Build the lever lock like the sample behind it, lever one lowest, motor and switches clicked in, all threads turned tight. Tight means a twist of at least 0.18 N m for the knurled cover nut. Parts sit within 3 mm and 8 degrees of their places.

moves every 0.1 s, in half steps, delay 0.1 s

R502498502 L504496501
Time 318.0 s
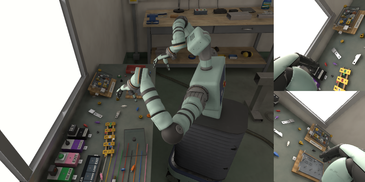C538 R530664514501600500410501544081t513490603i518589604m503590605e569614576 L478667446500600500590500456081t513510603i518411604m503410605e529660379

L502498500
L493504497502496500500
L483516495504490497500e492516501
R504496499 L470530490506486497500e488528502
L458546492508482497500e483538505
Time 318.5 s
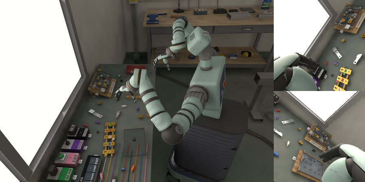C538 R530664514501600500410501544081t513490603i518589604m503590605e569614576 L476669445501600502591500460081t513510603i518411604m503410605e528661379

L449560498509478495500e473550510
L504496501500500500500e500500500
hold
hold
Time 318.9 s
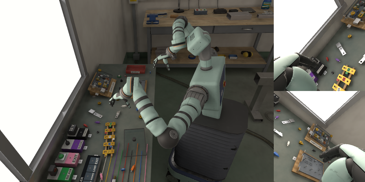C538 R530664514501600500410501544081t513490603i518589604m503590605e569614576 L469676444504600506595499467081t513510603i518411604m503410605e526667380

hold
hold
R501500504
R501504520500502500500
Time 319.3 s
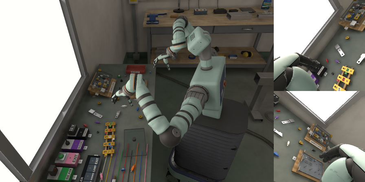C538 R531664514501600500410501544081t513490603i518589604m503590605e569614576 L471674444503600505594499466081t513510603i518411604m503410605e527665379

R504512540500506500500
R504520564500510500500 L504496501
R500526581500512500500
R500532593500514500500
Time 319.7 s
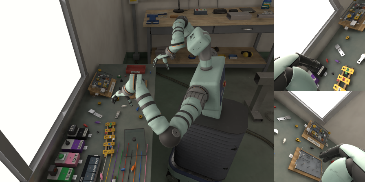C538 R530668524501600500412501548081t513490603i518589604m503590605e573618587 L471674444503600505594499466081t513510603i518411604m503410605e527665379

R501534599500514502500
R502534601502514502500
R502536601502516500500
R502536601500516500500
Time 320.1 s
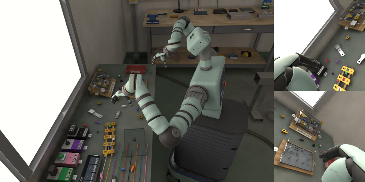C538 R530676546500600500418500557081t513490603i518589604m503590605e582624602 L471674444503600505594499466081t513510603i518411604m503410605e527666379

R500534601500514500500
R499534599502514500500
R501534597502514500500
R502530589502514502500
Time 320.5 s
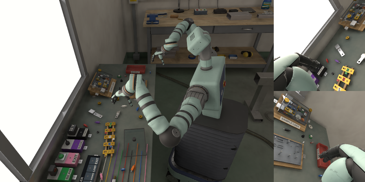C538 R529683565501600499424501565081t513490603i518589604m503590605e591630610 L471674444503600505594499466081t513510603i518411604m503410605e527666379

R501526575502512502500
R502518552500508500500
R501510534500504500500
R501502518
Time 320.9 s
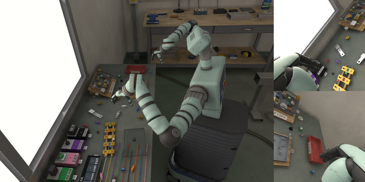C538 R529690582501600499430501571081t513490603i518589604m503590605e600637617 L471674444503600505594499466081t513510603i518411604m503410605e527666379

hold
hold
hold
R502498500500502500500
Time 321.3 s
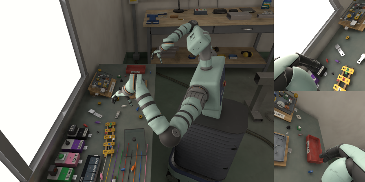C538 R528690584500600500430500572081t513490603i518589604m503590605e601637617 L471674444503600505594499466081t513510603i518411604m503410605e527666379

hold
L500500500500498500500
L490512500502494500500e492512503
L478528499504490497500e485526506
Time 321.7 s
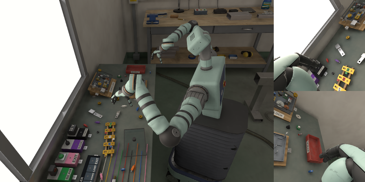C538 R528690584501600500431501572081t513490603i518589604m503590605e600637617 L470675444503600505594499467081t513510603i518411604m503410605e527666379

L466548503505486495500e479532509
L457564513507484495500e474542518
L454576527505484495500e462550528
L454586546503486495500e454552540
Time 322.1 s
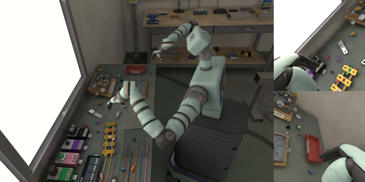C538 R528690584500600500431500572081t513490603i518589604m503590605e600637617 L460689447507599510598496478081t513510603i518411604m503410605e521675383

L458592565501490496500e447554551
L464590582498494498500e444548559
L474582595494498503500e444540567
L485570599491502507500e448530571
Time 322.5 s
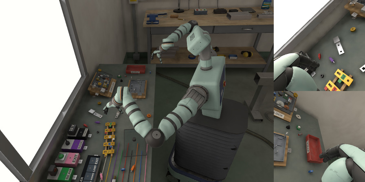C538 R528690584501600500431500572081t513490603i518589604m503590605e600637617 L452709464509599508598493483081t513510603i518411604m503410605e509685395

L493556596491506509500e454520570
L499540585492508511500e461512563
R504498499 L505528568494508511500e470508551
L503518548495506509500e480504538
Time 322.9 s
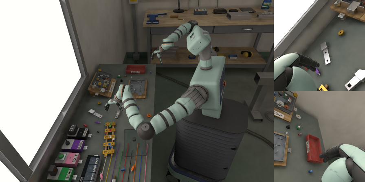C538 R528690584501600500431501572081t513490603i518589604m503590605e600637617 L450719481503600501598498480081t513510603i518411604m503410605e502687405

L504508526e489502522
hold
L502496500
hold
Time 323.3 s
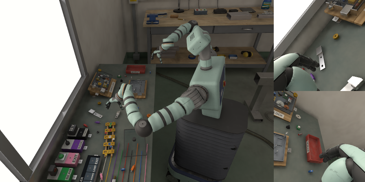C538 R529690584500600500431501572081t513490603i518589604m503590605e600637617 L450721486500600500597500478081t513510603i518411604m503410605e499688410

L502496500
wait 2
L504494499
hold
L504494499
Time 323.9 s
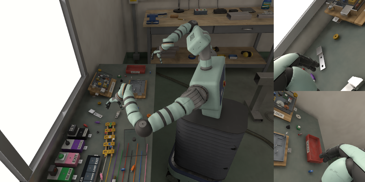C538 R529690584501600500431501572081t513490603i518589604m503590605e600637617 L451721486500600500597500478081t513510603i518411604m503410605e499688410

hold
hold
L502502500m500501500
L502524500500502500500t500494501i500506501m500506500
L502546502t500489501i500511501m500512500
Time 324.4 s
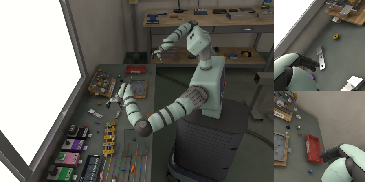C538 R529690584500600500431501572081t513490603i518589604m503590605e600637617 L451722486500600500597500478081t513510603i518411604m503411605e499688410

L504556501t500488501i500512501m500512500
L504554501t500488500i500511500m500512500
L502532502t500489500i500511500m500512500
Lt500493500i500506500m500507500
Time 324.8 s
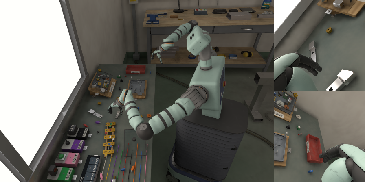C538 R528690584501600500431501572081t513490603i518589604m503590605e600637617 L451734486500600500597500477054t513494605i518428606m504428605e501694410

L504498499t501485499i500508499m500505499
Lt500499500i500501500m500502500
Lt500495500i500504500m500503500
Lt500488498i500510499m500507499
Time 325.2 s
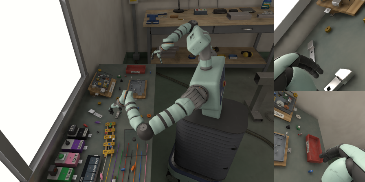C538 R529690584500600500431501572081t513490603i518589604m503590605e600637617 L451734486500600500597500477041t513486604i518433605m504432605e501695410

L500500500t500496500i500505500m500504500
L500504500t500497500i500505500m500504500
L502516500t499499501i500504501m500504501
L504528497
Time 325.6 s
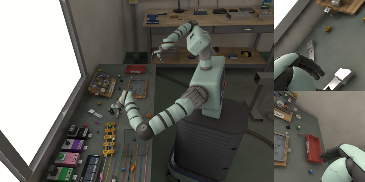C538 R529690584501600500431501572081t513490603i518589604m503590605e600637617 L451736486500600500597500477028t513480604i518441605m504439605e501696410

L504526497t500496500i500506500m500505500
L502516500t500495500i500507500m500505500
L502508500t500495500i500507500m500505500
L502500500t500496500i500507500m500505500
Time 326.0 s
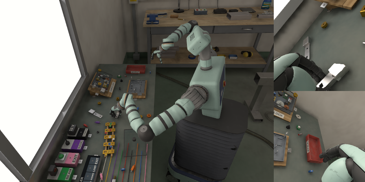C538 R528690584501600500431501572081t513490603i518589604m503590605e600637617 L451741486500600500597500477016t513475605i518448606m504445605e502698410

Li500502499m500505500
Lt500500499m500505500
Lm500505500
Lt500497499i500503499m500500499
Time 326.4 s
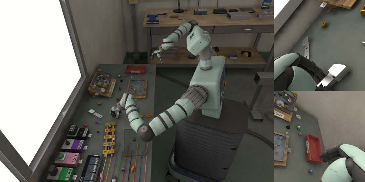C538 R528690584501600500431501572081t513490603i518589604m503590605e600637617 L451741486500600500597500477014t513476605i518449605m504450606e502698411

Lt501491498i500505499m500500499
Lt501485497i500508498m500502499
Lt501484496i499510497m500504499
Lm500505498
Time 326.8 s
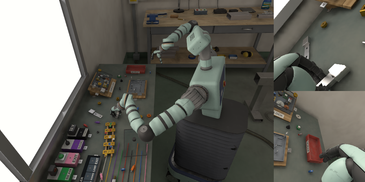C538 R529690584501600500431501572081t513490603i518589604m503590605e600637617 L451741486500600500597500477012t512474604i518450606m504449605e502698410

hold
hold
L502480500t502486496
L502460500
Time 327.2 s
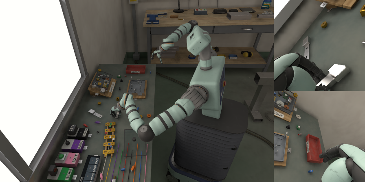C538 R528690584501600500431501572081t513490603i518589604m503590605e600637617 L451741486500600500597500477011t512474605i517450606m503449605e502698410

L502440500
L502428500
L502426500
L502432500
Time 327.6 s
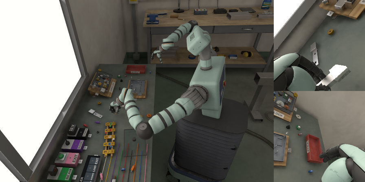C538 R529690584501600500431501572081t513490603i518589604m503590605e600637617 L451728486500600500597500477011t512474605i517450606m503449605e500693410

L502448500
L502466500
L502482500
hold
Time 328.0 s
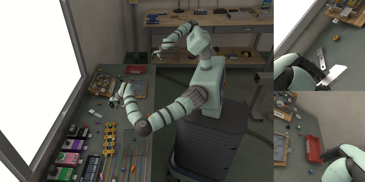C538 R528690584501600500431501572081t513490603i518589604m503590605e600637617 L451719486500600500597500477011t512474605i517450606m503449605e499687410

hold
L502496500
R504496499 L502494500
R504484499500500502500e500498502 L502482500e501484504
R506466499e502482500 L504464499500500502500e505462503
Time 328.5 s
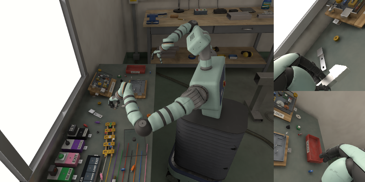C538 R529689584500600500431500572081t513490603i518589604m503590605e601637617 L451718486500600500597500477011t512474605i517450606m503449605e499685410

R506450497e505464495 L506448499e509450503
R506444497e505458491 L506442499e507448507
R504452499e503462493 L502450500e507456507
R500460502e501464494 L500460500e507460507
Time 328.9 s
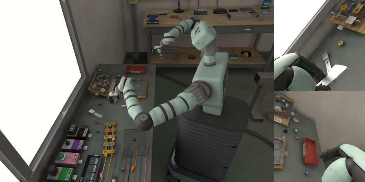C538 R529678583500600500431500572081t513490603i518589604m503590605e603628616 L451706486499600500597501477011t512474605i517450606m503449605e501674411

R498464502e501464494 L500466500e509464507
R498470500e499466494 L500470500e509466509
R500484500e495476497 Le507478507
R502498500 L502498500500500500500
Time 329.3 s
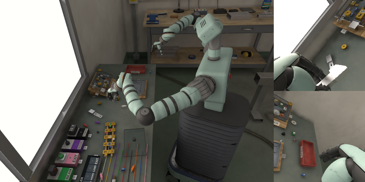C538 R529672584500600500431500572081t513490603i518589604m503590605e603622615 L451700486499600500597501477011t512474605i517450606m503449605e502667411

hold
hold
R500494500500500500500
hold
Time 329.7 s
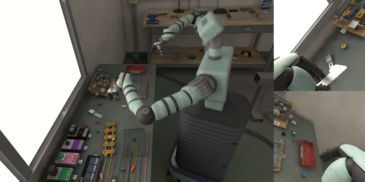C538 R528673584500600500431500572081t513490603i518589604m503590605e603621614 L451702486500600500597500477011t512474605i517450606m503449605e503667412

B504499496
B513497487
B525494475
B537491463
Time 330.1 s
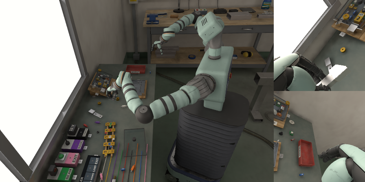C538 R529672589500600500434499575081t513490603i518589604m503590605e603621618 L447701495499600501596501473011t512474605i517450606m503449605e496667420

B546488453
R496502511 B552487448
B555486445
L508492497500500500500 B554486445
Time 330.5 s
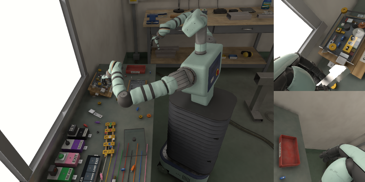C538 R527673614500600500444500583081t513490603i518589604m503590605e605621629 L434702531500600500592500461011t512474605i517450606m503449605e476667444

B550487449
B543489456
B534491466
L505492495 B523494478
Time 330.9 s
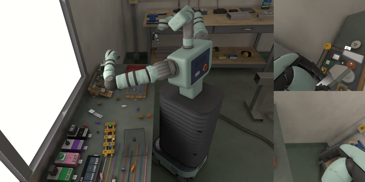C538 R531673640500600500457500590081t513490603i518589604m503590605e611620644 L426702571500600500585500448011t512474605i517450606m503449605e454666480

B510498490
hold
hold
hold
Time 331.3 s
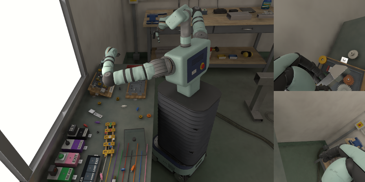C538 R533672643500600500459500591081t513490603i518589604m503590605e613620647 L426701578500600500584500445011t512474605i517450606m503449605e450666490

hold
hold
hold
hold
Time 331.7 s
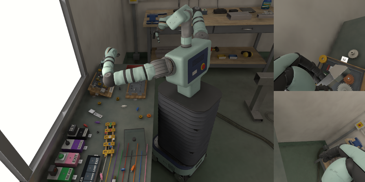C538 R532673644500600500459500591081t513490603i518589604m503590605e612621647 L426702579500600500584500445011t512474605i517450606m503449605e450667491

hold
hold
L509500495500512500500
L517504491500524500500
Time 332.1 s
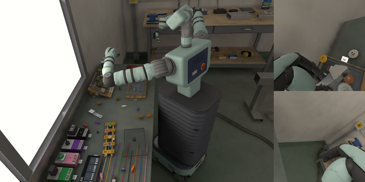C538 R532673644500600500459500591081t513490603i518589604m503590605e612620647 L427702578500600500582500442011t512474605i517450606m503449605e450667490

L524506486500536500500
L531508481502546500500
L537510478502552500500
L537510476500554500500
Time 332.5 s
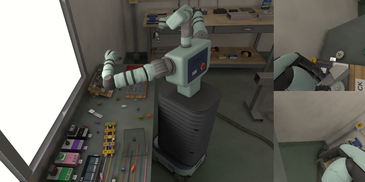C538 R532673644500600500459500591081t513490603i518589604m503590605e612621647 L432704575500600500563501422011t512474605i517450606m503449605e451667483

L535510478500554498500
L535512480500554498500
L535512480500552498500
L535512478500552498500
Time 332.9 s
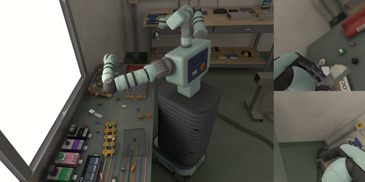C538 R532673644500600500459500591081t513490603i518589604m503590605e612621647 L439707570500600500527500404011t512474605i517450606m503449605e452668475

L535510478500554500500
L537510478500556500500
L539512478500558498500
L541514475500558498500
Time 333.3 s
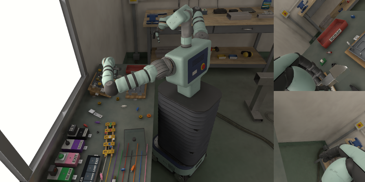C538 R532673644500600500459500591081t513490603i518589604m503590605e612621647 L448711565500600500480500402011t512474605i517450606m503449605e454669471

L541514475500560498500
L541512477500560498500
L541512477498560498500
L541514475498560500500
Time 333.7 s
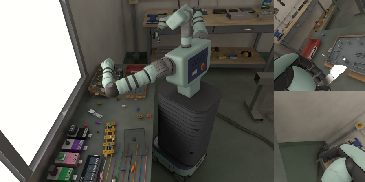C538 R532673644500600500459500591081t513490603i518589604m503590605e612621647 L456714561501600501444501417011t512474605i517450606m503449605e455672471

L541514475500560500500
L541514477498560498500
L541512477498562498500
L541514477498562500500
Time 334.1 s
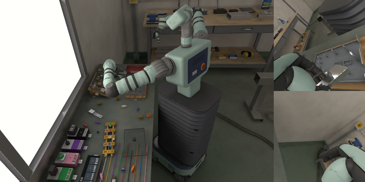C538 R532673644500600500459500591081t513490603i518589604m503590605e612620647 L465718555501600500411501455011t512474605i517450606m503449605e454675476

L539516478498560500500
L537520478498558500500
L531526481498550500500
L524530486500540500500
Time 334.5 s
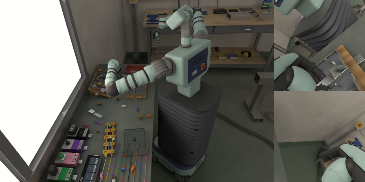C538 R532673644500600500459500591081t513490603i518589604m503590605e612620647 L472722551500600499400500492011t512474605i517450606m503449605e454677480

L513530492500522500500e506526515
L506526497e507526509
L504514497
L502502498500500500500
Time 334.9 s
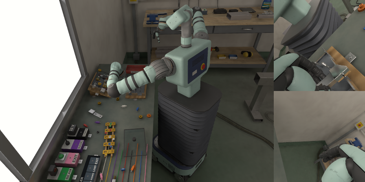C538 R532673644500600500459500591081t513490603i518589604m503590605e612621647 L474729550501600499400501506011t512474605i517450606m503449605e455682483

hold
L502496500
L502496500498500500500
L502500502492502501500
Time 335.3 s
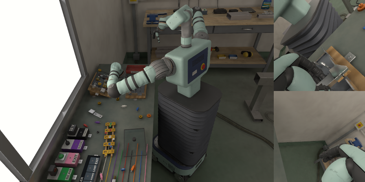C538 R532673644500600500459500591081t513490603i518589604m503590605e612621647 L474729550501600499400501506011t512474605i517450606m503449605e455683483

L505504503486502502500
L504502501490502502500
hold
hold
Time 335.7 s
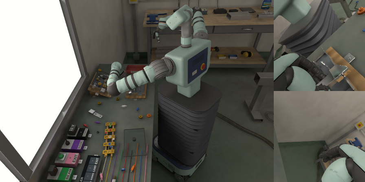C538 R532673644500600500459500591081t513490603i518589604m503590605e612621647 L474730550500600492400501508011t512474605i517450606m503449605e454682486

hold
L502498498
L502500500i500511496m500503499
L502504500
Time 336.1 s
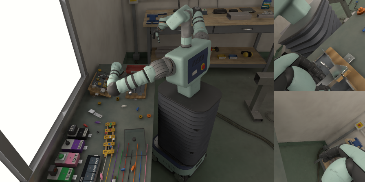C538 R532673644500600500459500591081t513490603i518589604m503590605e612621647 L474730550500600492400500508011t512474605i517450606m503449605e454682486

L504508499
hold
L502498498
hold
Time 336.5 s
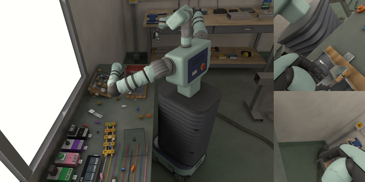C538 R532673644500600500459500591081t513490603i518589604m503590605e612621647 L475732550500600492400500508011t512474605i519451606m503449605e455683486

hold
L502510498
L502520498
L502520500
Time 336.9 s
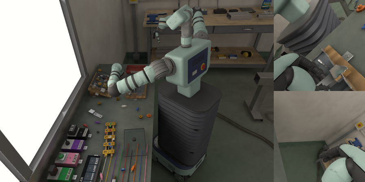C538 R532673644500600500459500591081t513490603i518589604m503590605e612621647 L475735550500600492400500508011t512474605i519450606m503449605e455685486

L502514500
L502506500
L502500500
hold
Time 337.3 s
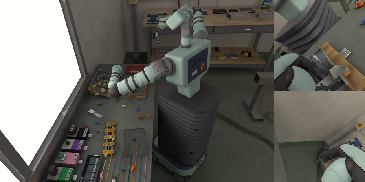C538 R532673644500600500459500591081t513490603i518589604m503590605e612621647 L475737550500600492400500508011t512474605i519451606m503449605e456686487

hold
Lt502489497i499508497
Lt501496499i500503499m500501500
Lt500501500i500499500m500499500
Lt500501500i500499500m500498500
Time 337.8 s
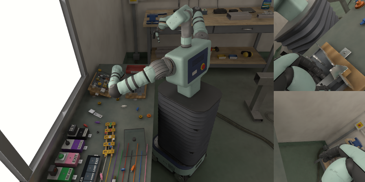C538 R532673644500600500459500591081t513490603i518589604m503590605e612621647 L475737550500600492400500508013t512475605i519450606m503448606e456686487

Lt500502500i500498500m500498500
Lt500502500i500498500m500497500
L502498498t500504500i500494500m500496500
hold
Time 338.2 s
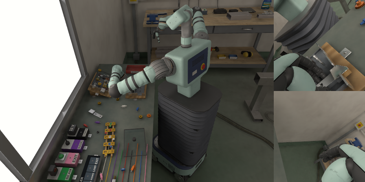C538 R532673644500600500459500591081t513490603i518589604m503590605e612621647 L475737550500600492400500508017t512476605i519447606m503446606e456686487

Li499497500
Lt501503500
hold
Lt501503500
hold
hold
Lt500504500
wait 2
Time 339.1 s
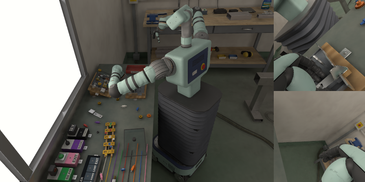C538 R532673644500600500459500591081t513490603i518589604m503590605e612621647 L475737550500600492400500508022t513478604i518443606m503443606e456686487

L500476500t500510501i500494500m500495500
L500454500500498500500t501514501i500492500m500492500
L497436505500492500500t500507500
L494430513500482500500t500501500
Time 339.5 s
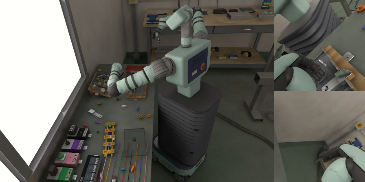C538 R532673644500600500459500591081t513490603i518589604m503590605e612621647 L474729551500600492400500505040t513489605i518437606m503437606e454681486

L488450528502464500500
L480476540502446500500t500498500
L477492544502438500500
L477498544504438501500
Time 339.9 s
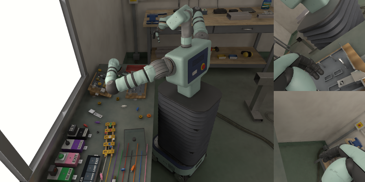C538 R532673644500600500459500591081t513490603i518589604m503590605e612621647 L470722559503600493405500470039t513487604i518435606m503435606e453678485

L477502544504438501500
L477502544502438502500e508518497
L477502546502438502500
L479502546503438504500
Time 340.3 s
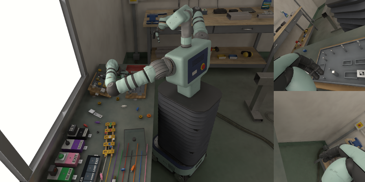C538 R532673644500600500459500591081t513490603i518589604m503590605e612621647 L465723569504600496429501430038t513486604i518435606m503435606e454681484

L477502546503438504500
L477502546503438504500
L479502546503438504500
L479500546503438504500
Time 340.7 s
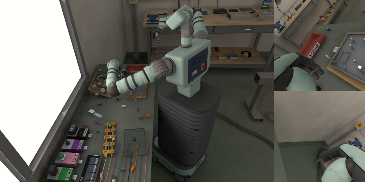C538 R532673644500600500459500591081t513490603i518589604m503590605e612621647 L460724578504600498463500407038t513486604i518435606m503435606e455682485

L480500542501442504500
L482502539501444504500e505516530
L482504541501444504500
L482508539501446504500
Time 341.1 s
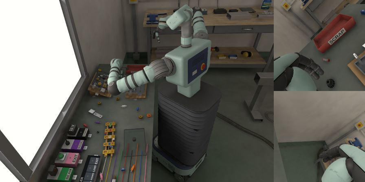C538 R532673644500600500459500591081t513490603i518589604m503590605e612621647 L454724589502600500511500401038t513486604i518435606m503435606e455684492

L485514533501452504500
L488518526501460504500
L492524515498474502500
L499526506498488502500
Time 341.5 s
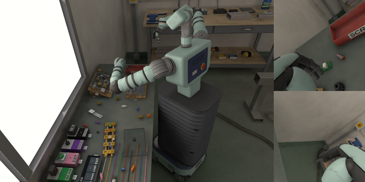C538 R532673644500600500459500591081t513490603i518589604m503590605e612621647 L451729595501600500539499408038t513486604i518435606m503435606e457688499

L500516500
L502504498
hold
hold
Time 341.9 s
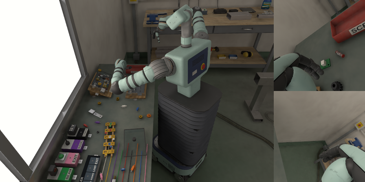C538 R532673644500600500459500591081t513490603i518589604m503590605e612621647 L451731595500600500541499409038t513486604i518435606m503435606e458690499

L504520499t500497500i500505500m500503500
L506540501t500495500i500507500m500506500
L506536501i500507500
L504522499t500496500i500508500m500506500
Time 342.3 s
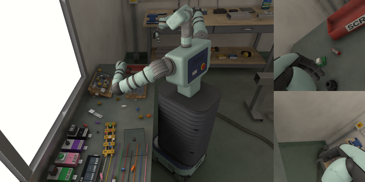C538 R532673644500600500459500591081t513490603i518589604m503590605e612621647 L452737595500600499541499409031t513483604i518441606m503439606e459692499

L502508498t499496500i500507500m500506500
Lt499496500i500508499m500506500
Lt500496500i500508499m500506500
Lt500495500i500507500m500506500
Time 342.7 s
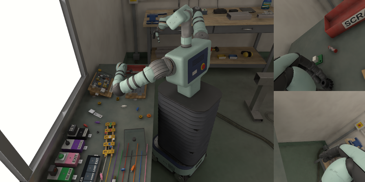C538 R532673644500600500459500591081t513490603i518589604m503590605e612621647 L452739595500600499541499409019t512479605i518449606m503446606e460694499

Lt500495500i500505500m500506500
Lt500495500i500506500m500506500
Lt500499500i500503500m500506500
Lt500498499i500503499m500502499
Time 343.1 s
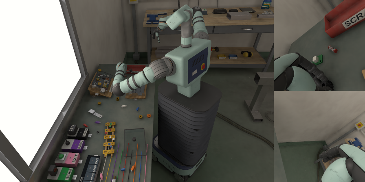C538 R532673644500600500459500591081t513490603i518589604m503590605e612621647 L452739595500600500541499409009t512475605i518455606m503454606e460694499

Lt501493498i499505498
Lt501491498
Lt501492498m500501499
Li500505498m500502499
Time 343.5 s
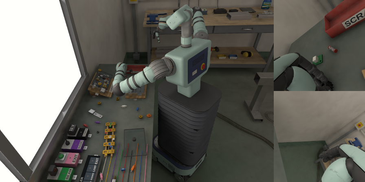C538 R532673644500600500459500591081t513490603i518589604m503590605e612621647 L452739595500600499541499409007t512474604i518455606m503454605e460694499

L500494498t501494499
L500478498
L502458500
L508436497502502500500
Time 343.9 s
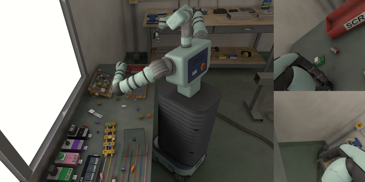C538 R532673644500600500459500591081t513490603i518589604m503590605e612621647 L452735595500600500541500409006t512474605i518456606m503454605e459692499

L513420494502506500500
L528414487500514500500
L548418480500520498500t501492498i499506498
L566436471500522498500t502491498
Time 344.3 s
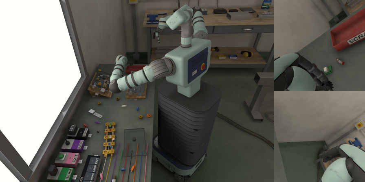C538 R532673644500600500459500591081t513490603i518589604m503590605e612621647 L456720593500600501534500406006t512474605i518456606m503454605e456686498

L582460465500524500500m501502499
L591482462500524498500i499507497
L593498461500524498500
L589518462500524498500
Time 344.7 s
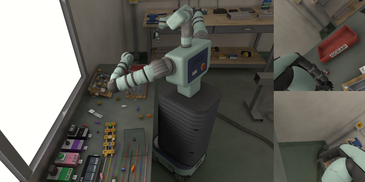C538 R532673644500600500459500591081t513490603i518589604m503590605e612621647 L476713585500600501515501401006t513474605i518456606m504454605e454682493

L584534465500524498500
L563548474500518498500
L536556484498512498500
L517548493t501492497i499506498
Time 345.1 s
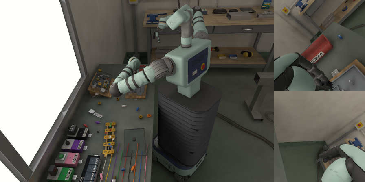C538 R532673644500600500459500591081t513490603i518589604m503590605e612621647 L490723580501600500501500400006t513474605i518456606m504454605e458689490

L506532497t501494498i499505498
L502516498
hold
Lm500501500
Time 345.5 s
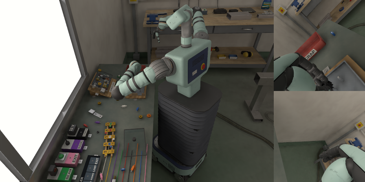C538 R532673644500600500459500591081t513490603i518589604m503590605e612621647 L490728579501600500501500400007t513474604i518456606m504454605e459692489

hold
L502496500502502500500
L502500498501506494500
L502504498500508488500
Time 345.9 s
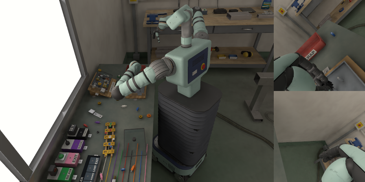C538 R532673644500600500459500591081t513490603i518589604m503590605e612621647 L490728579503600500499500400007t513474604i518456606m504454605e459692488

L500508498
L500510498
L502506498
hold
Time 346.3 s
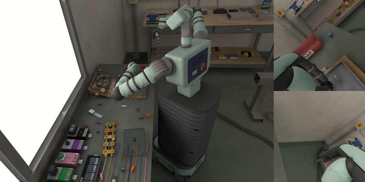C538 R532673644500600500459500591081t513490603i518589604m503590605e612621647 L490731579507600501496501400007t512474604i518456606m504454605e459692487

hold
hold
L502508500
L502518500
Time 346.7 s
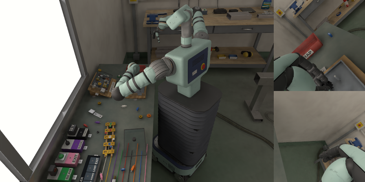C538 R532673644500600500459500591081t513490603i518589604m503590605e612621647 L490732579507600500497501400007t512474604i518456606m504454605e460693487

L502518498
L502514498
hold
hold
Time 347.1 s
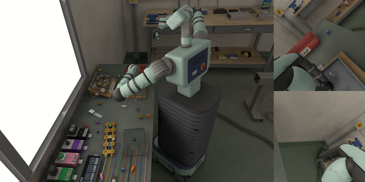C538 R532673644500600500459500591081t513490603i518589604m503590605e612621647 L490735579507600500496501400007t512474604i518456606m504454605e461695486

hold
L502498498t501497499i500502499
Lt500499500i500501500m500501500
L501498496t500501500i500499500m500499500
L501496494t500502500i500499500m500498500e503504495
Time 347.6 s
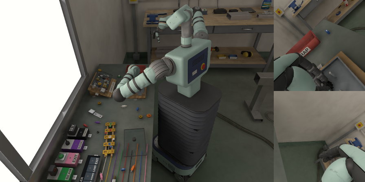C538 R532673644500600500459500591081t513490603i518589604m503590605e612621647 L490735579507600500497501400008t512475604i518455606m504454605e461695486

Lt500503500i500498500m500497500
Lt500503500i500498500m500497500
L502498498t500506500i500488499m500490499
Lt500503500i499487498m500490499
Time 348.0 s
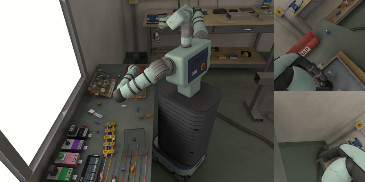C538 R532673644500600500459500591081t513490603i518589604m503590605e612621647 L490735579507600501497501400014t512478605i518452606m504450606e462695486

Lt501500500i500492499m500493500
Li500498500m500499500
R502500498500502500500t500502501i500498501m500497500 L502494500
R499508494500512500500t500508501i500492501m500492500 L502482498t500499500
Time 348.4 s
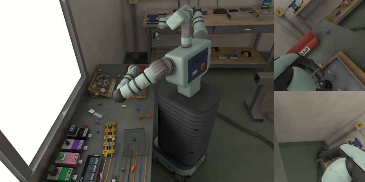C538 R532673644500600500459500591081t513490603i518589604m503590605e612621647 L491735579507600500497501400025t513479605i518441605m504442605e462695486

R495518491500524500500t500511501i500489501m500488500 L500466498i500501500
R490530485500536500500t500512500i500488500m500488500 L500448500
R489540479500546500500t500512500i500489500m500488500 L500436500
R486546478500554500500t500512500i500489500m500488500 L502436498
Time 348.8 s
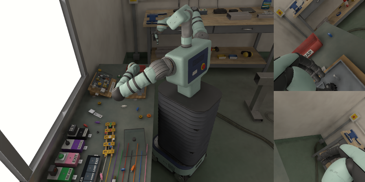C538 R531679642500600500480500598061t513502604i518576605m503576605e601621647 L490727579507600501497501400023t513478605i518443605m504443605e458690487

R486550478500560500500t500513500i500488500m500488500 L502442498
R486552476500560500500t500507500i500497500m500499500 L500456500
R486550476500560500500t502524495i500486497m500493498 L502470500
R486550478500560500500t500501500i500497500m500496500e422530482 L504482499
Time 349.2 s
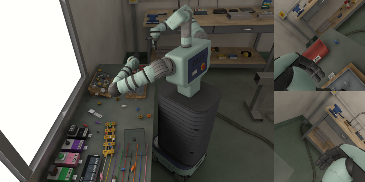C538 R528689637500600499519501598039t513514605i518565606m503566605e587624646 L490717579507600501497501400023t513478605i518443605m504443605e455685489

R486552478502560500500t500508498i500492499m500495499 L502492500
R486552478500560502500t499492502i500503501m500499501
R486552476500560502500
R486552478500558500500e453548483
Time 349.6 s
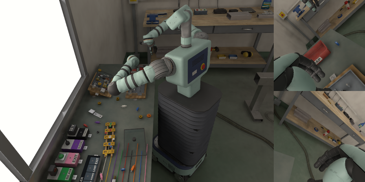C538 R524701633500600500561500579025t513522603i518558605m503562605e572633642 L490715579507600500497501400023t513478605i518443605m504443605e455683489

R486552478500558500500t500498500
R486550478500560502500
R486550478500560502500
R489552479500560502500
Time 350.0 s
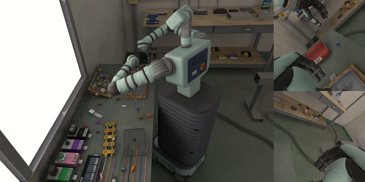C538 R520713628500600500590499544032t513517605i518561605m503562605e563644639 L490715579507600500497501400023t513478605i518443605m504443605e455683489

R491552481500558502500
R494550485498548500500
R496548490498536500500
R499540496500520502500
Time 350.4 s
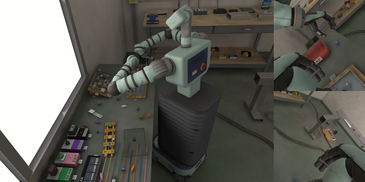C538 R518726623501600500600499499032t513517604i518561605m503562605e560661636 L490715579507600500497501400023t513478605i518443605m504443605e455683489

R502530498
R502514498
R502502500
hold
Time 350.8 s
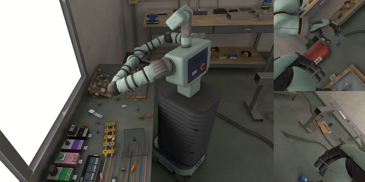C538 R517732623500600500600500493032t513517604i518561605m503562605e560665635 L490715579507600500497501400023t513478605i518443605m504443605e455683489

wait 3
R504496499
R504494499
hold
hold
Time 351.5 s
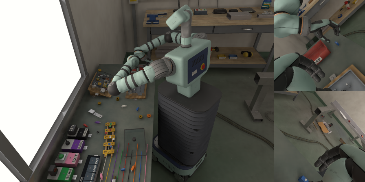C538 R517732623500600500600500494032t513517604i518561605m503562605e560664635 L490715579507600500497501400023t513478605i518443605m504443605e455683489

hold
R502522500500496500500t500505500i500495500m500495500
R500544500500494500500
R500538498500496500500t500505500i500495500m500495500
R502522500t500504500i500495500m500495500
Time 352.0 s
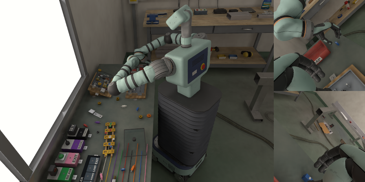C538 R517737623500600500600500496025t513520604i518558605m503558605e559667634 L490715579507600500497501400023t513478605i518443605m504443605e455683489

Rt500504500i500495500m500495500
Rt500504500i500495500m500494500
Rt500504500i500495500m500494500
Rt500504500i500495500m500494500
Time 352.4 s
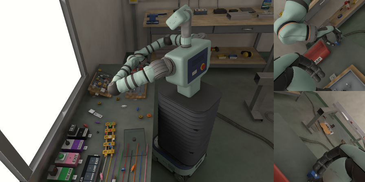C538 R517740623500600500600500497013t513526604i518552605m504552606e559669633 L490715579507600500496501400023t513478605i518443605m504443605e455683489

R502498498t500504500i500495500m500494500
Rt500504500i500494500m500494500
Rt500501500i500494500m500495500
Rt500504499i500498499m500499499
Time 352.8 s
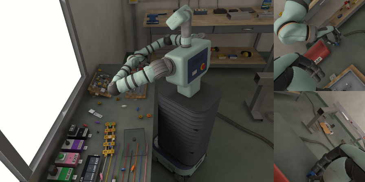C538 R517740623500600500600500497005t513528605i518547606m503545606e559669633 L490715579507600500497501400023t513478605i518443605m504443605e455683489

Rt501509497i499496497m500499498
Rt501511496
Rt501512497i500494497m500496498
Rt500510497m500495498
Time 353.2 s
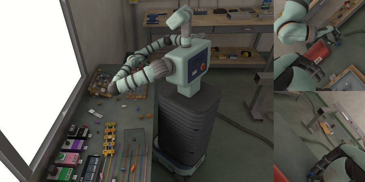C538 R517740623500600500600500497004t513530604i517547606m503546605e559669633 L490715579507600500497501400023t513478605i518443605m504443605e455683489

R504494499t500509498i500492498
R504480499e503496504
R502462500e503484506
R502444500e504468510
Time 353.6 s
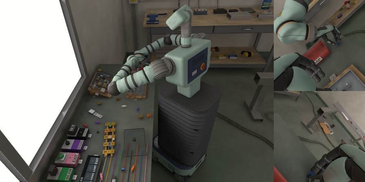C538 R517737623500600500600500497004t513529605i518546606m503545605e560668634 L490715579507600500497501400023t513478605i518443605m504443605e455683489

R502430500
R504428499
R504434499
R502450500
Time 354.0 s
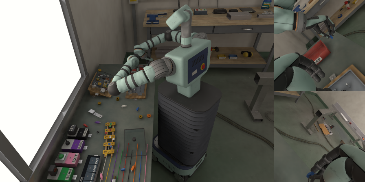C538 R517723623500600500600500497004t513529605i518545606m503545605e561658637 L490715579507600500497501400023t513478605i518443605m504443605e455683489

R502466500
R502482500
hold
hold
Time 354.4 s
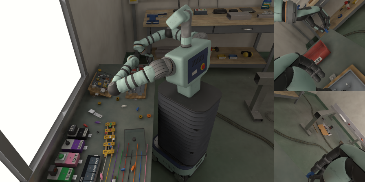C538 R517717623500600500600500497004t513529605i518545606m503545605e561654637 L490715579507600500497501400023t513478605i518443605m504443605e455683489

R504498499
hold
B499499506
B498496518
B497493530
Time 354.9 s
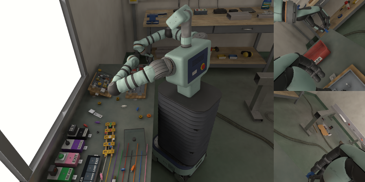C538 R517718623500600500600500497004t513529605i518545606m503545605e560654637 L490715578507600500497501400023t513478605i518443605m504443605e455683488

L504496501500500500500 B495491541
Rm501496499 B493489552
B493487561
B492485567
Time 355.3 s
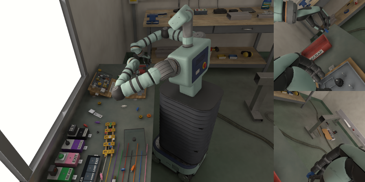C538 R508718614500600500599500512004t513529605i518545606m503545606e547655634 L488715567507600501512501401023t513478605i518443605m504443605e469683470

B491484572
B491483576
Rt501511496 B492483576
B492484575
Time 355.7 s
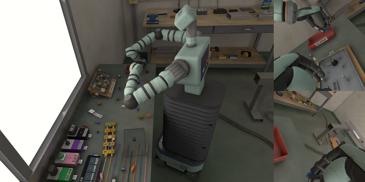C538 R498717599500600500594500534004t513529605i518545606m504545606e531655627 L489715548507600503533501406023t513478605i518443605m504443605e492683450

L502498502 B492484571
B492485565
B493488558
B494490549
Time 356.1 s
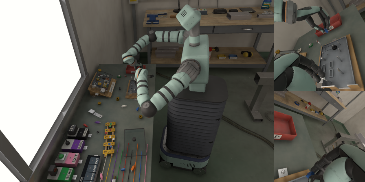C538 R491718583500600500585500553003t513529605i518545606m504545606e518655618 L493715532506600504552501415023t513478605i518443605m504443605e515683436

B495492538
B497494527
B499497514
hold
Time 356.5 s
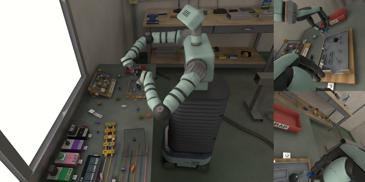C538 R489717575500600500579500561003t513529605i518545606m504545606e514655613 L496715524505600505561501420023t513478605i518443605m504443605e525683432

hold
hold
hold
Rt502510497i499493497
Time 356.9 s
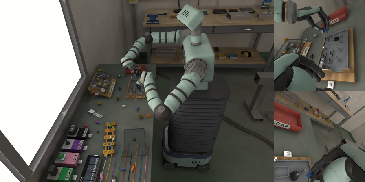C538 R488718574500600500579500561003t513529605i518545606m504545606e513655613 L496715523505600505561501421023t513478605i518443605m504443605e526683432

hold
hold
R500502490500510500500
R497506478500522500500
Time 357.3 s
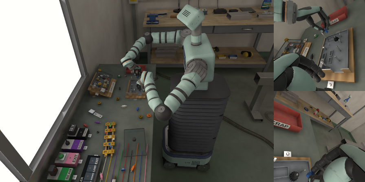C538 R489717575500600500579500561003t513529605i518545606m504545606e513655613 L496715524505600505561501421023t513478605i518443605m504443605e526683432

R495510468500532500500
R494512458500542500500
R492516451500548500500
R492518449500550500500
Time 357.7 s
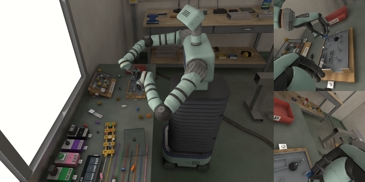C538 R487720568501600500591499541003t513529605i518545606m504545606e513660608 L496715524505600505561501421023t513478605i518443605m504443605e526683432

R492520451500552500500
R491524453500552500500
R494530460500542500500
R498534474500530500500
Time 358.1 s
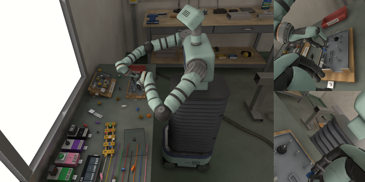C538 R485725556502600501600498503003t513529605i518545606m504545606e514669599 L496715523505600505561501421023t513478605i518443605m504443605e526683432

R500532488498516502500
R502526498
R502512502
R502500502500500500500
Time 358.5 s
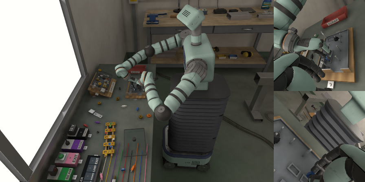C538 R484733552502600500599498489003t513529605i518545606m504545606e515675595 L496715523505600505561501421023t513478605i518443605m504443605e526683432

hold
hold
R500504500498506502500
R498510500496510503500
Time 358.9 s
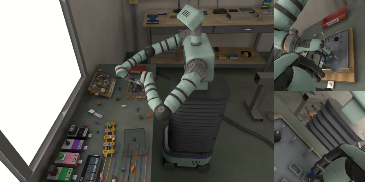C538 R484733552502600500599498489003t513529605i518545606m504545606e515675594 L496715523505600505561501421023t513478605i518443605m504443605e526683432

R500506502496508501500
hold
hold
hold
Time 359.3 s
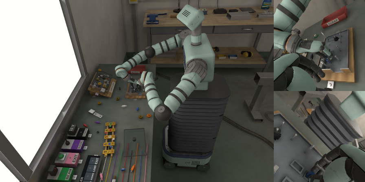C538 R483735552501600498599498484003t513529605i518545606m504545606e516676595 L496715524505600505561501421023t513478605i518443605m504443605e526683432

hold
hold
R504496501
hold
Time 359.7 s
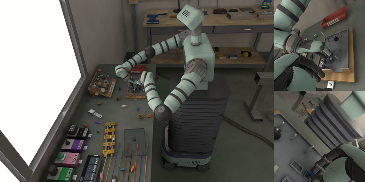C538 R483735552501600498599498484003t513529605i518545606m504545606e516676595 L496715523505600505561501421023t513478605i518443605m504443605e526683432

R504498501
hold
hold
R504496501500504502500
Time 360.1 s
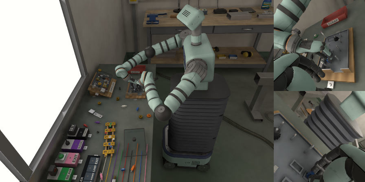C538 R483735552501600498599498484003t514529605i518545606m504545606e516677595 L496715523505600505561501421023t513478605i518443605m504443605e526683432

R504498501501506504500
R503498504500504502500
hold
hold
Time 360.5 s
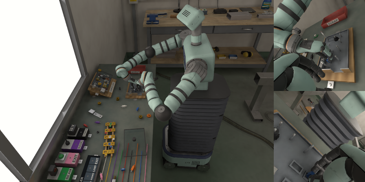C538 R483735552500600499598500481003t514529605i518546606m504545606e516677597 L496715523505600505561501421023t513478605i518443605m504443605e526683432

hold
R504498501500504500500
R504500501500508500500
R502502502
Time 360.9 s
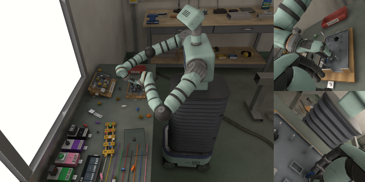C538 R483735552500600499597500478003t514529605i518545606m504545606e516678597 L496715523505600505561501421023t513478605i518443605m504443605e526683432

R502504502
R502504502
R502504502
hold
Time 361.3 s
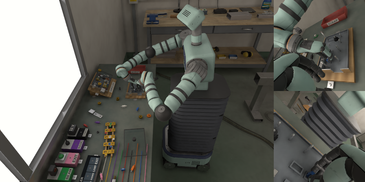C538 R483735552500600499597500477003t514529605i518545606m504545606e516678597 L496715523505600505561501421023t513478605i518443605m504443605e526683432

hold
R502498502t500510497m500496498
R502492502e502504500
R504492501e502504500
hold
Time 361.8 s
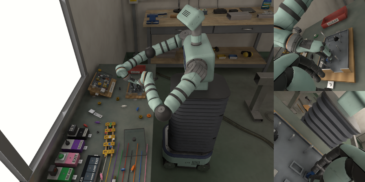C538 R483735552500600499597500477003t513529605i518545606m504545606e517679598 L496715523505600505561501421023t513478605i518443605m504443605e526683432

hold
hold
R502498502500496500500
R502500502500492500500
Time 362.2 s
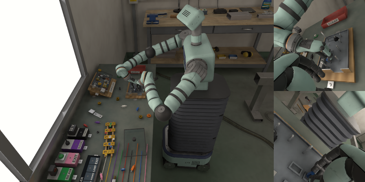C538 R483735552500600499598500478003t513529605i518545606m504545606e517678597 L496715523505600505561501421023t513478605i518443605m504443605e526683432

hold
hold
hold
hold
R502500502
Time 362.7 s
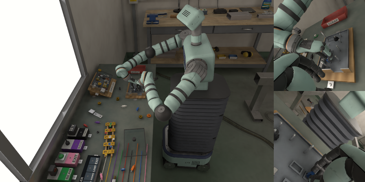C538 R483735552500600499598500481003t513529605i518545606m504545606e516678597 L496715523505600505561501421023t513478605i518443605m504443605e526683432

R502502502
R502504502
hold
hold
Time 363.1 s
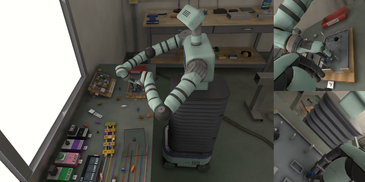C538 R483735552500600499598500481003t513529605i518545606m504545606e516678596 L496715523505600505561501421023t513478605i518443605m504443605e526683432

R503496504
R503492504
R502492502
hold
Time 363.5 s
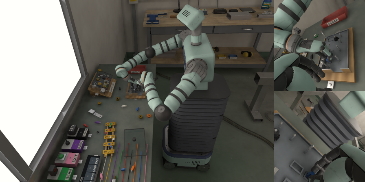C538 R483735552500600499598500481003t513529605i518545606m504545606e516678596 L496715523505600505561501421023t513478605i518443605m504443605e526683432

hold
hold
R504498501
R504500501500498500500
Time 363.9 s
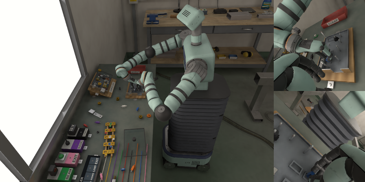C538 R483735552500600499598500480003t513529605i518545606m504545606e516678596 L496715523505600505561501421023t513478605i518443605m504443605e526683432

hold
hold
hold
R505498503500500502500
R505500503
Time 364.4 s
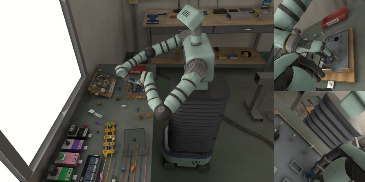C538 R483735552500600499598500481003t513529605i518545606m504545606e516678597 L496715523505600505561501421023t513478605i518443605m504443605e526683432

R503502504
R502504502
R502504502
R502504502
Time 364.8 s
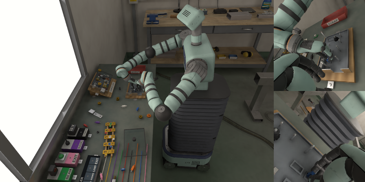C538 R483735552500600499598500481003t513529605i518545606m504545606e516678596 L496715523505600505561501421023t513478605i518443605m504443605e526683432

hold
hold
R502496502
R502492502
R502492502
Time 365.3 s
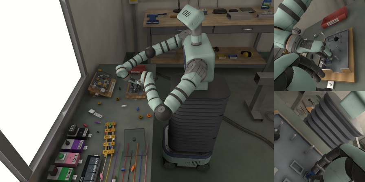C538 R483735552500600499598500481003t513529605i518545606m504545606e516678597 L496715523505600505561501421023t513478605i518443605m504443605e526683432

hold
hold
hold
R504498501500494500500
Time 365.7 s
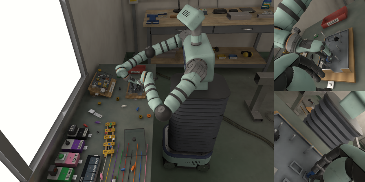C538 R483735552499600499598500481003t513529605i518545606m504545606e516678597 L496715523505600505561501421023t513478605i518443605m504443605e526683432

R504500501502490498500
R502498502502492498500
hold
hold
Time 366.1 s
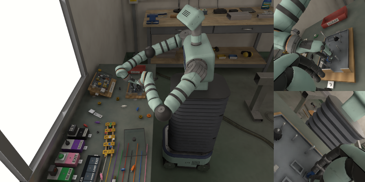C538 R483735552501600500599499487003t513529605i518545606m504545606e516676594 L496715523505600505561501421023t513478605i518443605m504443605e526683432

R504498501
hold
R504498501498504502500
hold
R503502504498502500500
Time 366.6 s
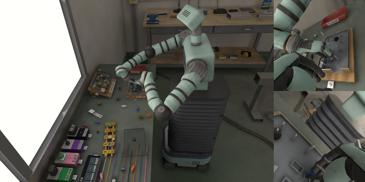C538 R483735552500600499599500485003t513529605i518545606m504545606e516677596 L496715523505600505561501421023t513478605i518443605m504443605e526683432

R503506504
hold
hold
hold
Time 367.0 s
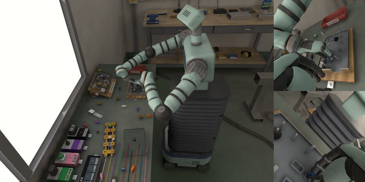C538 R483735552500600499599500485003t513529605i518545605m504545605e516677596 L496715523505600505561501421023t513478605i518443605m504443605e526683432

R502496502
R504492501
R504492501
hold
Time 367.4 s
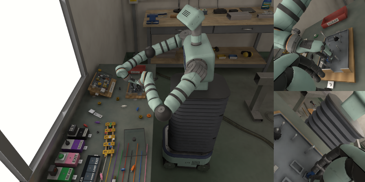C538 R483735552500600499599500485004t513529605i518545605m504545606e516677596 L496715523505600505561501421023t513478605i518443605m504443605e526683432

hold
hold
R502498502500498502500
hold
R502498502500498500500
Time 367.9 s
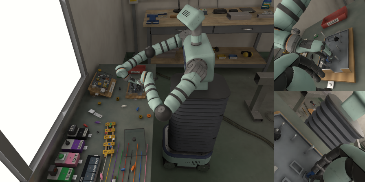C538 R483735552500600499599500485004t513529605i518545605m504545606e516677596 L496715523505600505561501421023t513478605i518443605m504443605e526683432

hold
hold
R505498503
R505500503
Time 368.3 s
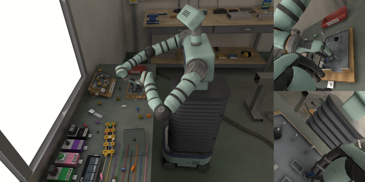C538 R483735552500600499599500486004t513529605i518545605m504545606e516677596 L496715523505600505561501421023t513478605i518443605m504443605e526683432

R504502501
R502504502
R502504502
hold
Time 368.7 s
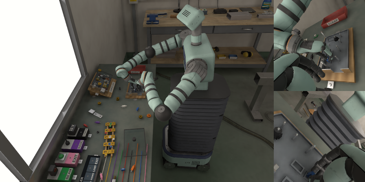C538 R483735552500600499599500486003t513529605i518545605m504545606e516677595 L496715523505600505561501421023t513478605i518443605m504443605e526683432

hold
R504496501
R504490501
hold
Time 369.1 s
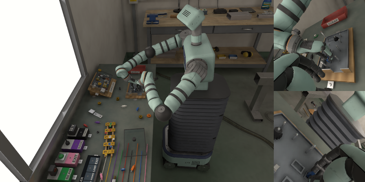C538 R483735552500600499599500486004t513529605i518545605m504545606e516677596 L496715523505600505561501421023t513478605i518443605m504443605e526683432

hold
hold
R505496503497492505500
R505496505495486507500
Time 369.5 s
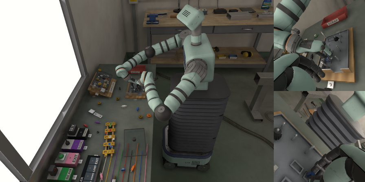C538 R483735552500600499599500486004t513529605i518545605m504545606e516677596 L496715523505600505561501421023t513478605i518443605m504443605e526683432

R503498504497490505500
R502498502
hold
hold
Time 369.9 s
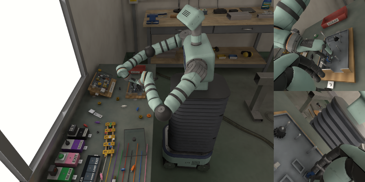C538 R483735552497600496600503493004t513529605i518545605m504545606e516677598 L496715523505600505561501421023t513478605i518443605m504443605e526683432

R504498501500496502500
R504498501500492502500t501511497i499495498
R502500502
R502504502
R502504502500500502500
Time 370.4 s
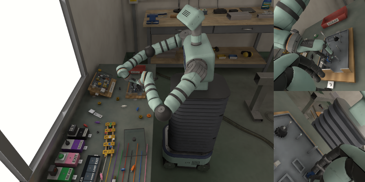C538 R483735552496600496600504496004t513529605i518546606m504545606e516676597 L496715523505600505561501421023t513478605i518443605m504443605e526683432

hold
hold
Rt501508498i500495499m500497499
R500496502t500503499i500498499m500499499
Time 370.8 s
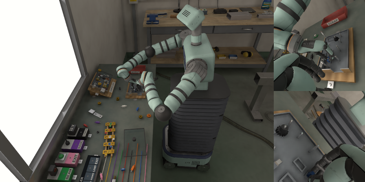C538 R483736552495600497600505496004t513529605i517546606m504545606e516677597 L496715523505600505561501421023t513478605i518443605m504443605e526683432

Rt500499500i500501500m500501500
R498498502t500499500m500501500
Rt500498500i500502500m500502500
R500496502t500497500i500502500m500502500
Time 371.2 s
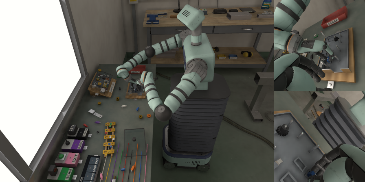C538 R483736552495600497600505496007t513528605i518548606m503547606e516676596 L496715523505600505561501421023t513478605i518443605m504443605e526683432

R502488502t500496500i500505499m500505499
R502482502t500499500i500505499m500506499
R504482499i500503499m500504499
R504484499i500501500m500501500
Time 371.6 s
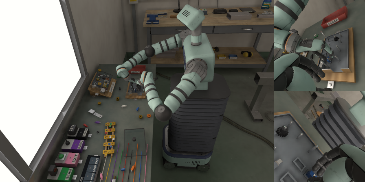C538 R482734552495600497600505496015t513525605i518553605m503552605e515675597 L496715523505600505561501421023t513478605i518443605m504443605e526683432

hold
Ri500499500
hold
hold
Rt500507500i500496500m500495500
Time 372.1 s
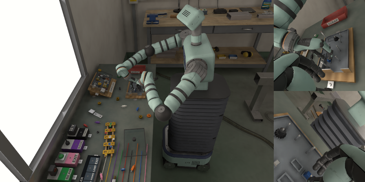C538 R483732552495600497600505496014t513526605i518552605m503553605e515674597 L496715523505600505561501421023t513478605i518443605m504443605e526683432

R504500501
Rt500507499i500496500m500495499
R502502502t500506499i500495500m500494499
R502508502t499505500m500495500
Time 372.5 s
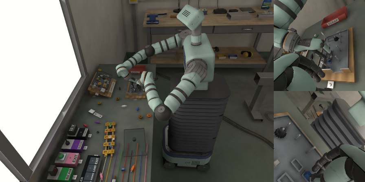C538 R483733552495600497600505496003t513533605i518548605m503547605e515675597 L496715523505600505561501421023t513478605i518443605m504443605e526683432

R504512501i500495500m500496500
R504514501t500502499i500497499m500499500
R503520504t501506497i500496498m500501500
R503524504
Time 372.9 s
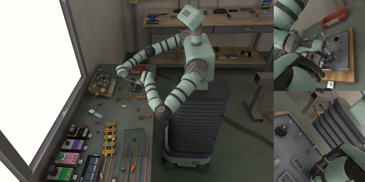C538 R483735552495600497600505496000t513533605i518544605m504541603e516675596 L497715523505600505561501421023t513478605i518443605m504443605e526683432

R501528504
hold
hold
R499504504
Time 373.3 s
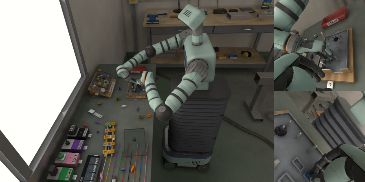C538 R483735552495600497600505496000t513532605i518543604m504540602e516676595 L497715523505600505561501421023t513478605i518443605m504443605e526683432

R497482505500498500500
R498458512500486500500e494480513
R504440524500470500500
R505448534500454500500t501506498m500499500
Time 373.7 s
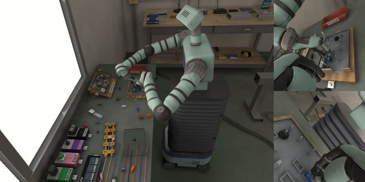C538 R482728554496600496600505507000t513536604i518544605m503543604e514671599 L496715524505600505561501421023t513478605i518443605m504443605e526683432

R504466542500444500500t501507498i499496499
R501478546500440500500t501508497i499495498
R497482549502438498500t501508497i499494498m500498499
R497482549502438498500t501509496i499493497
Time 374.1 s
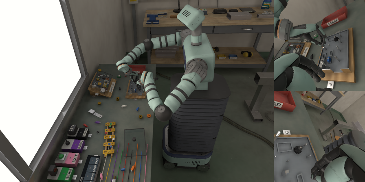C538 R482723562497600495589505545000t512538603i518544605m503543604e513663602 L496715523505600505561501421023t513478605i518443605m504443605e526683432

R499482549502438500500t501507497i499495498m500499499
R502484550502438500500t501501500i500499500m500501501
R502484550502440500500t501500500
R499482549502440502500e506470538
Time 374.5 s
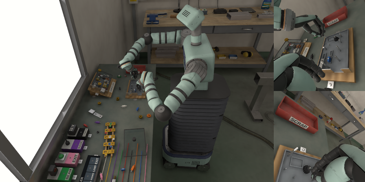C538 R481720573500600495559504581000t512537604i517545605m503543605e512653607 L496715523505600505561501421023t513478605i518443605m504443605e526683432

R499484549502438500500
R499484549502438500500
R499484549500440500500t501503499i500498499m500499499
R499482549500440502500
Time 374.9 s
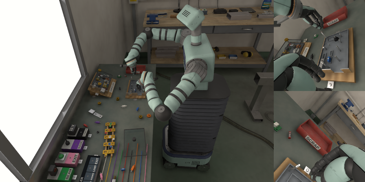C538 R481717584502600497516503599000t512536604i518545605m503544605e514646616 L496715524505600505561501421023t513478605i518443605m504443605e526683432

R499484549502440502500
R499484549502440502500
R499484547500440500500
R499482549500440500500e541482569
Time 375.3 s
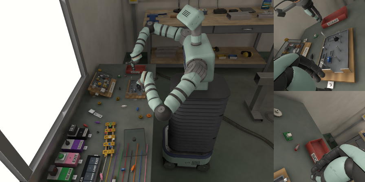C538 R480714594502600498470502595000t512536604i518545605m503543604e519638629 L496715524505600505561501421023t513478605i518443605m504443605e526683432

R499482549500438502500e548488572
R499484549500438502500
R499484549500440502500
R499484549500440502500
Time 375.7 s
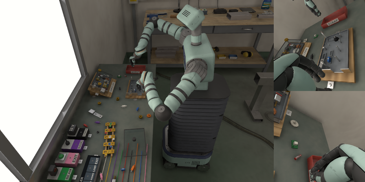C538 R480711605502600499430502571000t512536604i518545605m503543604e529634644 L496715524505600505561501421023t513478605i518443605m504443605e526683432

R501484548500440502500
R501484548500440500500
R499482547500440500500
R499484547500440502500
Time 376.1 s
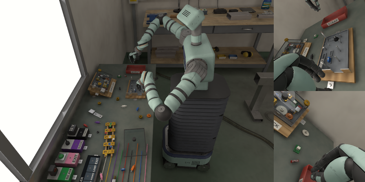C538 R479707617501600500404501527000t512536604i518545605m503543604e549633660 L496715524505600505561501421023t513478605i518443605m504443605e526683432

R499484545498442502500
R499486535498454500500
R500490524500466500500
R500492516500478502500
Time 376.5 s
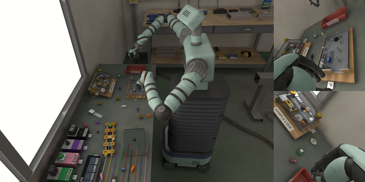C538 R479705624501600500400501494000t512536604i518545605m503543604e557632665 L496715524505600505561501421023t513478605i518443605m504443605e526683432

R501492508500486502500
R501494504
R502496500500498500500
hold
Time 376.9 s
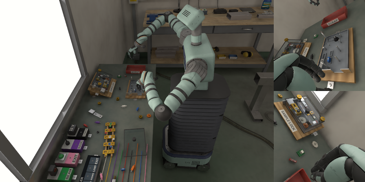C538 R478704626500600500401500485000t512536604i518545605m503543604e560632666 L496715524505600505561501421023t513478605i518443605m504443605e526683432

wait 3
R502498498
R501498496
hold
hold
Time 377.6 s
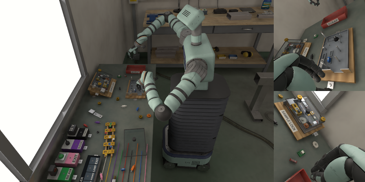C538 R478705626500600500401500485000t512536604i518545605m503543604e560632666 L496715524505600505561501421023t513478605i518443605m504443605e526683432

hold
L491494483500494500500
L477490467498490502500
L464484451498484502500
L454482436498478502500
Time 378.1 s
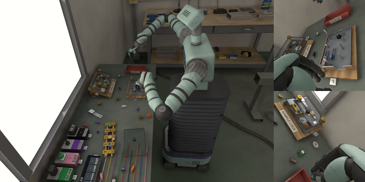C538 R478705626500600500401500485000t512536604i518545605m503543604e560632666 L494714520505600505564500423023t513478605i518443605m504443605e527682430

L448480425498476502500
L443478422496474503500
L441478422496472503500
L441478422496474503500
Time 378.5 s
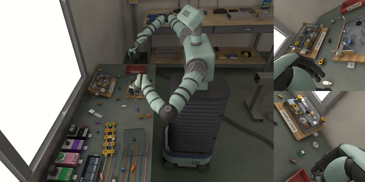C538 R479705626500600500401500485000t512536604i518545605m503543604e560632666 L482711505503600504577500436023t513478605i518443605m504443605e532674422

L441478420496474503500
L443478422496474503500
L451482431496476503500
L459484442496480501500
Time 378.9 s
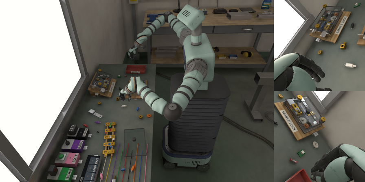C538 R478705626500600500401500485000t512536604i518545605m503543604e560632666 L467706486501600502589500454023t513478605i518443605m504443605e536666417

L471486458496486501500
L482490473498490502500
L492494487
hold
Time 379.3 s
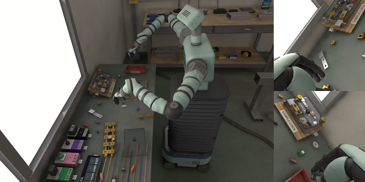C538 R478705626500600500401500485000t512536604i518545605m503543604e560632666 L461704478501600500593500463023t513478605i518443605m504443605e536665417

hold
hold
hold
L502498500
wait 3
R502498498498502498500
R503498491491506497500
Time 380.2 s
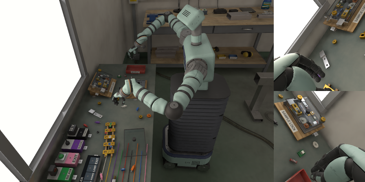C538 R478705626500600500401500485000t512536604i518545605m503543604e560632666 L461704477500600500593500463023t513478605i518443605m504443605e536665417

R503498483481512495500
R504500475472518490500e489500496
R505498469464524487500e489498496 Le497508505
R504494461455532485500e489502496
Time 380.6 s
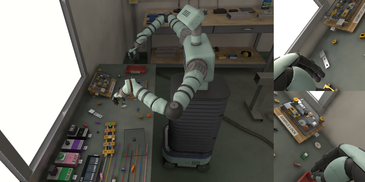C538 R479705621505598483400504496000t512536604i518545605m503543604e558632665 L461704477500600500593500463023t513478605i518443605m504443605e536665417

R499490454446538480500e487504496
R494484448437544475500e485510496
R490478447431552472500e483510495
R482472450426560467500e483510495
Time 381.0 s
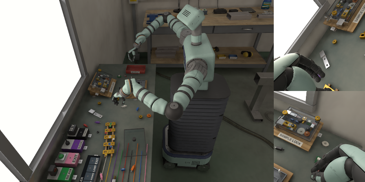C538 R478703611509585447404521517000t512536604i518545605m503543604e557633665 L461704477500600500593500463023t513478605i518443605m504443605e536666417

R473464454421566462500e481510493
R464460461415570459500e478510491
R455458473410576455500e483508493
R447458486409580449500e481512493
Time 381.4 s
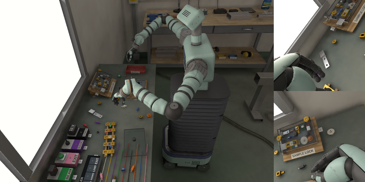C538 R470693598485532406435568534000t512536604i518545605m503543604e552635663 L461704477500600500593500463023t513478605i518443605m504443605e536666417

R443464499406582444500e483518493
R439470513402584440500e479514493
R442486527399586437500e476514490
R445498539401586434500
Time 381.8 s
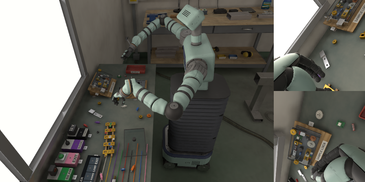C538 R455685600432487428486599495000t512536604i518545605m503543604e548637661 L461704477500600500593500463023t513478605i518443605m504443605e536666417

R452512544401586434500
R465528546403586434500
R477540544404584432500
R489548536404582432500
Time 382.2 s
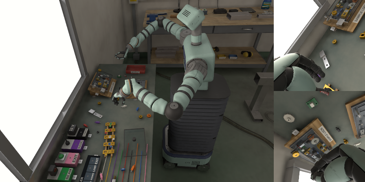C538 R444689611401496486507576435000t512536604i518545605m503543604e546640660 L461704477500600500593500463023t513478605i518443605m504443605e536666417

R500554528409580435500e482518491
R509556521417578438500e485522492
R519556515428572440500 L502496500
R526552510435568445500
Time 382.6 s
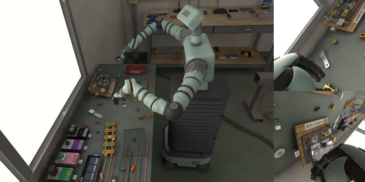C538 R444705619424557530473515405000t512536604i518545605m503543604e541643658 L461704477500600500593500463023t513478605i518443605m504443605e536666417

R529548502441562448500e487516492
R531542493448556451500e489512492
R532532487455548456500e489510492
R530524485460542462500
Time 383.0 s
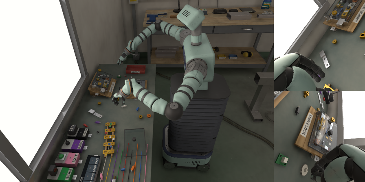C538 R452716619467591524434496425000t512536604i518545605m503543604e540645656 L461704477500600500593500463023t513478605i518443605m504443605e537665417

R528520484464536465500
R522514484471528472500
R516508487479520479500
R513502490485514484500
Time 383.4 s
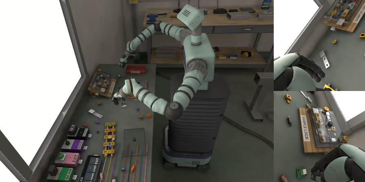C538 R457721616492599507418497443000t512536604i518545605m503543604e539647656 L461704477500600500593500463023t513478605i518443605m504443605e537665417

R509500495493508491500
hold
hold
hold
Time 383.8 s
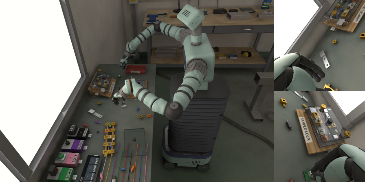C538 R459722614500600500414500449000t512536604i518545605m503543604e538647656 L461704477500600500593500463023t513478605i518443605m504443605e537665417

hold
hold
hold
R502496502
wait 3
R504524499t501500500i499500500m500502501
R504550499t500492501i500507501m500509501
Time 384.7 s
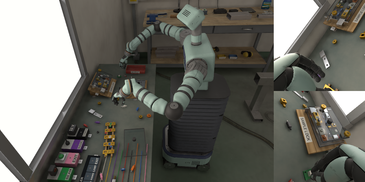C538 R459724614500600500414500449000t512536604i518545605m503544605e538648655 L461704477500600500593500463023t513478605i518443605m504443605e537665417

R504558501t500483501i500515501m500516501
R504554501t500481501i500516500m500517500
R504532499
R504508499
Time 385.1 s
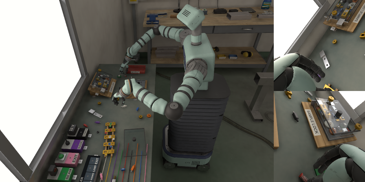C538 R459735614500600500414500449026t512520605i518559606m503559605e537654654 L461704477500600500593500463023t513478605i518443605m504443605e536665417

hold
hold
R502516500t500507500i500497500m500497500
R502534500i500495500m500495500
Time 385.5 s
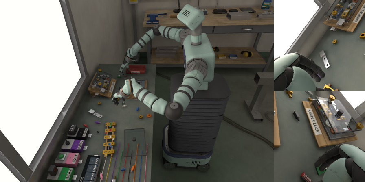C538 R459736614500600500414500449034t512516605i517562605m503563605e537655654 L461704477500600500593500463023t513478605i518443605m504443605e537665417

R502530500t500507500i500495500
R502518502t500506500i500495500m500495500
R504508499t500505500i500495500m500495500
Rt500506499i500495500m500495500
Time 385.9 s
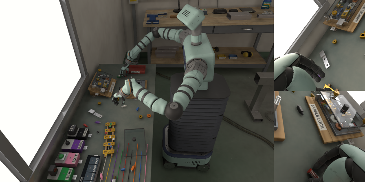C538 R459742614500600500414500449020t513524605i517556605m503557605e536659653 L461704477500600500593500463023t513478605i518443605m504443605e536665417

Rt500507499i500495500m500495500
Ri500495500m500495500
Rt501506500i500494500m500495500
Rt501506500i500494500m500495500
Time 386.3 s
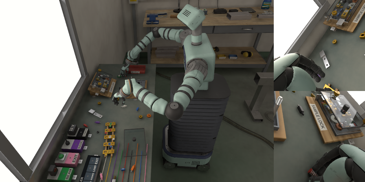C538 R460742614500600500414500449009t512528605i517549606m503550605e536660653 L461704477500600500593500463023t513478605i518443605m504443605e536666417

Rt501506500i500494500m500495500
Rt501504499i500498499m500499500
Rt501508497i500496498m500499499
Rt501510497i500495498
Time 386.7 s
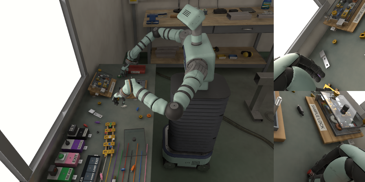C538 R460742614500600500414500449006t512528606i518547606m503548606e536660653 L461704477500600500593500463023t513478605i518443605m504443605e536666417

R502498502t501511497i500494498m500498499
R502482500m500497499
R502460498
R505440491500502500500e501458504
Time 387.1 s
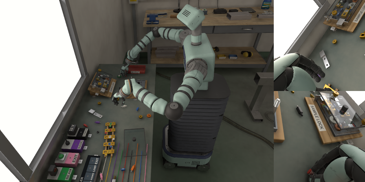C538 R459738614500600500414500449005t512530605i518547606m503548606e536657654 L461704477500600500593500463023t513478605i518443605m504443605e536665417

R507432483500506500500e500448502
R510440474500510500500e498454498
R511456468500512500500e495466495
R511468464500514500500e493474491
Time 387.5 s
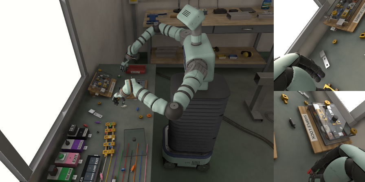C538 R461726609500600500411500455005t512530605i518547606m503548606e536647654 L461704477500600500593500463023t513478605i518443605m504443605e536666417

R512474460498514500500
R515478453498516498500
R516482447500518498500
R517486441500518500500
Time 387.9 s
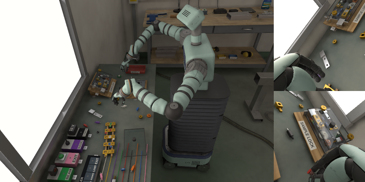C538 R463722601500600500407500464005t512530605i518547606m503548606e535644653 L461704477500600500593500463023t513478605i518443605m504443605e536666417

R518490436498520500500
R521494430498524500500
R523496424500526500500
R523496415500526500500e455508444
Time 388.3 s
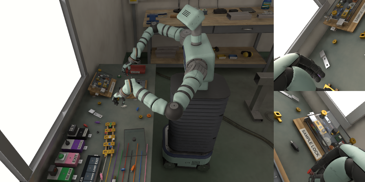C538 R467721584500600500402500483005t512530605i518547606m503548606e528647645 L461704477500600500593500463023t513478605i518443605m504443605e536666417

R525498411498528500500e451506431
R526506407498530500500
R526518409500530500500
R519534430500524502500
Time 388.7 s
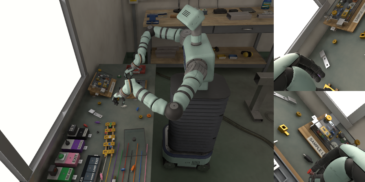C538 R472722566500600500400500501005t512530605i518547606m503548606e521648634 L461704477500600500593500463023t513478605i518443605m504443605e536666417

R514546457500518502500
R509542480498510500500
R505532495
R502516502
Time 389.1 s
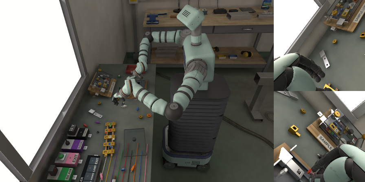C538 R474731557499600500401499513005t512530605i518547606m503548606e515656621 L461704477500600500593500463023t513478605i518443605m504443605e536666417

hold
hold
hold
R503502504502502500500t501508498i499493498m501496498
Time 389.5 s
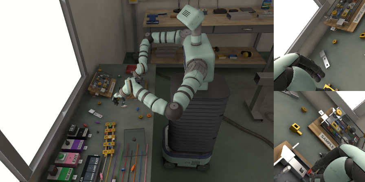C538 R474733557499600499401499513005t512530605i518547606m503548606e515657621 L461704477500600500593500463023t513478605i518443605m504443605e536666417

R505506505502504500500
R505512505
R503516504
R502510502
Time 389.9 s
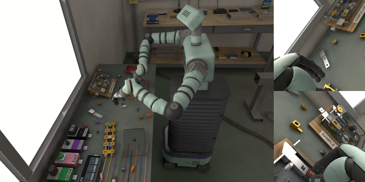C538 R475736558500600500401500514005t512529605i518546606m504547605e515659620 L461704477500600500593500463023t513478605i518443605m504443605e536666417

R502502502
hold
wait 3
Rt501505499i500497499m500499500
Rt500501500i500499500m500499500
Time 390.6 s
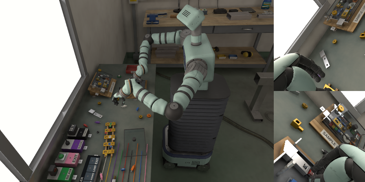C538 R475737558500600500401499514005t512529605i518546606m504547605e515660620 L461704477500600500593500463023t513478605i518443605m504443605e536666417

Rt500499500i500501500m500501500
Rt500499500i500502500m500502500
Rt500498500i500503500m500503500
Rt500497500i500503500m500503500
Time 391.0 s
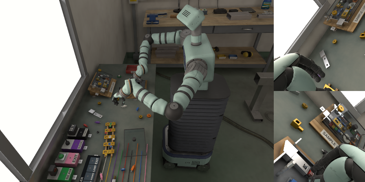C538 R475737558500600500401499514008t512528606i518548606m504549605e515660620 L461704477500600500593500463023t513478605i518443605m504443605e536666417

Rt500495499i500507499m500506500
Rt501497499i500505499m500504500
Rt501499499m500502500
hold
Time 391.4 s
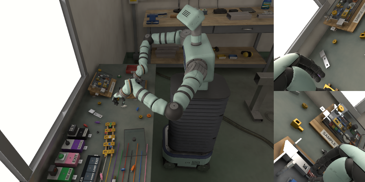C538 R475737558500600500401499514018t512524605i518554605m504554605e515660620 L461704477500600500593500463023t513478605i518443605m504443605e536666417

R504498501
hold
R504496501
hold
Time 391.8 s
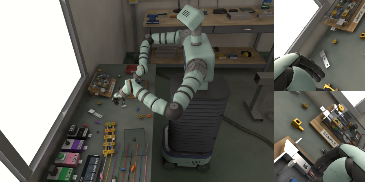C538 R475737558500600500401500514017t513524605i518555605m504554605e515660620 L461704477500600500593500463023t513478605i518443605m504443605e536666417

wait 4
R502498502
hold
hold
hold
R503478504e498480498 L503500483498488500500t500505500i500496500m500496500
R503458508e499466506 L504506463498474500500
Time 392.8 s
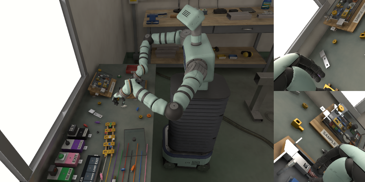C538 R475736558500600500401500514017t513524605i518555605m504554605e515660620 L461704476500600500594500465023t513478605i518443605m504443605e536666417

R504446528500496500500 L508510444500462500500t500504500
R504446554500492498500 L509512428500454500500i500498500
R504452578500490498500 L507514418500446500500
R506460592500490500500 L507518412498442500500
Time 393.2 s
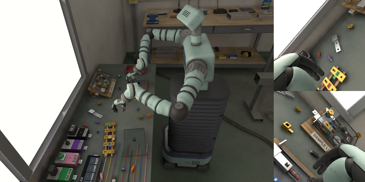C538 R475725569500600500400500509017t513524605i518555605m504554605e520650632 L462708460500600501600500500032t513483605i518438605m504439605e544662412

R505464596500488500500 L508518410498440500500
R505464596502488500500 L508518410498440500500
R505464596502488500500e564466571 L508518408498440500500
R505464594500488500500e566466563 L508520406498440500500
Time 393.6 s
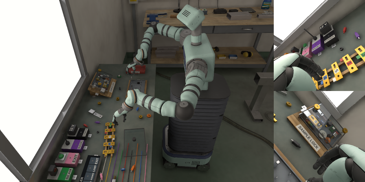C538 R476718587500600501400500502017t513524605i518555605m504554605e529645646 L463712442500600501592499539032t513483605i518438605m504439605e547659411

R505464594500488498500e569468556 L508518406498440500500
R505464596500488498500e570472550 L508518408498440500500
R505466596500490500500e567476538 L506518410498440500500
R504468590500490500500 L506520410498440500500
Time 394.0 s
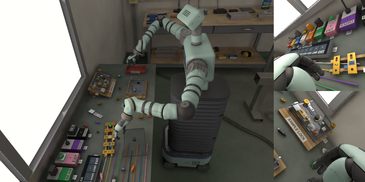C538 R477711608500600500400500492017t513524605i518555605m504554605e545638659 L465717422500600500566500575032t513483605i518438605m504439605e549659410

R504470576500490500500 L506518408498440500500
R506476562502492500500 L508520406498440500500
R505482544502494500500 L508520408498440500500
R502488528 L507522412498440500500
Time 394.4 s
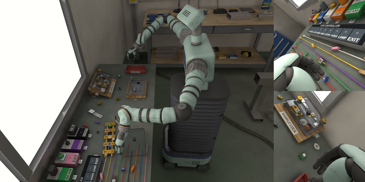C538 R477705623500600500401500486017t513524605i518555605m504554605e557634665 L466722401500600500526500597032t513483605i518438605m504439605e546663411

R502494514 L507528426500448500500
R501496504 L506534444500460500500
L503532469498476498500
L502528490
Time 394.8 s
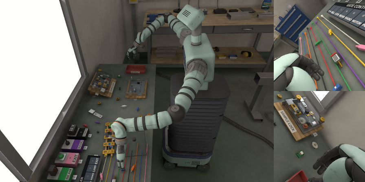C538 R477704626500600500401500485017t513524605i518555605m504554605e559633666 L467729386500600501491499600032t513483605i518438605m504439605e539669416

L502516502
hold
hold
hold
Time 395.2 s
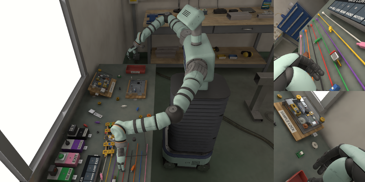C538 R477704626500600500401500485017t513524605i518555605m504554605e559633666 L467732386501600500489500599032t513483605i518438605m504439605e537672418

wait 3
R502498500
hold
hold
L502520502t500497500i500502500m500502500
L502540502500502502500t500494500i500504500m500505500
L502536502i500504500
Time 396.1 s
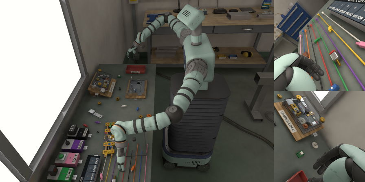C538 R477704626500600500401500485017t513524605i518555605m504554605e559633666 L467736386501600500489500599030t513482605i518439605m504440605e537674419

L502522502t500495500i500504500m500505500
Lt500496500i500504500m500505500
R504498501 L502498502t500496500i500504500m500505500
Lt500496500i500504500m500505500
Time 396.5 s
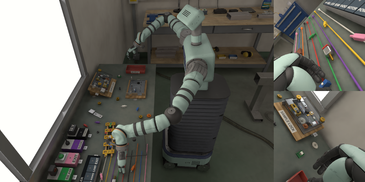C538 R477704626500600500401500485017t513524605i518555605m504554605e559633666 L467740386500600500490500600018t513476605i518444605m504446605e537676420

Lt500496500i500505500m500505500
Lt500496500i500505500m500505500
Lt500495500i500505500m500505500
Lt500495500i500505500m500505500
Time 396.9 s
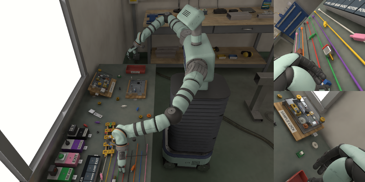C538 R477704626500600500401500485017t513524605i518555605m504554605e559633666 L467740386500600500490500600009t513471605i518449605m504451605e537676420

Lt499500500i500505500m500501500
Lt500496498i500502499m500501499
Lt500491497i500503498m500502498
Lt501489496i500503498
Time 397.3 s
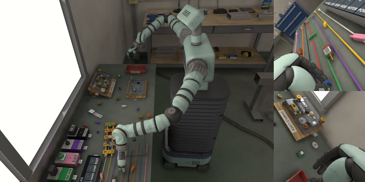C538 R477704626500600500401500485017t513524605i518555605m504554605e559633666 L467740386500600500490500600005t513471605i518453606m504453606e537676420

Lt501491497
L502492502i499505499m500504499
L502476502i499505498
L503454504
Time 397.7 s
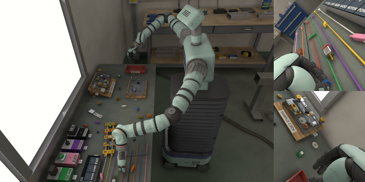C538 R477704626500600500401500485017t513524605i518555605m504554605e559633666 L467739386500600500490500600004t513469604i518451605m503453606e537675419

L504432512500502500500
L504418524500506500500
L507418547500518500500
L509426571502526500500
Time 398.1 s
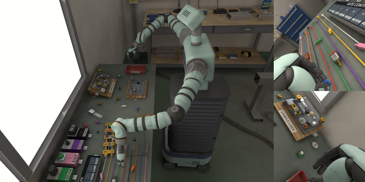C538 R477704626500600500401500485017t513524605i518555605m504554605e559633666 L467725390500600499494501600004t513469604i517452605m503453606e541667414

L512444589502530498500
L511462599500530498500
L512478603500530500500
L512488605502530500500
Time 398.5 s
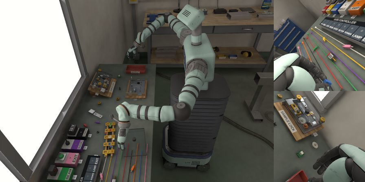C538 R477704626500600500401500485017t513524605i518555605m504554605e559633666 L469715407500600499514501599004t513469604i517452605m503453606e545662412

L513494609502532500500
L513496609502532500500
L513498609502530498500
L513498609502530498500
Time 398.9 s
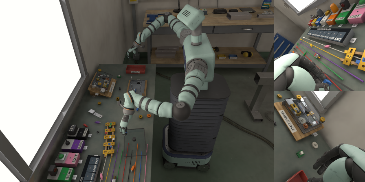C538 R477705626500600500401500485017t513524605i518555605m504554605e559633666 L471713430499600499536501593004t513469604i517452605m503453606e544662412

L511498608502530500500
L511498608502530500500
L513500607502530500500
L515498607502532500500
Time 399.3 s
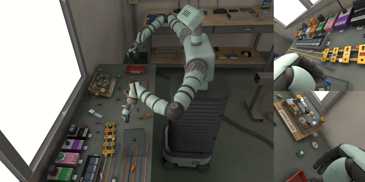C538 R477705626500600500401500485017t513524605i518555605m504554605e559633666 L473714453500600499556501583004t513469604i517452605m503453606e537666417

L514498605502532500500
L512498605502530500500
L512498605500530500500
L512496605500530500500e453530560
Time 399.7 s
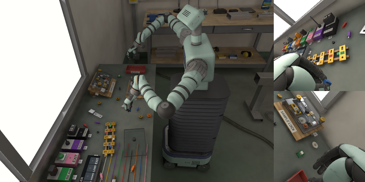C538 R477704626500600500401500485017t513524605i518555605m504554605e559633666 L475714480499600499576501565004t513469604i517452605m503453606e524673429

L512496605502530500500
L513498607502530500500t500493498m500504498
L514498605502530500500
L514496605502530500500e469526574
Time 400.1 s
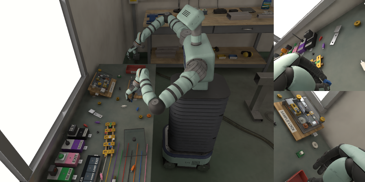C538 R477705626500600500401500485017t513524605i518555605m504554605e559633666 L477714500499600499588501548004t513469604i517452605m503454606e517677439

L512496603500532500500e474530577
L514498603500532500500e478526578
L514498605502530500500e482524580
L512498605502530500500
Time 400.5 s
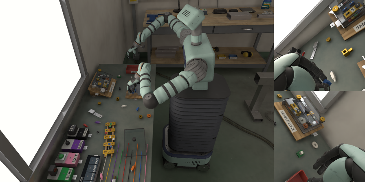C538 R477705626500600500401500485017t513524605i518555605m504554605e559633666 L480714524500600499596501526004t513469604i517452605m503454605e510682456

L512506603502530500500
L513514599502530502500
L512532593502530502500
L511550581502530500500
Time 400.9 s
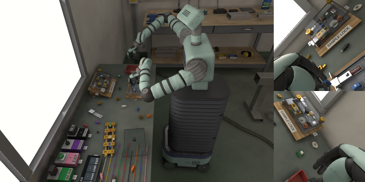C538 R477705626500600500401500485017t513524605i518555605m504554605e559633666 L482716547500600499600500504004t513469604i517452605m503454605e508686474

L508560553502522500500
L504562528504512501500
L502552510
L500536500
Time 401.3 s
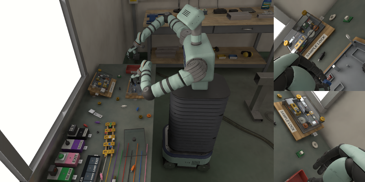C538 R477705626500600500401500485017t513524605i518555605m504554605e559633666 L483728561500600500599500488004t513469604i517452605m503454605e510691482

L501518496500500500500
hold
hold
hold
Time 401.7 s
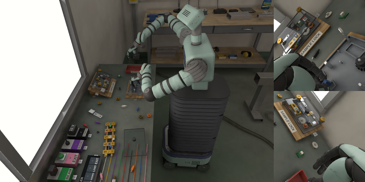C538 R477705626500600500401500485017t513524605i518555605m504554605e559633666 L483734561500600500599500487004t513469604i517452605m503454605e511693482

hold
hold
L501496496
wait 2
Lt499492498i500504499m501504497
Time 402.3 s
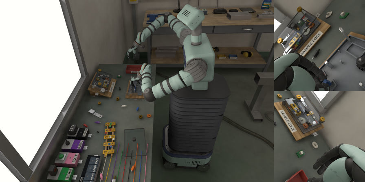C538 R477705626500600500401500485017t513524605i518555605m504554605e559633666 L483733561500600500599500487004t513469604i517452605m503454605e511693482

hold
L502498498500502500500
L502502500500508502500
L504504501501514504500
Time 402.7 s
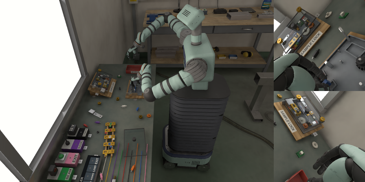C538 R477705626500600500401500485017t513524605i518555605m504554605e559633666 L483734561500600500599500486004t513469605i518452605m504454604e511693482

L504502499500510502500
hold
hold
hold
L502496498502506498500
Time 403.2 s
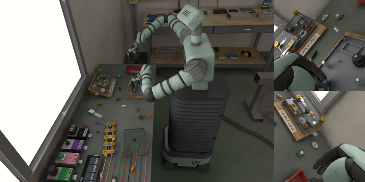C538 R477705626500600500401500485017t513524605i518555605m504554605e559633666 L484735561498600500598502480004t512469605i518452605m504454604e511693481

L502496500503510495500
L502496498502506498500
hold
Lt501492497m500504499
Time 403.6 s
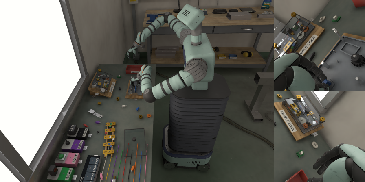C538 R477705626500600500401500485017t513524605i518555605m504554605e559633666 L484735561500600501597500476004t512469605i518452605m504454604e511692479

hold
hold
L502498500
L502500500
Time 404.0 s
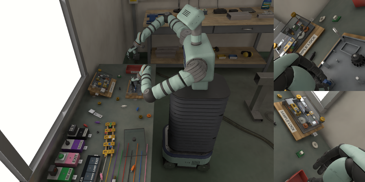C538 R477705626500600500401500485017t513524605i518555605m504554605e559633666 L484735561500600501597500476004t513469604i518452605m504454605e511692479

L502504500500500502500
L504504497
L504504497
hold
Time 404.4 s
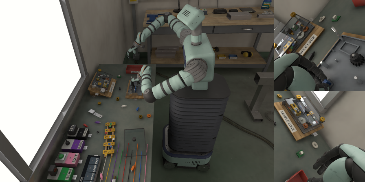C538 R477705626500600500401500485017t513524605i518555605m504554605e559633666 L484736561499600501597501476004t513469604i518452605m504454605e511693479

hold
Lt500494498i500503499m500503498
Lt500498500i500501500m500501500
Lt500501500i500499500m500499500
Lt500501500i500499500m500498500
Lt500502500i500498500m500498500
Lt500502500i500497500m500497500
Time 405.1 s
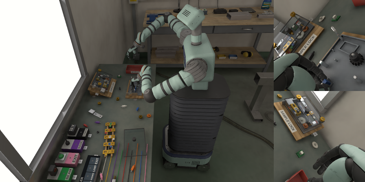C538 R477705626500600500401500485017t513524605i518555605m504554605e559633666 L484736561499600501597501476006t513471605i518451605m504453605e511693479

R502496498 L502496498t500504500i500495500m500494500
Li500497500
Li500498500
hold
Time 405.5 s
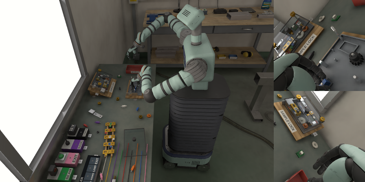C538 R477705626500600500401500485017t513524605i518555605m504554605e559633666 L484736561499600501597501476015t513475605i518447605m504447605e511693479

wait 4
L504496497
L504488497
L502480498
L502478498e492486499
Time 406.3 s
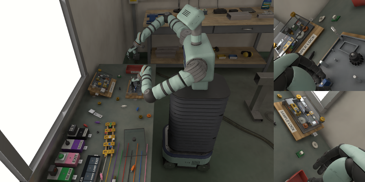C538 R477705626500600500401500485017t513524605i518555605m504554605e559633666 L484735561499600501597501476016t513475605i518446605m504446605e511693479

L501482496
L501488496
L502494498
hold
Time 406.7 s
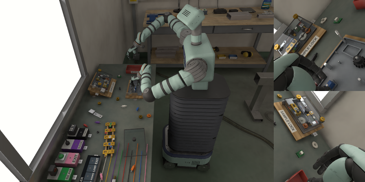C538 R477705626500600500401500485017t513524605i518555605m504554605e559633666 L484732561499600501597501476016t513475605i518446605m504446605e510691479

hold
Lt500494500i500505500m500504500
L502498498
L502500498i500505500m500505500
Lt500495500i500505500m500505500
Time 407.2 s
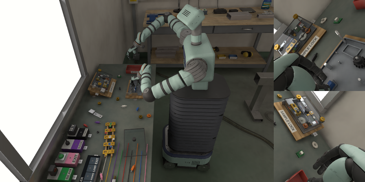C538 R477705626500600500401500485017t513524605i518555605m504554605e559633666 L484732561499600501597501476007t513470605i518451605m504450605e510691479

L502500500t500495500i500505500m500505500
L502500500t500495500i500506500m500505500
L502506498t500496500i500505500m500505500
L504512497t500495498i500504498m500501499
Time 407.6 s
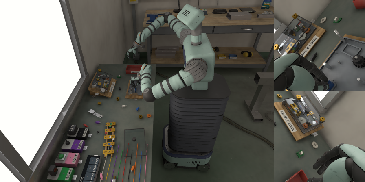C538 R477705626500600500401500485017t513524605i518555605m504554605e559633666 L484733561499600501597501476000t513465605i518456606m504456605e510691479

L504516497t502482493i499513495m500505498
L502520498t502480491i498513494m500505498
L501524496t501485495i498509496m500503500
L501530496t501485494
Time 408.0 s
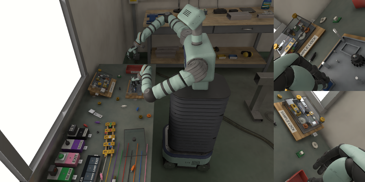C538 R478704626500600500401500485017t513524605i518555605m504554605e559633666 L484734561499600502597502476000t512462604i521462604m504460603e511692479

Lt502485494m500502500
Lt503486493i497509495
Lt503485493i497511495
Lt503484492m501504499
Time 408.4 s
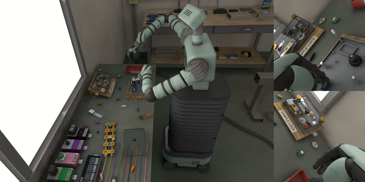C538 R478704626500600500401500485017t513524605i518555605m504554605e558633666 L485734561498600502597502475000t512460603i520460605m503460602e511692479

L495524495m501503500
L493506495t502495497i497501499m500494502
L489484494t500516502i498484502m499480503
L477458485500496498500t500530502i498471502m500471503
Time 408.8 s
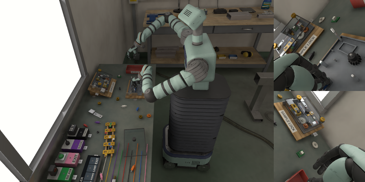C538 R478705626500600500401500485017t513524605i518555605m504554605e558634666 L485735561500600501597501476000t512458602i520461604m504461602e511692479

L461442470500492500500t501531503i498472501
L452456455500488500500i498481500m500485501e484470474
L436476441498482502500t500509500i499493499e487474470
L423490437498480500500m500498500e493480471
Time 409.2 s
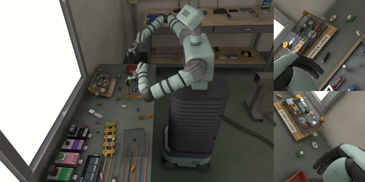C538 R477705626500600500401500485017t513524605i518555605m504554605e559633666 L475726554500600501599500483043t513488605i518432606m503432606e508688476

L419496438500480500500e496484474
L419500438500480500500e496486476
L424502439500480500500e498486484
L437508445498484500500
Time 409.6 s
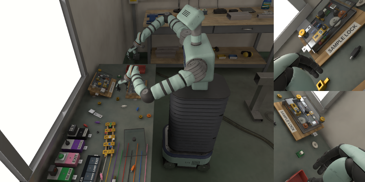C538 R477705626500600500401500485017t513524605i518555605m504554605e559634666 L457726541501600501600499498046t513490605i518432605m504432605e507684469

L453518457498488502500
L474526476500492502500
L491526491
L499514496
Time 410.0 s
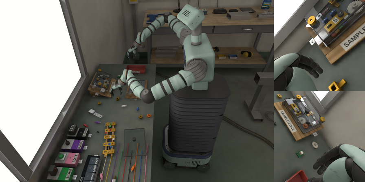C538 R477705626500600500401500485017t513524605i518555605m504554605e559633666 L448731533501600500600499506046t513490605i518432605m504432605e508684468

hold
L504498499
hold
hold
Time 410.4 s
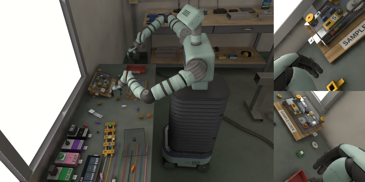C538 R477705626500600500401500485017t513524605i518555605m504554605e559633666 L448732533500600500600500506046t513490605i518432605m504432605e508684468

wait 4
L504520499t500494500i500505500m500505500
L504540499500498500500
L504536499i500505500m500505500
L502520500t500495500i500505500m500505500
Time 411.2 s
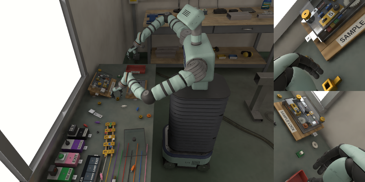C538 R477705626500600500401500485017t513524605i518555605m504554605e559633666 L449737534501600500600499507039t513486605i518435605m504435605e509687469

L502508498t500496500i500505500m500505500
Lt500496500i500504500m500505500
Lt500495500i500504500m500505500
Lt500495500i500504500m500505500
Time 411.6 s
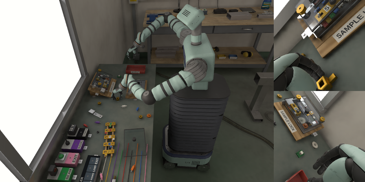C538 R477705626500600500401500485017t513524605i518555605m504554605e559633666 L449740534500600500600500507027t513481605i518441605m504441605e509688470

Lt500495500i500504500m500505500
Lt500495500i500504500m500506500
Lt499500500i500504500m500501500
Lt500497499i500501500m500501499
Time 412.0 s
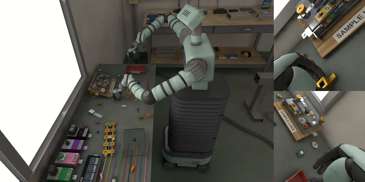C538 R477705626500600500401500485017t513524605i518555605m504554605e559633666 L449740534500600500600500507020t513477605i518445605m504446606e509688470

Lt500492498i500502499m500502499
Lt501488496i500504498m500504498
Lt501489497i500505498
Li500506498m500505498
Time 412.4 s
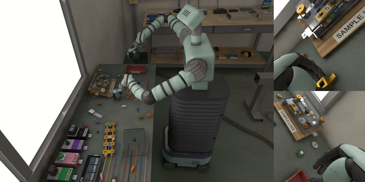C538 R477705626500600500401500485017t513524605i518555605m504554605e559633666 L449740534500600500600500507018t513476604i518445605m503446606e509688470

L502494500
L502476500
L504456501500506500500i499506499
L512450510500524500500
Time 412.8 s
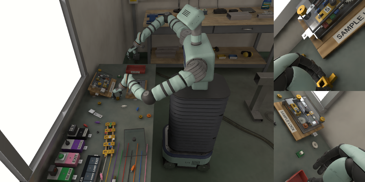C538 R477705626500600500401500485017t513524605i518555605m504554605e559633666 L449738534500600500600500507018t513476604i518445605m503446605e509687469

L521454521500542500500
L529464532500554500500e493476479
L534474537502560500500
L536482539502564500500
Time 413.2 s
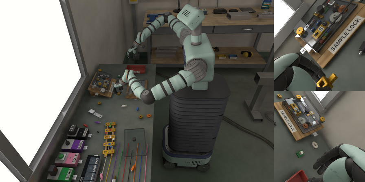C538 R477705626500600500401500485017t513524605i518555605m504554605e559633666 L453729540500600500596500473018t513476604i517445605m503446605e507682464

L537484543502566500500
L537486543502564500500
L537488541502562500500
L535488541502562500500
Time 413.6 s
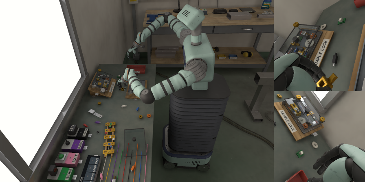C538 R477705626500600500401500485017t513524605i518555605m504554605e559633666 L460726548500600500577500436018t513476604i517445605m503446605e507680464

L534486539502560500500
L534488539502558500500
L534488539502558500500
L534488539500560500500
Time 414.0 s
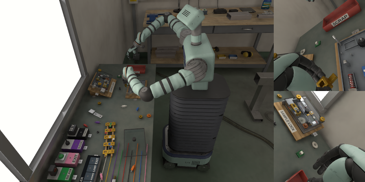C538 R477705626500600500401500485017t513524605i518555605m504554605e559633666 L467724557500600501540501409018t513476604i517445605m503446605e505678468

L536492539500560500500
L532498536502554500500t499491498
L527508530502546500500
L519518517502528500500
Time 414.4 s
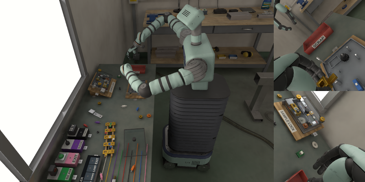C538 R477705626500600500401500485017t513524605i518555605m504554605e559633666 L474724566501600501498501400018t513476604i517445605m503446605e504679477

L509524505500512500500
L504514499
hold
L504498497
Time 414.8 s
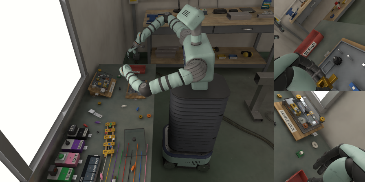C538 R477705626500600500401500485017t513524605i518555605m504554605e559633666 L477728569501600501484502401018t512476605i517446605m503446605e505681481

hold
hold
L502502498500496500500
L502508498500492500500
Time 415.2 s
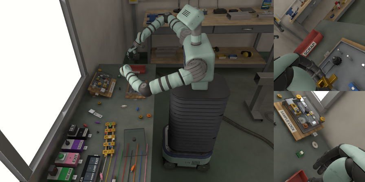C538 R477705626500600500401500485017t513524605i518555605m504554605e559633666 L477728569501600501485502401018t512476605i517446605m503446605e505682481

L501510496
L501510496t501490498
hold
hold
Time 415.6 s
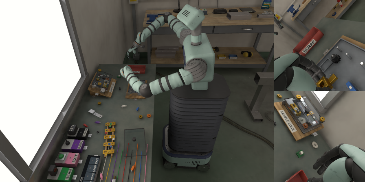C538 R477705626500600500401500485017t513524605i518555605m504554605e559633666 L477731568501600501488501401018t512476605i517446605m503446605e506683481

L504496499
hold
L502498498
L502508498
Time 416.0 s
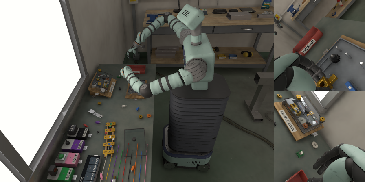C538 R477705626500600500401500485017t513524605i518555605m504554605e559633666 L477731569501600501488501401018t512476605i517446605m503446605e506683481

L502518498
L504518497
L504514497
L502506498
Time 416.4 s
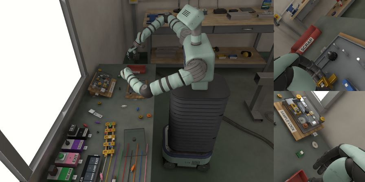C538 R477705626500600500401500485017t513524605i518555605m504554605e559633666 L477735569501600501488501401018t513476605i517446605m503446605e507685482

hold
L502498498
hold
hold
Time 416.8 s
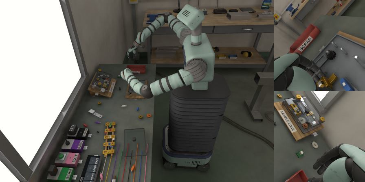C538 R477705626500600500401500485017t513524605i518555605m504554605e559633666 L477736569501600501488501401018t513476605i517446605m503446605e507686482

hold
Lt501495498i500503499m500502499
Lt500501500i500501500m500501500
Li500499500m500499500
Lt500501500i500498500m500498500
Lt500502500i500497500m500497500
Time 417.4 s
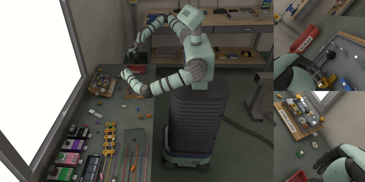C538 R477705626500600500401500485017t513524605i518555605m504554605e559633666 L477736569501600501488501401020t513478605i517445605m503445605e507686482

Lt500503500i500497500m500497500
Lt500504500i500497500m500496500
Lt500504500
Lt500504500
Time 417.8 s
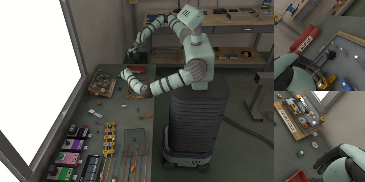C538 R477705626500600500401500485017t513524605i518555605m504554605e559633666 L477736569501600501488501401026t513480605i517441605m503441605e507686482

Lt500505500
hold
hold
Lt500505501
hold
Lt500506501
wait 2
L501478496t500512500i500495500m500495500
L503454493
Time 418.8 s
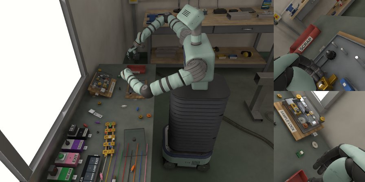C538 R477705626500600500401500485017t513524605i518555605m504554605e559633666 L477736569501600501488502401028t513481604i517441605m503440605e507686482

L508434485500506500500t500504500
L513424470500512500500t500497500
L523434442500520500500
L531452416500528498500
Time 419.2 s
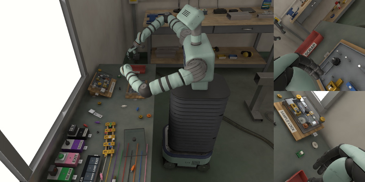C538 R477705626500600500401500485017t513524605i518555605m504554605e559633666 L479722564500600501482501402040t513489605i517436605m503435605e505678473

L535474401500530498500t500498500
L537488397500530500500
L539496397500530498500
L539498397498532498500
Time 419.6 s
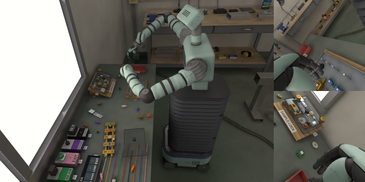C538 R477705626500600500401500485017t513524605i518555605m504554605e559633666 L485717546500600501464501407038t513486605i517436605m503435605e507678459

L539498397498532498500
L539498397500530498500
L539498397500530498500
L539498397498532498500
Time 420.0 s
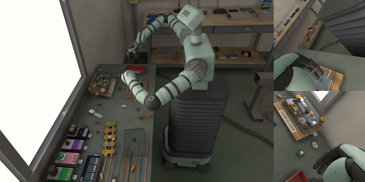C538 R477705626500600500401500485017t513524605i518555605m504554605e559633666 L493717524500600501444501417038t513486605i517436605m503435605e514676443

L539498397498532500500
L539502397500530500500
L537512399500530498500
L536524405498530498500
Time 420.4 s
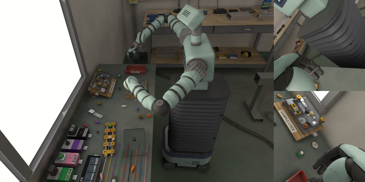C538 R477705626500600500401500485017t513524605i518555605m504554605e559633666 L502718499499600501425500434038t513486605i517436605m503435605e527671425

L527542429498524498500
L517554455498516498500
L509548478498510500500
L505534493500504500500
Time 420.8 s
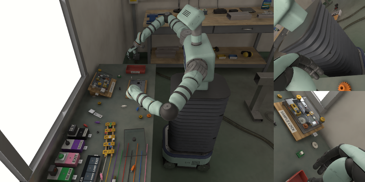C538 R477704626500600500401500485017t513524605i518555605m504554605e559633666 L507726486500600500416500446038t513486605i517436605m503435605e532672422

L504518497
L504504499
hold
hold
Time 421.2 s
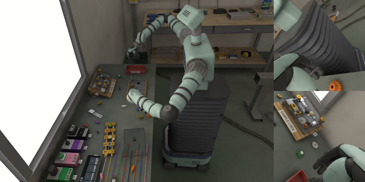C538 R477705626500600500401500485017t513524605i518555605m504554605e559633666 L507731485500600500415500447038t513486605i517436605m503435605e533675422

L502520500t500497500i500503500m500503500
L502540502t500495500i500505500m500505500
L502536502t500495500i500505500m500505500
L502520500t500495500i500505500m500506500
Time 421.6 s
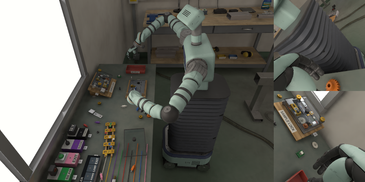C538 R477705626500600500401500485017t513524605i518555605m504554605e559633666 L507736485500600500415501447033t513484605i517438605m503438605e533678423

L502508500t500495500i500505500m500506500
Lt500495500i500505500m500506500
Lt500495500i500505500m500506500
Lt500495500i500505500m500506500
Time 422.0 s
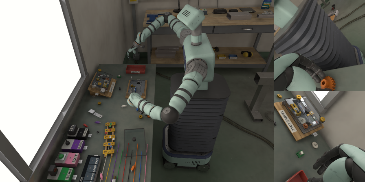C538 R477704626500600500401500485017t513524605i518555605m504554605e559633666 L507739485500600500415500447021t513478605i517445605m503445606e533680423

Lt500494500i500505500m500506500
Lt500494500i500505500m500506500
Lt500494500i500506500m500506500
Lt500499499i500501499m500506499
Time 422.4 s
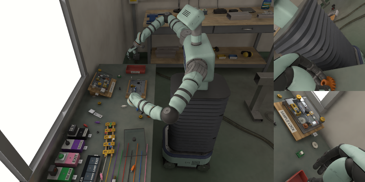C538 R477705626500600500401500485017t513524605i518555605m504554605e559633666 L507739485500600500415500447009t513472605i517450606m503453606e533680423

Lt500494498i500503499m500501499
Lt501490497i500506498m500501499
Lm501500499
Lt500493498i500506498
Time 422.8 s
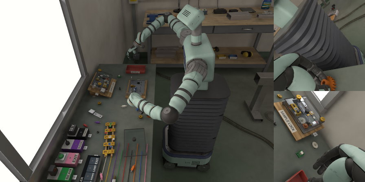C538 R477705626500600500401500485017t513524605i518555605m504554605e559633666 L507739485500600500415500447007t513471605i518450606m503454605e533680423

L502494500
L502476500t501493498
L501456504500498500500
L499436518500492500500
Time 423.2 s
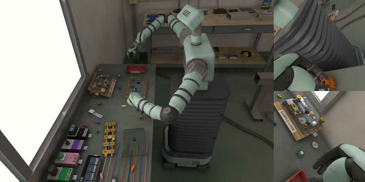C538 R477705626500600500401500485017t513524605i518555605m504554605e559633666 L507737485500600500415500447006t512471605i518451606m504454605e533678423

L498428539500486500500
L494440566500480500500t502492498i499506498
L492460590500474500500t502491497i499507497
L490478603500470500500
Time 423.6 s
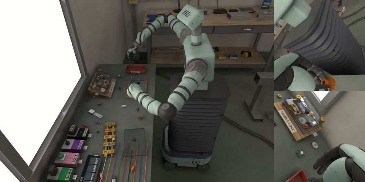C538 R477704626500600500401500485017t513524605i518555605m504554605e559633666 L506724494500600500421500439006t513471605i518451606m504454605e529673424

L488490607502470500500
L489496609502470500500
L491498609502470500500
L490498607502470500500
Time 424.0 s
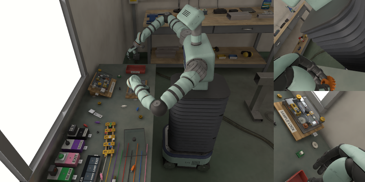C538 R477705626500600500401500485017t513524605i518555605m504554605e559633666 L503721520501600499438500421006t513471604i518450605m504454605e517679440

L489498609502470502500
L489498609502470502500
L491498609502470502500
L490500607502470502500
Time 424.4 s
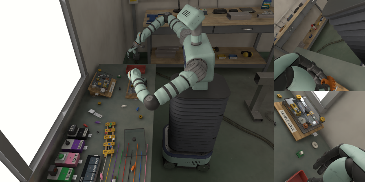C538 R477705626500600500401500485017t513524605i518555605m504554605e559633666 L500721544502600500457501410006t513471604i518450605m504454605e509681457

L488498607502470502500
L488498607502468502500
L490500603502470502500
L491510588502474502500
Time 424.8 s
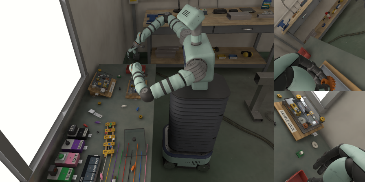C538 R477705626500600500401500485017t513524605i518555605m504554605e559633666 L497721568502600501479501402006t513471604i518450605m504454605e506682476

L495520570502480502500
L498528539500488502500
L500528514500494502500
L500518502
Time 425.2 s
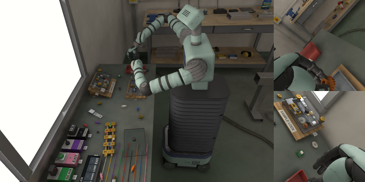C538 R477705626500600500401500485017t513524605i518555605m504554605e559633666 L496725580502600501490501400006t513471604i518450605m504454605e506683485

hold
hold
hold
L501502496502496502500
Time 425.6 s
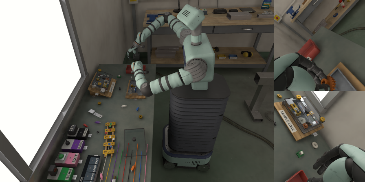C538 R477705626500600500401500485017t513524605i518555605m504554605e559633666 L496728581501600501491501400006t513471604i518450605m504454605e507685486

L501506494502492502500
L501510494500494500500t503492498i499508498
L501510496
hold
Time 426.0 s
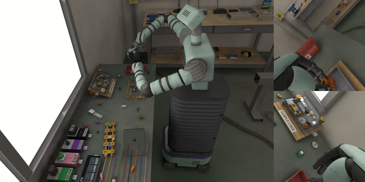C538 R477705626500600500401500485017t513524605i518555605m504554605e559633666 L496730580501600502495502400006t514471604i518450606m504454605e508686485

L502500498
hold
hold
L502506498
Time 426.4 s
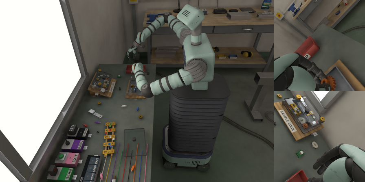C538 R477705626500600500401500485017t513524605i518555605m504554605e559633666 L496731580501600502495502400006t515471605i518450606m504454605e508687485

L502516498
L502518498t500492498
L502514498
L504506497
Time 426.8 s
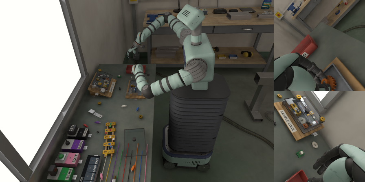C538 R477705626500600500401500485017t513524605i518555605m504554605e559633666 L496735580501600502495502400006t514471605i518450606m504454605e509688485

hold
L502498498
hold
Lt501494498i500506498
L502498500t500498499i500502499
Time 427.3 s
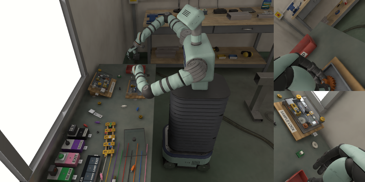C538 R477705626500600500401500485017t513524605i518555605m504554605e559633666 L496735580501600502495502400006t514471605i518450606m504454605e509689485

Lt500501500i500499500m500499500
Lt500501500i500498500m500498500
Lt500502500i500498500m500497500
Lt500502500i500497500m500497500
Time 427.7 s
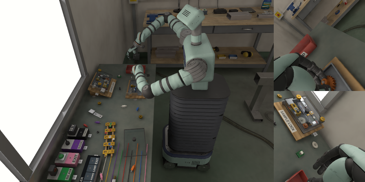C538 R477705626500600500401500485017t513524605i518555605m504554605e559633666 L496735580501600502495502400009t514472605i518449606m504453605e509689485

Lt500505500i499494500m500493500
Lt500506500i499492500m500491501
Li500494499m500493500
Lt499502500i500499500
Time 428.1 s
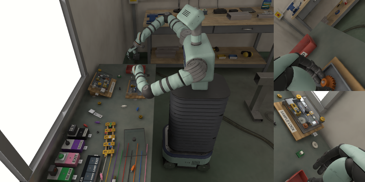C538 R477705626500600500401500485017t513524605i518555605m504554605e559633666 L496735580501600502495502400021t513478605i517442606m504445605e509689485

hold
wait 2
L502496500
hold
hold
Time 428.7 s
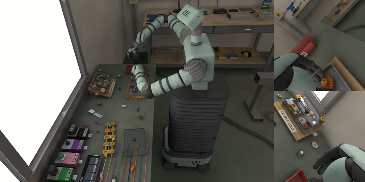C538 R477705626500600500401500485017t513524605i518555605m504554605e559633666 L496735580501600502495502400023t513479605i517442606m504443605e509689485

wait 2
L502494498
L502484498
L502470498
L502452500
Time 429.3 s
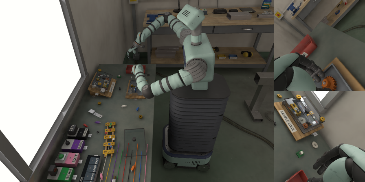C538 R477705626500600500401500485017t513524605i518555605m504554605e559633666 L496734580501600502495502400023t513479605i517442606m504443605e509688485

L502440500
L502438498
L502446498
L502466498
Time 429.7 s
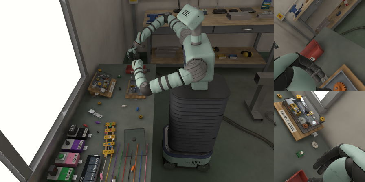C538 R477705626500600500401500485017t513524605i518555605m504554605e559633666 L496723581501600502495502400023t513479605i517442606m504443605e506682485

hold
hold
hold
L502482498
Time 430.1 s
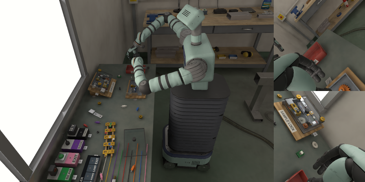C538 R477705626500600500401500485017t513524605i518555605m504554605e559633666 L496719581501600502495502400023t513479605i517442606m504443605e505680485

L502466498
L502454498
L504448497
L502456498
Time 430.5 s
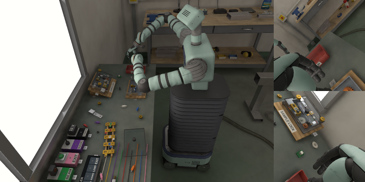C538 R477705626500600500401500485017t513524605i518555605m504554605e559633666 L496710580501600502495502400023t513479605i517442606m504443605e503674485

L502470498
L502482498
hold
hold
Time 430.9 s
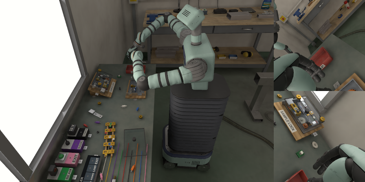C538 R477705626500600500401500485017t513524605i518555605m504554605e559633666 L496706580501600502495502400023t513479605i517442606m504443605e502672485

hold
B502503504
B507512514
B514523528
B521535541
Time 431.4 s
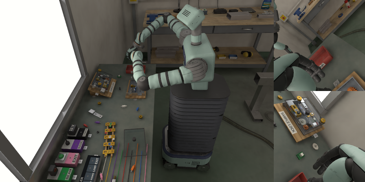C538 R475705623500600500401500483017t513524605i518555605m504554605e555633663 L494706578500600501497501400023t513479605i517442606m504443605e502672481

L494500487 B526544551
B528550558
B529552560
B528550558
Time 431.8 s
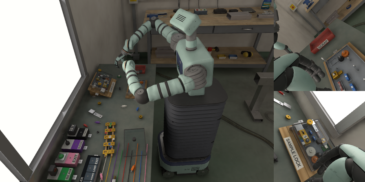C538 R450705585501600500405501469017t513524605i518555605m504554605e524633638 L476707543501600502512502401023t513479605i517442606m504443605e499672449

B525544552
B521536543
B515525531
B508513516
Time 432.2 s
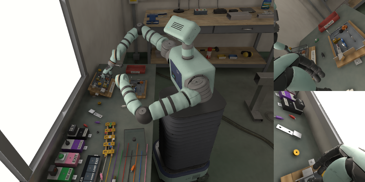C538 R432704539500600501412501453017t513524605i518555605m504554605e495633603 L464707502500600502528502404023t513479605i517442606m504443605e502672413

hold
hold
hold
hold
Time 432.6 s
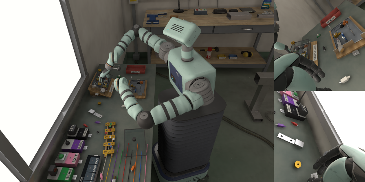C538 R431704535500600500412500452017t513524605i518555605m504554605e494633601 L464706499500600502530502405023t513479605i517442606m504443605e503672411

hold
hold
hold
hold
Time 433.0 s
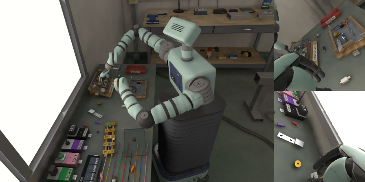C538 R430705535500600500412501452017t513524605i518555605m504554605e493633601 L463707499500600502530502405023t513479605i517442606m504443605e503672411

hold
R502498498 L503496495
R496502488500506500500t500494500i500505500m500506500 L503496477500494500500
R489506479502514498500t500489500i500511500m500512500 L503496455500486500500
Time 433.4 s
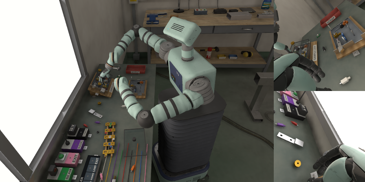C538 R430705536500600500412500452017t513524605i518555605m504554605e493633601 L464707499500600502530501405023t513479605i517442606m504443605e503672411

R481512469502524498500t500484500i500516500m500516500 L503496431500478500500
R473518460502532498500t500482500i500518500m500518500 L505496414500472500500
R466526449501540496500t500485500i500514500m500514500 L505494402500468500500
R458530440501548494500 L504494394500466500500
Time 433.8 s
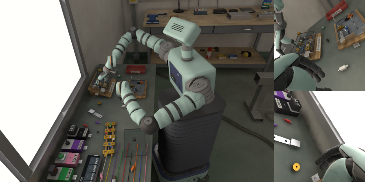C538 R426708530503600501406503467049t513509605i518570606m504570606e486635594 L464706485500600502544502410023t513479605i517442606m504443605e508671399

R451534435501554494500 L503496392498466500500
R449538431501556494500 L506496394498466498500
R449538431501558494500 L506494394500464498500
R451538433499556496500 L506494394500464500500
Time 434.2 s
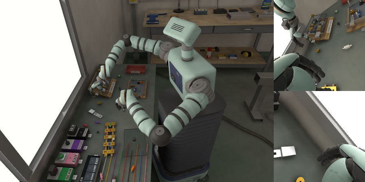C538 R415716516509600499401509506066t513500605i518578605m504578606e473641573 L465706462499600501566501425023t513479605i517442606m504443605e519669382

R456536440497552496500 L506494394498466500500
R462534449497546496500 L504494394498466498500
R472534462500536498500 L504494396498466498500
R482534474498528498500 L504494396498466500500
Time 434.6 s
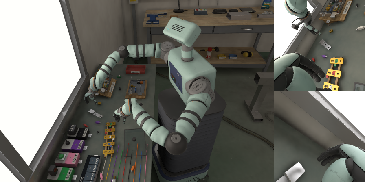C538 R404726501512599494412514546066t513500605i518578605m504578606e468654543 L465705435500600501586501448023t513479605i517442606m504443605e537663367

R492532487498516500500 L504494396498464500500
R499528496 L504494396500464498500
R502514502 L504494396500464500500
R503504504 L504494398498466500500
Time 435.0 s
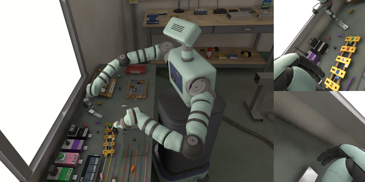C538 R402732498512599492418514555066t513500605i518578605m504578606e469659537 L466705415500600501595500470023t513479605i517442606m504443605e547659362

L504494410498470498500
L503494427498474498500
L502496445498480500500
L503496465498488500500
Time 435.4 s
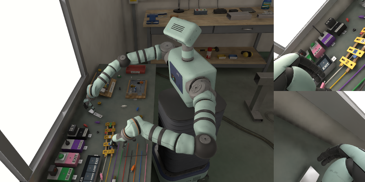C538 R402733498512599492417514555066t513500605i518578605m504578606e469660537 L467704393500600500600500495023t513479605i517442606m504443605e557654359

L502496486
L502496498
hold
hold
hold
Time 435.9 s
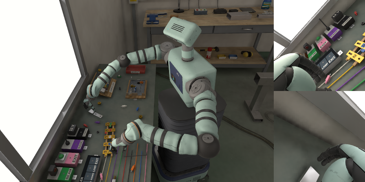C538 R402733498512599492417514555066t513500605i518578605m504578606e469660537 L467704389500600500600500498023t513479605i517442606m504443605e558654359

hold
L501496506
R505494503
hold
R503496504
hold
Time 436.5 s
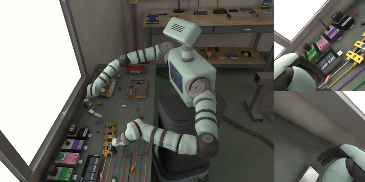C538 R402733498512599492417514555066t513500605i518578605m504578606e469659537 L467704390500600500600500498023t513479605i517442606m504443605e558654359

hold
R502520502t500504500i500495500m500495500
R504542501
R504538501
R502522502t500504500i500495500m500495500
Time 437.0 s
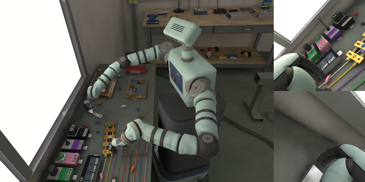C538 R403739498512599492417514555059t513503605i518574605m504574606e470664534 L467704390500600500600500498023t513479605i517442606m504443605e558654359

R503508504m500495500
Rt500504500i500495500m500495500 L503496504
Rt500504500i500495500m500495500
Ri500495500m500495500
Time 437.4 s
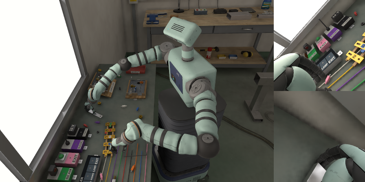C538 R402741498512599493417514554050t513506605i518570605m504569605e470665534 L467704390500600500600500498023t513479605i517442606m504443605e558654359

Rt500504500i500495500m500495500
Rt500504500i500495500m500499500
Rt500504500i500495500
Rt500504500i500495500m500501500
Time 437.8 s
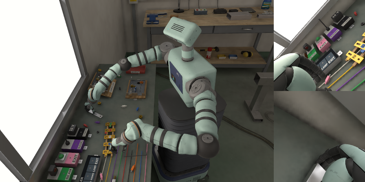C538 R402741498511599493417514555043t513510605i518566605m504566605e470665534 L467704390500600500600500498023t513479605i517442606m504443605e558654359

Ri499497500m500498500
Rt501514498i499491499m500494499
Rt502524494i499484496m500491497
Rt502527493i499482495m500491497
Rt502528493i500480495m500489498
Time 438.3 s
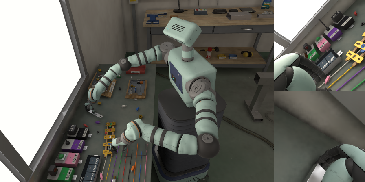C538 R402741498511599493417514555038t513513604i518564605m504564605e470666534 L467704390500600500600500498023t513479605i517442606m504443605e558654359

hold
Rt502528492
Ri499482495m500490497
R503494504
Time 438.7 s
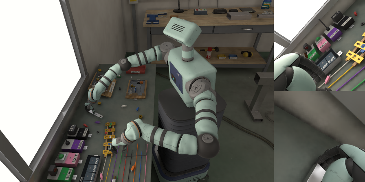C538 R402741498512599493417514555038t513513605i519563605m504563605e470665534 L467704390500600500600500498023t513479605i517442606m504443605e558654359

R503476504e496484499
R502454502e493466505
R503430504
R505410503
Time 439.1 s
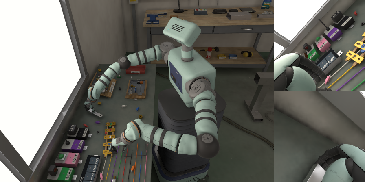C538 R402737498512599492417514555038t513513604i518563605m503563605e469661535 L466704390500600500600500498023t513479605i517442606m504443605e558654359

R505396503
R503390504
R500388502
R502390502
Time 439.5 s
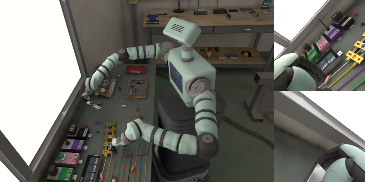C538 R402717498511599492417514555038t513513604i518563605m503563605e468648541 L467704390500600500600500498023t513479605i517442606m504443605e558654359

R502402502
R502418502e507458493
R502438502e507468491
R503456504e503486495
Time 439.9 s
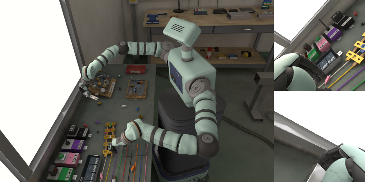C538 R402694498511599492417514554038t513513604i518563605m503563605e469635542 L467704390500600500600500498023t513479605i517442606m504443605e558654359

R503478504e501498496
hold
hold
R503496504
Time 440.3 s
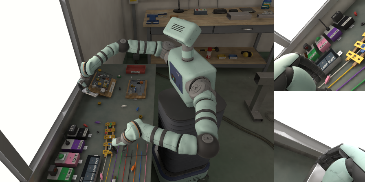C538 R402691498512599492417514554038t513513604i518563605m503563605e470634543 L467704390500600500600500498023t513479605i517442606m504443605e558654359

B500499499
B498492494
B494479486
B489464476
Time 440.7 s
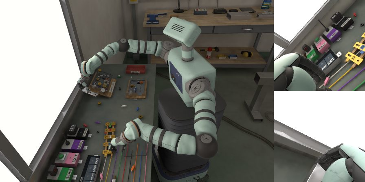C538 R402691504512599493418514556038t513513604i518563605m503563605e471634549 L465705394500600501600500496023t513479605i517442606m504443605e555654364

B486454468
B484448464
B484448465
B486453468
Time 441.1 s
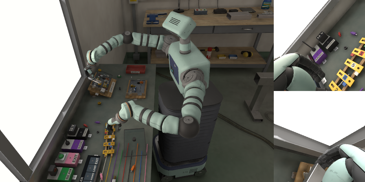C538 R405691542511599491424514563038t513513604i518563605m503563605e476634574 L457703428500600499599500487023t513479605i517442606m504443605e546654382

B489464475
B493478484
B497490493
B499489492
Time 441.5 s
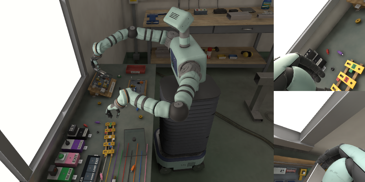C538 R410691568510599490428514568038t513513604i518563605m503563605e484634597 L454703450500600499598500480023t513479605i517442606m504443605e539654401

B498476484
B496461475
B494451469
B493446465
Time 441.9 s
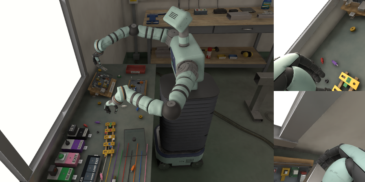C538 R412691586510599491432513572038t513513604i518563605m503563605e487634612 L450705466500600501597500475023t513479605i517442606m504443605e533654413

B494446465
B495453469
B496465477
B497479486
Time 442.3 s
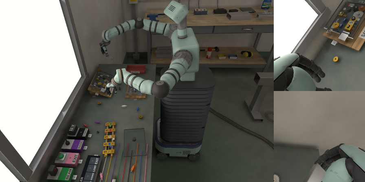C538 R420691628508599488440515578038t513513604i518563605m503563605e497634644 L446703505500600499594499465023t513479605i517442606m504443605e523654441

hold
hold
hold
hold
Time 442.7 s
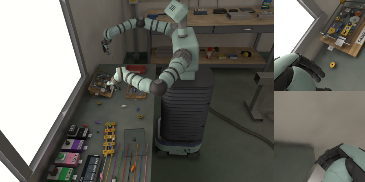C538 R422691631509599489441514579038t513513604i518563605m503563605e500634651 L446704508500600500593500464023t513479605i517442606m504443605e521654448

hold
hold
hold
hold
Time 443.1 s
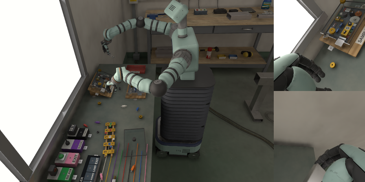C538 R422691632508599489441514579038t513513604i518563605m503563605e500634651 L446704509500600500593500464023t513479605i517442606m504443605e521654448

hold
hold
R516500487500488500500
R530506469500476500500
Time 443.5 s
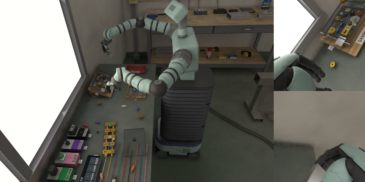C538 R422691631509599489440514579038t513513604i518563605m503563605e500634651 L446704508500600500593500464023t513479605i517442606m504443605e521654448

R543510451500462500500
R553514435500452500500
R561518422498444500500
R566520415498438498500
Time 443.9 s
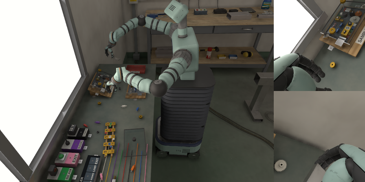C538 R434696617511599493415513552038t513513604i518563605m503563605e503633658 L446704508500600500593500464023t513479605i517442606m504443605e521654448

R570520414500436498500
R570522414500436500500
R567520413498436500500
R567522413498436498500
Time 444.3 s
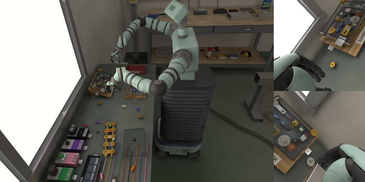C538 R446700601513599499402513512038t513513604i518563605m503563605e504635660 L446704508500600500593500464023t513479605i517442606m504443605e521654448

R570522414500436498500
R570522414500436500500
R567522413498436500500
R568522415498436498500
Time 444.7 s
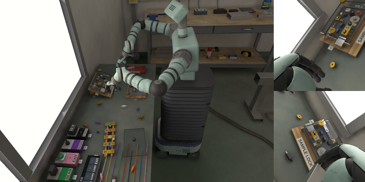C538 R463707579512599506409513460038t513513604i518563605m503563605e501642656 L446704508500600500593500464023t513479605i517442606m504443605e521654448

R570520414500436498500e484528460
R570522414500436500500e484528452
R569522412498436500500e486532448
R569522412498436500500
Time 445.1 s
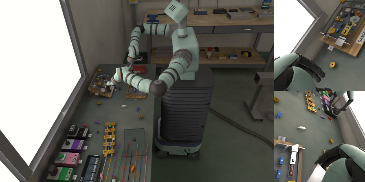C538 R477712560508599511439513422038t513513604i518563605m503563605e498648646 L446704508500600500593500464023t513479605i517442606m504443605e521654448

R570524414498436500500
R566524417500438500500
R556528431500446500500
R545532449498458500500
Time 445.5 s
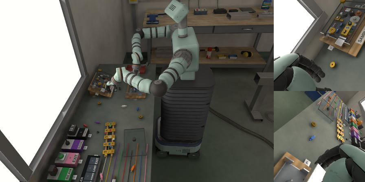C538 R490717544503599513475513404038t513513604i518563605m503563605e496654635 L446704508500600500593500464023t513479605i517442606m504443605e521654448

R528532471498476500500
R513528490500490500500
R504516499
R502502502
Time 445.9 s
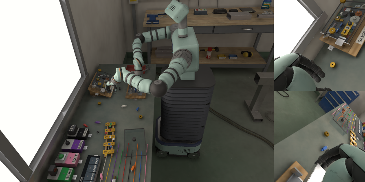C538 R494725539501599513491513401038t513513604i518563605m503563605e497661628 L446704508500600500593500464023t513479605i517442606m504443605e521654448

hold
hold
R502506502501502504500
R501514504501502508500
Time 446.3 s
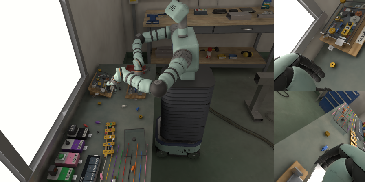C538 R494725539501599513490513401038t513513604i518563605m503563605e497662628 L446704508500600500593500464023t513479605i517442606m504443605e521654448

R501516504
R502512502
hold
hold
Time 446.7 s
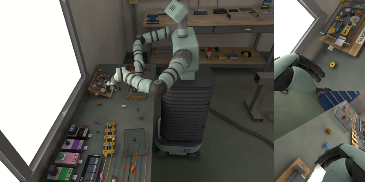C538 R494729539498599513489513401038t513513604i518563605m503563605e497664627 L446704508500600500593500464023t513479605i517442606m504443605e521654448

R502496502
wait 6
R503508504
R503520504
R502524502
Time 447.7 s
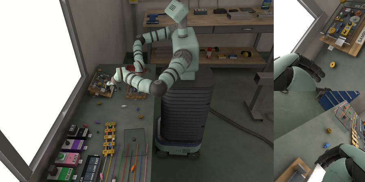C538 R494731539498599513489513401038t513513604i518563605m503563605e497666627 L446704508500600500593500464023t513479605i517442606m504443605e521654448

R502522502
R502516502
R502510502
R502504502
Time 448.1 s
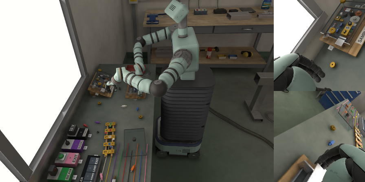C538 R494736539498599513489513401038t513513604i518563605m503563605e498669627 L446704508500600500593500464023t513479605i517442606m504443605e521654448

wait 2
R502496502t501522495i499486497m500492498
Rt500507499i500495499m500497499
Rt500499500i500501500m500501500
Rt500499500i500501500
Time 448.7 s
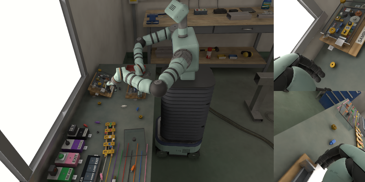C538 R494737539498599513489513401039t512512604i518563605m503564605e498669627 L446704508500600500593500464023t513479605i517442606m504443605e521654448

Rt500499500i500502500m500502500
Rt500499500i500502500m500503500
Rt500495500i500506500m500506500
Rt500497500i500504500m500504500
Rt500499500
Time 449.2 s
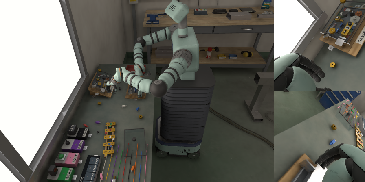C538 R494737539498599513489513401046t513509605i518567605m503568605e498669627 L446704508500600500593500464023t513479605i517442606m504443605e521654448

hold
hold
Rt500501500
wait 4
R502476502t500501500i500499500m500499500
R503452504
R501428504
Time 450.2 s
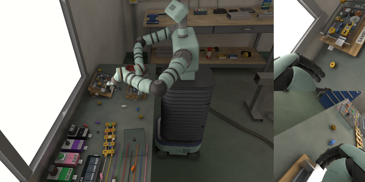C538 R494735539498599513489513401048t513509605i518569605m503570605e498668627 L446704508500600500593500464023t513479605i517442606m504443605e521654448

R497412509
R485404521498508500500
R469404535498518500500
R453420552498524498500
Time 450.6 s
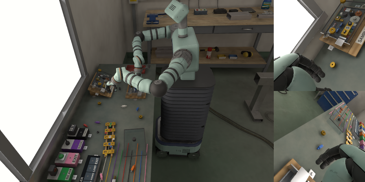C538 R491715542498599513485512402047t513509605i518569605m503569605e496652633 L446704508500600500593500464023t513479605i517442606m504443605e521654448

R439438566496528499500
R430458574496528501500
R425472578498528500500
R424484581498530500500
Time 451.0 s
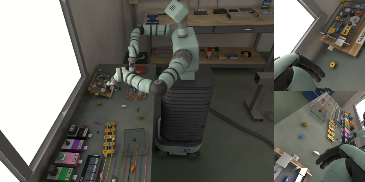C538 R479704554501599510468510406047t513510605i518569605m503569605e497647644 L446704508500600500593500464023t513479605i517442606m504443605e521654448

R425492580496530501500
R425496580496530503500
R424496581496528503500
R424496581498528502500
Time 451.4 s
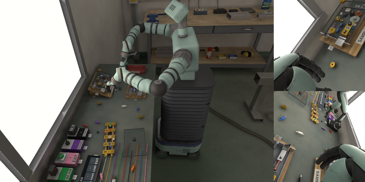C538 R462702571502600507447507415047t513510605i518569605m503569605e500647656 L446704508500600500593500464023t513479605i517442606m504443605e521654448

R424498581498530502500
R425498580496530503500
R425500580496530503500
R425506578498528502500
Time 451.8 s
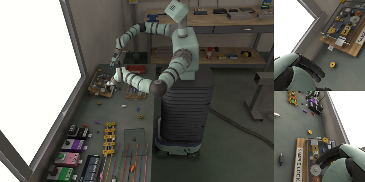C538 R444702589503600504430505429047t513510605i518569605m503569605e503648662 L446704508500600500593500464023t513479605i517442606m504443605e521654448

R427514578499528504500
R429528576497530505500
R432542571497530505500
R444564559499528504500
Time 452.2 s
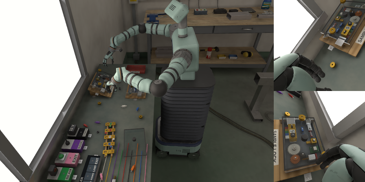C538 R427706605502600501416502446047t513510605i518569605m503569605e503652663 L446704508500600500593500464023t513479605i517442606m504443605e521654448

R459580547499524504500e490544473
R476582528501514504500
R490574512
R498556502
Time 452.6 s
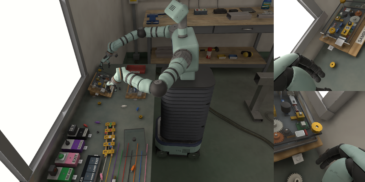C538 R417724616500600500408500461047t513510605i518569605m503569605e502664657 L446704508500600500593500464023t513479605i517442606m504443605e521654448

R502536500
R504518499500500500500
hold
hold
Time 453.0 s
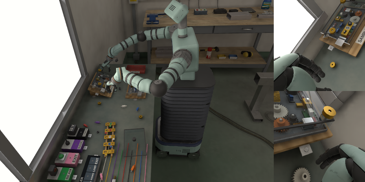C538 R416732616500600500408500461047t513510605i518569605m503569605e502667655 L446704508500600500593500464023t513479605i517442606m504443605e521654448

hold
hold
hold
R504496499
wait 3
R504498499t500505500i500495500m500495500
R504504499
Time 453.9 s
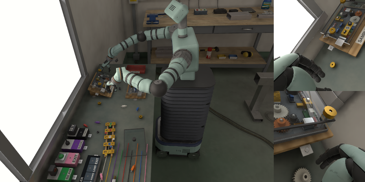C538 R416732616500600500408500461045t513510605i518568605m503568605e502667655 L446704508500600500593500464023t513479605i517442606m504443605e521654448

R504520499i500495500m500495500
R504534499t500504500i500495500m500495500
R504532501t500504500i500495500m500495500
R502518502t499504500i500495500m500495500
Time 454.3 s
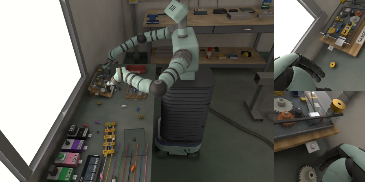C538 R417738615501600500408501461034t513515605i518562605m503562605e502670653 L446704508500600500593500464023t513479605i517442606m504443605e521654448

R504506501t499504500i500495500m500495500
R504500501t500505500i500495500m500495500
Rt500505500i500495500m500494500
Rt500505500i500495500m500494500
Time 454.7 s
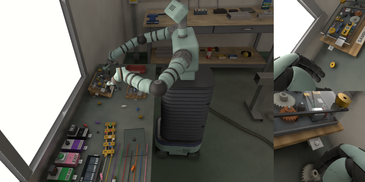C538 R416740616500600500408500461023t513520605i518556605m503556606e502672652 L446704508500600500593500464023t513479605i517442606m504443605e521654448

Rt500505500i500495500m500494500
Rt500505500i500495500m500494500
Rt500505500i500494500m500494500
Rt500505500i500494500m500494500
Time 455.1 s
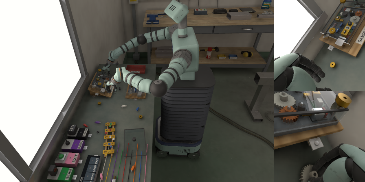C538 R416740616500600500408500461010t513526605i518549606m503548606e502672652 L446704508500600500593500464023t513479605i517442606m504443605e521654448

Rt500501500i500499500m500494500
Rt500505498i500497498m500499499
Rt501508498i499496498
hold
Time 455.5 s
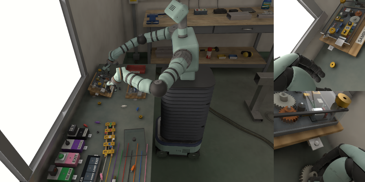C538 R416740616500600500408500461007t513527605i518548605m503545606e502672652 L446704508500600500593500464023t513479605i517442606m504443605e521654448

Rt501508498i499494499m500498499
Rt500507498m500497499
R504492501
R504476501
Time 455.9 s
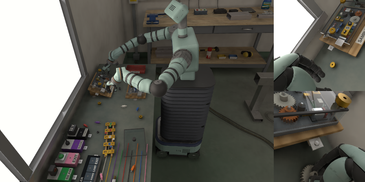C538 R416740616500600500408500461006t513528605i517548606m503545605e502672652 L446704508500600500593500464023t513479605i517442606m504443605e521654448

R504454499
R510430498500498500500
R517412493500492500500e501448532
R534408485498474500500e506452538
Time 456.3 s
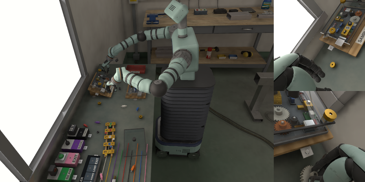C538 R417729615500600500409500460006t513528605i517548606m503545605e502667656 L446704508500600500593500464023t513479605i517442606m504443605e521654448

R553414474498456500500t501508498i500493497
R571428463500446500500t501509498
R584448455500440498500t501510497m501497499
R592464451500438498500
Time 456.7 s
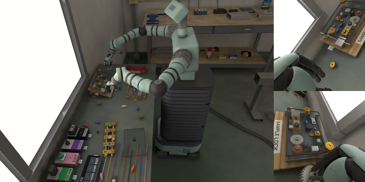C538 R432711607499600500431500428006t513528605i518547606m503545605e506658667 L446704508500600500593500464023t513479605i517442606m504443605e521654448

R595478449500438498500
R597486446500438498500
R597492446498438498500
R597496446498438498500e499512496
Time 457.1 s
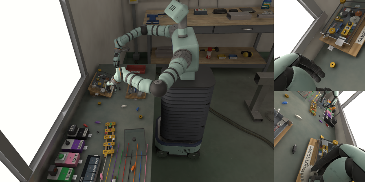C538 R449708597499600501465500406006t513528605i518547606m504545606e508659670 L446704508500600500593500464023t513479605i517442606m504443605e521654448

R597498446500438498500e494510487
R599500446500438498500e489512481
R599502446500438498500
R597506446500438498500
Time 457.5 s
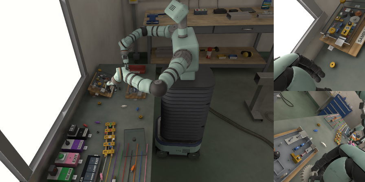C538 R473708584499600500516500401006t513528605i518547606m504545606e506661668 L446704508500600500593500464023t513479605i517442606m504443605e521654448

R595514447500438498500
R589536450500438498500
R578554457500442498500
R554562471500460498500t501506498i499494498
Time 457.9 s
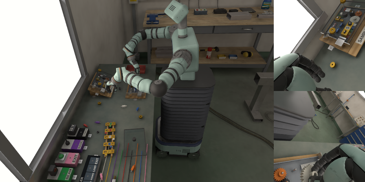C538 R490714574500600500554500416006t513528605i518547606m504545606e504666661 L446704508500600500593500464023t513479605i517442606m504443605e521654448

R530564485498478500500
R515552494498490500500
R506534499m500498499
R502516502
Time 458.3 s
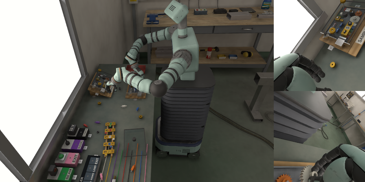C538 R496727571500600500566499425006t513527605i518547606m504545606e504675654 L446704508500600500593500464023t513479605i517442606m504443605e521654448

hold
hold
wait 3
R501498504
hold
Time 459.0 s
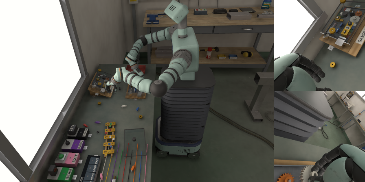C538 R495729571500600500566499425006t513527605i518547606m504545606e504677654 L446704508500600500593500464023t513479605i517442606m504443605e521654448

hold
hold
R502500502500500498500
R502506500497500496500
R502510500
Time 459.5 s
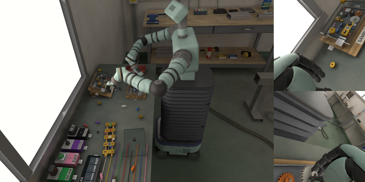C538 R495729571501600500566499425006t513527605i518547606m504545606e504677654 L446704508500600500593500464023t513479605i517442606m504443605e521654448

R502510502
hold
hold
hold
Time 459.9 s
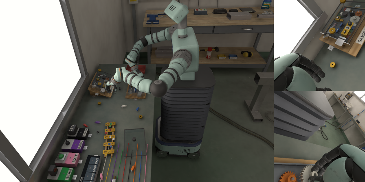C538 R495731571502600499566497425006t513527605i518547606m504545606e505679654 L446704508500600500593500464023t513479605i517442606m504443605e521654448

R502508502
R502518502
R502518502
R502514502
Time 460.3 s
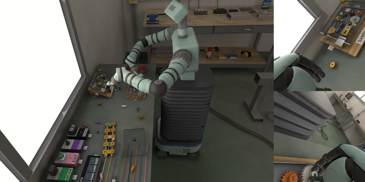C538 R495733571502600499566497425006t513527605i518547606m504545606e505680653 L446704508500600500593500464023t513479605i517442606m504443605e521654448

hold
R502500502
hold
hold
Rt500506499i500496499
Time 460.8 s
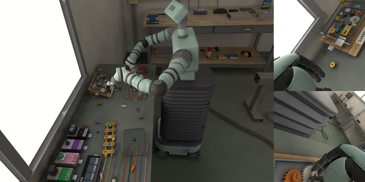C538 R495736571502600499566497425006t513527605i518547606m504545606e506682653 L446704508500600500593500464023t513479605i517442606m504443605e521654448

Rt500502500i500499500m500499500
Rt500499500i500501500m500501500
Rt500499500i500501500m500502500
Rt500498500i500502500m500502500
Rt500497500i500502500m500503500
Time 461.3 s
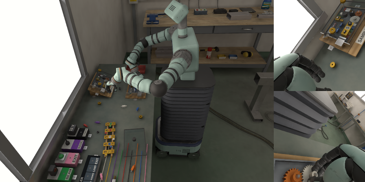C538 R495736571502600499566498425009t513526605i518549606m503546606e506682653 L446704508500600500593500464023t513479605i517442606m504443605e521654448

Rt500494500i500507500m500507500
Rt500492499i500508499m500510499
Rt500492499
Rm500505500
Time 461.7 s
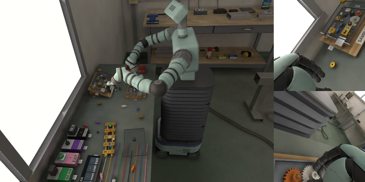C538 R495736571502600499566498425022t513520604i518555605m503554605e506682653 L446704508500600500593500464023t513479605i517442606m504443605e521654448

Rt500501500
Rt500504500
hold
Rt500503500
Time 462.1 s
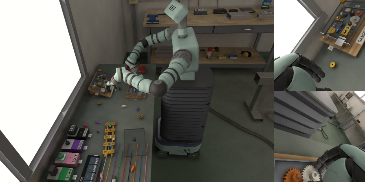C538 R495736571502600499566498425025t513519604i518557605m503557605e506682653 L446704508500600500593500464023t513479605i517442606m504443605e521654448

hold
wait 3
R501476504 L501500492500490500500t500504499i500496499m500495500
R502454510500504500500 L501504480500478500500t500510499i500491499m500490500
R499446533500520500500 L501510467500466500500t500509500i500491500
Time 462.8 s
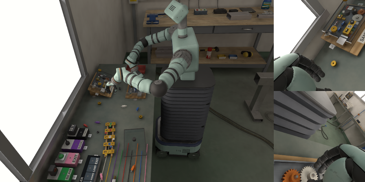C538 R495731572502600499565498424023t513521604i518558605m503557605e505679655 L445705506500600500596500472031t513482604i517439605m504439605e521654448

R495448561500538500500 L500514460500456500500
R493458588500552500500 L499516454498448500500
R492470603500560500500 L498516450498442502500
R490476607500564500500 L498518446498440502500
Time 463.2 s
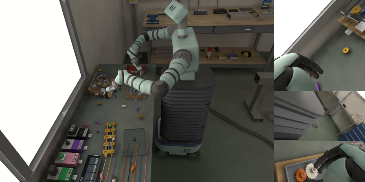C538 R493723586501600498539498408023t513521604i518558605m503557605e511673670 L445708497501600500600499504042t512488605i517433606m504433605e522654447

R490476607500564500500e579454593 L497520444498442500500
R488474605502562500500 L497520444498442500500
R490474605502562498500 L497518444498442500500
R490476607500564498500 L497520444500442500500
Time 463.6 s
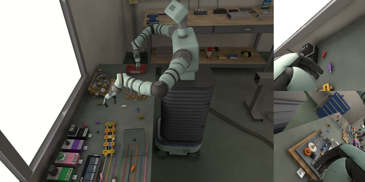C538 R491718609500600499491499400023t513521604i518558605m503557605e528664691 L444713485500600500589500547043t512488605i517433606m504433605e522656447

R488476607500562500500 L497520444500440500500
R488476605502562500500 L497520444498440500500
R490476605502564500500 L497520444498442500500
R490476605502562500500 L498520446498442500500
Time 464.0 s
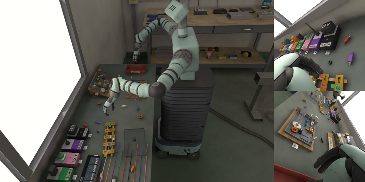C538 R488713633500600499445499416023t513521604i518558605m503557605e547652702 L443718472500600500560500580043t512488605i517433606m504433605e519659449

R490474605502562500500 L497520444498442500500
R488474605500564500500 L498522446500442500500
R490476603500562500500 L498524448500442500500
R492478592502554500500 L499526458498450500500
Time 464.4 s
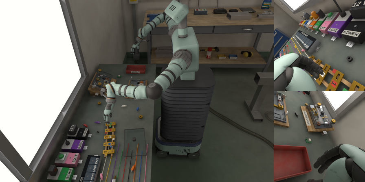C538 R485708656500600499413499452023t513521604i518558605m503557605e562640704 L442723460500600501519499598043t512488605i517433606m504433605e515662453

R494480578502546500500 L499530468498460500500
R495486557502534500500 L501530482500478500500
R498490537502522500500 L503526493500492500500
R501492518500512500500 L502514498
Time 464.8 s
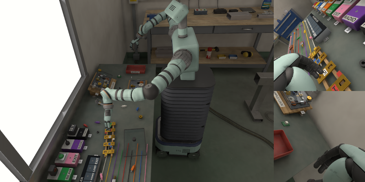C538 R483705672500600500402500482023t513521604i518558605m503557605e569634704 L442731454500600500494500600043t512488605i517433606m504433605e510667458

hold
L502498500
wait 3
R502498498 L502496500
hold
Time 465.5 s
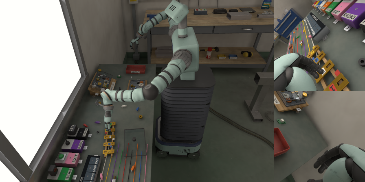C538 R483704673500600500401500484023t513521604i518558605m503557605e569634704 L441732454500600500494500600043t512488605i517433606m504433605e510668458

R502498498
hold
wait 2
L502522500t500494500i500505500m500505500
L500544502
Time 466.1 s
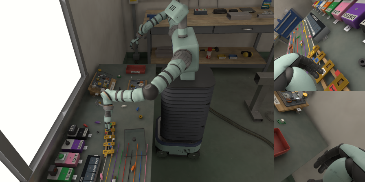C538 R483704672500600500401500484023t513521604i518558605m503557605e569634704 L441733454500600500494500600042t513488605i517433606m504433605e510669458

L500538502t500494500i500505500m500505500
L502522500t500495500i500506500m500505500
L502508500t500495500i500506500m500505500
Lt500495500i500506500m500505500
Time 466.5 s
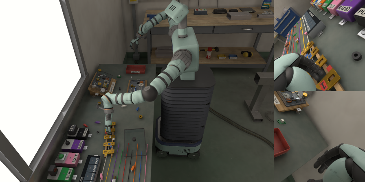C538 R483704672500600500401500484023t513521604i518558605m503557605e569634704 L441740454500600500494500600030t513482605i517439606m504439605e509672460

Lt500495500i500506500m500505500
Lt500500499i500501499m500505500
Lt500494498i500504498m500501499
Lt501485495i500509497m500502498
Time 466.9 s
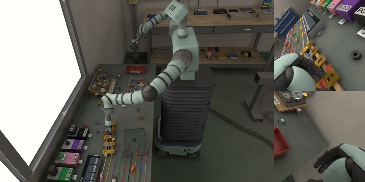C538 R483704672500600500401500484023t513521604i518558605m503557605e569634704 L441740454500600500494500600023t513480605i517444606m504444606e509672460

Lt502477493i500513496m500504498
Lt502478493i500514496m500506498
Lm500507498
hold
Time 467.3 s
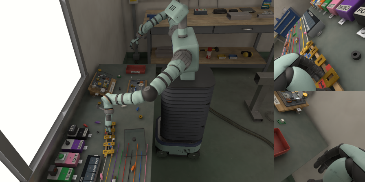C538 R483704672500600500401500484023t513521604i518558605m503557605e569634704 L441740454500600500494500600021t512477604i518444605m504443605e509672460

L502494500
L502476500t503479493
L504454501
L507436509500512500500
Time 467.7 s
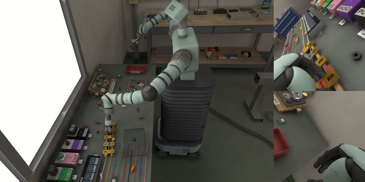C538 R483704672500600500401500484023t513521604i518558605m503557605e569634704 L441739454500600500494500600021t512477604i519445605m504444605e509671460

L511428517500526500500
L516436524500544500500e529456467
L519452531500558500500
L522466537500562500500
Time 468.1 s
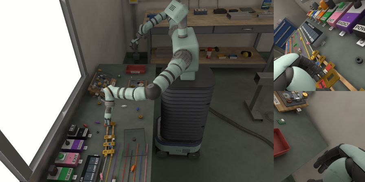C538 R483704672500600500401500484023t513521604i518558605m503557605e569634704 L443725457500600500514500599021t512477604i519445605m504444605e514663453

L525474541500564498500
L525480543500564498500
L525484545502564500500
L525488547502564500500
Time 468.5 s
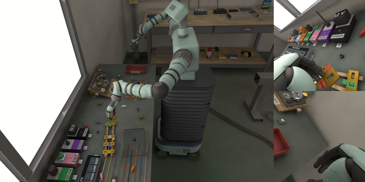C538 R483704672500600500401500484023t513521604i518558605m503557605e569634704 L448719467500600499563501578021t512477604i519445605m504444605e526655445

L525492547500564500500
L525494547500566500500
L526496549502566500500
L527498546502564500500t504479493i498514495m500507497
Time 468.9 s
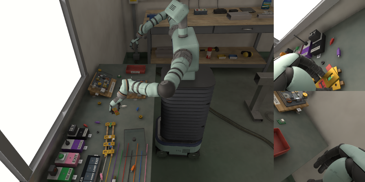C538 R483704672500600500401500484023t513521604i518558605m503557605e569634704 L454718478499600499592501539021t512477604i519445605m504444605e533650442

L527498546502564500500
L525498545502564500500
L523498545502562500500
L523498543502558500500
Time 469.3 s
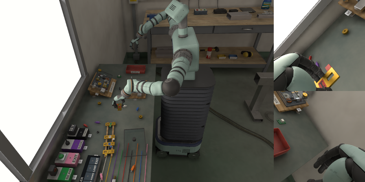C538 R483704672500600500401500484023t513521604i518558605m503557605e569634704 L459718487499600500600501498021t514478604i517445605m504444604e536647441

L523498541502556500500
L522498535500552500500
L519498533500548500500
L517496534502544500500
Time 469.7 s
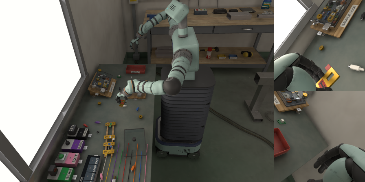C538 R483704672500600500401500484023t513521604i518558605m503557605e569634704 L463718496499600500590501457021t514478604i517445605m504444604e537646441

L517498532502542500500
L519498531502544500500
L519498533500546500500t501479493
L522498535500550500500
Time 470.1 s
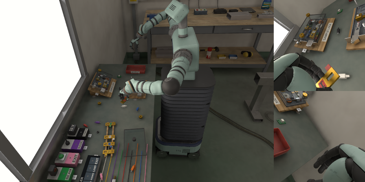C538 R483704672500600500401500484023t513521604i518558605m503557605e569634704 L467718503499600501571501430021t514478604i517445605m504444604e535647441

L523496541502556500500
L525496545502560500500e471524511
L525498547500564500500
L525498547500564500500
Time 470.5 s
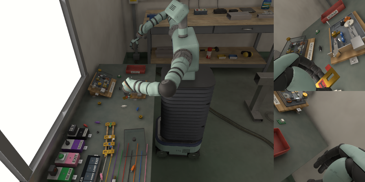C538 R483704672500600500401500484023t513521604i518558605m503557605e569634704 L472718512499600502537502407021t514478604i517445605m504444604e530651443

L525496547500564500500
L527496546500564500500
L527496546500564498500t500479493
L527496546502564498500
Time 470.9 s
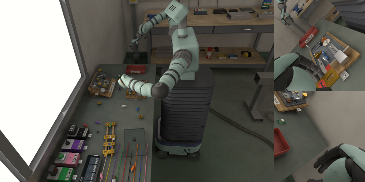C538 R483704672500600500401500484023t513521604i518558605m503557605e569635704 L477718522500600502489501401021t514478604i517445605m504444604e521659448

L525498547502562500500
L525498547500562500500
L527498546500564500500
L527496546500564500500e445510561
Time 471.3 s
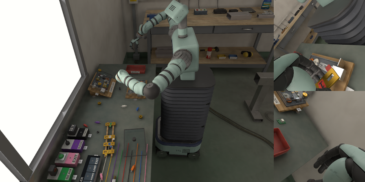C538 R483704672500600500401500484023t513521604i518558605m503557605e569635704 L482718532501600502443502418021t512478604i517445605m504444604e510665457

L527496546500562500500e446504567
L525498547500562498500
L527502546500562498500
L527506544500564500500
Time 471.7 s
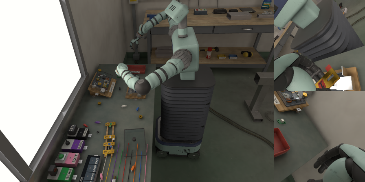C538 R483704673500600500401500484023t513521604i518558605m503557605e569634704 L488718544503600501409503459021t512478604i517445605m504444604e496667475

L525512541500562500500
L519524531500552500500
L514532522500538500500
L510532511500522500500
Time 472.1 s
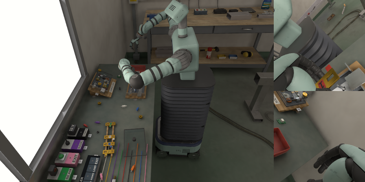C538 R483705673500600500401500484023t513521604i518558605m503557605e569634704 L492722552503600499400503498021t512478604i517445605m504444604e491670487

L507528503500510502500
L504516499
hold
hold
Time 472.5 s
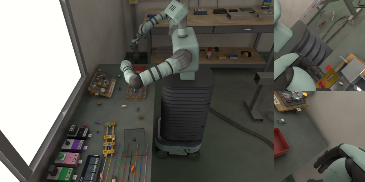C538 R483704673500600500401500484023t513521604i518558605m503557605e569634704 L494728554503600499400503509021t512478604i517445605m504444604e491674491

hold
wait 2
L501498496
hold
hold
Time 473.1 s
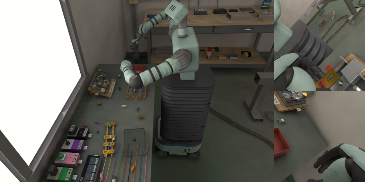C538 R483704673500600500401500484023t513521604i518558605m503557605e569634704 L494728554502600499400503508021t512478604i517445605m504444604e491674491

hold
L502502500498500500500
L500508502496500503500
L502510502
L504510499t503479493m500506498
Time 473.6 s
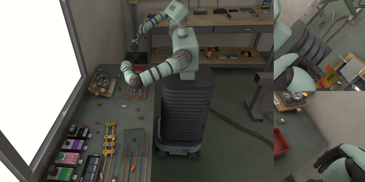C538 R483704673500600500401500484023t513521604i518558605m503557605e569634704 L493729554502600498400502508021t512478604i517445605m504444604e491674492

L502506498
hold
hold
L502512498
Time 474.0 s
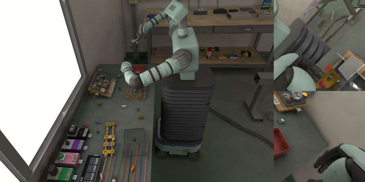C538 R483704673500600500401500484023t513521604i518558605m503557605e569634704 L493731554501600497400502508021t512478604i517445605m504444604e491675492

L502526498
L502526498
L502518498
L504510497
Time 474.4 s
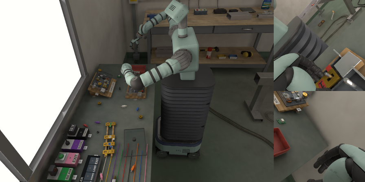C538 R483705673500600500401500484023t513521604i518558605m503557605e569634704 L493736554502600497400502508021t512478604i517445605m504444604e492678493

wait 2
Lt502484495i500511497m500505498
Lt501495499i500504499m500502500
Lt500501500i500499500m500499500
Lt500501500i500499500
L500498498t500501500i500498500m500498500
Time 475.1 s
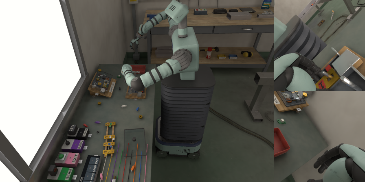C538 R483704673500600500401500484023t513521604i518558605m503557605e569634704 L494737554501600497400502508024t512480604i517443605m503443605e492679493

Lt500502500i500498500m500497500
Lt500503500i500497500m500496500
Lm500498500
Li500498500
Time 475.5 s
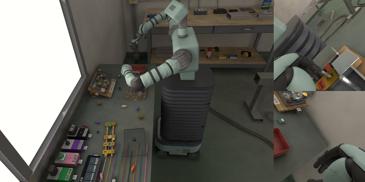C538 R483704673500600500401500484023t513521604i518558605m503557605e569634704 L493737554501600497400502508030t512482604i517440605m503439605e492679493

hold
Li501499500
Lm500499500
Lt501500500
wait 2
L502476498t500506500i500494500m500494500
L499452496
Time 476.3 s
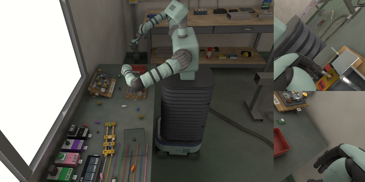C538 R483705673500600500401500484023t513521604i518558605m503557605e569634704 L493737554502600497400502508032t513483604i518439605m503438605e492679493

L498436488500488500500
L494428477500474500500
L488438461500458498500
L484456448500444498500
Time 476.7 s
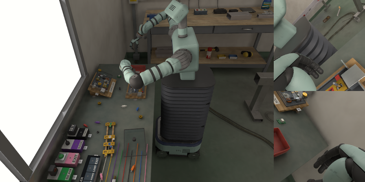C538 R483705673500600500401500484023t513521604i518558605m503557605e569634704 L492722549502600498401501490043t512488604i518433605m503433605e492669484

L481472440500438500500
L478482437500438500500
L480490434500438500500
L480494434500436500500
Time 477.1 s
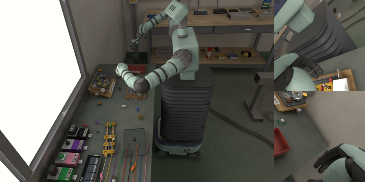C538 R483704672500600500401500484023t513521604i518558605m503557605e569634704 L487718536502600499416501445043t512488604i518433605m503433605e502665465

L478496435500436500500
L477498433500438500500
L479498432500438502500
L480498434500438502500
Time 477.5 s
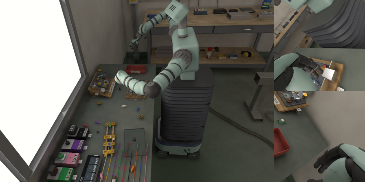C538 R483704672500600500401500484023t513521604i518558605m503557605e569634704 L482717523503600500447502415043t513488604i518433605m503433605e513662454

L478498435500438500500
L478498435500438500500
L478498437498438500500
L480498436498438502500
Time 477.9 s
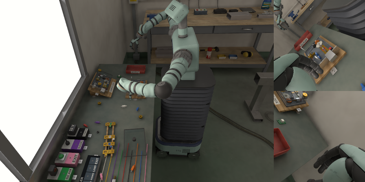C538 R483704672500600500401500484023t513521604i518558605m503557605e569634704 L476718507503600501498501400043t513488604i518433605m503433605e529653444

L480498436500438502500
L480498434500438500500
L478498435498438500500
L478498435498438502500
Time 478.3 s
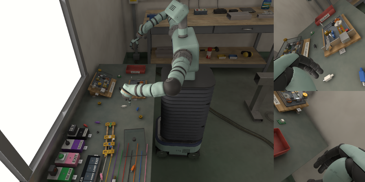C538 R483704672500600500401500484023t513521604i518558605m503557605e569634704 L471718493502600502544501410043t513488604i518433605m503433605e538645441

L480496436498438502500
L480496438498440500500
L481496442498444500500
L484498448500448502500
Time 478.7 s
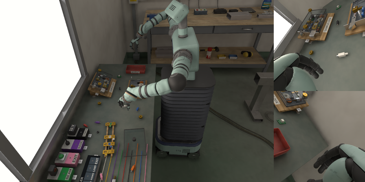C538 R483704672500600500401500484023t513521604i518558605m503557605e569634704 L467718481501600501576500435043t513488604i518433605m503433605e543640440

L485498454500454502500
L487496457498460500500
L488496461498464500500
L488496463500464500500
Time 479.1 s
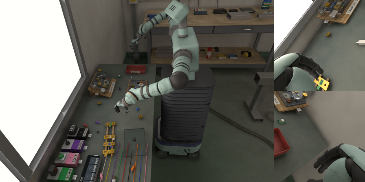C538 R483704672500600500401500484023t513521604i518558605m503557605e569635704 L463718470500600501594500467043t513488604i518433605m503433605e545637440

L488498461500462500500
L488498459498460500500
L487496455498456500500
L484496452500452500500
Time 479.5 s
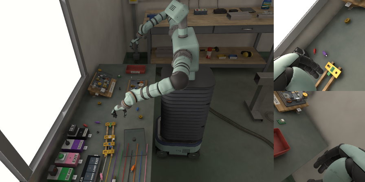C538 R483704672500600500401500484023t513521604i518558605m503557605e569635704 L460718461500600501600500496043t513488604i518433605m503433605e545637440

L482496446500446500500
L481496440498442500500
L480498436498438500500
L478498437498436500500
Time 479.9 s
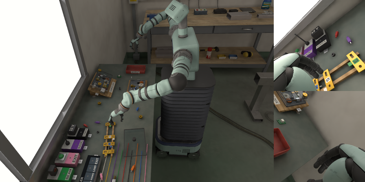C538 R483704672500600500401500484023t513521604i518558605m503557605e569635704 L456718448500600501592499539043t513488604i518433605m503433605e542640440

L478496437498436500500e468526505
L478496437498436500500
L478496437498436500500
L478498437500436500500
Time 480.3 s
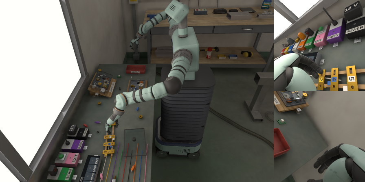C538 R483704672500600500401500484023t513521604i518558605m503557605e569634704 L451718435500600500568500573043t513488604i518433605m503433605e537645441

L480502438500436500500
L481510440498438500500
L481520442498438500500
L482528448498440500500
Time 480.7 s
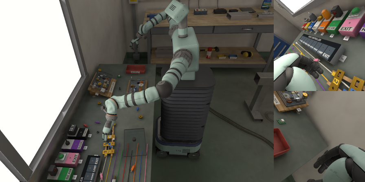C538 R483704672500600500401500484023t513521604i518558605m503557605e569634704 L446720421500600500527500596043t513488604i518433605m503433605e527653445

L488538463498454500500
L493546481500468500500
L498542490500482500500
L501532496
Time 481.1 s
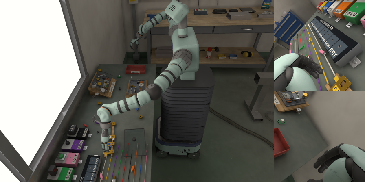C538 R483704672500600500401500484023t513521604i518558605m503557605e569634704 L443729414500600501496499600043t513488604i518433605m503433605e514664454

L502516500
hold
hold
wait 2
L502496502
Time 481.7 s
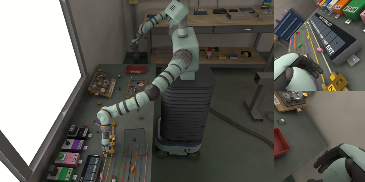C538 R483704672500600500401500484023t513521604i518558605m503557605e569634704 L443732414500600500495500600043t513488604i518433605m503433605e512667456

L503496504
hold
hold
hold
L509506503t500495500i500505500m500505500
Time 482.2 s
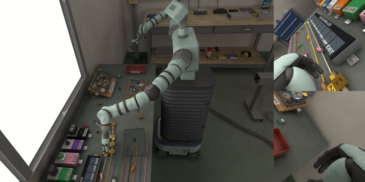C538 R483704672500600500401500484023t513521604i518558605m503557605e569634704 L443732414500600500495500600043t513488604i518433605m503433605e512667456

L515516504500498500500
L514520502
L508520501t501489498i500507499m500503500
L504516499t500499500i500501500m500501500
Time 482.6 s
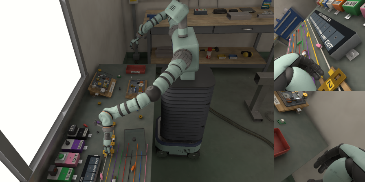C538 R483704672500600500401500484023t513521604i518558605m503557605e569634704 L445736414500600500494500600034t513484604i518438605m503437605e513668455

L502512502t500492499i500505499m500503500
L496506503t500504501i500497501m500499501
L494500501
L494496499i500497500m500499500
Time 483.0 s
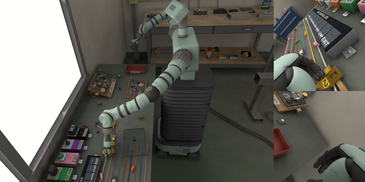C538 R483704672500600500401500484023t513521604i518558605m503557605e569634704 L444739414501600500494500600028t513480604i518440605m503439605e512671457

L494496501
L498500500
L502502500
L502502502
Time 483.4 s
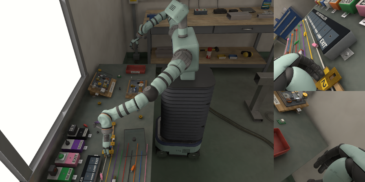C538 R483704672500600500401500484023t513521604i518558605m503557605e569634704 L443740414501600500494500600032t513483605i518438605m503438605e510672459

L502502502
hold
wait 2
Lt500494500i500504500m500505500
hold
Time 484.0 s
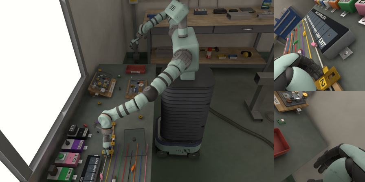C538 R483704672500600500401500484023t513521604i518558605m503557605e569634704 L443740414501600500494500600032t513483605i518438605m503438605e510672460

Li500504500m500505500
Lt499500500i500504500m500501500
hold
Li500504501
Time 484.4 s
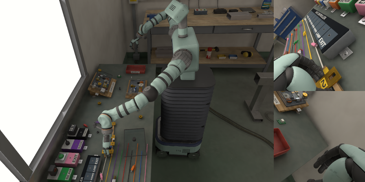C538 R483704672500600500401500484023t513521604i518558605m503557605e569634704 L443740414500600500494500600025t513479605i518443605m503442605e510672460

Lt500495499i500501500m500502500
Lt501486497i500506498m500505499
Lt502478494i499510496m500507498
Lt502478493i499513496m500508497
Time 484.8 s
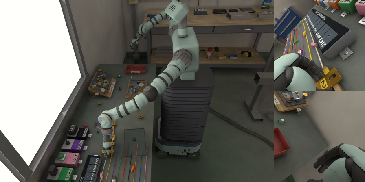C538 R483704672500600500401500484023t513521604i518558605m503557605e569634704 L443740414500600500494500600022t513478605i518444605m503443606e510672460

Lt502478493i499514496m500509497
hold
Li500514495
Lm501508497
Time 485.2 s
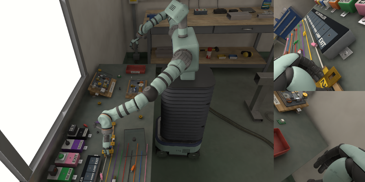C538 R483704672500600500401500484023t513521604i518558605m503557605e569634704 L443740414500600500494500600021t513477605i517445605m503443605e510672460

hold
hold
L502474502
L505452503500502500500
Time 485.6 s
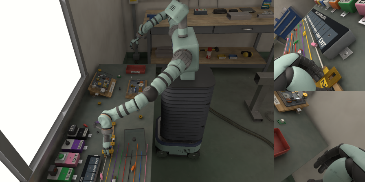C538 R483704672500600500401500484023t513521604i518558605m503557605e569634704 L443740414501600500494500600021t513478605i518445605m504443605e510672460

L505436509500510500500e525454466
L509426519500520500500
L513432530500538500500
L517446542500552500500
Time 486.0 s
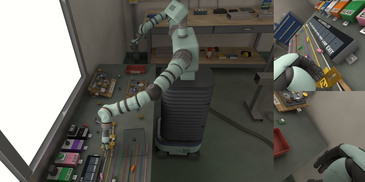C538 R483704672500600500401500484023t513521604i518558605m503557605e569634704 L444727417500600500505500600021t513478605i518445605m504443605e519660449

L522460553502560500500
L524468561502562500500
L524478563502564500500
L524484565502564500500
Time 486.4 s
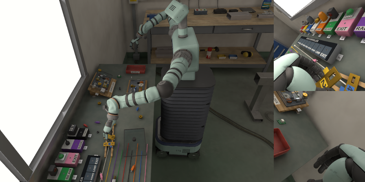C538 R483704672500600500401500484023t513521604i518558605m503557605e569634704 L448720427500600499543501590021t513478605i518445605m504443605e529652443

L524490565502562500500
L524494565502562500500
L524496565502564500500
L524496565502564500500
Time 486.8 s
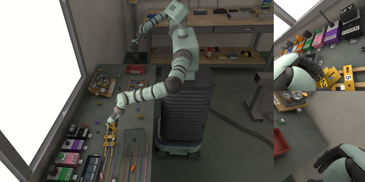C538 R483704672500600500401500484023t513521604i518558605m503557605e569634704 L453718441500600499579501561021t513478605i518445605m504443605e539643441

L527498567502564500500
L524496565502562500500
L524496561502558500500
L521498557502556500500
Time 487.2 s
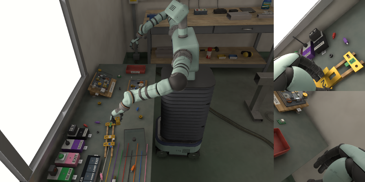C538 R483704672500600500401500484023t513521604i518558605m503557605e569635704 L459718457500600499599500513021t513478605i518445605m504443605e544637440

L520498552502550500500
L517496546502544500500
L517496542502542500500
L516498540500540500500
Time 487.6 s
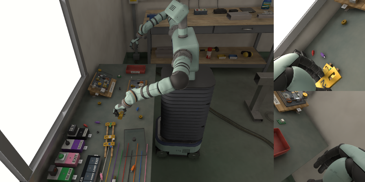C538 R483704672500600500401500484023t513521604i518558605m503557605e569635704 L462718467500600500597500477021t513478605i518445605m504443605e545636440

L516498540500538500500
L515496542502538500500
L517496544502542500500
L520498548500546500500
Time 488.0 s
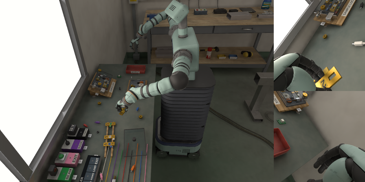C538 R483704672500600500401500484023t513521604i518558605m503557605e569635704 L465718475500600500588500453021t513478605i518445605m504443605e544637440

L520498553500552500500
L524498561500558500500
L524496563502562500500
L524496563502562500500e470526505
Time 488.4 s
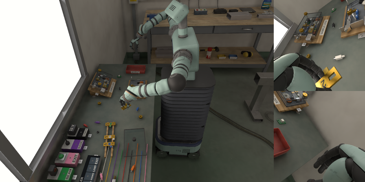C538 R483704672500600500401500484023t513521604i518558605m503557605e569635704 L470718489500600500559500419021t513478605i518445605m504443605e540643440

L524496565500562500500e463532508
L526498565500562500500e459536510
L526498563502562500500e459542512
L524498565502562500500e454546517
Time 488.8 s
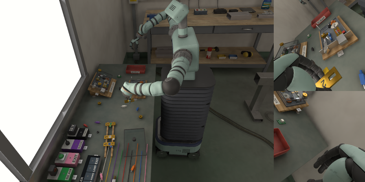C538 R483704672500600500401500484023t513521604i518558605m503557605e569634704 L474718501500600500521500402021t513478605i518445605m504443605e534647442

L524496565500560500500e447540524
L526496565500560500500
L526498565500562498500
L524496563500562498500
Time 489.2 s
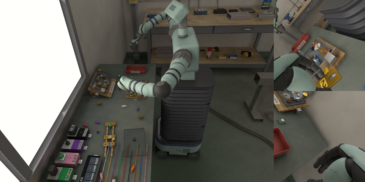C538 R483704672500600500401500484023t513521604i518558605m503557605e569635704 L480718516500600501475501403021t513478605i518445605m504443605e524656446

L524496563502562500500
L524498563502562500500
L526496565500560500500
L526496565500560500500
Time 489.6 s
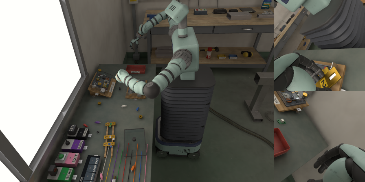C538 R483704672500600500401500484023t513521604i518558605m503557605e569634704 L485718530501600501433501426021t513478605i518445605m504443605e510663457

L526498563500560500500
L526500563500560500500
L524504563500562500500
L523510559502560500500
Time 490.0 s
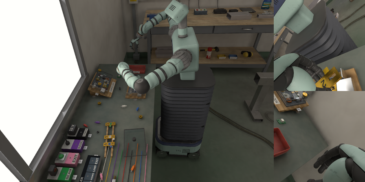C538 R483704672500600500401500484023t513521604i518558605m503557605e569634704 L490718546501600500405501470021t513478605i518445605m504443605e494668478

L519524546502548500500t503478492i499513496
L514536528500536500500
L508538515500522500500
L505530505
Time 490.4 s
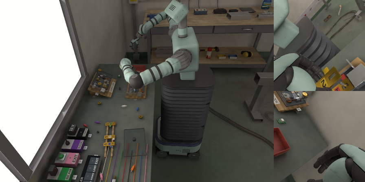C538 R483705673500600500401500484023t513521604i518558605m503557605e569634704 L494725555502600500400502504021t514477605i517444605m504443605e490673491

L504516499500502502500
hold
hold
hold
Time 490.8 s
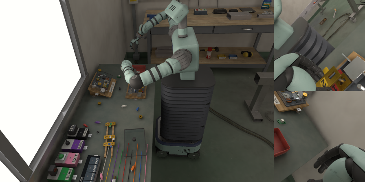C538 R483704672500600500401500484023t513521604i518558605m503557605e569634704 L494728555501600500400501506021t514477604i517444605m504443605e491674491

hold
Lt500479493i500514495
L501498496
hold
hold
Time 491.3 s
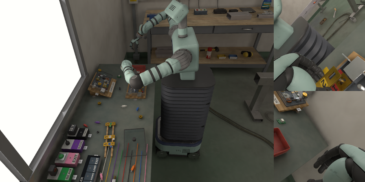C538 R483704673500600500401500484023t513521604i518558605m503557605e569634704 L494728555501600500400501505021t513477604i518445605m504443605e491674491

hold
L502502498
L500506498500502500500
L500508498
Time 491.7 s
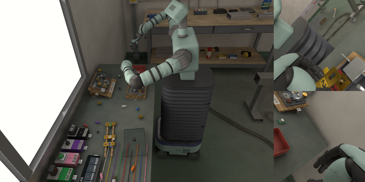C538 R483704673500600500401500484023t513521604i518558605m503557605e569634704 L494729555501600500400501506021t513477605i518445605m504443605e491675491

L502510498
hold
hold
hold
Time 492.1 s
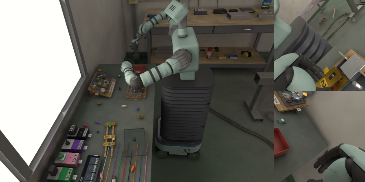C538 R483705673500600500401500484023t513521604i518558605m503557605e569634704 L494731555501600499400501506021t513477605i518445605m504444605e491676492

L502510498
L502522498
L502522498
L502516498
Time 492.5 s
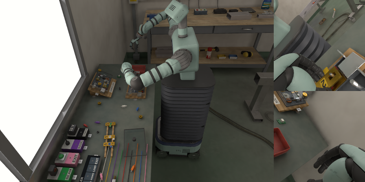C538 R483704673500600500401500484023t513521604i518558605m503557605e569634704 L494734555501600499400501506021t513477605i518445605m504444605e492678492

hold
L504500497
hold
L502498498
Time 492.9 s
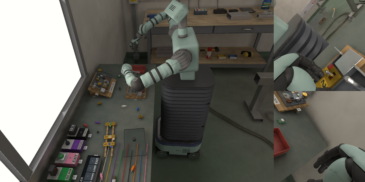C538 R483704673500600500401500484023t513521604i518558605m503557605e569634704 L494736555501600499400501506021t513478605i518445605m504444605e492679492

hold
Lt501480494i500512497m500507498
Lt500491498i500505499m500503499
Lt500501500i499500500m500499500
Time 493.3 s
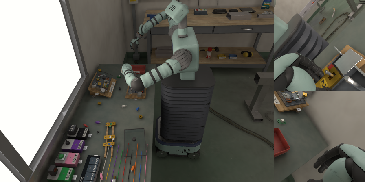C538 R483704673500600500401500484023t513521604i518558605m503557605e569634704 L494736555501600500400501506021t513478605i518445605m504444605e492679492

Li500499500
Lt500501500i500498500m500498500
Lt500502500i500498500m500498500
Lt500503500i500496500m500496500
Lt500505500i500494500
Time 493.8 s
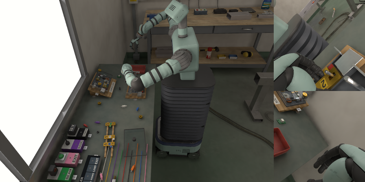C538 R483705673500600500401500484023t513521604i518558605m503557605e569634704 L494736555501600499400501506028t513481605i517442605m503440605e492679492

Lt500503500i500494500
Li500495500
Li500498500
L500498498i500501500
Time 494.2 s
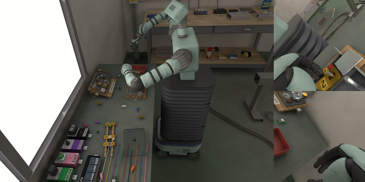C538 R483704673500600500401500484023t513521604i518558605m503557605e569634704 L494736555501600499400501506035t513484605i518436605m503438605e492679492

hold
hold
Lt500499500
L502486498
L502474498
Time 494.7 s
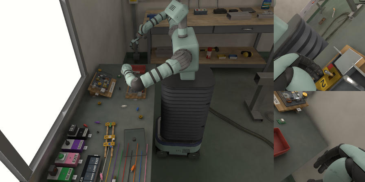C538 R483704673500600500401500484023t513521604i518558605m503557605e569634704 L493736555501600499400501506034t513484605i517437605m503438605e492679492

L500458498
L500444498i500501500
L502438500
L502442500
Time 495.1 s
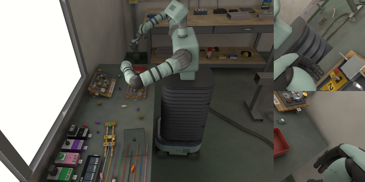C538 R483704673500600500401500484023t513521604i518558605m503557605e569634704 L493728555501600500400501506033t513483605i517437605m503438605e491674491

L502462498
L502484498
hold
hold
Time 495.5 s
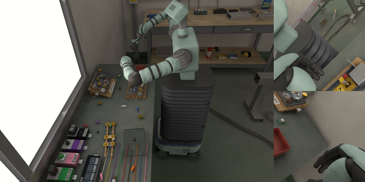C538 R483704673500600500401500484023t513521604i518558605m503557605e569634704 L493720555501600500400501506033t513483605i517438605m503438605e489668491

hold
B500502506
B501506520
B502511536
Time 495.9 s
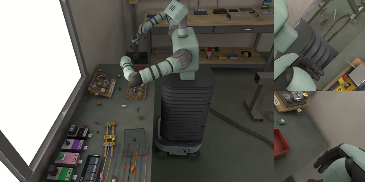C538 R481705671500600500402500483023t513521604i518558605m503557605e568634703 L494720554501600499400501505033t513483605i517438605m503438605e490668490

B502515550
B502519560
B502520565
B502520564
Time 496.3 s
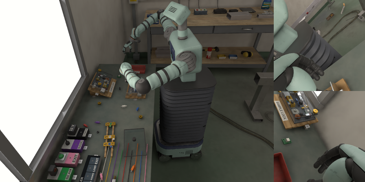C538 R465705646500600500406500467023t513521604i518558605m503557605e548634694 L495720532501600500401501489033t513483605i517438605m503438605e501668471

B502518558
B502514546
B501509531
B501504515
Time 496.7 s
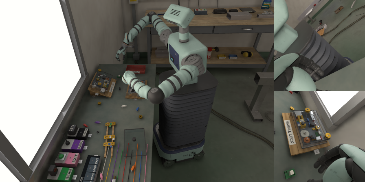C538 R453704619500600500412500452023t513521604i518558605m503557605e526634678 L502720511501600500404501473033t513483605i517438605m503438605e518668451

B502503511
B503506522
B505510538
L502500490 B507514552
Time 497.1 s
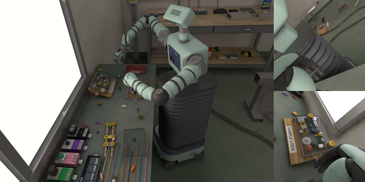C538 R448705607500600499416500446023t513521604i518558605m503557605e515634669 L505720504501600499406501466033t513483605i517438605m503438605e527668442

B509517561
B509519565
B509518563
B508515556
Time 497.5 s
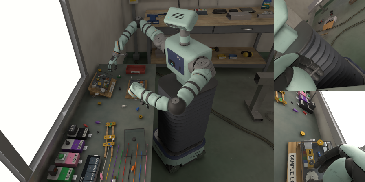C538 R440705575500600500426500432023t513521604i518558605m503557605e497635652 L513720482501600500413501450033t513483605i517438605m503438605e542668429

B506512544
B503508529
B501504513
hold
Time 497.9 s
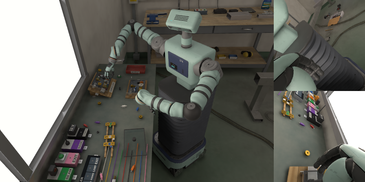C538 R438704553500600500435500424023t513521604i518558605m503557605e484634633 L521720470501600501420501441033t513483605i517438605m503438605e560668418

hold
hold
hold
hold
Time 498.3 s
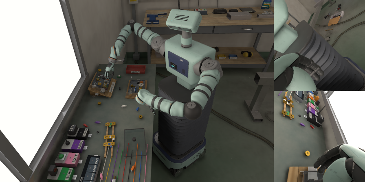C538 R437705554500600500435500424023t513521604i518558605m503557605e484634633 L521720471501600500420501441033t513483605i517438605m503438605e559668419

hold
hold
hold
R503502481500496500500t500496500i500503500m500504500
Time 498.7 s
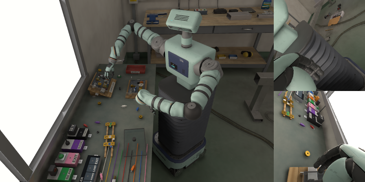C538 R437704554500600500435500424023t513521604i518558605m503557605e484634633 L521720470501600500420501441033t513483605i517438605m503438605e559668419

R504506459500490500500t500490500i500509500m500509500
R504512437500484500500t500486500i500514500m500514500
R506516420500480500500t500484500i500516500m500515500
R506518408500478502500m500511500
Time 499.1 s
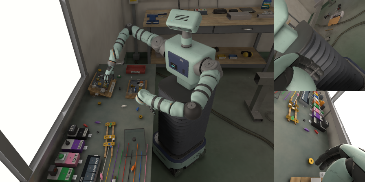C538 R438708541501600500444501417050t513509604i518571605m503571606e475643627 L521720470501600500420501441033t513483605i517438605m503438605e559668419

R507520402500476502500
R509520399498474500500
R509522399498474500500
R507522400500476502500
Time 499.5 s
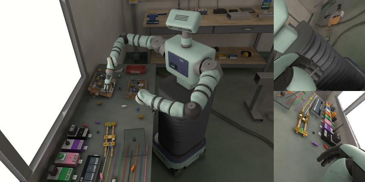C538 R439712522501600500458501409062t513502604i518577605m503576605e467653615 L521720470501600500419501441033t513483605i517438605m503438605e559668419

R507520400500476502500
R507520400498476502500
R507520400498476500500
R507522402498474500500
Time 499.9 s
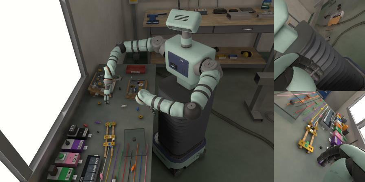C538 R440718499501600501476501403062t513502604i518577605m503576605e460663596 L521720470501600500419501441033t513483605i517438605m503438605e559668419

R507522402498474502500
R505522402498476502500
R506524406500478502500
R506530420498480502500
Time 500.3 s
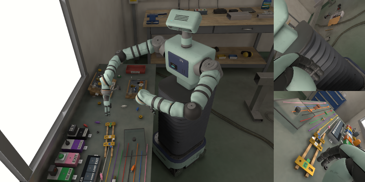C538 R441724475501600501497501400062t513502604i518577605m503576605e460672568 L521720470501600500419501441033t513483605i517438605m503438605e559668419

R503534441498484502500
R501532467498492502500
R500528490
R500516502498500500500
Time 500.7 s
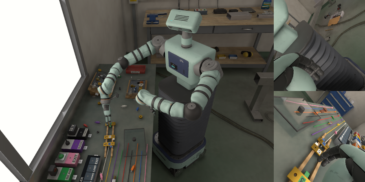C538 R442732466500600500505500400062t513502604i518577605m503576605e465677557 L521720470501600500419501441033t513483605i517438605m503438605e559668419

hold
hold
hold
R502520500t500507500i500494500m500495500
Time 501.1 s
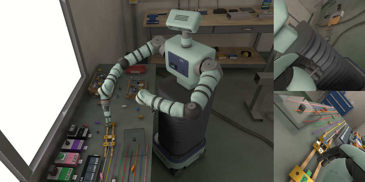C538 R442733466500600500505500400062t513502604i518577605m503576605e465677557 L521720470501600500420501441033t513483605i517438605m503438605e559668419

R502542500
R502536500t500507500i500494500m500495500
R502520502t500505500i500494500m500495500
Rt500505500i500494500m500495500
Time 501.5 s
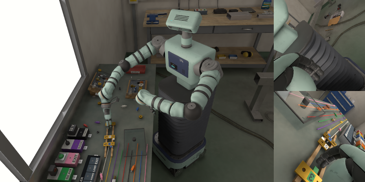C538 R442740466500600500505500400048t513510604i518569605m503571606e467681555 L521720470501600500420501441033t513483605i517438605m503438605e559668419

Rt500504500i500495500m500495500
R502496502t500504500i500495500m500495500
Rt500504500i500495500m500494499
Rt500504500i500495500m500494500
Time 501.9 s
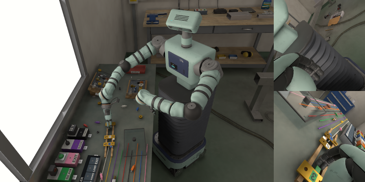C538 R442741466500600500505500400038t513514604i518564605m503565606e467681555 L521720470501600500420501441033t513483605i517438605m503438605e559668419

Rt500499500i499500500m500495500
Rt500501500i499500500m500501500
Rt500508499i500495499m500499499
Rt501517497i500490498m500497498
Rt501520496i500488497m500494498
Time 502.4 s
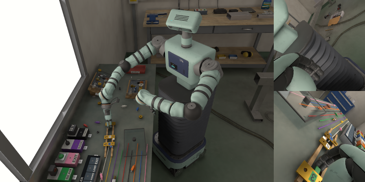C538 R442741466500600500505500400035t513514604i517562605m503562605e467681555 L521720470501600500420501441033t513483605i517438605m503438605e559668419

hold
Rt502518496i499486497m500493499
Ri499485497m500496500
hold
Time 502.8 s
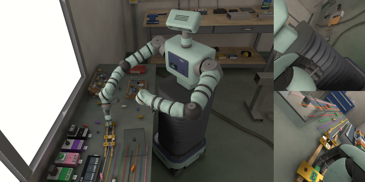C538 R442741466500600500505500400030t512518604i518562605m503558604e467682555 L521720470501600500420501441033t513483605i517438605m503438605e559668419

Ri499484496m501499500
hold
hold
R503474504
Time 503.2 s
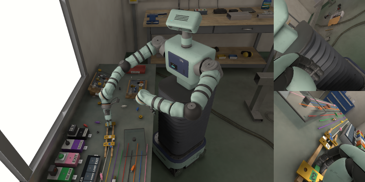C538 R442741466500600500505500400030t512518604i519562605m504557604e467681555 L521720470501600500420501441033t513483605i517438605m503438605e559668419

R505450505500498500500t504515497i498486497m500501500e485472508
R510432515500492500500t504512497i498488497
R519420529500486500500t503513497
R532426552500476500500t502515497i499486497m500499500
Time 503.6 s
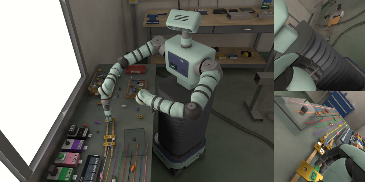C538 R443730468500600500509500400030t513517604i518562605m503558604e464676558 L521720470501600500420501441033t513483605i517438605m503438605e559668419

R546440572500466500500t502517496i499485497
R554462587500462498500t502518496i500484497
R557480592500460498500i500484496
R557490594500460498500
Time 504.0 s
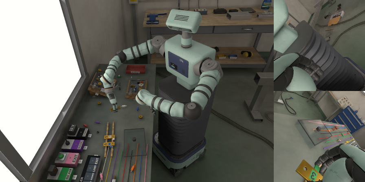C538 R452720484500600499533499406030t514518604i518563606m503558605e460672574 L521720470501600500420501441033t513483605i517438605m503438605e559668419

R559494594502462498500
R559498594502462498500
R559498596502460498500
R559498594502460498500e512486567
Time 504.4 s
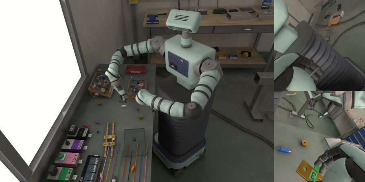C538 R465719505500600499558499419030t513518604i519563606m503558605e461671592 L521720470501600500420501441033t513483605i517438605m503438605e559668419

R559498594500460498500e516482564
R559498594500462498500
R559498594502462498500
R559498594502460498500
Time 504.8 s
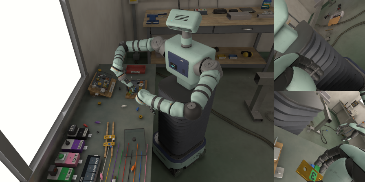C538 R477719525501600498579498439030t513518604i519563606m503558605e465668608 L521720470501600500420501441033t513483605i517438605m503438605e559668419

R559498592502460498500
R559500592502460498500
R557506590502462498500
R546522574502468498500
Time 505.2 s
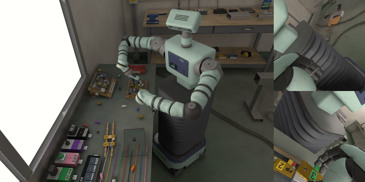C538 R489719545502600499593498464030t513518604i519563606m503558605e470662621 L521720470501600500420501441033t513483605i517438605m503438605e559668419

R532538552502474498500
R518538527
R509530509500496500500
R504516501
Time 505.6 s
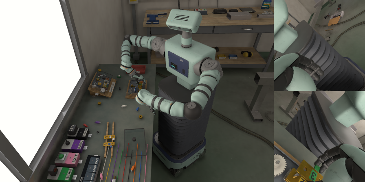C538 R495728555503600499598497479030t513518604i519563606m503558605e474663626 L521720470501600500420501441033t513483605i517438605m503438605e559668419

hold
hold
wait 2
R502498500
R502498498
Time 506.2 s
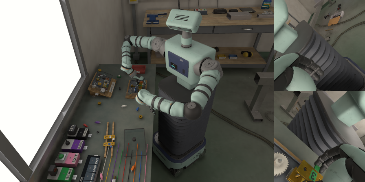C538 R495729555503600499598497479030t513518604i519563606m503558605e475663626 L521720470501600500420501441033t513483605i517438605m503438605e559668419

hold
Ri498483496m501499500
hold
hold
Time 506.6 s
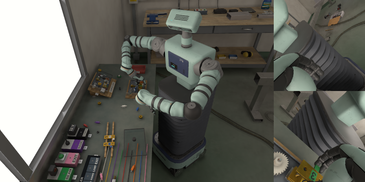C538 R495729555503600499598497479030t513518604i518563606m504558605e474663626 L521720470501600500420501441033t513483605i517438605m503438605e559668419

R502502498502496500500
R501506496502494500500
R502508498t502514497i499485497m500501500
R502508500t502511498i499487497m500502500
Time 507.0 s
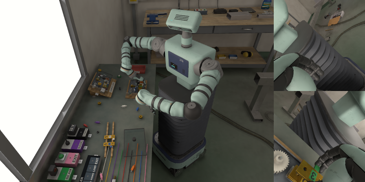C538 R495730554503600500598497481030t513518604i517563606m504558605e474665625 L521720470501600500420501441033t513483605i517438605m503438605e559668419

R502504502
hold
R502498500
hold
R502498500
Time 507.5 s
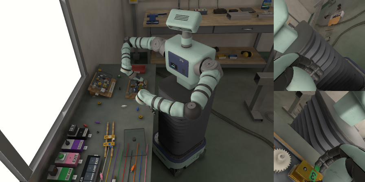C538 R495731555503600500598497481031t514517604i517562605m504558605e474666624 L521720470501600500420501441033t513483605i517438605m503438605e559668419

R504506499
R504516499
R502516500
R502512500
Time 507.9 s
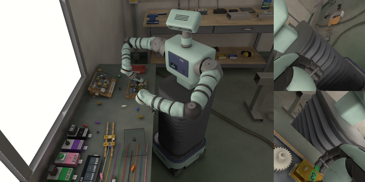C538 R495733555503600500598497481031t514517605i517562605m504559605e474668624 L521720470501600500420501441033t513483605i517438605m503438605e559668419

Rt500512497i500488497
Rt500513497i500487497
Rt501516496i500486497m501500501
Rt502517496i499485497
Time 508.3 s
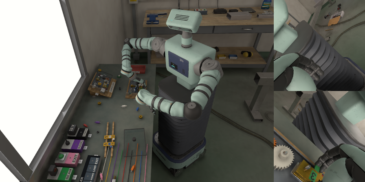C538 R495735554503600500598497481031t513517604i518562605m504558604e474669624 L521720470501600500420501441033t513483605i517438605m503438605e559668419

Rt502518496i499485496m500499501
Ri499484496
hold
hold
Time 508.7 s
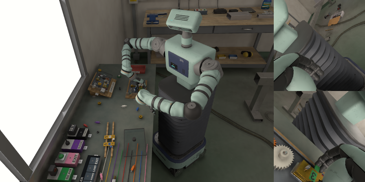C538 R495735554503600500598497481030t513517604i517562605m504558605e474669624 L521720470501600500420501441033t513483605i517438605m503438605e559668419

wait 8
Rt502516496i499486496
Rt501507499i500494499
Rt500499500i500501500
Rm500501500
Rt500498500i500501500m500503500
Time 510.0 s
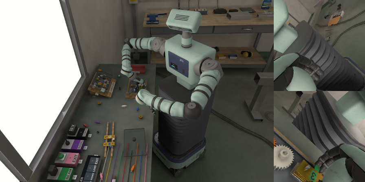C538 R495735554503600500598497481032t513516604i517563605m504558605e474669624 L521720470501600500420501441033t513483605i517438605m503438605e559668419

Rt500498500i500502500m500504500
Rt500496500i500504500m500506501
Rt500494500i500506500m500512501
Rt500496500i500504500m500513501
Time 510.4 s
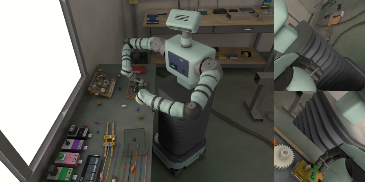C538 R495735554503600500598497481038t513513604i517566605m504561604e474669624 L521720470501600500420501441033t513483605i517438605m503438605e559668419

hold
Rm500501500
hold
hold
R500498500
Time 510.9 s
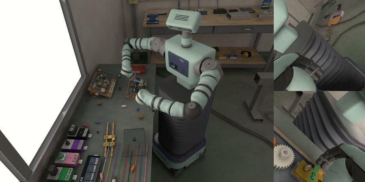C538 R495735555503600500598497481048t513510604i517569605m504570605e474669624 L521720470501600500420501441033t513483605i517438605m503438605e559668419

Rm500499500
R502488500
R504474501
R504456499
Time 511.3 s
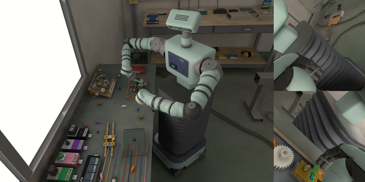C538 R494734555503600500598497481047t513510604i517569605m504569605e474668624 L521720470501600500420501441033t513483605i517438605m503438605e559668419

R502442500
R502440500
R502444500
R502462502
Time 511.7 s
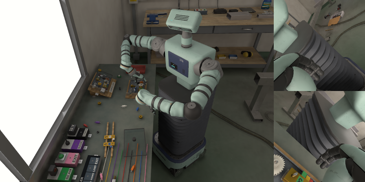C538 R495722555503600500598497481047t513509604i517569605m504569605e474661625 L521720470501600500420501441033t513483605i517438605m503438605e559668419

R502482500
hold
R504498499
hold
R494496501500508500500
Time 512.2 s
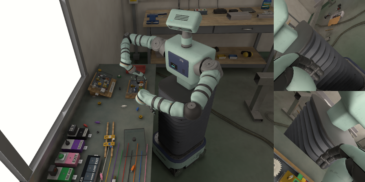C538 R495719555503600500598497481047t513509604i517569605m504569605e474658626 L521720470501600500420501441033t513483605i517438605m503438605e559668419

R482492501500520500500
R470490501500534502500
R460486500500544502500
R451484499500552502500
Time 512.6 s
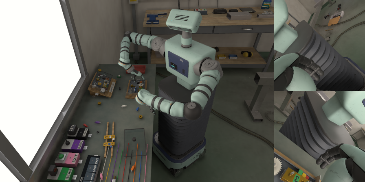C538 R490718555503600500594497467047t513509604i517569605m504569605e475655628 L521720470501600500420501441033t513483605i517438605m503438605e559668419

R445484500500560502500
R443482501498562500500
R445482500498562500500
R445482498500562502500
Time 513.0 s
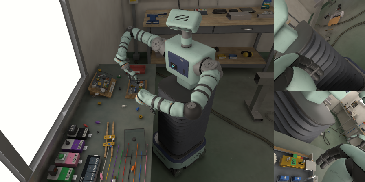C538 R478715554502600499572498430047t513509604i517569605m504569605e481645633 L521720470501600500420501441033t513483605i517438605m503438605e559668419

R443482499500560502500
R443482501500560502500
R445482500500562502500
R447482498500560502500
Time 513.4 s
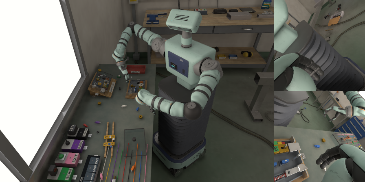C538 R464712554501600499526499404047t513509604i517569605m504569605e485636635 L521720470501600500420501441033t513483605i517438605m503438605e559668419

R447482498500558502500
R453482499500554500500
R460484500500548500500
R464488500500542502500
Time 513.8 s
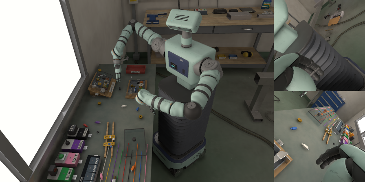C538 R453709554501600499488499401047t513509604i517569605m504569605e486634635 L521720470501600500420501441033t513483605i517438605m503438605e559668419

R465488499500540502500
R465486499500538500500
R468486501500538500500
R470488501500536502500
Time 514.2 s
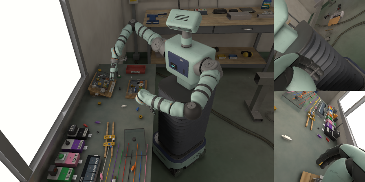C538 R444706554501600500455500410047t513509604i517569605m504569605e485635635 L521720470501600500420501441033t513483605i517438605m503438605e559668419

R473488498500532502500
R480490499500526500500
R488494500500518500500
R494494501500510500500
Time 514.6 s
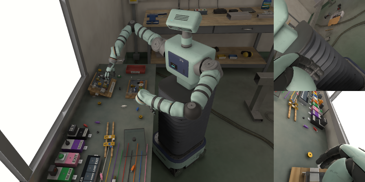C538 R438705554500600500437500422047t513509604i517569605m504569605e484637634 L521720470501600500420501441033t513483605i517438605m503438605e559668419

hold
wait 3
R504498499
hold
hold
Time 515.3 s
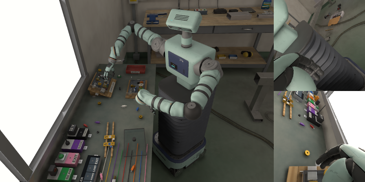C538 R437705554500600500435500424047t513509604i517569605m504569605e484637634 L521720470501600500420501441033t513483605i517438605m503438605e559668419

R504496499
B499505500
B497516500
B494530500
B491542500
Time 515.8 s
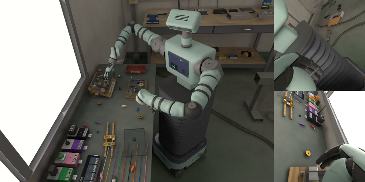C538 R438706553501600500435500424047t513509604i517569605m504569605e486637632 L522720469502600500419501441033t513483605i517438605m503438605e562668416

B489551499
B488557499
B488557500
B489554500
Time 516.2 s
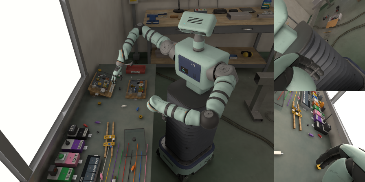C538 R456704537500600500435500424047t513509604i517569605m504569605e502637617 L539720453501600500419501441033t513483605i517438605m503438605e578668401

B490548500
B492538499
B495525500
B498511500
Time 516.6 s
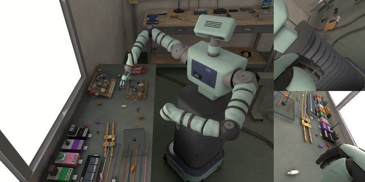C538 R472704520500600501435500424047t513509604i517569605m504569605e519637601 L556720437501600501419501441033t513483605i517438605m503438605e594668385

hold
hold
hold
hold
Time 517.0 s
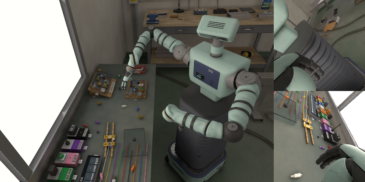C538 R472705521500600500435500424047t513509604i517569605m504569605e519637600 L555720437501600500419501441033t513483605i517438605m503438605e594668385

hold
hold
hold
hold
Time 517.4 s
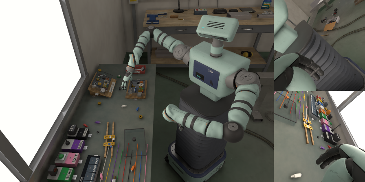C538 R473704520500600500435500424047t513509604i517569605m504569605e519637600 L556720436501600500419501441033t513483605i517438605m503438605e594668385

hold
hold
R504504499e496512499 L504506499e498506498
R504522497e493524497 L504522497e493520495
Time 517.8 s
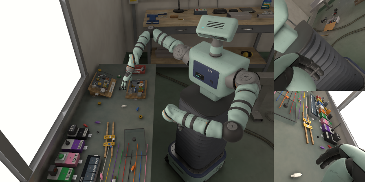C538 R472705520500600500435500424047t513509604i517569605m504569605e519637600 L556720437501600500419501441033t513483605i517438605m503438605e594668385

R502538498e493532493 L502538498e491536491
R500548500502500498500e493536491 L500548500502500498500e488546490
R500552500e493536491 L500552500e488552490
R502544500e494526489 L502544500e490548487
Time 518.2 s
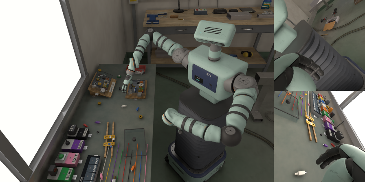C538 R472713520501600501435501424047t513509604i517569605m504569605e518643599 L556729436502600501419502441033t513483605i517438605m503438605e593675383

R504536499e496518488 L504538499e490544487
R506534499e496516486 L504536499e490544487
R504536501e498514484 L504536499e488544488
R504536501e497510480 L502534502e488542486
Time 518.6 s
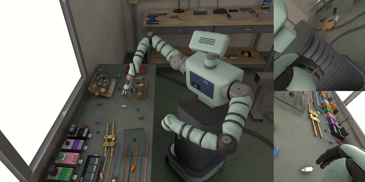C538 R472723520501600501435501424047t513509604i517569605m504569605e518647597 L556739436502600501419502441033t513483605i517438605m503438605e590686380

R502526500498500502500e502500475 L502528502500500502500e488538486
R504512499e508488472 L502516500e490526485
R506498501e507488483 L504502499
Re501498496
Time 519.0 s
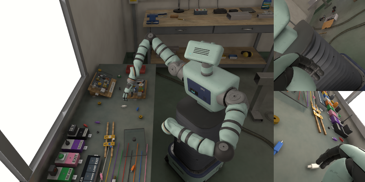C538 R472730520500600500435500424047t513509604i517569605m504569605e520644590 L556745436501600501419502441033t513483605i517438605m503438605e588694376

hold
hold
hold
R502486498t500496500i500504500m500504500
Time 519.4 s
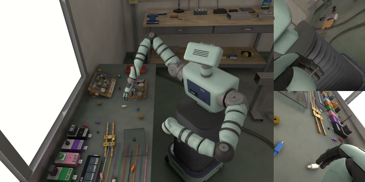C538 R473729521500600500435500424047t513509604i517569605m504569605e520644590 L556745437501600501419501441033t513483605i517438605m503438605e588693376

R502468500t500490500i500509500m500510500
R504454499t500485500i500514500m500515500
R504444499t500484499i500514499m500516500
R502430502i500511498m500511500
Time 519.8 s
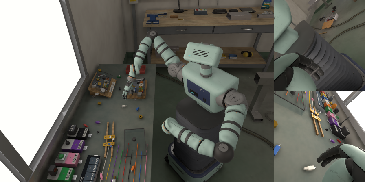C538 R472724520500600500434500424065t513501605i517578606m504578605e523640589 L556745436501600501419502441033t513483605i517438605m503438605e588693376

R502420502t500494499 L502498500498500500500
R504420499
R502428500
R502444502 L502498500
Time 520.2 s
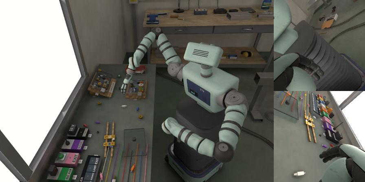C538 R473708520500600500435500424081t513489603i518589604m503589605e531635590 L556745436501600500419501441033t513483605i517438605m503438605e588693376

R502462502
R502480500
hold
hold
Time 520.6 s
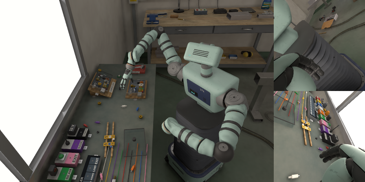C538 R472700520500600500435500424081t513489603i518589604m503589605e533635592 L556745436501600500419501441033t513483605i517438605m503438605e588693377

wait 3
R498496500
R490494498496502501500
R477494495494504501500e471528511
R463492494492506501500e458544515
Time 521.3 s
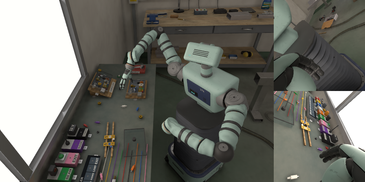C538 R471699520500600499434499425081t513489603i518589604m503589605e532635592 L556745436501600500419501441033t513483605i517438605m503438605e588693377

R448494490490508502500e445556513
R437496484488512500500e434568506
R428500477488514498500e427580497
R420506468488516498500e419590484
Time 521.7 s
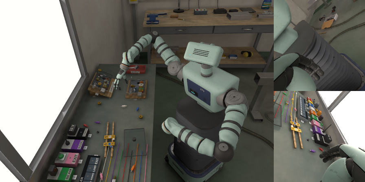C538 R458699516501600490429494430081t513489603i518589604m503589605e518651594 L556745437501600500419501441033t513483605i517438605m503438605e588693377

R414514457487520496500e412596467
R414520444487524494500
R418528428489526492500
R423536411492528489500
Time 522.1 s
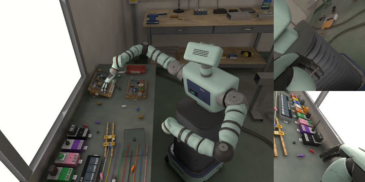C538 R439703506504598481418492443081t513489603i517589604m503589605e499671583 L556745437501600500419501441033t513483605i517438605m503438605e588693377

R435542393498530488500e422586377
R452542376502530490500e435578358
R473542365505528491500e454560349
R492536360507528493500e471542343
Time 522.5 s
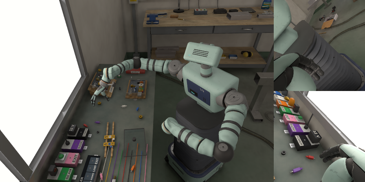C538 R426713481510597479408501461081t513489603i517589604m503589605e486686554 L556745436501600500419501441033t513483605i517438605m503438605e588693377

R513530360512526496500e487530338
R529522364514524500500e504518344
R541516374517522503500e520508353
R549508387517518505500e530500366
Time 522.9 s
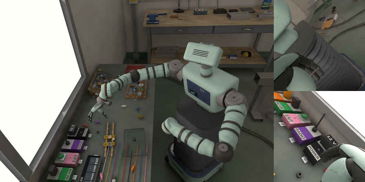C538 R428719455511598484403507477081t513489603i517589604m503589605e485690530 L556745436501600500419501441033t513483605i517438605m503438605e588693377

R554500405515516508500e536496383
R552496421514514510500e541494400
R547494440512510510500
R540494457509508509500
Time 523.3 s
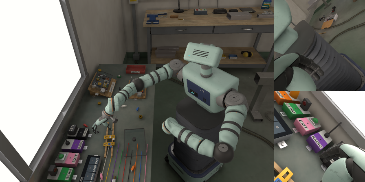C538 R439721432504600496400504491081t513489603i517589604m503589605e494689501 L556745436501600500419501441033t513483605i517438605m503438605e588693377

R528494473505504505500
R514494488503502504500
hold
hold
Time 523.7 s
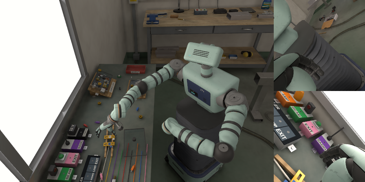C538 R444720426500600500400500494081t513489603i517589604m503589605e497688496 L556745436501600500419501441033t513483605i517438605m503438605e588693377

hold
hold
R503498506
R503496508
hold
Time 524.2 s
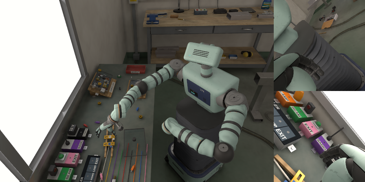C538 R443720427500600500400500495081t513489603i517589604m503589605e497688497 L556745436501600500419501441033t513483605i517438605m503438605e588693377

hold
hold
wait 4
R503524504
R502550502
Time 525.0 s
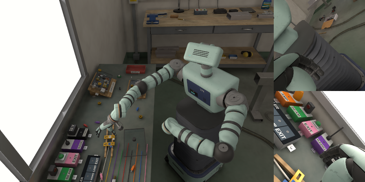C538 R443721427500600500400500495081t513489603i517589604m503589605e496688497 L556745436501600500419501441033t513483605i517438605m503438605e588693377

R502560502
R504556501
R504532501498498500500
R503508504
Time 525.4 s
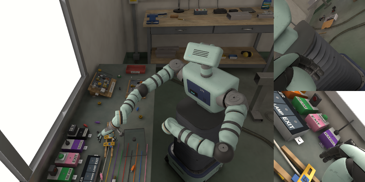C538 R444734427500600500400500494081t513489603i517589604m503589605e497694497 L556745436501600500419501441033t513483605i517438605m503438605e588693377

R503496504500500500500
hold
hold
R503496504
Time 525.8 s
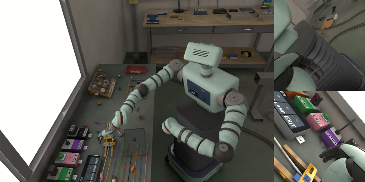C538 R444734427500600500400500494081t513489603i517589604m503589605e497695497 L556745436501600500419501441033t513483605i517438605m503438605e588693377

Rt500505501i500497501m500499500
R503510504t500509501i500490501m500495500
R503530504t500509501i500491501
R503532504t500507500i500493500m500495500
R503522504t500506500i500494500m500495500
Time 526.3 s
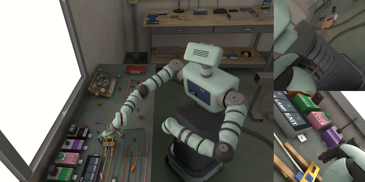C538 R444738427500600500400500494072t513498604i517580605m504585605e498697497 L556745436501600500419501441033t513483605i517438605m503438605e588693377

R503510504t500506500i500494500m500495500
Rt500501500i500498500m500495500
Rm500495500
Rm500495500
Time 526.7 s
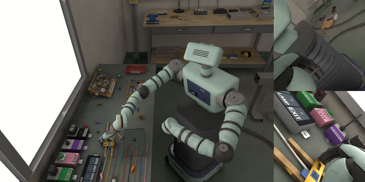C538 R443741427500600500400500494066t513500604i517578605m504580605e498698497 L556745436501600500419501441033t513483605i517438605m503438605e588693377

Rt500503501i500497501m500499500
Rt500513501i500492501m500498500
Rt501522500i500487500m500495500
Rt501527498i500483499m500493499
Rt501525498
R505482503m500492500
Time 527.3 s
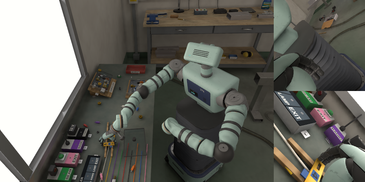C538 R443741427500600500400500494063t512502605i518576605m504577605e498698497 L556745436501600500419501441033t513483605i517438605m503438605e588693377

R505462503
R506440513500496500500
R513428530500490500500
R522434551500482500500
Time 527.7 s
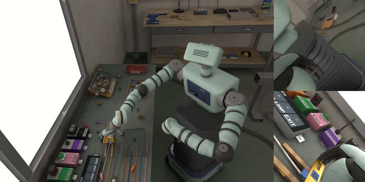C538 R444732428500600500400500492063t512502604i518576605m504577605e497696499 L556745436501600500419501441033t513483605i517438605m503438605e588693377

R529450570500476500500
R534470586500474500500e468520604
R539484595500470500500
R542492601502468498500
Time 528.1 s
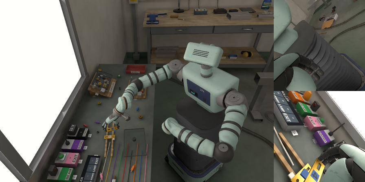C538 R450723444499600499403499474063t512502604i518576605m504577605e489699518 L556745436501600500419501441033t513483605i517438605m503438605e588693377

R543496605502468498500
R543496605502470498500
R542496603502470498500
R542496603502468498500
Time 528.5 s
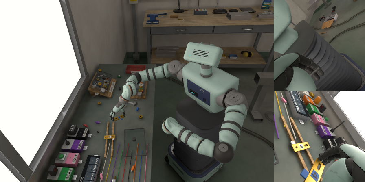C538 R459723466499600499412499452063t512502604i518576605m504577605e487702545 L556745436501600500419501441033t513483605i517438605m503438605e588693376

R542498603502468498500t503524498
R542498603502468498500
R542498603502468498500e554478615
R542496599502470498500e563478608
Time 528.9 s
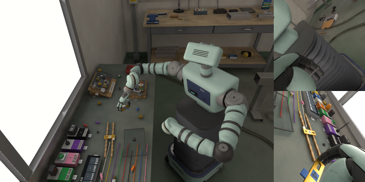C538 R468723489500600499426499432062t514502604i518576605m504577605e494699573 L556745436501600500419501441033t513483605i517438605m503438605e588693377

R539496595502472500500e570482596
R538496589500472500500e571490580
R538498587500472498500t500525498e573512566
R536498589502472498500e575534555
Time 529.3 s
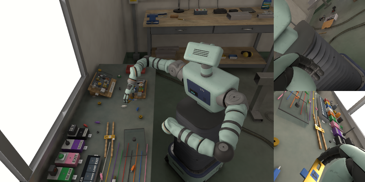C538 R477722511500600499445499417062t514502604i518576605m504577605e514698598 L556745436501600500419501441033t513483605i517438605m503438605e588693377

R539496597502470500500e582544548
R542496603502470500500e585544541
R542496603502470500500
R542498603502470500500
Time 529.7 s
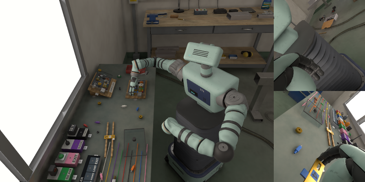C538 R484722530500600499462499407062t513502604i518576605m504577605e528706606 L556745436501600500419501441033t513483605i517438605m503438605e588693376

R542498603502468500500
R538504591502472498500
R532516574502476498500e550512508
R522524549502484500500
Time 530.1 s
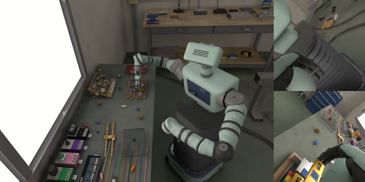C538 R492723550500600499484499401062t513502604i518576605m504577605e546710612 L556745437501600500419501441033t513483605i517438605m503438605e588693376

R510528523
R505520507502498498500
hold
R502498500
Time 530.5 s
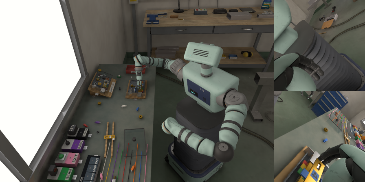C538 R494728555501600499489499401062t513502604i518576605m504577605e551713611 L556745436501600500419501441033t513483605i517438605m503438605e588693377

hold
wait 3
R501496496
hold
hold
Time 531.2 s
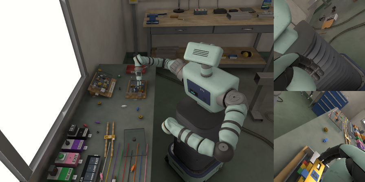C538 R494729555501600500489500401062t513502604i518576605m504577605e551713611 L556745436501600500419501441033t513483605i517438605m503438605e588693377

hold
R504500499501500504500
R504506499501502506500
R504508499
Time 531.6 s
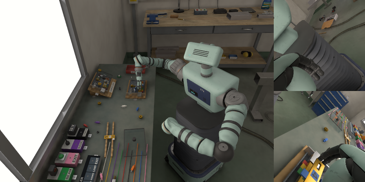C538 R494729555499600500489500401062t513502604i518576605m504577605e551714611 L556745436501600500419501441033t513483605i517438605m503438605e588693377

R504510499500500502500
hold
hold
hold
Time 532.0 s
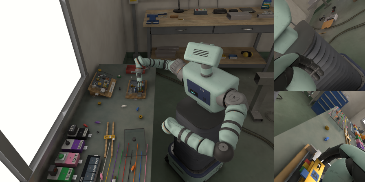C538 R494731555498600500488500401062t513502604i518576605m504577605e553716610 L556745436501600500419501441033t513483605i517438605m503438605e588693377

R502506500
R502514500
hold
hold
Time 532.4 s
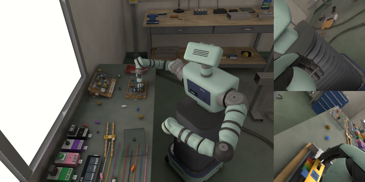C538 R494734555498600500488500401062t513502604i518576605m504577605e553718610 L556745436501600500419501441033t513483605i517438605m503438605e588693377

hold
Rt500512500i499492500m500496500
Rt499500500i500499500m500499500
R502498500t500499500i500501500m500501500
Rt500499500i500502500m500502500
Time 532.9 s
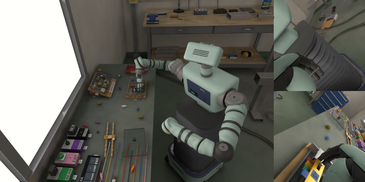C538 R494734555498600500488500401064t513501604i518577605m504578606e553718610 L556745436501600500419501441033t513483605i517438605m503438605e588693377

Rt500499500i500502500m500503500
Rt500498500i500503500m500503500
Rt500496500i500504500m500503500
Rt500497500
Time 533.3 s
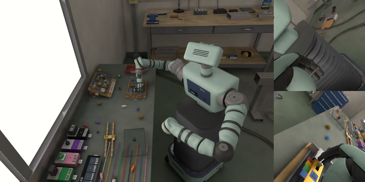C538 R494734555498600500488500401074t512496604i518582605m504582606e553718610 L556745436501600500419501441033t513483605i517438605m503438605e588693377

Rt500499500
hold
hold
hold
Ri500499500
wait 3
R502476500t500496500i500505500m500505500
R501454494500502500500t500493499i500507499m500507500
R490442473500510500500e460470506
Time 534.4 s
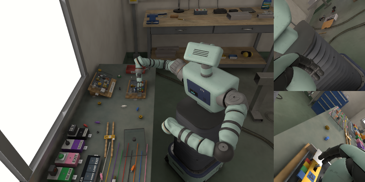C538 R493731554498600500488500401079t512494604i518585605m504585606e553716610 L556745436501600500419501441033t513483605i517438605m503438605e588693377

R476442449500520500500
R462458427500528500500
R454478410498532500500
R451490404498534500500e413474473
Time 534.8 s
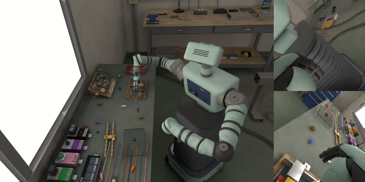C538 R485721539499600501469501405081t512490603i518589604m503589606e537707609 L556745436501600500419501441033t513483605i517438605m503438605e588693377

R450494402498534502500e412468467
R450496402498534502500e411454461
R453496404498534502500e412442455
R460496413498530502500e419444450
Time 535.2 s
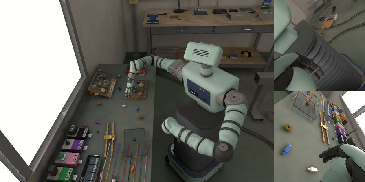C538 R476721521500600502448501414081t512489603i518589604m503589606e522700604 L556745436501600500419501441033t513483605i517438605m503438605e588693377

R464496423496526503500
R467496430496524501500
R469496430498526500500e437502431
R463496421498528502500e431532409
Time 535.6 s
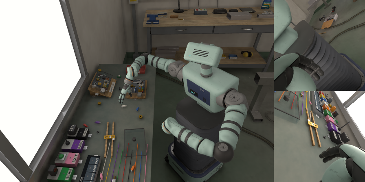C538 R467721504500600502432501427081t512489603i518589604m503589606e506689593 L556745436501600500419501441033t513483605i517438605m503438605e588693377

R461496407498530502500e431542393
R462498397498534500500e437538378
R461496395498534500500e447530371
R465496394498534502500
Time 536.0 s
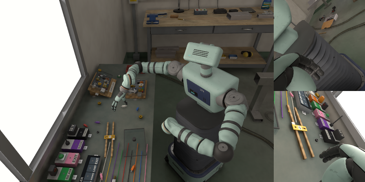C538 R458721484501600501416501445081t512489603i518589604m503589606e492695571 L556745436501600500419501441033t513483605i517438605m503438605e588693377

R467496394498534502500
R467496392500534502500
R467500394500534502500
R468506396498536502500
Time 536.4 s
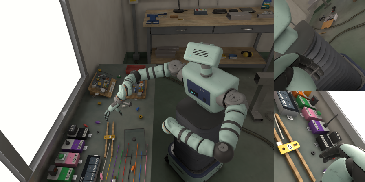C538 R450721461501600501405501469081t512489603i518589604m503589606e486697543 L556745436501600500419501441033t513483605i517438605m503438605e588693377

R468514400498534502500
R476532423501526504500
R486546450501520504500
R496544474
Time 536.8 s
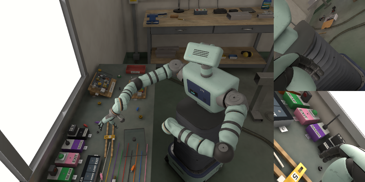C538 R443726443501600501400501491081t512489603i518589604m503589606e488696517 L556745436501600500419501441033t513483605i517438605m503438605e588693377

R501534492498502502500
R502518500
R504504501
hold
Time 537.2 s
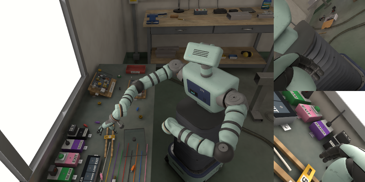C538 R442733440500600500400500494081t512489603i518589604m503589606e491698513 L556745436501600500419501441033t513483605i517438605m503438605e588693377

hold
R502498502
hold
R502510502t500505501i500490501m500496499
R504532499
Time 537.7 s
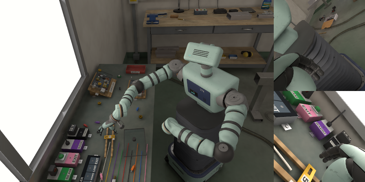C538 R443733440500600500400500494081t512490603i518588604m503589606e491698513 L556745436501600500419501441033t513483605i517438605m503438605e588693377

R504540499t500507501i500492501m500495500
R502528502t500507500i500493500m500494500
R502512502i500494500m500494500
R502502502t500505500i500494500m500495500
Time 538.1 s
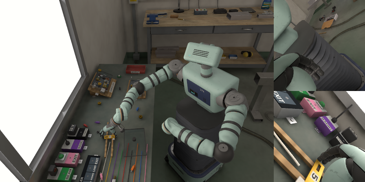C538 R443741440500600500400500494068t512498604i518576605m504581605e492702513 L556745436501600500419501441033t513483605i517438605m503438605e588693377

Rt500500501i500500501m500495500
Rm500495500
Rm500495500
Rt501500500i500501500m500500501
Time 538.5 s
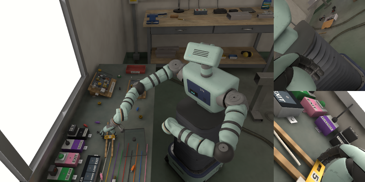C538 R443741440500600500400500494067t512497605i518577606m504576605e492702512 L556745436501600500419501441033t513483605i517438605m503438605e588693377

Rt501509501i500496500m500498500
Rt501518501i500490500m500495500
Rt500524500i500486500m500492499
Rt500522500m500492499
Ri499486500m500491499
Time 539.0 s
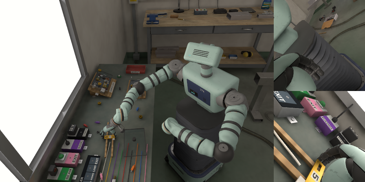C538 R443741440500600500400500494063t513500605i518575606m504576605e492702512 L556745436501600500419501441033t513483605i517438605m503438605e588693377

hold
hold
R503496504
hold
hold
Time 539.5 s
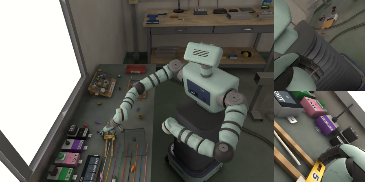C538 R443741440500600500400500494063t512500605i517575606m503576605e492702513 L556745436501600500419501441033t513483605i517438605m503438605e588693377

hold
R504476501 L505492491500488500500
R504452501 L507484479500474500500
R502430502 L511478468500462502500
R503412504 L514474461500454502500
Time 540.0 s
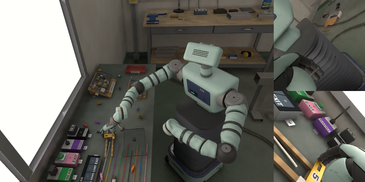C538 R443736440500600500400500494063t512500605i517575606m503576605e491700513 L557744434501600500425501433033t513483605i517438605m503438605e592692374

R504398501 L515470455500446500500
R504394501e496444484 L517468451500440500500
R502392502 L516468449500440500500
R503392504 L516468449500440500500
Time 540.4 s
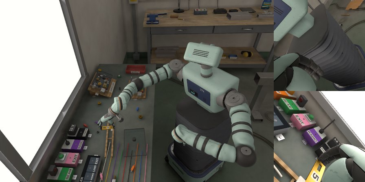C538 R443716440500600500400500494063t512500605i517575606m503576605e490691511 L560738424500600501457501410033t513483605i517438605m503438605e609687367

R503406504 L516466449500440500500
R502420502 L514466449500440500500
R502440502 L515468451500440500500
R503460504 L515468451500440500500
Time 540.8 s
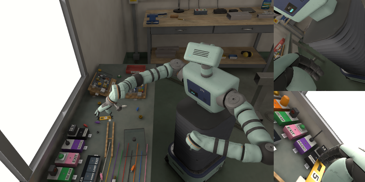C538 R443696440500600500400500494063t512500605i517575606m503576605e490680507 L563731412500600501502501400033t513483605i517438605m503438605e629679365

R501478504 L515466451498440500500
R501492504 L515466451498440500500
L517466451500440500500
L515466451500438500500
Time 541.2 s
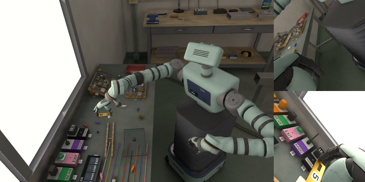C538 R443691440500600500400500494063t512500605i517575606m503576605e491676506 L566724401500600500547500412033t513483605i517438605m503438605e646668369

L515468451500438500500
L515466451500440500500
Rt499521499 L517466451498440500500
L517466451498440500500
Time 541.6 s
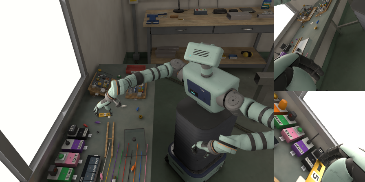C538 R443691440500600500400500494063t512500605i517575606m503576605e491676506 L569718390500600500582501443033t513483605i517438605m503438605e658658377

L515466451500440500500
L515466451500440500500e524480525
L515466451498440500500e520482523
L515468453498442500500
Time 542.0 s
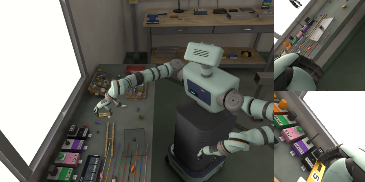C538 R443691440500600500400500494063t511500605i517575606m503576605e491676506 L573711378500600500599500485033t513483605i517438605m503438605e666650385

Rt502521500 L514472459500448500500
L511474468500458500500
L509480478498470500500
L506488487498480500500
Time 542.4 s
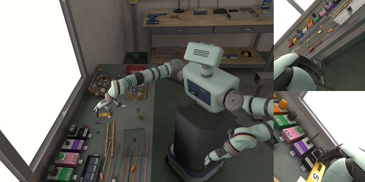C538 R443691440500600500400500494063t511500605i517575606m503576605e491676506 L575705369500600500597500524033t513483605i517438605m503438605e669646390

L503492493
L502494500500498500500
hold
hold
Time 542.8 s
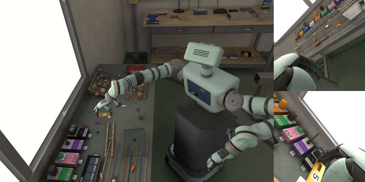C538 R443691440500600500400500494063t512500605i517575606m503576605e491676506 L576704366500600500595500533033t513483605i517438605m503438605e669644391

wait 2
R501496506 L501498506
hold
L501496504
hold
R503498504
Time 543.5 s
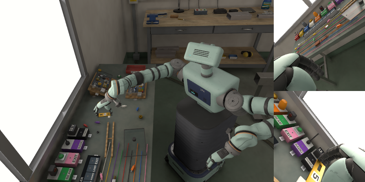C538 R443691440500600500400500494063t512500605i517575606m503576605e491676506 L576704367500600500595500532033t513483605i517438605m503438605e669644391

hold
B501499494
B502496483
B504493470
B506491459
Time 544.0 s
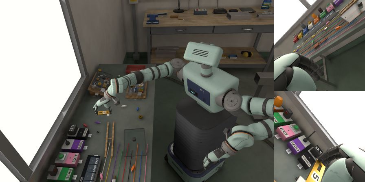C538 R440691446499600501400499498063t512500605i517575606m503576605e490677510 L570704368499600500596501529033t513483605i517438605m503438605e665644390

B507489449
B508487440
B508485433
B509483428
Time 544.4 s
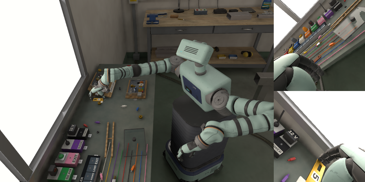C538 R427691479500600500401500514063t512500605i517575606m503576605e487677531 L542704381500600500599500513033t513483605i517438605m503438605e642645386

B510483425
B510483424
B509483424
B509484428
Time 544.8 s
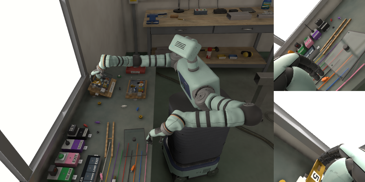C538 R418691533500600500408500539063t512500605i517575606m503576605e490677571 L505704408500600500599500487033t513483605i517438605m503438605e599644389

R507494503 B508485434
B507487441
Rt502522500 B507489450
B506491460
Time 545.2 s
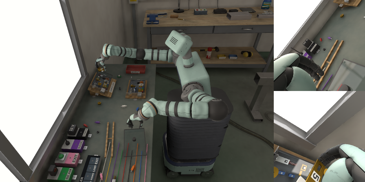C538 R420691569500600500416500554063t512500605i517575606m503576605e497677591 L485704431500600500596500471033t513483605i517438605m503438605e577644395

B504493471
B502496483
hold
L506496497500500500500
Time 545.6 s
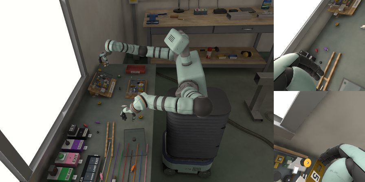C538 R423691585500600500420500560063t513500605i517575606m503576605e502677604 L477704443500600500593500464033t513483605i517438605m503438605e564644401

hold
hold
hold
hold
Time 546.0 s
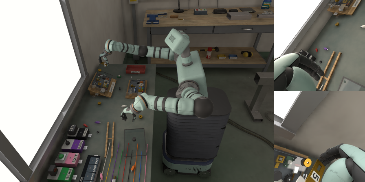C538 R423691584500600500420500560063t513500605i517575606m503576605e502677604 L477704442500600500593500464033t513483605i517438605m503438605e564644401

hold
hold
R516502496500490500500
R529508491500478500500
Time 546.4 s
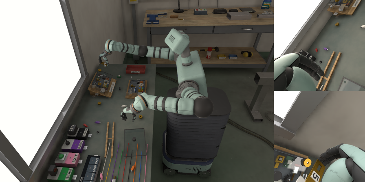C538 R423691584500600500419500559063t513500605i517575606m503576605e502677604 L478704442500600500593500464033t513483605i517438605m503438605e564644401

R544514485500466500500
R559520479500454500500
R571526473498444500500
R576528470498438498500
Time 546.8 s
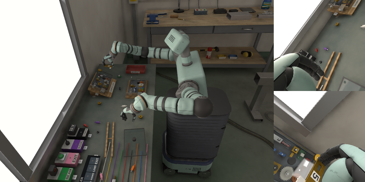C538 R435697579499600501404499528063t513500605i517575606m503576605e508687617 L477704442500600500593500464033t513483605i517438605m503438605e564644401

R576528470500438498500
R576528470500438498500
R576528470500438498500
R576528470500436498500
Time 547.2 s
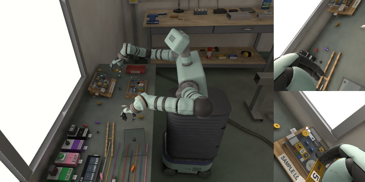C538 R452703572499600501402499481063t513500605i517575606m503576605e515697626 L478704442500600500593500464033t513483605i517438605m503438605e564644401

R576530470498436498500t500521500i500486500e529554516
R576530470498438498500e528554508
R574530468500438498500e525546504
R576528468500436498500e522542501
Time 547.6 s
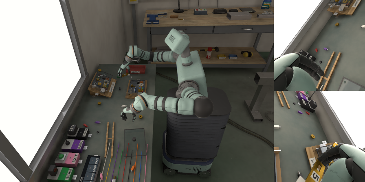C538 R466710566499600500418499443063t512500605i518575606m503575605e520705629 L477704442500600500593500464033t513483605i517438605m503438605e564645401

R576530468500436498500
R574530468500438500500
R574530470500438500500
R574532470500438498500e512536486
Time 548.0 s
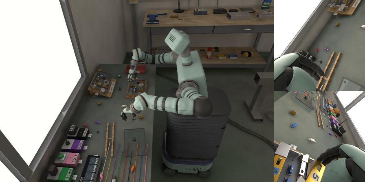C538 R482717559499600500452500412063t512500605i518575606m503575605e525714630 L478704442500600500593500464033t513483605i517438605m503438605e564644400

R563534474500444498500e511540482
R548538480500456498500
R529536489500474498500
R512530496
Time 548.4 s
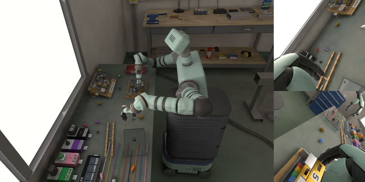C538 R494726554500600500489500401063t512500605i518575606m503575605e529723627 L477704442500600500593500464033t513483605i517438605m503438605e564644401

R504516499
R502502502500500500500
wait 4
R500498500
hold
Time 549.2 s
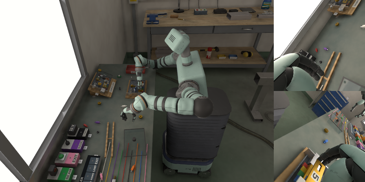C538 R494729554500600500489500401063t512500605i518575606m503575605e530724626 L478704442500600500593500464033t513483605i517438605m503438605e564644400

hold
hold
R500502502498500498500
R501508504497500496500
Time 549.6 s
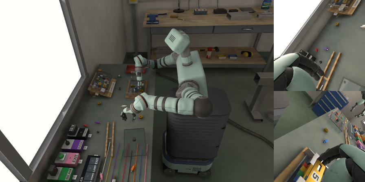C538 R494729554500600500489500401063t512500605i518575606m503575605e530724626 L478704442500600500593500464033t513483605i517438605m503438605e564644400

R501510504
R502510502
R502506502
hold
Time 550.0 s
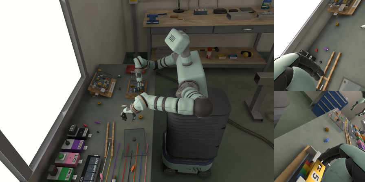C538 R494732554502600499489499401063t512500605i518575606m503575605e531726626 L478704442500600500593500464033t513483605i517438605m503438605e564644400

hold
R502504500
R502512500
R502508502
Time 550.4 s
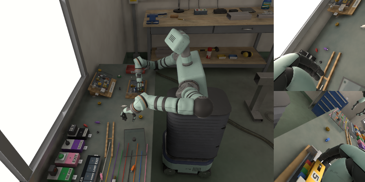C538 R494733554502600499489499401063t512500605i518575606m503575605e532728626 L478704442500600500593500464033t513483605i517438605m503438605e564644400

hold
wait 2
R502500502t501516501i500490500m500494500
Rt500505501i500497500m500498500
Rt500499500i500501500m500501500
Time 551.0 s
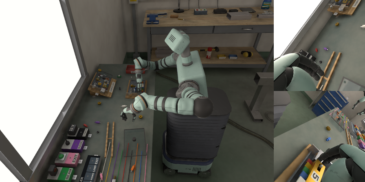C538 R494734554502600499489499401063t512500605i518575606m503576605e533728626 L478704442500600500593500464033t513483605i517438605m503438605e564644400

Rt500499500i500501500m500501500
Rt500499500i500502500m500502500
Rt500498500i500502500m500502500
Rt500497500i500504500m500504500
Rm500505500
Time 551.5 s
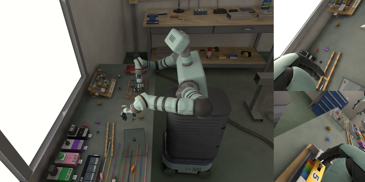C538 R494734554502600499489499401069t512497605i518578606m503578605e533728626 L478704442500600500593500464033t513483605i517438605m503438605e564644400

Ri500503500m500505500
Rt501500500i500503500
hold
R501496504
Re501506496
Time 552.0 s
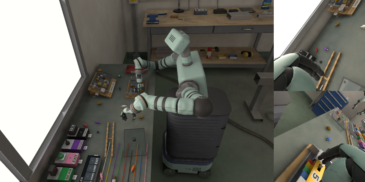C538 R494734554502600499489499401076t513495605i518584606m503584605e533728626 L478704442500600500593500464033t513483605i517438605m503438605e564644400

hold
hold
hold
R502482502
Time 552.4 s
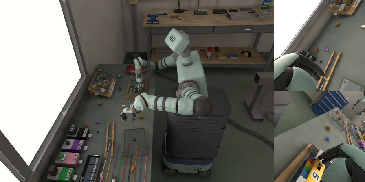C538 R494734555502600499489499401076t513495605i518584606m503584605e533728625 L478704442500600500593500464033t513483605i517438605m503438605e564644400

R502464502
R502448502
R502438500
R502436500e471458507
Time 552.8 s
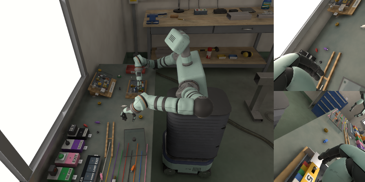C538 R494727555502600499489499401076t513495605i518584606m503584605e530723627 L478704442500600500593500464033t513483605i517438605m503438605e564644400

R502442502e476464504
R502456502
R502470502
R502484502
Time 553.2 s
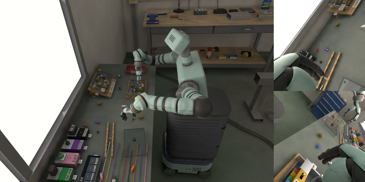C538 R494716555501600499489499401076t513495605i518584606m503584605e524714628 L478704442500600500593500464033t513483605i517438605m503438605e564644400

hold
hold
hold
Le495518491
Le494530485
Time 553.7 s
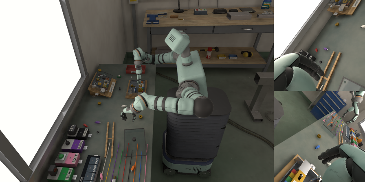C538 R494714555502600499489499401076t513495605i518584606m503584605e524713629 L478704442500600500593500464033t513483605i517438605m503438605e564644400

Le491532483
Le492530485
Le492528487
Le490526489
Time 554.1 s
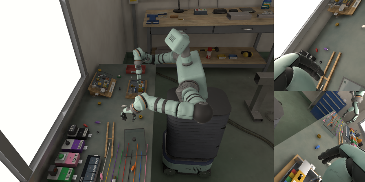C538 R494714555502600499489499401076t513495605i518584606m503584605e524713629 L478704442500600500593500464033t513483605i517438605m503438605e563650397

R502496502 Le491524491
Le491524491
Le491524493
Le491520495
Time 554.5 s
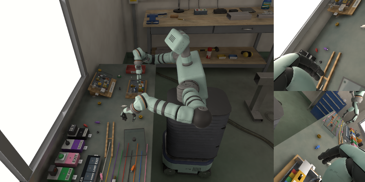C538 R494714555502600499489499401076t513495605i518584606m503584605e524713629 L477704442500600500593500464033t513483605i517438605m503438605e563657395

L502498502
hold
hold
hold
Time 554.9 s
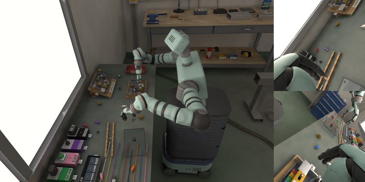C538 R494714555502600499489499401076t513495605i518584606m503584605e523713629 L477704442500600499593500464033t513483605i517438605m503438605e562659395

R503494520500510500500
R505492544500522500500
R506490566500534500500e550496549
R507488584500544500500e564492557
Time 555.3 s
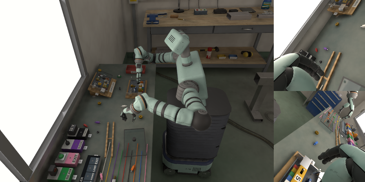C538 R494713563501600498474499403076t513495605i518584606m503584605e530712636 L477704442500600500593500464033t513483605i517438605m503438605e562658395

R509486596500550500500e575486563
R509486600502552500500e583480562
R508484602502554500500e585476554
R508484604502554500500e584476546 Le494504499
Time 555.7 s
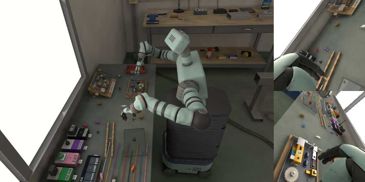C538 R495710581501600498443499418076t513495605i518584606m503584605e543709646 L478704442500600500593500464033t513483605i517438605m503438605e562658395

R508486604502554500500e581478538
R508484602502554500500e575480529
R506484604502554500500e570482521
R508486602502554500500e561484513
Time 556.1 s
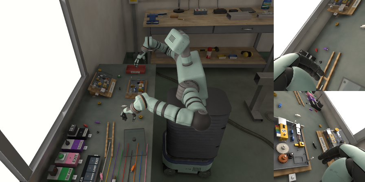C538 R497707607500600498413499452076t513495605i518584606m503584605e565704656 L478704442500600500593500464033t513483605i517438605m503438605e562659394

R508486590502548500500e548486509
R506488576502540500500e535488507
R505492558502530498500e523492505
R504494538502520498500e510494502
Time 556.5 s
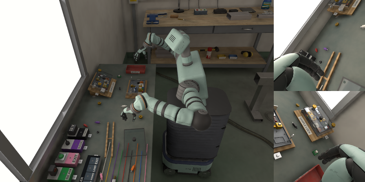C538 R497705622500600499402500478076t513495605i518584606m503584605e573702658 L478704442500600499593500464033t513483605i517438605m503438605e562659394

R503494518502510500500
hold
hold
R502498500
hold
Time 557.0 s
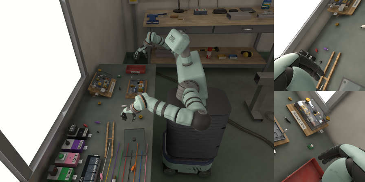C538 R498705626500600500401500484076t513495605i518584606m503584605e575701658 L478704442500600499593500464033t513483605i517438605m503438605e562659394

hold
L502496498
L496498490
L486500478500498498500
L478500463497496494500e484486502
L470502448497494494500e481482505
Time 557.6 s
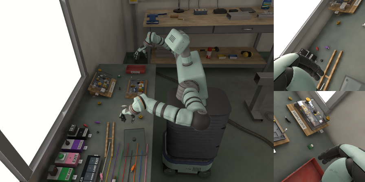C538 R498705626500600500401500484076t513495605i518584606m503584605e575701658 L475704439501600499594499465033t513483605i517438605m503438605e562659394

L462504435497492494500e477484506
L456508426497492494500e471490507
L455510418497494496500e468494505
L454512410500492498500e466498505
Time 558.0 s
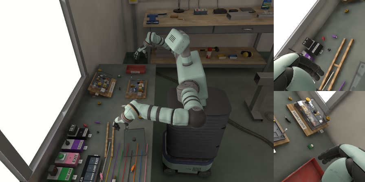C538 R498705626500600500401500484076t513495605i518584606m503584605e575701658 L467706424506600498595493470033t513483605i517438605m503438605e557656396

L457514404500490500500e464504504
L462522401500490502500e466514501
L468524398501490504500
L478528396501488504500
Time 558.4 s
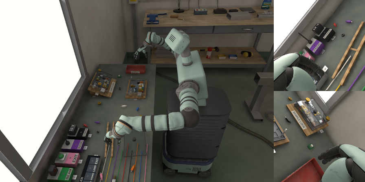C538 R498705626500600500401500484076t513495605i518584606m503584605e575701658 L457711403507600500597493476033t513483605i517438605m503438605e550657396

L488528397501488506500e477522497
L499524401499488508500e485524496
L507522412497488507500e493530495
L511518425497488507500e497532492
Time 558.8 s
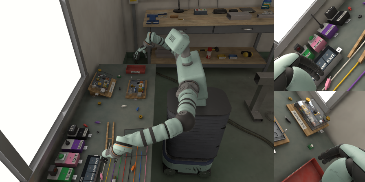C538 R498705626500600500401500484076t513495605i518584606m503584605e575701658 L454717381503600501599497484033t513483605i517438605m503438605e545661396

L515516441497490505500e499522494
L512508462
L507502483498498502500
hold
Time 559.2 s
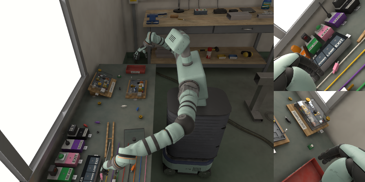C538 R498705626500600500401500484076t513495605i518584606m503584605e575701658 L456720370500600500600500490033t513483605i517438605m503438605e545666395

hold
hold
L502522502500498500500t500505500i500495500m500495500
R502498502 L504548501t500506500i500494500m500494500
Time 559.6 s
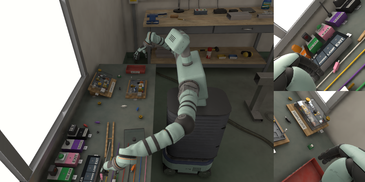C538 R498705626500600500401500484076t513495605i518584606m503584605e575701658 L457723370500600500600500491034t513484605i517437605m503437605e545666395

L504558499500498500500
L504554499500498500500m500498500
L502530502500498500500
hold
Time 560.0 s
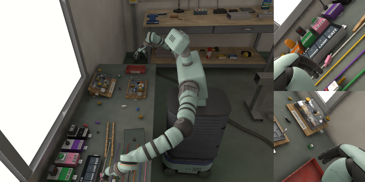C538 R497705626500600500401500484076t513495605i518584606m503584605e575701658 L457733370500600500600500492044t513489605i517432605m503432605e544670394

L504496501
hold
L502500500t500496500i500503500m500503500
L502516500t500494500i500505500m500505500
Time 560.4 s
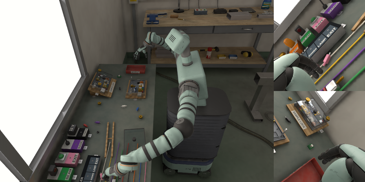C538 R498705626500600500401500484076t513495605i518584606m503584605e575701658 L457734370500600500600500492043t513488605i517433605m503433605e544671394

L502530500m500505500
L502528502t500495500i500505500m500505500
L502518502t500495500i500505500m500505500
L504506501t500495500i500505500m500505500
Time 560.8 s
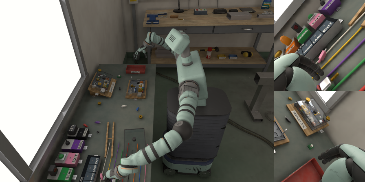C538 R497705626500600500401500484076t513495605i518584606m503584605e575701658 L457740370500600500600500492030t513482605i517439605m503439605e544675394

Lt500495500i500505500m500505500
Lt500495500i500505500m500505500
Lt500495500i500505500m500505500
Lt500495500i500505500m500506500
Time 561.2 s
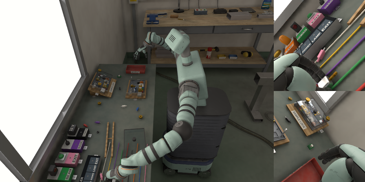C538 R498705626500600500401500484076t513495605i518584606m503584605e575701658 L457740370500600500600500492020t513477605i517444605m503445606e544675394

Lt500498500i500505500m500506500
Lt500495498i500502499m500501499
Lt500490497i500504498m500501498
Lt501487496i500505498m500502498
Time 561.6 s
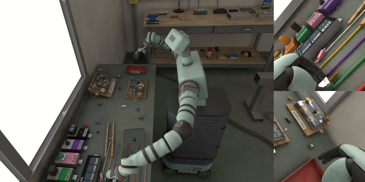C538 R498705626500600500401500484076t513495605i518584606m503584605e575701658 L457740370500600500600500492017t513476605i517447605m503447606e544675394

Lt501489497
hold
hold
L502476502
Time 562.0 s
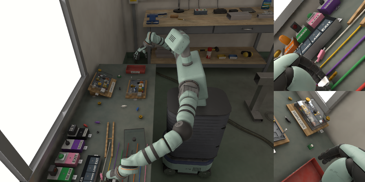C538 R497705626500600500401500484076t513495605i518584606m503584605e575701658 L457740370500600500600500492016t513475604i518446605m503446605e544675394

L503452504
L504428514498502500500
L506414527500506500500
L510416551500514500500
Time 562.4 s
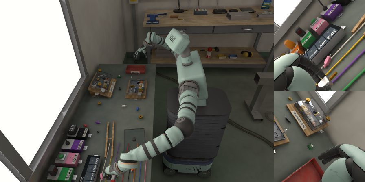C538 R497705626500600500401500484076t513495605i518584606m503584605e575701658 L457730371500600500600500491016t513475604i518446605m503446605e545669394

L512426575500520500500
L514444593500522500500
L516462603502524500500
L517478607502524500500
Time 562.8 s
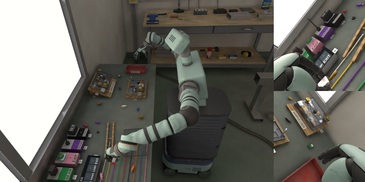C538 R498705626500600500401500484076t513495605i518584606m503584605e575701658 L459716388500600499597500477016t513475604i518446605m503446605e549655397

L517488609502524500500
L517494611502524500500
L515496611502526502500
L515498611502524502500
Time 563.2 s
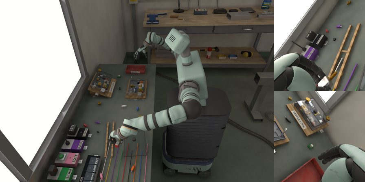C538 R498705626500600500401500484076t513495605i518584606m503584605e575701658 L462714412500600499592500460016t513475604i518446605m503446605e552647400

L517498611502524500500
L517498611502524500500e484530488
L515498611502524500500
L515498607502524500500
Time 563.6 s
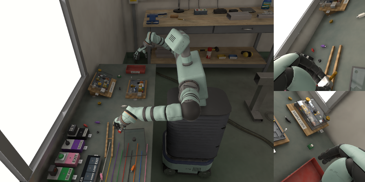C538 R498705626500600500401500484076t513495605i518584606m503584605e575701658 L465714440500600499582500442016t513475604i518446605m503446605e549652399

L516498601502522500500
L516496601502522502500
L515496607502524502500
L515496611502524502500
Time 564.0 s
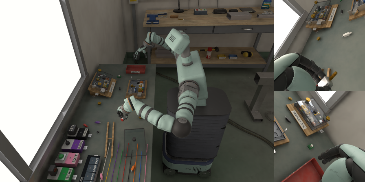C538 R497705626500600500401500484076t513495605i518584606m503584605e575701658 L468714459499600499572500431016t513475604i518446605m503446605e542670395

L517498611502524500500
L517498609500524500500
L517496609500522500500
L517496609502522500500
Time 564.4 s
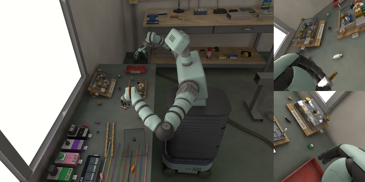C538 R497705626500600500401500484076t513495605i518584606m503584605e575701658 L471714484499600499559500419016t513475604i518446605m503446605e524684402

L517498607502524502500
L517498607502524502500
L515496607502524500500
L515496607502524500500
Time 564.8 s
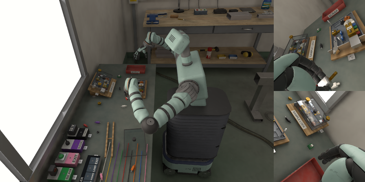C538 R497705626500600500401500484076t513495605i518584606m503584605e575701658 L474714511499600500541500409016t513475604i518446605m503446605e503691422

L517498607502522500500
L517498607502522502500
L514498605502522502500e463518599
L514496605502524500500
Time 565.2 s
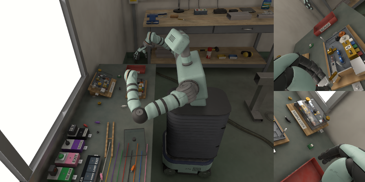C538 R497705626500600500401500484076t513495605i518584606m503584605e575701658 L477714532499600500527500404016t513475604i518446605m503446605e494692437

L514498605502524500500
L514498605504522501500
L514498605504522501500
L514502605502522500500
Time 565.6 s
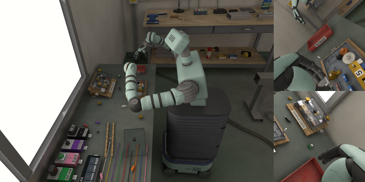C538 R497705626500600500401500484076t513495605i518584606m503584605e575701658 L480714556499600500509500400016t513475604i518446605m503446605e489693460

L514508603502522500500
L513528595504522499500
L511550581504522499500
L506564552504514501500
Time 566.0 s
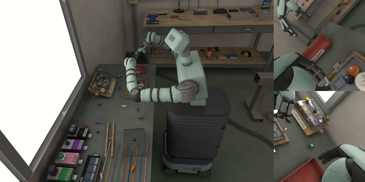C538 R498705626500600500401500484076t513495605i518584606m503584605e575701658 L483719578499600500491500400016t513475604i518446605m503446605e490694483

L503568520t500491498i500507498m501504499
L500556502502500500500
L499536496
L499518496
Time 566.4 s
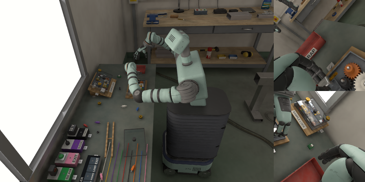C538 R497705626500600500401500484076t513495605i518584606m503584605e575701658 L483732583499600501487501401016t513475605i518447605m504446606e494702490

hold
hold
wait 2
L502496498t502490497i499506498
L501496496
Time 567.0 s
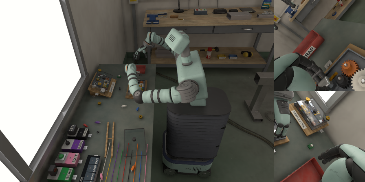C538 R498705626500600500401500484076t513495605i518584606m503584605e575701658 L483734583499600502487501401016t513475605i518447605m504446606e495703490

L499496496
L499496496
hold
hold
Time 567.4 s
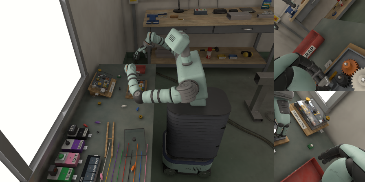C538 R498705626500600500401500484076t513495605i518584606m503584605e575701658 L483734583499600502487501401016t514475605i517447605m504447605e494703489

L504500499500504500500
L504502499500506498500
hold
L502498498500502500500
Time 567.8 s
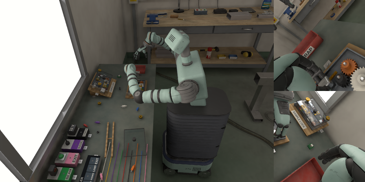C538 R498705626500600500401500484076t513495605i518584606m503584605e575701658 L483735583500600501484501401016t514475605i517447605m504447605e495703490

hold
hold
L504496497500498498500
L502498498500496498500
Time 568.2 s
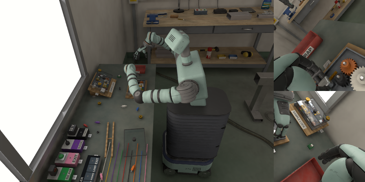C538 R498705626500600500401500484076t513495605i518584606m503584605e575701658 L483735583500600501484501401016t514475605i517447605m504447605e495703490

L502502498500496498500
L502504498
L502502498
hold
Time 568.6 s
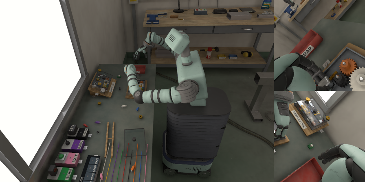C538 R498705626500600500401500484076t513495605i518584606m503584605e575701658 L483736583502600501486501401016t514475605i517447605m504447605e495704490

hold
Lt500495499i500503499m500502499
Lt500501500i500501500m500501500
Li500499500m500499500
Lt500501500i500498500m500498500
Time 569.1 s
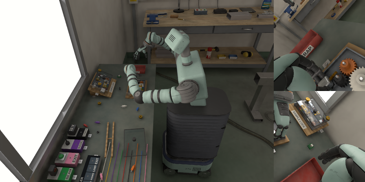C538 R498705626500600500401500484076t513495605i518584606m503584605e575701658 L483736583502600501486501401017t514476605i517446605m504447605e495704490

Lt500502500i500497500m500497500
Lt500503500i500497500m500497500
Lm500497500
hold
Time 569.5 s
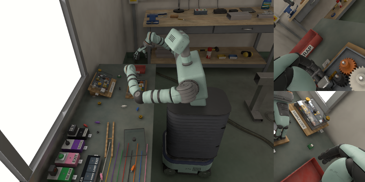C538 R497705626500600500401500484076t513495605i518584606m503584605e575701658 L483736583502600501486501401023t514479605i517443605m504443605e495704490

Lt499501500
hold
Lm499500500
hold
L502492498
L502484498
L502478498
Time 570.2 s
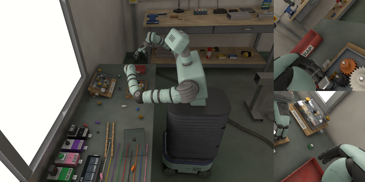C538 R498705626500600500401500484076t513495605i518584606m503584605e575701658 L483735583502600501486501401025t513480605i517442605m503442605e495704490

L502480498
L502484498
hold
hold
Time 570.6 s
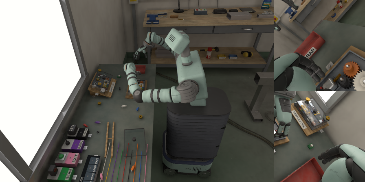C538 R498705626500600500401500484076t513495605i518584606m503584605e575701658 L483732583502600501486501401025t513480605i517442605m503442605e494702490

hold
L502498498t500494500i500505500m500506500
hold
L502498498t500494500i500505500m500506500
Lt500495500i500505500m500506500
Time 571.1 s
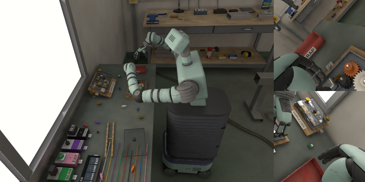C538 R498705626500600500401500484076t513495605i518584606m503584605e575701658 L483732583502600501486501401016t513475605i517446605m503447606e494702490

L502498498t500495500i500505500m500506500
L502500498t500495500i500505500m500506500
Lt500495500i500505500m500506500
L502500498t500495500i500505500m500505500
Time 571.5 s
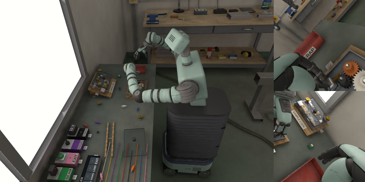C538 R498705626500600500401500484076t513495605i518584606m503584605e575701658 L483733583502600501486501401004t513470605i517452605m503454606e494702490

L502504498t500494500i500506500
L504512497t500494498i500504499m500503499
L501520496t502479491i499513494m501508496
L501526496t504470484i498519490m501510494
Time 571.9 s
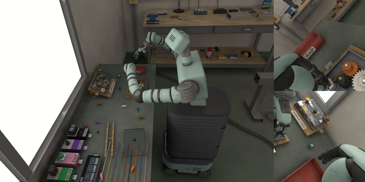C538 R498705626500600500401500484076t513495605i518584606m503584605e575701658 L483733583501600501486501401000t512465604i518458605m503459605e495703490

L500530500t506463476i498524485m501512492
L501534504i497523486
Lm500510494
L499534506t507467478
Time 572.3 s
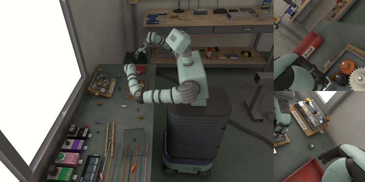C538 R498704625500600500401500484076t513495605i518584606m503584605e575702658 L483734582501600501486501401000t511460603i518462603m504461604e495703490

hold
hold
R497502507 L499502506
hold
hold
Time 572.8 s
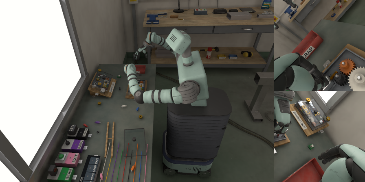C538 R498705625500600500401500484076t513495605i518584606m503584605e575702658 L483734582502600501486501401000t511459602i518462603m503461603e495703490

L504500497
hold
Rt500501500i500501500m500499500 Lt507468478i497520487
R489502494500502500500t500506500i500495500m500494500 L503486495t510461466i497526480m502514490
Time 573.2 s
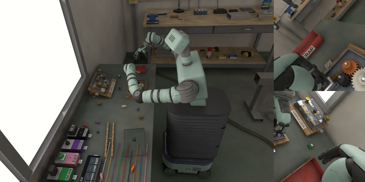C538 R497705626500600499401500484076t513495605i518584606m503584605e575702658 L483734583502600501486501401000t511459602i518462603m503461603e494703490

R470510490500504500500t500511500i500490500m500488500 L503466491t510460465i497527479m502515490
R449518484500506500500t500511500i500491499m500488500 L495454470500492500500
R430526481500508500500t500510500i500492499m500488500e438510489 L491452445500480500500t510465467
R415532477500510502500t500510500i500490500m500493500e422522480 L485460419500474500500t509473474i498522482m501507495
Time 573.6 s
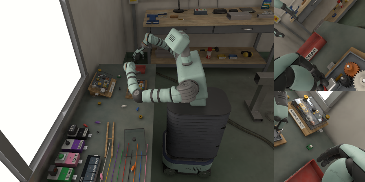C538 R491708625501600499401501487057t513504605i518575606m503574605e570700658 L482728580501600501489501401000t511448597i517466601m504467600e493700487

R407536474500510502500t500503500i500495500m500495500e413530471 L483472403500470500500t509477479i498521484
R405536472500512502500t500503500i500495500m500496500e411534463 L482480396500468500500i498520484
R405536472500512502500t500503500i500496500e412536455 L482480396500468498500t509478479
R405538474500512502500e415536446 L482480396500468498500t508480482i498518487m500505497
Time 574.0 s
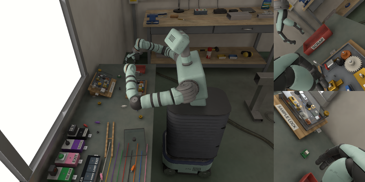C538 R471716620501600499400501495042t513511605i518567605m503566605e552705652 L478722561500600502511501401000t511445595i517467600m504468599e489698467

R405540474500512502500t500506499i500495499m500497499e420534442 L484480395498468498500t506486487i499513491m500503498
R417540476502510502500t500501500i500499500m500500499e435530443 L482480396498468500500t505491492i499509495m499500500
R436544482502508502500m500501500 L481480394498468500500t503497497i500506497m499498501
R461542486501506504500t500499500m500501500 L481480394498466498500t501503502i501502499m498495502
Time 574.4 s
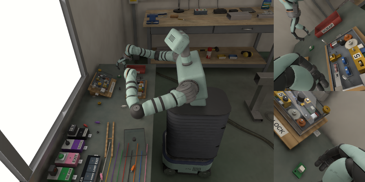C538 R449727614502600500400502504035t513516605i518563605m503563605e534712639 L474718536500600502537501407000t513445594i517466601m504468599e493693440

R485534492 L482478396500466498500t499510507i502498501m498492504
R498520498 L482478396500468500500t499516509i503493502m497491504
R502506500 L482480396498468500500t498515508i501492502
R504500499500500500500 L482480396498468498500m498495502e550478430
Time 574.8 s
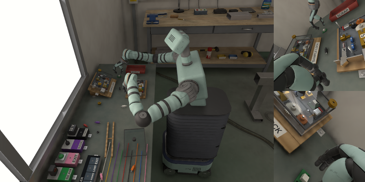C538 R445733613500600500400500506036t513515605i518563606m503564605e534715637 L470713513500600502559502419000t512451599i519463602m503462602e503687421

L482480396498468498500
L480480396498466500500i501498501m499497502
L482480398498466500500
L482480398498468500500
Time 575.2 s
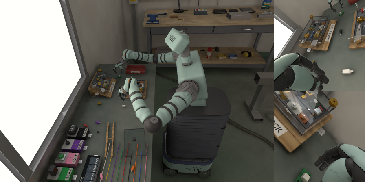C538 R446733613501600500400501506036t513515605i518563606m503564605e534715637 L466710493500600501575501434000t512453600i520460603m502461602e513682410

L482480398498468500500i501498501
L484482407500470500500t498509503
L486484421500474500500m500497501
L488486439498480500500
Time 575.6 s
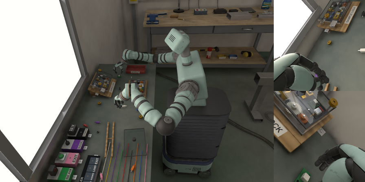C538 R446733613500600500400500506036t513515605i518563606m503564605e534715637 L462707471500600501589501454000t512453601i520460603m502461602e527673401

L494490458498488500500i501498501
L499494478500494500500t497508503
hold
L502496500
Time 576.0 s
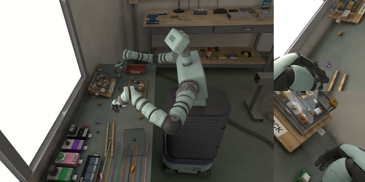C538 R446733613501600500400501506036t513515605i518563606m503564605e534715637 L460705461500600501593500464000t512454601i521459604m503461602e533669398

L502496502498500500500
hold
Li501498501
R502496500 Lm500498501
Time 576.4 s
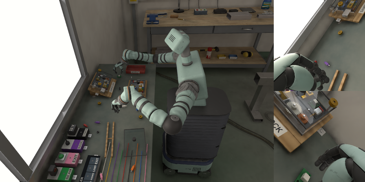C538 R446733613501600500400501506036t513515605i518563606m503564605e534715637 L460705461500600500593500464000t512454601i521459604m503461602e533669399

hold
Lt496508502
R502496498
L502498502
Li501499501
L504498499t496508503
hold
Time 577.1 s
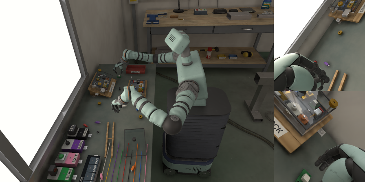C538 R445733613501600500400501506036t513515605i518563606m503564605e533715637 L460705461500600500593500464000t512454600i521459604m503461602e532669399

R502504500t500504500i500495500m500497501
R502524498t500505500i500494500m500496501 Li501498500
R501536496t500505500i500494500m500496500
R502530498t500505500i500494500m500494500
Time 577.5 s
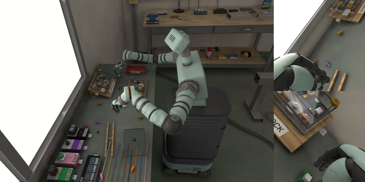C538 R445737612501600500400501506029t513519605i518559606m504561606e534718636 L460705461500600500593500464000t513455601i521459604m503462602e533669399

R502518502t500504500i500494500m500494500 Li501498501
R504506501t500504500i500494500m500495500
Rt500504500i500494500m500494500
Rt500504500i500494500m500494500
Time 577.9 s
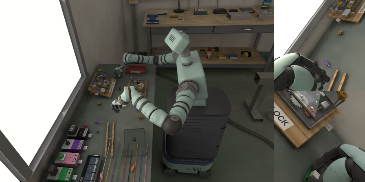C538 R446741612500600500400501506017t513523605i518552606m504554605e535719636 L460705461500600500593500464000t513455601i522458604m503462602e533669399

Rt500505500i500493500m500494500
Rt500505500i500493500m500494500
Rt499500500i500498499m500494500
R502498500t500504499i499496498m500499499
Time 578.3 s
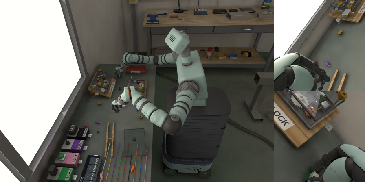C538 R446741612500600500400500506009t513526605i518547607m503549606e535719636 L460705461500600500593500464000t513455601i522458605m503462602e533669399

Rt501510497i499494497m500499498
Rt501512497i499494498
Ri500493498m500498499
Rt501509497
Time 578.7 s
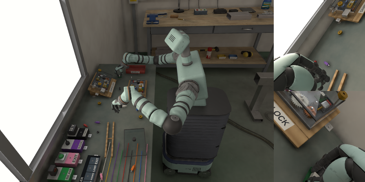C538 R446741612501600500400501506008t513527605i518546606m503548605e535719636 L460705461500600500593500464000t513455601i522458605m503462602e533669399

Rt501507498i500493498
R502492500i499494498
R502472500
R504448497m500498499 Li499500500
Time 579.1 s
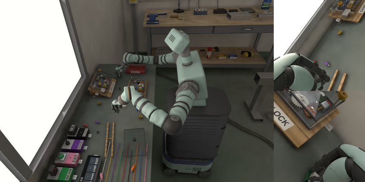C538 R446740612501600500400501506008t513526605i518546606m503548605e535719636 L460705461500600500593500464000t513455601i522458605m503462602e533669399

R509424493
R518410483
R533410465500502500500
R548424446498504500500t501508498i499493498
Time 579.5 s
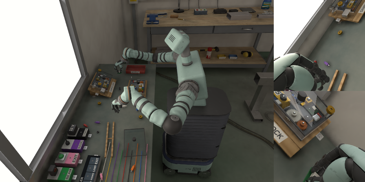C538 R447726610500600500400500506008t513526605i518546606m503548605e532712637 L460705461500600500593500464000t513455601i521458605m503462602e533669399

R560448430498504500500t501509497i499493497 Li501500500
R568472419498504498500t501510497i499492497
R574490416 Lt495507502
R574508414498502498500e489496494 Li500499500
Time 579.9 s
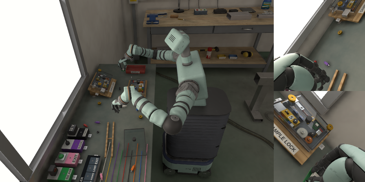C538 R461714593500600499400500509004t513529604i517543605m503548605e530704640 L460705461500600500593500464000t513455601i522459604m503462602e533669399

R569530421498504498500i500497499m501496499e488510488
R560548432e494522485 Lt495507502
R541560453498502498500e503538483
R524562474e512548486
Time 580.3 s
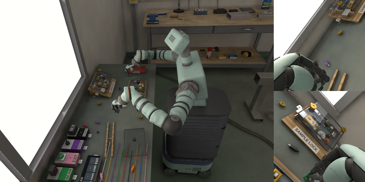C538 R474721579500600499401500512003t514530604i517542605m504548606e529706638 L460705461500600500593500464000t513456601i522458604m503462602e533669399

R513550490t499504499
R506532497i500498499
R502514500
Rm500497498
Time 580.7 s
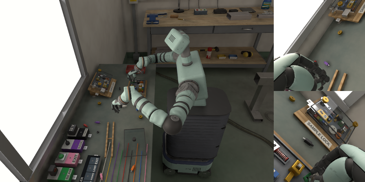C538 R477732576500600498401501512003t513529604i518542605m504548606e532714636 L460705461500600500593500464000t513456601i522458604m503462601e533669399

hold
hold
R502498500500486502500
R502500498502472502500
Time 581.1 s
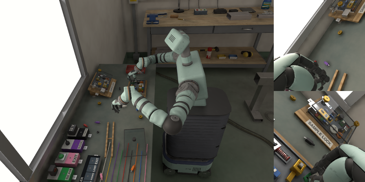C538 R477732575500600498401501512003t513529604i518542605m504548605e532714636 L460705461500600500593500464000t512456601i522458604m503462601e533669399

R504500497502468502500
R504498497502468502500
R504498497502466502500
R504500497500468502500
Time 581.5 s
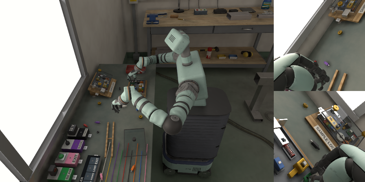C538 R477733575500600500401500489003t513529604i518542605m504548605e535716638 L460705461500600500593500464000t512456601i522458604m503462601e533669399

R504500499500482502500
R502498502500494502500
hold
hold
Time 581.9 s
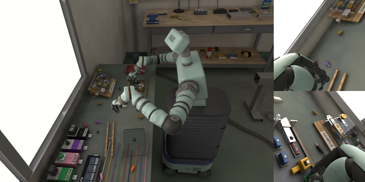C538 R477733575498600500403498474003t513529604i518542605m504548605e538717639 L460705461500600500593500464000t512456601i522458604m503462601e533669399

hold
hold
hold
R502498500
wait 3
R504500501500498502500
R504502501503498504500
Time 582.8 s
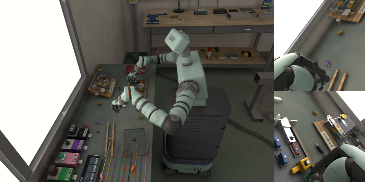C538 R477734574498600500404498474003t513529604i518542605m504548605e538718639 L460705461500600500593500464000t512456601i522458604m503462602e533669399

R504508499e507516493
R504514499e509520493
hold
R502502502
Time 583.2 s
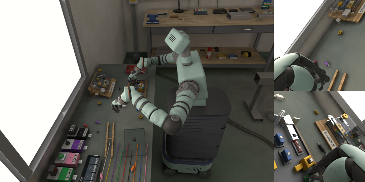C538 R477736574497600501404497473003t513529604i518542605m504548605e540720638 L460705461500600500593500464000t512456601i522458604m503462602e533669399

hold
hold
Rt500504499i500499500m500497499
R504496501t500501500i500499500m500499500
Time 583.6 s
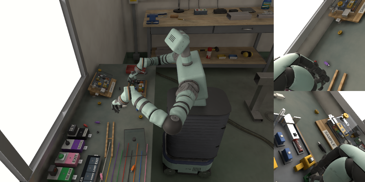C538 R477736575497600501404497473003t513529604i518542605m504548605e540721638 L460705461500600500593500464000t512456601i522458604m503462602e533669399

R506496501t500499500i500501500m500501500
R506498501t500499500m500501500
R506498501t500498500i500502500m500502500
Rt500497500i500502500m500502500
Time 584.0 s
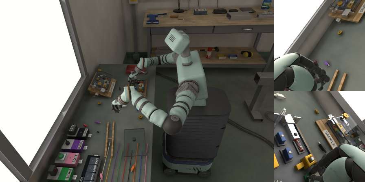C538 R478736575497600501404497473007t513528604i518544605m504551606e540720638 L460705461500600500593500464000t512456601i522458604m503462602e533669399

Rt500495500i500506500m500504499
Rt500497500i500511499m500504499
Rt500499500i500510500
Ri500505500m500501500
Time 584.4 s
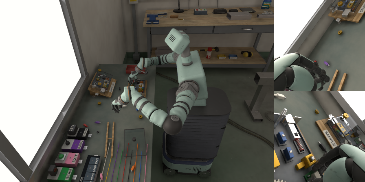C538 R478736575497600501404497473016t513524604i518552605m503554605e540720638 L460705461500600500593500464000t512456601i522458604m503462602e533669399

hold
R502492500 L500498500500498500500
R502476500 L494502499500490500500t495513503i501495501m499492502
R501456504 L488506498500480500500t495525504i501484502m498481503
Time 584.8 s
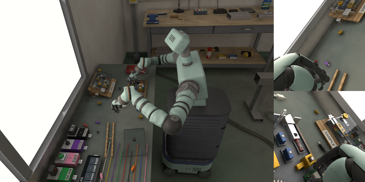C538 R478735575497600501404497473018t513524604i518555605m503555605e540720638 L459705461500600500594500465000t512456601i522458604m503462601e532669399

R499438522 L477510495500468500500t495532503i502477501m499478502
R499430543498504498500 L469514495500458500500t496527502i500481500m500478501
R498432567498506498500 L464520491498450500500t500514500m501487500
R497438585500508498500e530456538 L460522492498446502500t502505500i498496500
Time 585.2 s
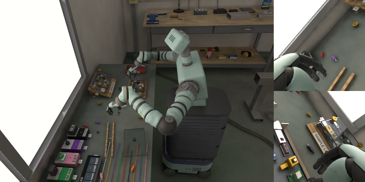C538 R478723581497600500403498475018t513524604i518555605m503555605e538711643 L453709460501600501600499491036t508486605i523436605m502438604e527673401

R496442594500508498500e535462533 L458522492500444502500i497499500m501498501
R496444592499508496500e535460529 L458524490500442500500t502500500i497500500
R498450579500508498500e530464524 L458524488498440500500t502500500i497500500
R498458567500508498500e521474517 L456524491498440502500
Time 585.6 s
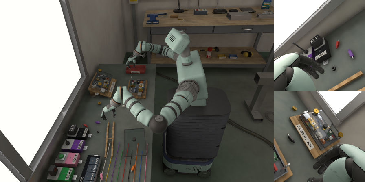C538 R476709603499600500402499481018t513524604i518555605m503555605e548699652 L443715457501600501592499539042t510488605i519434605m503434605e514678409

R498468551 L456526491498442502500t501499500
R499476533502504500500 L456524489498442500500t501499500
R502488516 L456524489498440500500
R503494504500500500500 L458524488498440502500
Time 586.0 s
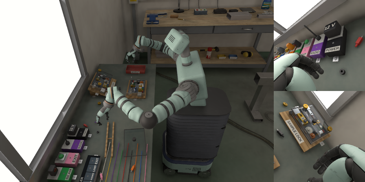C538 R476705610500600500401500485018t513524604i518555605m503555605e550696654 L433721455501600501570499571041t511488605i518434605m503434605e506681417

L460526490500442502500t501500500i499500500
L462528492500444500500
L469532493498450500500
L479532493498460502500
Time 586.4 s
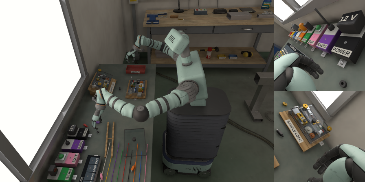C538 R476705611500600500401500484018t513524604i518555605m503555605e551696654 L424727453501600501534499594041t512487605i518434605m503434605e496683431

L489532496500476502500
L498526498
L502514500
L504504497500500500500
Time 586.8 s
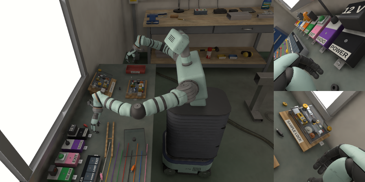C538 R476705611500600500401500484018t513524604i518555605m503555605e551696654 L421734453500600500520500598041t512487605i517434605m503434605e493686439

hold
hold
L502516502t501497500i500503500m500502501
L505534503t501495500i500505500m500504501
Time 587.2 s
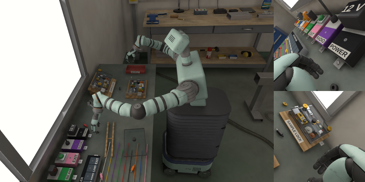C538 R476705611500600500401500484018t513524604i518555605m503555605e551696654 L422736453500600500520500598040t512487605i517434605m503434605e493687440

L505532503i500505500m500505500
L504520499t500495500i500505500m500505500
L502508500t500496500i500505500m500505500
Lt500496500i500505500m500505500
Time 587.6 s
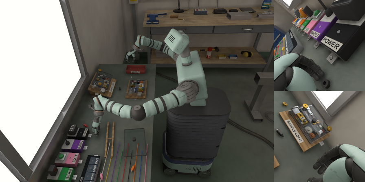C538 R476705611500600500401500484018t513524604i518555605m503555605e551696654 L422742453500600500520500598029t513481605i517441605m503440605e493690440

Lt500496500i500506500m500505500
R502498500 Lt500495500i500506500m500505500
Lt500495500i500506500m500505500
Lt500495500i500506500m500505500
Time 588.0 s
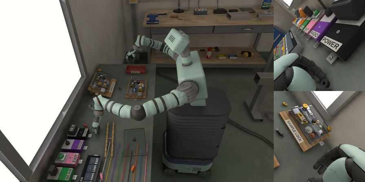C538 R476705611500600500401500484018t513524604i518555605m503555605e551696654 L422741453500600500520500598019t513477605i517446606m503445605e493690441

Lt500495500i500506500m500505500
Lt500495500i500507500m500505500
Lt500500499i500502499m500506500
Lm500506500
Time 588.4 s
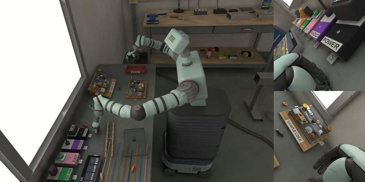C538 R476705611500600500401500484018t513524604i518555605m503555605e551696654 L422741453500600500520500598010t513474605i518450607m503451606e493690441

Lm500506500
Lt500493499i500507499m500500499
L504494499t500488498i500509499m500499499
L504478499i500508498
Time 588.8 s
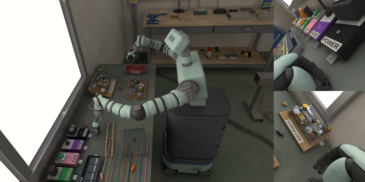C538 R476705611500600500401500484018t513524604i518555605m503555605e551696654 L422741453500600500520500598009t513474605i518452606m503454606e493690441

L504456501t501492498i499506498m500501499
L512432510500508500500m500503498
L522420525500520500500
L536426547500536500500
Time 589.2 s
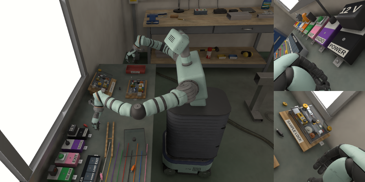C538 R476705611500600500401500484018t513524604i518555605m503555605e551696654 L424729456500600500527500596008t513473605i518452606m503454605e493684437

L549442569500548500500t501491497i500507497
L557462582500552500500i500508497
L562478586500554498500t501490497
L562490589500554498500
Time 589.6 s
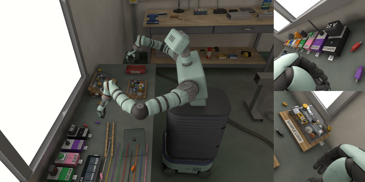C538 R476705611500600500401500484018t513524604i518555605m503555605e551696654 L433720471499600500557501582008t513473604i518452606m503454605e495680433

L563496591502554498500
L565498591502554498500e496522511
L564498589502554500500
L563498591502554500500
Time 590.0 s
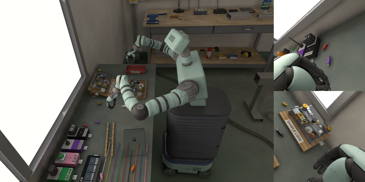C538 R476705611500600500401500484018t513524604i518555605m503555605e551696654 L447720490500600499585501553008t513473604i519452606m503454605e495681433

L565500591500554498500
L565498591500554498500
L563498591502554498500e488534540
L563498591502554500500e489540546
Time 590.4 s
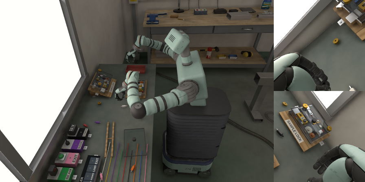C538 R476705611500600500401500484018t513524604i518555605m503555605e551696654 L460720510500600499599501515008t513473604i519452606m503454605e493685439

L564498589502554500500e489536548
L564498587502554500500e490534552
L562498589502554500500e491534558
L562496589502554500500e495532561
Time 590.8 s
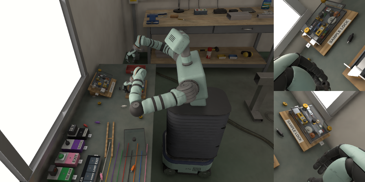C538 R476705611500600500401500484018t513524604i518555605m503555605e551696654 L475720533499600500595501470008t513473604i519452606m503454605e490693453

L564496589502554500500e500532565
L564498587500554500500e502532566
L562502584500552500500e506534566
L552512573502546498500
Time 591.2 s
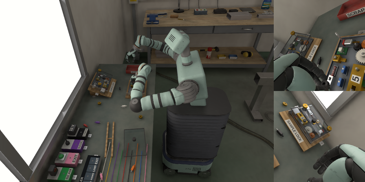C538 R476705611500600500401500484018t513524604i518555605m503555605e551696654 L487720550499600499579500438008t513473604i519452606m503454605e489697464

L539524555502536498500
L523530529502520500500
L509528509
L504516501502502500500
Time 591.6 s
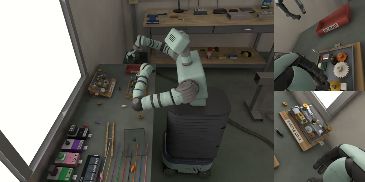C538 R476705611500600500401500484018t513524604i518555605m503555605e551696654 L494726560499600500563500423008t513473604i519452606m503454605e492705473

hold
hold
hold
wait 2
L499496494
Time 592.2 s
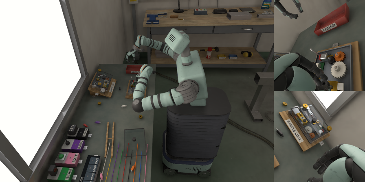C538 R476705611500600500401500484018t513524604i518555605m503555605e551696654 L494727561500600500563501422008t513473604i519452606m503454605e492706473

hold
hold
hold
L502500498509500491500
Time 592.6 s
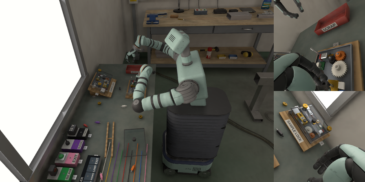C538 R476705611500600500401500484018t513524604i518555605m503555605e551696654 L493727560500600500563501422008t513473604i519452606m503454605e492706472

L504502497515498481500
L504500497512498486500
L502498498
hold
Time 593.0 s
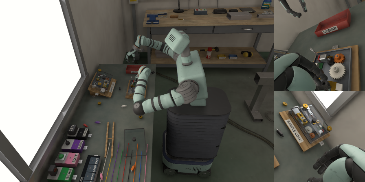C538 R476705611500600500401500484018t513524604i518555605m503555605e551696654 L494728560509599508564501423008t513473604i519452606m503454605e494710469

hold
hold
L502498498
L502502498
L502508498
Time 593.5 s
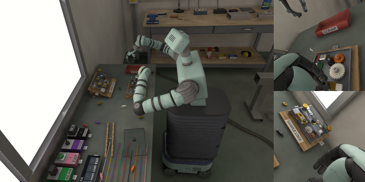C538 R476705611500600500401500484018t513524604i518555605m503555605e551696654 L494728560509599508564501423008t513473604i519452606m503454605e494710469

L502510498
hold
hold
hold
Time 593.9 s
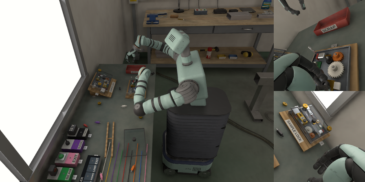C538 R476705611500600500401500484018t513524604i518555605m503555605e551696654 L494730560509599508564501423008t513473604i519452606m503454605e494712469

L502502498
L502504498
L502502500
hold
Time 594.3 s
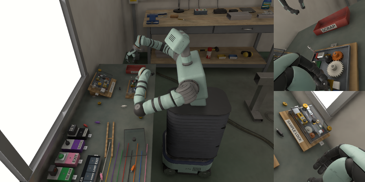C538 R476705611500600500401500484018t513524604i518555605m503555605e551696654 L494731561509599508564501423007t513473604i519452606m503454605e495712469

L502498498
hold
Lt501493498i499506498m501501500
L504498497t500498499i500502499m500501500
Lt500501500i500499500m500499500
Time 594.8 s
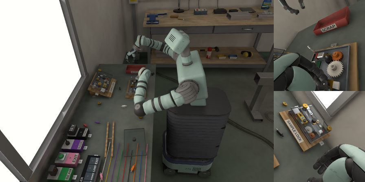C538 R476705611500600500401500484018t513524604i518555605m503555605e551696654 L494731561509599508564501423008t513474604i518452606m503454605e495712469

Lt500501500
Lt500501500i500498500m500498500
Lt500502500i500497500m500497500
Lt500506500i500492500m500491501
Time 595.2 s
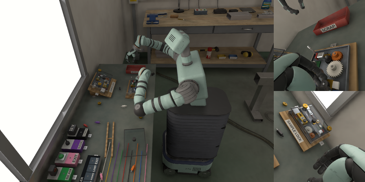C538 R476705611500600500401500484018t513524604i518555605m503555605e551696654 L494731560509599508564501423011t513475604i519450606m503453604e495712469

Lt500506500i499492500m500490501
Lt500506500i499495499m500490501
Lt500504500i499499499m500493500
Lm500499500
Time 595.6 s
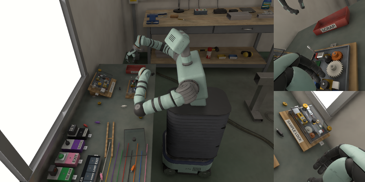C538 R476705611500600500401500484018t513524604i518555605m503555605e551696654 L494731560509599508564501423025t512481604i518443605m503442605e495712469

Lm500502500
L503498495
Lt500499500
Lt500497500
L502496498t500496500
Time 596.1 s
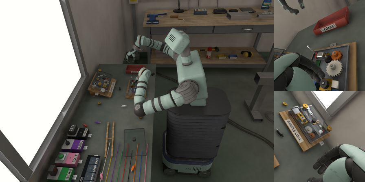C538 R476705611500600500401500484018t513524604i518555605m503555605e551696654 L494731560509599508564501423026t512482604i518444605m503443605e495712469

hold
Lt500498500
Lt500498500
L502494498t500502500i500496500m500496500
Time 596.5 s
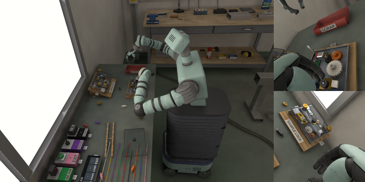C538 R476705611500600500401500484018t513524604i518555605m503555605e551696654 L494731560509599508564501423023t513479604i518444605m503443605e495712469

L502476498t500509500i500490500m500491500
L499456494t500512500i500489500m500489500
L494442473500498500500t500509500
L488438449500496500500i500496500e486464464
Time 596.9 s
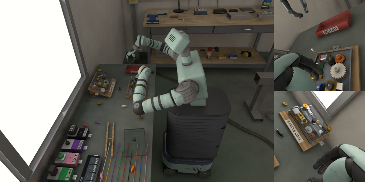C538 R476705611500600500401500484018t513524604i518555605m503555605e551696654 L494725559509599508564501423041t513488605i518434605m503434605e493709469

L480454422498492500500e494476436
L473474403498492502500e505488414
L470488395498492502500e515498403
L469496393498492500500e523502401
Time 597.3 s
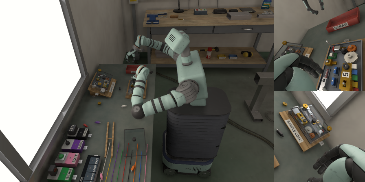C538 R476705611500600500401500484018t513524604i518555605m503555605e551696654 L489717542507599508568501426046t513490605i518432605m503431605e492703455

L471498393496490501500e533502402
L471500393496490501500e541500402
L473498391496492503500e548498405
L477500390496492503500e555496409
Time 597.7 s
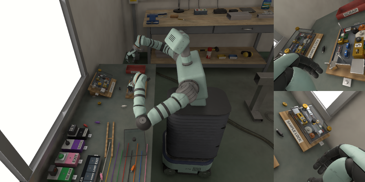C538 R476705611500600499401500484018t513524604i518555605m503555605e551696654 L482717519506600507573501431046t513490605i518431605m503431605e499703434

L479498390496490501500e561492414
L483498391496490501500e568490419
L489500390496490503500e575488424
L493500390496490503500e580484429
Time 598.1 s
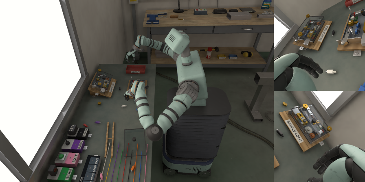C538 R476705611500600500401500484018t513524604i518555605m503555605e551696654 L477717495504600506577501436046t513490605i518431605m503431605e513701414

L497498389496490501500e583480436
L501498389496490501500e588480444
L507498390496490501500e592486451
L511498391496490501500e589496462
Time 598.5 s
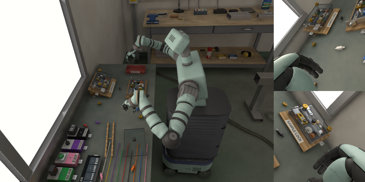C538 R476705611500600500401500484018t513524604i518555605m503555605e551696654 L477717468502600504582500443046t513490605i518431605m503431605e538697397

L515500390496490501500e585512473
L515500388496490501500e576524484
L515500390496490501500e569530491
L516502394494490501500e560528497
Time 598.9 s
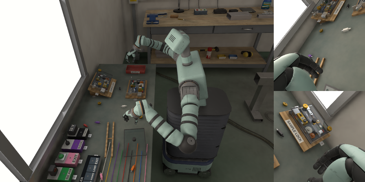C538 R476705611500600500401500484018t513524604i518555605m503555605e551696654 L480717444501600503586501449046t513490605i518431605m503431605e555702393

L514516409494490501500e547532503
L509528430496492501500
L506532459
L502530486
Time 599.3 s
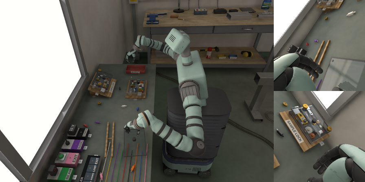C538 R476705610500600500401500484018t513524604i518555605m503555605e550696654 L482721430500600501588500453046t513490605i518431605m503431605e563707394

L502518498
hold
hold
hold
hold
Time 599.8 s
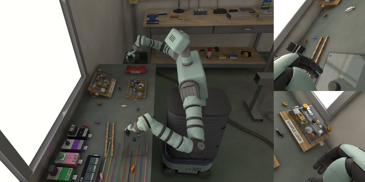C538 R476705610500600500401500484018t513524604i518555605m503555605e550696654 L482725429500600500589500453046t513490605i518431605m503431605e565710395

hold
L502496502
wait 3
L504510501t500494500i500505500m500505500
L504524501
L504526501t500494500i500505500m500505500
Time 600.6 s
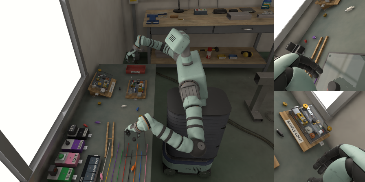C538 R476705610500600500401500484018t513524604i518555605m503555605e550696654 L482726429500600500589500453044t513489605i518432605m503432605e565711395

L502522502t500497500i500501500m500501500
L502518502t501492499i500505500m500502500
L502512500t500498500i500502500m500501500
L502506500t500492498i500506499m500504499
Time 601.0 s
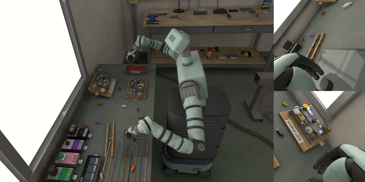C538 R476705610500600500401500484018t513524604i518555605m503555605e550696654 L482732429500600500589500453033t513483604i518437605m503437605e567715396

L502500500t500503500i500499500m500501500e494508503
Le494506503
Lt500505501
Lt500495501i500504501m500505501
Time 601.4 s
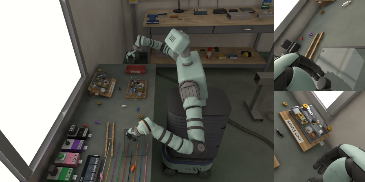C538 R476705611500600500401500484018t513524604i518555605m503555605e550696654 L482733429500600500589500453031t513482604i518439605m503439605e567716397

Lt499491500i501507500m500507499
Lt500485498i501510498m500509497
Lt501484496i501510497m501509496
Lt501483495i500510497m501509496
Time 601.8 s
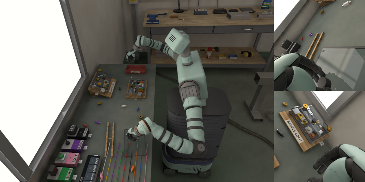C538 R476705610500600500401500484018t513524604i518555605m503555605e550696654 L482733429500600500589500453018t513475604i518445605m503445604e567716397

Lt500483495m501509496
Li499509497
Lt499483494
hold
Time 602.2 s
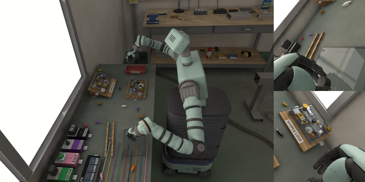C538 R476705610500600500401500484018t513524604i518555605m503555605e550696654 L482733429500600500589500454014t512473604i520446605m504447603e567716397

hold
L502480500t500483494
L502462502
L502444510
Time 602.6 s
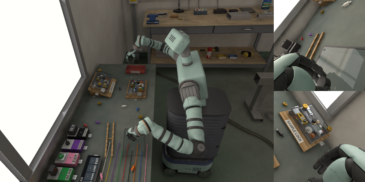C538 R476705610500600500401500484018t513524604i518555605m503555605e550696654 L482732429500600500589500454014t511473604i520447604m504447603e566715396

L499432522
L494436541e461450486
L491448560500502500500e452452491
L489462575e445450496
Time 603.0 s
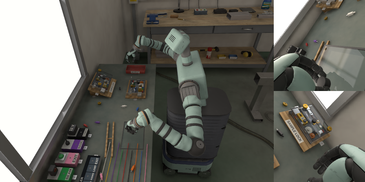C538 R476705610500600500401500484018t513524604i518555605m503555605e550696654 L482719434500600500589500453014t511473604i520447604m504447603e561705393

L488474581500502500500
L487484583
L487490583502504502500
L488492579e439466513
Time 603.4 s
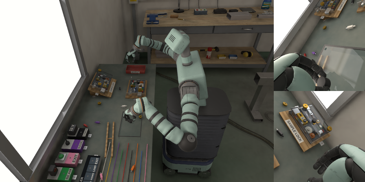C538 R476705610500600500401500484018t513524604i518555605m503555605e550696654 L478714451501600499588499452014t511473604i520447604m504447603e549693392

L489492575e434480520
L491492574502502502500e431494527
L494492578e423510536
L495492582502504500500e416520545
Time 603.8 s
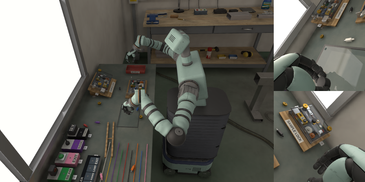C538 R476705611500600500401500484018t513524604i518555605m503555605e550696654 L475713468501600500587499451014t511473604i520447604m504447603e536687396

L495492586e413522554
L497490587500504502500e418518559
L499490587e423516565
L503490585
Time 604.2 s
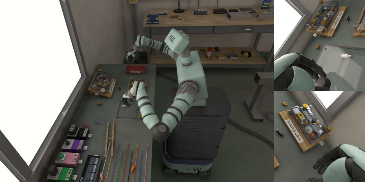C538 R476705611500600500401500484018t513524604i518555605m503555605e550696654 L474712486501600500586499449014t511473604i520447604m504447603e518690407

L507492586502502500500
L509492586502504500500
L511490583
L513490583500502502500e451502578
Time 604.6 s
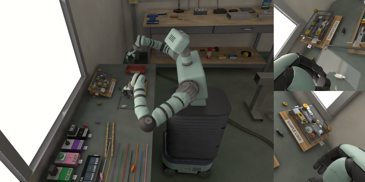C538 R476705611500600500401500484018t513524604i518555605m503555605e551696654 L475711507501600500585499447014t510473604i520447604m504447603e500690426

L517492584500504502500
L519492584
L519490582502502500500
L521490582502502500500
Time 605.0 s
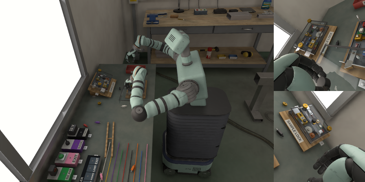C538 R476705611500600500401500484018t513524604i518555605m503555605e551696654 L478710526500600499584499445014t510473604i520447604m504447603e491688445

L521492582502502500500e480498582
L522492579502502500500e487500583
L522492579502504500500
L523490581
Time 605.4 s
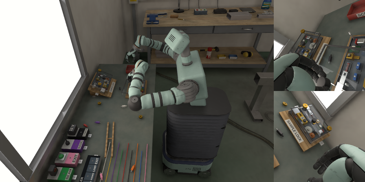C538 R476705611500600500401500484018t513524604i518555605m503555605e551696654 L481709542501600499583499444014t510473604i520447604m504447603e488686459

L521492580502502502500
L520500578502502502500
L517512572502502500500
L511530547502502500500e509534545
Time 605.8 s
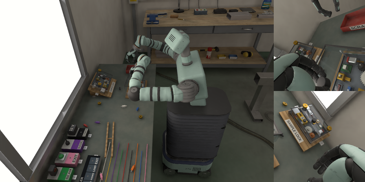C538 R476705611500600500401500484018t513524604i518555605m503555605e551696654 L486710563500600499582500443014t510473604i520447604m504447603e489684480

L505542519
L501538504
L502526498
L504512497
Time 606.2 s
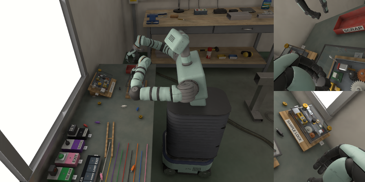C538 R476705611500600500401500484018t513524604i518555605m503555605e550696654 L486718568500600500582500442014t510473604i520447604m504447603e490691482

hold
L502496498
hold
hold
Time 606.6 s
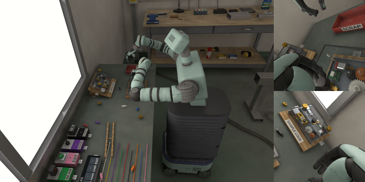C538 R476705611500600500401500484018t513524604i518555605m503555605e551696654 L487720568500600500582500442014t510473604i520447604m504447603e490692482

hold
L501494496
hold
hold
hold
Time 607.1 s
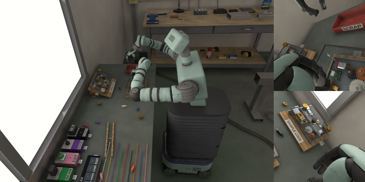C538 R476705611500600500401500484018t513524604i518555605m503555605e550696654 L486719568500600500582500442014t510473604i520447604m504447603e490691482

L501502496500488500500
L503508495500478500500
L504504497500484502500
hold
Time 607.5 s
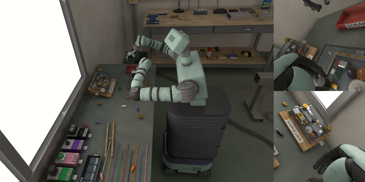C538 R476705611500600500401500484018t513524604i518555605m503555605e550696654 L487721567500600500587500450014t510473604i520447604m504447603e490691483

hold
L502496498
hold
L502498500502498498500
L504500499
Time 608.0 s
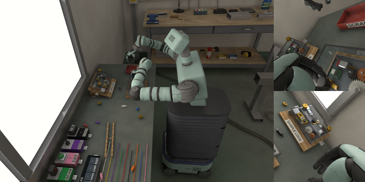C538 R476705611500600500401500484018t513524604i518555605m503555605e550696654 L486721567500600501587500451014t510473604i520447604m504447603e490690484

L504504497
L502506498
L502508498
L502506498
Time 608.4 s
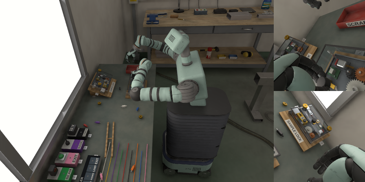C538 R476705611500600500401500484018t513524604i518555605m503555605e550696654 L487723568501600501588500452014t510473604i520447604m504447603e490692484

L502506498
L502504498
hold
hold
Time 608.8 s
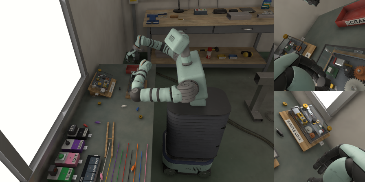C538 R476705611500600500401500484018t513524604i518555605m503555605e550696654 L487725568501600501588500452014t510473604i520447604m504447603e490693483

hold
L502502498498500500500
L502506500494500501500
L504506499
L504504499496500501500
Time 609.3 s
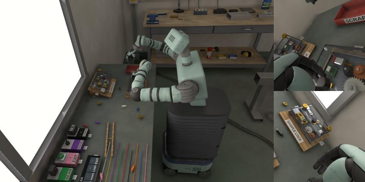C538 R476705611500600500401500484018t513524604i518555605m503555605e550696654 L486726568501600498588499452014t510473604i520447604m504447603e490693484

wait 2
L502498498t503487496i499506498m500507497
Lt501496499i500502499m500502499
Lt500501500i500499500m500499500
Lt500501500i500499500
Lt500502500i500498500m500498500
Lt500502500i500498500m500497500
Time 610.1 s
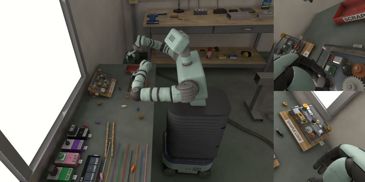C538 R476705611500600500401500484018t513524604i518555605m503555605e550696654 L487727568500600497588498452018t510475605i520445604m504445604e491693485

Lt500507500i500494501m500494501
L502496498t501507500i499495501m500494501
Lt502505500i498497501m500497501
Li498498500
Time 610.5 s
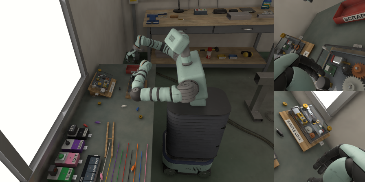C538 R476705611500600500401500484018t513524604i518555605m503555605e550696654 L487727568500600497588498452029t511482605i519440605m504439604e491693485

hold
L500498498t501500500i499499500
hold
L500496498
L500494498
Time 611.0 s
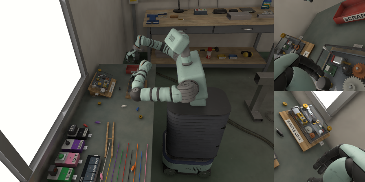C538 R476705611500600500401500484018t513524604i518555605m503555605e550696654 L486727568500600497588498452031t512482605i518439605m504439605e491693485

L502484500
L504468499
L504452497
L502440498
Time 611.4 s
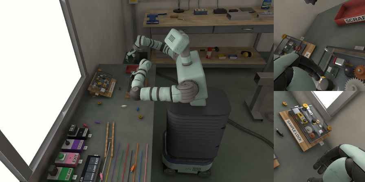C538 R476705611500600500401500484018t513524604i518555605m503555605e550696654 L486723568500600497588498452031t513482605i517439605m504439605e490689485

L502438498
L502446498e499472504
L502466498e501488504
hold
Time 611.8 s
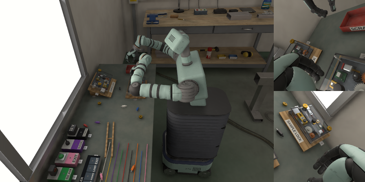C538 R476705611500600500401500484018t513524604i518555605m503555605e550696654 L486712568500600497588498452031t513482605i517439605m504439605e490682486

hold
hold
L502496498
hold
R504488497e505480503 L504488497e502486498
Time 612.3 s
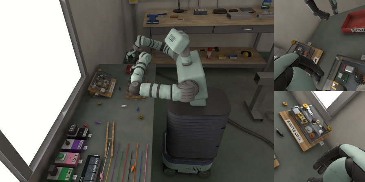C538 R476705611500600500401500484018t513524604i518555605m503555605e550696654 L486711568500600497588498452031t513482605i517439605m504439605e490682486

R504476497500500502500e515452506 L504476497e505460493
R506462497e519436505 L506464497500500502500e511444492
R506454497e516430501 L506456497e515440492
R504448497e512430498 L504450497e517436491
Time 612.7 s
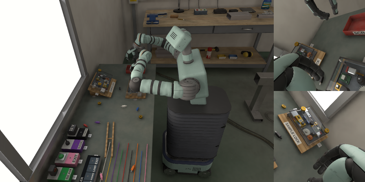C538 R476699611500600500401500484018t513524604i518555605m503555605e554686655 L487706568500600497588499452031t513482605i517439605m504439605e491674485

R502446498e510432496 L502446498e517434493
R502456498e507448495 L499456496e517448493
R500458500e505454495 L500458498e517454495
R500456498e505452495 L502458498e518452497
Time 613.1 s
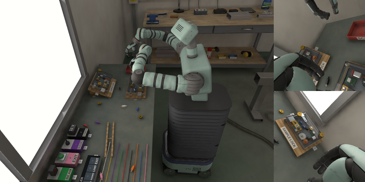C538 R476689611500600500401500484018t513524604i518555605m503555605e556671655 L486695568500600497588499452031t513482605i517439605m504439605e495660484

R502456498e505452493 L504458497e516452496
R504456497e505454493 L504456497e516454498
R502456498e503456493 L502456498e516454498
R502456498e503456493 L500456498e516454498
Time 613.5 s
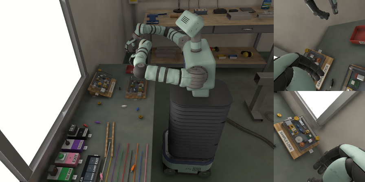C538 R476678611500600500401500484018t513524604i518555605m503555605e558657653 L487685568500600497588499452031t513482605i517439605m504439605e499645483

R502456498e503454493 L502456498e514454498
R502456498e501456494 L501456496e514456498
R501458496e501458494 L501458496e512458498
R499458496e501458494 L502460498e512460500
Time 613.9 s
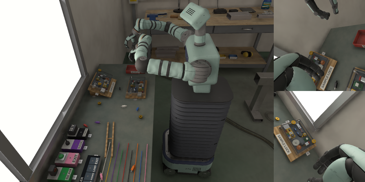C538 R476670611500600500401500484018t513524604i518555605m503555605e559649653 L486677568500600497588499452031t513482605i517439605m504439605e502638483

R500458498e501458494 L502460498e512460500
R502456498e503454495 L500456498e512456500
R502458498e501456496 L502458498e510458500
R502466498e501464496 L502466498e508466501
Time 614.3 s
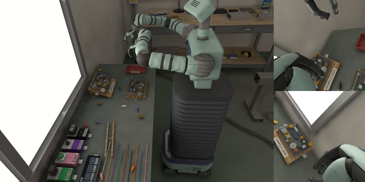C538 R476660611500600500401500484018t513524604i518555605m503555605e560636651 L486667568500600497588499452031t513482605i517439605m504439605e505625482

R502468498e501464496 L500466498e508468501
R502470498e501462496 L502468498e508468501
R502476498e501468496 L502478498e506474501
R502488498e499482496 L502490498502500498500e502490502
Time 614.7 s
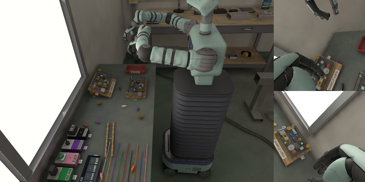C538 R476655611500600499401500484018t513524604i518555605m503555605e561630651 L486662568500600497588499452031t513482605i517439605m504439605e506620482

Le500500502
L501498496500500500500
hold
R502492498500500500500
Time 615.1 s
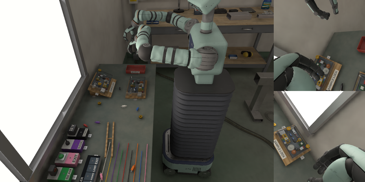C538 R476655611500600500401500484018t513524604i518555605m503555605e561628651 L486662568501600497588498452031t513482605i517439605m504439605e506618482

hold
L504494497 B503503507
B509508522
B516514539
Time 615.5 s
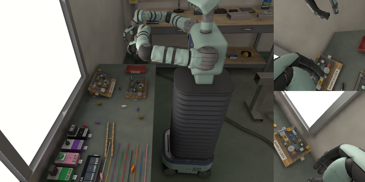C538 R474655609500600499402499483018t513524604i518555605m503555605e560628650 L485661566500600497588498453031t513482605i517439605m504439605e506618481

R490498487502500498500 B522520552
B525524561
B527525565
B526524564
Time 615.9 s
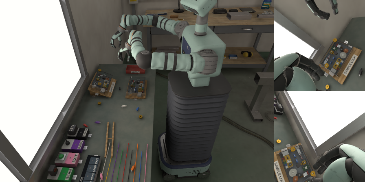C538 R446655573501600500407501464018t513524604i518555605m503555605e522628630 L465662533502600498596498471031t513482605i517439605m504439605e504618453

B523521557
B518517545
B512511529
B505504512
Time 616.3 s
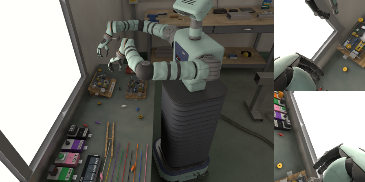C538 R433655544501600500412501452018t513524604i518555605m503555605e500628612 L457661508502600498599498484031t513482605i517439605m504439605e506618435

hold
hold
hold
hold
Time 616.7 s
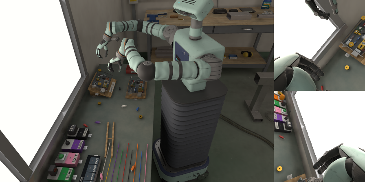C538 R433655546500600499413500452018t513524604i518555605m503555605e499628612 L458661509501600497599498485031t513482605i517439605m504439605e506618435

hold
hold
hold
hold
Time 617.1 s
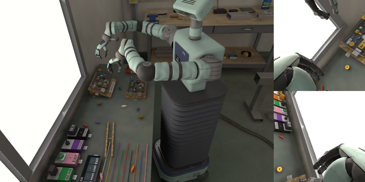C538 R432655544501600500413501451018t513524604i518555605m503555605e499628611 L457661508502600498599498485031t513482605i517439605m504439605e506618434

hold
R499514494500504500500t500496500i500503500m500503500 L505504481
R492536485500510500500t500490500i500509500m500509500 L505512457500498500500
R486558474500518500500t500485500i500514500m500514500 L508520434
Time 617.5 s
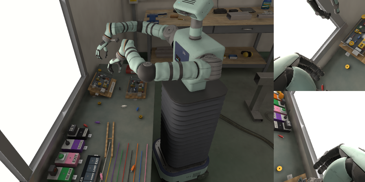C538 R432658545501600500411500453021t513523604i518556605m503556605e499629611 L458662506501600497599498485031t513482605i517439605m504439605e506618433

R481572471500522500500t500487500i500513500m500513500 L510528420502498500500
R479584471500524502500 L512532409502496500500
R479590471500526502500 L514532405500496500500
R479592469500526502500 L514534405
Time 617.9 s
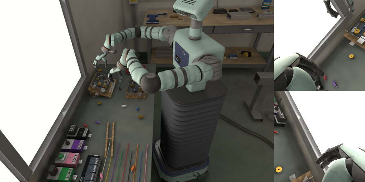C538 R427678538501600500404501471049t513509604i518570605m503571605e494640604 L459670485501600499599499488031t513482605i517439605m504439605e511624413

R479592471500526502500 L512534405500496500500
R479594469500526500500 L511534403
R477594469500526500500 L513534403500496500500
R477594469500528502500 L513534403500496500500
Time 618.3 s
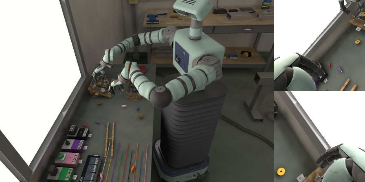C538 R422696532501600500401501488050t513508604i518571605m503571605e491649596 L461677467501600499599499490031t513482605i517439605m504439605e519628401

R477594469500528502500 L511534403500496500500
R477594469500526502500 L511534403
R479592471500526502500 L511534403500496500500
R484582478500522502500 L511534403
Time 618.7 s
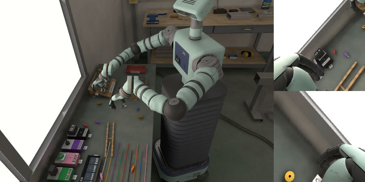C538 R416718525501600500400501509050t513508604i518571605m503571605e489661581 L464686446501600499600499492031t513482605i517439605m504439605e531633387

R490570485500518502500 L512534405500496500500
R495552493 L514534405
R500532498 L512534405500496500500
R500514502 L512534407
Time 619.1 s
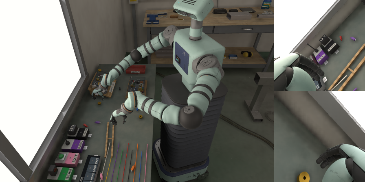C538 R414732522501600500402501519050t513508604i518571605m503571605e490668568 L466694424501600500600499495031t513482605i517439605m504439605e545635378

L512534407500496500500
L509530418
R502496502500502500500 L510524432498496500500
L506516450
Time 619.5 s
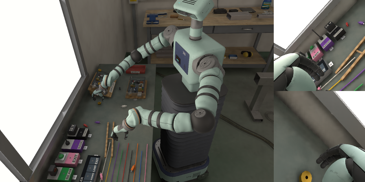C538 R414734522500600500402500519050t513508604i518571605m503571605e490668567 L468702403501600500600499498031t513482605i517439605m504439605e556636373

L505508467
L504504485
hold
hold
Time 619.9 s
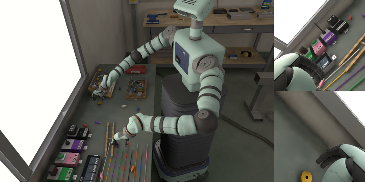C538 R414733522500600500402500520050t513508604i518571605m503571605e490668567 L469704399501600500600499498031t513482605i517439605m504439605e557636372

L503496504500500502500
hold
L502496502500500500500
hold
L500496502
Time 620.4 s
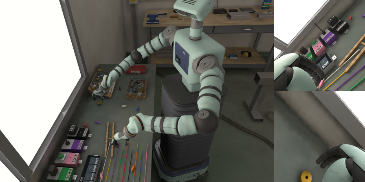C538 R414733522500600500402500520050t513508604i518571605m503571605e490668567 L469704399500600500600500498031t513482605i517439605m504439605e557636372

R502502502t500504500i500496500m500497500
R502520502500498500500t500506500i500494500m500495500
R502538500t500506500m500495500
R502534500t500505500i500495500m500495500
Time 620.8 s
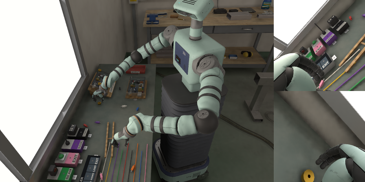C538 R414737522500600500402500519043t513512604i518566605m503568605e490669566 L468704399500600500600500498031t513482605i517439605m504439605e557636372

R502520502t500504500i500495500m500495500
R504508501t500504500m500495500
Ri500496500m500495500
Rt500504500i500496500m500495500
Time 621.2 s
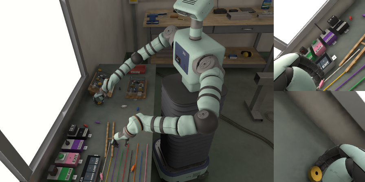C538 R414742522500600500402500519031t513517604i518561605m503561605e491671563 L468704399500600500600500498031t513482605i517439605m504439605e557636372

Ri500496500m500495500
Rt499504500i500496500m500495500
Rt499504500i500496500m500495500
Rt500504500i500496500m500495500
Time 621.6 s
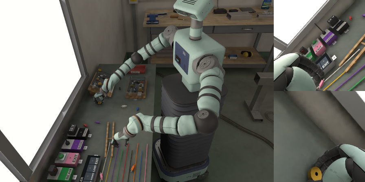C538 R414742522500600500402500519023t513520604i518557605m503556605e491671563 L468704399500600500600500498031t513482605i517439605m504439605e557636372

Rt500499500i500501500m500497500
Rt500504499i500499499m500500499
Rt501509498i500496499m500499499
Rt501511498i500495499
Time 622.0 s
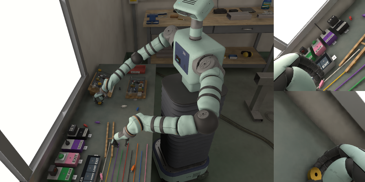C538 R414742522500600500402500519022t513521604i518556605m503554605e491671563 L468704399500600500600500498031t513482605i517439605m504439605e557636372

Rt501509498m500497499
R502494502t500508498i499494499m500496499
R500476502e493488509
R502452502e490482524
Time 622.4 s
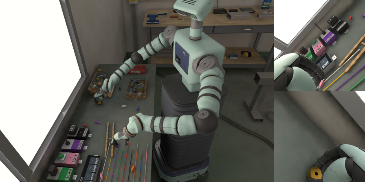C538 R414740522500600500402500519020t513522604i518555605m503554605e490670564 L468704399500600500600500498031t513482605i517439605m504439605e557636372

R507428505500496500500e492478540
R512414512500490500500t501509498i500494498e494474554
R519416521500470500500t501510498i500493498
R527430528500448500500
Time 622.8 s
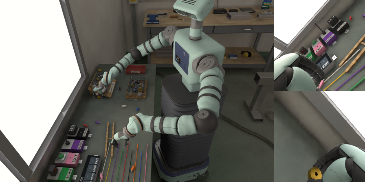C538 R416726523500600500401500512020t513522604i518555605m503554605e489666572 L468704399500600500600500498031t513482605i517439605m504439605e557636372

R532444536500438500500
R536456539500436498500
R536466539500440498500
R536474539498446500500
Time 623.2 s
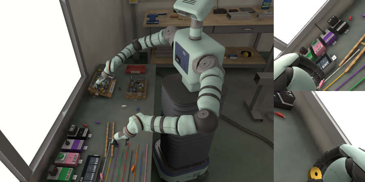C538 R424714532500600501407500463019t513522604i518555605m503554605e493656595 L468704399500600500600500498031t513482605i517439605m504439605e557636372

R536480537498450500500
R534484533500452498500
R531488532500456498500
R529490532500458500500
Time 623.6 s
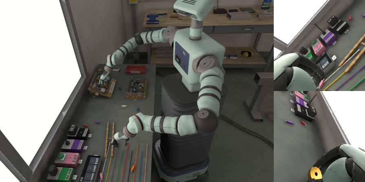C538 R430711538500600501423500436019t513522604i518555605m503554605e497651604 L468704399500600500600500498031t513482605i517439605m504439605e557636372

R529492532500458500500
R531494532500458498500
R534494535500456498500
R534494537500454500500
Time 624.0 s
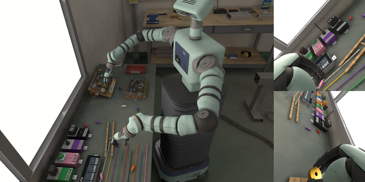C538 R436710545500600500448501415019t513522604i518555605m503554605e501647610 L468704399500600500600500498031t513482605i517439605m504439605e557636372

R539496541500448500500
R543498544500442498500
R546498548500438498500
R548498547500436500500
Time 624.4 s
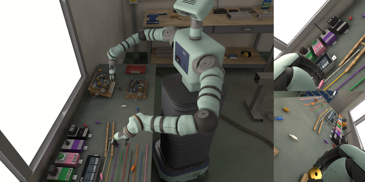C538 R446710556500600500492500400019t513522604i518555605m503554605e506648614 L468704399500600500600500498031t513482605i517439605m504439605e557636372

R548498549500436500500
R548498549502436498500
R548500549502436498500t500510497
R548498549502436500500
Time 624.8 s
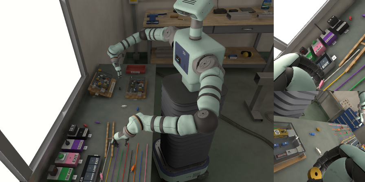C538 R455710565500600500534500406019t513522604i518555605m503554605e507647616 L468704399500600500600500498031t513482605i517439605m504439605e557636372

R548498549502436500500
R548498549502436498500
R548500549502434498500
R548504547502434500500
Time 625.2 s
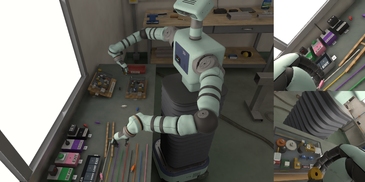C538 R466710577500600499578500438019t512522604i518555605m503554605e509645618 L468704399500600500600500498031t513482605i517439605m504439605e557636372

R546512546502436500500
R543522544504438499500
R534534535504446499500
R524544525502460500500
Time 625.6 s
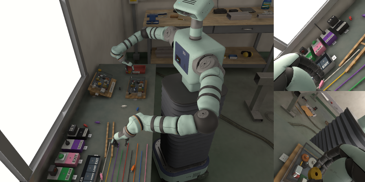C538 R474714585500600500597500474019t512522604i518555605m503554605e511645619 L468704399500600500600500498031t513482605i517439605m504439605e557636372

R514542514502478500500
R507532505502492500500
R504518501
hold
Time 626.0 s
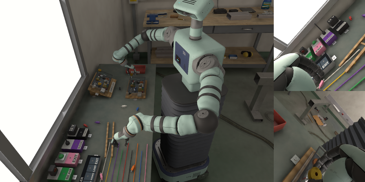C538 R476723588501600500599499488019t512522604i518555605m503554605e511651617 L468704399500600500600500498031t513482605i517439605m504439605e557636372

hold
hold
hold
R498500498500500498500
R496504499
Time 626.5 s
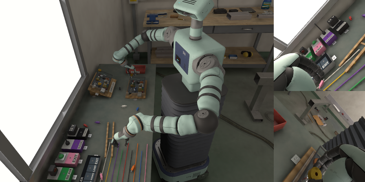C538 R476723588501600501599499488019t512522604i518555605m503554605e511651617 L468704399500600500600500498031t513482605i517439605m504439605e557636372

R500514498500500498500
R502520498
R502512500
hold
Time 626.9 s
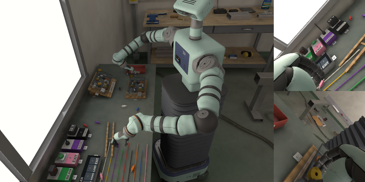C538 R476727587502600500599498488019t512522604i518555605m503554605e510654615 L468704399500600500600500498031t513482605i517439605m504439605e557636372

hold
R504500499500532500500t502515496i499490497m501495498
R504500499500566500500t502517496m501494498
R502498502500588500500t502517495
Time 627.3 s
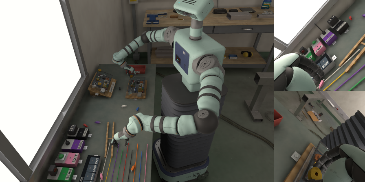C538 R476727587502600500594498465019t512522604i517554605m504553605e512653617 L468704399500600500600500498031t513482605i517439605m504439605e557636372

R504498501500602500500i500490497m500495498e542482534
R504498499498608500500
R502498500498610500500t503517495
R502498500498610500500t504518495
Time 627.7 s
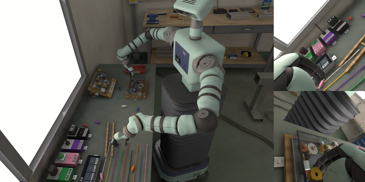C538 R476727587502600499542498409018t511522604i518554605m504553605e523649625 L468704399500600500600500498031t513482605i517439605m504439605e557636372

R502498500498608502500
R502498500500608502500e553450530
R502498500498602500500
R502498500498564500500
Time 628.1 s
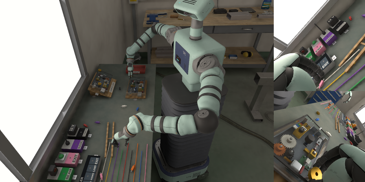C538 R476727587500600499473499404018t511523604i518554605m503553605e533642631 L469704399500600500600500498031t513482605i517439605m504439605e557636372

hold
R502498500498504500500
hold
Rt505517495
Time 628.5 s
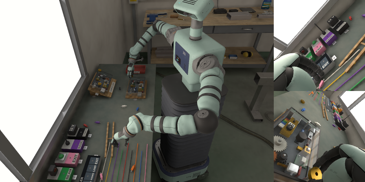C538 R476727587500600497455498411018t511523604i518554605m503553605e535637632 L468704399500600500600500498031t513482605i517439605m504439605e557636372

Rt504513497i499492498m500496499
R502498500500494500500t501504499i500497499m500499499
R502498500500490500500t499500500i500501500m500501500
R502498500500488502500t499499500i500501500m500501500
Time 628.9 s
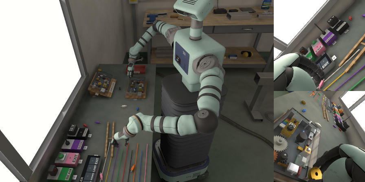C538 R476727587500600497458498409020t512522604i518555605m503554605e535638632 L468704399500600500600500498031t513482605i517439605m504439605e557636372

R502498500500482502500t499498500i500502500m500502500
R502498500502460500500t500498500i500502500m500503500
R502498500502434500500t500495500i500505500m500507500e469532485
R502496500500410500500t501497500
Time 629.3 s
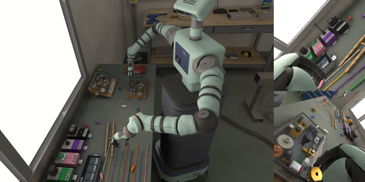C538 R476727587500600498481498402025t511520604i518558605m503557605e534641632 L469704399500600500600500498031t513482605i517439605m504439605e557636372

R502496500500394500500
R502498500502388500500i499501500
R502496498502386500500
R502494498502386500500
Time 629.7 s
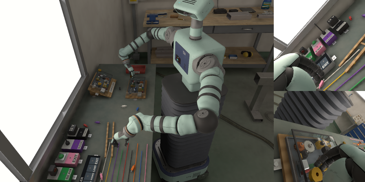C538 R476727587502600498565497424032t512517604i518561605m503562605e519651623 L468704399500600500600500498031t513482605i517439605m504439605e557636372

R502496500502388500500
R502496500504388499500
R500496500504386501500
R500496500502386502500
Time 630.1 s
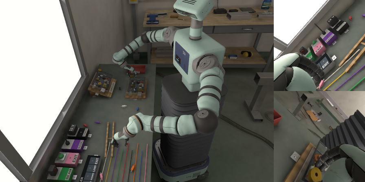C538 R476727587502600500599498489032t512517604i517561605m503562605e511654616 L468704399500600500600500498031t513482605i517439605m504439605e557636372

R502496500502388500500
R502496498502388500500
R504498497500396500500
R514498498498436502500
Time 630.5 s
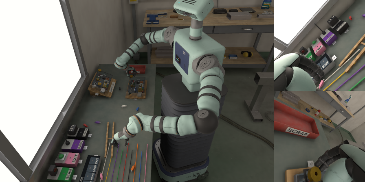C538 R476726587501600502567498574032t512517604i517561605m503562605e509656613 L468704399500600500600500498031t513482605i517439605m504439605e557636372

R524496498496478503500
R525496504
R518498511
R502500510
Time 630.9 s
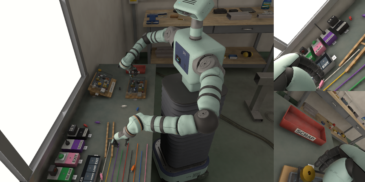C538 R479726587500600500559500581033t512516604i517561605m503562605e512656616 L469704399500600500600500498031t513482605i517439605m504439605e557636372

R488500504t501502500
R481498507
R482498515t503503500
R487498522
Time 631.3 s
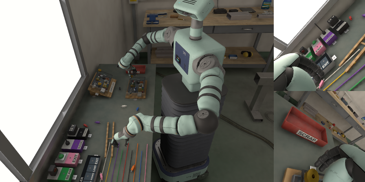C538 R477726589500600500560500580035t510514605i517561605m503562605e512656616 L468704399500600500600500498031t513482605i517439605m504439605e557636372

R489498520t504505500
R471498494t504506500
R455498469t502506499
R480496475t500501500
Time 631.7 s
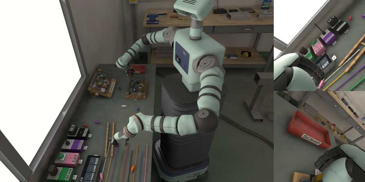C538 R470727588500600500560500580031t514519605i517561605m503563605e508658612 L469704399500600500600500498031t513482605i517439605m504439605e557636372

R515496492t499499500
R527498492t498498500m500496499
R526498484m500495499
R526496482t499499500
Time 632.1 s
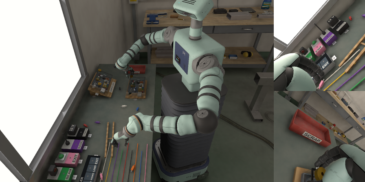C538 R472727587500600500560500580033t513518604i517561605m504566606e509657613 L468704399500600500600500498031t513482605i517439605m504439605e557636372

R524496482m499493499
R516498475
R512498474m500499500
R521496507i500493499m500502500
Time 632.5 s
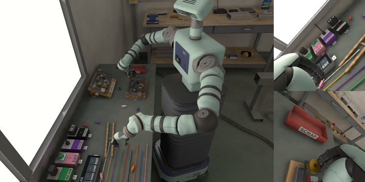C538 R476727583500600500560500580034t513517604i518567606m503559605e508657613 L468704399500600500600500498031t513482605i517439605m504439605e557636372

R531498542i500492499
R516498538
R493498517i500501500
R481498509
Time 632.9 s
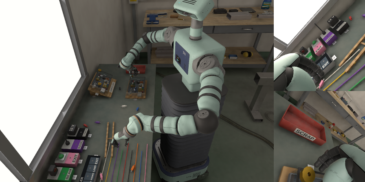C538 R479727588500600500560500580032t510516605i518560605m503561605e512656616 L469704399500600500600500498031t513482605i517439605m504439605e557636372

R480498513t504502500e499510496
R485498521
R487498520t505504500
R469498497t505505499
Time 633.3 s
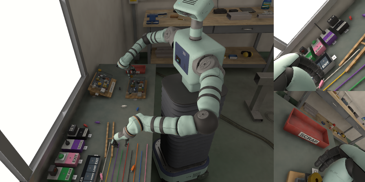C538 R475727591500600500560500580035t512514605i518562605m503561605e512657616 L468704399500600500600500498031t513482605i517439605m504439605e557636372

R457498470t503505499
R480496473t500501500
R515496490t498499500
R527496492
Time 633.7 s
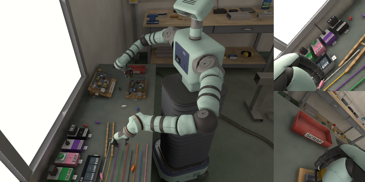C538 R470727587500600500560500580033t515518604i518562605m504565606e508658611 L468704399500600500600500498031t513482605i517439605m504439605e557636372

R526496486m500495499
R526498482
R524498482m500494499
R516498475m499495499
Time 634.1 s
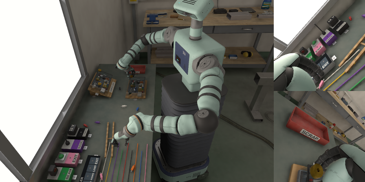C538 R475727585500600500560500580034t513517604i518564605m504563605e509657613 L469704399500600500600500498031t513482605i517439605m504439605e557636372

R512498474i499496500m499499500
R521496507i499493500m500501501
R529496542i499491500
R514498538i500496499m500502500
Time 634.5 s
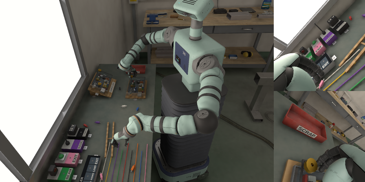C538 R478727585500600500560500580031t513517604i518562606m503560605e509657613 L468704399500600500600500498031t513482605i517439605m504439605e557636372

R495498517i500501500
R490498504
hold
Rt503503501
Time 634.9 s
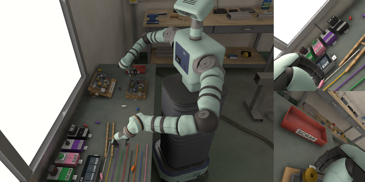C538 R478727588500600500560500580034t511515604i518561605m503562605e512656616 L469704399500600500600500498031t513482605i517439605m504439605e557636372

Rt503503501
R500496502
R493498509t503504500
R486498516
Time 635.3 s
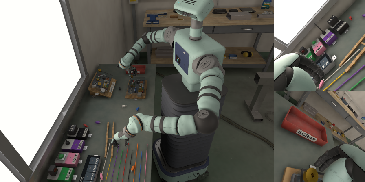C538 R477727588500600500560500580034t512515605i518562605m503562605e512656616 L469704399500600500600500498031t513482605i517439605m504439605e557636372

R489498522
R489498520t503506499
R469498495e485514480
R455498469t501506499
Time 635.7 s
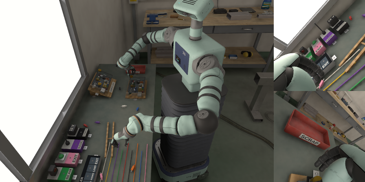C538 R472727590500600500560500580031t515519605i518562605m503562605e511657614 L468704399500600500600500498031t513482605i517439605m504439605e557636372

R480498473t499500500
R515498490t498498500
R529498491t498497500m500495500
R528496486m500494499
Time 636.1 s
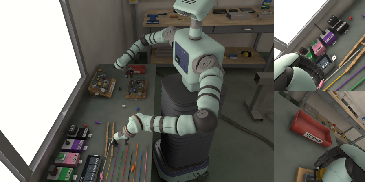C538 R472727587500600500560500580033t513518604i518562605m504566606e509658612 L468704399500600500600500498031t513482605i517439605m504439605e557636372

R526496484
R522498482m500493499
R516498475m500494499
R512498474i500496499m500497499
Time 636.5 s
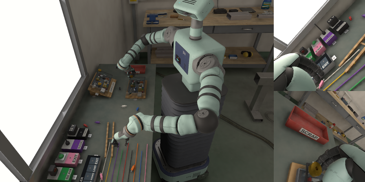C538 R476727584500600500560500580033t513517604i518567606m504559605e509657612 L468704399500600500600500498031t513482605i517439605m504439605e557636372

R521498507i499493499m500501500
R531498542i499491499m500503500
R516496538i500496500m500503501
R492498515i501500500
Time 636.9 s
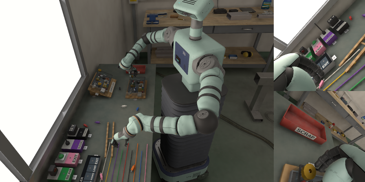C538 R480727587500600500560500580031t512517604i517560605m504560605e512656616 L468704399500600500600500498031t513482605i517439605m504439605e557636372

R481498511i500502500
R480498515
R485498521t504503500
R489498520t505505500
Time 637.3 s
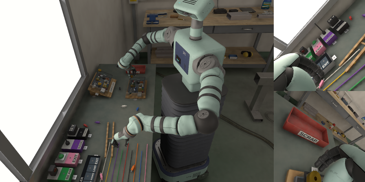C538 R476727590500600500560500580035t510514604i518561605m504562605e512656616 L468704399500600500600500498031t513482605i517439605m504439605e557636372

R471498494
R457498468t503505500
R480496473t500501500e480514477
R513496490t499499500
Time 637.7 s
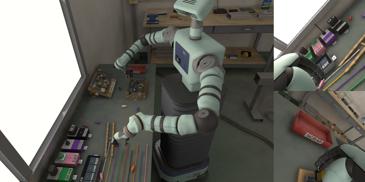C538 R469727588500600500560500580032t515519604i517562605m504565606e508658611 L468704399500600500600500498031t513482605i517439605m504439605e557636372

R527498492t498498500m499496499
R528498486
R526498484m499494498
R524496482
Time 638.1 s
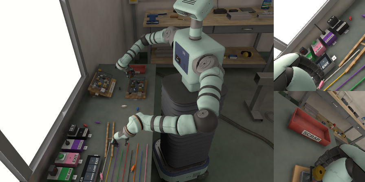C538 R474727586500600500560500580034t513517604i518564605m503564606e509658613 L469704399500600500600500498031t513482605i517439605m504439605e557636372

R516498473i500498500m500495498
R512498474i500496500m500498500
R521498507i500493500m500501501
R531498542i500491499m500502501
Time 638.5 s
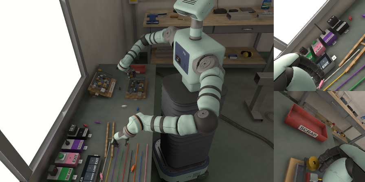C538 R477727582500600500560500580034t513517604i518567606m503559604e508658612 L468704399500600500600500498031t513482605i517439605m504439605e557636372

R516498538
R493498517i499500500
R481498511i500502500
R480498513t503503500
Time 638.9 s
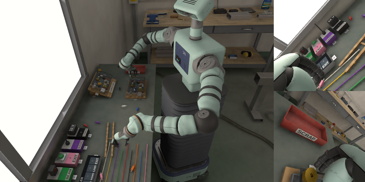C538 R477727589500600500560500580034t510514605i518561605m503561605e512657616 L469704399500600500600500498031t513482605i517439605m504439605e557636372

R487498520t503504500i500501500
R489496520
R473496494t502505499
R457498468t501504499
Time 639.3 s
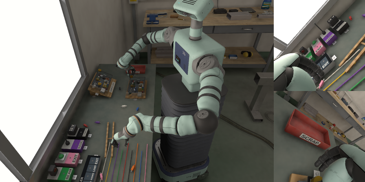C538 R474727591500600500560500580032t513516605i518562605m503561605e512657616 L468704399500600500600500498031t513482605i517439605m504439605e557636372

R480498473t500501500
R513498490t499499500
R527498492
R528496486t499499500m499496499
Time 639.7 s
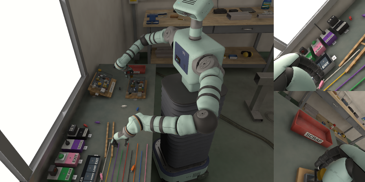C538 R471727587500600500560500580033t513518604i518562605m504565606e509658612 L468704399500600500600500498031t513482605i517439605m504439605e557636372

R526496482m499495499
R523498480m499494499
R516498473
R512498474m500499500
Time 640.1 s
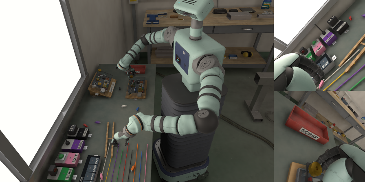C538 R476727583500600500560500580033t513517604i518567606m503560605e508657612 L469704399500600500600500498031t513482605i517439605m504439605e557636372

R521498507i499493499m500501500e516502512
R531498542i500491499m500502500e539498530
R516498538i500496500
R493498517i500500501
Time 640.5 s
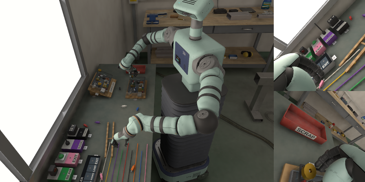C538 R479727587500600500560500580031t512517604i518560605m503561605e512657615 L468704399500600500600500498031t513482605i517439605m504439605e557636372

R481498511
R480498513t503503500i500501500
R487498520t504504500
R489498520
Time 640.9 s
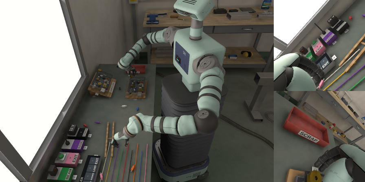C538 R475727590500600500560500580035t511514604i518561605m503562605e512657616 L468704399500600500600500498031t513482605i517439605m504439605e557636372

R471498494t504506500
R453496469
R465496471t500501500
Rt499499500
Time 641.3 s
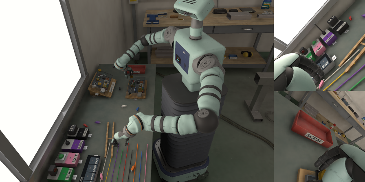C538 R468727587500600500560500580032t514519605i518561605m503566606e507659610 L468704399500600500600500498031t513482605i517439605m504439605e557636372

Rm500495500
hold
Rm500494499
Rm500493499
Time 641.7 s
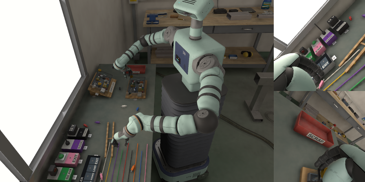C538 R468727587500600500560500580033t513518605i518561605m504565606e507659610 L468704399500600500600500498031t513482605i517439605m504439605e557636372

R516496500m500493498
R530494499m500493498
R531496491m499494498
R527496482
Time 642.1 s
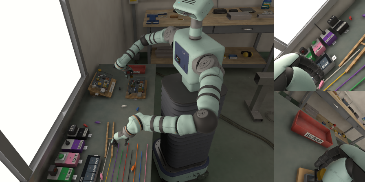C538 R471727588500600500559500580032t513518605i518561605m505564606e508658612 L468704399500600500600500498031t513482605i517439605m504439605e557636372

R525496480m499492498
R523496480m499491498
R516496473
R510496474
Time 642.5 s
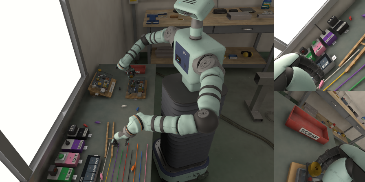C538 R476727584500600500560500580032t513518605i518566606m503558604e509657613 L469704399500600500600500498031t513482605i517439605m504439605e557636372

R522496509i499493499m500502501
R531498546i499491499m500505501
R516498540
R494498515i501500500
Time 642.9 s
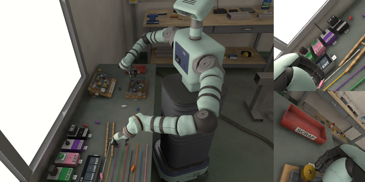C538 R479727588500600500560500580032t511515605i517560605m503560605e513656616 L469704399500600500600500498031t513482605i517439605m504439605e557636372

R483498511e497510494
R480496515
R485498521t504504500
R489498518t505506499
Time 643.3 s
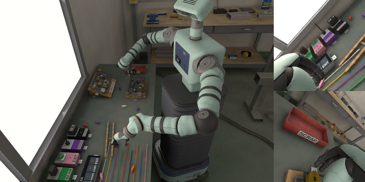C538 R475727590500600500560500580036t510513605i518561605m503561605e512657616 L468704399500600500600500498031t513482605i517439605m504439605e557636372

R471498494t505507499i499501500
R455498469
R480496473t500501500
R513496490t498498500
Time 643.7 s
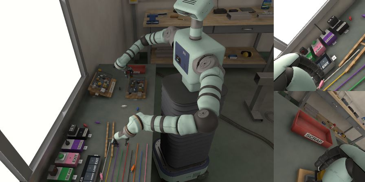C538 R469727588500600500560500580031t515519604i517562605m503565605e508658612 L469704399500600500600500498031t513482605i517439605m504439605e557636372

R525498490t498498501
R526496484m500495499
R524496482
R522496482m500493499
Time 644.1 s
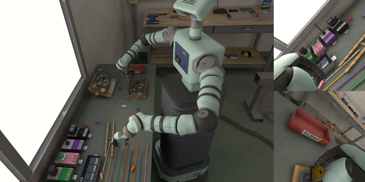C538 R473727586500600500560500580035t513517605i518563605m504565606e509658613 L468704399500600500600500498031t513482605i517439605m504439605e557636372

R516498475i500497500m500494499
R512498476i500495500
R522496509i500492500m500501501
R531496544i500490500
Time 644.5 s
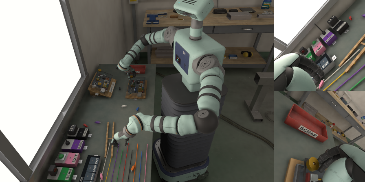C538 R477727583500600500560500580033t513517605i518567606m504559605e508657612 L468704399500600500600500498031t513482605i517439605m504439605e557636372

R516498538i500496499m500503500
R495498517i500501500
R483498511m500501500
R482498513t503504499
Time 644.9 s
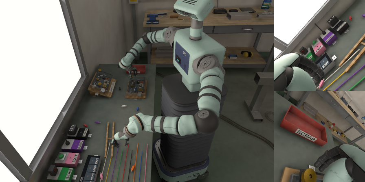C538 R478727589500600500560500580035t510513605i518561605m504562605e512656616 L469704399500600500600500498031t513482605i517439605m504439605e557636372

R487498518t503505499e506508499
R489498520t504506499
R471498494t504507499
R455498469t503508499
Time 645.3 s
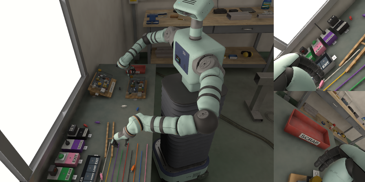C538 R474727591500600500560500580034t513515604i518561606m504562605e513657616 L468704399500600500600500498031t513482605i517439605m504439605e557636372

R478496473t500502500
R511496490t499499501
R525496490t498497501m499496499
R526496484m499495499
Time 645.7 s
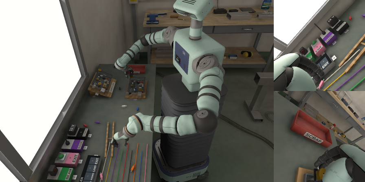C538 R471727587500600500560500580032t514518604i518561606m504565606e509658612 L468704399500600500600500498031t513482605i517439605m504439605e557636372

R524498482
R522498482m499493498
R516496475m500494498
R512496476i499495499
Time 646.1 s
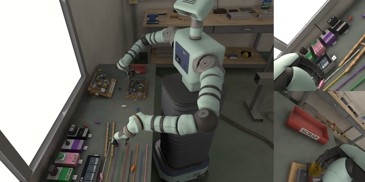C538 R475727584500600500560500580034t513517605i519566606m503561605e509658613 L469704399500600500600500498031t513482605i517439605m504439605e557636372

R522496509m500501501
R531498544i499490499m500502501
R516498538i499496499m500502501
R495498517i499500500
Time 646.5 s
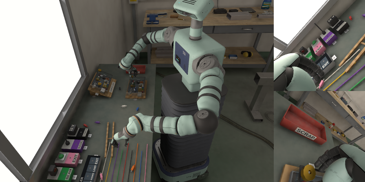C538 R479727588500600500560500580032t512516605i518560605m503561605e512656616 L468704399500600500600500498031t513482605i517439605m504439605e557636372

R483498511i500502500m500501500
R482498513t504504500
R487498520t504505499
R489498520t505506499
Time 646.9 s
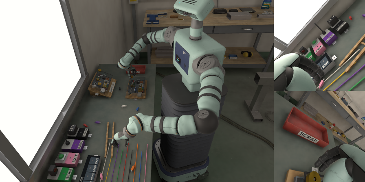C538 R476727590500600500560500580036t510513605i517561605m503562605e512656616 L468704399500600500600500498031t513482605i517439605m504439605e557636372

R471496494t504507499
R457496468t502507499
R477496471t499501500
R512498488t498498500
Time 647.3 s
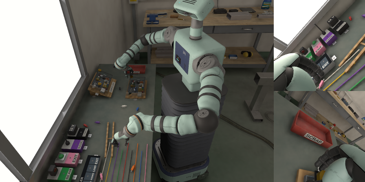C538 R469727588500600500560500580031t514520604i517562605m503565606e508658612 L469704399500600500600500498031t513482605i517439605m504439605e557636372

R525498490m500495499
R524498486e507506503
R524496484m499493499
R522496484
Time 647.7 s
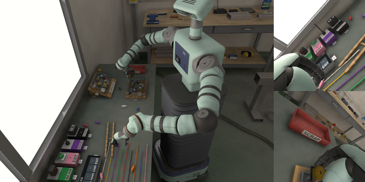C538 R473727586500600500560500580034t513517604i518563605m504566606e509658612 L468704399500600500600500498031t513482605i517439605m504439605e557636372

R515498490m500494499
Ri500496500m500496499
Ri500495500
Ri499494500
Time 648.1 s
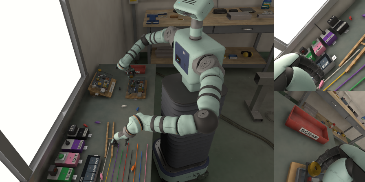C538 R475727585500600500560500580033t513517604i518566606m503560605e509658613 L468704399500600500600500498031t513482605i517439605m504439605e557636372

Ri499493500m501499500
R507498505i499493499
R508500513i499492499m501501500
R502500514m500502500
R496498511m500503500
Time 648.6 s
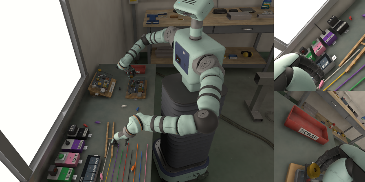C538 R476727586500600500560500580030t513517604i518560605m504559605e510658614 L468704399500600500600500498031t513482605i517439605m504439605e557636372

hold
Ri500500499
R502496502
Ri500502500
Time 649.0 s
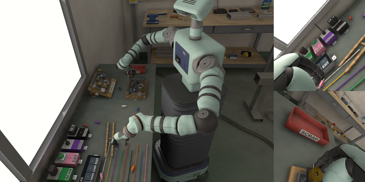C538 R475727587500600500560500580030t513517604i517558605m504562605e511658614 L468704399500600500600500498031t513482605i517439605m504439605e557636372

Rt500502501i500499501m500498501
R502500500500504500500t500507501i500493501m500492501
R502500500500510500500i501495500m500493500
R502498500500512500500t501514497i500492498m500495498
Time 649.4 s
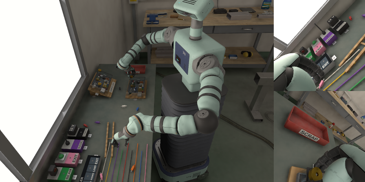C538 R475728587500600500562500579024t513521605i517556606m504557606e511658614 L468704399500600500600500498031t513482605i517439605m504439605e557636372

R502498500500512500500t503531487i499481492m500492496
R502498500500512500500t507545472i499470484m500486493
R502496502500512500500t508546468i499468481m500485492
R502496502500510500500t509547467i499465480m501482492
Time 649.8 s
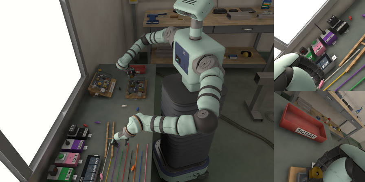C538 R475728587500600500569500572017t511525604i517555605m503554604e510657614 L468704399500600500600500498031t513482605i517439605m504439605e557636372

R504496501500514500500t510546467
R504496501498530500500
R502498502498548500500t510542473i498470484m498485493
R502498502500566500500t511542474i498471485
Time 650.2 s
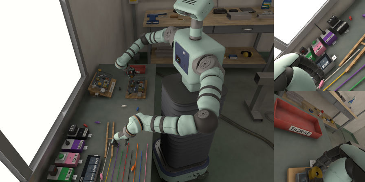C538 R475728587500600499584500555017t508525604i519553605m506555605e509656613 L468704399500600500600500498031t513482605i517439605m504439605e557636372

R504496501500576500500t512539477i498474487m498486494
R504496499500580500500t512537480i498475488m501488495
R504496499500580500500t511532485i499478491m501491497
R504496499500580500500t509531486i499480492m501492497
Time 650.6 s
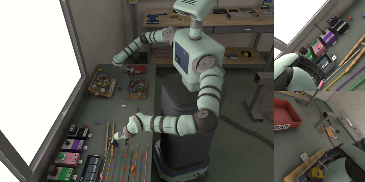C538 R475728588500600500600500505017t510524604i518554605m503554604e509654614 L468704399500600500600500498031t513482605i517439605m504439605e557636372

R502498502500580500500t508526489i500482493m501494498
R502498502500580500500t505525490
R504498501500580500500t506528487i499479491m501492497
R504498501498580502500t508535482i498474488m500489495
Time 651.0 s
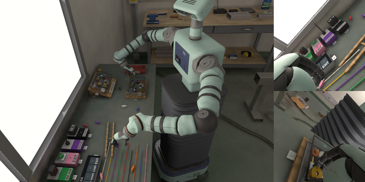C538 R475728587501600500585499447018t511524604i519554605m504555605e513653618 L468704399500600500600500498031t513482605i517439605m504439605e557636372

R504496499498574502500t511540477i498472486m500487494
R502496500500546500500t513543473i500469483m500485493
R500496500500516500500
Rt516542474i498471484
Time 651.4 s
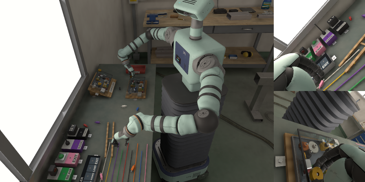C538 R476728588501600500555499417016t506525603i519553605m503555605e521650624 L469704399500600500600500498031t513482605i517439605m504439605e557636372

Rt517541475i498472485
Rt514532485i498478491m501489496
Rt505512497i499492498m501496499
R500496498t499500500i500501500m500501500
Rt500499500
Rt500499499i500501499m500501499
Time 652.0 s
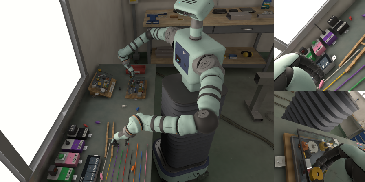C538 R476728588501600500555499416020t505523604i519555605m503557605e521650624 L469704399500600500600500498031t513482605i517439605m504439605e557636372

Rt500498500i500501500m500502500
Rt502494500i500505500m500506500
Rt504493501i499507500m500506500
Rt505495501i498507500m501503500
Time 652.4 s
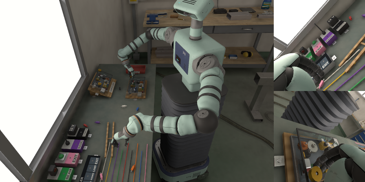C538 R475728587500600500555500417027t506520604i519559605m502560605e521650624 L468704399500600500600500498031t513482605i517439605m504439605e557636372

Rt505498501i499502500m501500500
hold
Rt502501500
Ri500499500
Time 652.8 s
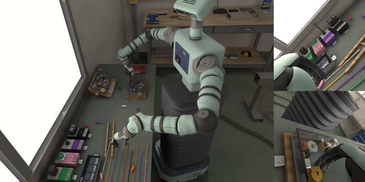C538 R475728587500600500555500417033t512516605i518562605m503562605e521650624 L468704399500600500600500498031t513482605i517439605m504439605e557636372

R502496500500494500500
R502496500500490500500t501500500
R502496500500488500500
R502496500500484500500
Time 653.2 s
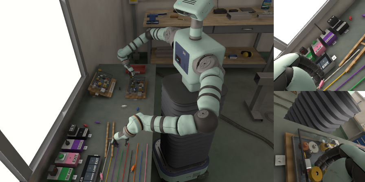C538 R475727588501600500560499420032t512517604i518562605m503562605e520651623 L468704399500600500600500498031t513482605i517439605m504439605e557636372

R502496500500476500500
R502498498500468500500
R502498498500458500500
R500496500500456502500
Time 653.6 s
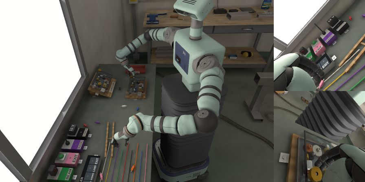C538 R475728587501600499578499437032t513517604i518562605m503562605e516652621 L468704399500600500600500498031t513482605i517439605m504439605e557636372

R500496500500472502500
R502496500502490500500
hold
R504498499500500500500
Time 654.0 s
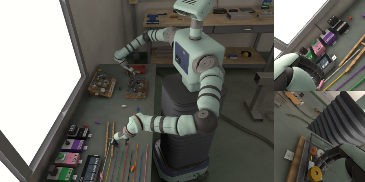C538 R475727587500600500585500447032t513517604i518562605m503562605e515653619 L468704399500600500600500498031t513482605i517439605m504439605e557636372

Rt500503500i500497500m500497500
R502498502500506500500t500508500i500492500m500492500
R502500502500510500500t500505500i500495500m500496500
R504500499500512500500t501515497i499491498m500496499
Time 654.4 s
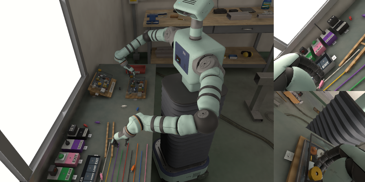C538 R475728587500600500583500444022t513522605i518557606m503556605e515653620 L468704399500600500600500498031t513482605i517439605m504439605e557636372

R502498500500512500500t503531487i499480492m500491496
R502498500500512500500t507545471i499470484m501484492
R502496500500512500500t509546468i499468482m501484492
R504496499500510500500t510546468i498467482m501483493
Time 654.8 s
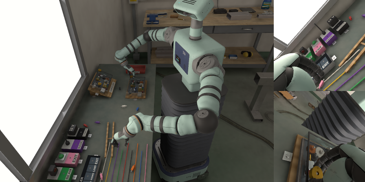C538 R475728588501600500578499437017t511526604i518555605m504555604e516652620 L468704399500600500600500498031t513482605i517439605m504439605e557636372

R504496499500514502500m500482492
R504496499500530502500t510542472i498470484m500484493
R504496499500546500500t511545469i497468483m499483492
R502496500500562500500t512541474i497472486m500485493
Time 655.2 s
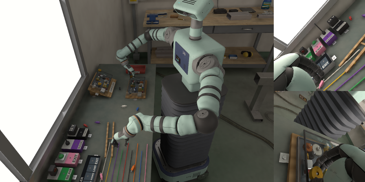C538 R476728588500600500566500425016t508525604i519554605m505555605e518652622 L468704399500600500600500498031t513482605i517439605m504439605e557636372

R502496498500572500500
R500496498498576502500t517538477i497476488
R500496498498578502500t519536480i497478490m499485494
R498494498500578500500t522535481i497480490
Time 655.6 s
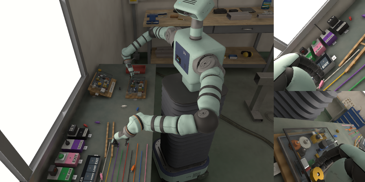C538 R476728587500600499511499401014t500527602i520551604m505556605e529647629 L469704399500600500600500498031t513482605i517439605m504439605e557636372

R496494501500572500500t523534482i497481491
R496494501500546502500t526533483m501487495
R496494503500518502500t527532483i498481491m502489495
Rt526530484
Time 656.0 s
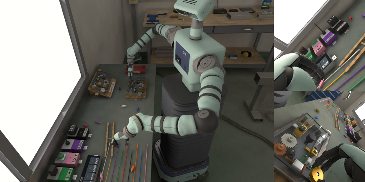C538 R476728587501600499477500403012t501528602i522552604m503554604e534643631 L468704399500600500600500498031t513482605i517439605m504439605e557636372

Rt525529486m501490496
Rt517522492i494484494m500492497
Rt507507499i497495498m500497499
Rt500499500i500499500m500501500
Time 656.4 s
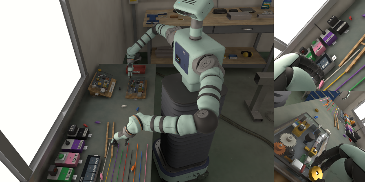C538 R476728587501600499478499403013t501528602i521553605m503554605e534643631 L468704399500600500600500498031t513482605i517439605m504439605e557636372

R500496500t501499500i501500500
Rt501498500i501501500m500502500
Rt501498500i500501499m500502500
Rt503493501i499505500m500506500
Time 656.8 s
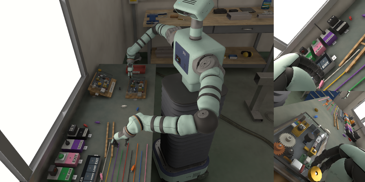C538 R475728587500600500477500403017t500526602i523555605m503556605e534643631 L468704399500600500600500498031t513482605i517439605m504439605e557636372

Rt508487502i497510500m500509500
Rt509490502i496510500m500506500
Rt508495501i496504500m500502500
hold
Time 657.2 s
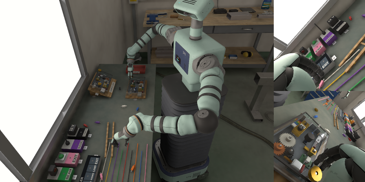C538 R476728587500600500477500403037t509515604i519565605m503564605e534643631 L468704399500600500600500498031t513482605i517439605m504439605e557636372

Rt503500500
Ri499499500
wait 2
R502498500500496500500
R502498500500490500500
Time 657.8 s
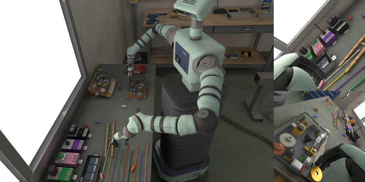C538 R476728587500600500477500403036t512515604i518564605m503563605e534643631 L468704399500600500600500498031t513482605i517439605m504439605e557636372

R502496500500486500500
R502496500500482502500
R502494500500464502500
R502492500500444500500
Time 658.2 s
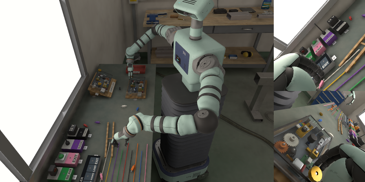C538 R476728587500600500490500400036t512515604i518564605m503563605e533644631 L468704399500600500600500498031t513482605i517439605m504439605e557636372

R502490500502426500500
R502490500502414500500
R502490500502410500500
R502490498500408500500
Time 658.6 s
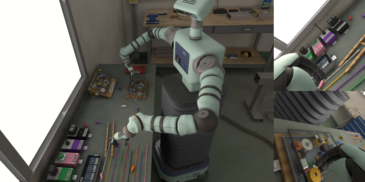C538 R476726587500600499546500411036t512515604i518564605m503563605e525649626 L468704399500600500600500498031t513482605i517439605m504439605e557636372

R502490500502408500500
R502490500502408500500
R502490500502408500500
R502490500502414500500
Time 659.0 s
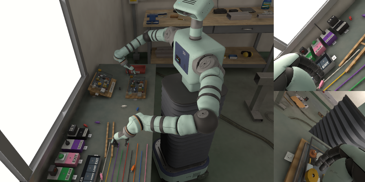C538 R476725587500600499592500462036t512515604i518564605m503563605e515653620 L468704399500600500600500498031t513482605i517439605m504439605e557636372

R502494498502446500500
hold
R502496500500498500500
hold
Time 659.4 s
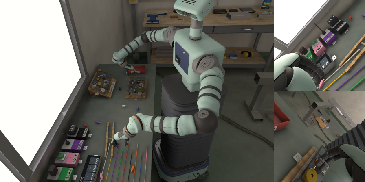C538 R475724587500600500600500494036t512515604i518564605m503563605e511653616 L468704399500600500600500498031t513482605i517439605m504439605e557636372

R502498502t500502500i500498500m500498500
R502506502t501508500i500495500
R502512500t500501500i500498500
R502514500t501508499i500495499m500497500
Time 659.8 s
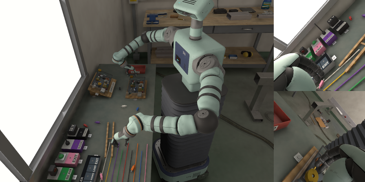C538 R475725588500600500600500493030t513519604i518561605m503562605e511654616 L468704399500600500600500498031t513482605i517439605m504439605e557636372

R502512502t500498500i500501500m500500501
R502506502m500501500
hold
R504498499
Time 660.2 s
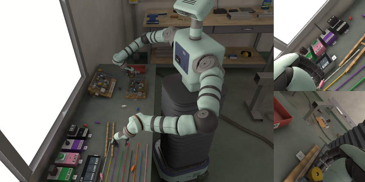C538 R475728588500600500600499493030t513518604i518561605m503561605e511656615 L468704399500600500600500498031t513482605i517439605m504439605e557636372

hold
Rt500502500i500498500m500498500
R502498500500504500500t500508500i500492500m500492500
R500498500500510502500t500505500i500495500m500496500
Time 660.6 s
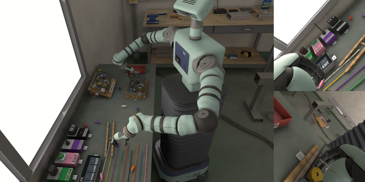C538 R476728588500600500600499492026t513520604i518559605m503559605e511656615 L468704399500600500600500498031t513482605i517439605m504439605e557636372

R502496500500512502500t501513497i500492498m500496499
R502496502500512500500t503530488i499482493m501492497
R502498502500512500500t507544473i499471485m501486493
R502496500500512500500t508545470i499470483m501486493
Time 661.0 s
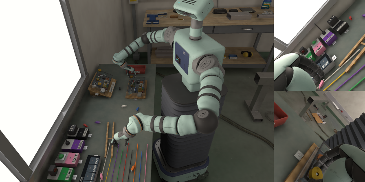C538 R475728588500600500599500484018t512524604i518555605m504555604e512655616 L468704399500600500600500498031t513482605i517439605m504439605e557636372

R504496499500510500500t509546469i499467482m500484493
R504496501500514500500
R504496499500530500500t510545468
R504496499500548500500t511544471i498470484m502486494
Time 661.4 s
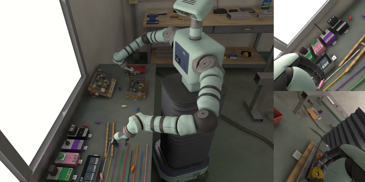C538 R475728588500600500596500473016t509525603i518554604m502554604e512655617 L468704399500600500600500498031t513482605i517439605m504439605e557636372

R504496497500562500500t512539477i498474488m502488495
R504496497500572500500i498475488
R502496498498576502500t517541475i497475487m500486494
R502496498498576502500m500485493
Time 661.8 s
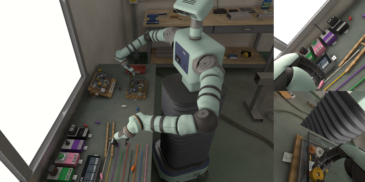C538 R476728588501600500573500431015t501526602i519551604m504556604e517654621 L468704399500600500600500498031t513482605i517439605m504439605e557636372

R499496496500578502500t522539477i497478489e541478528
R499494496500574500500t525536479i497479489
R498494498498546502500t519534483i496478490m501484495
Rt520532485i496480491
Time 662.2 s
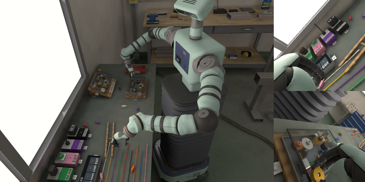C538 R477728588501600500528500404009t495530600i520548603m503556604e526650626 L469704399500600500600500498031t513482605i517439605m504439605e557636372

R493494497500504502500t520531486i496482492m501484495
Rt520528489i497486493m501485495
Rt519524492i497490495m501487496
Rt514516496i497493497m501491497
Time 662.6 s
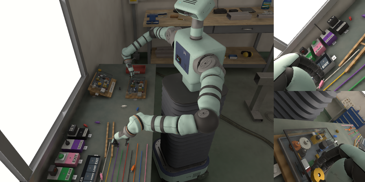C538 R477728588501600499525499403010t496529601i520547604m503556605e528649627 L469704399500600500600500498031t513482605i517439605m504439605e557636372

R493496497t505506499i499497499m500497499
Rt499500500i501499500m500500499
Rt499499500i501500500m500501500
Rt500499500i500501500m500501500
Rt500498499i499502499m500502500
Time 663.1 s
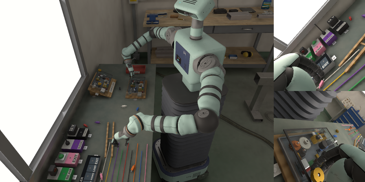C538 R476728588501600500525499403013t495527601i522548605m503558605e528649627 L469704399500600500600500498031t513482605i517439605m504439605e557636372

R495496497500500502500t503493500i499506500m500505500
Rt509488502i498513500m500512500
Rt512489503i496515500m501510500
Rt512494503i496511500m501504500
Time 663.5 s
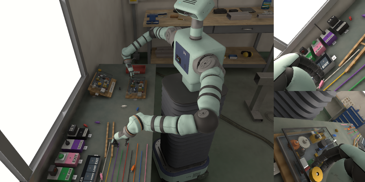C538 R475728587500600500524500403031t501519602i521558605m503566605e528649627 L468704399500600500600500498031t513482605i517439605m504439605e557636372

Rt508498502i497503501m501497500
Rt505500501m500495500
Rt503500500
hold
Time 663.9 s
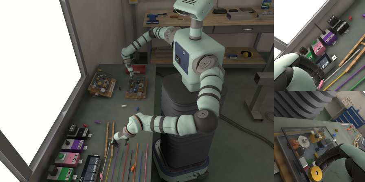C538 R475728587500600500524500403038t511515605i518565606m504566605e528649627 L468704399500600500600500498031t513482605i517439605m504439605e557636372

Ri500499500
R502498500500494500500
R502498500500488500500
R502498500500486500500
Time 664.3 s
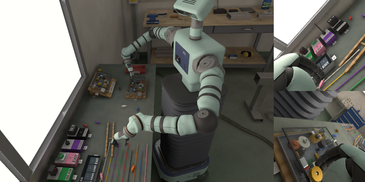C538 R476728587500600500528500404036t512515604i518564606m503564605e527650627 L468704399500600500600500498031t513482605i517439605m504439605e557636372

R504496499500484500500
R504494499502466500500i500500499
R502492500502444500500
R500490500500426500500
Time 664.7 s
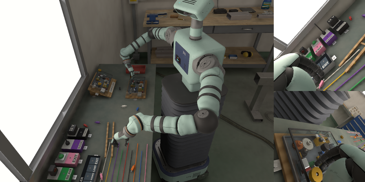C538 R476727588500600500542500409036t512515604i518563605m503564605e525651626 L469704399500600500600500498031t513482605i517439605m504439605e557636372

R502490500500414500500
R502490498502408500500
R502490498502408500500i500500501
R502490500500408500500
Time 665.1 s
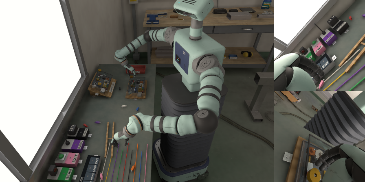C538 R476726587500600500587500451036t512515604i518564605m503564605e515653620 L468704399500600500600500498031t513482605i517439605m504439605e557636372

R502490500500408500500
R502490500502408502500
R502492498502414502500
R502494498502448500500
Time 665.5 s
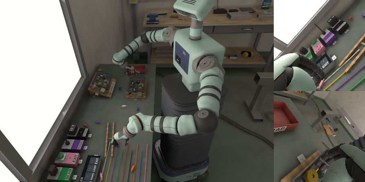C538 R476724588500600500598500519036t512515604i518564606m503564605e510654615 L468704399500600500600500498031t513482605i517439605m504439605e557636372

hold
R502496502500498500500
hold
R502498500
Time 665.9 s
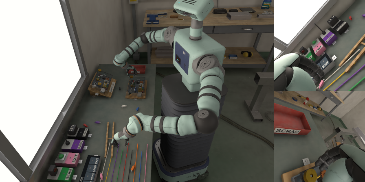C538 R476724587500600500591500542036t512515604i518564606m503564605e509654615 L468704399500600500600500498031t513482605i517439605m504439605e557636372

R502496498500502500500t500497500i500503500m500502500
R503480491500508500500t500493500i500507500m500507500
R505466481500516500500
R511468454500524500500
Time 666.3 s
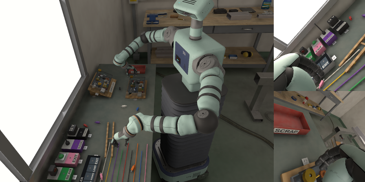C538 R475722586500600500592500539041t512513604i518567606m503566605e509653615 L468704399500600500600500498031t513482605i517439605m504439605e557636372

R513478425500530500500
R516488408500536500500
R517494400498538500500
R519496398498538498500
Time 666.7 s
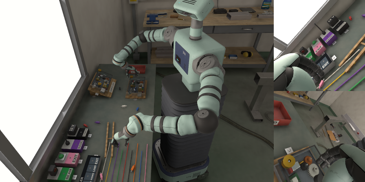C538 R478718572500600501598500518050t512508604i518571606m503571605e504651612 L468704399500600500600500498031t513482605i517439605m504439605e557636372

R518496396498540498500
R518498396498540500500
R518498396498540500500
R518498396498540500500
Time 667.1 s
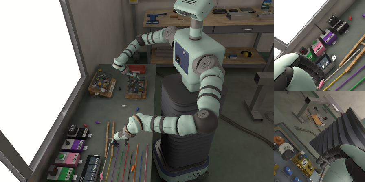C538 R482718550500600501599500489050t512508604i518571606m503571605e500656604 L468704399500600500600500498031t513482605i517439605m504439605e557636372

R518498396498538500500e489538457
R516498396498538500500
R516498396498540500500
R518496396498540500500
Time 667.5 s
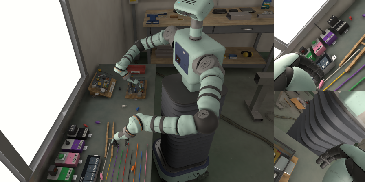C538 R486718524500600501591500458050t512508604i518571606m503571605e496664593 L468704399500600500600500498031t513482605i517439605m504439605e557636372

R518498396496540501500
R518500396496540501500
R517502398498540500500
R517516402498540502500
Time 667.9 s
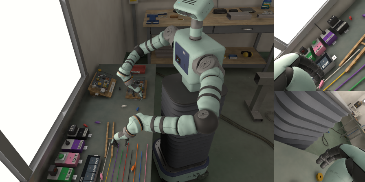C538 R489718504501600501577500436050t512508604i518571606m503571605e495669584 L468704399500600500600500498031t513482605i517439605m504439605e557636372

R516532408498538502500
R512546431498530500500
R508556458498520500500e531544465
R505552481498510502500
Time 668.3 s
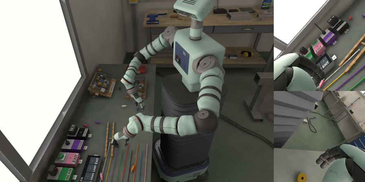C538 R492725485501600501557500418050t512508604i518571606m503571605e496676572 L468704399500600500600500498031t513482605i517439605m504439605e557636372

R503538495
R502518502
R500504502
hold
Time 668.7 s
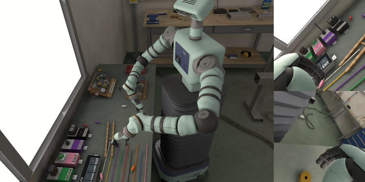C538 R493733482500600500554500416050t512508604i518571606m503571605e501681569 L469704399500600500600500498031t513482605i517439605m504439605e557636372

hold
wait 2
R501498504
hold
hold
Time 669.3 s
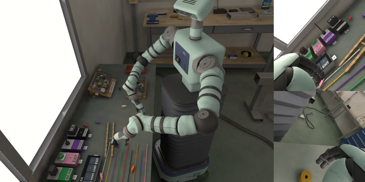C538 R492733482500600500554500416050t512508604i518571606m503571605e501681569 L469704399500600500600500498031t513482605i517439605m504439605e557636372

hold
R503520504498502500500t500506500i500496500m500495500
R505542503498504500500
R504536501t500506500i500496500m500495500
R502520502t500504500i500495500m500495500
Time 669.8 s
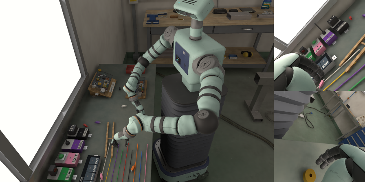C538 R493739483500600500552500415042t512513604i518567606m503567605e504684568 L468704399500600500600500498031t513482605i517439605m504439605e557636372

R502508502t500504500i500495500m500495500
Ri500494500m500495500
Rt500504500i500494500m500495500
Ri500493500m500495500
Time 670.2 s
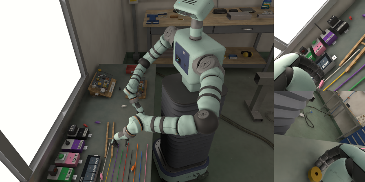C538 R493742482500600500552500415033t512517604i518562606m503562605e504685568 L468704399500600500600500498031t513482605i517439605m504439605e557636372

Rt500504500i500493500m500495500
Rt500504500i500493500m500495500
Rt500504500i500493499m500495500
Rt500499500i500499499m500495500
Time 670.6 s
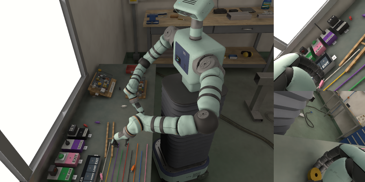C538 R493741482500600500552500415023t512520604i518555606m503556605e504685568 L469704399500600500600500498031t513482605i517439605m504439605e557636372

Rm500497500
R500498502t501506499i500495499m500499499
Rt501512498i500492499m500499499
Rt501509498i500494499m500500499
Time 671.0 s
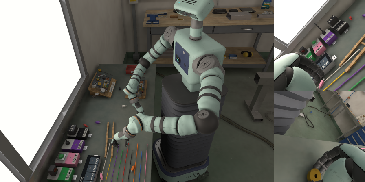C538 R493741482500600500552500415021t513519605i518553605m503553605e504685568 L469704399500600500600500498031t513482605i517439605m504439605e557636372

R502494502t500510498i499493498m500498499
R503476504
R499458508500498500500
R496452529500488500500t501509498
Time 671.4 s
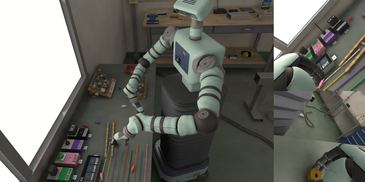C538 R493740483500600500552500415020t512520604i518552606m503554605e503684568 L468704399500600500600500498031t513482605i517439605m504439605e557636372

R494454554500476500500t501510498i500492498m500497499
R491460574500468500500t502511498
R489468585500464500500t502512497i500491497
R488472589500462500500m501496499
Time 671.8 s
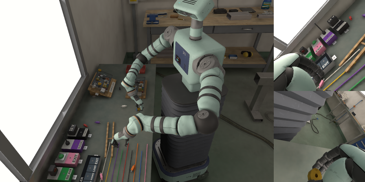C538 R491730493499600500564500423020t512521604i518552606m503553605e499678576 L468704399500600500600500498031t513482605i517439605m504439605e557636372

R488474591500462498500
R488474591502462498500
R490474589502462500500
R490474591500462500500
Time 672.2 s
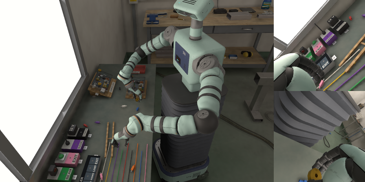C538 R488724514500600499585500447019t513521604i519552606m504553605e497668590 L468704399500600500600500498031t513482605i517439605m504439605e557636372

R488476591500462500500
R488476591502462500500
R490478589502464498500
R490488577500468498500
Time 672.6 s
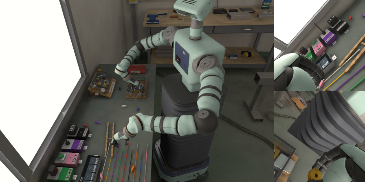C538 R485720531500600499595500470019t513521604i519552606m504553605e497662597 L468704399500600500600500498031t513482605i517439605m504439605e557636372

R491502562500474500500
R496516539502484500500
R500522516502492500500
R501516504
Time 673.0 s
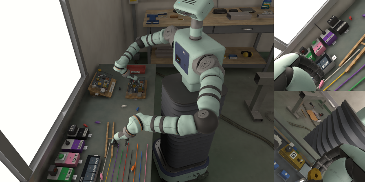C538 R483720544501600499599499488019t513521604i519552606m504553605e499658602 L468704399500600500600500498031t513482605i517439605m504439605e557636372

R502504502e504512497
hold
hold
hold
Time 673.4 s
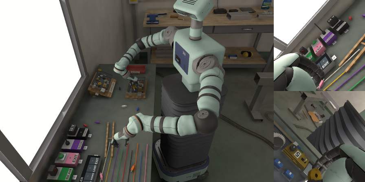C538 R483723545501600499599499489019t513521604i519552606m504553605e500660601 L468704399500600500600500498031t513482605i517439605m504439605e557636372

hold
hold
R502496498
hold
hold
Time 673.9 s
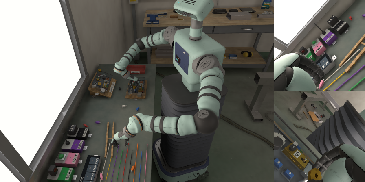C538 R483722544501600499599499489019t513521604i519552606m504553605e499660601 L468704399500600500600500498031t513482605i517439605m504439605e557636372

hold
R498502502
R499508504
R500516502
R500520502
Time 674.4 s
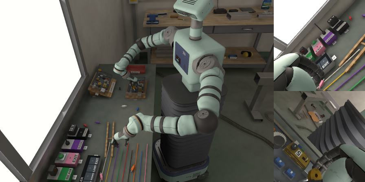C538 R483724545501600499599499489019t513521604i519552606m504553605e499661601 L468704399500600500600500498031t513482605i517439605m504439605e557636372

R502512502
hold
R500498502500500500500
hold
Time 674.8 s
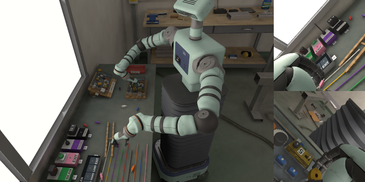C538 R483726545501600499599499489019t513521604i519552606m504553605e500663600 L469704399500600500600500498031t513482605i517439605m504439605e557636372

R500500500500506500500t502513497i499490496m500496498
R502500500500532500500t502517495i498487495m500495497
R502498500500562500500t502518495
R500498500500588500500m500495498
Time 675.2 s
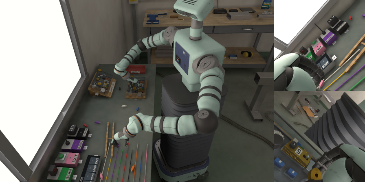C538 R483727545501600499594499466019t513521604i517552605m504553605e503663604 L468704399500600500600500498031t513482605i517439605m504439605e557636372

R500498500498602500500
R500498498498606500500
R498498498498608500500i500486495
R498498500498608500500
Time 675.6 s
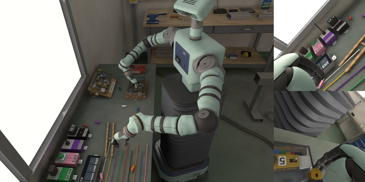C538 R483727544501600499551499414019t513521604i517552605m504553605e513663613 L469704399500600500600500498031t513482605i517439605m504439605e557636372

R498498500498606500500
R498498500498596500500e557498530
R498498500498586502500
R498498500498578502500e557534505
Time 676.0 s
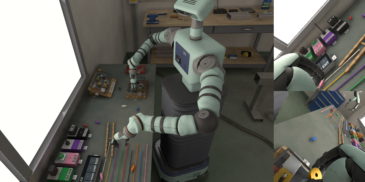C538 R482727544500600499478499402018t513522604i519552605m504553605e526661622 L469704399500600500600500498031t513482605i517439605m504439605e557636372

R498498500498570500500
R498498502500544500500
R500498502500516502500
hold
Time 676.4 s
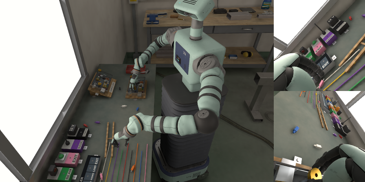C538 R482727544499600499441499420018t514521604i519552605m504553605e537669622 L469704399500600500600500498031t513482605i517439605m504439605e557636372

hold
R498498502500494500500t500513497i499490497m500496499
R498498502500490500500t500504499i499496499m500499500
R498498502500490500500t500499500i500501500m500501500
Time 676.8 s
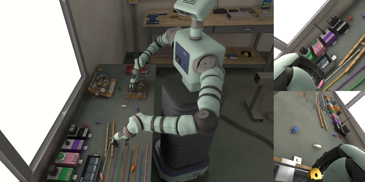C538 R482727544499600499443498418019t514521605i519552606m504553605e536668622 L469704399500600500600500498031t513482605i517439605m504439605e557636372

R498498502500486500500i500501500m500502500
R500498502500468500500t499499500i500502500m500502500
R502498500502448500500t499498500i500502500m500503500
R502498502502432500500t499495500i500507500m500506500e444464494
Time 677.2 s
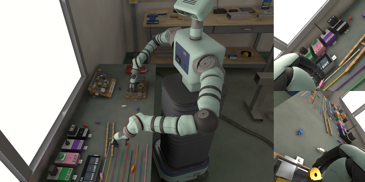C538 R482727544499600499458498409024t514518605i519554606m504555605e533664623 L469704399500600500600500498031t513482605i517439605m504439605e557636372

R500498502500418500500t498495500i500508500m500506500
R502498502500402500500t499498500i499506500
R502496502500390500500t499502500e435512458
R502496500500386498500m500501500
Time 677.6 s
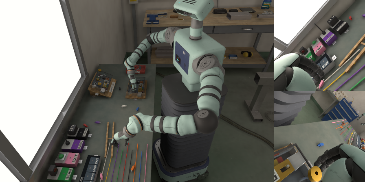C538 R482727544499600499532499405034t513515605i518562606m504561605e518660618 L468704399500600500600500498031t513482605i517439605m504439605e557636372

R502496500500384498500
R500494502500382500500
R500494500502390500500
R502494490502430500500
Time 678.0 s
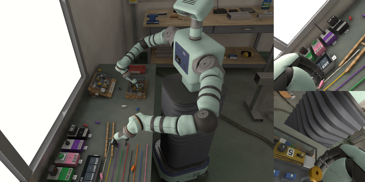C538 R482727544501600499592499461032t513517605i518562606m504562605e503662604 L468704399500600500600500498031t513482605i517439605m504439605e557636372

R507494479502474502500
R515496481
R519498489
R509498503
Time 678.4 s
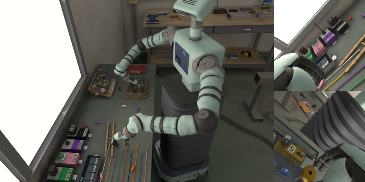C538 R484727541500600500596500472034t512516605i518562606m504562605e501662601 L468704399500600500600500498031t513482605i517439605m504439605e557636372

R499498516
R500498524t502503500
R508498525
R516498522t503503499
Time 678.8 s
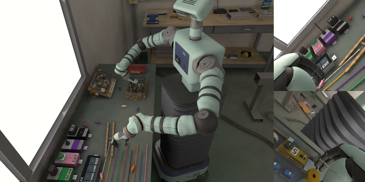C538 R484727544500600500596500472034t511515605i518562606m504562605e501662602 L468704399500600500600500498031t513482605i517439605m504439605e557636372

R515498520t503504499
R486496528t503505499
R457496533t502505499
R469498511t500501500
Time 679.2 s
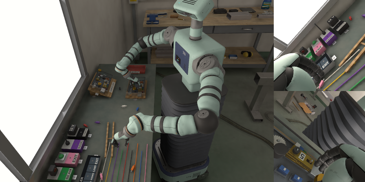C538 R481727550500600500596500472031t514519604i518562606m504562605e503660605 L469704399500600500600500498031t513482605i517439605m504439605e557636372

R496498484t499499501
R500498476m499496499
R496498472m499495499
R494498473t499499500m499493499
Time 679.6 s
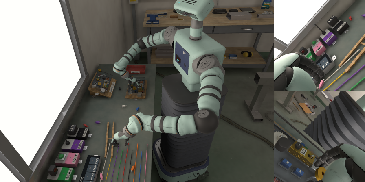C538 R480727547500600500596499472034t513518605i518562606m504566606e501661603 L469704399500600500600500498031t513482605i517439605m504439605e557636372

R492498475
R484498478i499497499m499493499
R481498483i499494499m500497499
R516496485i499491499m500501500
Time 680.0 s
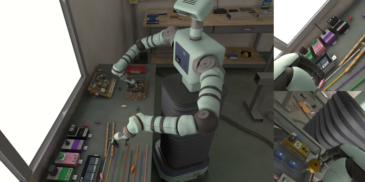C538 R478727542501600500596499472034t513517605i518568606m503559605e499662599 L469704399500600500600500498031t513482605i517439605m504439605e557636372

R553496490i499490499
R543498503i500496499m500503501
R513498518i500501500m500502500
R502498524
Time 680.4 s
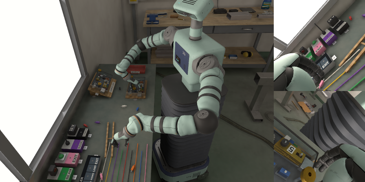C538 R484727541500600500596500472032t510516605i517559605m503561605e501662601 L468704399500600500600500498031t513482605i517439605m504439605e557636372

R506498523t504502500
R516498522i500501500
R516498522t505504500
R486498528
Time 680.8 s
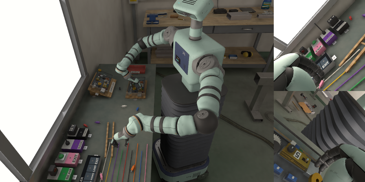C538 R485727546500600500596500472035t511514605i517561605m503562605e503661604 L468704399500600500600500498031t513482605i517439605m504439605e557636372

R457498533t502505499
R469498511t500501500
R496498484t499499500
R500498476m500496499
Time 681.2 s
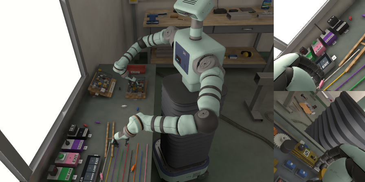C538 R480727550501600500596499472032t514518604i517561605m504566606e502660605 L469704399500600500600500498031t513482605i517439605m504439605e557636372

R496498472t499499500m499495499
R494498473m499493499
R492496475m499492499
R484498478m500493499
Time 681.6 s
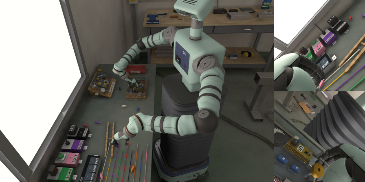C538 R479727544500600500596500472034t513517604i518566606m503561605e499661600 L469704399500600500600500498031t513482605i517439605m504439605e557636372

R481498483i500495500m500497500
R516498485i500492499m500502500
R551498490i500490499
R543496503i500496499
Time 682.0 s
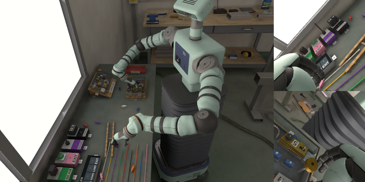C538 R481727541500600500596500472031t513517604i518562605m503560605e499662598 L468704399500600500600500498031t513482605i517439605m504439605e557636372

R515496518i500501500
R504498524
R506498523
R514498522t504503500
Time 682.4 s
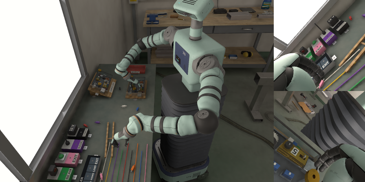C538 R484727544500600500596500472034t510514604i518561605m503561605e501662602 L468704399500600500600500498031t513482605i517439605m504439605e557636372

R519498517t504504500
R516498510t504505500
Rt503506499
Rt501505499
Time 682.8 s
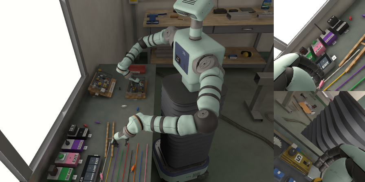C538 R487727547500600500596500472031t514517605i518561605m503561605e504661606 L469704399500600500600500498031t513482605i517439605m504439605e557636372

hold
hold
Rt499501500
R487496510t498500500
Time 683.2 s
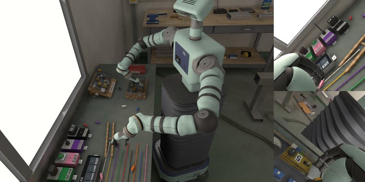C538 R486727547500600500596500472029t515519604i518561605m503561605e504661606 L468704399500600500600500498031t513482605i517439605m504439605e557636372

R458496527
R455496523t498498500
R486496498
R501498480
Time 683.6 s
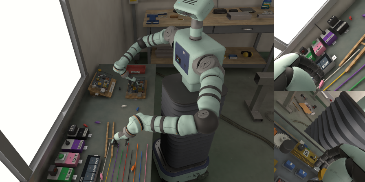C538 R480727550501600500596499472033t513519604i518561605m503567606e502660605 L469704399500600500600500498031t513482605i517439605m504439605e557636372

R498498474m500494499
R494498475m500493499
R494498475m500492499
R488498476i499498500
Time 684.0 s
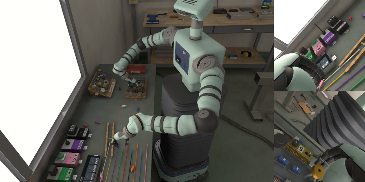C538 R480727545501600500596499472034t513518604i519564605m504564606e500661602 L469704399500600500600500498031t513482605i517439605m504439605e557636372

R477498479m500495499
R496498484i499494500m500501500
R541498488i499491500
R552498498i500493500m500503501
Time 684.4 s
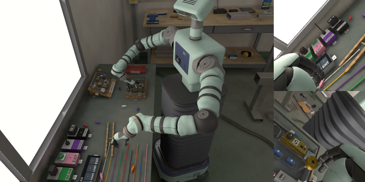C538 R479727541500600500596500472031t513518604i518563606m504559605e498662598 L468704399500600500600500498031t513482605i517439605m504439605e557636372

R526496512i500499500
R505496521i500502499m500501500
R504498524i500502500
R510498523t504501501
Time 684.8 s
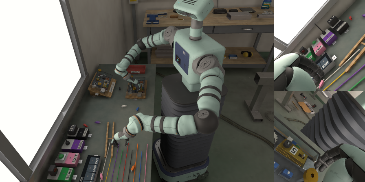C538 R484727543500600500596500472033t510515604i517561605m504561605e501662602 L469704399500600500600500498031t513482605i517439605m504439605e557636372

R517498520
R504498524t505504500
R467498535t503505500
R457498525t500502500
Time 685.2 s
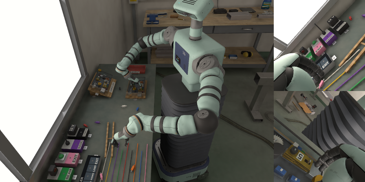C538 R484727548500600500596500472032t514516605i517561606m504561605e503660605 L469704399500600500600500498031t513482605i517439605m504439605e557636372

R485498496
R501498478t498499500
R498498472m499495500
R494498473
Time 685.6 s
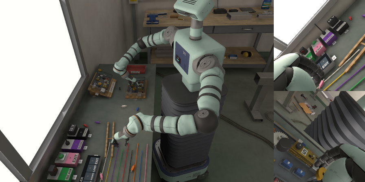C538 R480727548501600500596499472034t513517605i517561606m504566606e501660604 L469704399500600500600500498031t513482605i517439605m504439605e557636372

R494498475m499493499
R488498478m499493498
R477498479
R496498484i499494499m500501500
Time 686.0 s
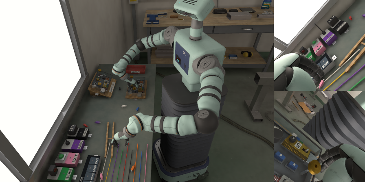C538 R478727543501600500596499472034t513517605i518567606m503559605e499661600 L469704399500600500600500498031t513482605i517439605m504439605e557636372

R541498488i500491499
R552498496i500493499
R526496510i500499500
R505496521i500501500m500501500
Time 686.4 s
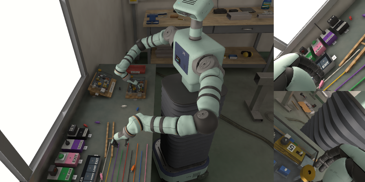C538 R484727541500600500596500472032t511516605i518559605m503561605e500662601 L468704399500600500600500498031t513482605i517439605m504439605e557636372

R504498526i500502500
R510500523t504502500
R517498520
R504498524t504504499
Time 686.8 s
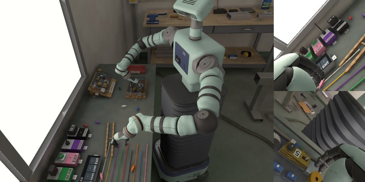C538 R485727545500600500596500472035t511514605i518561605m503562605e502661604 L468704399500600500600500498031t513482605i517439605m504439605e557636372

R467498534t504506499
R459498525t501503499
R485498496t499500500
R501498480
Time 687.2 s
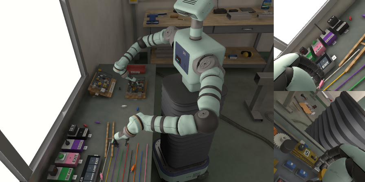C538 R480727550501600500596499472033t514518604i518561605m503566606e502660605 L469704399500600500600500498031t513482605i517439605m504439605e557636372

R498498474m500494499
R494498473
R494496475m500493499
R488496476m500493499
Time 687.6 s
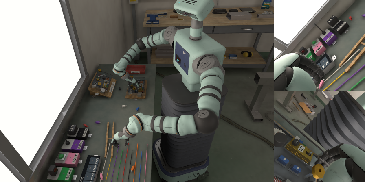C538 R480727545500600500596500472034t513517604i518564605m504564606e500661602 L469704399500600500600500498031t513482605i517439605m504439605e557636372

R477498479m500495499
R496498484i499494500m500499500
R541498488i499490499m500502500
R552498498i500492499
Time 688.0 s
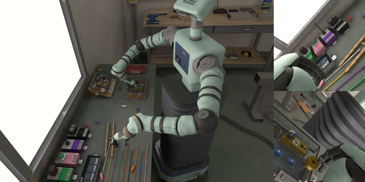C538 R479727541500600500596500472031t513517604i518563606m504559605e498662598 L468704399500600500600500498031t513482605i517439605m504439605e557636372

R526498512i500499500m500502500
R505498521i500502500
R504498524
R512498522e514502514
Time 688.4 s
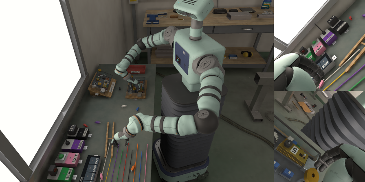C538 R484727543500600500596500472033t510515604i517560605m504561605e501662602 L469704399500600500600500498031t513482605i517439605m504439605e557636372

R519498519t504502500
R502498524t505504500
R467498534
R459498525t501503500
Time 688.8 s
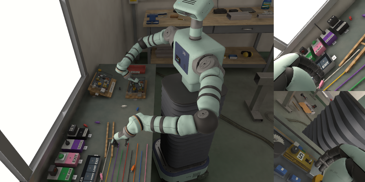C538 R484728548500600500596500472032t514516604i517561605m504561605e503661605 L469704399500600500600500498031t513482605i517439605m504439605e557636372

R485498496t499500500
R501498478
R498498474
R495498479m499494499
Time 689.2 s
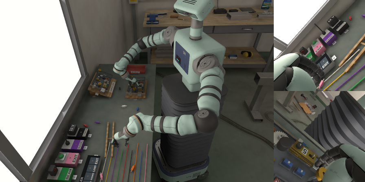C538 R480728547500600500596500472034t513517604i517561605m504566606e501661602 L469704399500600500600500498031t513482605i517439605m504439605e557636372

Rm499492499
Rm499492499
Ri500497500m499492499
Rm500492498
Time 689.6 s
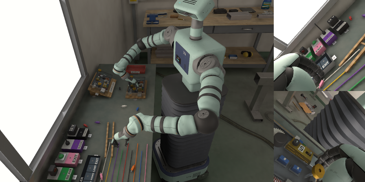C538 R480728546500600500596500472035t513517604i518564605m503565606e501661601 L469704399500600500600500498031t513482605i517439605m504439605e557636372

Ri500496500m500492498
R498498498m500491498
R496496488i499495500
R493494481m501491498
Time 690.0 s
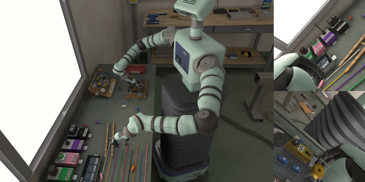C538 R480728545500600500596500472033t513517604i518564606m502561606e500662601 L469704399500600500600500498031t513482605i517439605m504439605e557636372

R481494481
R483496482i499492499m501497499
R520496485m500504501
R553498492i500490498m500506501
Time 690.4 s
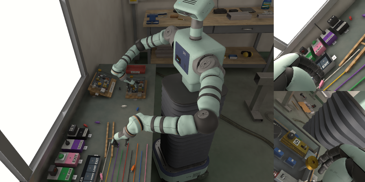C538 R479727541500600500596500472029t513517604i517561606m504556604e499662598 L468704399500600500600500498031t513482605i517439605m504439605e557636372

R539498506i500497499m500506501
R513496518i501503500
R504496524t501501500
R506498525i500504501
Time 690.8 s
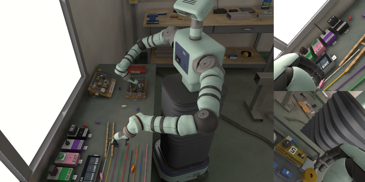C538 R484727543500600500596500472033t510515604i518560605m504561605e501662602 L469704399500600500600500498031t513482605i517439605m504439605e557636372

R516498522t504503500
R513498520t504504500i500501500
R482498529t504505500
R457498533t503505500
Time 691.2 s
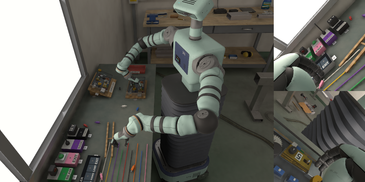C538 R485727547500600500596500472033t513516605i518562605m504562605e503661605 L468704399500600500600500498031t513482605i517439605m504439605e557636372

R471498511t500501500
R498498484t499499500
R502498473t498499500m499495499
R496498472
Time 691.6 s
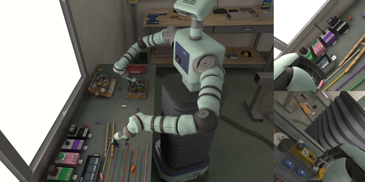C538 R481727549500600500596500472033t514518605i518562605m504566606e502660604 L469704399500600500600500498031t513482605i517439605m504439605e557636372

R492496473m499494499
R492496475m499493499
R482498478i499496500m500494499
R483498482m500498500
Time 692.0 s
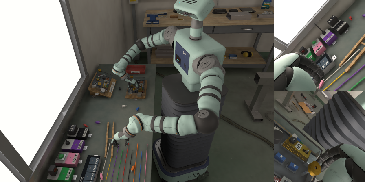C538 R478727543501600500596499472034t513517605i518568606m503560605e499662599 L469704399500600500600500498031t513482605i517439605m504439605e557636372

R520496485i499491499m500502500
R553498492i499491499
R541498506i500497500
R513496518i500501500
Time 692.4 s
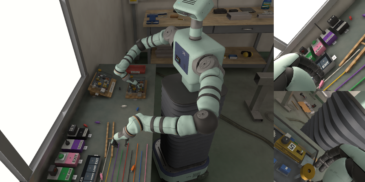C538 R484727541500600500596500472031t512517605i517560605m503561605e500662600 L468704399500600500600500498031t513482605i517439605m504439605e557636372

R502498524
R506498523t504502500
R515498520t505503500
R513498520i500501500
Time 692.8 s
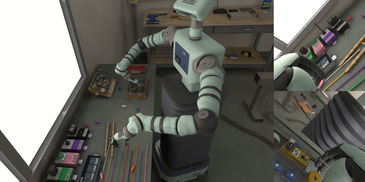C538 R484727545500600500596500472035t510514605i517561605m503562605e502661603 L468704399500600500600500498031t513482605i517439605m504439605e557636372

R483496531t505505499
R457496533t503505499
R471498509t500501500
R498498484t498499500m501498500
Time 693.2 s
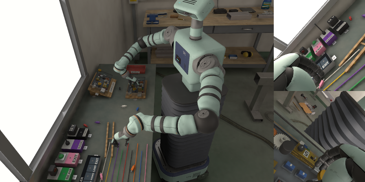C538 R480727550500600499596499472033t515518604i517562605m503566606e502660605 L469704399500600500600500498031t513482605i517439605m504439605e557636372

R500498474
R494498473m500495499
R494498473m499493499
R492498475
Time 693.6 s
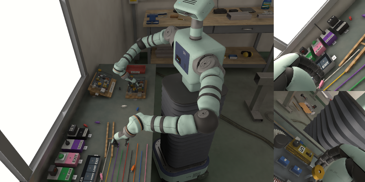C538 R480727546500600500596499472035t513517604i518564605m504566606e500661602 L469704399500600500600500498031t513482605i517439605m504439605e557636372

R482498478i500496500m499493499
R483496482i499494500m500497499
R520496485i500491499m500501500
R553498492i500491499m500503500
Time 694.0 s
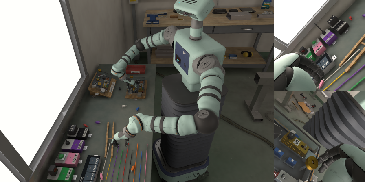C538 R479727541500600500596500472031t513517604i518563605m503559605e498662598 L468704399500600500600500498031t513482605i517439605m504439605e557636372

R541498506i500497500
R513496518i500501500
R504498524i500502500
R506498525i500502500
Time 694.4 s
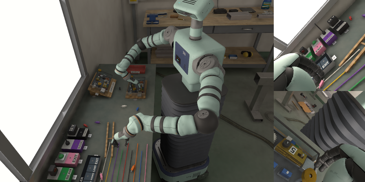C538 R484727543500600500596500472034t510514604i518560605m503561605e501661602 L468704399500600500600500498031t513482605i517439605m504439605e557636372

R513498520t504503500
R513498520t504504500
R482498529t503505500
R455496533t501504500
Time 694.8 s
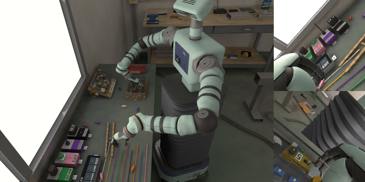C538 R484727549500600500596500472032t514517604i518561605m503561605e503660605 L469704399500600500600500498031t513482605i517439605m504439605e557636372

R471496509t499501500
R497498482t498499500
R502498473
R493498471m499495500
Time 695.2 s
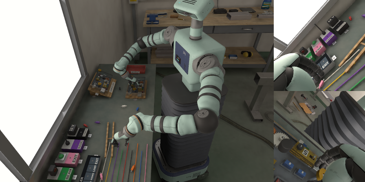C538 R481727548501600500596499472033t513518604i518561605m505566605e501660603 L469704399500600500600500498031t513482605i517439605m504439605e557636372

R491496469
R492496473m499493499
R482498476m499493499
R483498482i499494499m500499499
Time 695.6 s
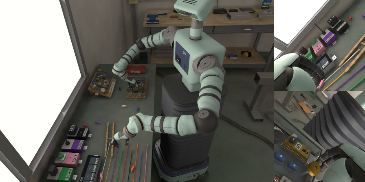C538 R478727542501600500596499472034t513517604i519568606m503560605e498661599 L469704399500600500600500498031t513482605i517439605m504439605e557636372

R522498486i499491499m500501500
R555498491i499492499m501502500
R544496495i500498500
R518496499i500501500
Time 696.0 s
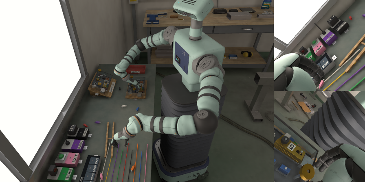C538 R484727540500600500596500472032t512516604i517559605m504561605e500662600 L468704399500600500600500498031t513482605i517439605m504439605e557636372

hold
Rt501503500
R498498502
R489498510t502504500
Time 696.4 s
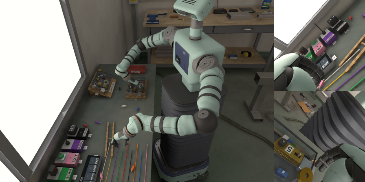C538 R484727540500600500596500472033t512515605i517561605m504561605e500662601 L468704399500600500600500498031t513482605i517439605m504439605e557636372

R482500517
R489500522
R499498522t500499500
hold
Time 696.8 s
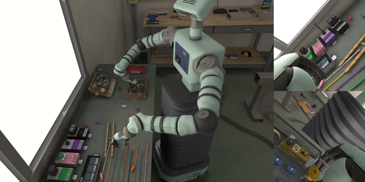C538 R482728544500600500596500472030t513518605i517561605m504561605e500661601 L468704399500600500600500498031t513482605i517439605m504439605e557636372

R503496504
hold
hold
R502500502502506500500t500504500i500498500m500497500
R502500502502510500500t500509500i500493500m500492500
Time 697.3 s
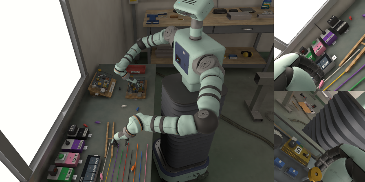C538 R482727545500600500596500472032t513517605i517561605m504561605e501661602 L468704399500600500600500498031t513482605i517439605m504439605e557636372

R500498500500512500500t500511500i500490501m500490500
R500498500498512500500t501513497i500493499m500496499
R502498502500510500500t503530486i499482492m500492495
R502498502500512500500t506544471i499470484m500485492
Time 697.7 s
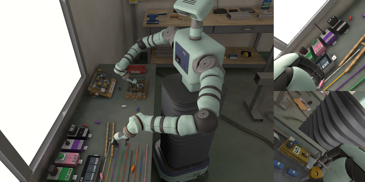C538 R482728545500600500593500463020t513524605i518556606m504556605e502661604 L469704399500600500600500498031t513482605i517439605m504439605e557636372

R502498500500512500500t508545468i499469483m500484492
R502496500500514500500t509546468i499467482m501482492
R504496499500532502500t509545468
R504496499500554502500
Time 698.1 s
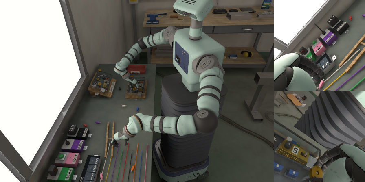C538 R482728545501600501589500455016t512526604i518556605m502554604e503661605 L468704399500600500600500498031t513482605i517439605m504439605e557636372

R504496501498572500500t510544469i497468483m501484493
R502496500498584500500t512542472i497471485m500484493
R502496498500588502500t514540475i497474487m500485493e557500544
R500496498500588502500t515537478i497476488
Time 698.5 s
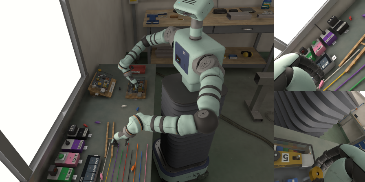C538 R482728545501600501556500417015t505527603i520553604m504555605e512660613 L469704399500600500600500498031t513482605i517439605m504439605e557636372

R500496498498590500500t516536480i497477489m501486494
R498496498498588502500t517534481i497478490m501486494
R498496500498580502500t518534482
R502496500498574500500t520532483m501490496
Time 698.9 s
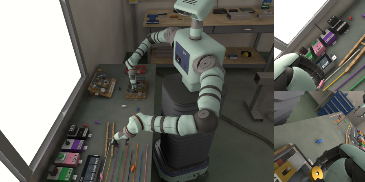C538 R482728545500600501486501401012t503528602i522553604m503553604e525659622 L469704399500600500600500498031t513482605i517439605m504439605e557636372

R504494499500570500500t521530484e551536504
R504494497500572502500t522528486i493481491
R504496497500580502500t514528488i493482493m501488496
R502494498500582502500i493483493m501489496
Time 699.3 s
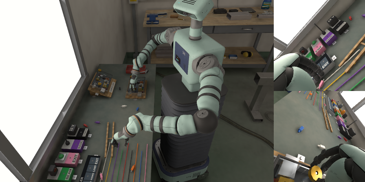C538 R482728545500600500437500422010t501530602i523552604m503552604e537669621 L468704399500600500600500498031t513482605i517439605m504439605e557636372

R506494497500554500500t514525490i494482493m501491497
R508496497502520500500t514514495i494485495m501495499
Rt514507499i496487496m500497499
Rt513502501i499490497m500499500
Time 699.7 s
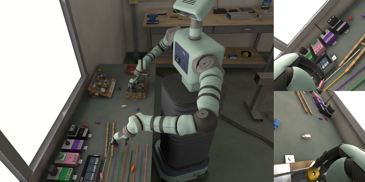C538 R481728545500600500416500446000t501540599i519552605m504548604e543677618 L468704399500600500600500498031t513482605i517439605m504439605e557636372

Rt512500502i499492498
Rt512496502i499496498m500503500
Rt510487504i499503500m500509501
Rt509481504i499508500m500513501
Rt510480504i500509500m500511501
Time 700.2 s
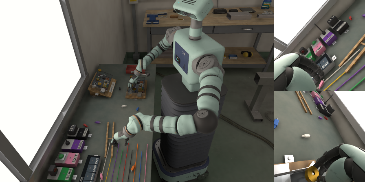C538 R481727545500600500416500446003t501536600i518554605m503551604e543677618 L468704399500600500600500498031t513482605i517439605m504439605e557636372

Rt513479504
Rt513487501i500503500
Rt505496500
Rt500502500
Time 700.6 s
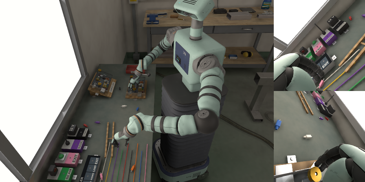C538 R482728544500600500416500446035t514514605i518562605m503561605e544677618 L469704399500600500600500498031t513482605i517439605m504439605e557636372

R500498502t497504500i500499500
hold
hold
hold
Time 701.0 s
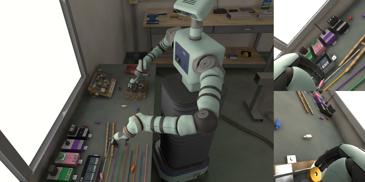C538 R482728544500600500416501446033t513516604i518562605m503562605e543677618 L468704399500600500600500498031t513482605i517439605m504439605e557636372

R502498502500494500500
R500498502500488500500
R500496500500486502500
R500496500500484500500
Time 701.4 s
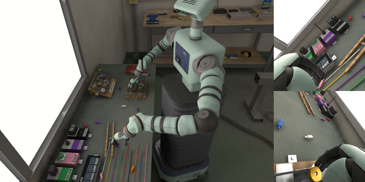C538 R482728544500600500418501442032t513517604i518561605m503562605e542675618 L469704399500600500600500498031t513482605i517439605m504439605e557636372

R502498502500468500500
R502498502500452500500
R502498500500442500500
R502496500500436498500e439440512
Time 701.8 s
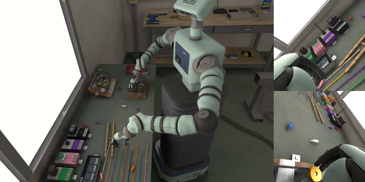C538 R482728544500600501434501425032t513517604i518561605m503562605e536668622 L469704399500600500600500498031t513482605i517439605m504439605e557636372

R500496502500438498500
R500496502498446500500
R500496502498466500500
hold
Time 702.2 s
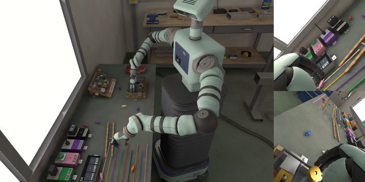C538 R482728544500600500474500404032t513517604i518561605m503562605e525657623 L468704399500600500600500498031t513482605i517439605m504439605e557636372

R502496500
hold
Rt500502500i500497500m500497500
R502500500500504500500t500508500i500491500m500492500
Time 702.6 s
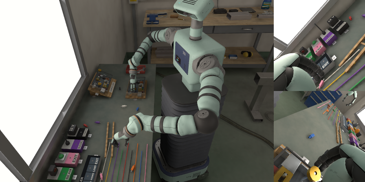C538 R482727544500600500479500402032t513517604i518561605m503562605e523656623 L469704399500600500600500498031t513482605i517439605m504439605e557636372

R504500499500508500500i500493500m500494500
R504498501500508500500t501514497i499491498m500496499
R504498501500508500500t503530487i499480492m500492496
R502498500500508500500t506543473i499469483m501486493
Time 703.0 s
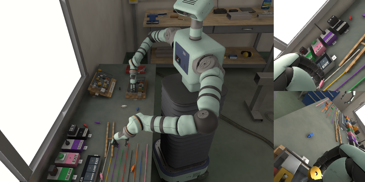C538 R482728544500600500475500403021t513522605i518556606m503555605e524657623 L468704399500600500600500498031t513482605i517439605m504439605e557636372

R502496500500508500500t507544470i499467481m501486493
R504496499500508500500t508546468i498464479m501484493
R504496497500512500500m500484493
R504496497500524500500t508545468
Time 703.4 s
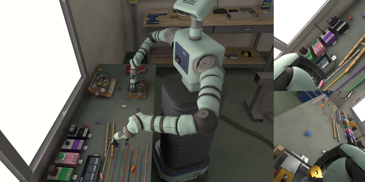C538 R482728545500600500467500405016t513525604i518555605m505553604e526658623 L468704399500600500600500498031t513482605i517439605m504439605e557636372

R504496497500538500500t508544470i498466481m499485493
R504498497500556500500t508542473i497469483m500487494
R504498497500570500500t510539477i498472486m501489495e568574481
R500496500500582502500t512536481i498475488m502489496
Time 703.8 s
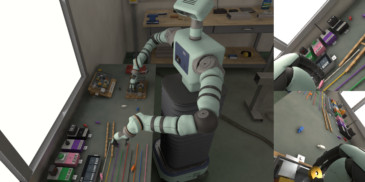C538 R482728544501600500443501418015t507526603i519554605m502553604e532663623 L469704399500600500600500498031t513482605i517439605m504439605e557636372

R498496502500588502500t515533483i498477489m502489495
R498496502502590502500t518531485i498479490
R501496504502584502500t520529486i499479491m500489495
R506494499500554502500t520527487m500495498
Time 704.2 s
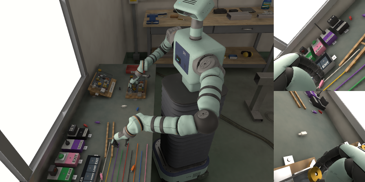C538 R482728545501600500406501467011t502528602i518553605m504550603e548683612 L468704399500600500600500498031t513482605i517439605m504439605e557636372

Rt512525489i499481492
Rt510523489i503481492m500499500
Rt510524489i502478491m500496500
Rt510520490
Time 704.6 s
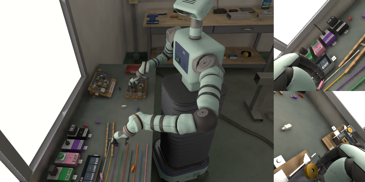C538 R481728547500600501400500491000t506537600i516551604m504546602e553690605 L468704400500600500600500498031t513482605i517439605m504439605e557636372

Rt509511496i501485495m500501501
Rt508493502i502500499m500511502
Rt508480504i502511500m500517502
Rt509478504i502513500m500515502
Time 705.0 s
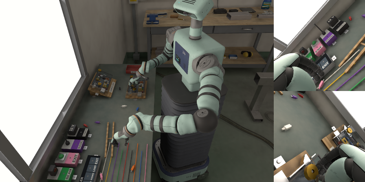C538 R481728546499600501400500491006t504533601i516553605m503552604e553690605 L468704399500600500600500498031t513482605i517439605m504439605e557636372

Rt511480502i502512500
Rt506490500i501505500
Rt501498500i501500500
Rt498502500i500498500
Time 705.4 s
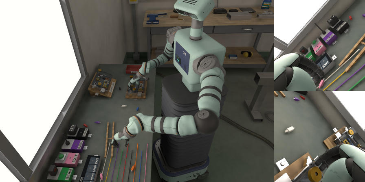C538 R482728544500600501401500490039t515512604i518565605m503563605e553691604 L469704398500600500600500498031t513482605i517439605m504439605e557636372

hold
Rt499502500
hold
hold
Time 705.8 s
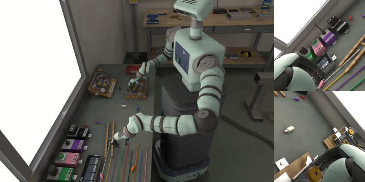C538 R482728544500600501401500490037t513514604i518564605m503563605e553691604 L468704399500600500600500498031t513482605i517439605m504439605e557636372

R502498500500494500500
R502498502500488500500
R500496502500486500500
R500492502500482500500
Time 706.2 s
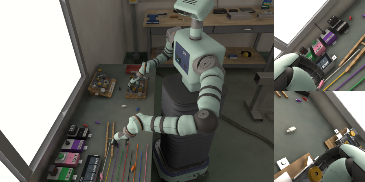C538 R482728544500600501401500485036t513515604i518564605m503563605e552689606 L468704399500600500600500498031t513482605i517439605m504439605e557636372

R502492500500460500500
R502492500500434498500
R502492500500412498500
R502492500498402498500
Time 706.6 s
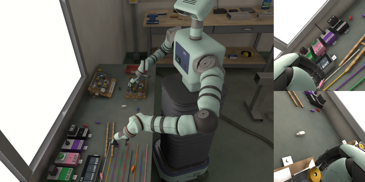C538 R482727544500600501414501449036t513515604i518564605m503563605e541674619 L469704399500600500600500498031t513482605i517439605m504439605e557636372

R500492502498406498500
R499490504498416500500
R499490504500424500500e435438500
R500490502500426498500e450470490
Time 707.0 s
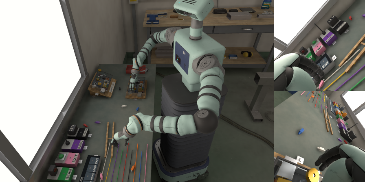C538 R482725544500600501465501406036t513515604i518564605m503563605e524655624 L468704399500600500600500498031t513482605i517439605m504439605e557636372

R502492502500416498500e454494479
R502492500500412498500
R502492498498442498500
hold
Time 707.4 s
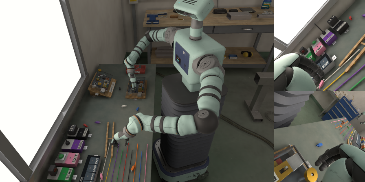C538 R482724545500600501518501402036t513515604i518564605m503563605e517655620 L468704399500600500600500498031t513482605i517439605m504439605e557636372

R502496500500496500500
hold
R504496501t500497500i500503500m500503500
R512482500t500491500i500509500m500509500
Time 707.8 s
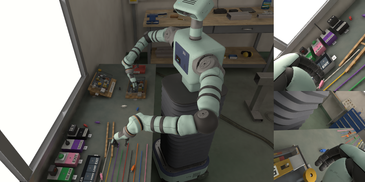C538 R482724544500600500527500404036t513515604i518564605m503563605e516655619 L468704399500600500600500498031t513482605i517439605m504439605e557636372

R522464499t500489500i500512500m500512500
R532444497i500509500m500509500
R540430496
R540428496
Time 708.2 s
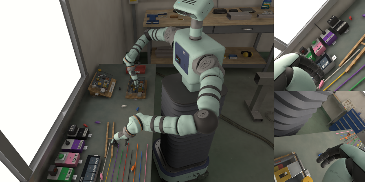C538 R487715544500600500527500404058t513505604i518575605m503575605e517647623 L468704399500600500600500498031t513482605i517439605m504439605e557636372

R536434496t500499500
R528452496
R520468497
R510482498
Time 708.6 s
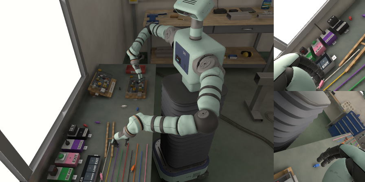C538 R493703543500600501527501404060t513503604i518576605m503575605e519639625 L469704399500600500600500498031t513482605i517439605m504439605e557636372

hold
hold
hold
hold
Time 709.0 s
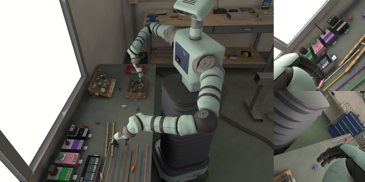C538 R494702543500600500527500404060t513503604i518576605m503575605e519638626 L468704399500600500600500498031t513482605i517439605m504439605e557636372

hold
hold
hold
hold
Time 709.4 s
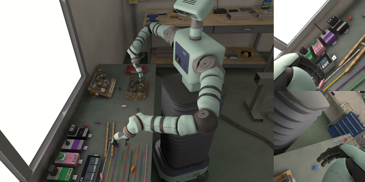C538 R494702543500600500527500404060t513503604i518576605m503575605e519638626 L468704399500600500600500498031t513482605i517439605m504439605e557636372

hold
hold
hold
hold
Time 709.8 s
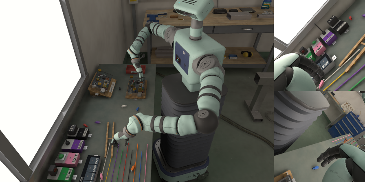C538 R494702543500600500527500404060t513503604i518576605m503575605e519638626 L468704399500600500600500498031t513482605i517439605m504439605e557636372

done
